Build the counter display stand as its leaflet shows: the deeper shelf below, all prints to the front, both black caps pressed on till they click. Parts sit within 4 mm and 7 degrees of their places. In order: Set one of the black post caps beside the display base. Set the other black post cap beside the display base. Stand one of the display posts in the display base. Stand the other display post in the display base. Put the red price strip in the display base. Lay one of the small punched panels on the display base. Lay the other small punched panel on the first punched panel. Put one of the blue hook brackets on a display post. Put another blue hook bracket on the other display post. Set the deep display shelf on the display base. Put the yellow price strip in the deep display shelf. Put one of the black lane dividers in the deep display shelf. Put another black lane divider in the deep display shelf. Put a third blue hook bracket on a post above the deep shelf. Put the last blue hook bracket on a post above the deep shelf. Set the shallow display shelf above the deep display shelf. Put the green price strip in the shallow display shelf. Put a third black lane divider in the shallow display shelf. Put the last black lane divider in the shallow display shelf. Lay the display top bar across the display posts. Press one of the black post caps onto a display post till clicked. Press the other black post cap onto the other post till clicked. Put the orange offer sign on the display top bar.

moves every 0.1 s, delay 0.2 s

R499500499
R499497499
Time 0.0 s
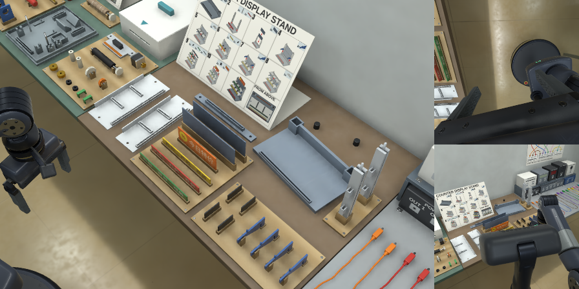C550 R409710403500600500449500414110e329663375

R500492500e500493500
R500485500e500484500
R499479499e500479500
R499475499e500479500
R499474499e501479500
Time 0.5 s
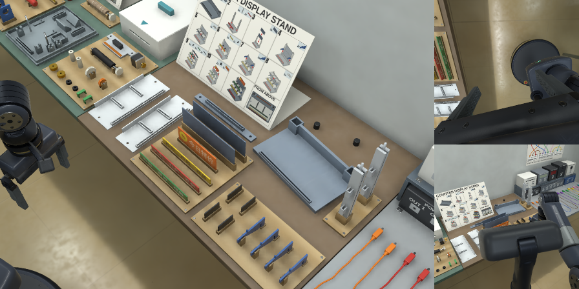C550 R409704403499600500449500414110e330658375

R500477499e500479500
R500478499e500479500
R499479500e500479500
R499479500e500479500
R499479499e500479500
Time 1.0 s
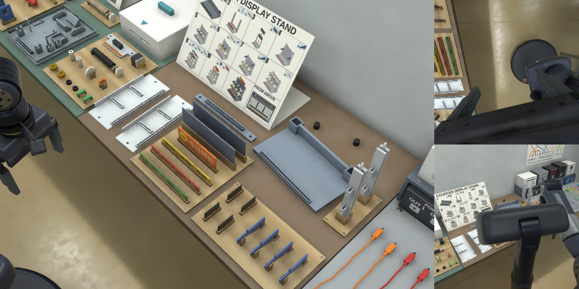C550 R409691403499600500449500414110e330646375

R500479499e500479500
R500480499e500479500
R499482499e499479500
R499486499e498480500
hold
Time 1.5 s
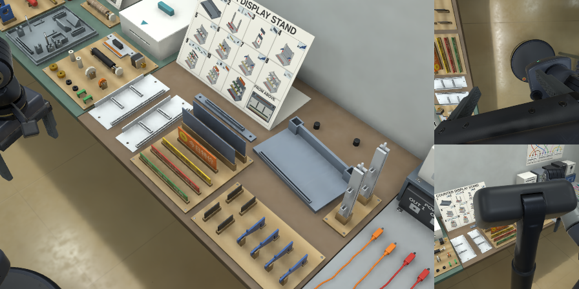C550 R409680403499600500449500414110e330635375

hold
hold
hold
hold
hold
B502499503
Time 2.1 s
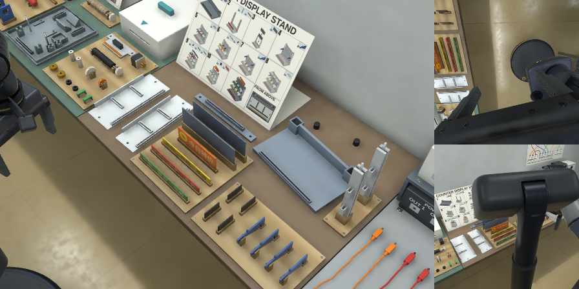C550 R409678403499600500449500414110e329632375

B508498509
B515497517
B521496525
B527495533
B532495540
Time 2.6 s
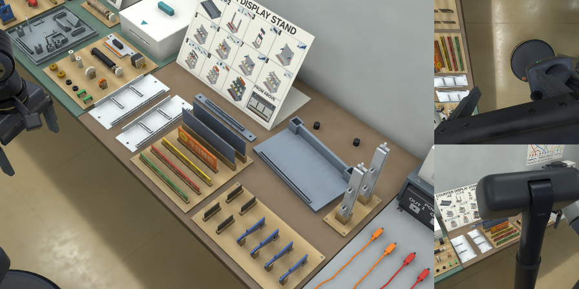C550 R412678404500600500453500412110e334632372

B538494546
B543493553
B549492559
B553491564
B557491569
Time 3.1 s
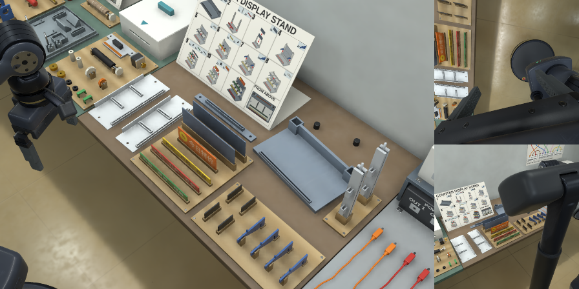C550 R423678408500600500470500404110e353632363

B560491573
B562491575
B565491579
B566491580
B568491582
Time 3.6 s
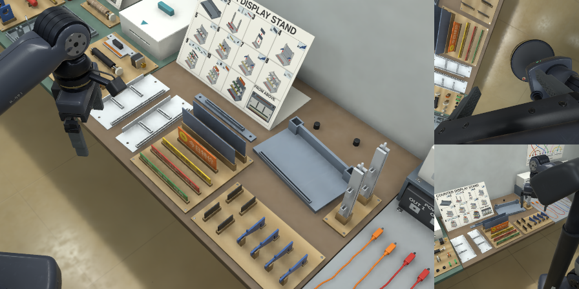C550 R439678419500600500498500400110e384632356

B567491581
B567490582
B566490580
B564491577
B562492575
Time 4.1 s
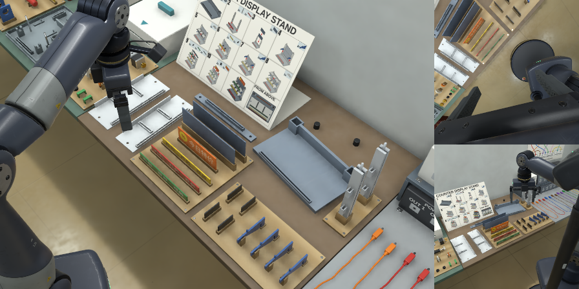C550 R452678435500600500529500404110e419632358

B559492572
B556491568
B553491564
R500499499 B548492558
B542493552
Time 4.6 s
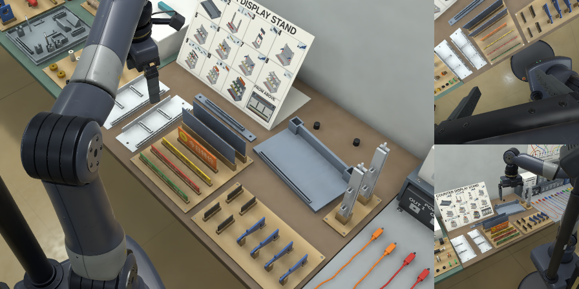C550 R459678452500600500554500416110e448632369

B537494545
B532495538
B526495531
B519496524
B513497516
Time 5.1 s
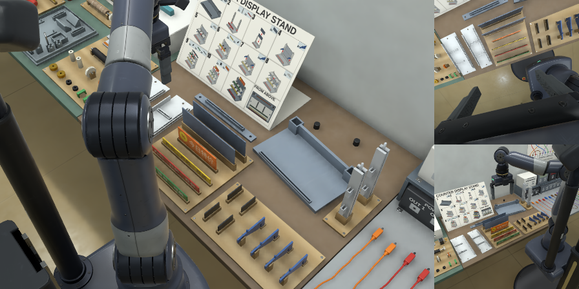C550 R461678464500600499567500426110e463632380

B506499508
hold
hold
hold
hold
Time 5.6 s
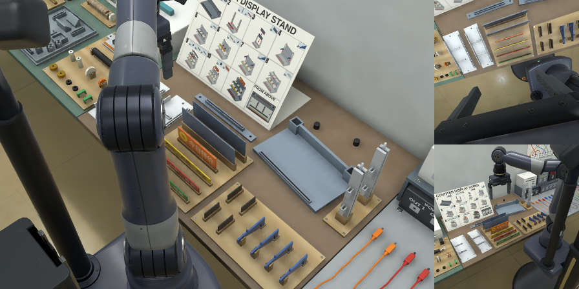C550 R460678465500600499569500428110e466632382

R511500494500501500460
R523500488500501500460
R536499487500502500460
R546499490500502500500
R551500496500502500500
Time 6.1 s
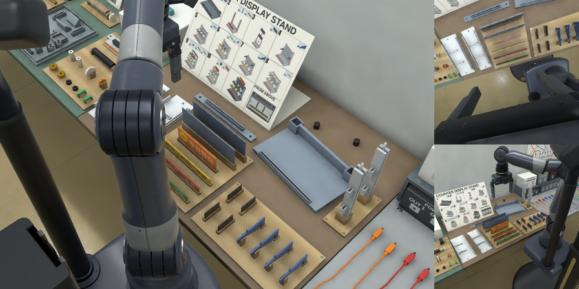C550 R469678462500600500568500427110e466632378

R552500502500503499460
R551500508500503499460
R551501512500503499460
R550505514500503499467
R548510515500502499500
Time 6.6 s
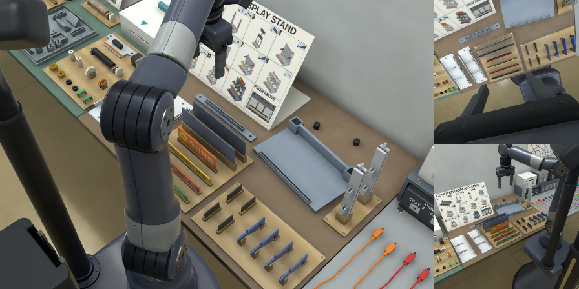C550 R497678465499600500564501423066e470632386

R546516516500502499500
R544523516500502499500
R540529515500503499500
R535533515500503500500
R530537515500502500500
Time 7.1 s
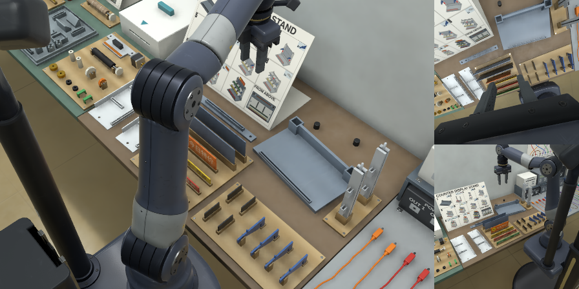C550 R521689474499600499560500420042e480636400

R528540514501502499500
R527541513501503499500
R527542513500503499500
R526541514500502500500
R527541514501502500500
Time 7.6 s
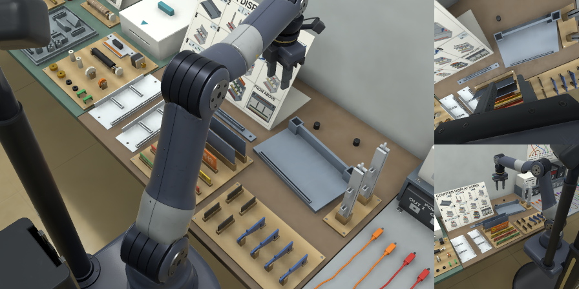C550 R537711483500600499557500418042e491643412

R527541513501503499500
R527541513500503499500
R526540513500502500500
R526540513501502500500
R527541513501503500500
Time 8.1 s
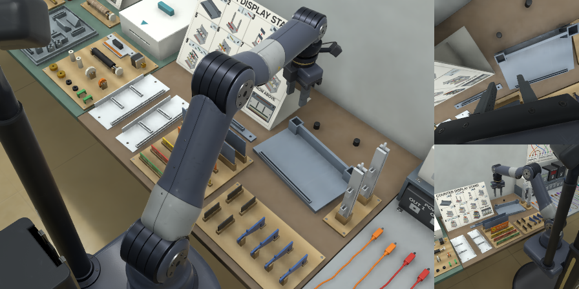C550 R552734491499600499553500415042e503655425

R527540514501503499500
R525539513500502499500
R523535511500502499500
R518526508501502500500
R511516505
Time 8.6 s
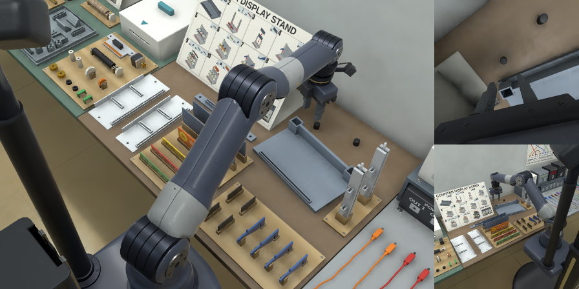C550 R566757499499600499549499413042e515674436

R505507502
hold
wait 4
R499499499
hold
hold
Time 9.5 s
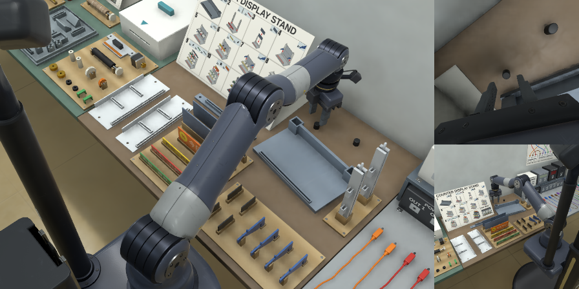C550 R568761501499600500548500412042e517679437

R502509499
R504520500499500499500
R503523500
R500518500
R500510499
hold
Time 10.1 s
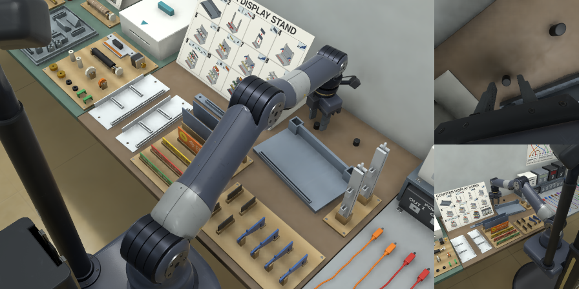C550 R570769501500600499548499412042e519683439

hold
R499499499501500500460
R499499499501500500460
R500499499500500500460
hold
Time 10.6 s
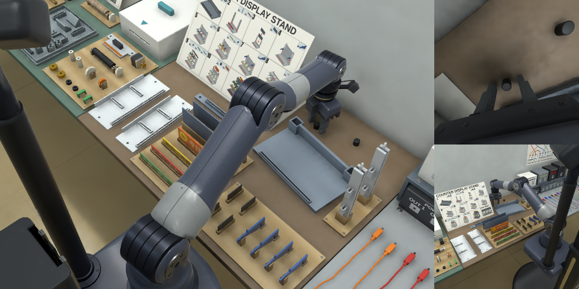C550 R569771501500600500548500412035e519683439

hold
hold
hold
hold
R500493499
R499485498
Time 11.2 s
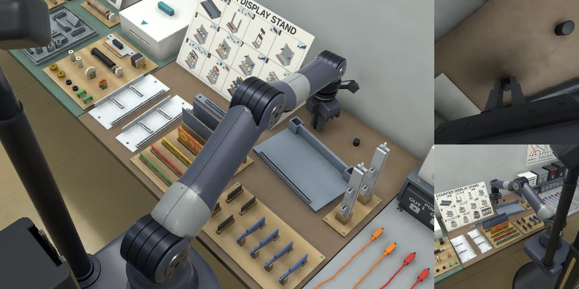C550 R570771501500600499548499412017e519684439

R494471492500499500500
R487461485500497500500
R480457478500495500500
R475461473500495501500
R471466468500495501500
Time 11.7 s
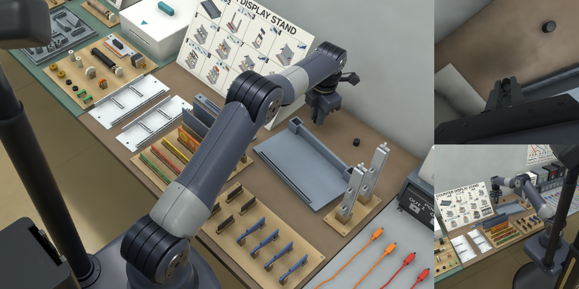C550 R566757497500600500551500414017e513669433

R468473465499495500500
R466483463499496500500
R465493462500496501500
R465506462500495501500
R467517463499495500500
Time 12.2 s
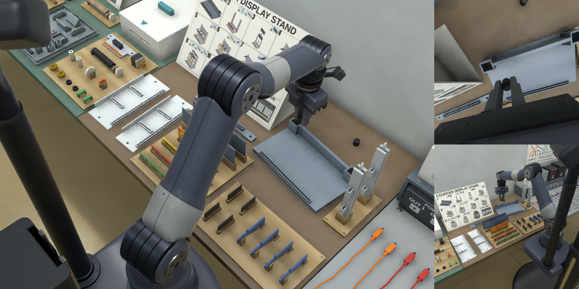C550 R550743478500600500558500419017e499648416

R469527466499496500500
R472533469500496501500
R475537473500495500500
R479536477500496500500
R484528483500497500500
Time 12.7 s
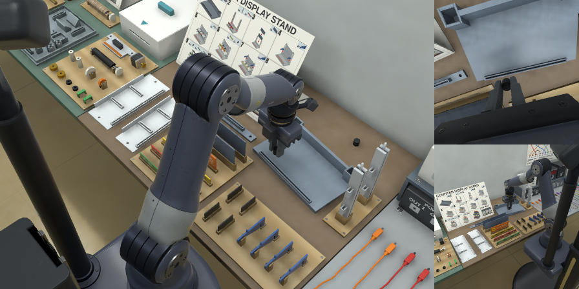C550 R533757459500600499565500424017e493642409

R490518488500498500500
R495508494
hold
hold
hold
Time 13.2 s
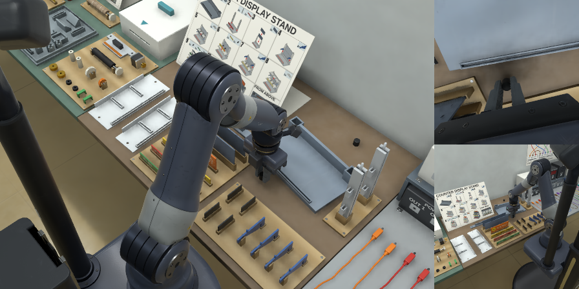C550 R527768453500600499568499427017e494643410

R500500499
R500501499
R500503500
R500504500500499500500
R500505500
R500505500
R500504500
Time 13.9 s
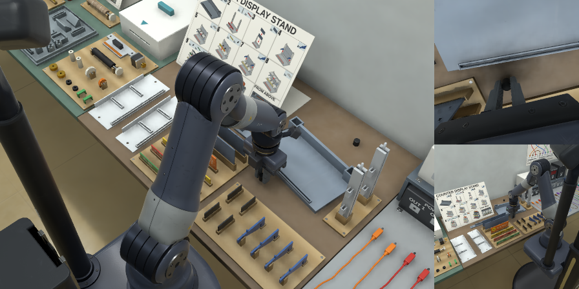C550 R527769453500600499569499428017e495644412

hold
hold
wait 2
R500500499500500500515
hold
hold
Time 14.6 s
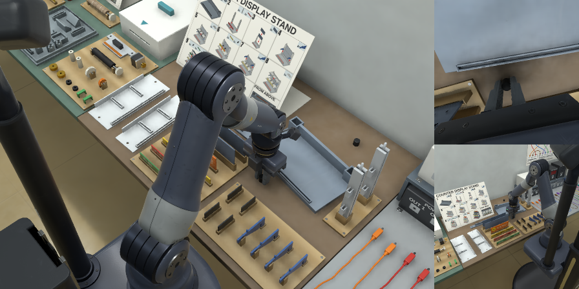C550 R527771453500600499569499428017e495644412

hold
hold
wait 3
R500490500
R501479500500500500510
R509473501501502499500
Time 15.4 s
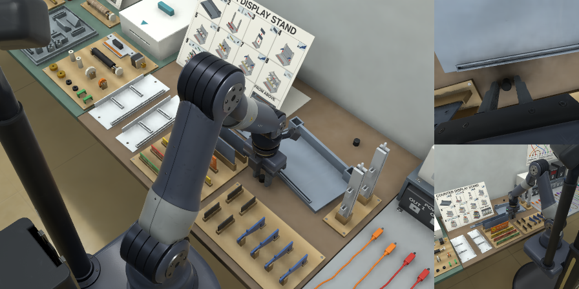C550 R527769453500600499569499428032e494644411

R520473504502503498500
R535478508503504497500
R545485510503505496500
R550488511502505496500
R552487512502505496500
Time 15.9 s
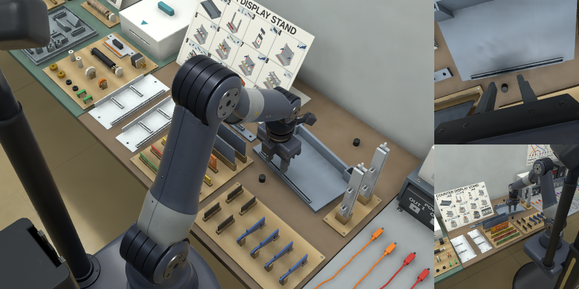C550 R541757457504600503564500423042e495642407

R552488513503505496500
R551491515503505495500
R550495518503504495500
R548500521503504496500
R547506524503505496500
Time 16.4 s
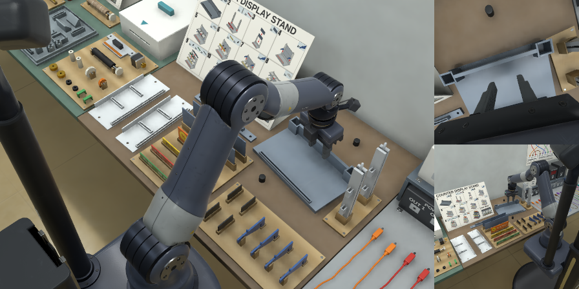C550 R570752466512599507557499418042e508651413

R544510527503505495500
R540514528503505495500
R535516527503505496500
R525514522503503497500
R515509514502502497500
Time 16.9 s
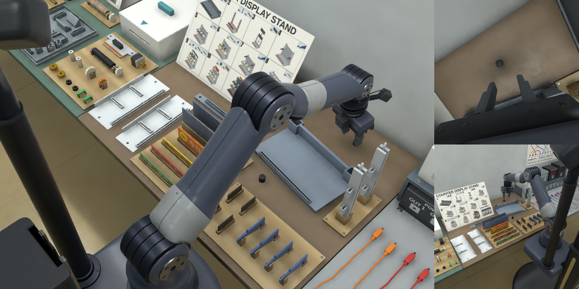C550 R593758481519598510549500413042e522668423

R507503507
hold
hold
R499500499
hold
hold
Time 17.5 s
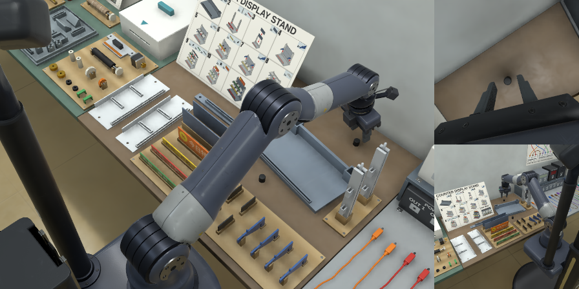C550 R597761485522597512547500412042e524673426

R499509499
R499519499
R500523499
R500519500
R499511499
hold
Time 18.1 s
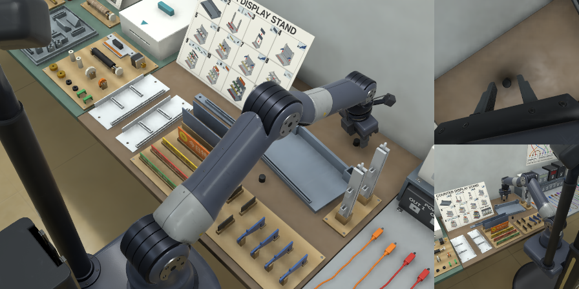C550 R597769485522597512547500412042e526677427

hold
R500499499501500500460
R500499499501500500460
R500499499500500500461
hold
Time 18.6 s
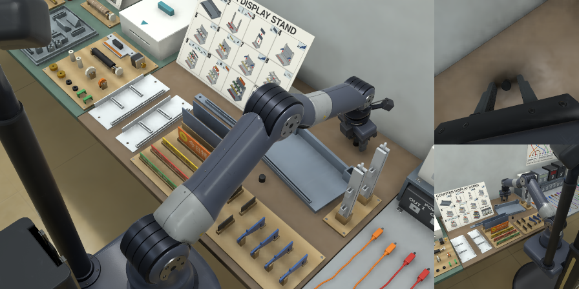C550 R597771485522597512547500412034e526677427

R499499500
hold
hold
hold
R500493499
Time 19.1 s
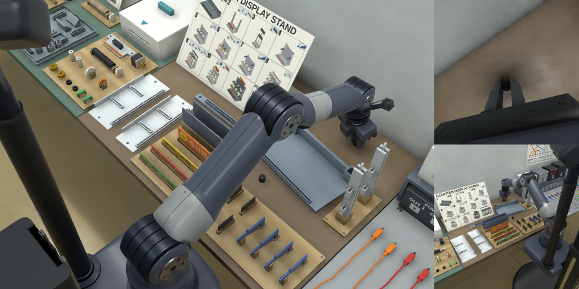C550 R597771485522597512547500412017e526677427

R499485498
R493476493500498500500
R485471486500497500500
R476470477500497500500
R468475470500496500500
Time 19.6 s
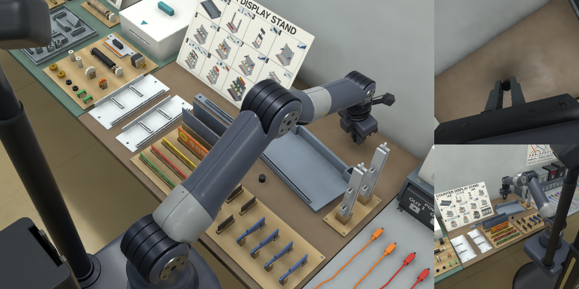C550 R594762482522597513550500413017e522669424

R464480467500496500500
R462484465500495501500
R462488464499495501500
R461492464499496501500
R460495464500496501500
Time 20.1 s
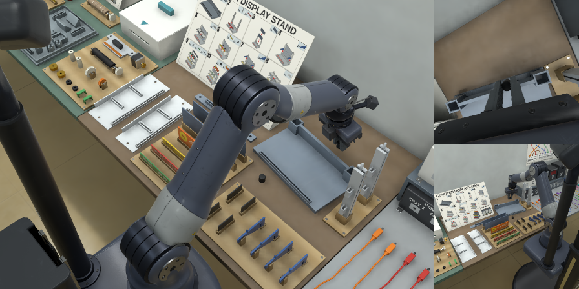C550 R575751464521597515557500418017e507649409

R461497464500496500500
R462500464500496500500
R462504465499496501500
R465511467499496501500
R468519471500496500500
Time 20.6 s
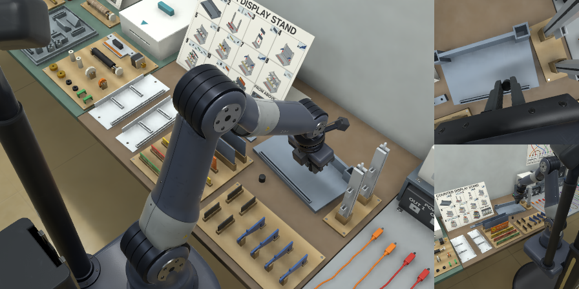C550 R554751444520597516563500422017e492638395

R476528478500496500500
R484533485500496501500
R492529492
R497520497500499500500
R499510499
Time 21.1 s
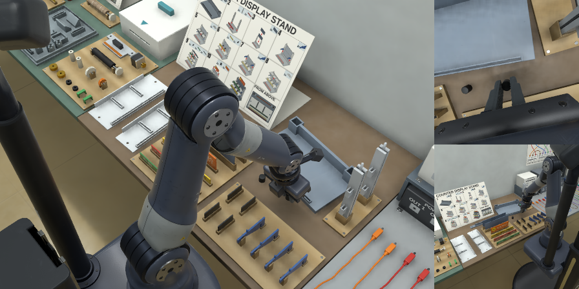C550 R543765433518597518568501427017e493638395

hold
hold
R500502500500499500500
R500504500
R500505499
R500505499
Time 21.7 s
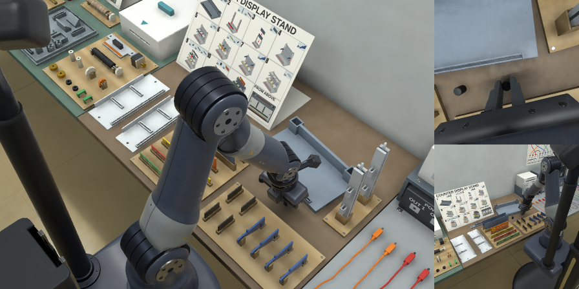C550 R543768433518597518569501428017e496639397

R500504500
R500503500
hold
hold
R500500499499500500515
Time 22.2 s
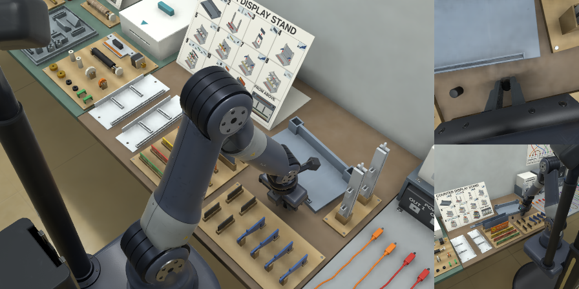C550 R543770433518597518569501428017e498640398

hold
hold
R500500500
hold
hold
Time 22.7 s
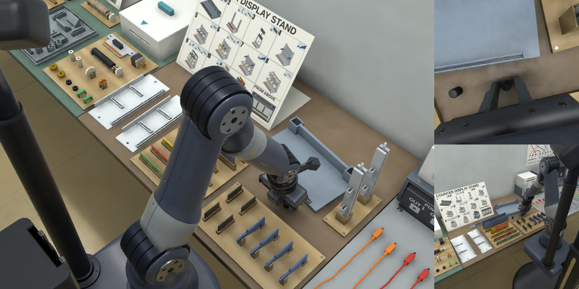C550 R543771433518597517569500428032e498640398

R500489499
R500478499500500500514
R505465495499500501500
R511456490497500503500
R517452485497500504500
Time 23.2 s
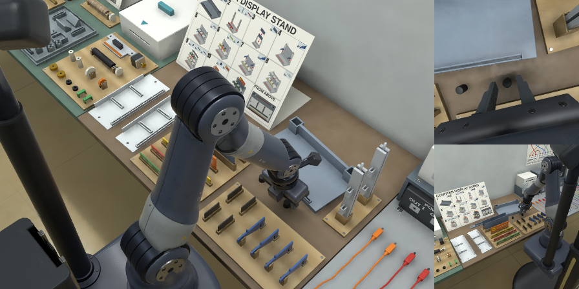C550 R544762432517597516569500428046e491637393

R520453483496500504500
R522454482496500504500
R522455481496500504500
R523455481496500504500
R524455482496500505500
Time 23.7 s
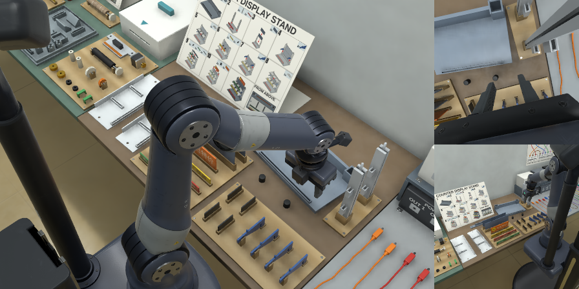C550 R555736424510599510569500428046e484634385

R525456485496500505500
R528458489496500504500
R530465498496500503500
R531475505496500503500
R525486509497500503500
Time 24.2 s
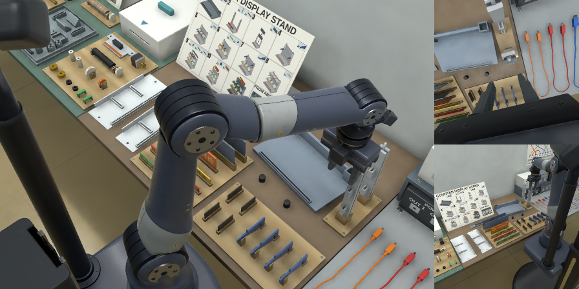C550 R569712418502600503569500428046e491636385

R518494511
R509498507
R502500502500500500500
hold
hold
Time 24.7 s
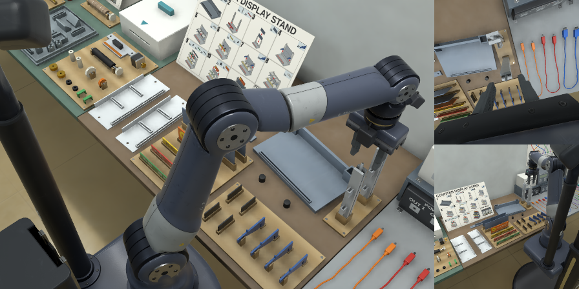C550 R577708422499600500569500428046e500639389

R500500500
hold
R500500500
R500500500
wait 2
R499512499
R499525499
R499531499
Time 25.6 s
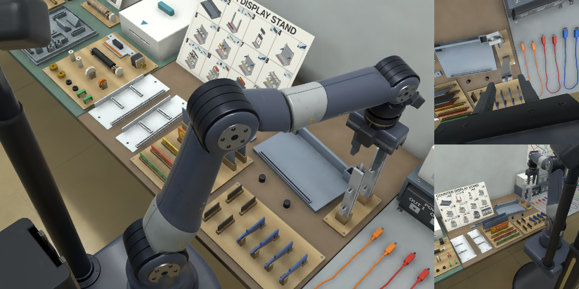C550 R577711422499600500569500428046e500639390

R500531499
R500526499
R500521500
R499511500
hold
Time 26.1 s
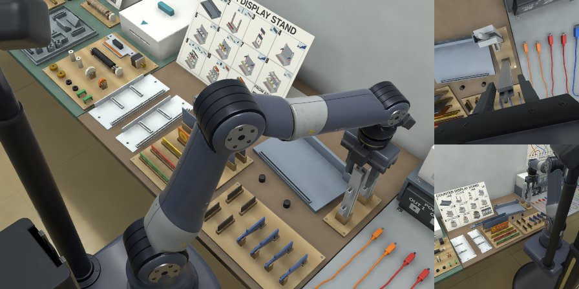C550 R578726422499600500569500428046e503641391

hold
R500499499500500500460
R500499499500500500460
R500499500500500500460
R499499500500500500465
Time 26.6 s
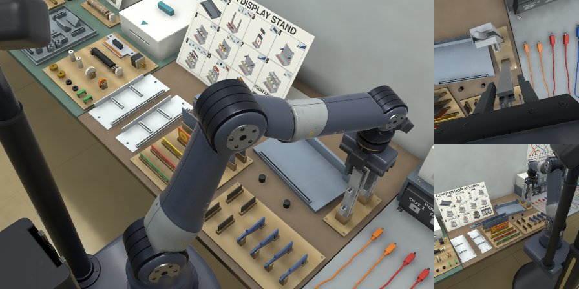C550 R577727422499600500569500428035e503641391

hold
hold
R500500499
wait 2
R499493499
R499486499
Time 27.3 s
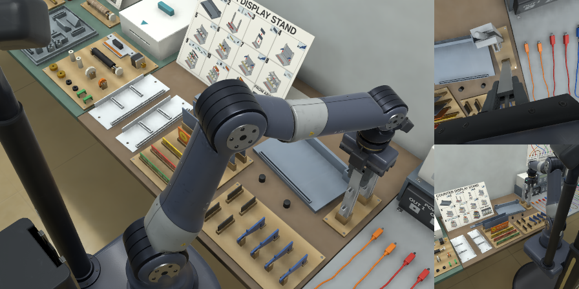C550 R577727422499600500569501428024e503641391

R500477500
R500471501
R497472507501501500500
R494477515502502499500
R490486527503502499500
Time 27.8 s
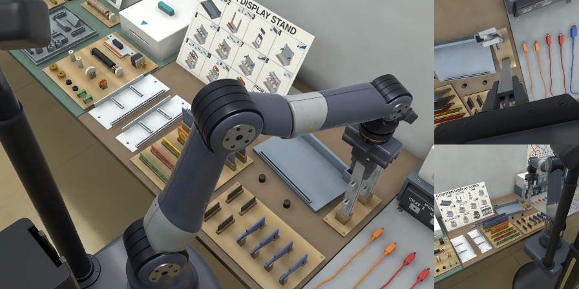C550 R577717422499600500569500428024e501640390

R486494538503502499500
R484498544503502499500
R483499546504502500500
R483499546504502500500
R483499546504502499500
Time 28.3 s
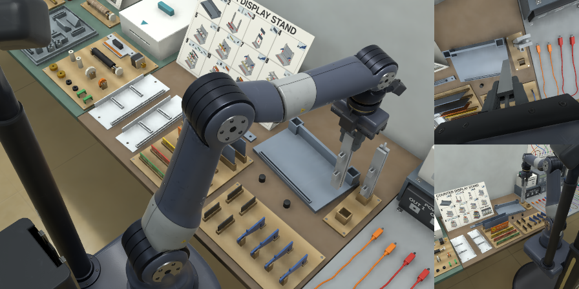C550 R570712441501600505566503425024e498639395

R483498546504503499500
R483498546504503500500
R484499546505502499500
R484500545505502499500
R484501542504502500500
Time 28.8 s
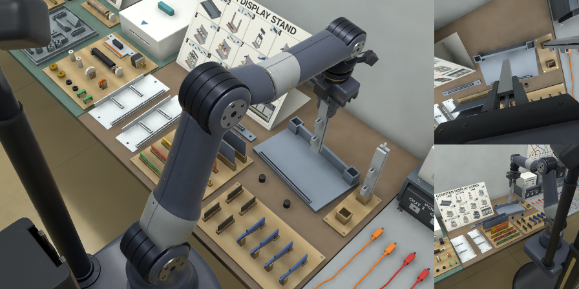C550 R560712467502599512562508422024e496642404

R486502539503502499500
R490504529503501499500
R493504517502501500500
R497502506
hold
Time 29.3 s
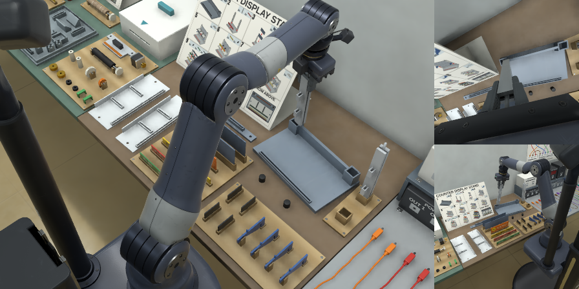C550 R552714487504598518560512421024e496645412

hold
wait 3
R499498497
hold
hold
hold
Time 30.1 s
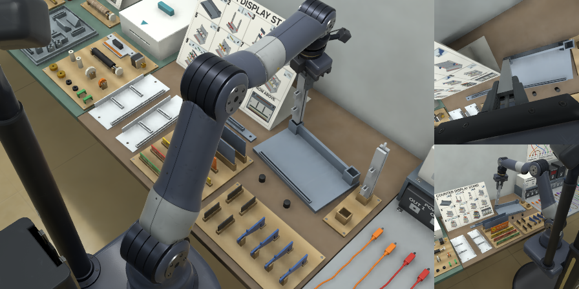C550 R552715488504598518559512421024e496645412

R500499500501500499500
R500501500
R499502500
R499503499
R499502498
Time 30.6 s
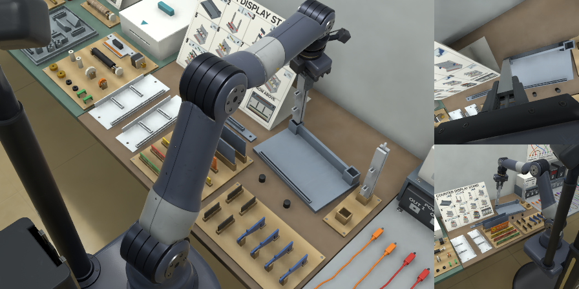C550 R552715488504598518560512421024e496645412

R500500495
hold
R500498499499500500500
R500498502496500500500
R501499503496500501500
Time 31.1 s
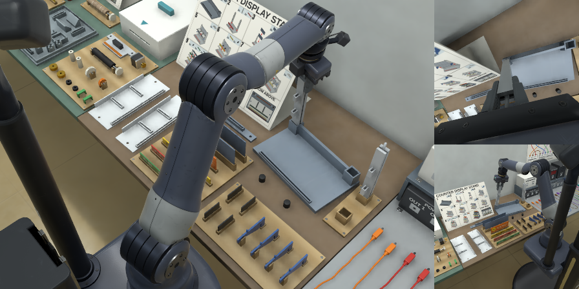C550 R552716487504598519560513421024e496645412

R501500503497500501500
R501500503497500500500
R501500503497500500500
R502499503497500500500
R501499503497500500500
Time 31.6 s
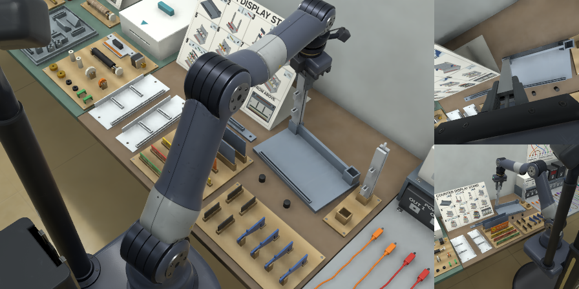C550 R552716490503599513560509420024e498648416

R501499502498500500500
R501500502498500500500
R501500503498500500500
R501500503497500500500
R501500503498500500500
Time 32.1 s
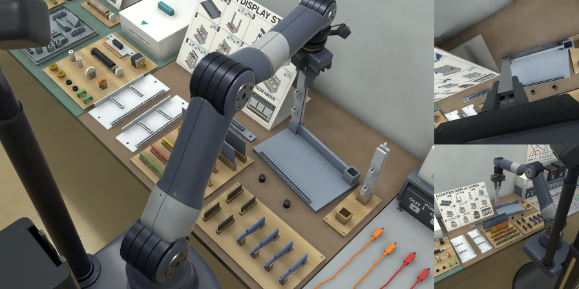C550 R553717492501600508559505420024e501651420

R501500502498500500500
R502500502498500500500
R502500502498500500500
R501501502
R501501502499500500500
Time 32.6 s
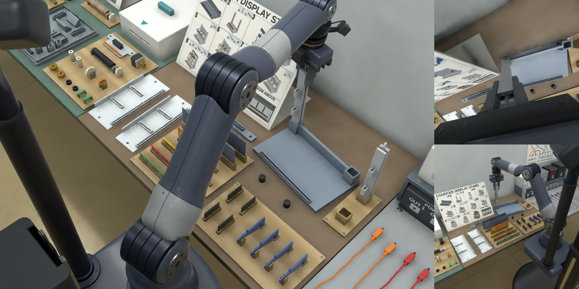C550 R553718494500600503560502420024e503655424

R501501502499500500500
R501502502499500500500
R500502501
R500503500
R500503499500500499500
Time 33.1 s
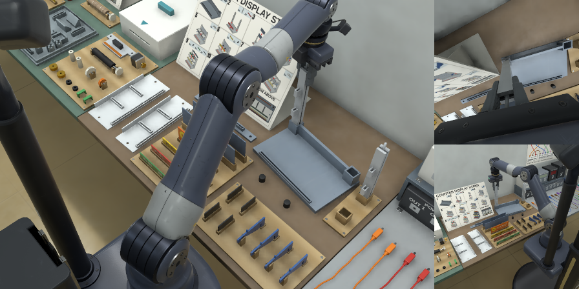C550 R554719496499600500560500420024e504658427

R500504499
R500504499
R500504499
R500504499
R500505499
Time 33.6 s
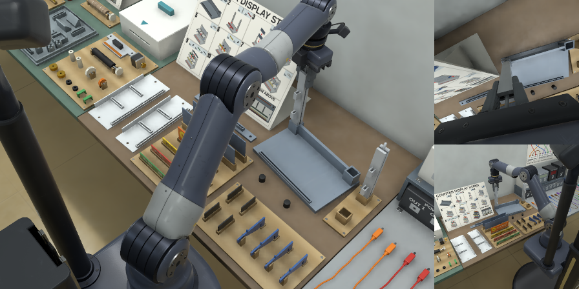C550 R554722496500600500560500420024e504658427

R500505499
hold
R500500499
hold
hold
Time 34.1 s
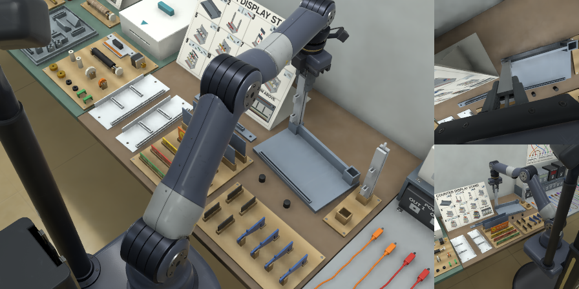C550 R554725496500600499560500420024e504658427

R500498499501500500514
R500499499
hold
hold
hold
hold
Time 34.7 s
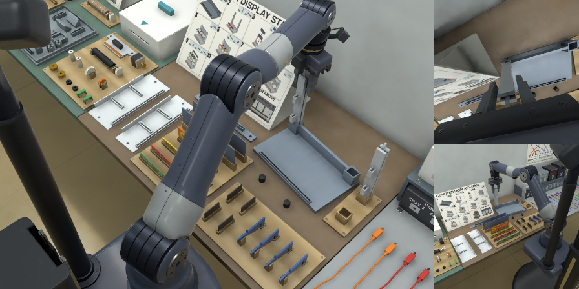C550 R554725496500600500560500420038e504658427

R499491498
R499481498
R500471499
R501465497500500500508
R504463490
R509464482500499500500
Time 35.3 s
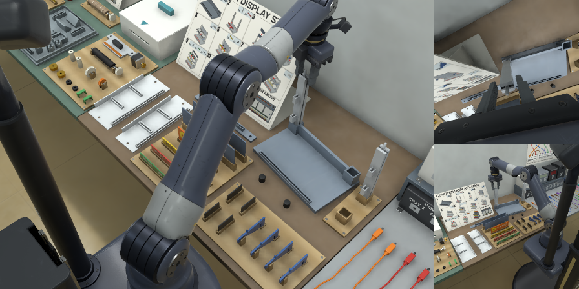C550 R554714496500600500560500420041e504657427

R516468471500498500500
R522474463500497500500
R525479459500497500500
R525484458
R525490456500498500500
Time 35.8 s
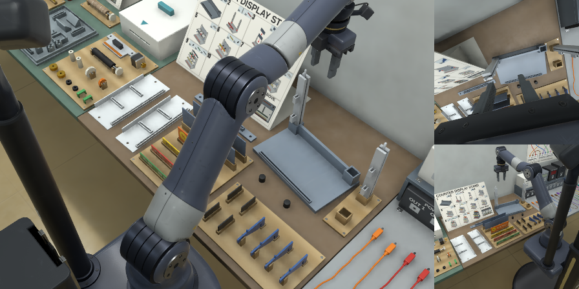C550 R564698480500600501563501422046e507653419

R526495456500497500500
R526501456
R526507457499498499500
R525513458499498499500
R525517459500498500500
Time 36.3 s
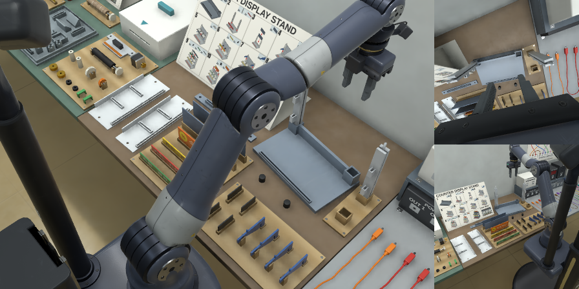C550 R579697457500600501566501425046e511650407

R523519461500498500500
R520520466500498499500
R514516475500498499500
R509511483
R504505492
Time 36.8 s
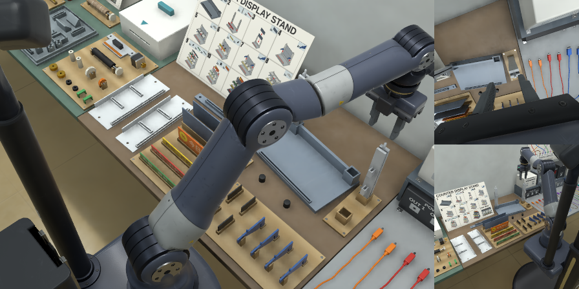C550 R592707438500600501569501427046e515650400

hold
hold
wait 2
R499499500
R499499501
hold
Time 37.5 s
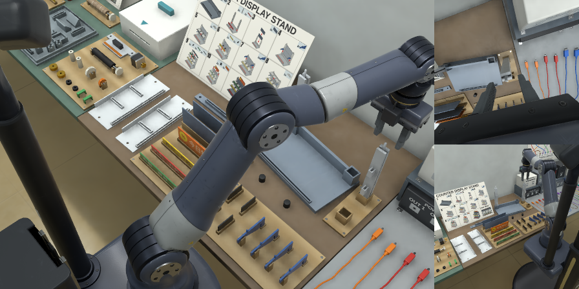C550 R593709436500600501569500428046e516650399

hold
hold
R499512499500500501500
R499525499499500501500
R500532499
R499531500
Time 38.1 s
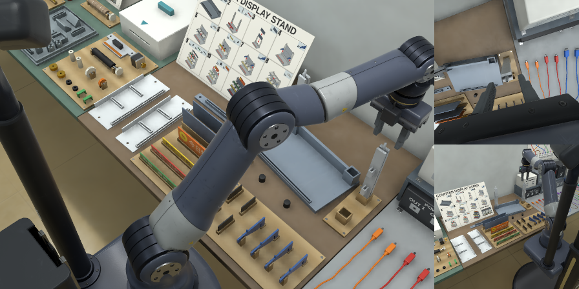C550 R593712437499600500569501427046e517651400

R499526499
R500520499
R500510499
hold
R499499500
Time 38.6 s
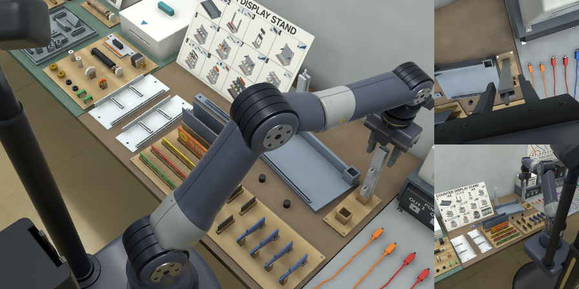C550 R593727437499600500569500428046e518652400

R499499500500500500460
R499499499500500500460
R500499499500500500460
R500499499500500500466
hold
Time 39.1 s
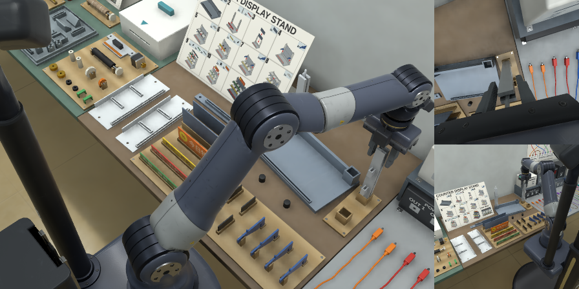C550 R593727437499600500569500427029e518652400

hold
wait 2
R499493499
R499486499
R499476499
R498471501
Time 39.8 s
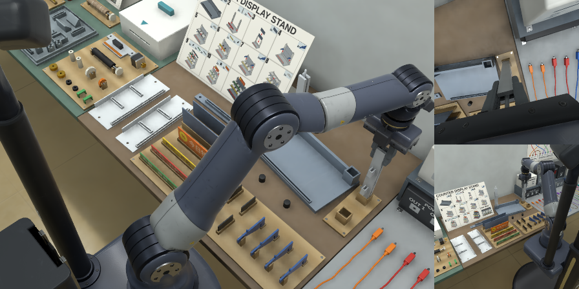C550 R593725436499600500569500428024e518652400

R493471507500502496500
R486476515500505492500
R476487525500507490500
R470499532500507490500
R474504528500505491500
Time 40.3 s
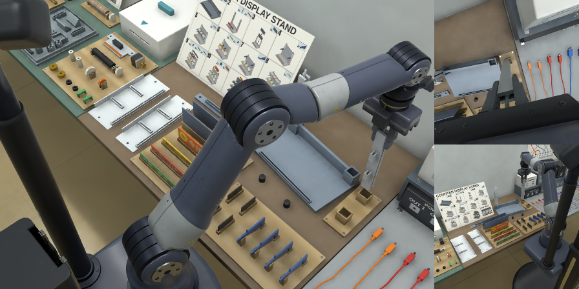C550 R589712441507600499565495424024e508646400

R483504518500503494500
R492502508
R497500502501501500500
hold
hold
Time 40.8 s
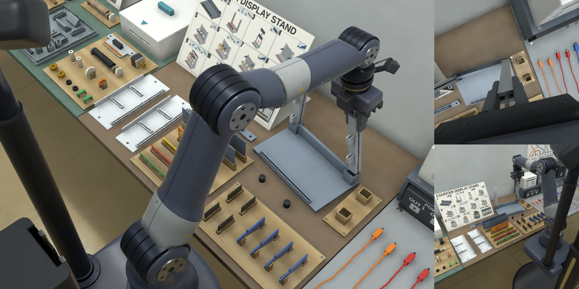C550 R579714452518598498558488420024e501643402

R500498499
hold
R500500499499500499500
R500502499
R499503499
R499503498
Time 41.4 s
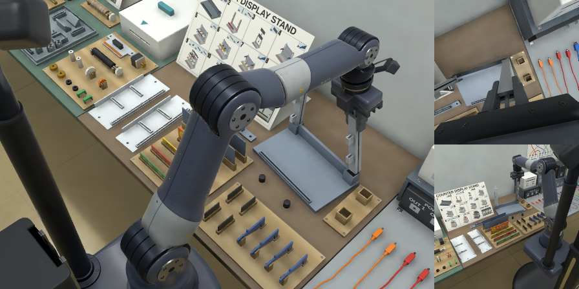C550 R579715452519598498558487420024e501643402

R498501499
R496500500
R496499500
R500499499500500502500
R503498499500500503500
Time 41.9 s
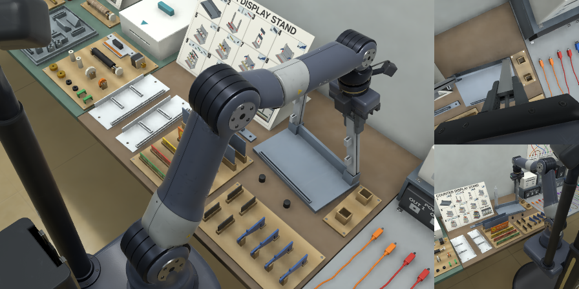C550 R578716452519598498558487420024e500642402

R504499499500500504500
R504499499501500503500
R504499498501500503500
R504499499500500503500
R504500499500500502500
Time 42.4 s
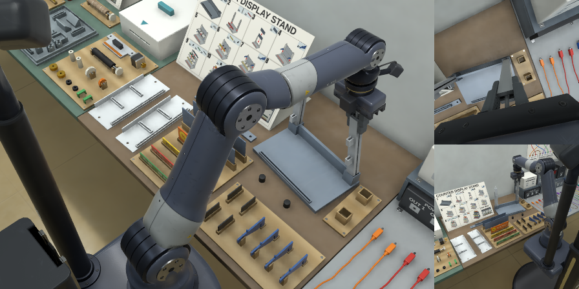C550 R580716452513599498559491420024e504645403

R503500499500500502500
R504500499500500502500
R504500499501500502500
R504500498501500502500
R504499499501500502500
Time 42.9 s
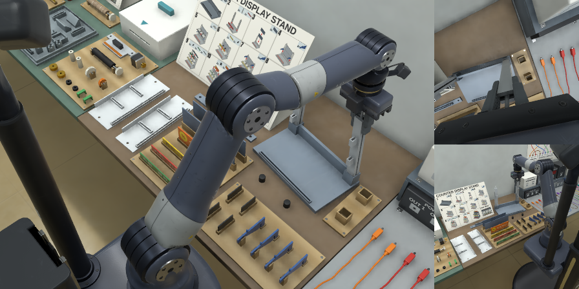C550 R582717452508600498559494420024e508647405

R504500499500500502500
R504500499500500501500
R503500499500500501500
R503500499500500501500
R503501499501500501500
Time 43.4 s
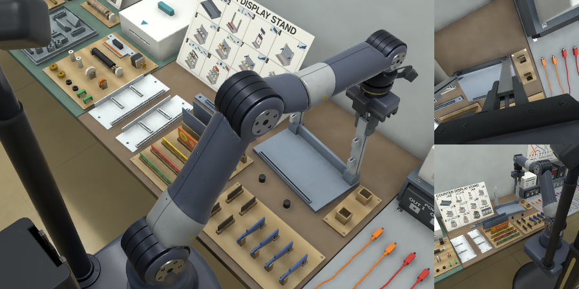C550 R584717452503600498559497420024e512650406

R503501498501500501500
R503502499
R503502499500500501500
R502502499
R501503499
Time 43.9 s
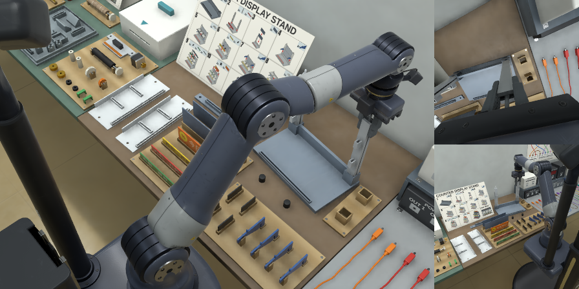C550 R586719452500600499559500420024e515652406

R500504499
R500505499
R500505499
R500505499
R500504499
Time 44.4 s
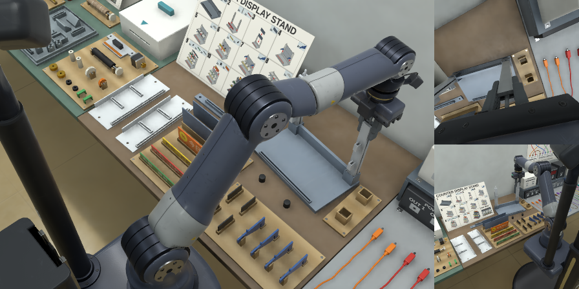C550 R586722451499600499559500420024e515653407

R500504499
R500505499
R500503499
hold
hold
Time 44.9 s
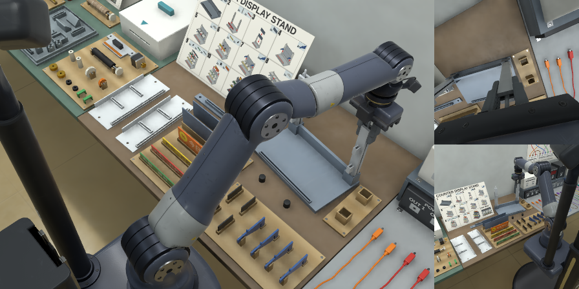C550 R586725451499600499559500420024e516653407

R500499499500500500514
hold
hold
hold
hold
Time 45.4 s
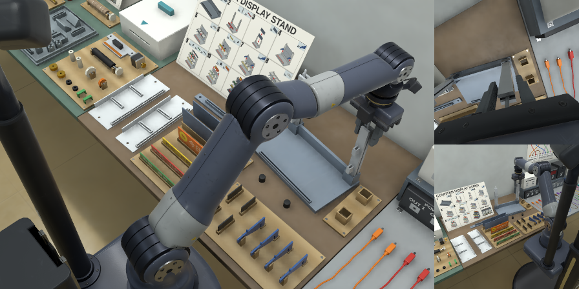C550 R587725451499600499559500420038e516653407

hold
R499491499
R499482499
R499472499
R498467499500501500486
R493469494500505500500
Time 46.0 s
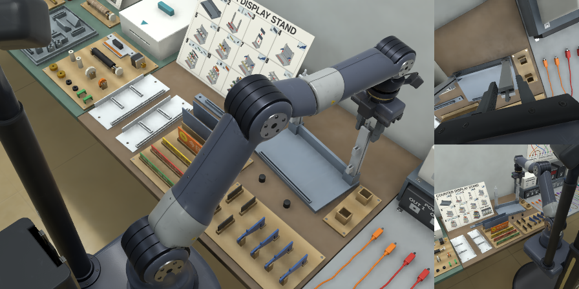C550 R586718451499600499559500420038e515652406

R485477488500508500500
R473489485500511500500
R464502486500513500500
R456512493500514499500
R451517500500515500500
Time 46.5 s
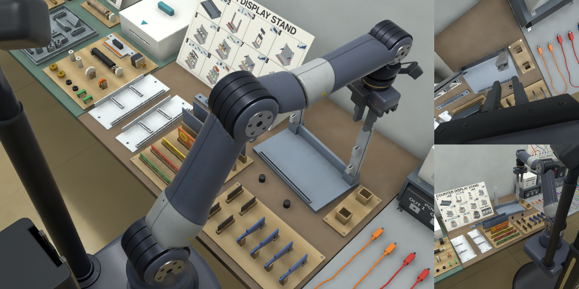C550 R576709446499600499545500411024e505644400

R449519505500516500500
R451520508500516500500
R452520509500516500500
R452520509500516500500
R451520509501516500500
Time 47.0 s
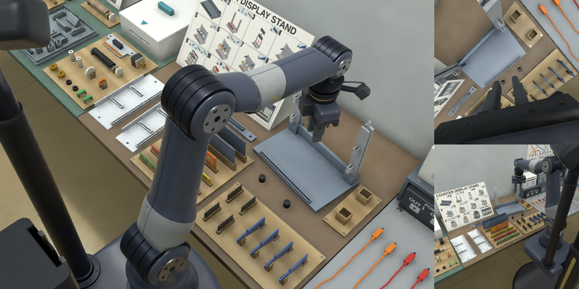C550 R549720448500600499517499401024e488636395

R451520510501516501500
R452520510501516501500
R452521510501516500500
R452520509500516500500
R452520509500516501500
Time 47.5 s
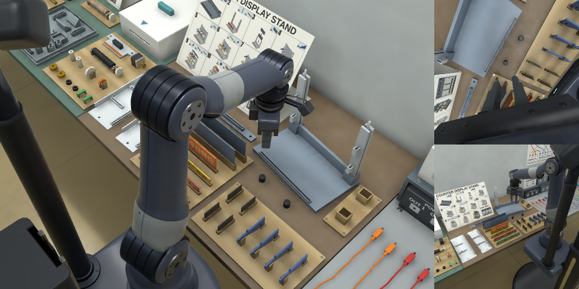C550 R522731453501600500486500401024e477634391

R452521510501516501500
R451521510501516500500
R451520510501516500500
R452520510501516501500
R452521510500516501500
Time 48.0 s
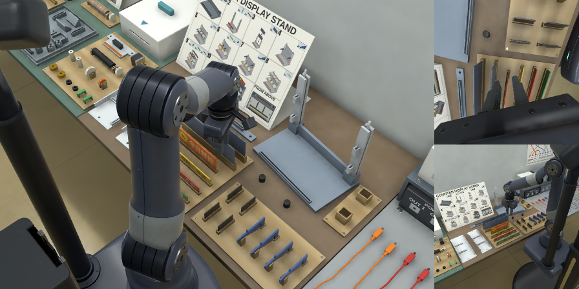C550 R494743458501600500457500410024e472634393

R452521510500516501500
R454520509501515500500
R457518509501514500500
R467514507501511501500
R479509505500507501500
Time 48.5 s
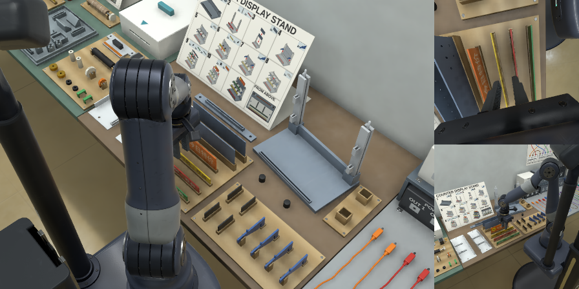C550 R468754462502600500433501426024e467636402

R490504502500504501500
hold
hold
hold
hold
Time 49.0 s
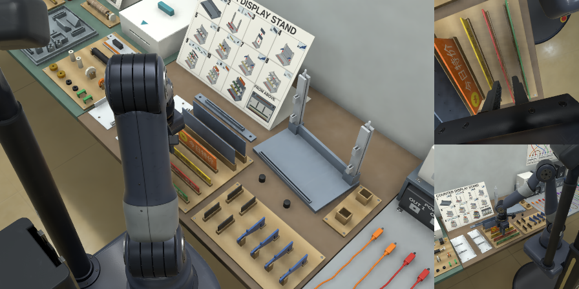C550 R462757463501600500427500431024e465636405

hold
R502500499
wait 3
R503508497
R505516494500500501500
R503521495
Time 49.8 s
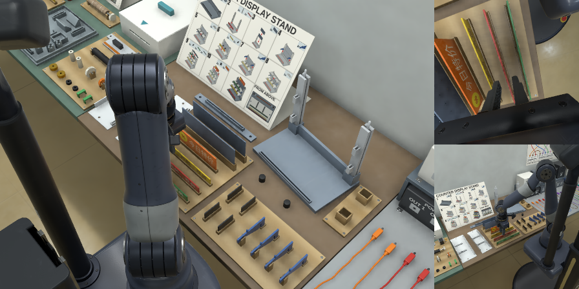C550 R463757463501600500427501431024e465637406

R501520499
R500512499
R501503499
hold
R500500500500500500476
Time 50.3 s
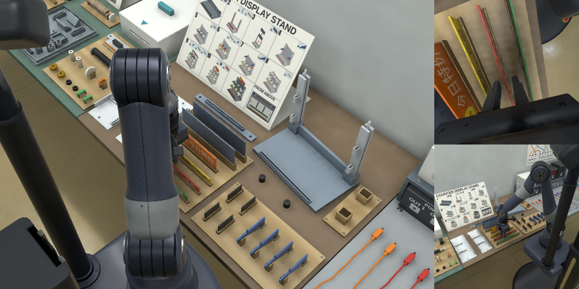C550 R464766462500600499427500431024e465639412

hold
R500499499
hold
hold
hold
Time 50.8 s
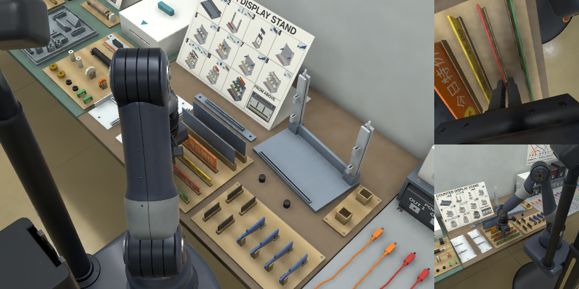C550 R464766462500600499427500431003e465639412

hold
hold
R501490499
R502480499
R509470498
R519465497500501500500
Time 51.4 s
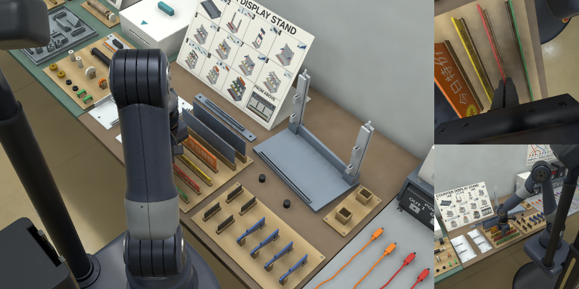C550 R464762462500600499428500431002e466638408

R530464497499502500500
R539467496499502499500
R543471495499502499500
R545475495499502499500
R548480495500502499500
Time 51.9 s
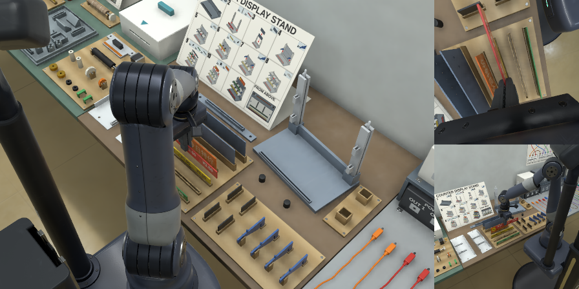C550 R481744461500600499425499433002e470634395

R550485495500502499500
R551490495499502499500
R552495495
R552498495499502499500
R551501494
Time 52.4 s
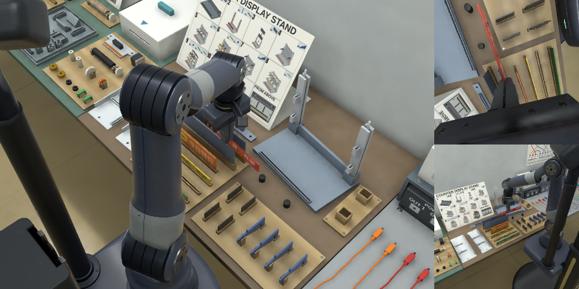C550 R509736459500600498423499436002e476634395

R548507495500501499500
R542514496500502499500
R535522496499502499500
R528528497
R519534498500501499500
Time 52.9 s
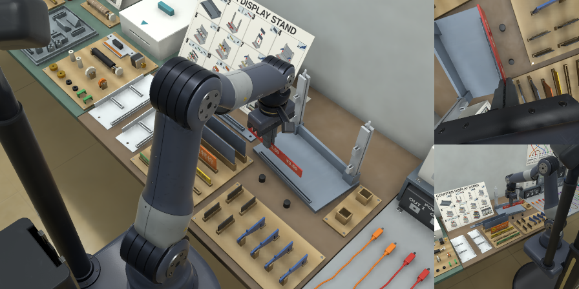C550 R533742458501600497421499439002e488638403

R512537498500502499500
R506530498
R502520499
R500510499
R499503499
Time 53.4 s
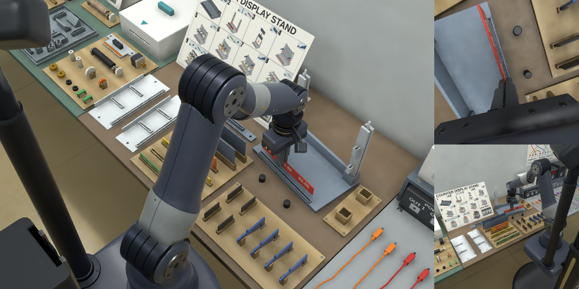C550 R539759457501600497420499440002e496644410

hold
hold
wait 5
R499500500
R499502500500501500500
R499503499
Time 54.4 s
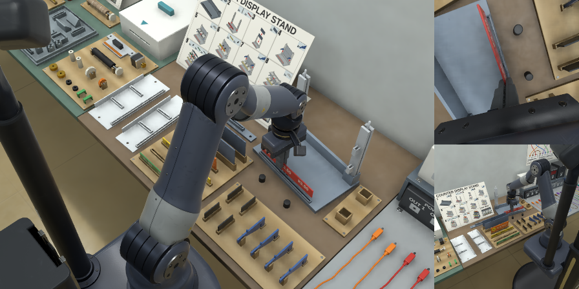C550 R539760457502600497420499440002e497644411

R500503499
R500504499
R500505499
R499504499
R499503501
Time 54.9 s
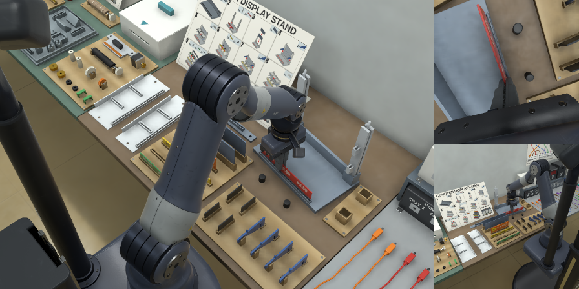C550 R539762457501600497419499441002e498645412

hold
R499500501
hold
R500501500501500500500
R500503500502500501500
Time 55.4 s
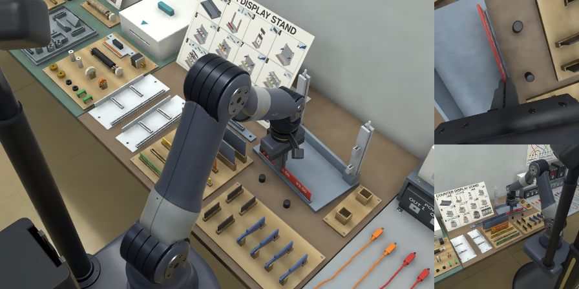C550 R539763458502600496419499441002e498646413

R500504499502501501500
R500504499
R500502499501500500500
hold
R500500499
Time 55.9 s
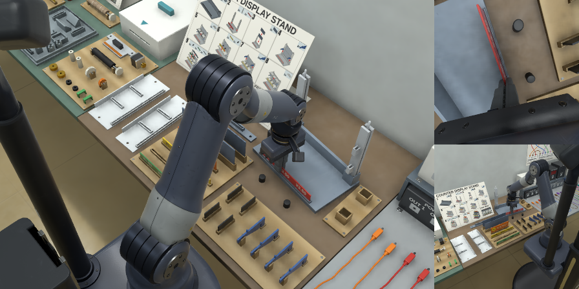C550 R539764457500600499419500441002e499646412

hold
R500500499500500500515
hold
hold
hold
hold
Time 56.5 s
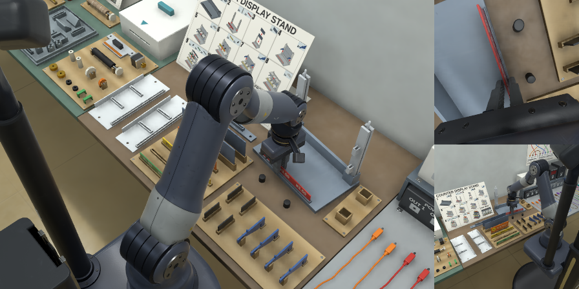C550 R539765457500600500419500441017e499646412

hold
R500488499
R498476500500500500507
R491468504500499500500
R483466509500498500500
R473468515500498500500
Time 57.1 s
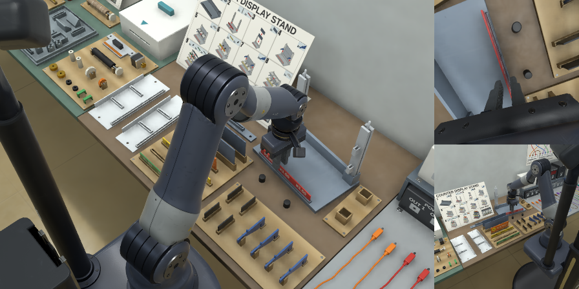C550 R537756458500600499420500440017e495643409

R464473519500498500500
R460480521500497500500
R458485523500497500500
R456492524500497501500
R455496524500497501500
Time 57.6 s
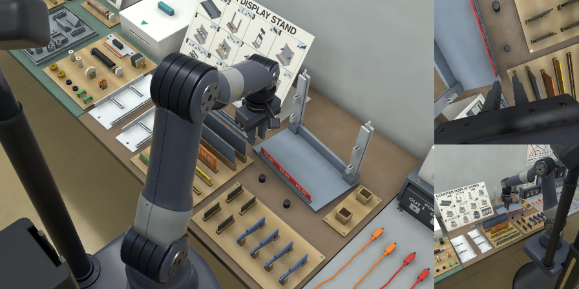C550 R518743469501600499423500437024e483638406

R456499524
R456500524501498500500
R458500523501497500500
R460500521500497501500
R471500515500498501500
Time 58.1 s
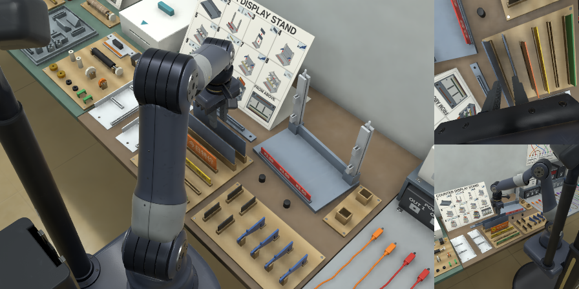C550 R493742481501600499426501433024e475639411

R482500509
R492500504
R498499501
hold
hold
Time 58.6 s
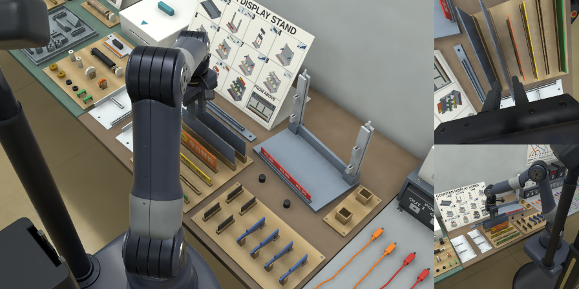C550 R483742486501600499427500432024e472640414

hold
R500500499
hold
R501500498
R501500498
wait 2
R508504491500499500500
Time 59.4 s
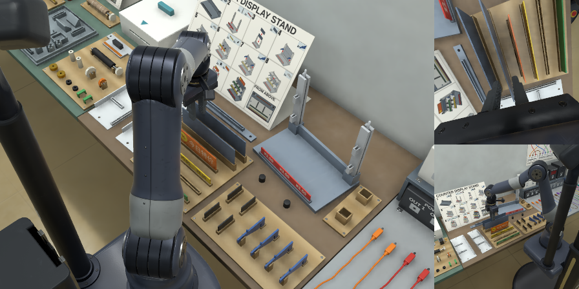C550 R483742486500600499427500432024e472640414

R516508481
R521510476
R521511477500500501500
R514516485
R504521494
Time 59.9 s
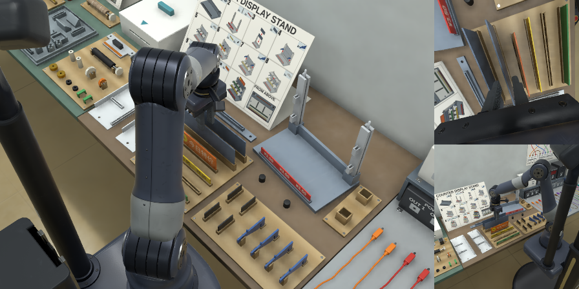C550 R492747478500600499428499431024e475639410

R500524498
R500523499
R501518500
R500512500
R500505499
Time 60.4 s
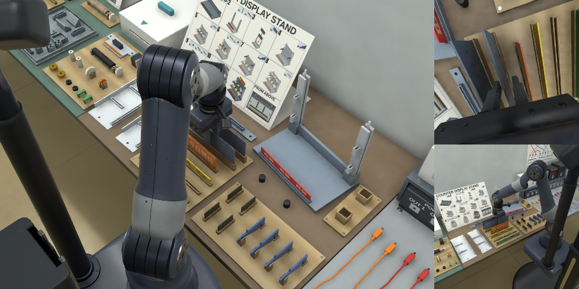C550 R493759476499600499428499431024e477642417

R500501498
hold
R500499499500500500476
hold
hold
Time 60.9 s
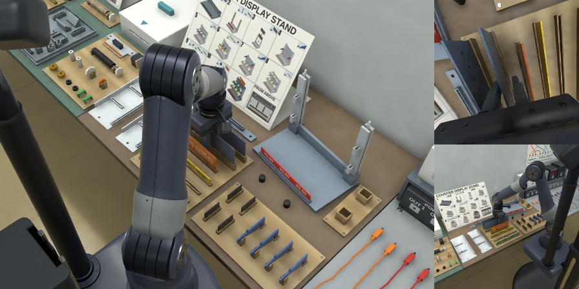C550 R493760476500600499428499431019e477642417

hold
R500500499
hold
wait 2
R500493499
R500486499
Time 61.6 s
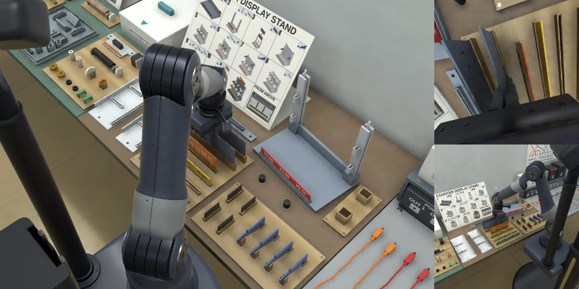C550 R493760476500600499428499431002e477642417

R500479499
R501472499
R506462498
R513454497501501500500
R520452497500502500500
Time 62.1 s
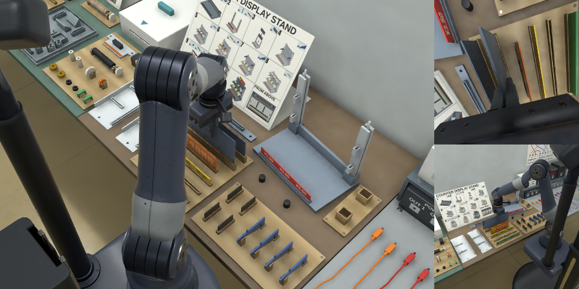C550 R494747476500600499428499431002e476639410

R525454497500502500500
R527455497500502500500
R527455496500502499500
R528455496499502499500
R529457496
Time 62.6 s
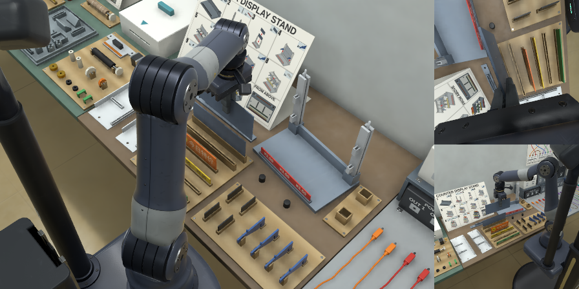C550 R507721475500600500425500434002e476636400

R534461496500502500500
R539466495
R543474494500502500500
R547481494
R550488494500502499500
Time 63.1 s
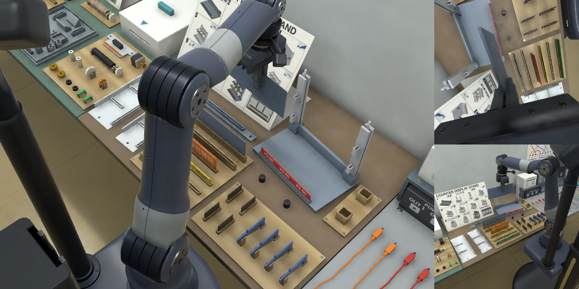C550 R527701474499600500423499436002e482637401

R551494494
R552498494500502500500
R552499494500502500500
R550500493500502499500
R546500494
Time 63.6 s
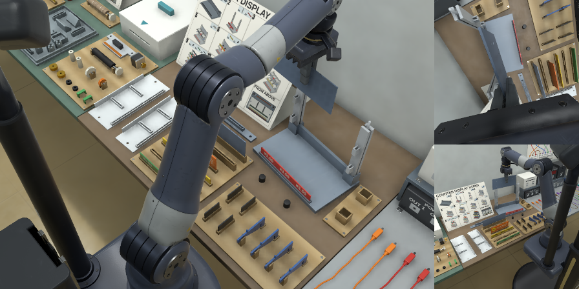C550 R555698472499600500421499439002e498644409

R535500495500501499500
R521499496
R509498498
hold
hold
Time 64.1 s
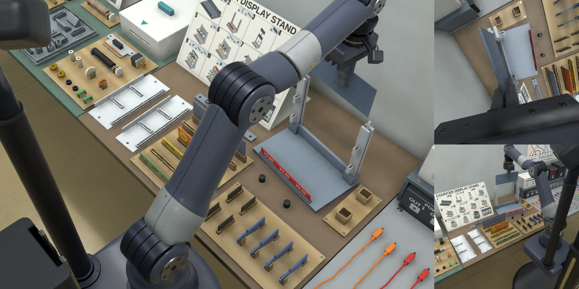C550 R571698470500600500420500440002e509652414

hold
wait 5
R500501499
R500503499500501501500
R500503499
R500503499
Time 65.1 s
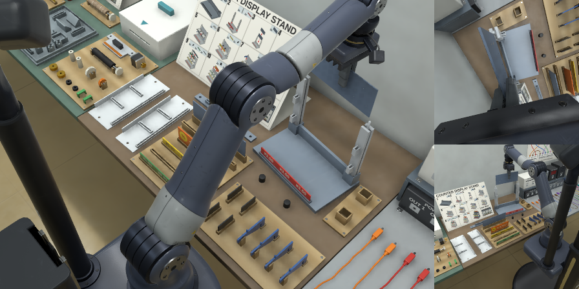C550 R571699470500600500419500441002e509652414

R499504499
R499504499
R499504499
R500504499
R500504499
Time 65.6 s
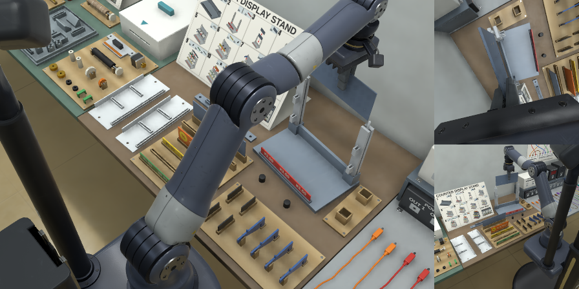C550 R571701470499600500419499441002e509652414

R499504499
R499504499
R500504499
R500504499
R499504499
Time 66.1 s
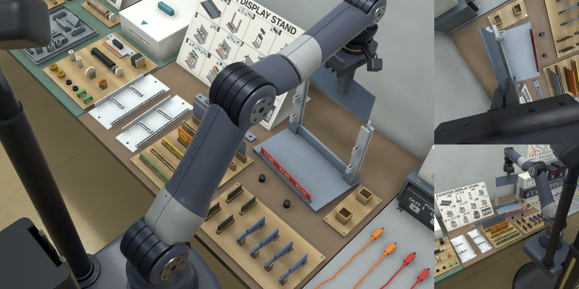C550 R572704470500600500419499441002e509652414

R499504499
R499504499
R500504499
R500504499
R499504499
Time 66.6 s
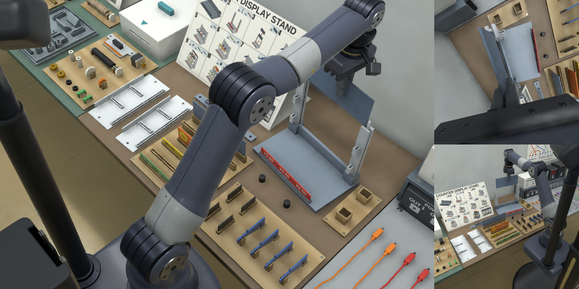C550 R572707470500600500419499441002e509652414

R499503499
hold
hold
hold
R500510499
R500521499
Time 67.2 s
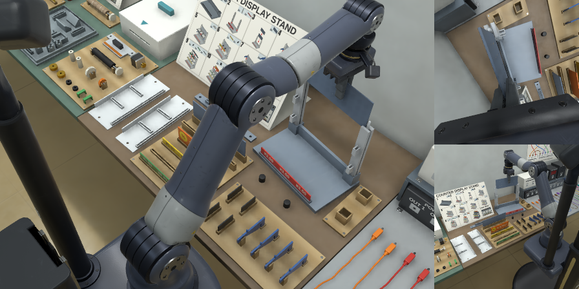C550 R571708470500600500419499441002e509651413

R500527499
R499528499
R499529499
R500529499
R500529499
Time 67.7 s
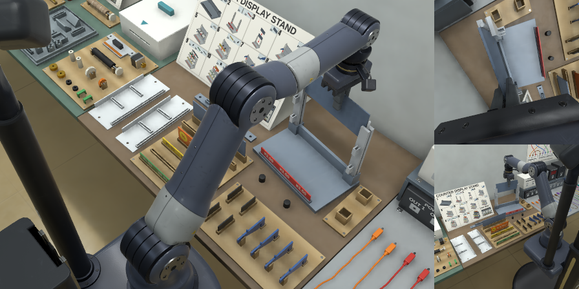C550 R571721470499600499419499441002e509652414

R500529499
R499529499
R499529499
R500527499
R500524499
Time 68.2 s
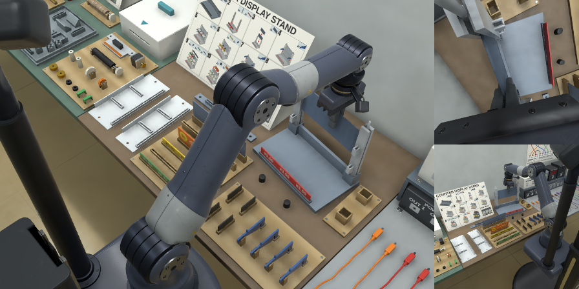C550 R571738470499600500419499441002e511655416

R499517499
R499511499
R500506499
R500505499
hold
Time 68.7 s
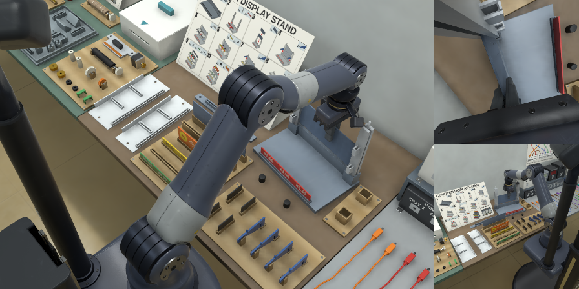C550 R571748470499600500419499441002e513657418

hold
hold
R500499499500500500515
hold
hold
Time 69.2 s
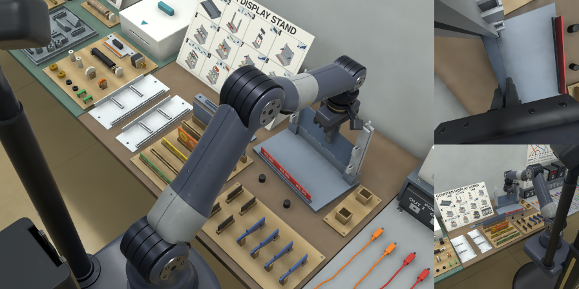C550 R572749470499600500419499441003e514657418

hold
hold
hold
R499490499
R499479499
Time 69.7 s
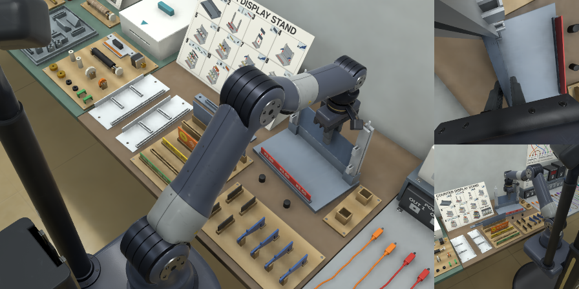C550 R572749470499600499419499441017e514657418

R499468499
R498463500500500500507
R491464502500499500500
R480471505
R467478509500498500500
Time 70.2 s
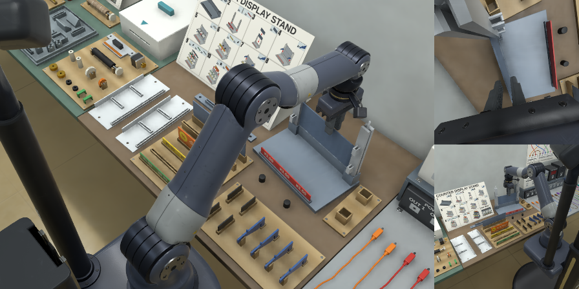C550 R571735470500600500419499441024e510653415

R457485513
R451489514500498500500
R450491515500498500500
R450494515500498500500
R450496514500498501500
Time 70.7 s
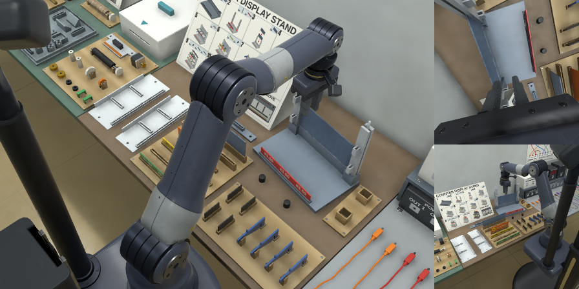C550 R550725476500600499422500438024e496645413

R450499514500498501500
R451503515500498500500
R451508515500498500500
R452512514500498501500
R454518513501498501500
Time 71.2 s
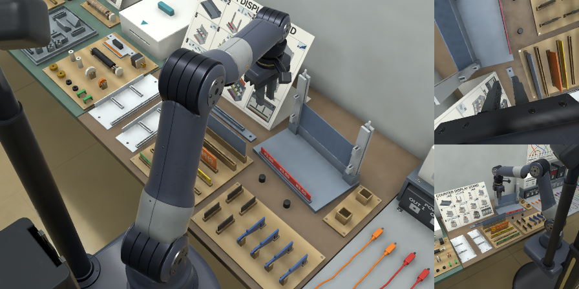C550 R522725484501600499424500435024e484641412

R455522513501498500500
R459524512500498500500
R463524511500498501500
R473518508
R482511504
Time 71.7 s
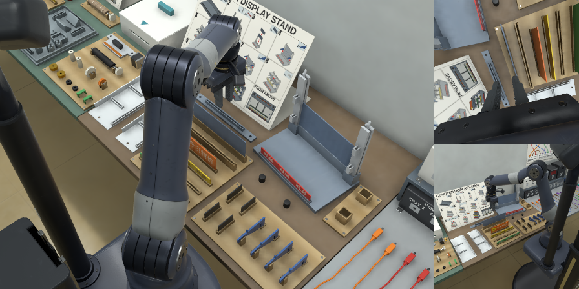C550 R497737491501600499427500432024e477643418

R492505501
R498501500
hold
hold
hold
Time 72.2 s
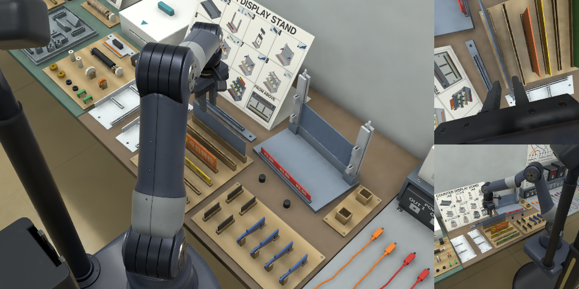C550 R490742493500600499427499432024e475643420

hold
R501499498
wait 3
R509504490500499500500
R517509481
R521511476
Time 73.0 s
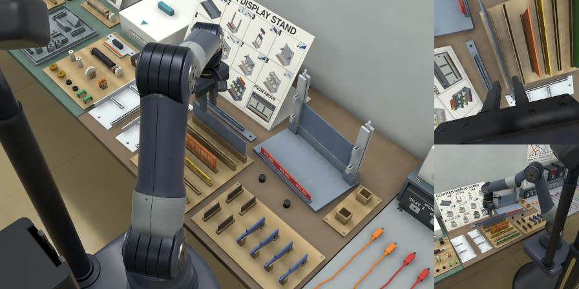C550 R492742492500600499427499431024e476643419

R520513476
R513517484
R504521494
R501524499
R500523500
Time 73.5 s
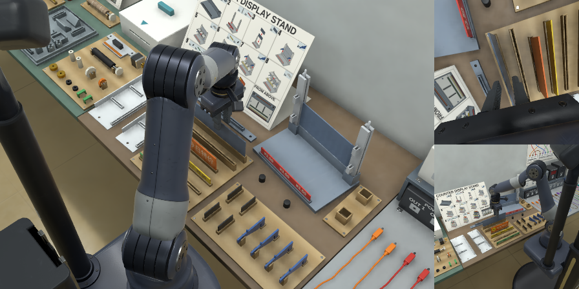C550 R500751483500600499428499431024e479643417

R500518500
R500512499
R500506499
hold
hold
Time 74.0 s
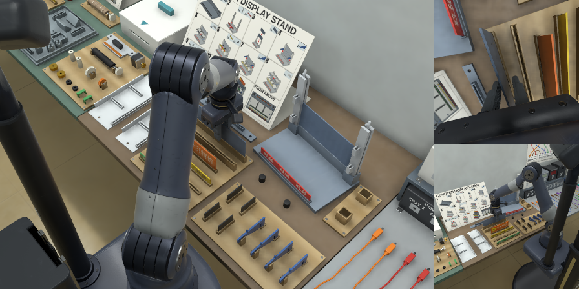C550 R500760483500600499428499431024e481646422

R500499499500500500476
hold
hold
hold
hold
hold
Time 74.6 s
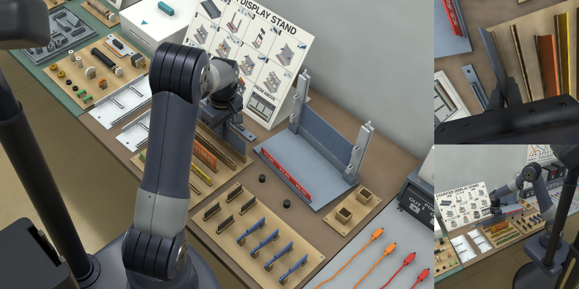C550 R500760483500600499428499431003e481646422

hold
hold
R500493499
R500486499
R500478499
R502472498
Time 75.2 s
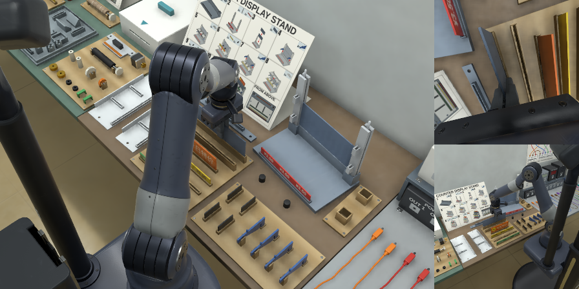C550 R500758483500600499428499431002e480645421

R510466495
R519462492500501500500
R529464488500502500500
R536467485500502500500
R540469484500502500500
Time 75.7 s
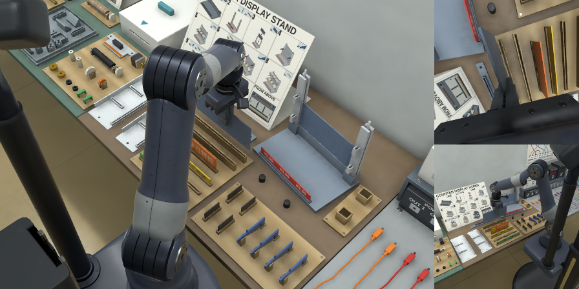C550 R506741481500600499427499432002e480640411

R540469484500502499500
R540469484500502499500
R540469484499502500500
R540469484499502500500
R540469484500502499500
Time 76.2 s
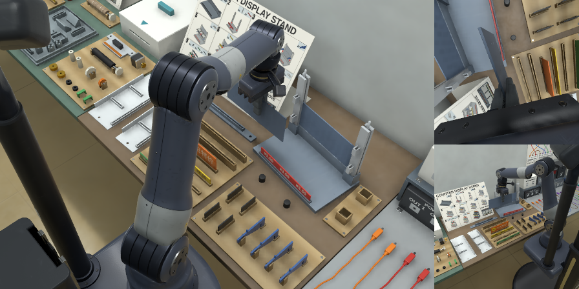C550 R528724474500600500424500435002e486639405

R539470484500502499500
R540470485500502500500
R542470488500502500500
R543472493500502500500
R542477500499502500500
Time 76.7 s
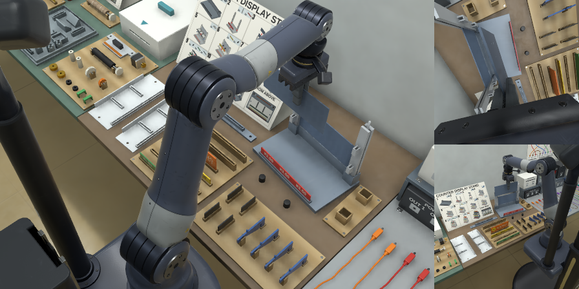C550 R551707466500600500422500438002e494641405

R539483507499502499500
R529491510
R518497509500501500500
R508499506
hold
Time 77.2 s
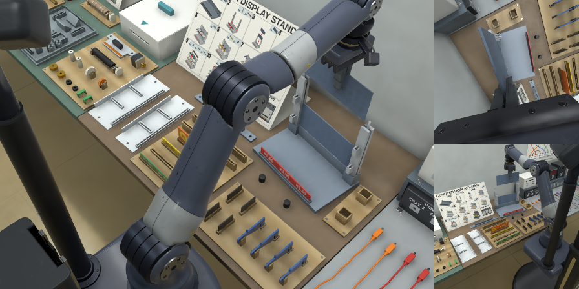C550 R570698469500600499420499440002e509652414

R499499500501500499500
hold
hold
R500500499
hold
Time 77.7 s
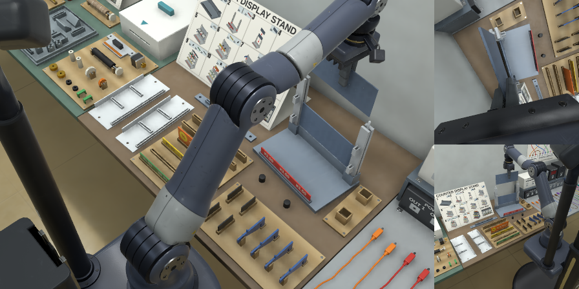C550 R572698470500600499420500441002e509652414

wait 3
R499500499
R499502499
R499503499
R500503499
R500503499
R500503499
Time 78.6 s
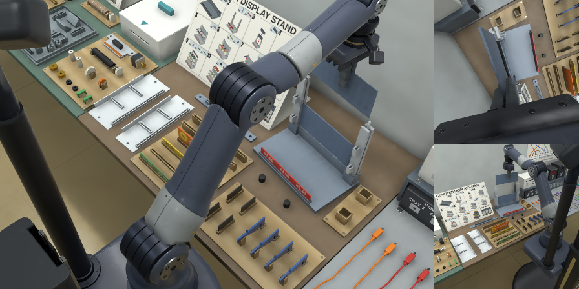C550 R572699470500600499420500441002e509652414

R499504499
R499504499
R499504499
R500504499
R500504499
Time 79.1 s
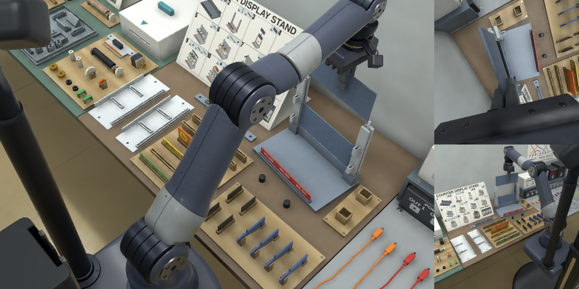C550 R572701470500600499420500441002e509652414

R500504499
R499504498
R499504498
R500504499
R500504499
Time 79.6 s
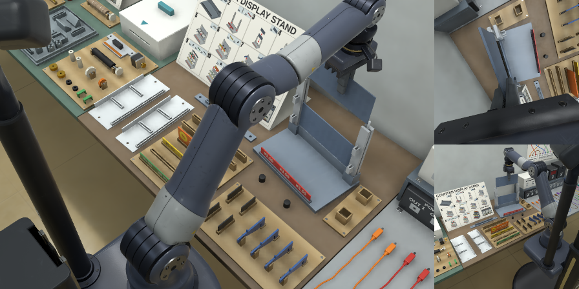C550 R572704470500600499420500441002e508651413

R499504499
R499504499
R500504499
R500504499
R499503499
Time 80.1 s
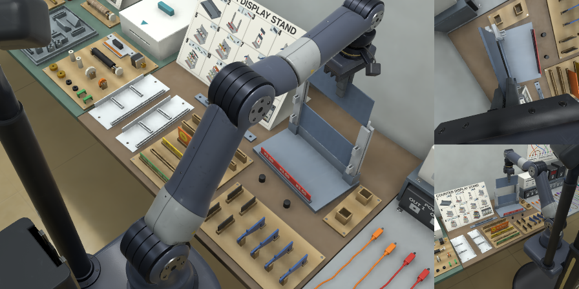C550 R572707470500600499420500441002e508651413

hold
hold
R500499499
hold
R500504499
R499514499
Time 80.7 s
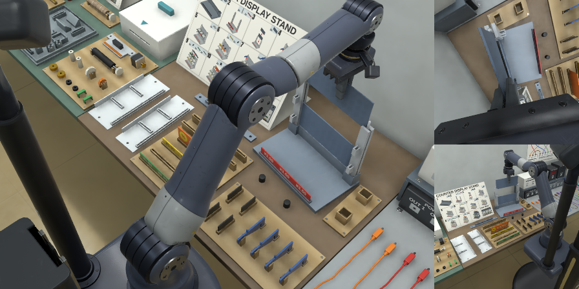C550 R572708470500600499420500441002e508651413

R499522499
R500525499
R500525499
R500524499
R499519499
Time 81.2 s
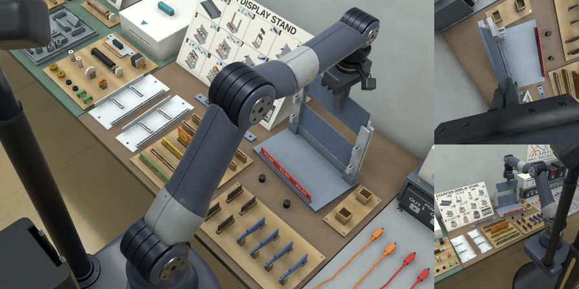C550 R572720470500600499420500441002e509652414

R499513499
R499508499
R500506499
R500504499
hold
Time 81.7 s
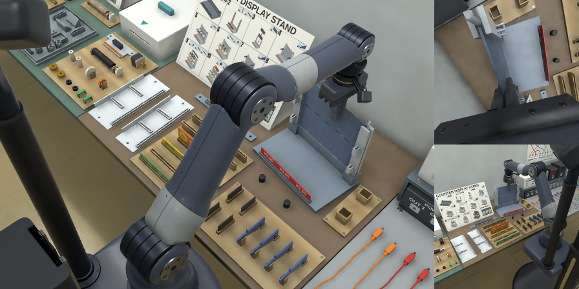C550 R572727470500600499420500441002e509652414

hold
R499500499500500500515
hold
hold
R500499499
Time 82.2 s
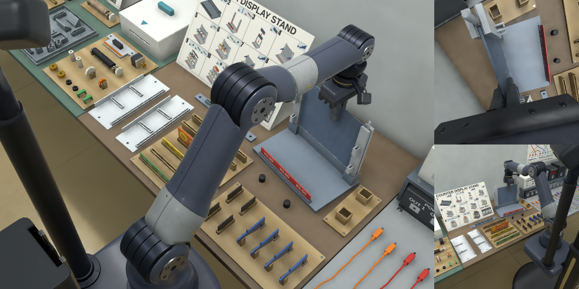C550 R572728470500600500420500441014e509652414

hold
hold
R500490499
R500479499
R499468499
R498462498500499500509
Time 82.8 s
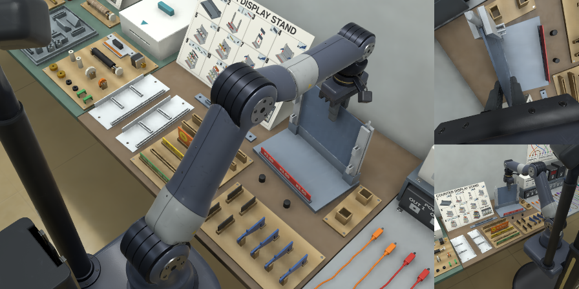C550 R572724470500600500420500441017e509652414

R494466494500493499500
R488476488499487498500
R481489482499483497500
R477501477500482497500
R476508475500482497500
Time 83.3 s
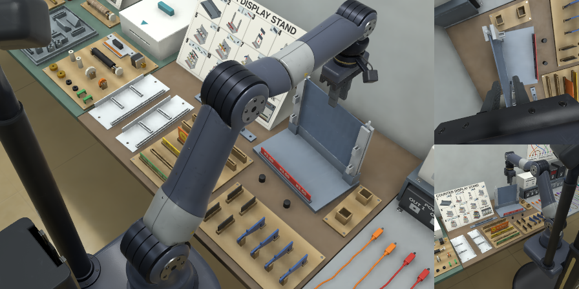C550 R567709466503600499431502428026e502646409

R478513475499482497500
R479515476499482497500
R479516477500482497500
R480517477500482497500
R480518477499482497500
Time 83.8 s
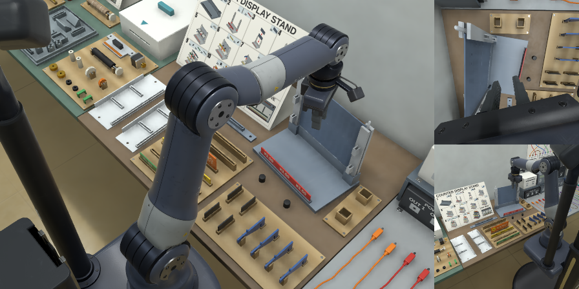C550 R555717452509600501460505408026e489637396

R480518477499482497500
R480518477500482497500
R480518477500482498500
R480518478499482498500
R481518478499482497500
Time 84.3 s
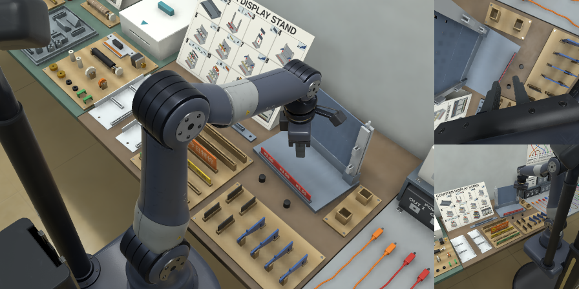C550 R545727440514599505495506400026e478633386

R481519477499482497500
R480519478500482497500
R480518478500482497500
R481518478499483497500
R480518478499482497500
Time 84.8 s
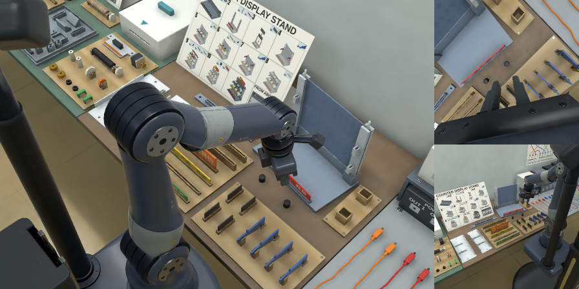C550 R534737427517598510529505405026e469632378

R480518478499482497500
R481518478499482497500
R482518479500483498500
R483516481500485498500
R487511486499489498500
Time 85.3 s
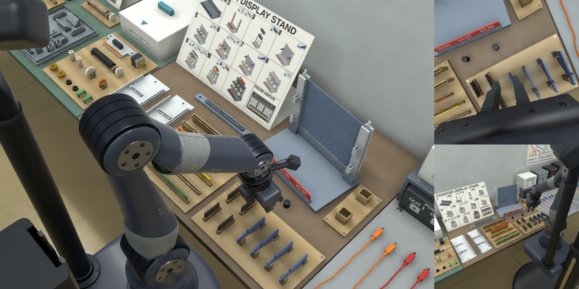C550 R524747415518597516560502420026e461632373

R493507492499493499500
R497503497
hold
hold
hold
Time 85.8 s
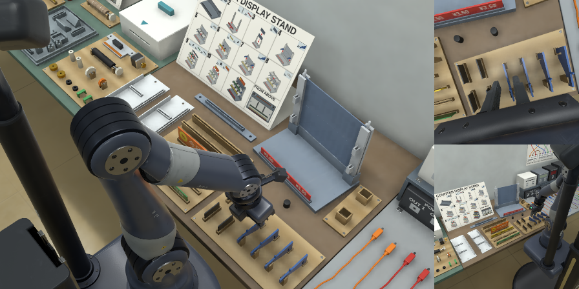C550 R520751411518597517569500427026e459632372

hold
R501510499
R501521500501500499500
R501525500
R500524500
R500519500
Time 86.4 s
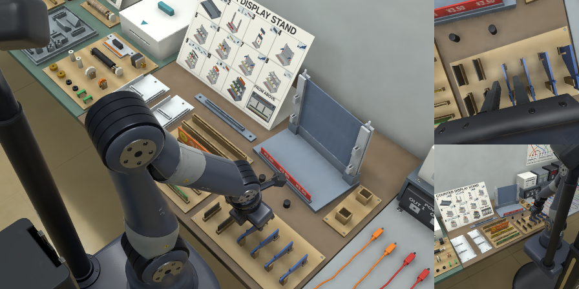C550 R520758411519597518569500427026e468632377

R500513500
R500506499
hold
R500500500
R500500500500500500474
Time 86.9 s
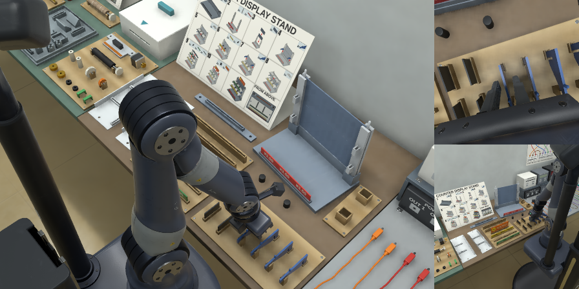C550 R520765411519597518569500427026e476632381

hold
hold
hold
hold
hold
hold
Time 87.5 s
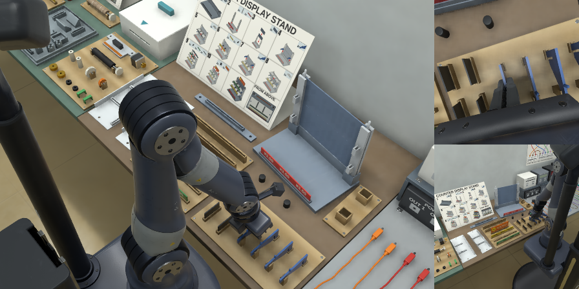C550 R520765411519597518569500427004e476632381

hold
R500490500
R501480501
R503475508500501500500
R506475519
R511482534500501500500
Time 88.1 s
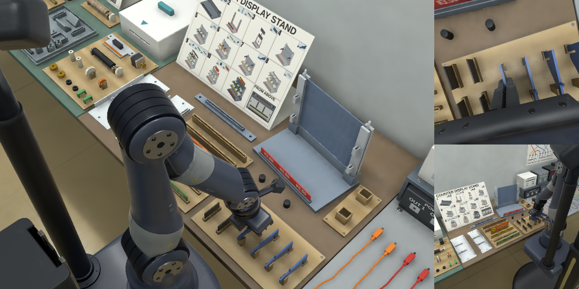C550 R520759412519596518569500427003e467632376

R515489545500502500500
R517492550500502501500
R517491551501502500500
R517492551501503500500
R517492551
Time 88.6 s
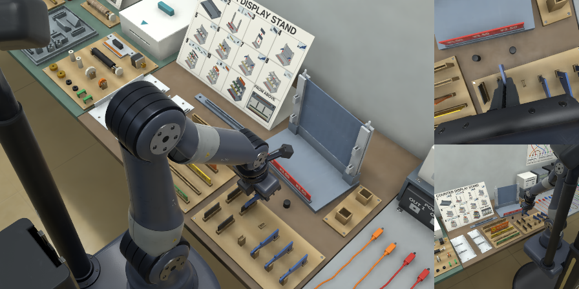C550 R527751434520597516566499425003e475632385

R517491551501502500500
R516491550501502500500
R516492550501502500500
R517492551501502500500
R517491549501502500500
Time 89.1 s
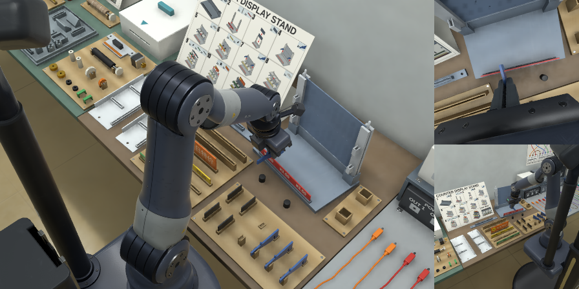C550 R535747462520597515563499422003e485637401

R515492545501502499500
R511494534
R507496521500501500500
R503497510
hold
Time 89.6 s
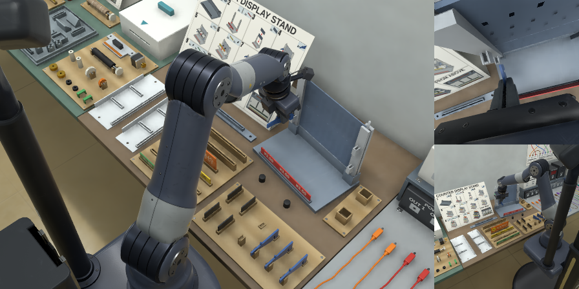C550 R542743486521597515560499420003e491644415

hold
R500499498501500500500
hold
hold
hold
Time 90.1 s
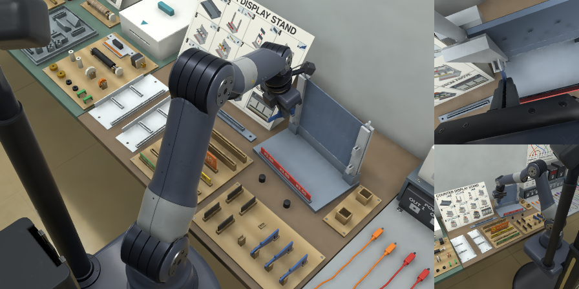C550 R542743487521597515559500420003e491644415

R501500500
R503501501
R503502502
R503502501
R501503500
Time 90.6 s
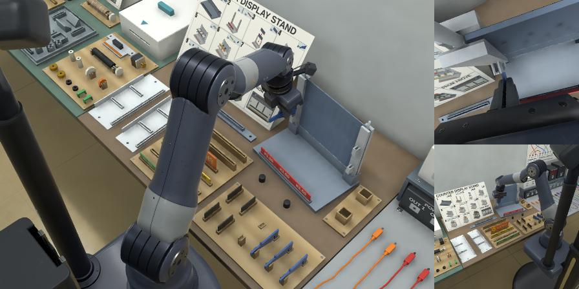C550 R543744488521597515559500420003e492645416

R500504499
R500504499
R500504499
R500504499
R500504499
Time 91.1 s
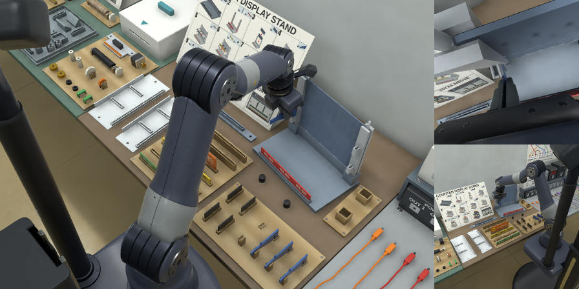C550 R544746489521597515559500420003e492646417

R500504499
R500504499
R500504499
R500504499
R500504499
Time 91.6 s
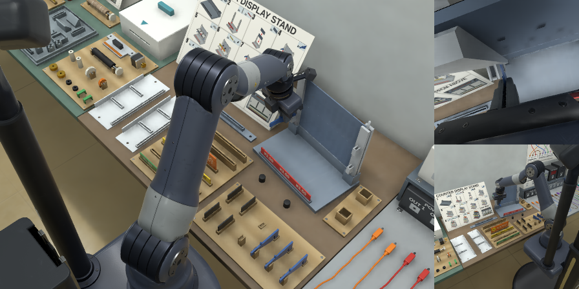C550 R544749488521597515559500420003e493647418

R499504499
hold
R500500499
hold
R500500499499500500500
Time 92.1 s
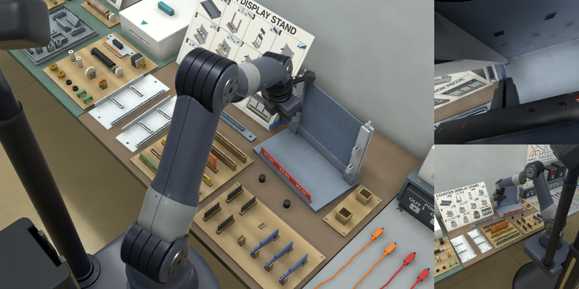C550 R544751488521596516559500420003e493647419

hold
R500500499500500500500
hold
R500500499500500500515
hold
hold
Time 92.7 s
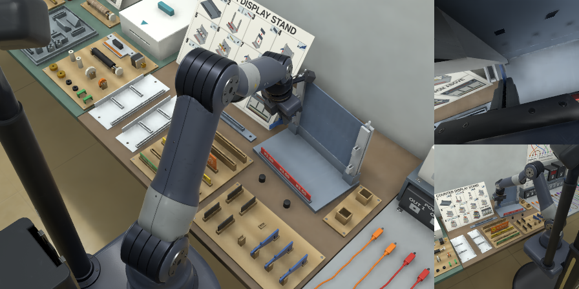C550 R544751488522596515559499420006e493647419

hold
hold
hold
R500482499
R499466498500500500508
R498467492
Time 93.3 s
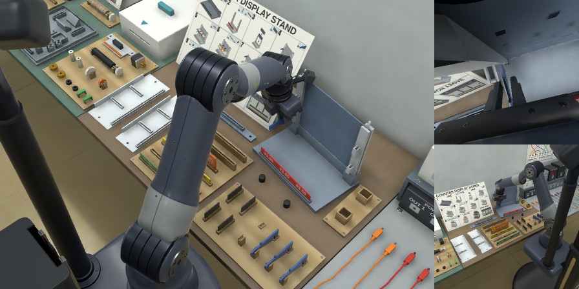C550 R544748488521597515559499420018e493646418

R496478483500499500500
R494492468500498500500
R491502457500498500500
R490507451
R489508449500498501500
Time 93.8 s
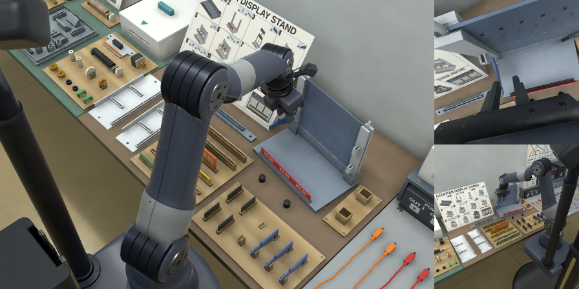C550 R541739476521596516561499421026e487639406

R489508448
R489508448500498500500
R489509448499498500500
R489509449499498500500
R490508449
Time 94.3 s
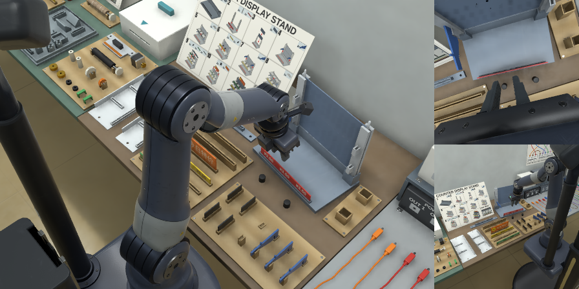C550 R536744447520597517564500423026e479634389

R490508449500498500500
R489509448
R489509449499498501500
R490508450499498501500
R491507454499498500500
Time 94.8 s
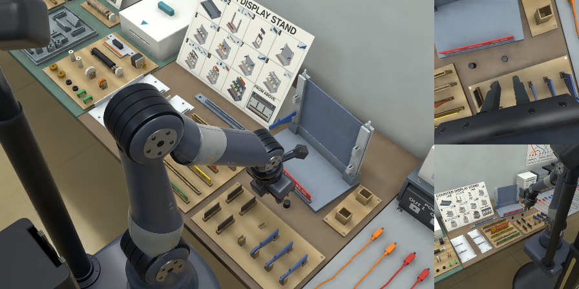C550 R531748419519597518567500426026e469632377

R493506465
R496504478
R498502489
hold
hold
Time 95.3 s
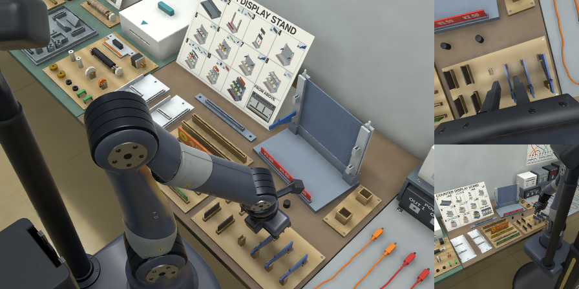C550 R528751403519597518568500427026e463632375

hold
hold
hold
R501500500
hold
hold
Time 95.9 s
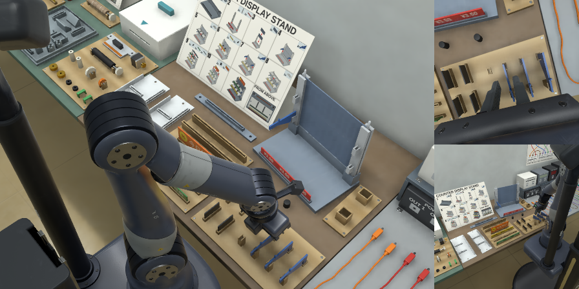C550 R528751403519597517568500427026e463632375

hold
R500510500
R500521500500499500500
R501525500
R501523500
R500519500
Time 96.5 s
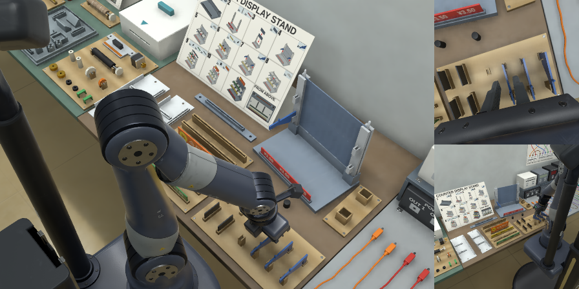C550 R528757403518597517569500428026e472632378

R500513500
R500506500
hold
hold
R500500500500500500474
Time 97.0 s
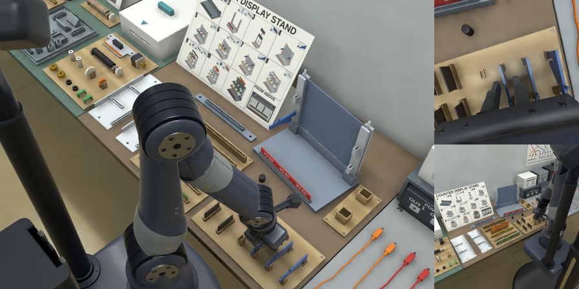C550 R528765403519597517569500428026e480633380

hold
hold
hold
hold
hold
hold
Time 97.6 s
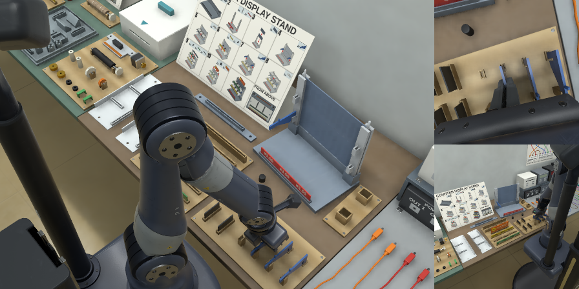C550 R528765403519597517569500428004e480633380

hold
R500490500
R501480500
R506475504500501500500
R515475511500502500500
R526480521500502500500
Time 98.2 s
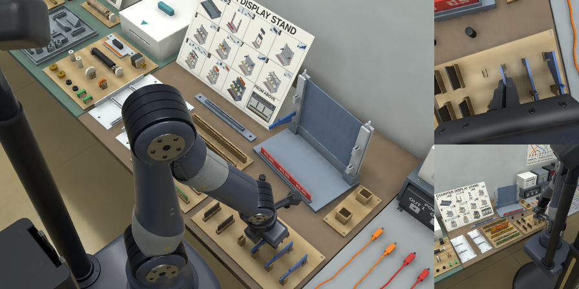C550 R529759403519597517569500427003e472632378

R535487528500503500500
R539491531500503500500
R539491531501502500500
R539490532501502500500
R539490531501503500500
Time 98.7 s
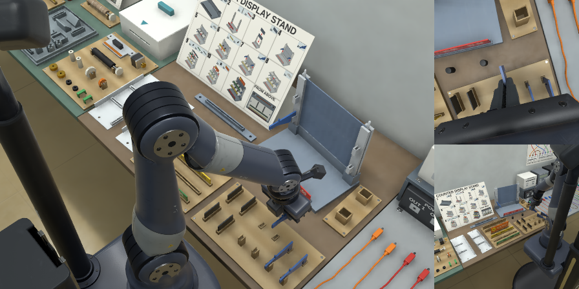C550 R545751417519597516565499424003e482633383

R539490531500503500500
R539490531500503499500
R538490530501503499500
R535491527
R526493521500501500500
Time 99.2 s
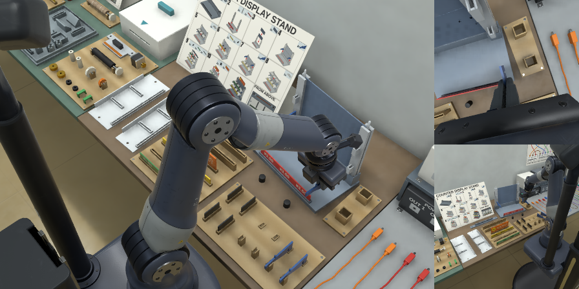C550 R566745435520597515561500421003e496639393

R516495513500501500500
R507497506
hold
hold
hold
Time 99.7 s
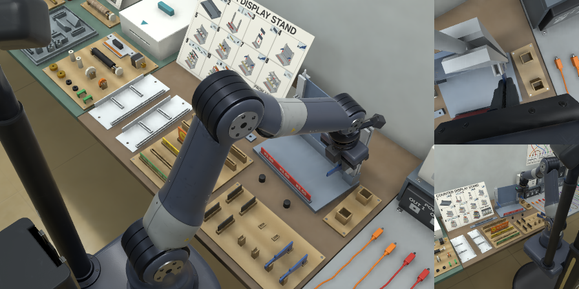C550 R576743444520597515560500420003e502642397

hold
hold
R499499499
hold
R499499499
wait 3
R501500500
R502501500500501499500
R502502501
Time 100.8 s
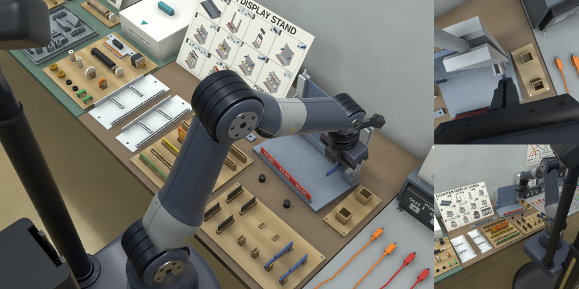C550 R576743444520597515560500420003e502642397

R501503501
R501503500
R500503499501500500500
R500504499
R500504500
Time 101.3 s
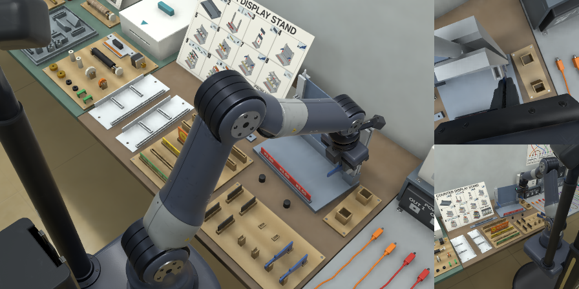C550 R577745444521597515559500419003e503642398

R500505500
R499505499
R499505499
R500504499
R500504500
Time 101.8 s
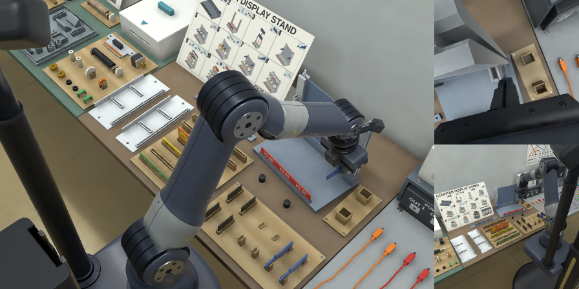C550 R577748444521597516559500419003e504643399

R500504499
R499504499
R499504499
hold
hold
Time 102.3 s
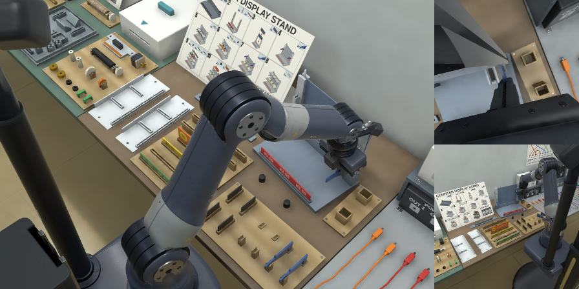C550 R577751444521597516559500419003e505644399

hold
R500500500500500500515
hold
hold
hold
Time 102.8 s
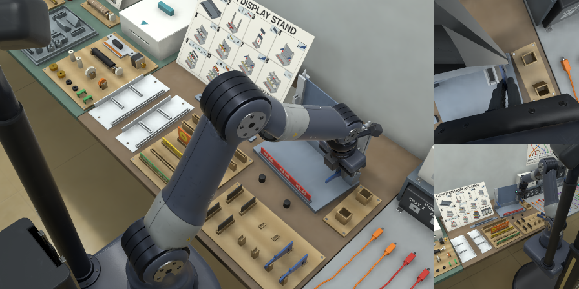C550 R577751444521597516559500419017e505644399

hold
hold
R500482499
R498466499500500500540
R491465502500500500540
R482475506500500500540
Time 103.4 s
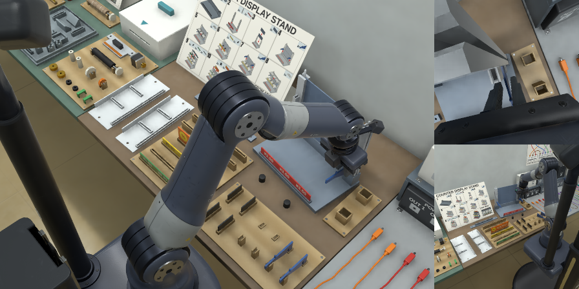C550 R577743444521596516559500419021e502642397

R469487510500500500540
R457496514500500500540
R451499516500500500540
R449500517500500500540
R449500517500500501540
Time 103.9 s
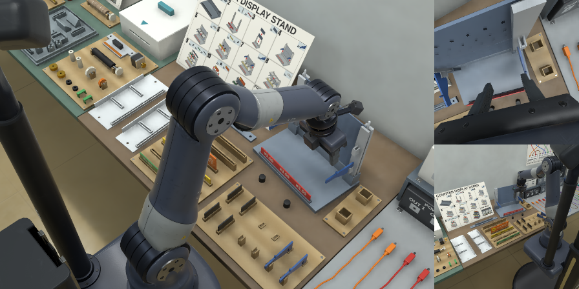C550 R558737450522596515559500419066e489637394

R450500517500499501500
R450500518499493501500
R451500519498487501500
R453500520497484501500
R455500521497482501500
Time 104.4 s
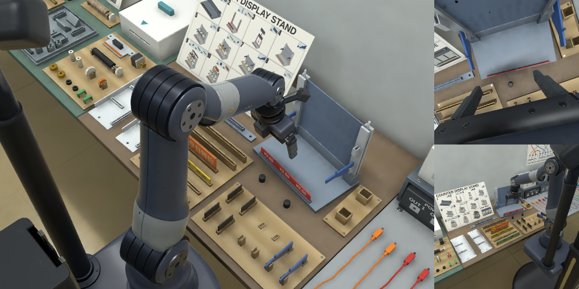C550 R530737460520597515566498425106e477634392

R455500522497481501500
R456500523497481501500
R456500524497481501500
R456500525497481501500
R457500526497481501500
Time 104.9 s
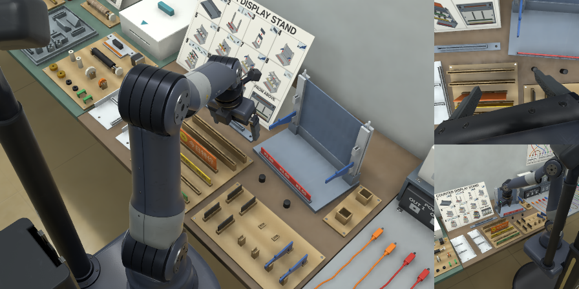C550 R504737472514598515588495452106e473634394

R457500526497481501500
R457500526497481501500
R457501527497481502500
R458503527497481502500
R459505528497481501500
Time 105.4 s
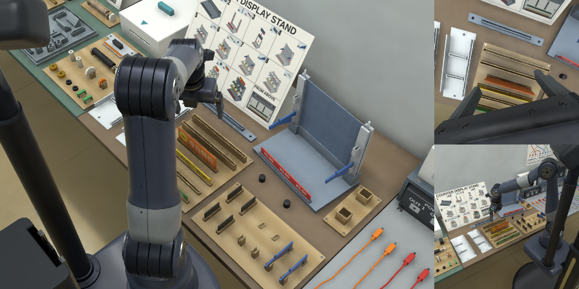C550 R480737485508599513599493487106e469636404

R459507528497481501500
R461510529497482501500
R463513530497482501500
R465515530497482501500
R467517530497481501500
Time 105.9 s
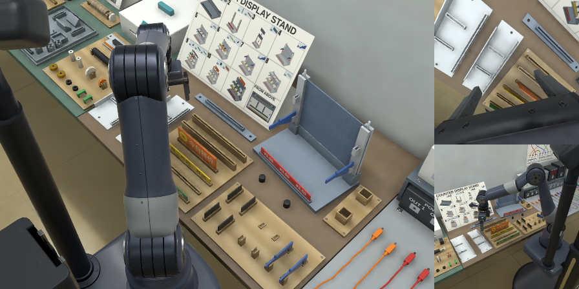C550 R457742501504600508597495523106e462644421

R468519531498481501500
R467520531498482501500
R468519531497482500500
R470519530497482500500
R472518527498484501500
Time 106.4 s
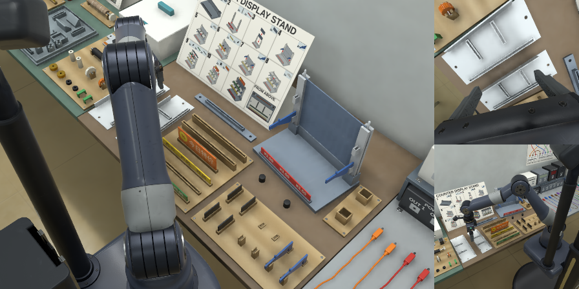C550 R438753518501600502583498555106e453660440

R479514521499488501500
R487508513499492500500
R494503505
hold
R500499499
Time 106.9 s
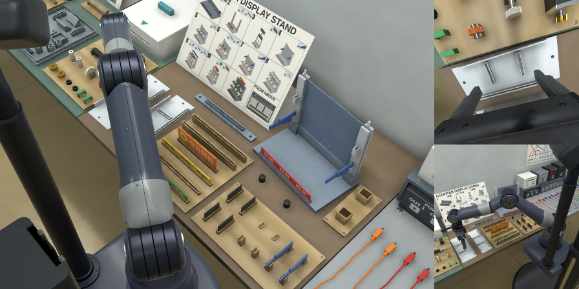C550 R428760528501600499570500571106e448673450

hold
R500501500
R500509500501500501500
R500518501
R501523501
R501522500
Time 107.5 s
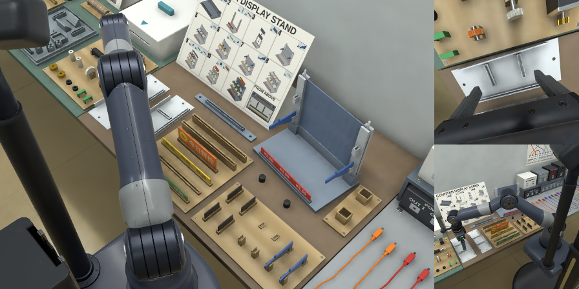C550 R428763528500600500571500571106e448675451

R500512499
R500503499
hold
R500499499500500500460
R500499499500500500460
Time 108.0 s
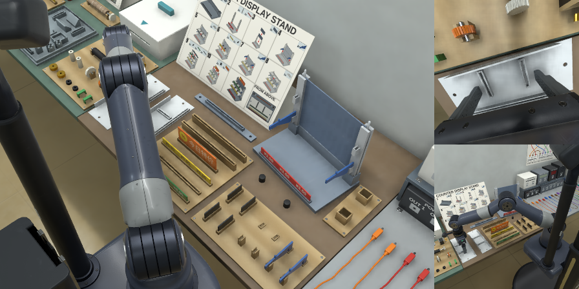C550 R428770528500600500571500571106e447677452

R500499499500500500460
R501499499501500500460
R501499499501500500460
R500499499500500500490
R500499499500500500490
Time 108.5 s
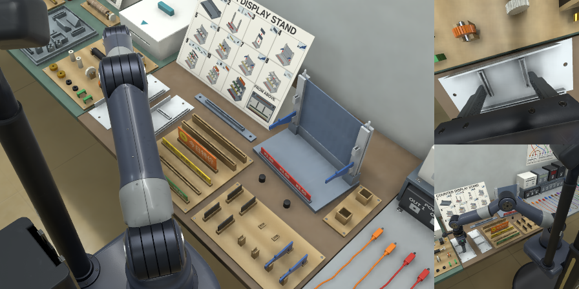C550 R428770528500600500571500571083e447677452

R500499499500500500490
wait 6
R501499499
hold
hold
hold
R500492499
R501484498500501500500
R507473492500506500500
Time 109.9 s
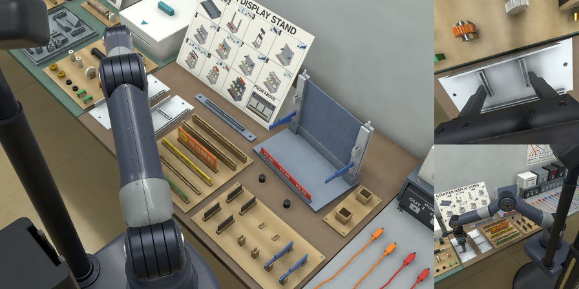C550 R428770528500600500571500571083e447677452

R514465484500512500500
R522463476501515500500
R528467470500516500500
R531468467500517500500
R532469466500517500500
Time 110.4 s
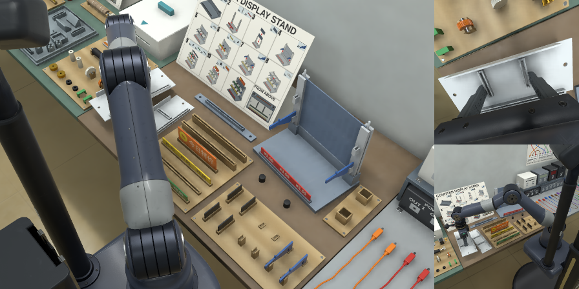C550 R436754521500600501582500557083e453661441

R533471467500517500500
R535474467500517500500
R538478467499517500500
R540482468499517500500
R542487470500517500500
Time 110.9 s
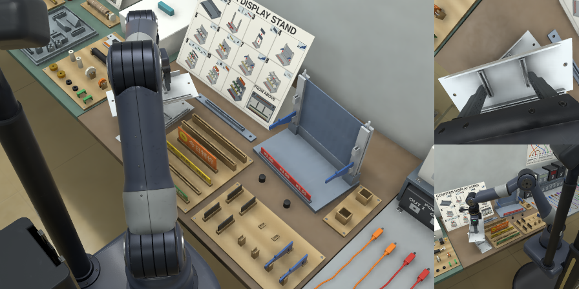C550 R454739503500600502596500527083e463645423

R545490470500517500500
R546495471500517500500
R547498472500517500500
R547499473500517499500
R548500473500517499500
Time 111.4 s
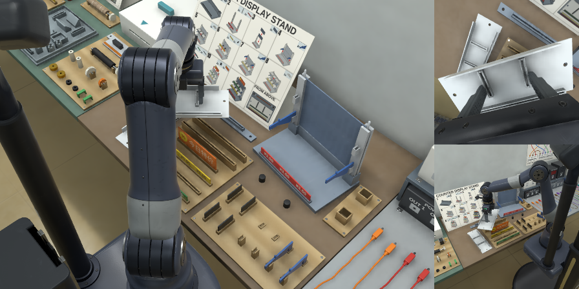C550 R479734488499600502600501494083e471638409

R548501475500517500500
R548502477500516500500
R549503478500516499500
R551503479500517499500
R551504481500517500500
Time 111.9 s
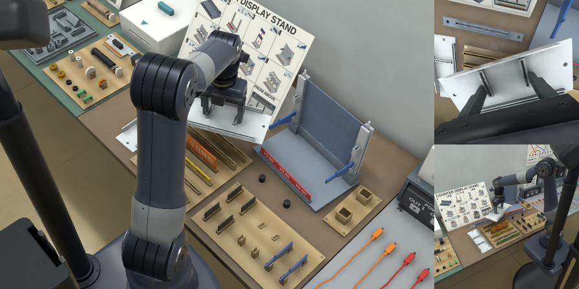C550 R506735475500600502593501463083e478637403

R551506483500517500500
R552506485500517499500
R551507486500517499500
R550506486500516500500
R547506487500515500500
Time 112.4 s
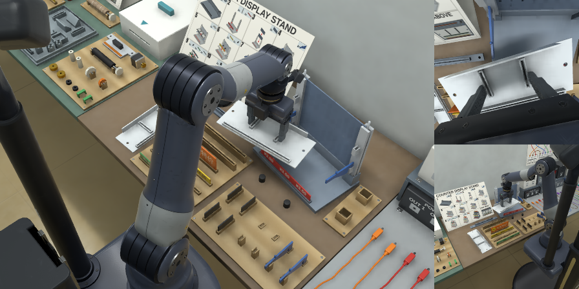C550 R534738467501600502576501435083e490640405

R535504490500512499500
R522502493500507499500
R510501497500503500500
R503500499500501500500
hold
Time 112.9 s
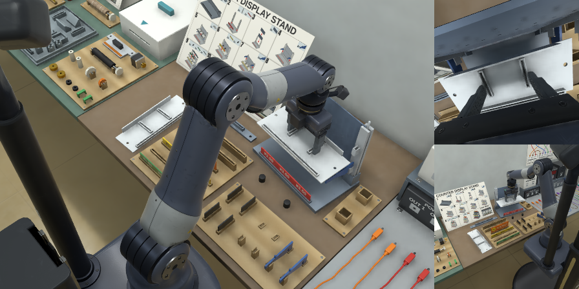C550 R554741462501600502560501420083e499644407

hold
hold
hold
R499499500
hold
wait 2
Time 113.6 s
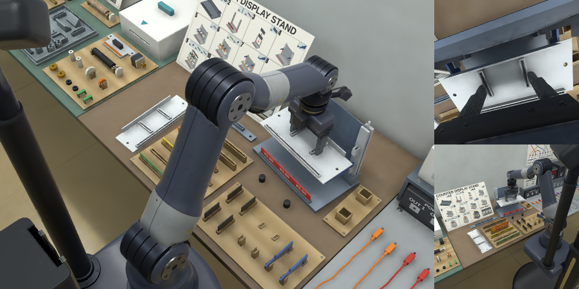C550 R554741462501600502560501420083e499644408

R500500499
R500502499500501499500
R500503499
R500503499
R500504499
R500504499
R500503500
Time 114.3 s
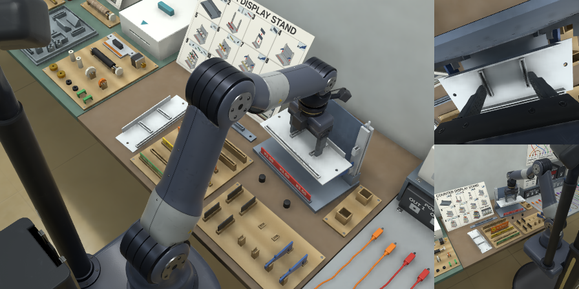C550 R554743462502600502559500419083e499644408

R501502500
R501502500
R500502499
R500501499
hold
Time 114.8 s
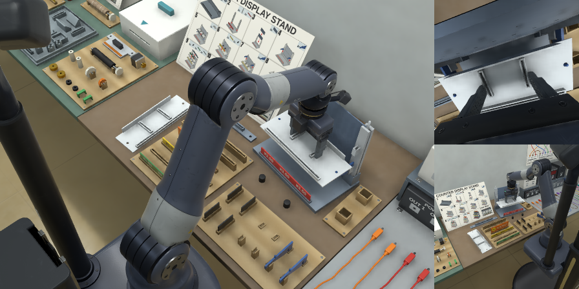C550 R554745462502600502559500419083e500645409

hold
R500499499500500500500
hold
hold
hold
R500500499500500500515
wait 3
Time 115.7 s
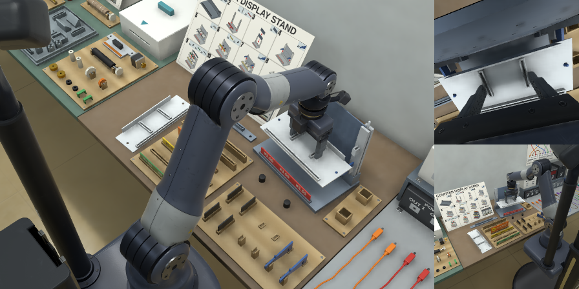C550 R554745462502600501559500419093e500645409

hold
hold
R500488500
R498477500500501500460
R491475501500507500460
R483478502500512500460
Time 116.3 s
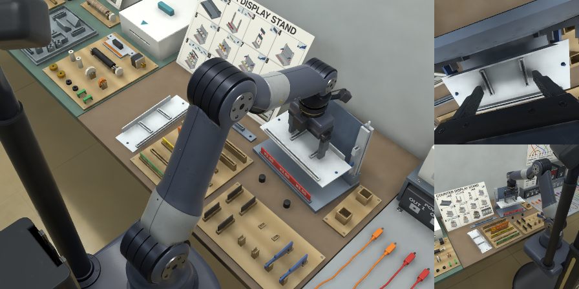C550 R554740462502600501559500419095e498644408

R471487503500516500460
R462495504500518500460
R458499505500518501460
R458500505500518501465
R457500505500519501500
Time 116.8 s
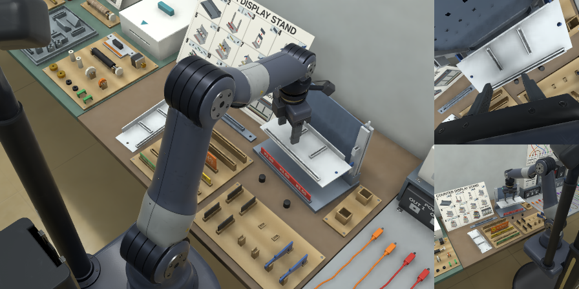C550 R537734464502600500532500405050e488639404

R457500505500519501500
R458500505500519501500
R458500505500519501500
R458501505500519501500
R459504505500519501500
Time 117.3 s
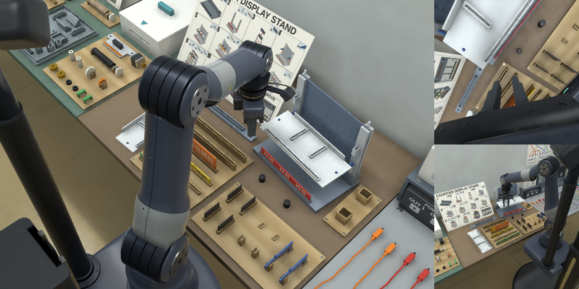C550 R514734467502600499496499400024e479636400

R459508505501519501500
R460513504501519501500
R462517504500518501500
R464520505500518501500
R465522505500519501500
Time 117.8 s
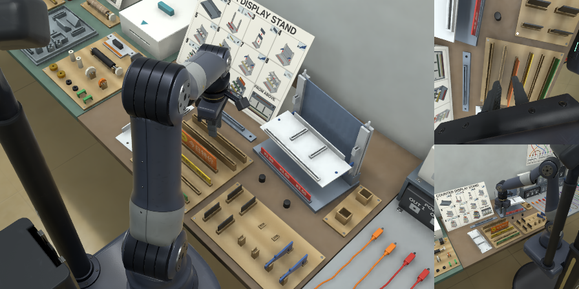C550 R491740469501600499461499408024e473635401

R466524504500519501500
R469525503500518501500
R472524503500517501500
R480517502501512501500
R487510501501507501500
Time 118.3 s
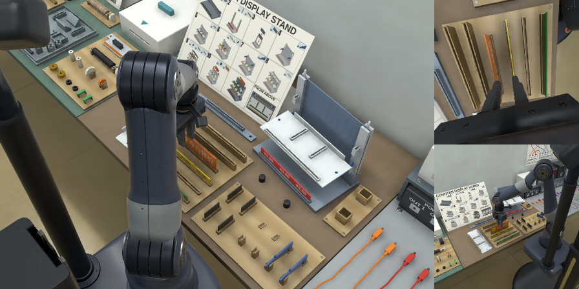C550 R473754471500600498432498426024e469638409

R494504500500504501500
hold
hold
hold
hold
hold
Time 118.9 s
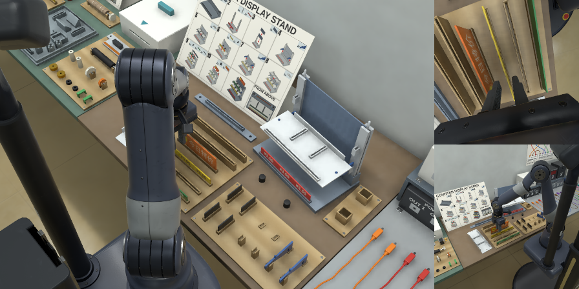C550 R470757472499600498427498432024e468639411

R502500499
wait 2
R500499499
hold
R501501498
R504509494501499499500
R506517491502499498500
R504521493
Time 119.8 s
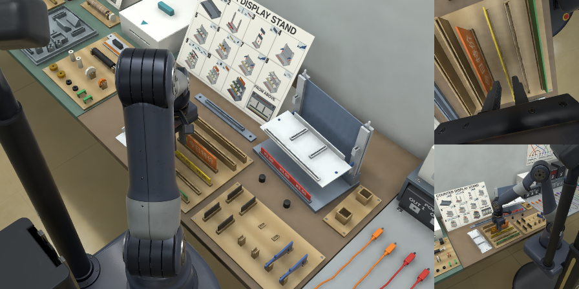C550 R471758470499600498428498431024e468639412

R501520497
R500512499
hold
hold
R501499499500500500476
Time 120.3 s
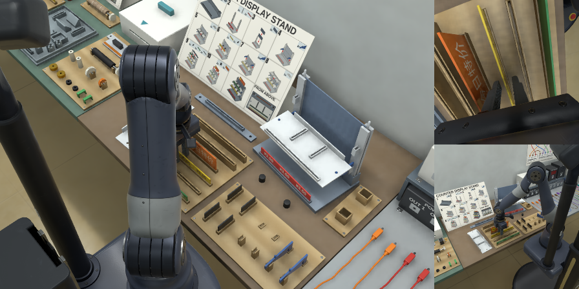C550 R472766469500600500428500431024e469641416

hold
hold
hold
hold
hold
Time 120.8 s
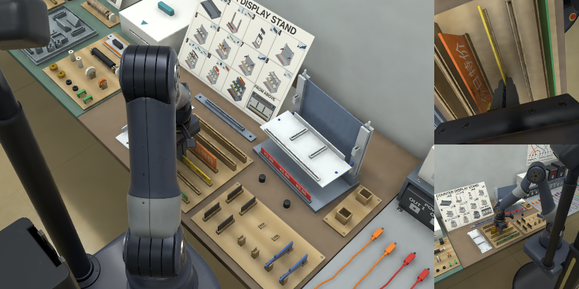C550 R472766469500600500428500431002e469641416

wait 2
R500490500
R501479499
R508467497500501500500
R517458496500502500500
R526456494500503499500
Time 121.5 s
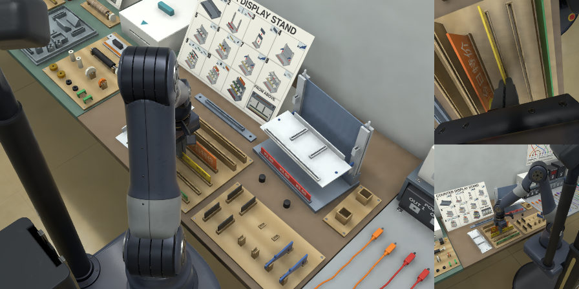C550 R472760469500600500428500431002e469638409

R533459493
R538463492499502499500
R542467492499502499500
R545475492500502499500
R549483491500503499500
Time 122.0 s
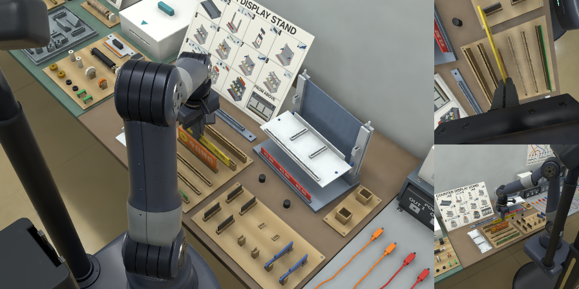C550 R489738466501600500425501434002e472634395

R552492490499503498500
R553500490499502498500
R553505490500502499500
R552508490500502499500
R550510491500502498500
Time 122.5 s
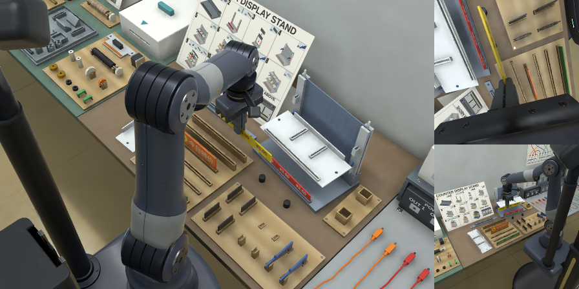C550 R517732462502600499422501438002e479635397

R547511492500502498500
R535510494500502499500
R522507496
R510503497
hold
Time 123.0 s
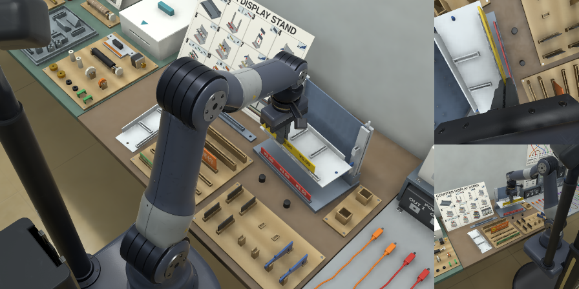C550 R540737459503600499420502441002e490639402

R500500499
R500500500
hold
R499501500
R499503500
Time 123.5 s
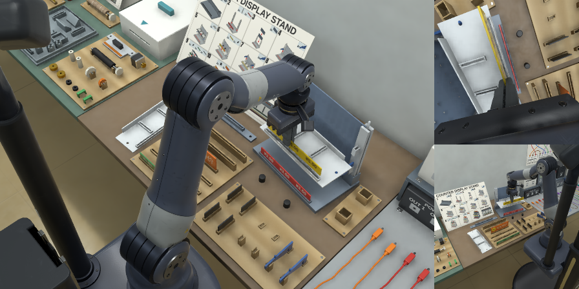C550 R542738458504600499420503441002e490639403

R499504500499500500500
R499504500
R500504500
R500504499
R500503500
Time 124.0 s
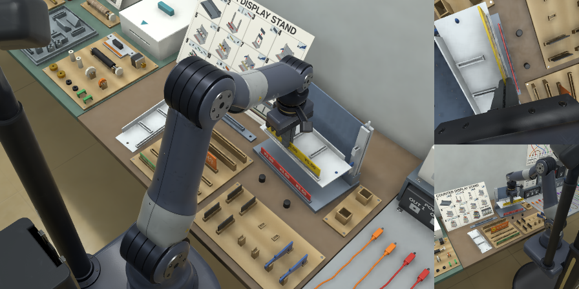C550 R542740459504600498420502441002e491640404

R499501501
R499500501
hold
R500501499501500500500
R500502499
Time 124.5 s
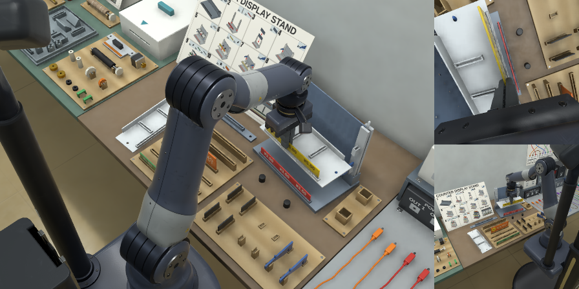C550 R541741459504600498420502441002e491640404

R500503499502500501500
R500503499
R501502498502500501500
hold
R500500499
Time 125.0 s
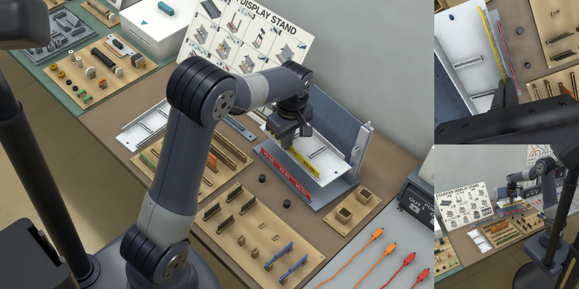C550 R541743459502600501420503441002e492640404

hold
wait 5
R499500500500500500515
hold
R500500499
hold
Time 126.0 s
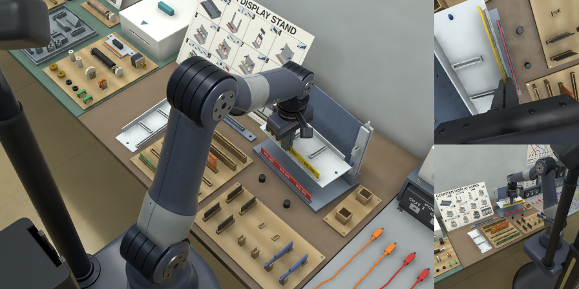C550 R541743459502600501420503441010e492640404

hold
hold
R500488499
R499478499500499500507
R498477497500492500500
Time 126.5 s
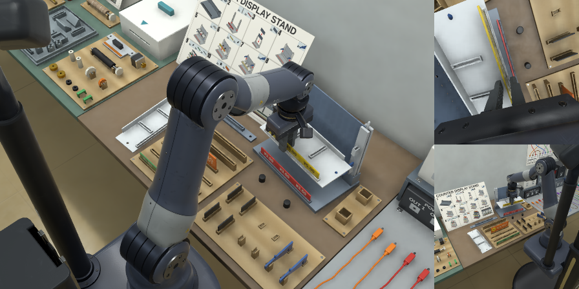C550 R541741459502600501420503441017e491640403

R496482496499485500500
R491487492499482500500
R488492489500481500500
R486498487500481501500
R486502486499482501500
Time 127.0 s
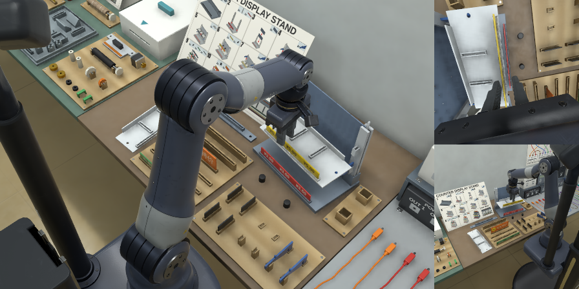C550 R538732456502600501438502422024e486637398

R488505487499482500500
R489507487500482500500
R489509487500481500500
R489510487500481500500
R490510487499482500500
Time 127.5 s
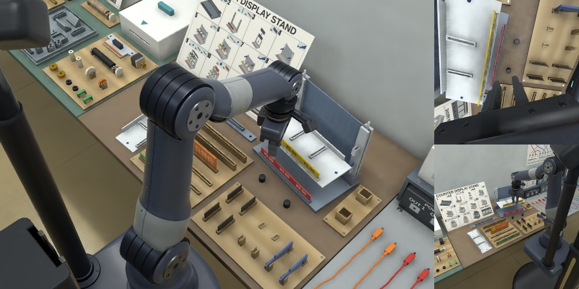C550 R531736449501600501469502405024e481635393

R490511487499482500500
R491511488499482500500
R491511488500482501500
R491511488500481501500
R491512487499481500500
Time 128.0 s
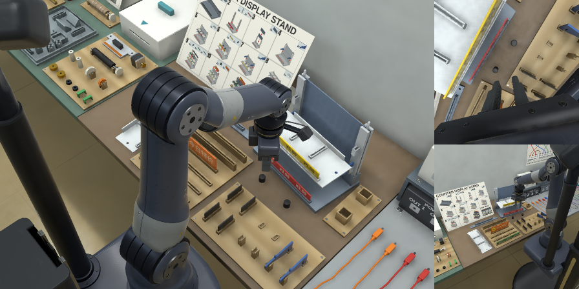C550 R526742442501600501504501400024e479634390

R491512488499482500500
R491512488500482500500
R492512488500482500500
R492512488500481500500
R491512488499481500500
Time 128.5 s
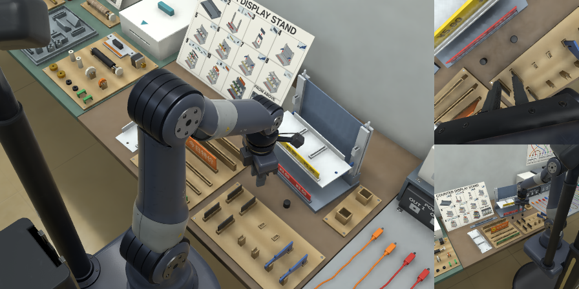C550 R521749435500600500539500408024e478633389

R491512488499482500500
R493511490500485500500
R495508492500488500500
R496505494499492500500
R498503497500496500500
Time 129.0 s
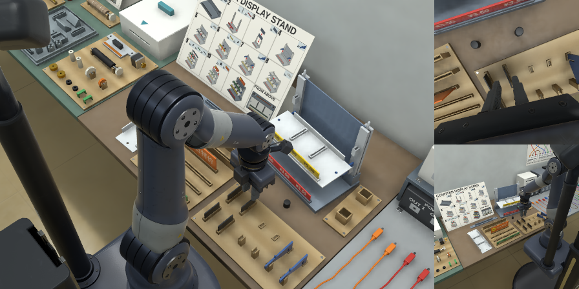C550 R517755430501600500566499425024e478633388

R499501499500498500500
hold
hold
hold
R500509499500500501500
R500518499
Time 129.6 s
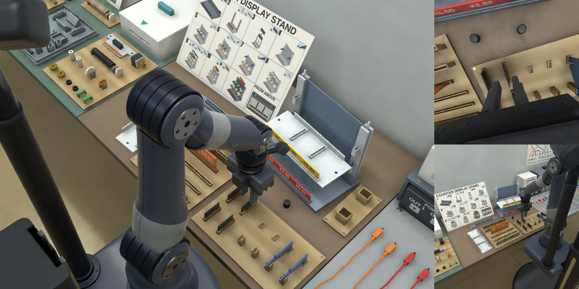C550 R517756429501600499569499428024e478633388

R501522500501501501500
R501521500
R500513499500500500500
hold
R500500500
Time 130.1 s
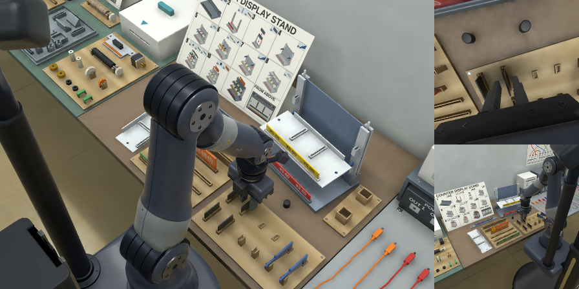C550 R517765429499600500568500427024e485636395

R500500500500500500476
hold
hold
hold
hold
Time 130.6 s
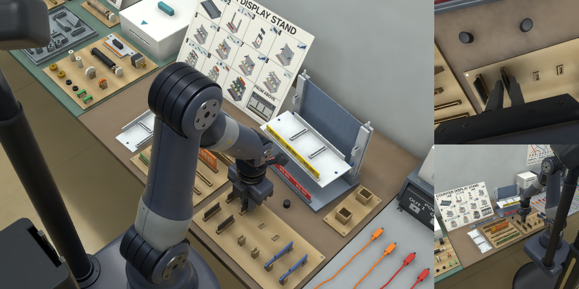C550 R517766429499600499569500427006e485636396

hold
hold
hold
R500488499
R501476500
R505467506501501499500
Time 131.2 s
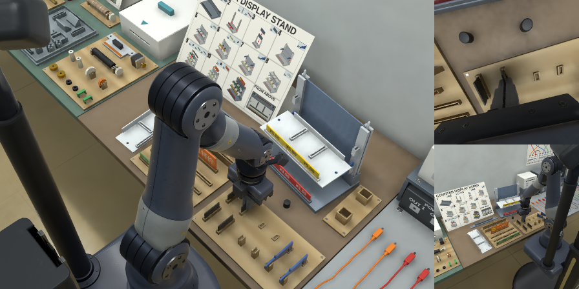C550 R517764429499600499569500427002e484635394

R511464513501502498500
R516463520501502498500
R520465526501502499500
R522467528502502499500
R522468528502503498500
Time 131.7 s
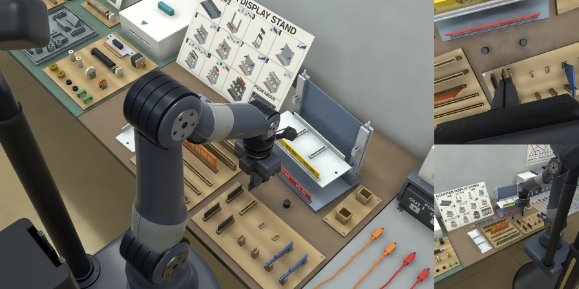C550 R523744438502600501566500425002e477633388

R522468529501503498500
R523469529501502498500
R524475529502502498500
R525483529502502498500
R526495528501502499500
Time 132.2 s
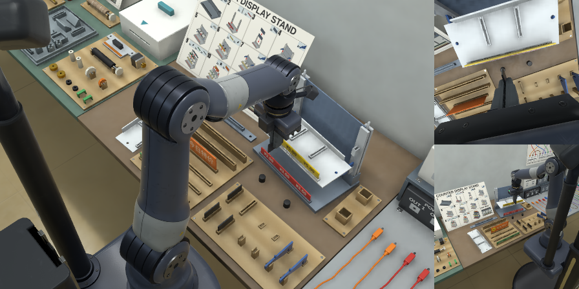C550 R535728454505600504563500422002e481635393

R525506527501502499500
R523518524502502498500
R520524519502502498500
R515521513
R509514507501501499500
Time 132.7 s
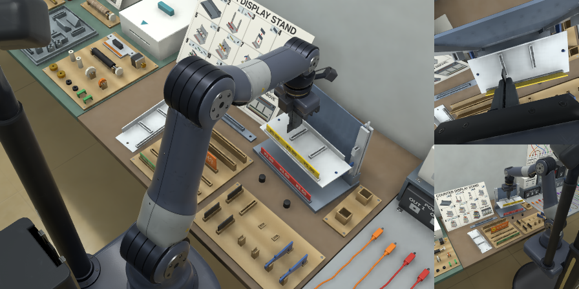C550 R548733469508600506560500420002e493641406

R504507502
hold
hold
R499499499
hold
hold
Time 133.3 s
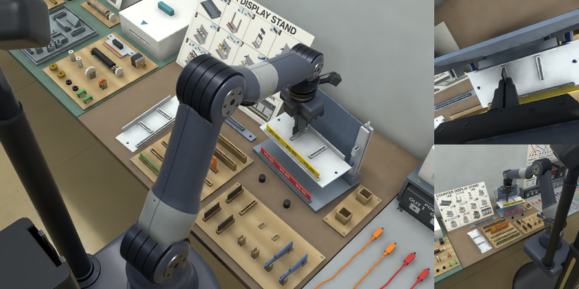C550 R550737471509599506559500419002e495643409

hold
R499499499
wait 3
R500500499
R501503500500499499500
R501505500
R500504499
R500503499501500500500
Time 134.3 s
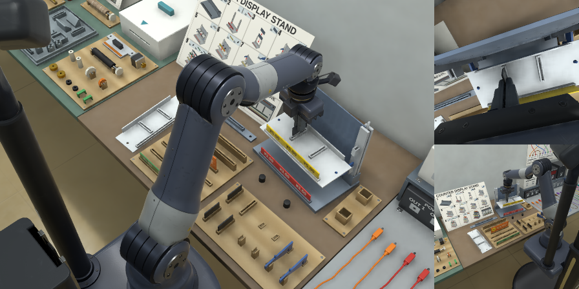C550 R550739471509599506560499420002e495643409

R499502498
R498501498
hold
R499500499
R500502499499500501500
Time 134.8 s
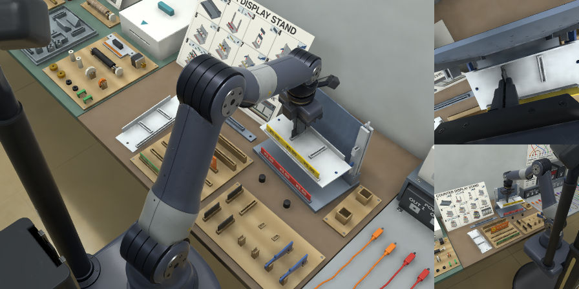C550 R550740471509599507560500420002e495643409

R500504499499500502500
R500503499498500502500
R500501499498500502500
R500500500498500503500
R501500500499500503500
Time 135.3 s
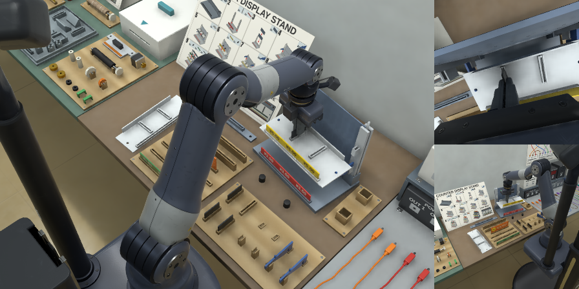C550 R550741471506600504560500420002e497644411

R501501500499500502500
R501500499499500502500
R501500500499500501500
hold
hold
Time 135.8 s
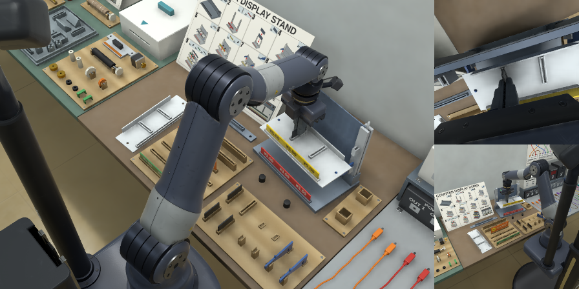C550 R551742471502600502560500420002e499646412

hold
R500499499
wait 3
R500499499500500500515
hold
hold
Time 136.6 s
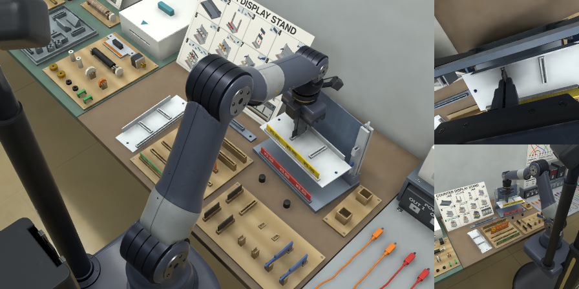C550 R551742471502600501560500420002e499646412

hold
hold
hold
R499488499
R498476498500500500507
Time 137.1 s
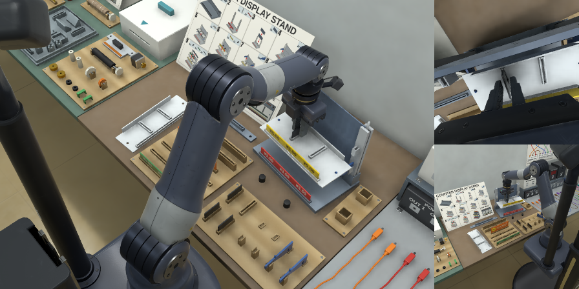C550 R551742471502600501560500420017e499646412

R494473494500499500500
R487478488
R476487479500498501500
R468496472499498501500
R464504469499498500500
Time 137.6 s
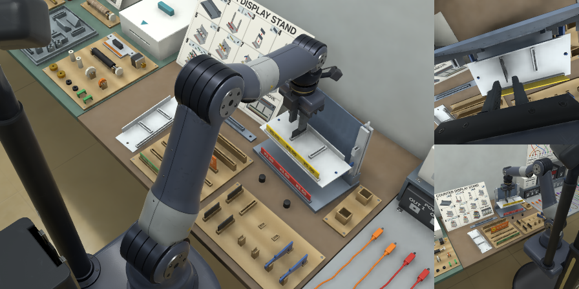C550 R545731466502600501561500421024e492640405

R463510469499497500500
R463516470499497501500
R464522473499497501500
R466528476
R467531478500498500500
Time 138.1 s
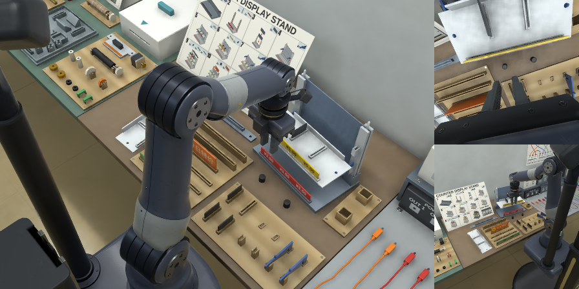C550 R525738449501600500565499424024e480634393

R469531480500497501500
R472529482499497501500
R479522487
R487514491500499500500
R494506496
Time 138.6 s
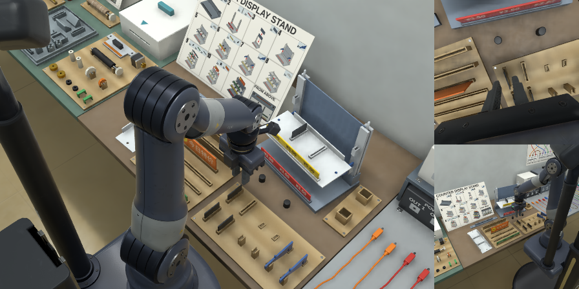C550 R510753439501600499568498427024e476633391

hold
hold
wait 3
R501500500
hold
hold
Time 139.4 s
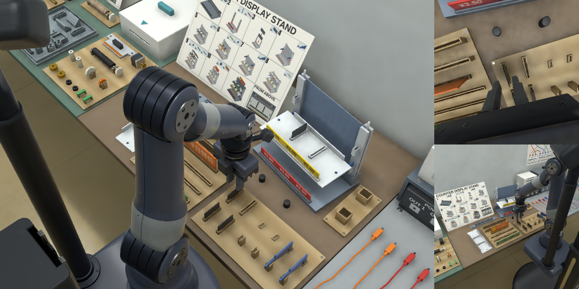C550 R508755438501600499569499427024e476634391

R501500499
hold
R500502500
R500510500500500501500
R500519499
R500523499501500501500
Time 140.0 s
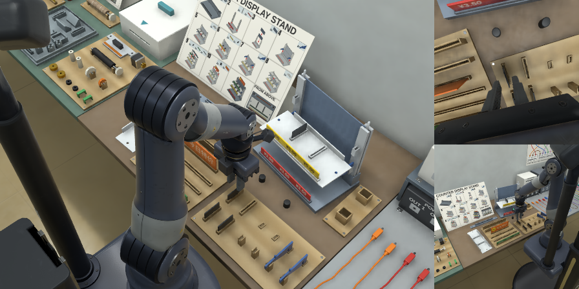C550 R509756438501600499569499427024e478634393

R499522499
R500513499
hold
hold
R500499500500500500476
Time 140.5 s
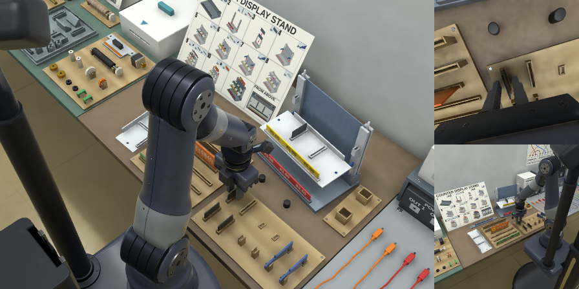C550 R509766438499600500569500427024e482636399

hold
hold
R500500499
hold
hold
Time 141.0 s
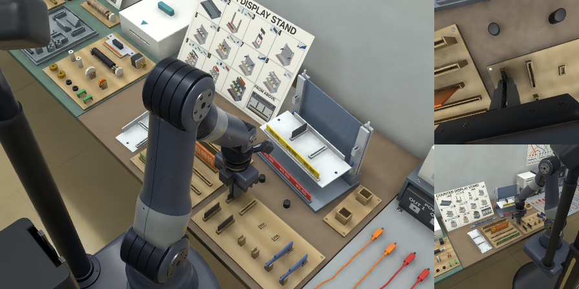C550 R509766438500600500569500427003e482636399

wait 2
R500489499
R502477500
R509467501500501499500
R518462503501502499500
R528463505502502498500
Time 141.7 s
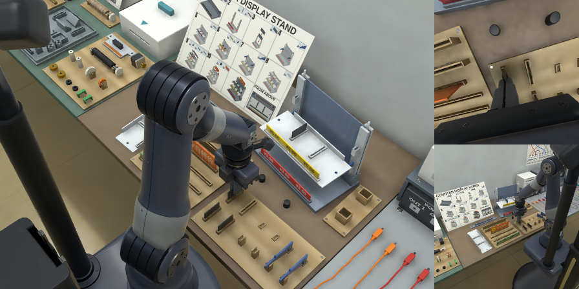C550 R509759438500600500568500427002e478634393

R535466506501502498500
R539467507501502498500
R539468507501502498500
R538469506501503498500
R538469507501503498500
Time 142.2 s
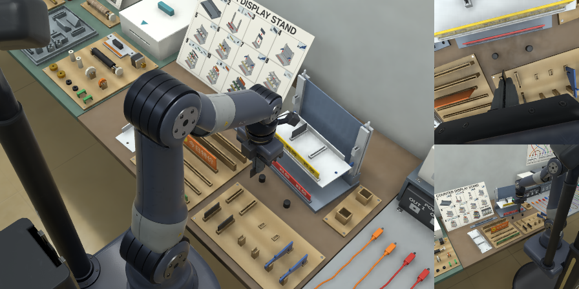C550 R527739442503600503566500424002e478633388

R539474509501502498500
R539482510501502498500
R538494512502502498500
R536505515502502498500
R530517516501502498500
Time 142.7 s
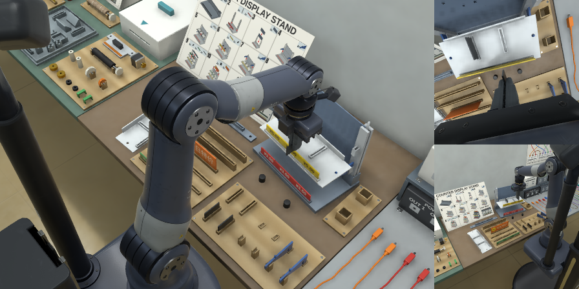C550 R548726448506600505562500421002e487636394

R525524515501502498500
R517522511
R509516507501501498500
R504507503
hold
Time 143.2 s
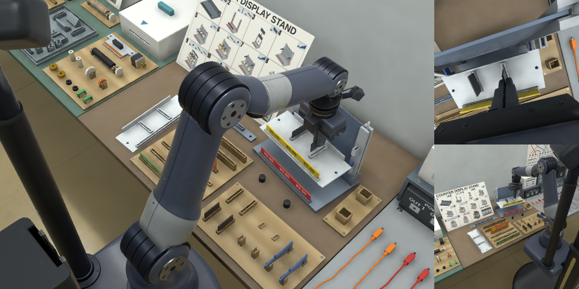C550 R562736456508599506560500420002e498642403

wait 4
R499500499
hold
R499499499
hold
hold
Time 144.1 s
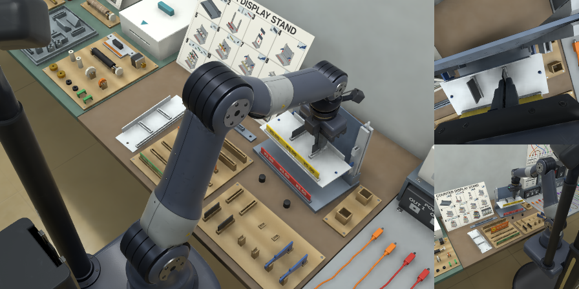C550 R562737456510599507559500419002e498642403

hold
R500501499
R500503499
R500505499
R500504499
R499503499
R498502498
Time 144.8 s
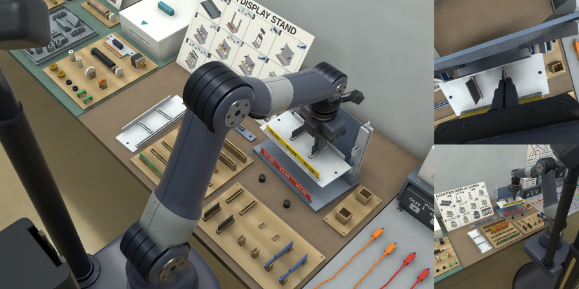C550 R562739456510599506559500419002e498642403

R498501498
hold
R499500499500499501500
R500502500
R500504500499500502500
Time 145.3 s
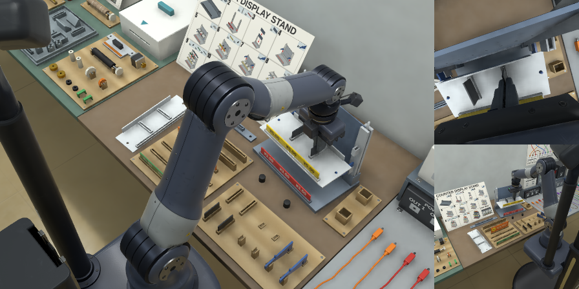C550 R561740456509599507559500420002e498642403

R500503500498500502500
R500501499498500502500
R500500499499500503500
R501501500499500503500
R500501500498500502500
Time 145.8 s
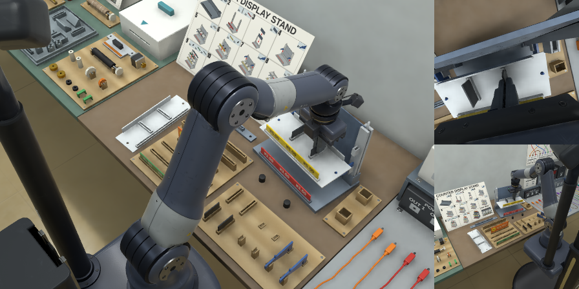C550 R561741456506600504560500420002e501644405

R500500500498500502500
R501500500
R501500500
hold
hold
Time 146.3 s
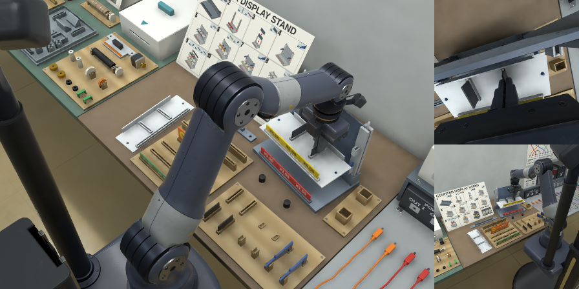C550 R562742456502600501560500420002e503645406

R500499499
hold
hold
R500499500500500500515
hold
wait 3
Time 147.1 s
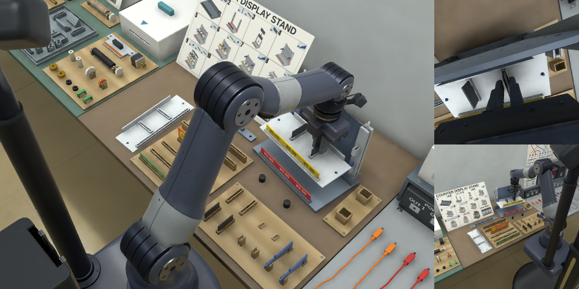C550 R562742457502600501560500420017e503645406

hold
R499488499
R498477498500500500509
R494474494501500499500
R488479487502499498500
R480489477502498497500
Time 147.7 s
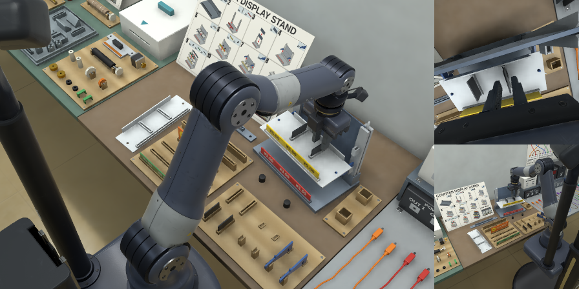C550 R561734456503600502560500420026e499643404

R475501468502498497500
R476509461503498497500
R480513457503498497500
R482515456503498497500
R483516456503498497500
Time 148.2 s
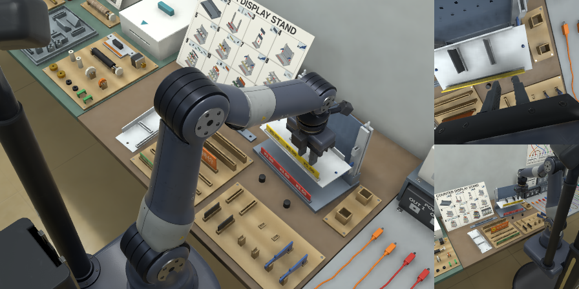C550 R550735437508599508563501422026e485635389

R484517455502498497500
R485517456502498497500
R485517456502498497500
R485517456502498496500
R485516458502498496500
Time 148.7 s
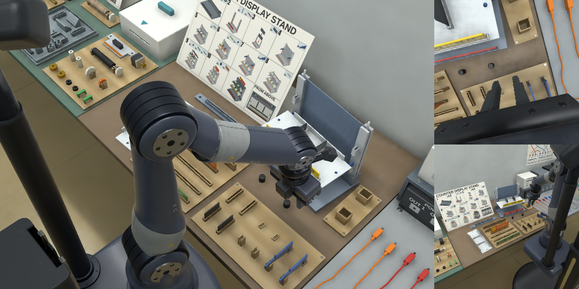C550 R542744413514598514566501425026e474632379

R486514462502498497500
R490511472501498498500
R494507482
R498503491500500500500
hold
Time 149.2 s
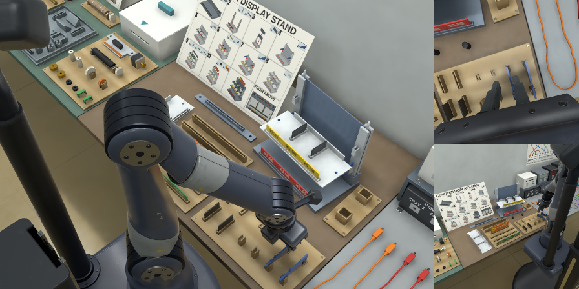C550 R536751395518597518569501427026e469632376

hold
hold
R500500500
hold
R500501501
hold
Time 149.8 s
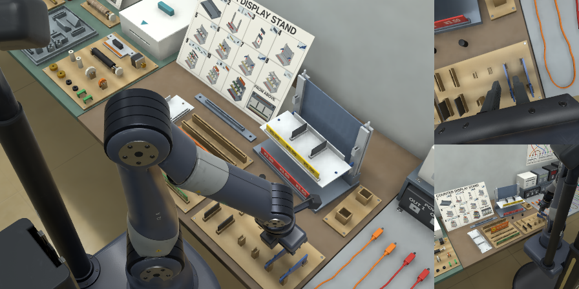C550 R536751394518597518568501427026e469632376

hold
hold
R500510499500500499500
R501520499
R501524500
R500523500
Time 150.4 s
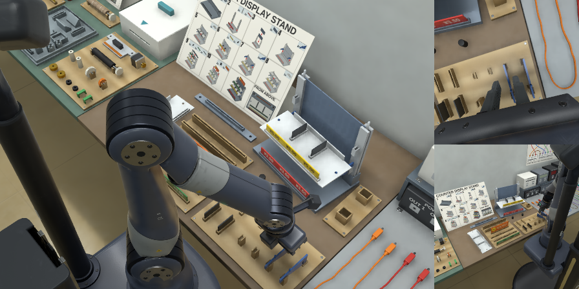C550 R536755394519597518568500427026e474632377

R500519500
R500513500
R500507500
hold
hold
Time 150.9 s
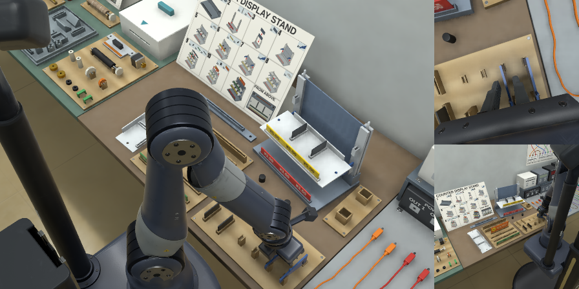C550 R536765395519597518568500427026e485634378

R500499500500500500474
hold
hold
R500500499
hold
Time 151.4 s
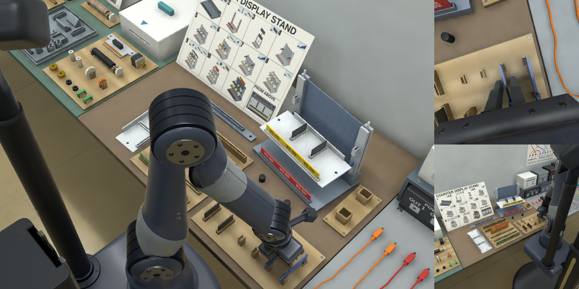C550 R536765395519597518568500427008e485634378

hold
hold
hold
R500490500
R500479501
R501467509
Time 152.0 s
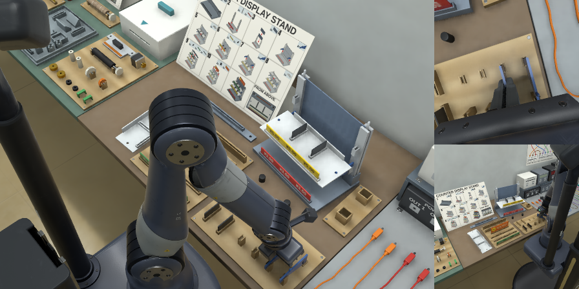C550 R536763394519597518568500427003e483633378

R502460519500501500500
R503460529500502500500
R504463535
R504465539501501500500
R504465541501502500500
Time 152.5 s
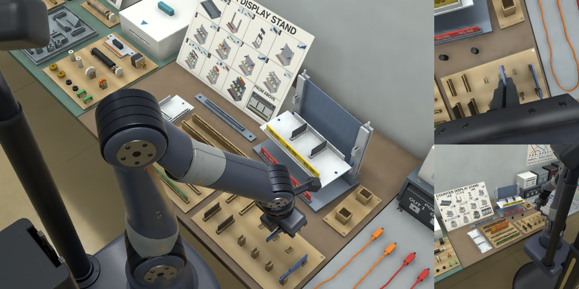C550 R537743406519597517567499426003e464632375

R505469543501502500500
R505473545
R505479547501501500500
R506484549501502500500
R506489551
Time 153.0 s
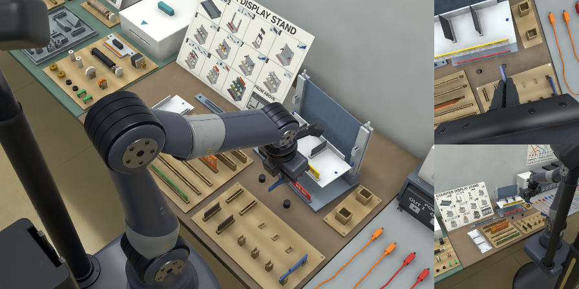C550 R539727430521596516564499424003e466632376

R506493552501501500500
R505497553501502500500
R505499553
R506500552501501500500
R506500551501502500500
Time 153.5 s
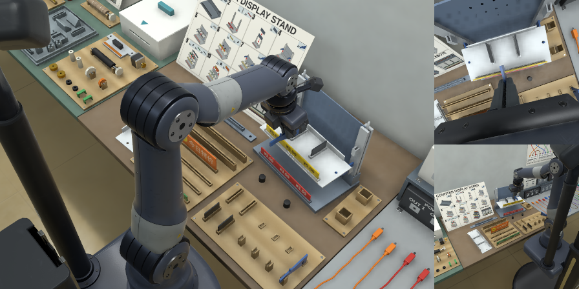C550 R541724460521596516562499421003e478634390

R505500550
R505500547501501500500
R504500535
R502499522500501500500
R501498510
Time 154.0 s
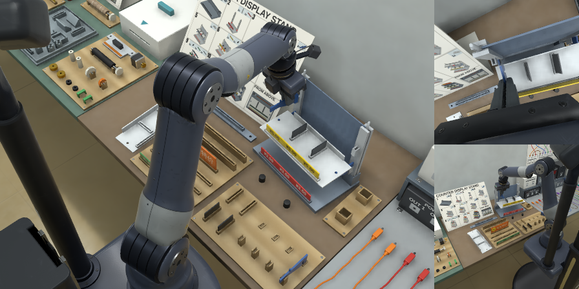C550 R543725485521596516560500420003e487640408

hold
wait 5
R500499498
hold
hold
hold
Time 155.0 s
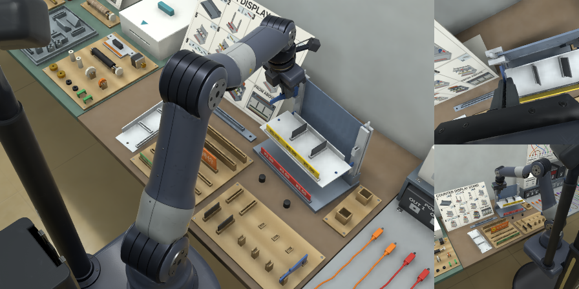C550 R543725488521596515559500419003e488641410

R500497499
R500495499499500501500
R500496499499500502500
R500498499
hold
hold
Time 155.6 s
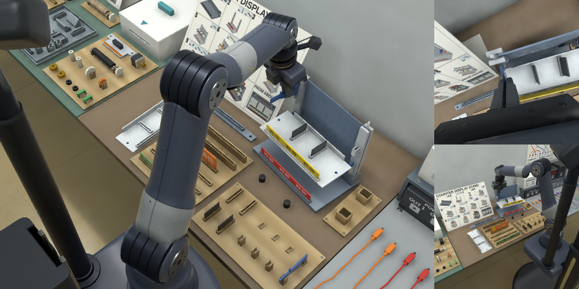C550 R543723488520597514559500419003e488641410

R500500499
R502501500
R503502501500499499500
R503502501
R501502500
R501503499
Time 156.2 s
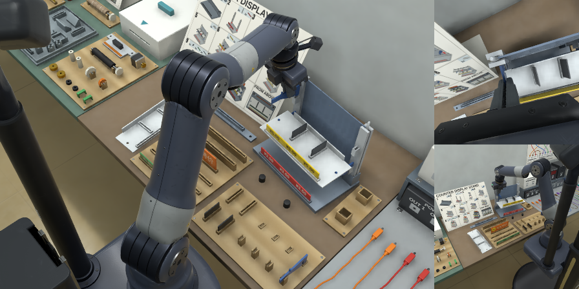C550 R544724488520597514560499420003e489642411

R500504499
R500504499
R500504499
R500504499
R500504499
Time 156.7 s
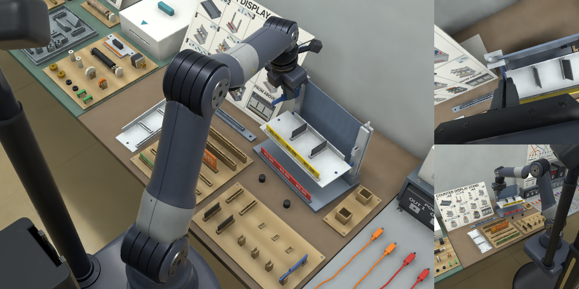C550 R544727489520597514560499420003e489642412

R500504499
R500504499
R500504499
R500504499
R500504499
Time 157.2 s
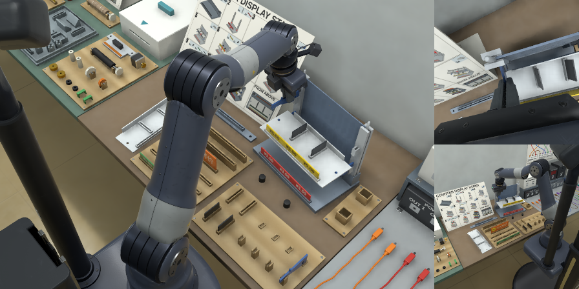C550 R544730489520597514560499420003e489643412

R500503499
hold
hold
R500500499500500500515
hold
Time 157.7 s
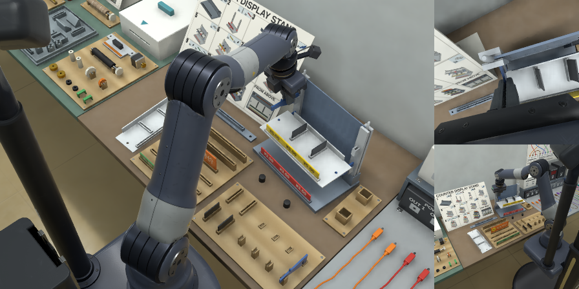C550 R544731489521597515560499420003e490643413

R500500499
hold
hold
hold
R500482499
R500466498500500500508
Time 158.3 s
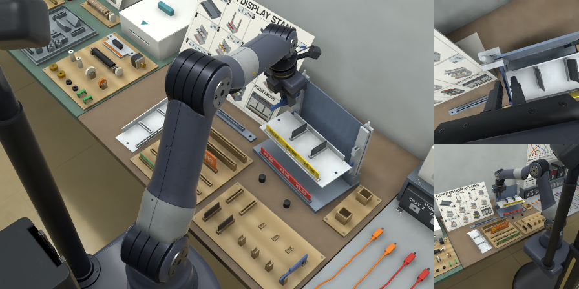C550 R544731488521597514560499420018e490643413

R499468492
R499481484500499500500
R499496471
R499508460500499500500
R499513454500499500500
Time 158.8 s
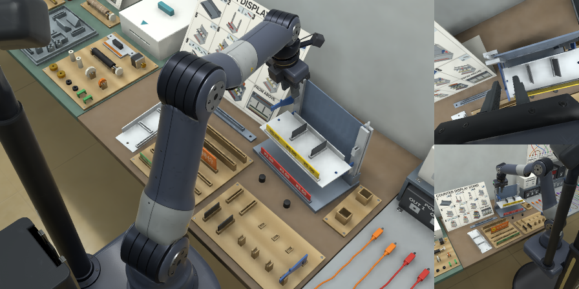C550 R544720482520597515561499420026e486639405

R499515451500499500500
R498516450500498500500
R498516450
R498515451500499500500
R499516451500499500500
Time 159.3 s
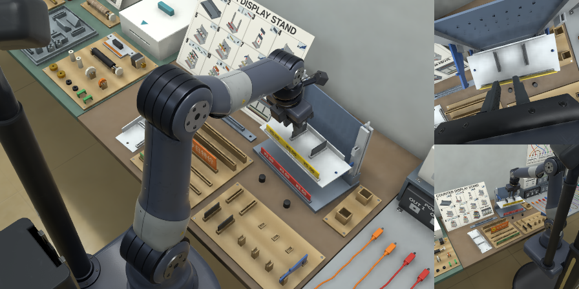C550 R544728455520597516563500422026e480634390

R499516451500498500500
R498516451
R498516451499499500500
R499516450499499500500
R499516450500499500500
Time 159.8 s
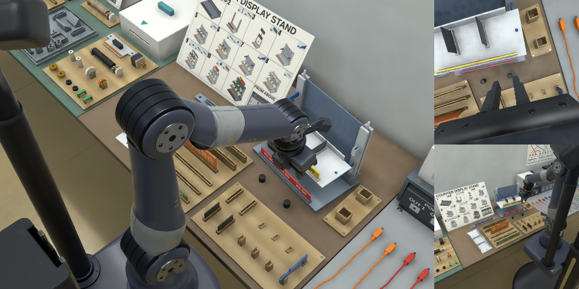C550 R544737428519597517565500424026e474632380

R498516451500499500500
R498516451499498500500
R499516451
R499516452499499500500
R499515456499499500500
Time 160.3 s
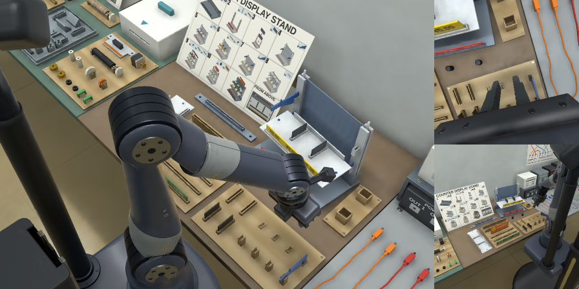C550 R544746401519597518567501426026e472632377

R499511467
R500507479
R501504490500499500500
hold
hold
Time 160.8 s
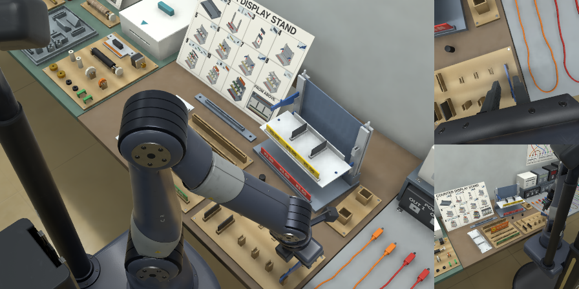C550 R544751386519596518568501427026e475632376

R500499500
R500501500
R500510500
R500519500499500501500
R500524500
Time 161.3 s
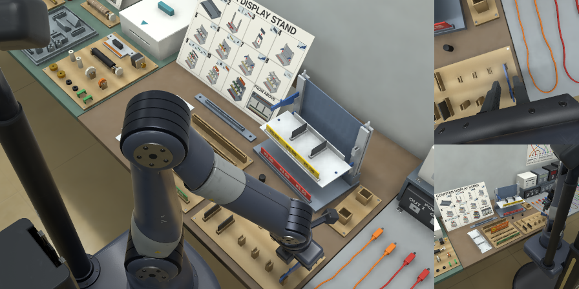C550 R544753386519597518569500427026e477632376

R500524500
R500519500
R500513500
R500507500
hold
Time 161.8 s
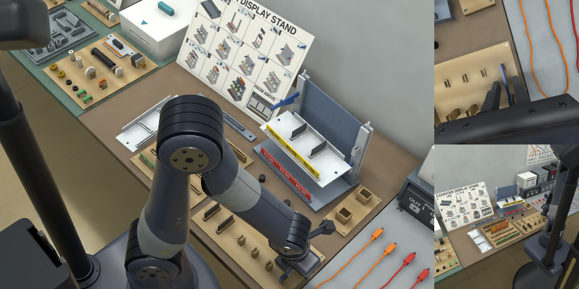C550 R544764386518597517569500427026e489635376

hold
R499499500500500500474
hold
R500500500
hold
hold
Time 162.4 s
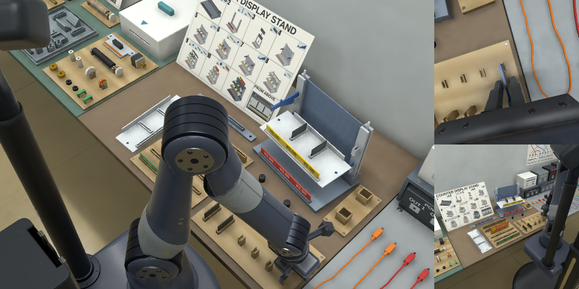C550 R544765386518597517569500427008e490635376

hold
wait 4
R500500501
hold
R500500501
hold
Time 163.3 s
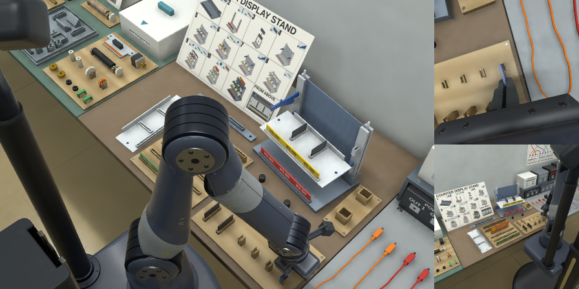C550 R544765386518597517569500427003e490635376

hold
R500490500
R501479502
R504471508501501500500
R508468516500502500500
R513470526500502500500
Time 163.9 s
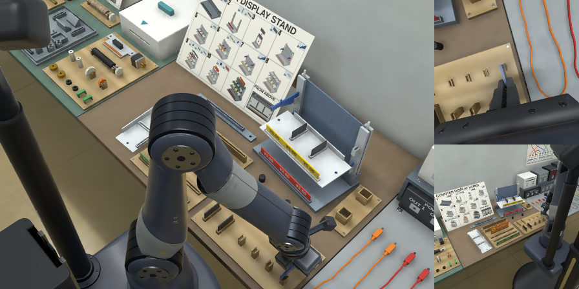C550 R544757388518597518568501427005e482633376

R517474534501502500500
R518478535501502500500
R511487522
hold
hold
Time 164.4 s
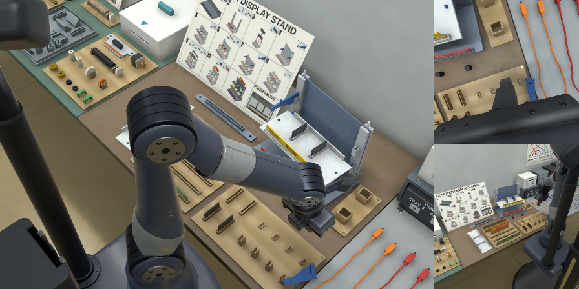C550 R551744403519597517565500424000e477632378

R500500500500500500500
R500500500500499500540
R500501498501497500540
R500502496503494500540
R499504493505490499540
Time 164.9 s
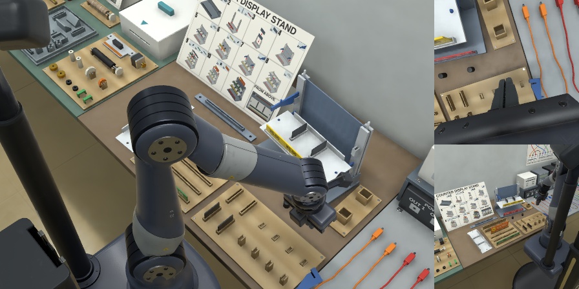C550 R552744403518597518567501426010e478632378

R499506491506486499540
R499507490507483499540
R499507489507483499540
R499507489507483499540
R499507489508482499540
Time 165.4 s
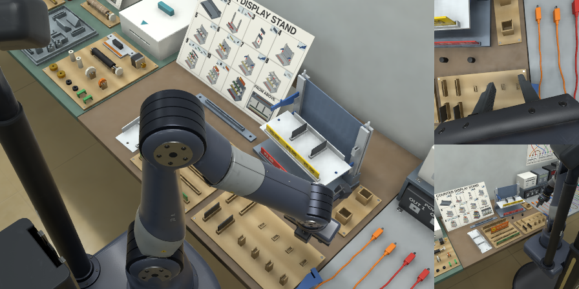C550 R551748398513593533584508446055e483633376

R498507489508482499540
R498507489507482499535
R498507489507482499500
R498507488507483499500
R498506488507483499500
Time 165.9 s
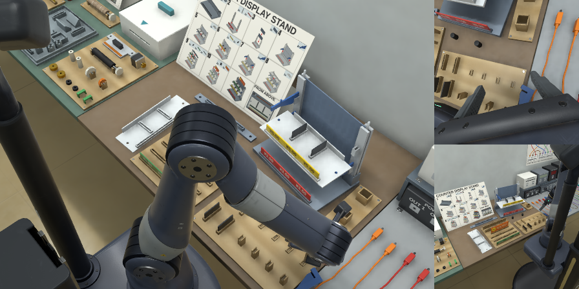C550 R550752392500587549597512479100e495636371

R498506489507483499500
R497507489507483499500
R497507488507483499500
R498507487508482500500
R498506487508482500500
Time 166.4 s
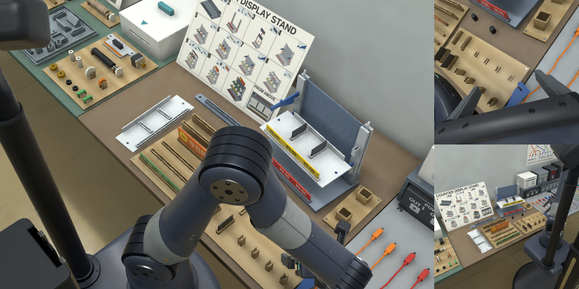C550 R549755385483580558599511513108e507642365

R497506487507483499500
R497506489506484499500
R498505491505487499500
R498504493504491499500
R499502496503495500500
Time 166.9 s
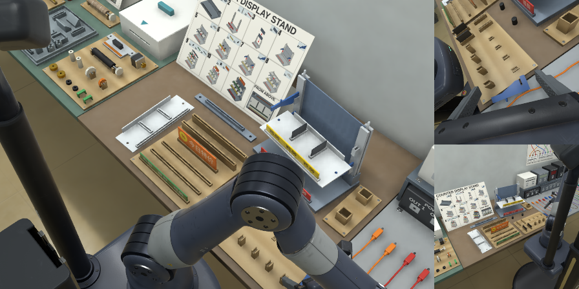C550 R548759379465572560590506544108e518650359

R499501498501497500500
hold
hold
R500500500500500500492
R500501500
R499503500
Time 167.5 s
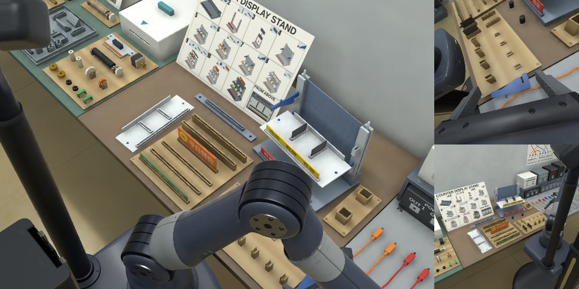C550 R548759377462570560587505549108e520651358

R499504500
R500504500501500500500
R500504501
R499505501
R499505500500499500500
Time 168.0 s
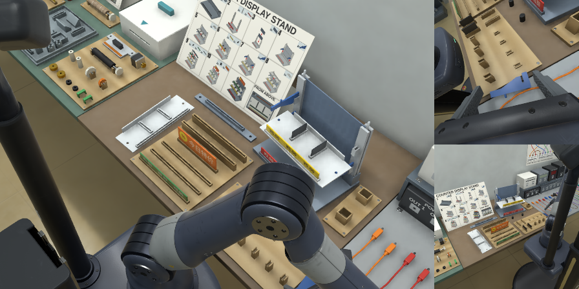C550 R548761377462570561587504549100e521653358

R499505500
R499504500
R499504500501500501500
R499505500
R500505500
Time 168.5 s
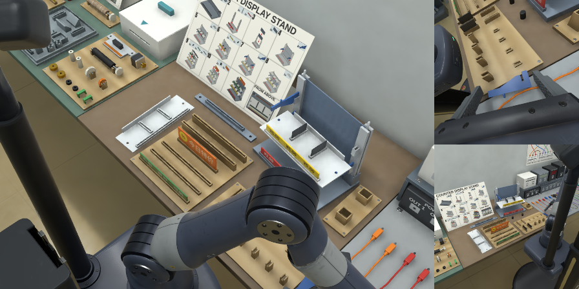C550 R548764378461569561586504550100e523654357

R500504500
R499503500
R499503500
R499503500
R500502500
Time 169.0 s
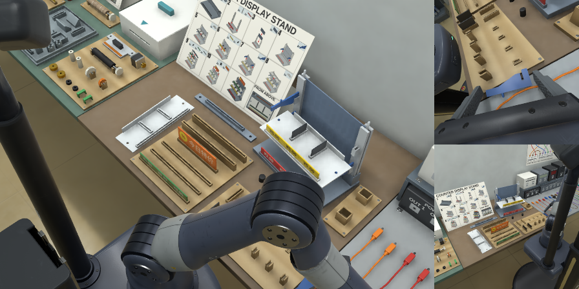C550 R548766377461569561586505550100e525656356

R500502501
R500502501
R499502500
hold
R499501500
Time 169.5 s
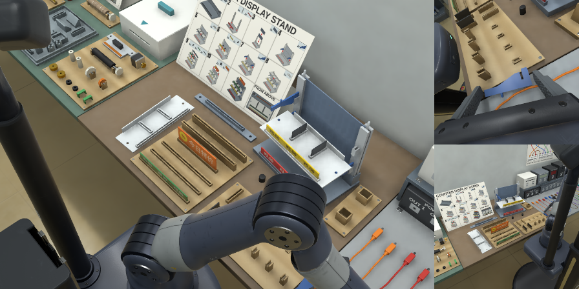C550 R548768378461569561586505550100e526657356

hold
R500501500
R500500500
hold
hold
hold
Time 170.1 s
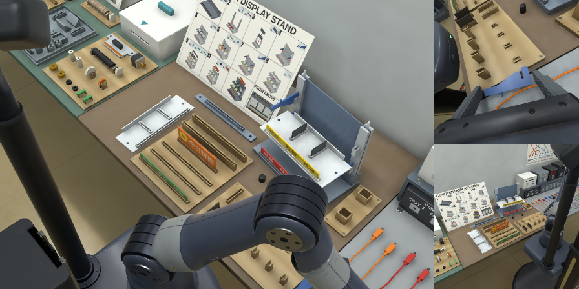C550 R548769377461569561586505550100e526657356

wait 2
R499499500500500500460
R500499500500500500460
R500499500500500500460
R500499501500500500490
R499499501500500500490
R499500500500500500490
hold
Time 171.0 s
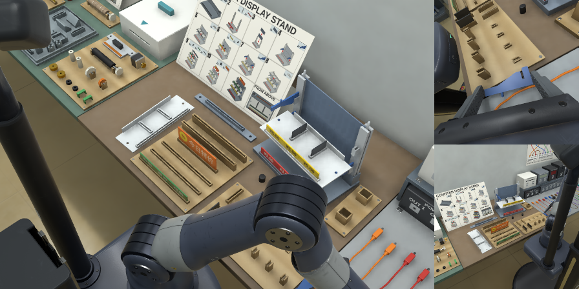C550 R548768378461569561586505550093e526657356

hold
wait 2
R500493500
R500486500499500499500
R500481499494499495500
R500479498489498492500
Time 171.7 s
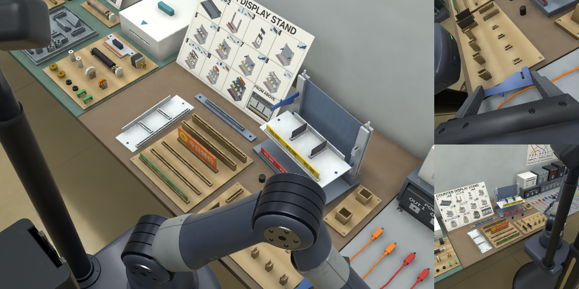C550 R548765377461569561586504550093e524655357

R501478498487498490500
R501478498486498489500
R498479501485498489500
R494482505485498490500
R491487509485498490500
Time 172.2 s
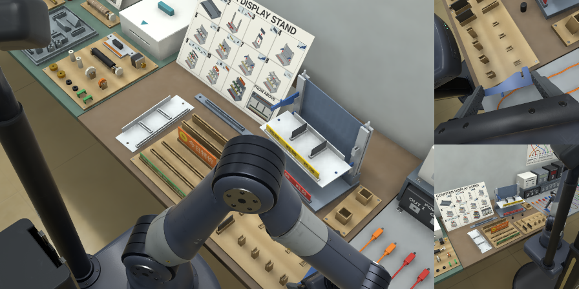C550 R548754377475588540585500553093e505641366

R488492513486498489500
R486495515486498489500
R486497515486498490500
R487498515486498490500
R486499515485498489500
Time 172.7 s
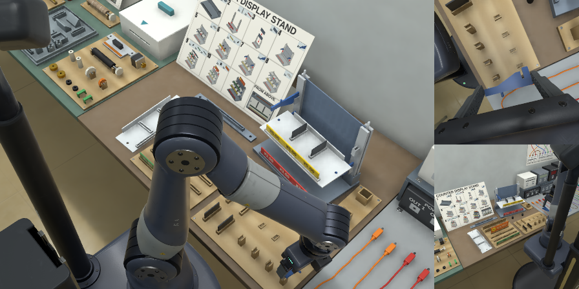C550 R541750384493599514583498556093e484633376

R486500515485498489500
R486501515486498490500
R486503515486498490500
R487503515486498490500
R487504515486498490500
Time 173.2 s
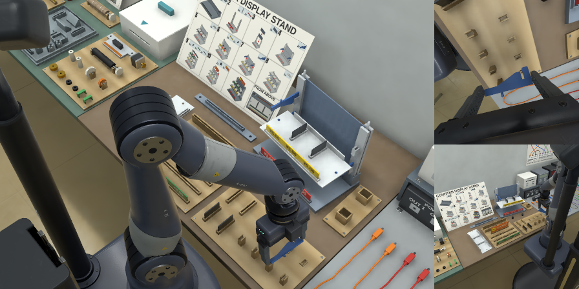C550 R533750392515598486580497561093e470632377

R487505515486499490500
R488506515486499489500
R488506515486498489500
R488507515486498490500
R488507514486498490500
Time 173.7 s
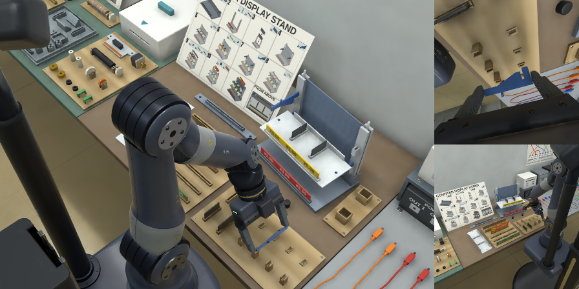C550 R526753400536585461576497565093e475633386

R488508514486498489500
R489508514486498489500
R490508512487499491500
R491507510489499492500
R494505507492499494500
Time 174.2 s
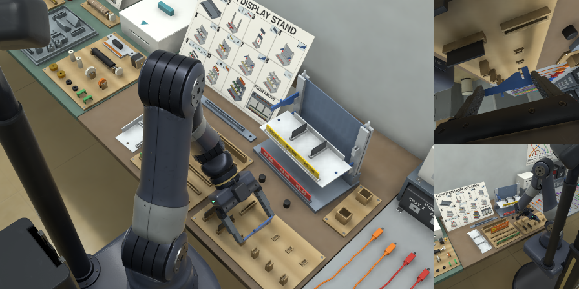C550 R519757408553563443573499568093e479641413

R496503504496500497500
hold
R500500499500500500500
hold
hold
hold
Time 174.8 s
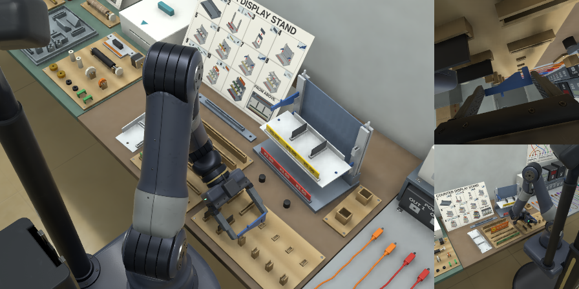C550 R517759410557555439573500568093e478645422

hold
R500501499499500500500
R500503499
R500504499
R500505499
R500505499500499501500
R500504499
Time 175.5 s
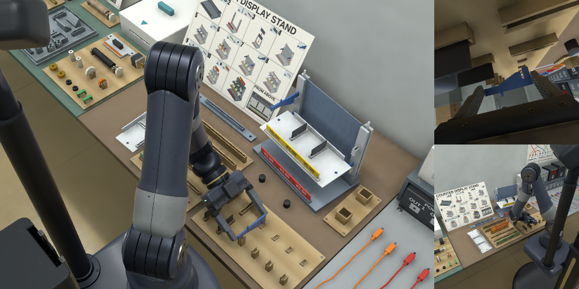C550 R517761410557555439573501568093e479647424

R500504499
R500504499
R500504499
R500504499
R500504500
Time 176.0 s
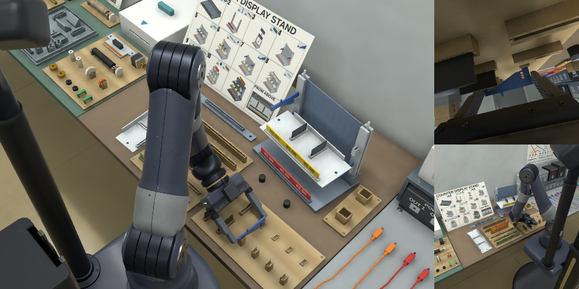C550 R517763410557555439572501569093e479648427

hold
R500500499500500500500
hold
hold
hold
R500500499500500501500
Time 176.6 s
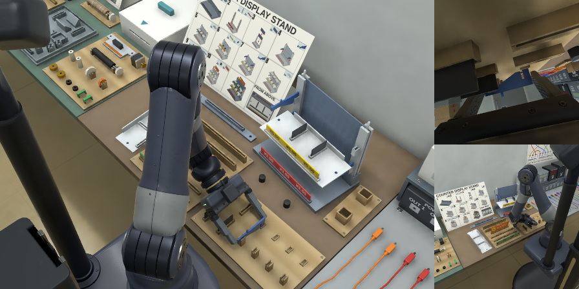C550 R517764410558554439572500569093e479649428

hold
R501500499500500501515
hold
R500500500
hold
hold
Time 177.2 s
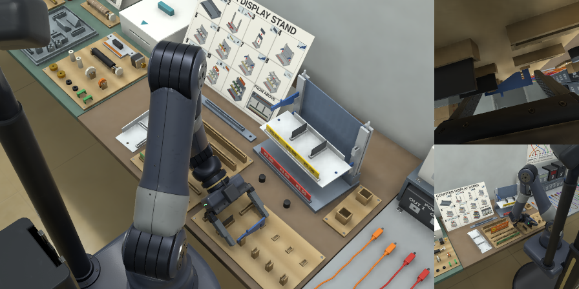C550 R517764410557555439572501569108e479649427

hold
hold
hold
R501500498
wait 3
R492492508
R485485515501501500460
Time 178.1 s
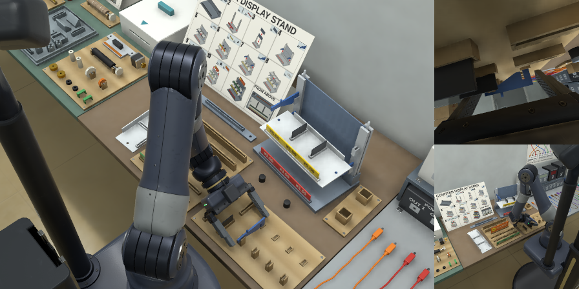C550 R517764410557555439572501569108e479649427

R489486511506506499460
R496490503511511499460
R499492499514514499460
R499492499514514499460
R499492499513513500460
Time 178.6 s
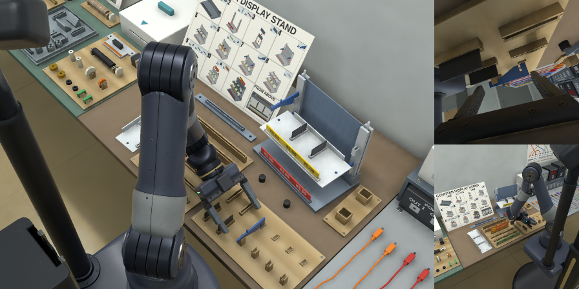C550 R513758414551561440580493560084e476642417

R499492499513513500460
R500492499514513499465
R500492499514513499500
R500492499514514499500
R501492499514514499500
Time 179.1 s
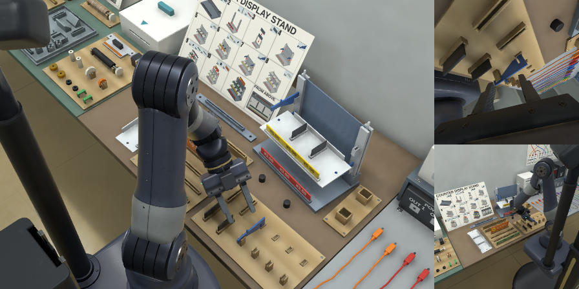C550 R512754414536576447592480534039e476636402

R501492499513513499500
R501492499513513499500
R502492499513513500500
R502492499513513500500
R502492499513513499500
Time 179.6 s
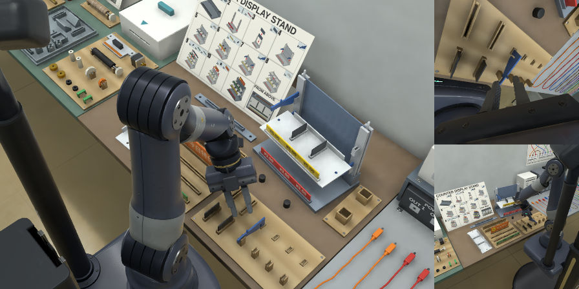C550 R513749414525588460597474503026e472633387

R503493498514513499500
R505495497514514499500
R506497496513514499500
R506500496513513499500
R506503497514513499500
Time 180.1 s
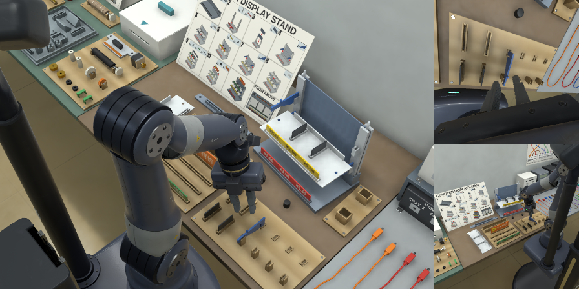C550 R515746413518596479593477472026e466632375

R506506497514513499500
R506507497513513499500
R505507498513513499500
R505507499513513499500
R504507499512512499500
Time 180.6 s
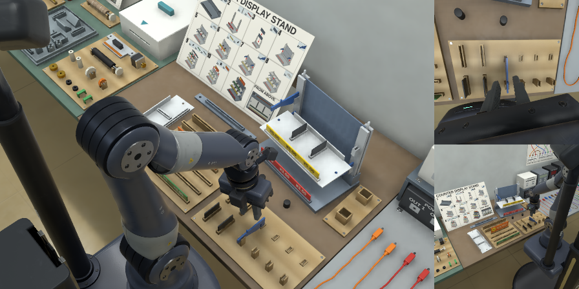C550 R518748411516599500582487444026e461632372

R504505499510510499500
R502503499507507500500
R501502499504504500500
R501502499503502500500
R501501499502502500500
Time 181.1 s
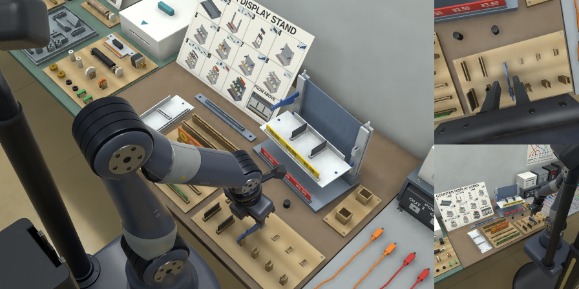C550 R520751411518597515570499429026e460632372

R501500500
hold
hold
hold
R500510500
R500520500501500499500
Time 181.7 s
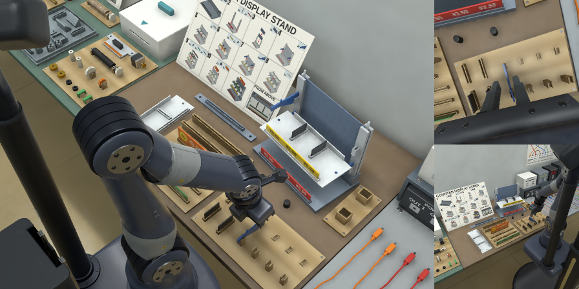C550 R520752411518597517569500427026e460632372

R501524500
R500523500500500500500
R500519500
R500513500
R500507500
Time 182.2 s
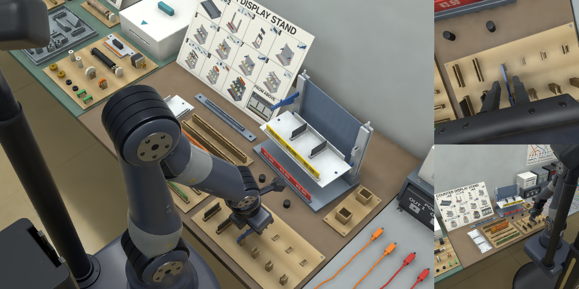C550 R520763411519597518569500427026e474632380

hold
hold
R500499500500500500474
hold
hold
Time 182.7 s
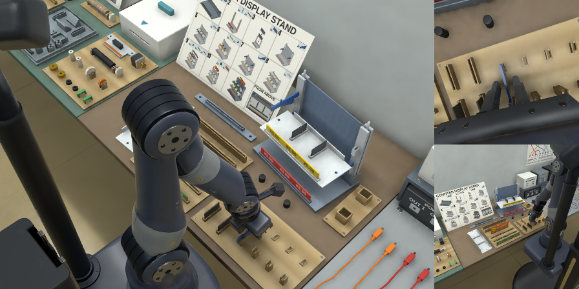C550 R520765411519597518569500427025e477632382

hold
hold
hold
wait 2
R500490499
R502479500
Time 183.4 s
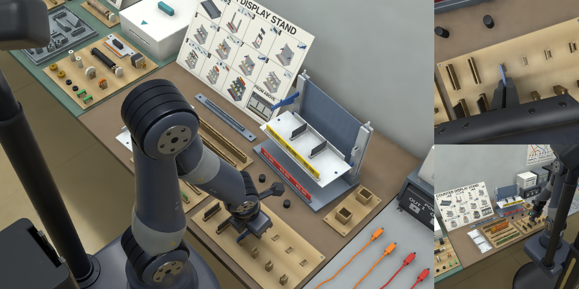C550 R520765411519597518569500427003e476632382

R508469502500501500500
R516465505500502500500
R526465509500502500500
R534467512500502500500
R537470512500502500500
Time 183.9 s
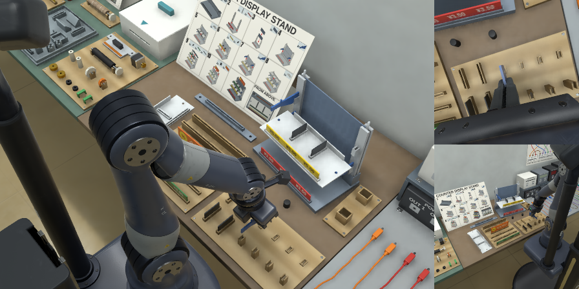C550 R525751413519597518567500426003e464632374

R537470513500503500500
R537471514500503500500
R537473516500502499500
R538477519500502499500
R539480522501503500500
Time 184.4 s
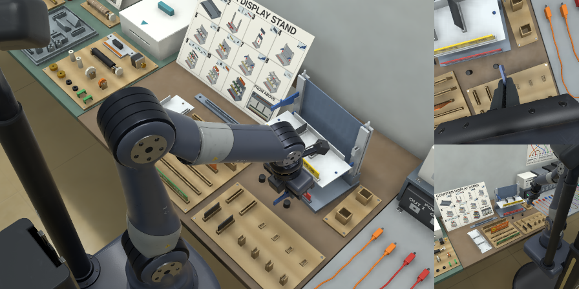C550 R545734421520597516564500423003e471632378

R539485525501502500500
R539489527500502499500
R537493528500502499500
R532496526501502500500
R524498520501502500500
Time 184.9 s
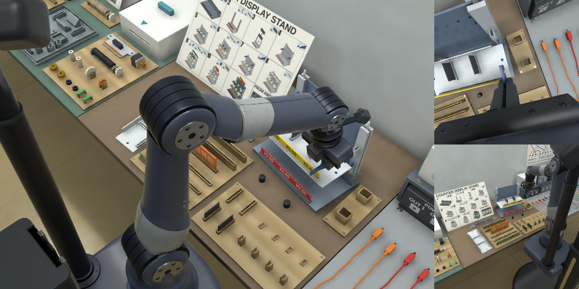C550 R566726435521597515560500420003e488635388

R515499513
R506500505
R501500501
hold
hold
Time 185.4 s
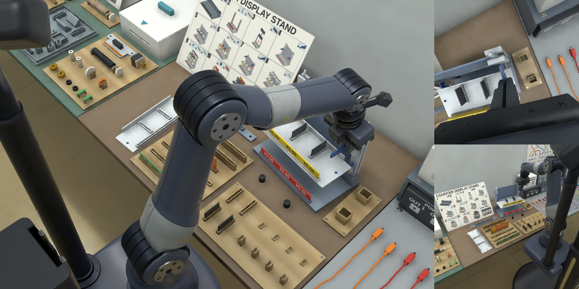C550 R575725444521597516559500419003e495638393

hold
hold
R499499499
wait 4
R501500500
R503501500500500499500
R503501500
R502502500
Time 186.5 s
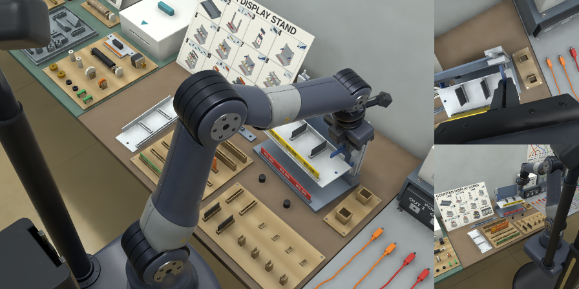C550 R576726444521596516559500419003e495638393

R501503500
R500504500
R499504500
R499504499
R500504499
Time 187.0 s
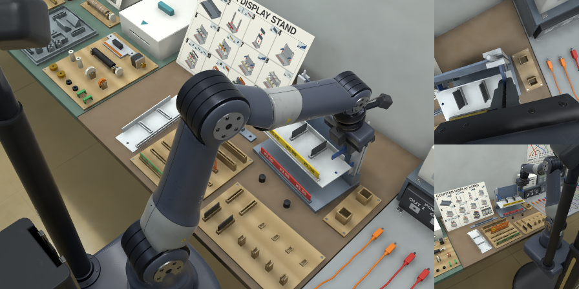C550 R576728444522596516559500419003e496639394

R500504499
R500504499
R499504499
R499505499
R499505500
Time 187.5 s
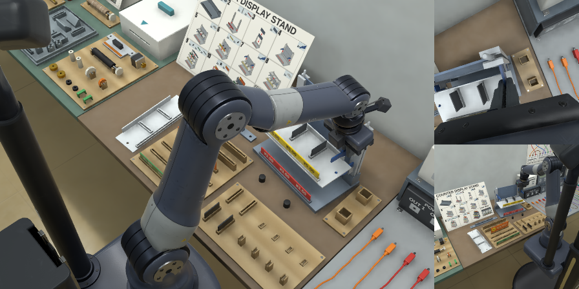C550 R576730444522596516559500419003e497639394

R499505500
R500503499
hold
hold
R499501499500500500515
hold
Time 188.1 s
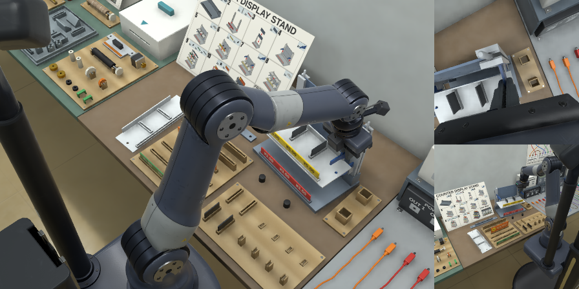C550 R576732444522596516559500419003e498639395

hold
hold
hold
hold
R500482500
R500464500500499500540
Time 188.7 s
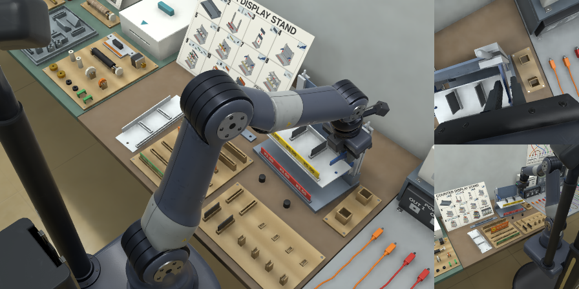C550 R576733444522596516559500419018e497639395

R499459499499495500540
R498464500498491500540
R491479504498490501540
R482493509498491501540
R470503515498489500540
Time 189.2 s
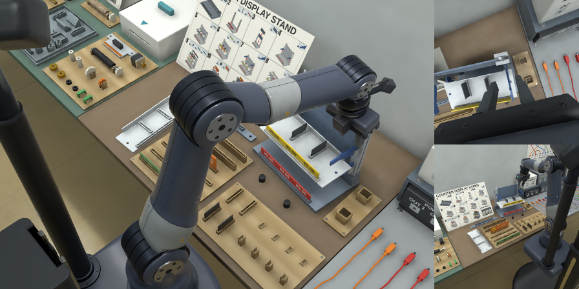C550 R574715445520597516567498426045e493637392

R460510521498485500540
R456514523497484500540
R456516523497483501534
R456516522497483501500
R456516522497483501500
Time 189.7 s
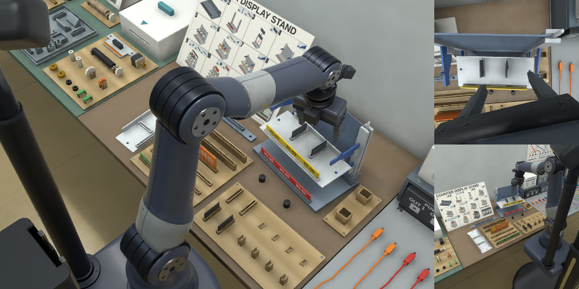C550 R553721455515598516585495447090e485635392

R455516523497483500500
R456516523498483501500
R456516522498483501500
R456516522497483501500
R456516522497483501500
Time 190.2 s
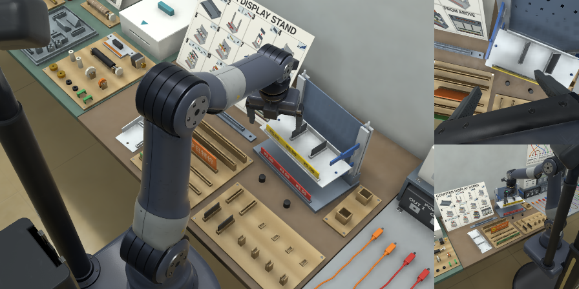C550 R529730468510598514597493478106e480635396

R456517523497483501500
R457517522498484501500
R456516522498483501500
R456516522497483501500
R457516523497483501500
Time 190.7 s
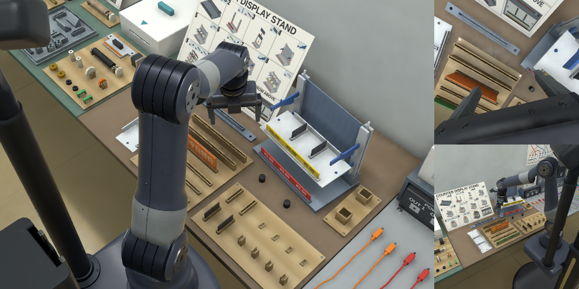C550 R503739479505599511599493510106e476637404

R456516523497483501500
R456516522498483501500
R457516522498483501500
R457516522497483501500
R457516522497484501500
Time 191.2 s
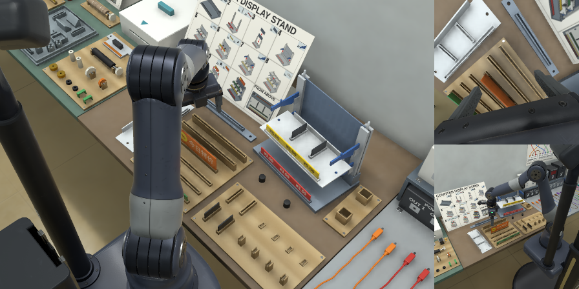C550 R479749492502600506591496542106e471642418

R457516522498484501500
R458515521498484501500
R462514518498485501500
R471511514498488500500
R482506509499493500500
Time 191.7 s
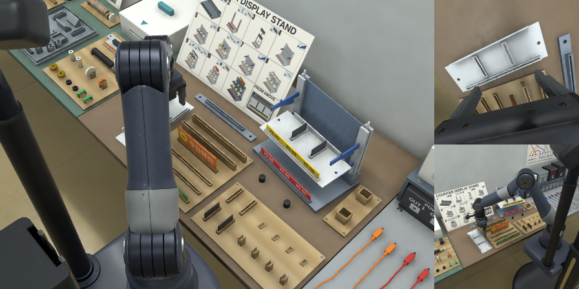C550 R455758503500600501573499568106e461651432

R492502504500497501500
hold
hold
hold
hold
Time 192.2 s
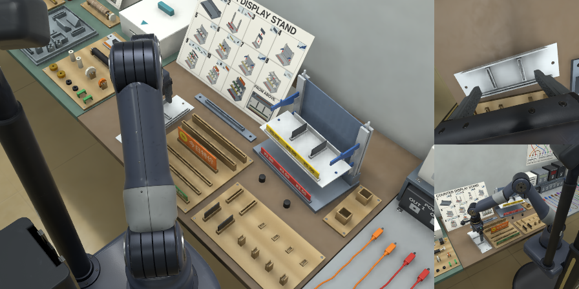C550 R450760505500600499569500572106e459654435

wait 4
R501509499
R500520499500499500500
R500524499
R500521499
R501512499
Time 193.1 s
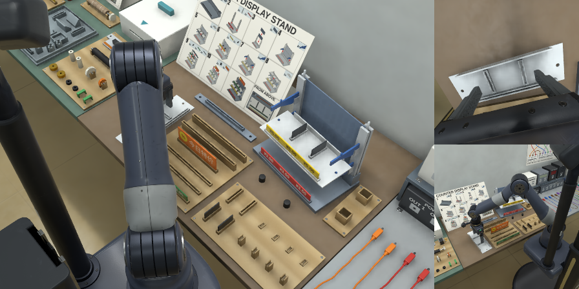C550 R450767505500600499568501573106e459657438

hold
R500499499
R500499499500500500460
R500500499500500500460
R500500499500500500460
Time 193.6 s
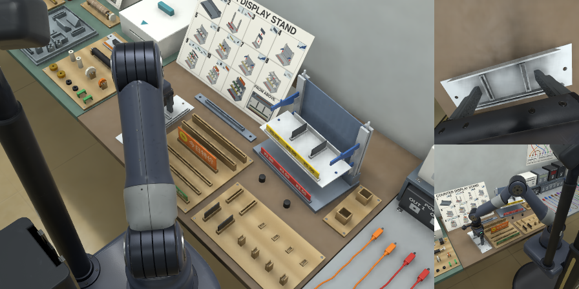C550 R450770505500600499568501573102e459658439

R500499499500500500460
R500499499500500500460
R500499499500500500490
R500499499500500500490
R500499499500500500490
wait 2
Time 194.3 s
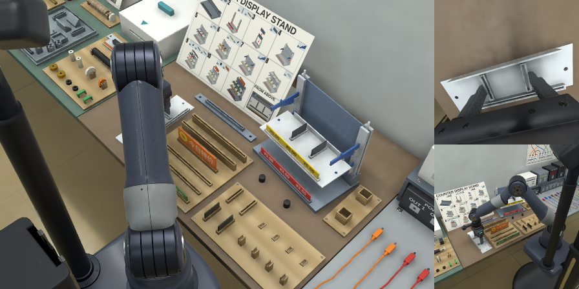C550 R450770505500600499568501573083e459658440

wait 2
R501492499
R502483499501501500500
R506470497501508500500
R512460494500514500500
R520457490500517500500
R526457488500519500500
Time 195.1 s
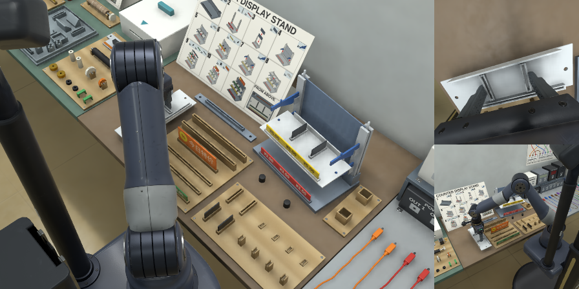C550 R453758504500600500576500565083e460652433

R527458487500519500500
R527458487500518500500
R528458487500518500500
R529458487500519499500
R531461485500519499500
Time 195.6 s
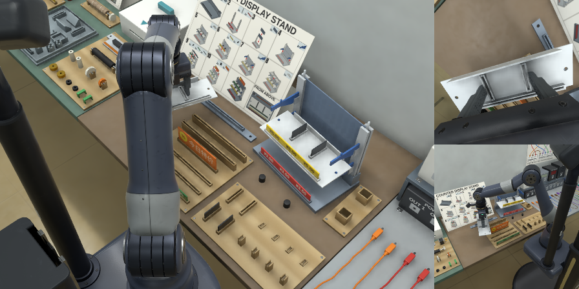C550 R468735498500600500594500534083e467643420

R534465484500518500500
R539470482501518500500
R541476481500519500500
R543483479500519500500
R545489479500518499500
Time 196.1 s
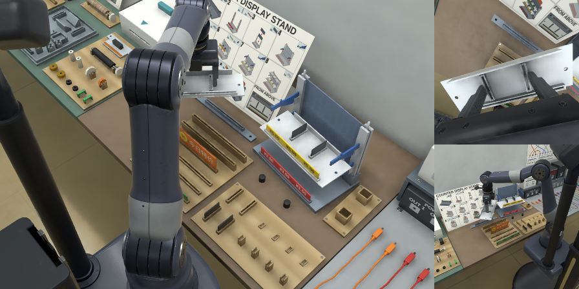C550 R488717490500600501600500498083e472638408

R547494478500518499500
R548498479500518500500
R547501479500518500500
R547502479500519499500
R546503478501519499500
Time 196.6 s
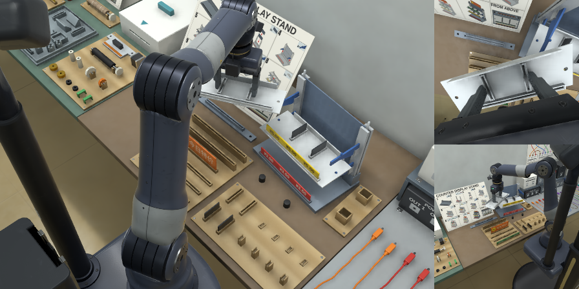C550 R514715479500600501593500464083e479637403

R546504478501518499500
R546505478500518500500
R547506479500519500500
R545508480500518499500
R541508481500516499500
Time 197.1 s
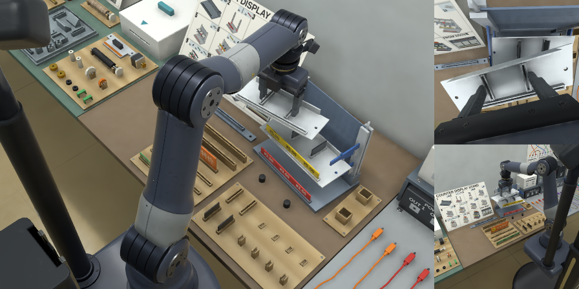C550 R540718469501600501574500433083e488639403

R530506485500512500500
R520503490500508499500
R509501495500504499500
hold
hold
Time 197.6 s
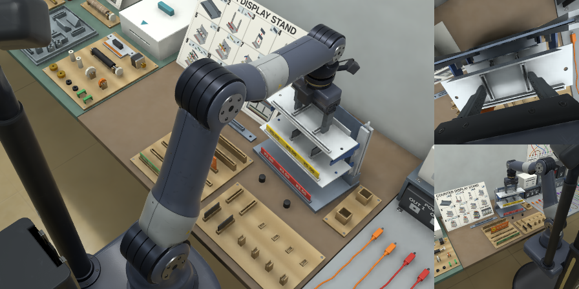C550 R555721463502600501559500420083e495641404

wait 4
R499499499
hold
hold
hold
R500501500
R500503500
R500504500
R501504499
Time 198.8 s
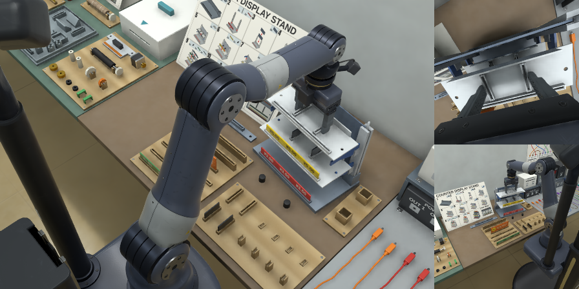C550 R555722463502600501559500420083e495641404

R501504499
R500504499
R499504499
R500504499
R501503500
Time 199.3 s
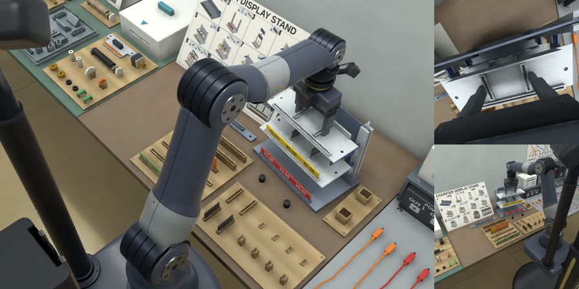C550 R555724463502600501559500420083e496642405

R501502500
R500501500
R500501499
R500501499
hold
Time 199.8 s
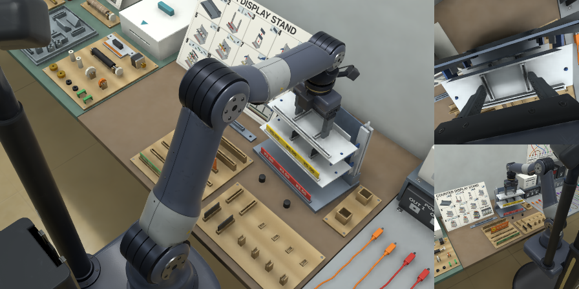C550 R555726463502600501560500420083e496642405

hold
R500500499500500500515
hold
hold
hold
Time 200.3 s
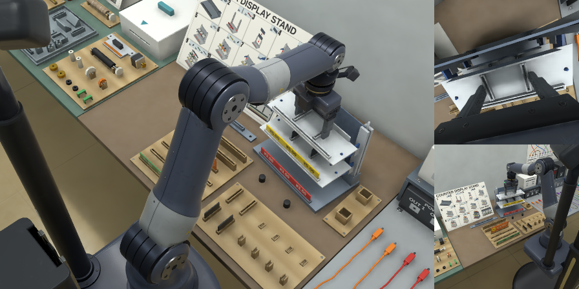C550 R556726463502600502560500420094e496642405

hold
hold
R499488499
R498477498500501500460
R493474493500506500460
R485478488499511500460
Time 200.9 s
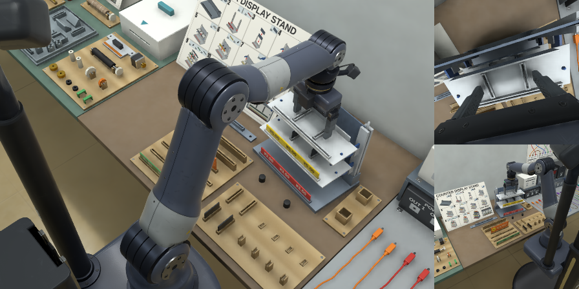C550 R555721463502600502559500419092e495641404

R473490484500514500460
R463503483500516501460
R456512489500517501460
R453517495500519501468
R452520499500519501500
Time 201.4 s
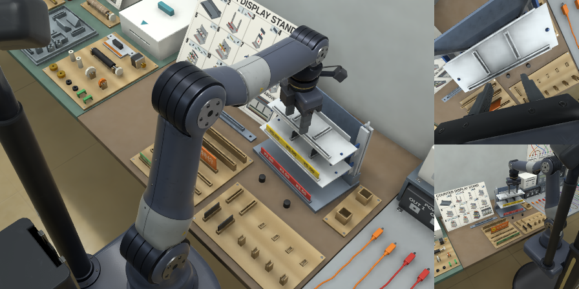C550 R539719456502600501535500406047e484635395

R452520500500519501500
R452521501500519501500
R452521502500519501500
R452520502500519501500
R452521502500520501500
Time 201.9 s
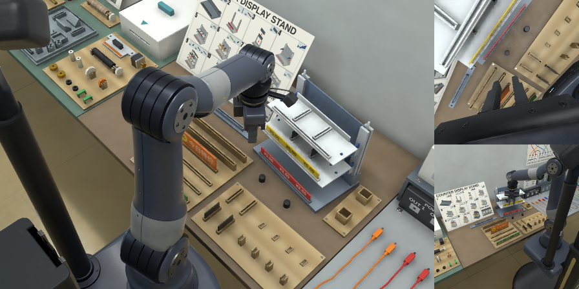C550 R513730456501600500499500400024e474633390

R453521502500520501500
R453521502500519501500
R453520503500519501500
R452520503500519501500
R452521503500519501500
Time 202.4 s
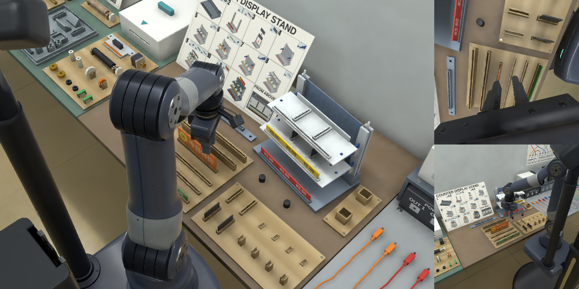C550 R486742456501600499463499407024e470633390

R453521503500519501500
R454520503501519501500
R457519502501518501500
R467514502500513502500
R479509502500508502500
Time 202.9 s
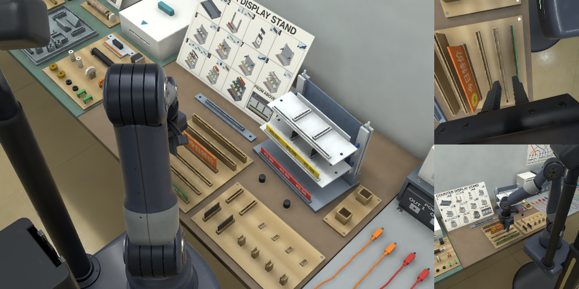C550 R461754457501600499433499426024e465634398

R490504501500505501500
hold
hold
hold
hold
hold
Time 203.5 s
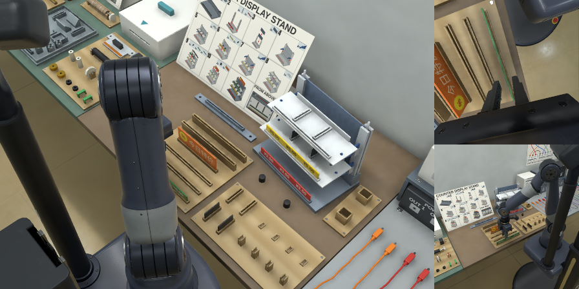C550 R455756457499600498427498432024e463635401

R502500500
hold
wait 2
R504509495501499499500
R506519492502499499500
R505523494
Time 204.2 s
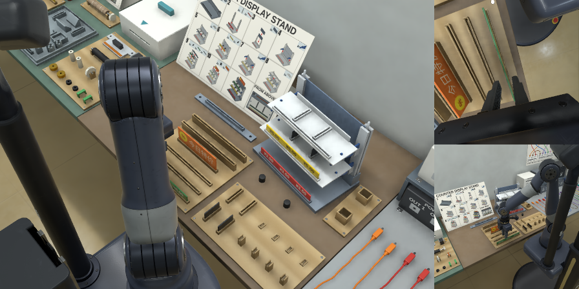C550 R455757457499600498427498432024e463635402

R502521498
R500512500
R500503499
hold
R501500499500500500476
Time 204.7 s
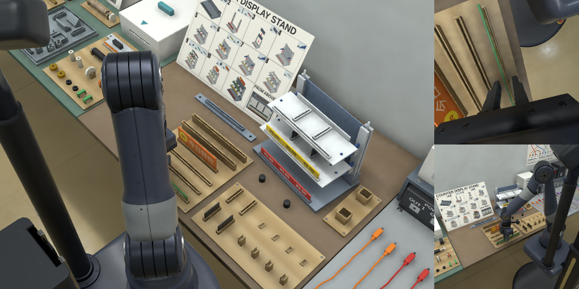C550 R457766456500600500428500431024e463638408

hold
hold
hold
hold
hold
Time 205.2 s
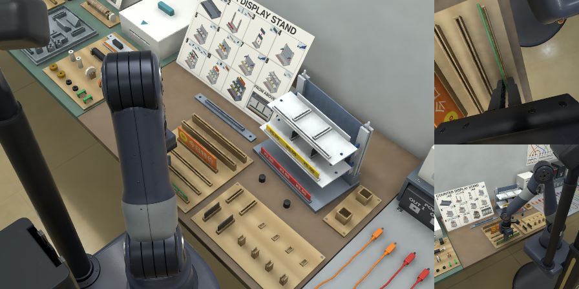C550 R457766456500600500428500431003e463638408

hold
hold
R500489499
R502479499
R509473499
R519470499500501499500
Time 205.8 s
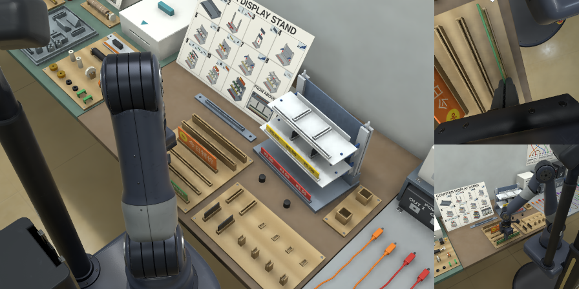C550 R457762455500600500428500431002e463636404

R532472498500502499500
R542476497500502499500
R546478497500502499500
R547478497500502499500
R546479496499502498500
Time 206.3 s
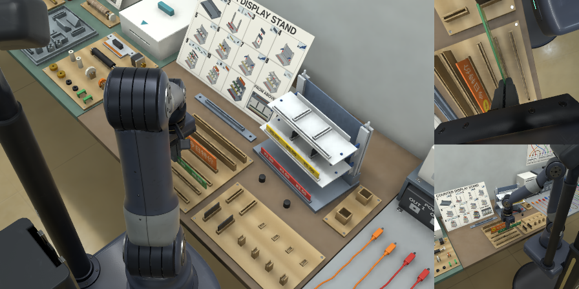C550 R475748455500600500426500433002e468633391

R546479497499502498500
R546479497
R547479497500502499500
R547479497
R547478497500502498500
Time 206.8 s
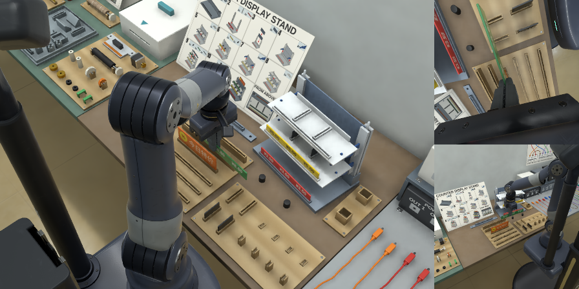C550 R500736454502600500423501436002e471633388

R546479498
R547479499499502499500
R548481501499502499500
R547483505500502499500
R545485510500502499500
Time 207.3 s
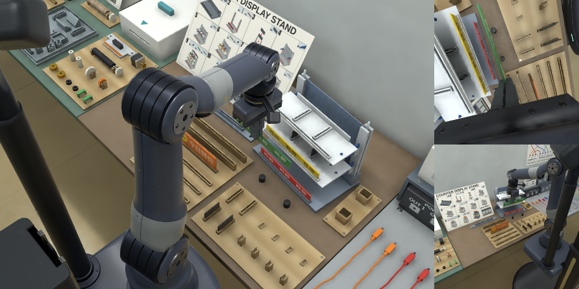C550 R526724455503600499421502439002e478634391

R540489513
R529494513500501499500
R518498510
R508499505
R502499501
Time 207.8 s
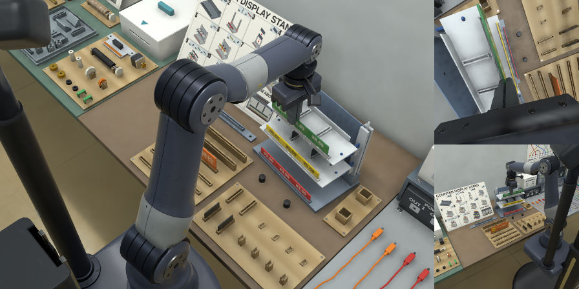C550 R545720461504600499419503441002e488638400

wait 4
R499500499
hold
hold
hold
R499501499
R499503499
R500504499
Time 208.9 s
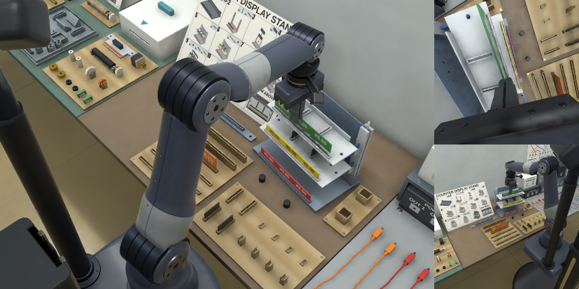C550 R545720462504600499419503441002e488638401

R501505499
R500505499
R499503500
R498500501
R499500501
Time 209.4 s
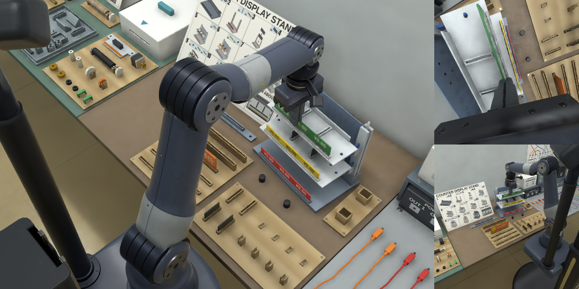C550 R545722462504600499419503441002e489638401

hold
R500501499501500500500
R500502499502500501500
R500503499502500501500
R501503498501500501500
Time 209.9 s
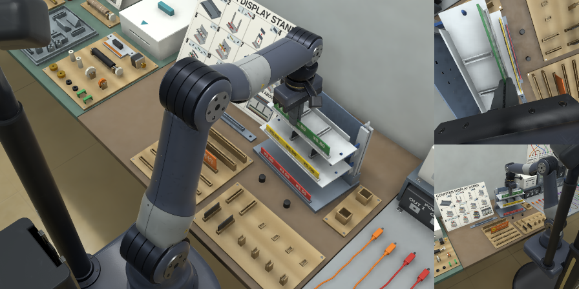C550 R545723462504600500419503441002e489638401

hold
hold
R500500499500500500515
hold
hold
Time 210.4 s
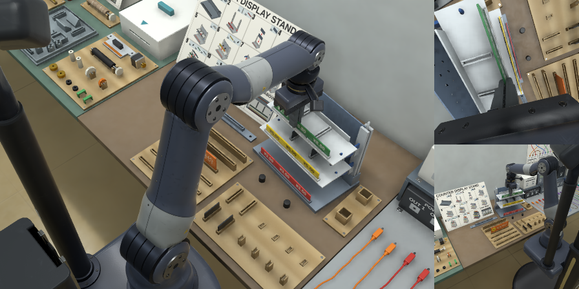C550 R545724462502600502419503441002e489638401

hold
hold
hold
R500488499
R499477498501499500507
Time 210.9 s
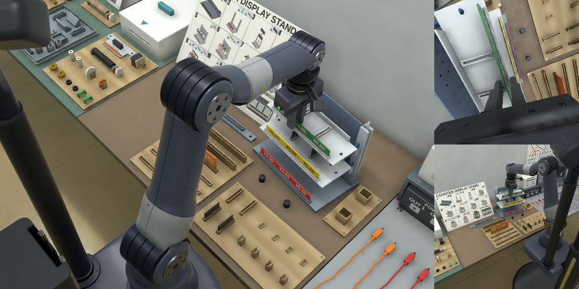C550 R545724462502600502419503441017e489638401

R494475495500493500500
R490479490500486500500
R484488485500482500500
R480499481499482500500
R479507480499482500500
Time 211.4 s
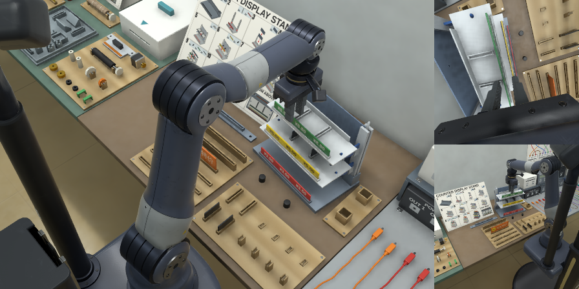C550 R542714459502600502429503430024e484636395

R481512480499481500500
R482515481500482500500
R482516481500482501500
R482517481499482501500
R484517482499482500500
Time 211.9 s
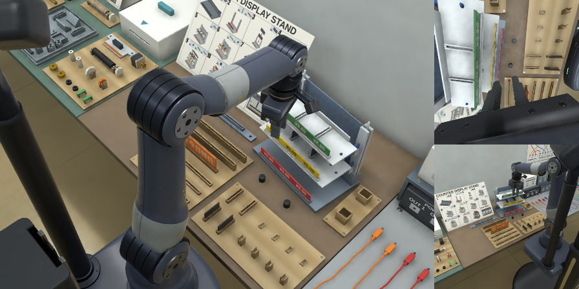C550 R531720448502600502458503409024e476633387

R484518482499482500500
R484518482500482500500
R484519482500482500500
R484519482499482500500
R485519483499482500500
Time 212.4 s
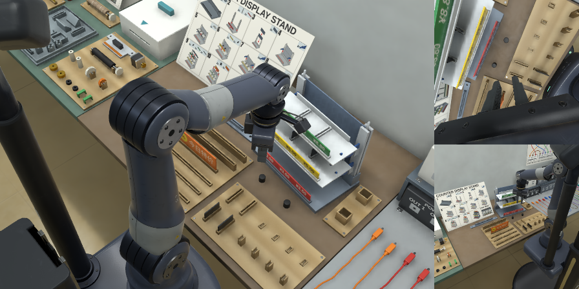C550 R522730438501600502492502400024e471632381

R485518483499482500500
R484518482499482501500
R484518482500482501500
R485519482500482500500
R484519483499482500500
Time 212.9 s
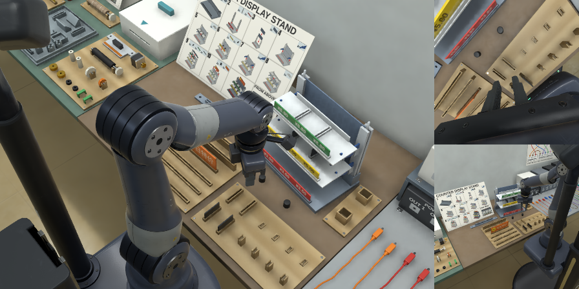C550 R514740429500600501526501404024e467632377

R484518483499482500500
R485518483500482500500
R486518483500483500500
R487515485499485500500
R491510490499489500500
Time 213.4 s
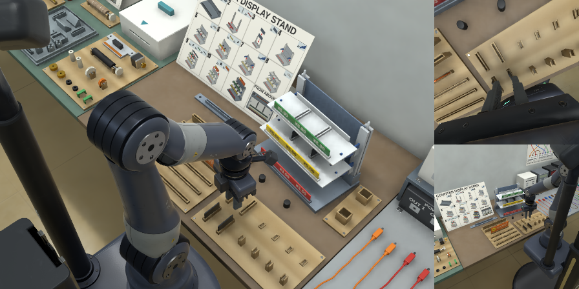C550 R506751419500600500558500418024e465632375

R495506495500494500500
R498503497
hold
hold
hold
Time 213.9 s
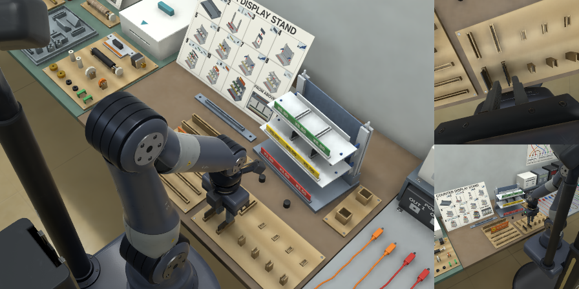C550 R502755415500600500569500427024e465632375

hold
hold
R501500500
hold
R501500500
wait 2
R500510500
R500521500
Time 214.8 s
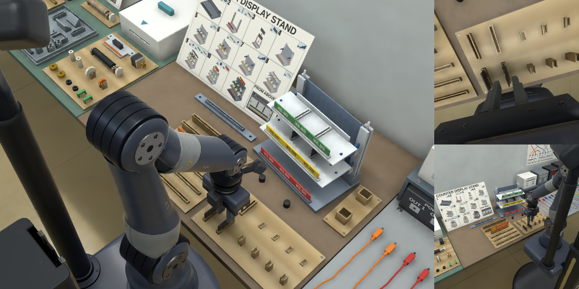C550 R502755415500600500569500427024e465632375

R501524500
R500522500
R500513500
hold
hold
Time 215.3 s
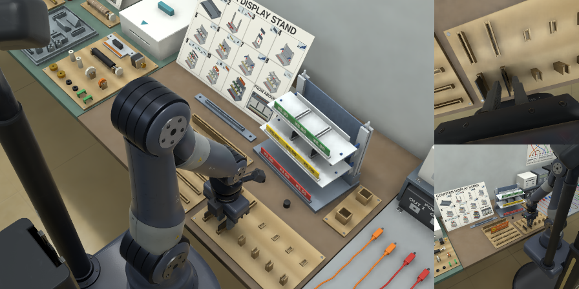C550 R502766415500600499569500427024e475633385

R500500499500500500476
hold
hold
hold
R500499500
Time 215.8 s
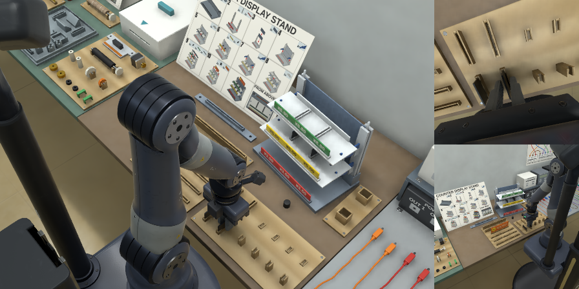C550 R502766415500600499569500427007e475633385

hold
hold
hold
R500489500
R501476501
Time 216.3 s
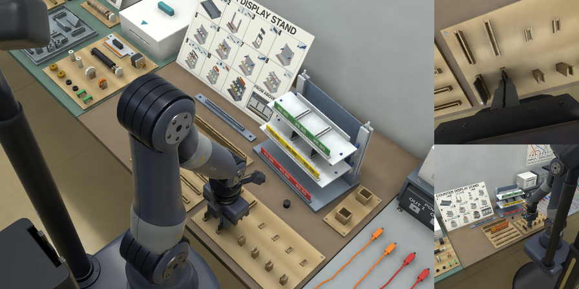C550 R502766415500600499569500427002e475633385

R507467507
R515463515501501499500
R522463523501502499500
R526466528501502499500
R529468531501502499500
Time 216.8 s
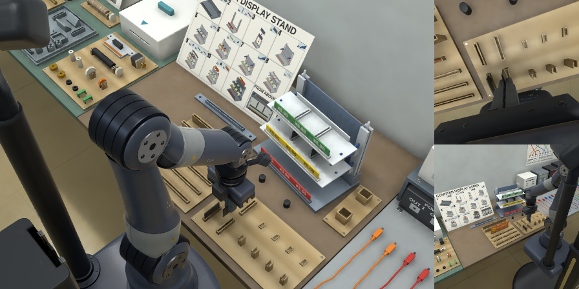C550 R508748422501600501568500426002e466632375

R529468531501502498500
R529467532502502498500
R529468531502502498500
R529468531501502498500
R529467531501502498500
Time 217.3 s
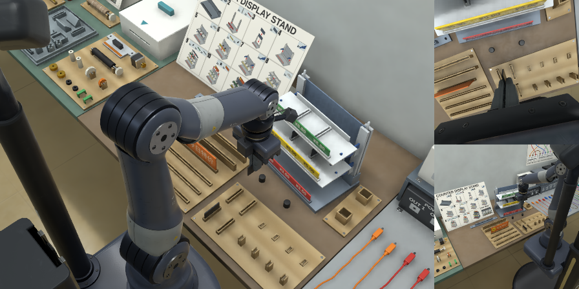C550 R523730439504600503565500424002e471632381

R528467531502502499500
R528468531502502499500
R529469531501502498500
R529472531501502498500
R527482529502501498500
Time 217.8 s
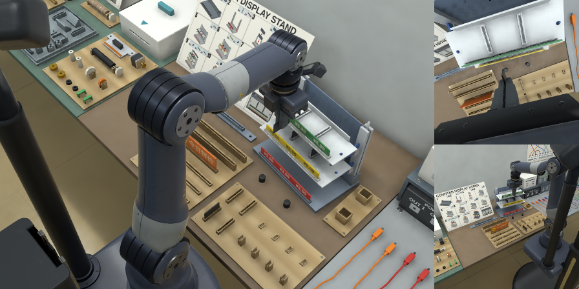C550 R539712458507600505562499421002e480634392

R524495525502501498500
R518511518
R512523512501501499500
R506525506501501499500
R502520501501501499500
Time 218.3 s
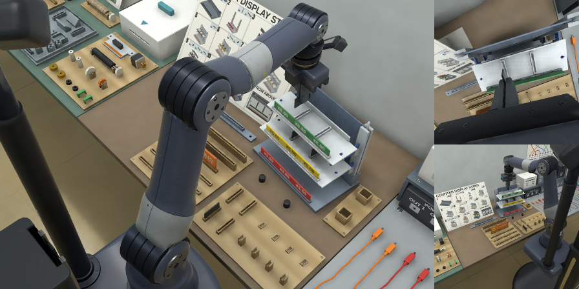C550 R550713470509599506560500420002e490639403

R500510499
R500502499
hold
hold
hold
hold
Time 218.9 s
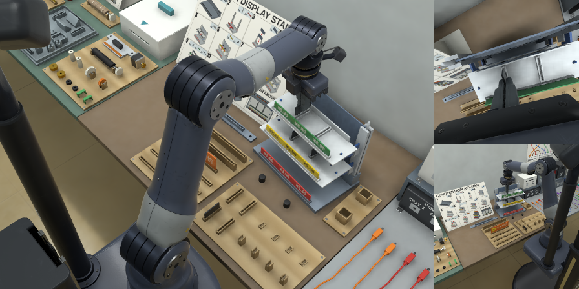C550 R550719471510599507559500419002e491640404

R499499499
R499499498
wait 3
R500501499
R499503499
R499505499
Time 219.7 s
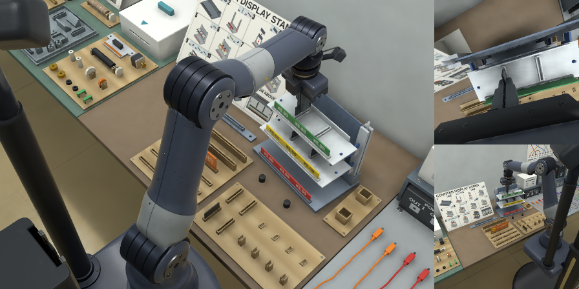C550 R550719471510599507559500419002e490639404

R500505499
R500503499
R498501498
hold
R499500499
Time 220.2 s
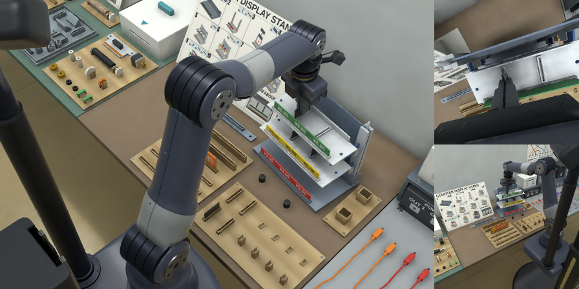C550 R550721470510599507559500419002e490640404

R500501499
R500503499499500501500
R500504499499500502500
R500504499498500503500
R500502499498500503500
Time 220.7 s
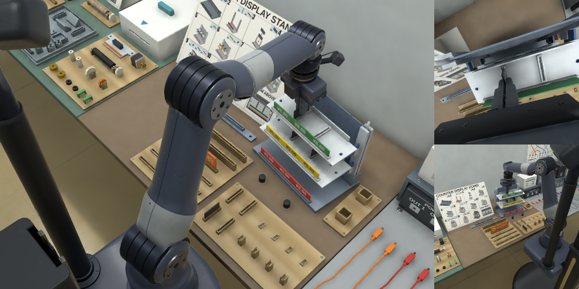C550 R550722470509599506559500419002e491640405

R500501499498500503500
R500500499
R500500500499500502500
R501500500498500502500
hold
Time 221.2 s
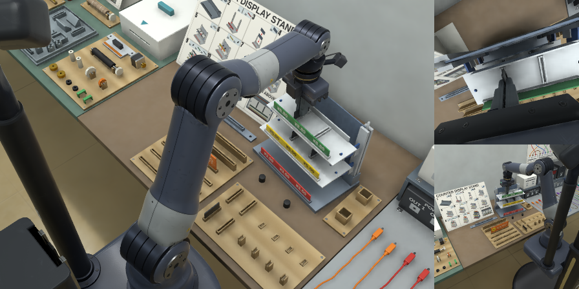C550 R550723471504600503559500419002e493642407

R501499500
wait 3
R499500499
hold
hold
R500499499500500500515
hold
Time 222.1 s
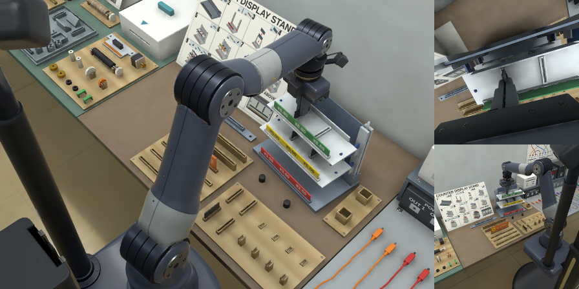C550 R550723471503600502559499419002e494642408

hold
hold
hold
hold
R500488499
R499476498501500500507
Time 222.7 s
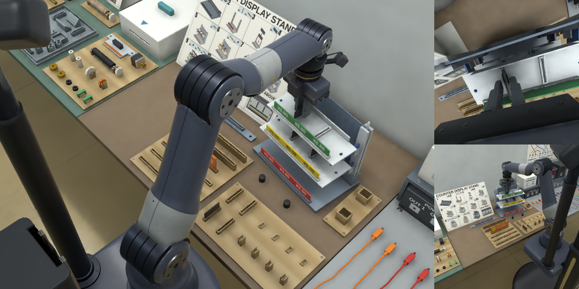C550 R550723471503600501559499419017e494642408

R493473493501499500500
R486479487500499501500
R477492480499498501500
R469506473
R465517471500498500500
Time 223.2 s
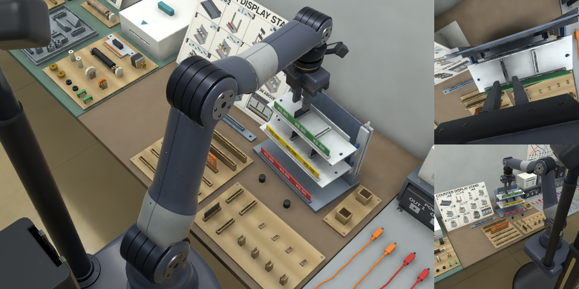C550 R546713467502600502560500420024e488638401

R465523471500498501500
R465527472499498501500
R466528474499498501500
R466529474499498501500
R467530473500498501500
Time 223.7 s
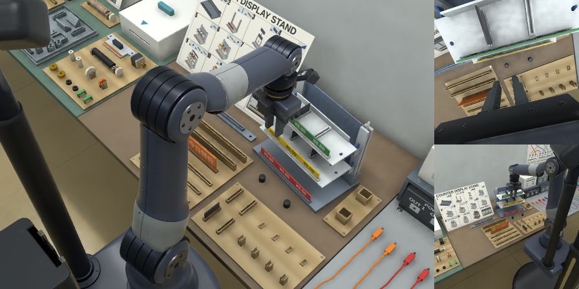C550 R527724451502600501563500422024e476633388

R467530474500498501500
R466529474499498501500
R466529474499498501500
R467529474500498501500
R469528475500498501500
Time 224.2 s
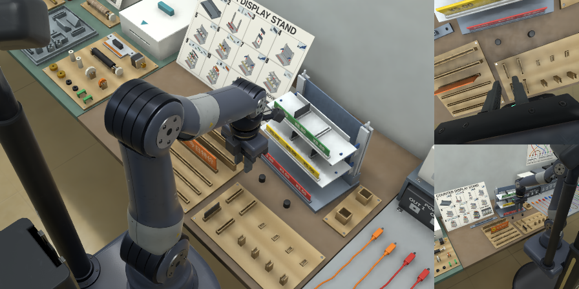C550 R509741437501600500566500425024e469632380

R471526477500498501500
R478519483
R486512489500499500500
R494505495
hold
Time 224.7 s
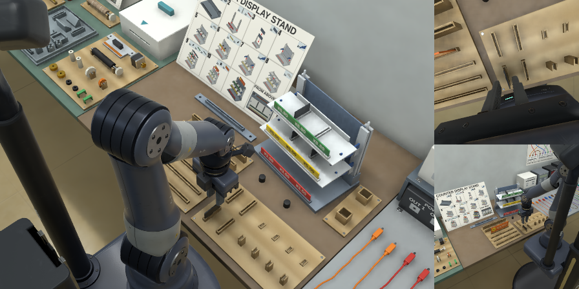C550 R495754425500600500568500427024e466632376

hold
hold
hold
R501501500
hold
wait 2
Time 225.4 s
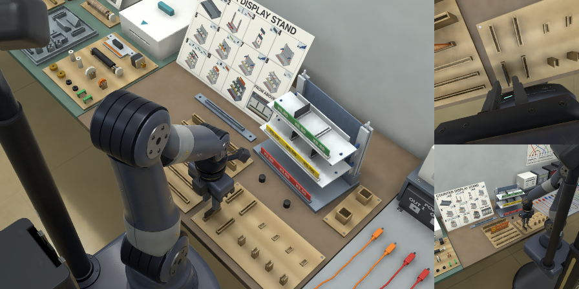C550 R494755424500600500569500427024e467632377

R500509500
R501520501
R501524501
R500522500
R500513499500500500500
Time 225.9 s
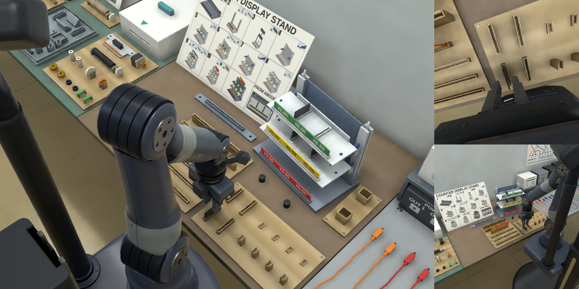C550 R494761424500600500569500427024e471632385

hold
hold
R500499500500500500476
hold
hold
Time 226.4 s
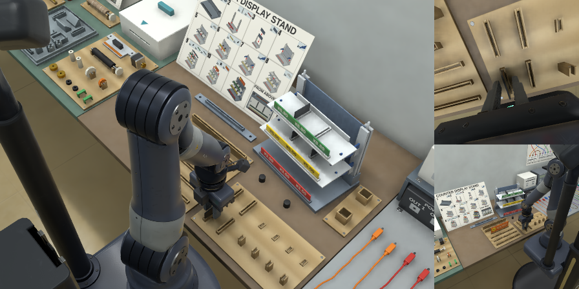C550 R494766424500600499569500427024e474633389

hold
hold
hold
hold
hold
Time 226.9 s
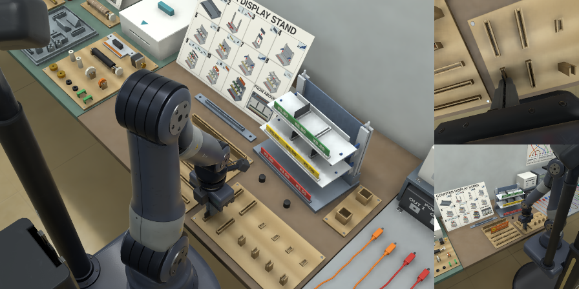C550 R494766424500600499569500427002e473633389

R500489499
R502477500
R510467504501501500500
R519463508501501499500
R529464512501502498500
R536466516
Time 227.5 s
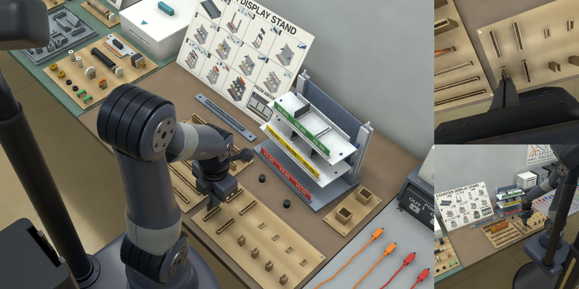C550 R498752426500600501568500427002e467632377

R539467517500502499500
R540468516501502498500
R540468516501502498500
R539468517501502498500
R540467517501502498500
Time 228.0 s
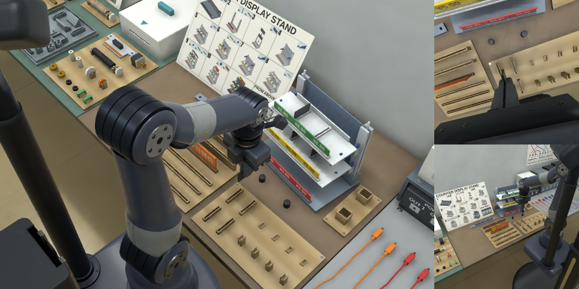C550 R519734436503600502565500424002e469632379

R539468516501502498500
R539468517501502498500
R540468517502502498500
R540468517502502498500
R540471516501502498500
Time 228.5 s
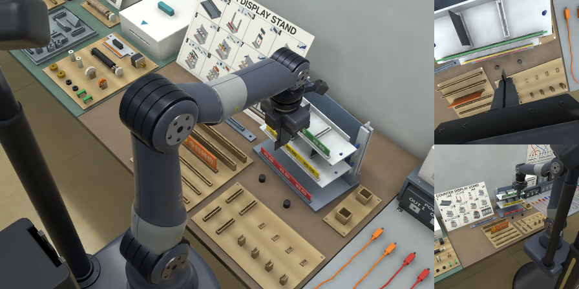C550 R540716446506600505562500422002e478633387

R537482515501502498500
R533495514
R525511511501501498500
R517524507501501498500
R508525502501501499500
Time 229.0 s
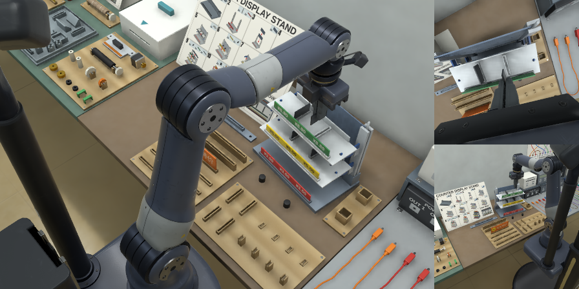C550 R559710455509599506560500420002e490637396

R503519500501501499500
R500510499
hold
hold
hold
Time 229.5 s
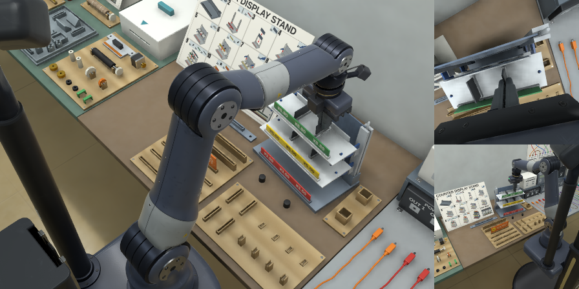C550 R561719456510599507559500419002e493638398

hold
hold
hold
R499499499
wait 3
R500501499
R500503499
R500505499
R500505499
R499503499
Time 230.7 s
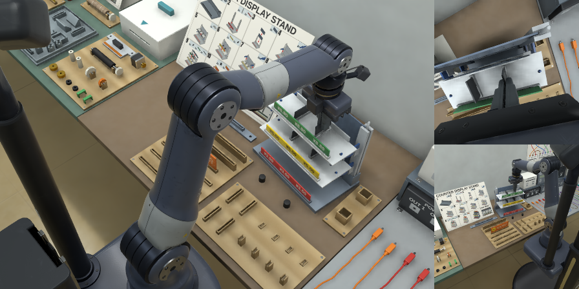C550 R561719456510599507559500419002e493639398

R498501498
R498500498
hold
R499501499
R500503499499500502500
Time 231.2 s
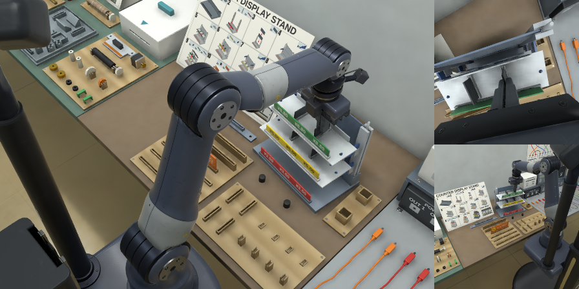C550 R560721455510599507559500419002e492638398

R500504499
R500503499498500503500
R500501499498500503500
R500501499498500503500
R500501499498500502500
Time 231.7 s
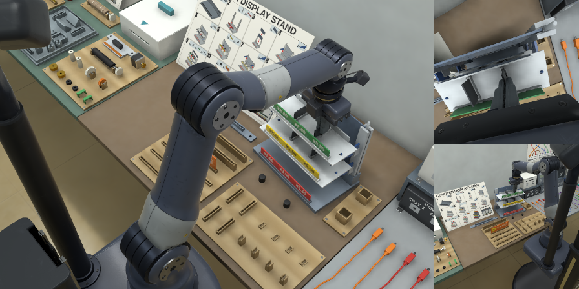C550 R561722455507600505559500419002e495640400

R500501500498500502500
R500500500499500502500
R501500500
R501499500
hold
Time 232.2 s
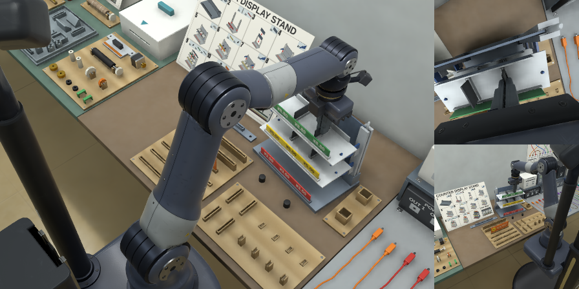C550 R561723456503600502559500419002e497641401

R499499499
hold
hold
hold
R500499499500500500515
hold
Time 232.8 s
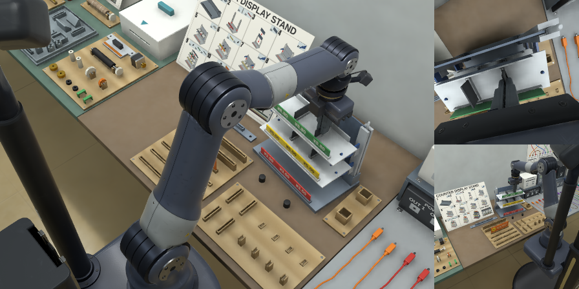C550 R561723456503600502559500419002e497641401

hold
hold
hold
hold
R499488499
R498477501500501500515
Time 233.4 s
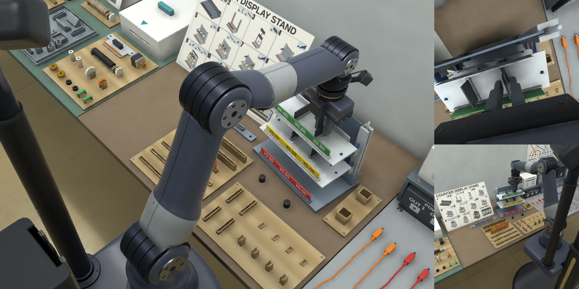C550 R561723456503600502559500419017e497641401

R493474506500505500500
R486478513500511501500
R477487523500515501500
R469496531500517500500
R464499534500518500500
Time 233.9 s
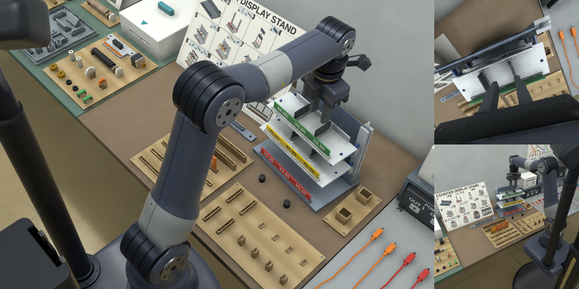C550 R555712462502600501546500411032e493640402

R462499535500519501500
R463500536501519501500
R464502536501519501500
R463505535500519501500
R464509535500519501500
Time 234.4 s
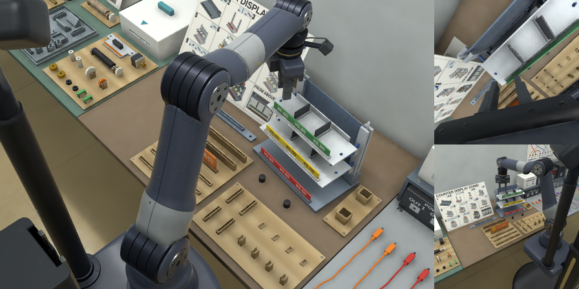C550 R534712481502600500512500401032e488641410

R467517532501519501500
R469523530501519500500
R471529527501519500500
R474535525501518501500
R478539521501518501500
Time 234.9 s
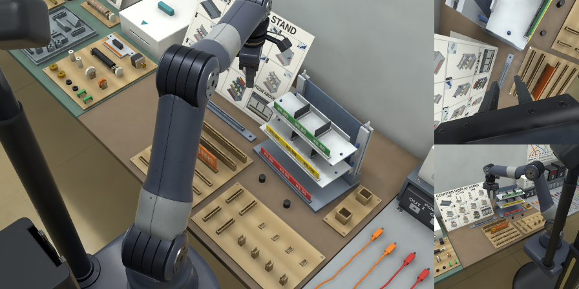C550 R515723499502600499476500403032e484646421

R480542519501519501500
R480542519501519501500
R480542519500519501500
R481541518500518500500
R482539516501517500500
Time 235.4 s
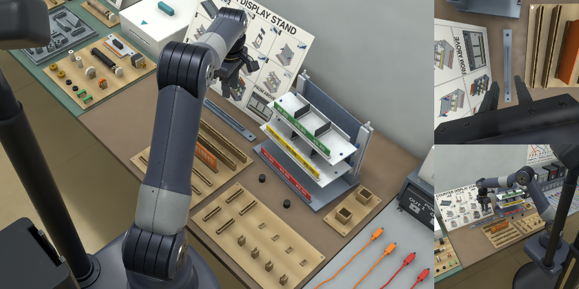C550 R503746510500600499443499418032e482655434

R486529512501513500500
R492518507501508501500
R496508503501504501500
hold
hold
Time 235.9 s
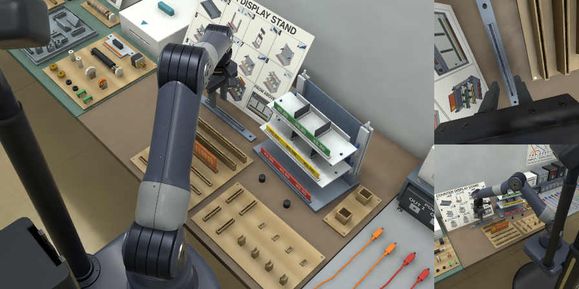C550 R497761516500600499427499431032e481662442

hold
hold
R504503494
R509508489
R512511486500500499500
R512512486
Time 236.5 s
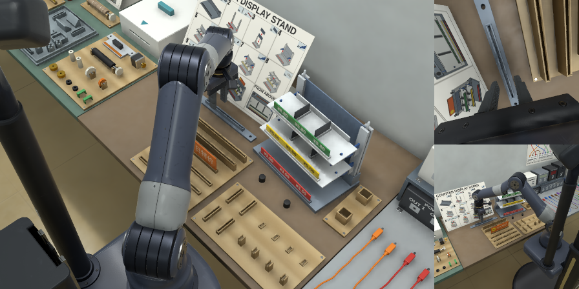C550 R498763514499600500427499431032e482662442

R507513491
R502513497
R500508499
hold
hold
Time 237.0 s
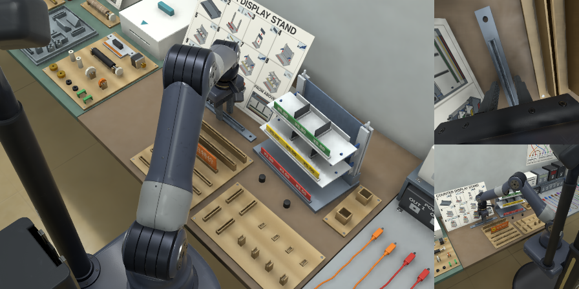C550 R502769510500600499427500431032e484663442

R500499498500500500468
hold
R500499499
hold
hold
hold
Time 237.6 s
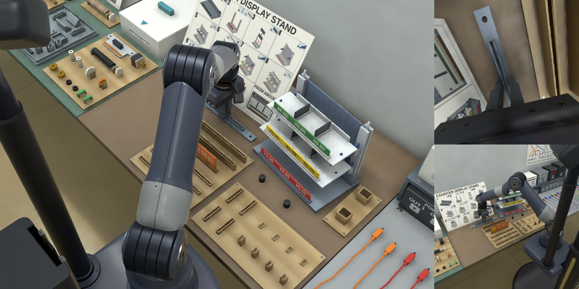C550 R502769510500600499427500431010e484663442

hold
hold
R500492499
R500483499
R500468499
R500455499500501500500
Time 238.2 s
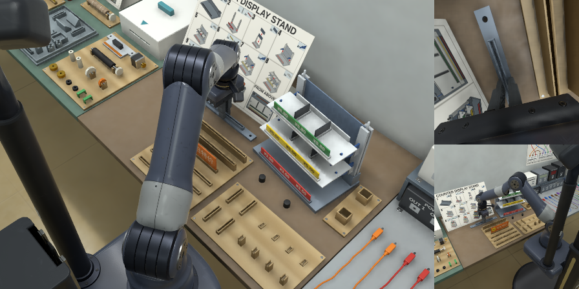C550 R502766510500600499427500431009e484661441

R500448499500502500500
R500447499
R500446499500501500500
R500447499500501500500
R500447499500502500500
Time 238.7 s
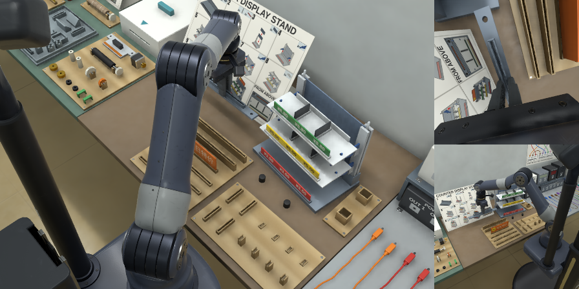C550 R502739510500600499426500433009e481653433

R501447498
R504448496500501501500
R508452494500501501500
R514459491500501500500
R521465487500501500500
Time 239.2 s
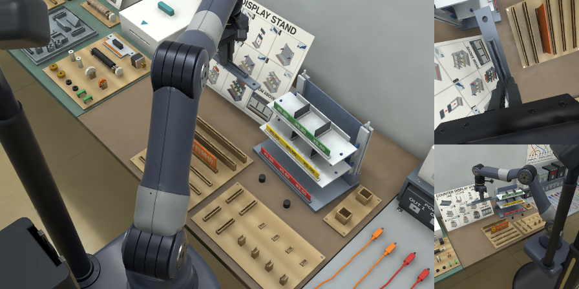C550 R504711509500600499424499435009e481649428

R527475482500501500500
R533482479500502500500
R538490476
R542495474
R544498472500501499500
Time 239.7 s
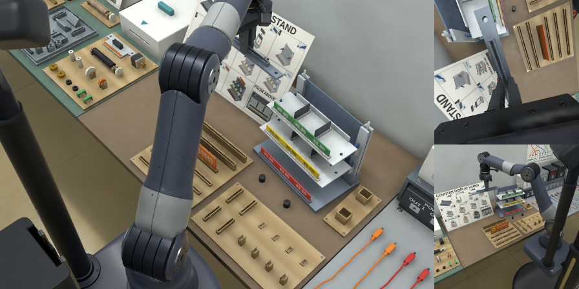C550 R520699501499600499423499437009e487647423

R544500472500502499500
R544502472
R545504472500501500500
R545505472500502500500
R544507472
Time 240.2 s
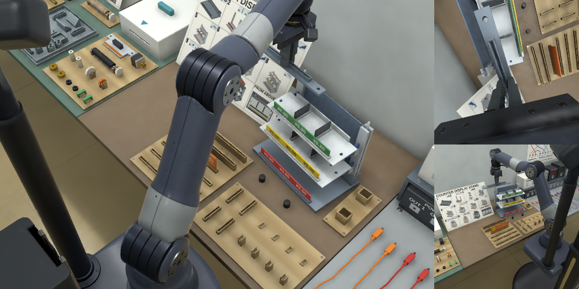C550 R545700487500600500421499438009e496647417

R542508474
R538508476500501500500
R529506481
R519503487500501499500
R508501494
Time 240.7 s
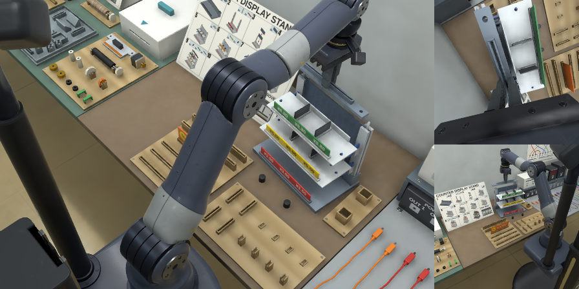C550 R567705474499600500420499440009e507651415

hold
hold
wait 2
R499499498
R499501498
R500502498
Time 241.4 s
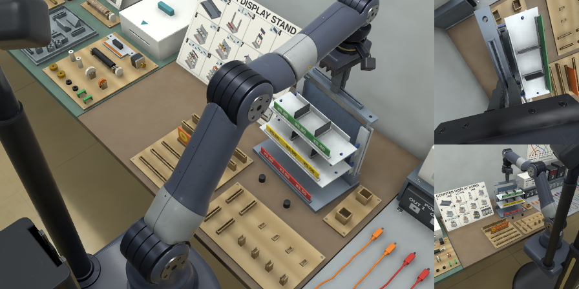C550 R569705473500600500420500441009e508651415

R500502499
R499502499
R499503499
R499504499
R499504499
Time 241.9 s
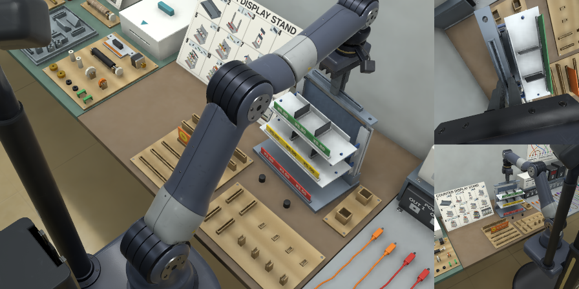C550 R569707473500600499420500441009e507651414

R499504498
R500504498
R500504499
R500504500
R500504500
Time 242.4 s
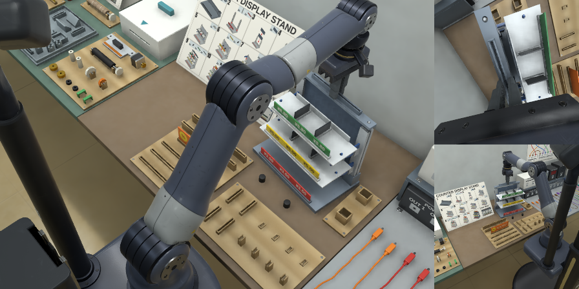C550 R569710473500600500420500441009e507651414

R500503499
R500502499
R500502499
R500502499
hold
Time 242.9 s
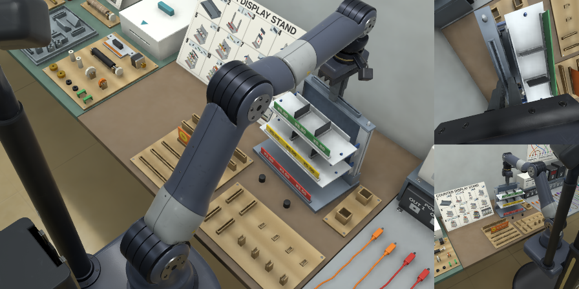C550 R569713473500600499420499441009e508651415

hold
R499500499500500500515
hold
hold
hold
hold
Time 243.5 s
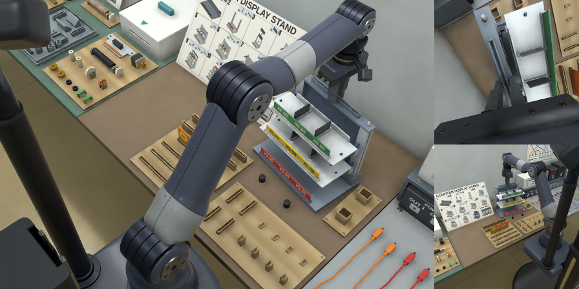C550 R569713473500600499420500441024e508651415

hold
R500491499
R499483498500499500518
R494479493500495499500
R487479487499491498500
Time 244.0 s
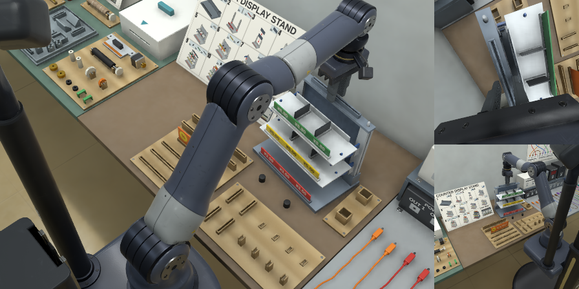C550 R569709473500600499420499440030e507651414

R474486479499487497500
R464495474499484497500
R457498473498483496500
R456500476498482496500
R458503479498483497500
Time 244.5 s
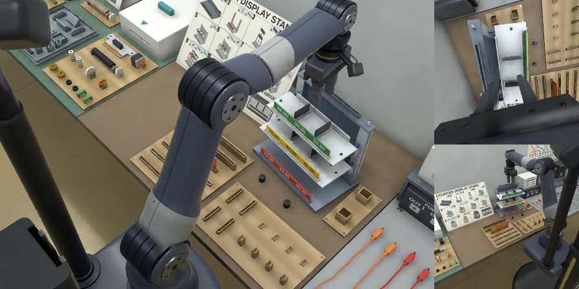C550 R554704461506600498438502422042e491639402

R463508483499486497500
R468517487499486497500
R473526490498486498500
R480536493498485497500
R486543496499484497500
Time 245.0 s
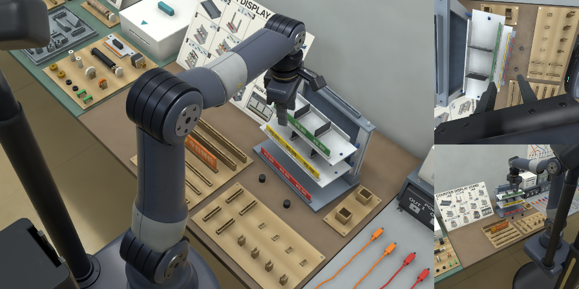C550 R535711452513599498464503407042e476633388

R490549499499483497500
R494550501498482496500
R495551501498482496500
R495551501499482496500
R495549502499483497500
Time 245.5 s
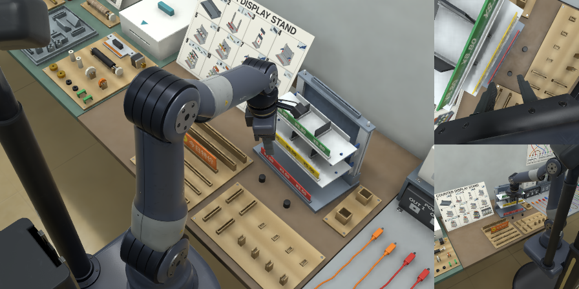C550 R530738452520598501496502400042e478634392

R496545502499484497500
R497534500500488497500
R497522500500492498500
R499510500
R500502500
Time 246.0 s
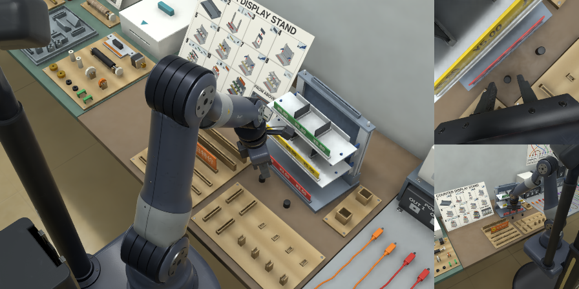C550 R527760453525597505522499402042e484638403

hold
hold
R500510499
R500520500
R501522500
R500518499
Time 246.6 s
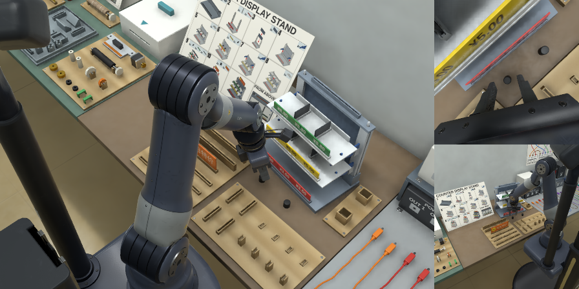C550 R527763453525597505523499403042e486640407

R500511499
hold
R500500499500499500500
R500499499500499500460
R500499499500500500460
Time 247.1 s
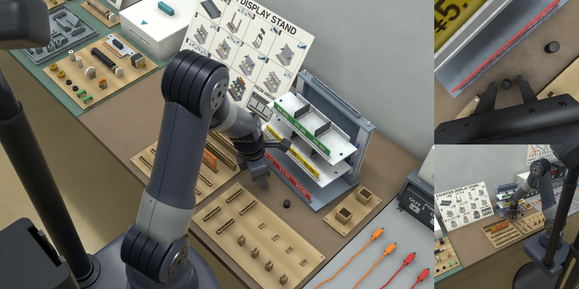C550 R527770453525597505523499403042e488642411

R500500499500500500463
R500500500
hold
hold
hold
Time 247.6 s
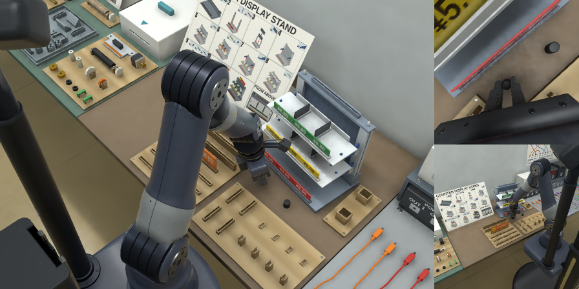C550 R527770453525597505523499403017e488642411

hold
R500493499
R500484499
R501470501500498500500
R503458504500496500500
R504452507500495500500
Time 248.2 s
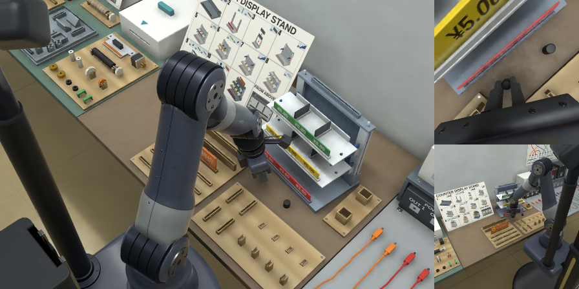C550 R528763453525597506525499403017e485639406

R506451508500494500500
R507450509500494500500
R507450509500494500500
R506450510500494500500
R507450510500494500500
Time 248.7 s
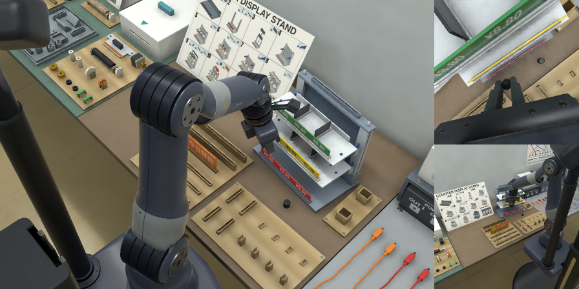C550 R531736458524597509535500406017e477634392

R507450510500494500500
R508451511500494500500
R510454515500495500500
R513458519500495500500
R516469522500495500500
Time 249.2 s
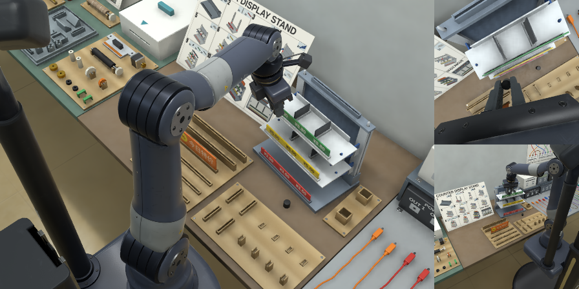C550 R534708465523597511546500411017e475633389

R518481526501495500500
R521494533501495500500
R525504538500495499500
R526511539500494499500
R524513535501495499500
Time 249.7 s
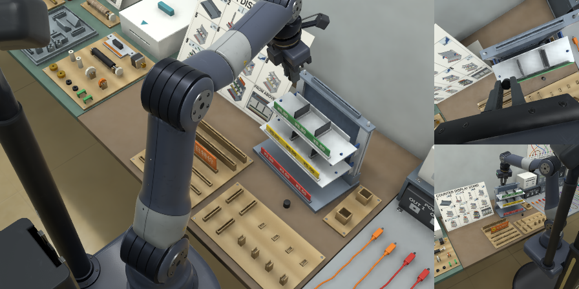C550 R545700482521597513554500416017e485638403

R518511525501496500500
R511507516
R505503507
hold
hold
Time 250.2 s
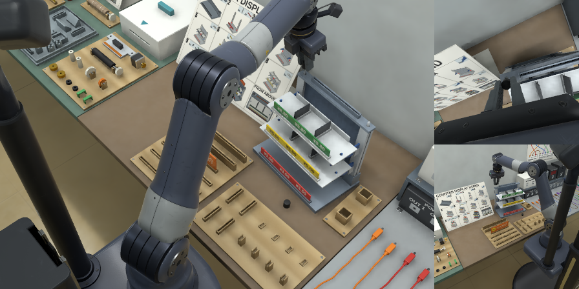C550 R553705495521597515559500419017e493645415

hold
hold
R500500499500499499500
R499502499
R499504499
R500504499
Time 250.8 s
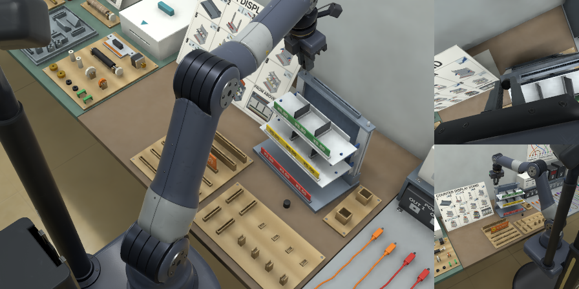C550 R553706495521596515560499420017e493645415

R500504499501499500500
R500504499
R500504499
R500505499
R499505499
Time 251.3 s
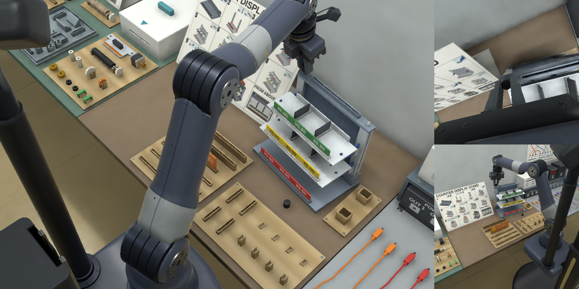C550 R553709495521596516561500420017e493645415

R499504499
R500504499
R500504499
R500503499
hold
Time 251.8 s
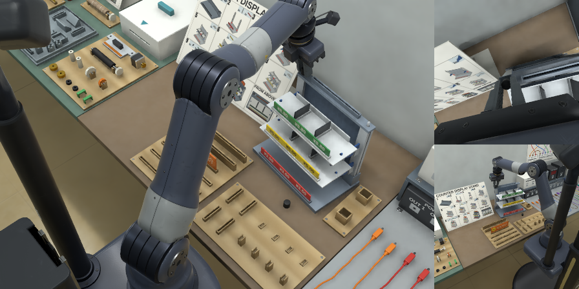C550 R553711495521596516561500420017e493645415

hold
R500505498
R500508498
R500511499
R500513499
hold
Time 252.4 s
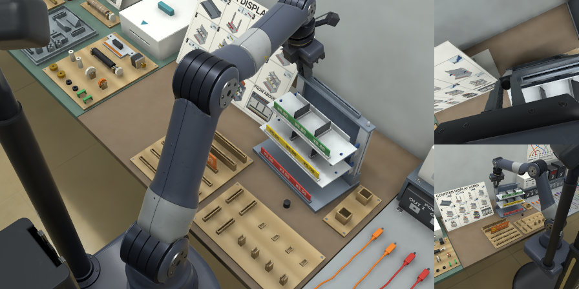C550 R553712495522596517561500420017e493645415

hold
R499507498
R499501498
R499500498
hold
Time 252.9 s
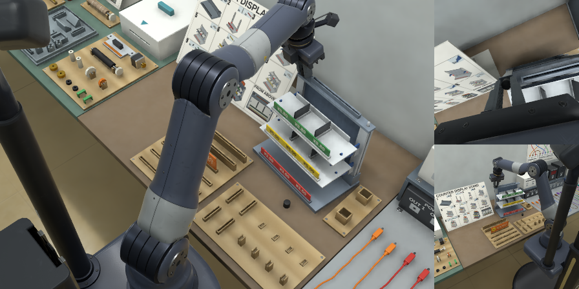C550 R553712495522596517561500420017e493645415

hold
R499500498499500500515
hold
hold
R500499499
hold
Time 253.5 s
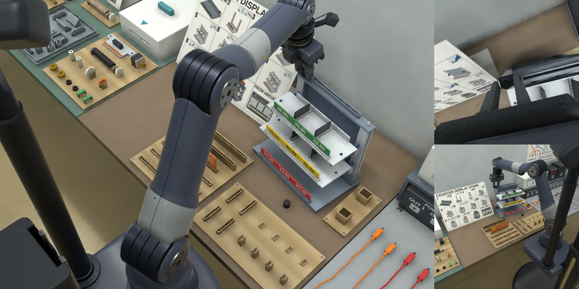C550 R553712495522596516561499420032e493645415

hold
R500489499
R500479498500500500510
R498476490
R496479480
R494486466500499500500
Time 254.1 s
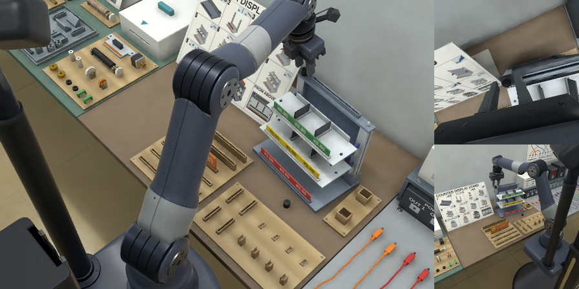C550 R553706495522596516561499421036e492644414

R492495455500498500500
R491500449500498501500
R491503449
R491509452500499500500
R491516456500498500500
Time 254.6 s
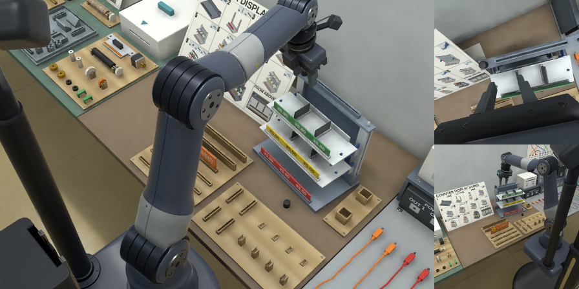C550 R549702473521596517563500422042e483635395

R493524461499498500500
R494532464499498500500
R495540470
R496545475500499501500
R496548479500498501500
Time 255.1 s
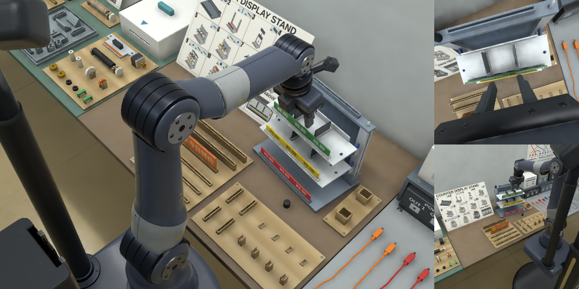C550 R546715451520596517565500424042e475633384

R496548480499498500500
R497549481
R497548482500498500500
R497547482
R497543483500499500500
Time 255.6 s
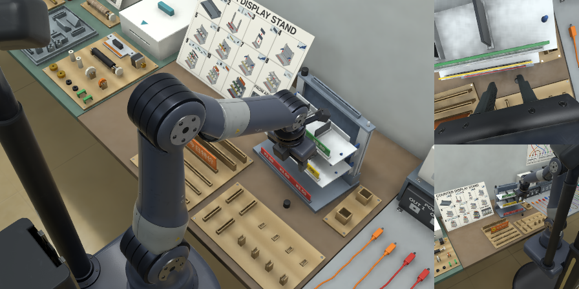C550 R544742440519597517568500426042e482634388

R498532487500499500500
R498520492
R499510496
hold
hold
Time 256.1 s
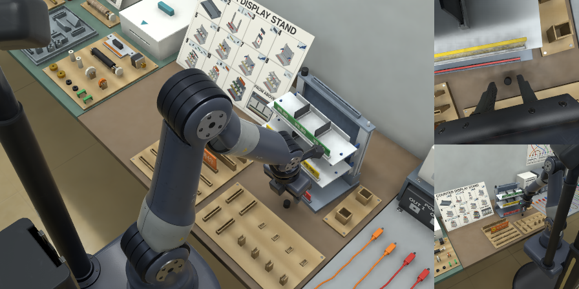C550 R543760433518597518569500428042e490636392

hold
hold
R499509500
R499519501
R499522501
R499519500
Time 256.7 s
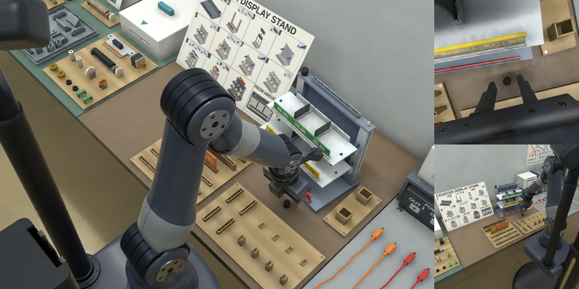C550 R543763433519597518569500428042e493638395

R499511499
R500504499
hold
R500499500500500500460
R500499500500500500460
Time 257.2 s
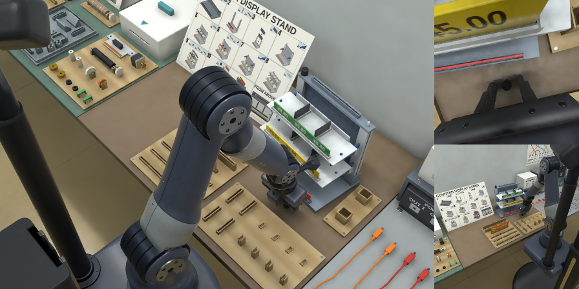C550 R543770433519597518569500428042e497640398

R500500500500500500460
R500500499
hold
hold
hold
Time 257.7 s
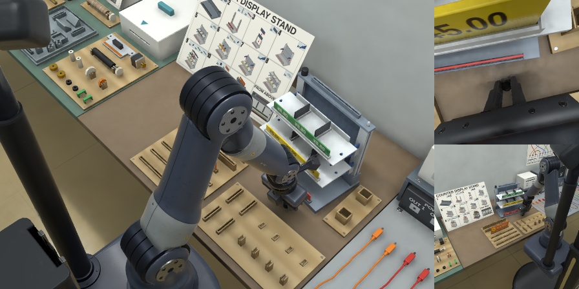C550 R543770433519597518569500428017e497640398

hold
R500493500
R500484500
R503470499
R508458499500502500500
R513451499
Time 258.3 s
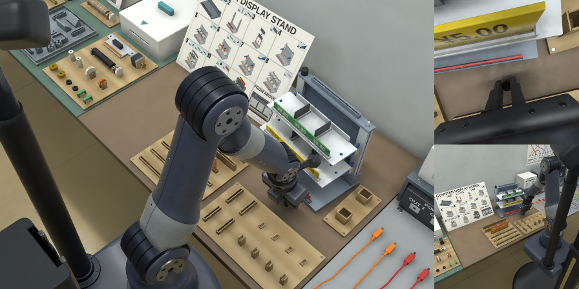C550 R543765433519597518569500428017e492637394

R517450498500502500500
R518450498500502500500
R519450499500503499500
R518451499
R518451499500502500500
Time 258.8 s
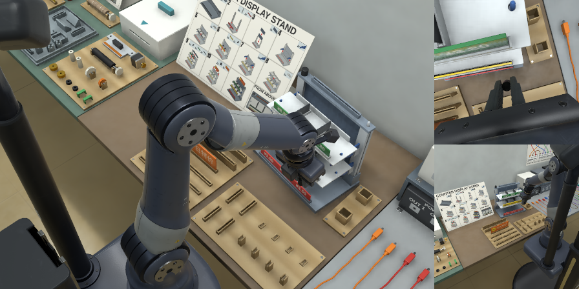C550 R551738433520597517566500425017e480633384

R520451500500503500500
R522454502
R525460506500502500500
R528469511500502500500
R532478518500502500500
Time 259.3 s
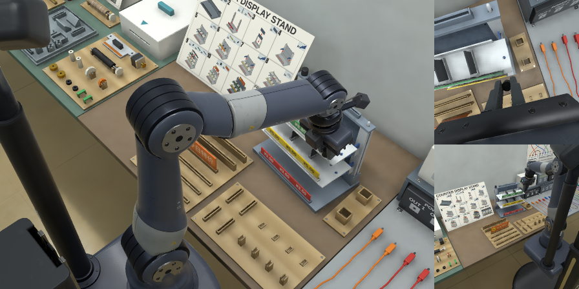C550 R563711434521596517563500422017e480633384

R533487522501502500500
R533497525501502499500
R533503527
R525505522500501499500
R516504514
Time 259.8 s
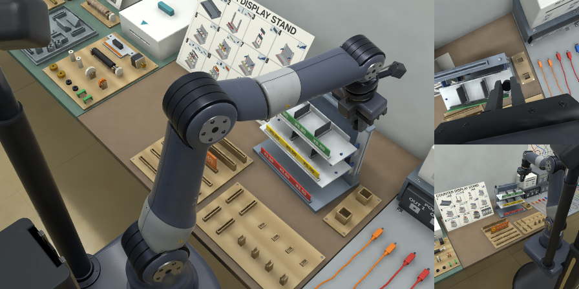C550 R580704446521596516560500420017e497639394

R508501506
R502500501
hold
hold
hold
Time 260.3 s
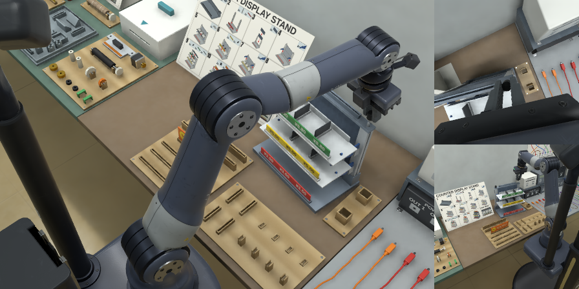C550 R586705451522596516559500420017e501641397

R500501499501501500500
R500504499
R499504499500501501500
R499504499
R500504499
R500505499
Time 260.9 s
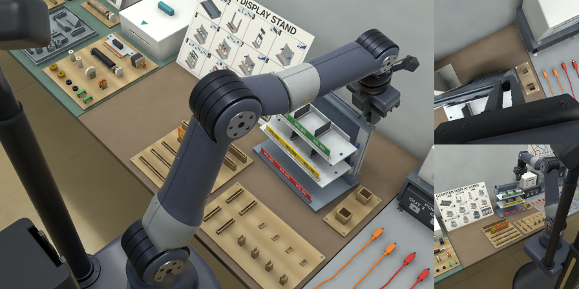C550 R586707451521596516558501419017e501641397

R499505499
R499504499
R500504500
R500505500
R499505499
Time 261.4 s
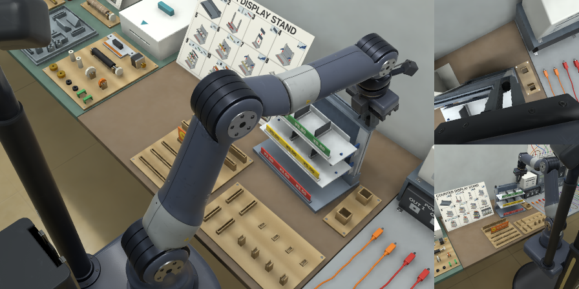C550 R586710451521596516558501419017e502642397

R499504499
hold
hold
R500504499
R500507499
R499510499
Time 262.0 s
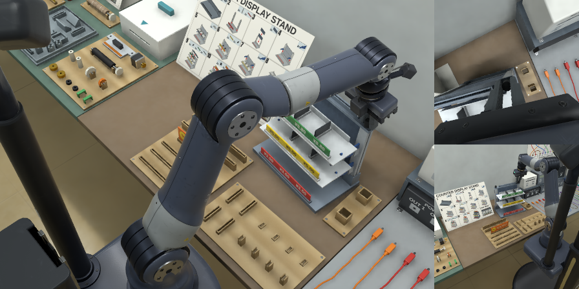C550 R586711451522596516558501419017e502642397

R499513499
hold
hold
R499506500
R499501500
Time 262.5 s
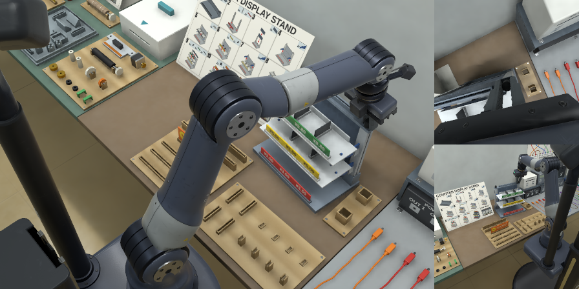C550 R586712451523596517558500419017e501641397

R499500499
R499500499
hold
hold
R499500499500500500515
hold
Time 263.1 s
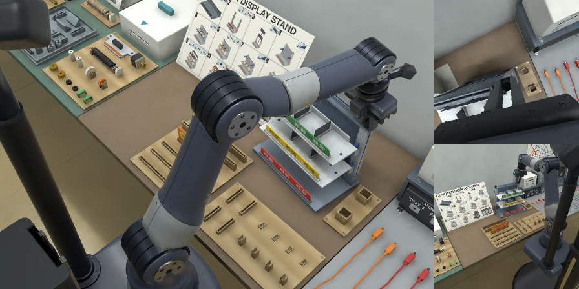C550 R586712451522596516558500419017e502642397

hold
hold
hold
hold
R500489499
R499478498500501501492
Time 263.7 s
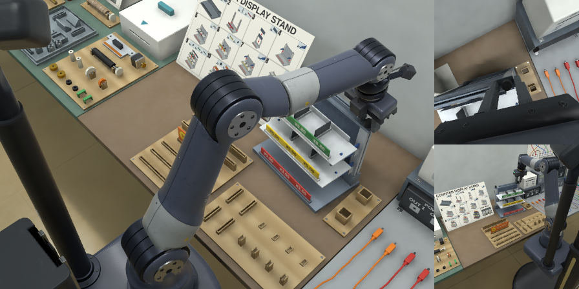C550 R586712451522596516558500419032e501642397

R493472493500506502500
R485471487500511502500
R476478486500513502500
R470491488500512503500
R462505496501513503500
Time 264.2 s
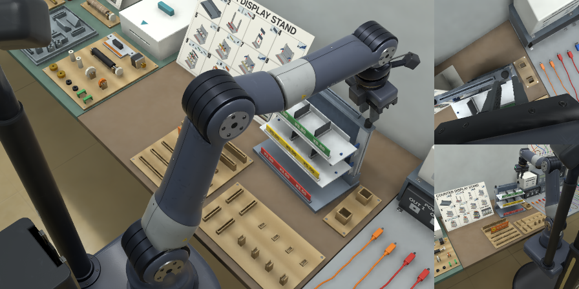C550 R580699447521597513546502411024e495638394

R456514504501516503500
R454519510500517504500
R455523513500517504500
R455525514500517504500
R455524515501517504500
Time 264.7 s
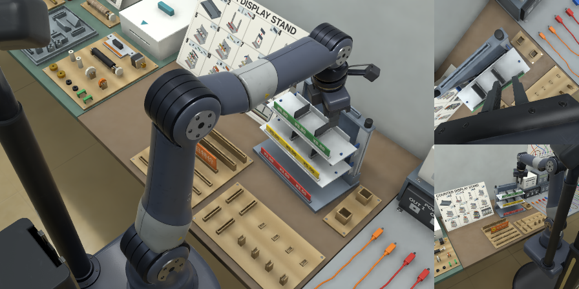C550 R557707449518598507518504402024e482634390

R455524515501518504500
R456525515501517504500
R456525516501517504500
R456524516501518505500
R456524515501518505500
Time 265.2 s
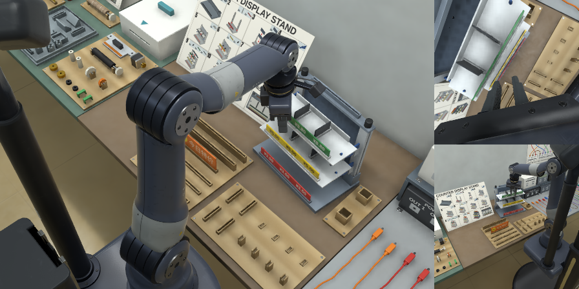C550 R532721457514599503485505401024e477633390

R456525515501517504500
R456525515501517504500
R456524516501517504500
R456524516501517504500
R456524515501517505500
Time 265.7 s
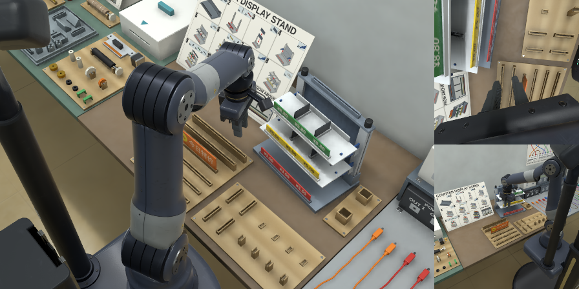C550 R507735465507600500453503412024e475634396

R458524515501517505500
R461522514501516504500
R470516510501512503500
R481510506500507502500
R492504503500503501500
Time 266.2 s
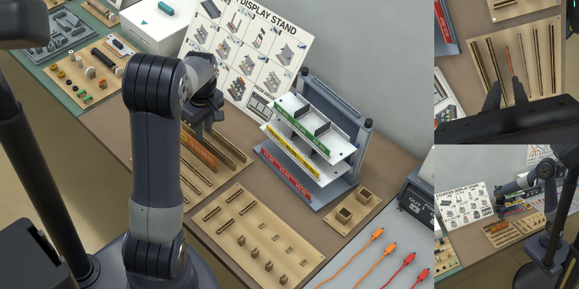C550 R485747472501600499429500429024e472637405

R498501501
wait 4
R501499499
hold
R501499499
hold
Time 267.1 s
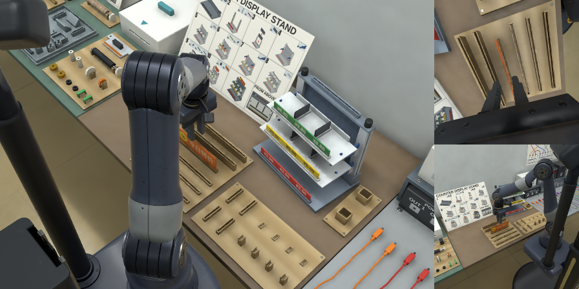C550 R483748473500600499427499431024e472637407

hold
R500510497
R500521496
R500527497
R500528498
R500523499
R500517500
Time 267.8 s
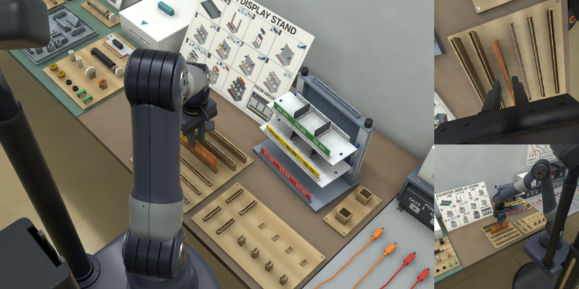C550 R483757472500600499427499431024e473640413

R500509499
hold
hold
R501499499501500500476
hold
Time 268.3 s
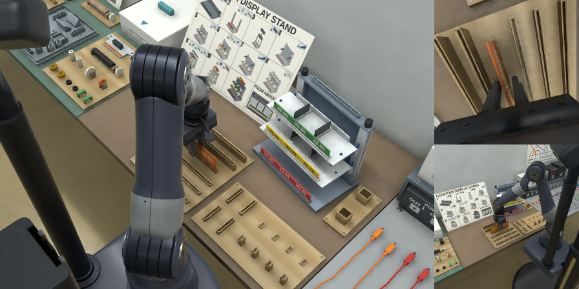C550 R483764472500600499427499431024e473641416

hold
R500500500
hold
hold
hold
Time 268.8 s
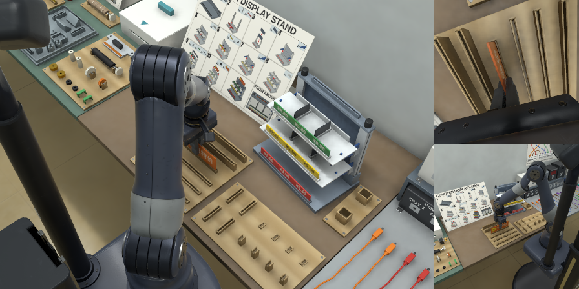C550 R483764472500600500427500431003e473641416

hold
R500488499
R502476498
R510466496500501500500
R519461493499502500500
R529460490
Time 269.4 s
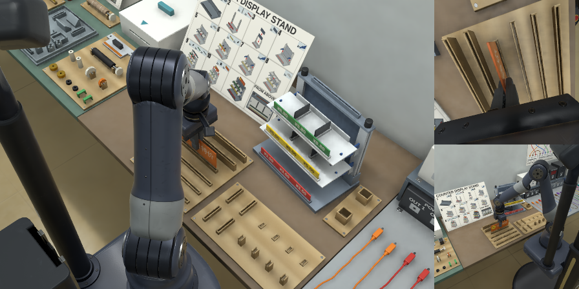C550 R484755472500600500427500432002e473638410

R536464488499502499500
R539466487
R540466487500501499500
R540466487500502499500
R539466487
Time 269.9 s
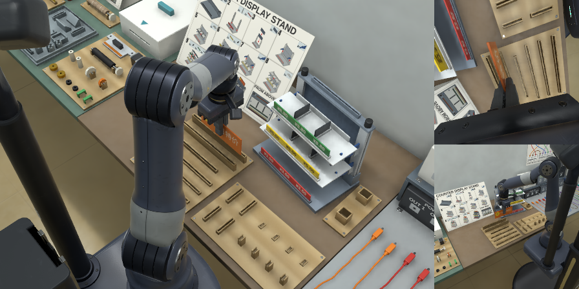C550 R504734466500600500425500434002e475635397

R538466487499501499500
R539466487499502499500
R540465487
R540466487500501499500
R539468489499502499500
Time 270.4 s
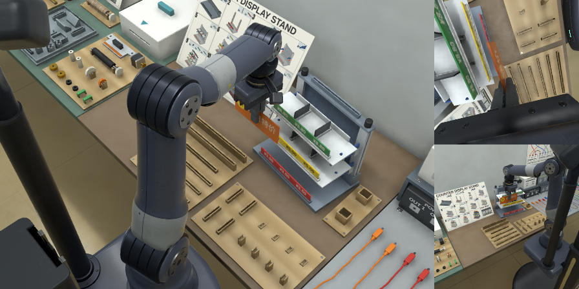C550 R526715460501600499423500436002e478634393

R539470492
R541475497
R542481503500502499500
R542488511
R541494517
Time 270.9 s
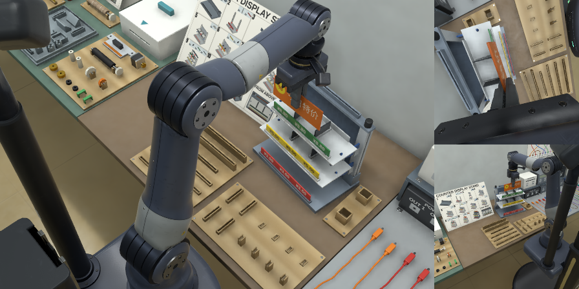C550 R548701458502600498421500439002e488637398

R539500522500501499500
R535505524500502499500
R526506520
R517504514
R508502506
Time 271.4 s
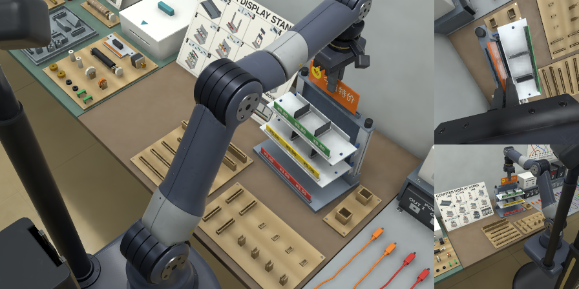C550 R567701470502600498420500441002e505649413

R501500501
hold
R499499499
hold
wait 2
R499499499
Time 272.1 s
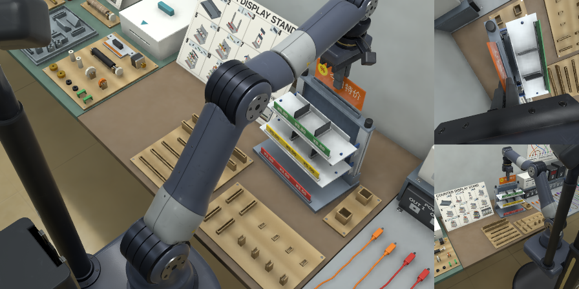C550 R569702472503600498420501441002e507651414

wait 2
R499500499
R499503499
R499505499499500500500
R499505499
R499504499
R499503500
R499503501
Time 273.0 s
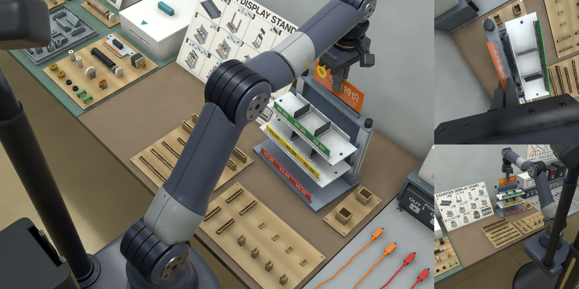C550 R569704472502600497420500441002e507651414

hold
hold
R500505499
R500507499500501500500
R500508499500501501500
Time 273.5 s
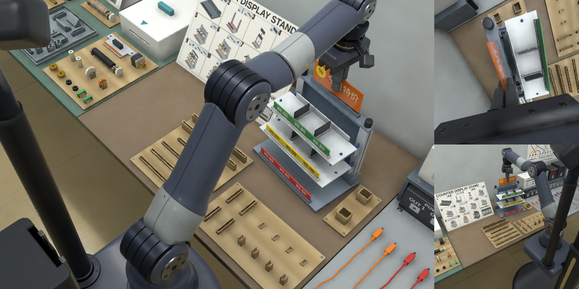C550 R569704472502600498420501441002e507651414

R500508499499500501500
R499500500500500500500
R498500500500500500500
hold
hold
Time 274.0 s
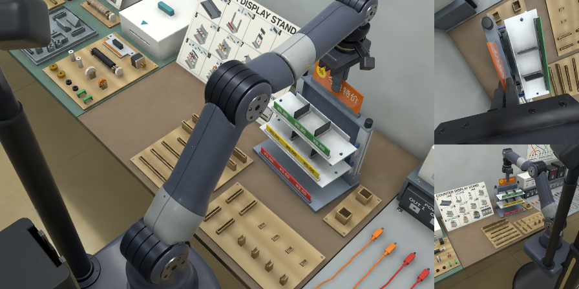C550 R569704473501600499419501441002e507651414

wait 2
R499502500499500501500
hold
R499503500
R499503500
hold
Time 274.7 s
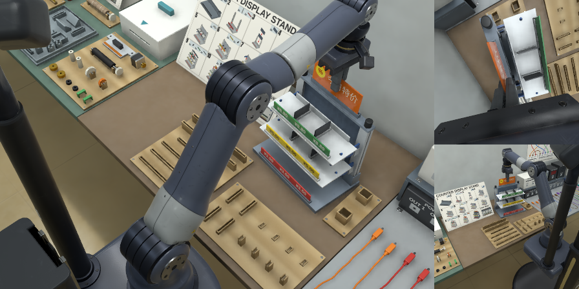C550 R568704473500600499419500441002e507651415

R498503499
hold
R499504498
R500504499
hold
R500505499
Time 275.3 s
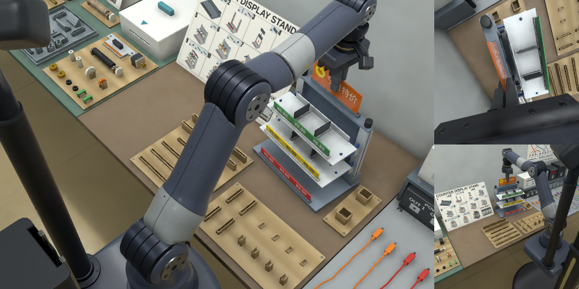C550 R568704473501600499419500441002e507651414

R500506499
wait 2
R499501499
R500496499
R501493498499500499500
R503492496499500497500
R502495497
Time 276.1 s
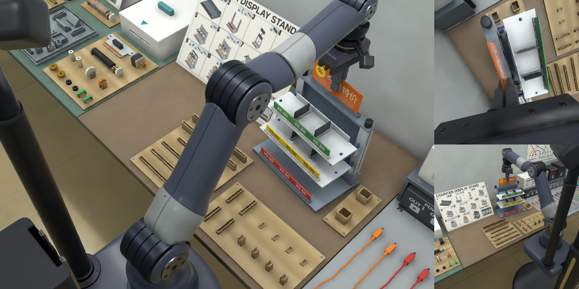C550 R569703472501600498419499441002e507651415

hold
R500499499
hold
hold
R500501499
R500503499
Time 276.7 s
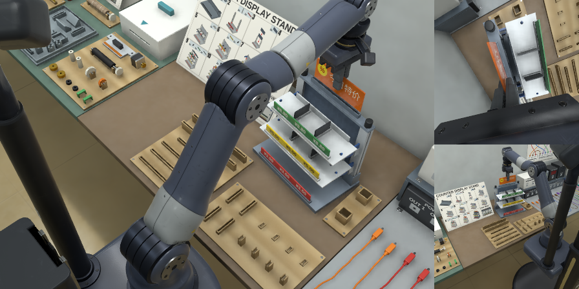C550 R569702472503600497419501441002e507651414

R500504499
R500504499
R499503500
R498502501
hold
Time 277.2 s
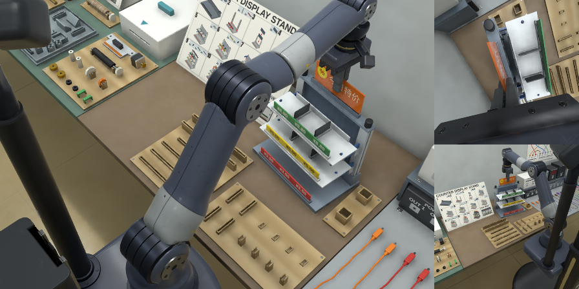C550 R569704472503600498419501441002e507651415

hold
R499501499
R499503499
R500503499501500501500
R500503499501500502500
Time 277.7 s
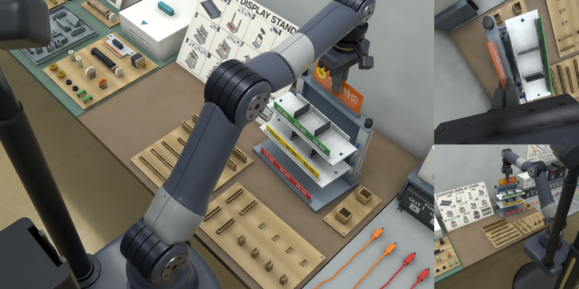C550 R569706473503600497419501441002e507651415

R500503498501500503500
R500503498
R501501499501500502500
R500500499
hold
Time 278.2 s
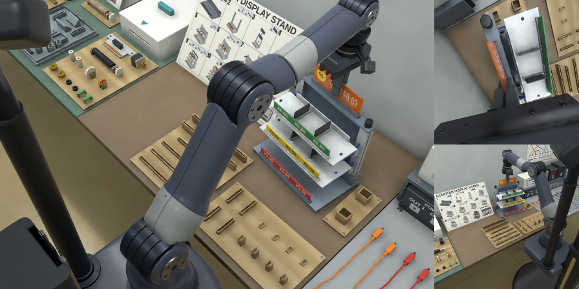C550 R569707472499600499419498441002e508652415

hold
R499501499500500500515
hold
hold
hold
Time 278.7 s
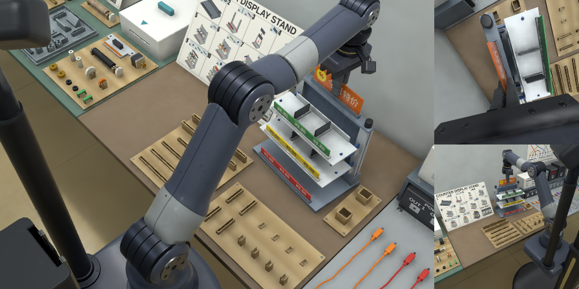C550 R569708472499600498419498441013e508652415

hold
hold
hold
hold
R500492499
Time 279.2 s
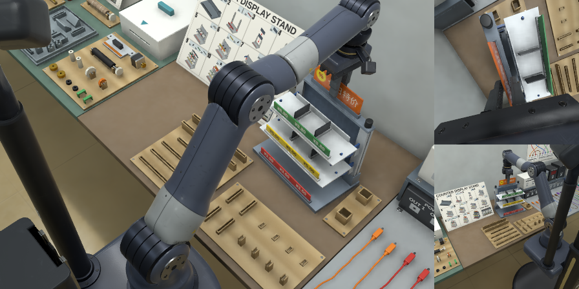C550 R569708472499600499419498441017e508652415

R500483499
R500475499
R498471498500500500540
R491472496500500500540
R481476492500500500540
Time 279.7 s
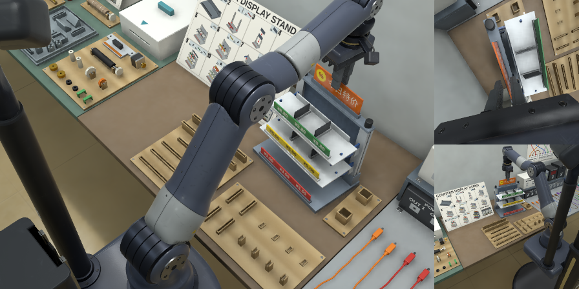C550 R569698472499600499419498441017e509653415

R468486487500500500540
R457495482500500500540
R451498480500500500540
R449499479500500500540
R450499479500500500540
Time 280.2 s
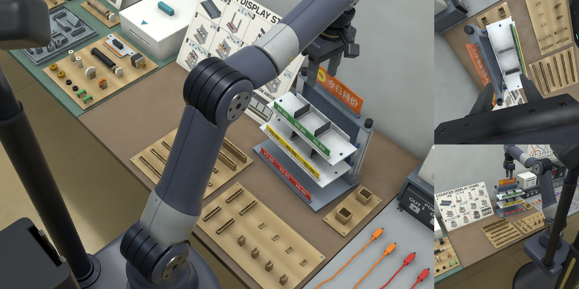C550 R551691465499600499419498441057e493640404

R450499479500500501540
R450499480500500501540
R450499480
R452499480
R455499481
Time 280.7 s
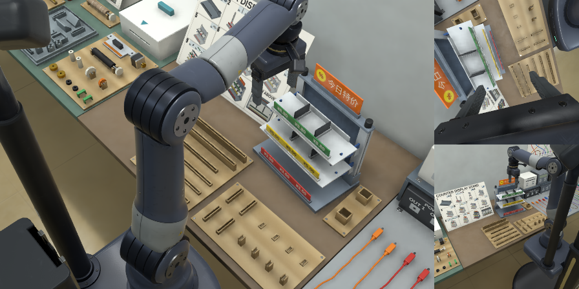C550 R524691453499600499419499441097e473632385

R466499486
R479500491
R490500496
hold
hold
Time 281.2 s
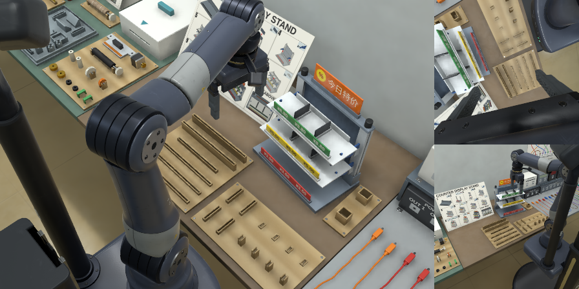C550 R508691446499600499419499441110e465632374

hold
hold
hold
R501500500
hold
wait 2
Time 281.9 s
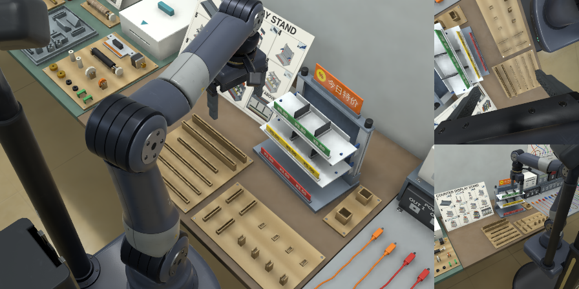C550 R508691446499600499419498441110e465632374

R507508499
R515518499
R522528498
R526535497501500499500
R528538497
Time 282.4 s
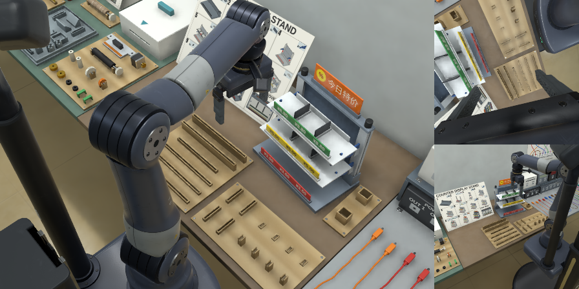C550 R513699446498600499419498441110e467632377

R528538497
R528537498
R525533498
R519524498
R512515498
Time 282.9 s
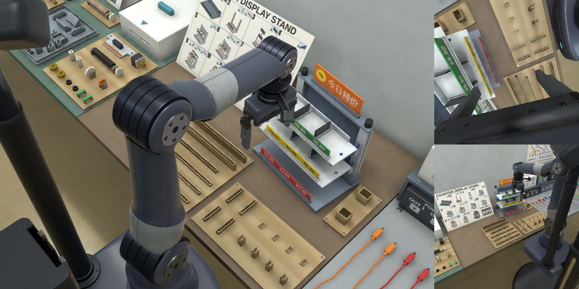C550 R529719446499600500419499441110e475633386

R505507499
hold
hold
R500499499
hold
hold
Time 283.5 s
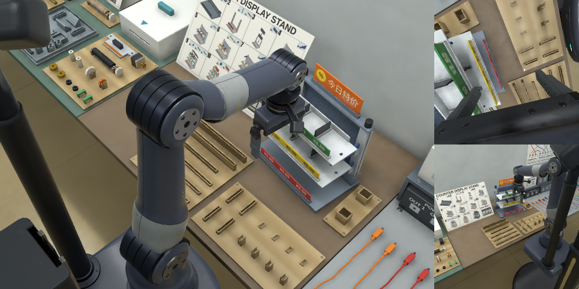C550 R532723445499600500419499441110e478633388

R501504500
R502509501
R503511502
R503510502500499499500
R502506501
R502502500
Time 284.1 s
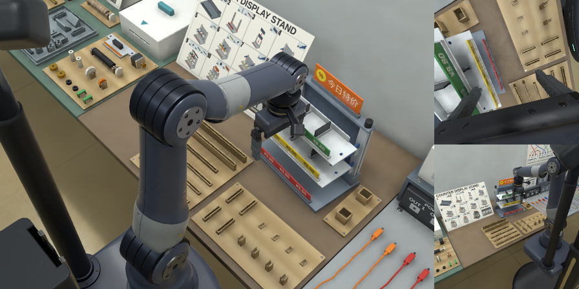C550 R533727446500600500419499441110e480634390

R502500500
hold
R501499501
R502499501
hold
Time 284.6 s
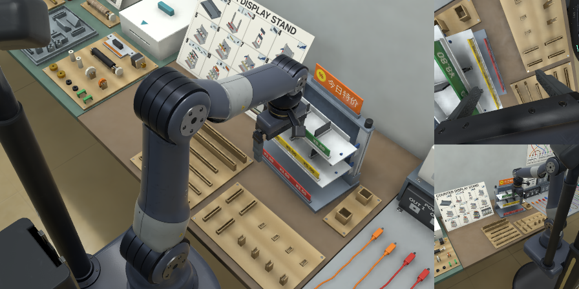C550 R533728447500600500420500440110e480634391

R502500500
hold
hold
hold
R500500499
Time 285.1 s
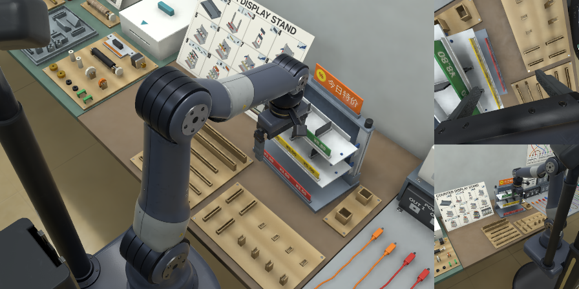C550 R534728447500600500420500440110e481634391

R499500499
R498500499
R497499498
R496498496
R494494495
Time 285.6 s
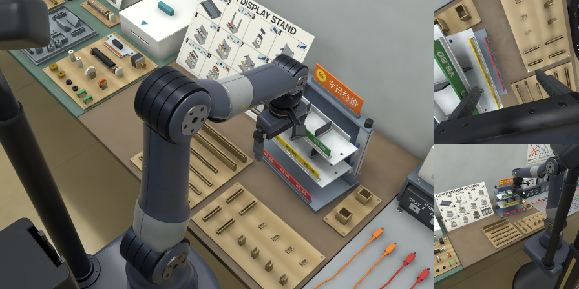C550 R533728447500600500420500440110e480634391

R493490495
R495492496
hold
hold
hold
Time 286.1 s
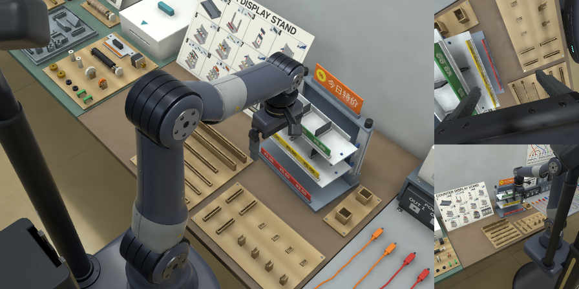C550 R531725445500600500420500440110e477633388

R500495499
R499488499
R495478500
R489469501
R481465501
R474465501
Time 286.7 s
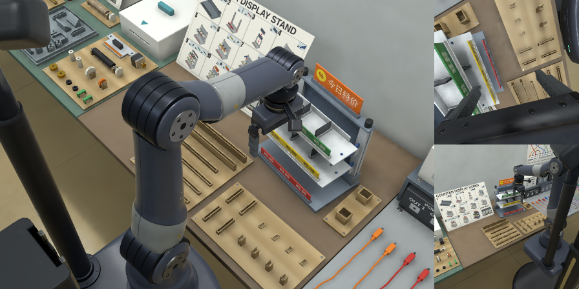C550 R529718445500600500420500440110e474632385

R471466502
R471467502
R472469501
R475472501
R482479501
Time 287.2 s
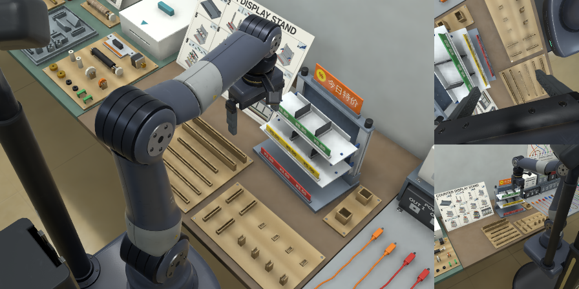C550 R515699446501600500420500440110e466632375

R490487501
R496494500
hold
R500500499
hold
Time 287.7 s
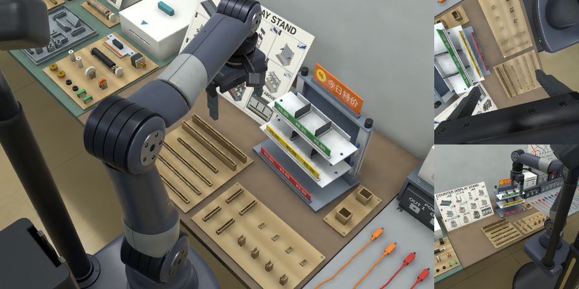C550 R508691446500600499420500440110e465632373

hold
hold
hold
hold
hold
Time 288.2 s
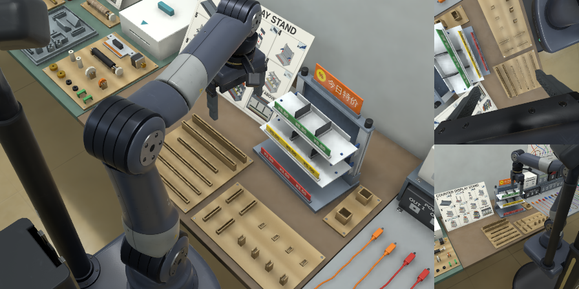C550 R508691446500600499420500440110e464632373

hold
hold
hold
hold
hold
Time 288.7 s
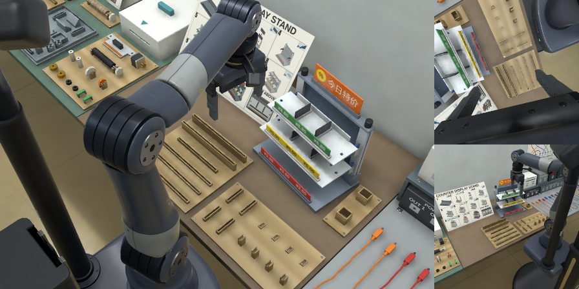C550 R508691446500600499420500440110e464632373

done
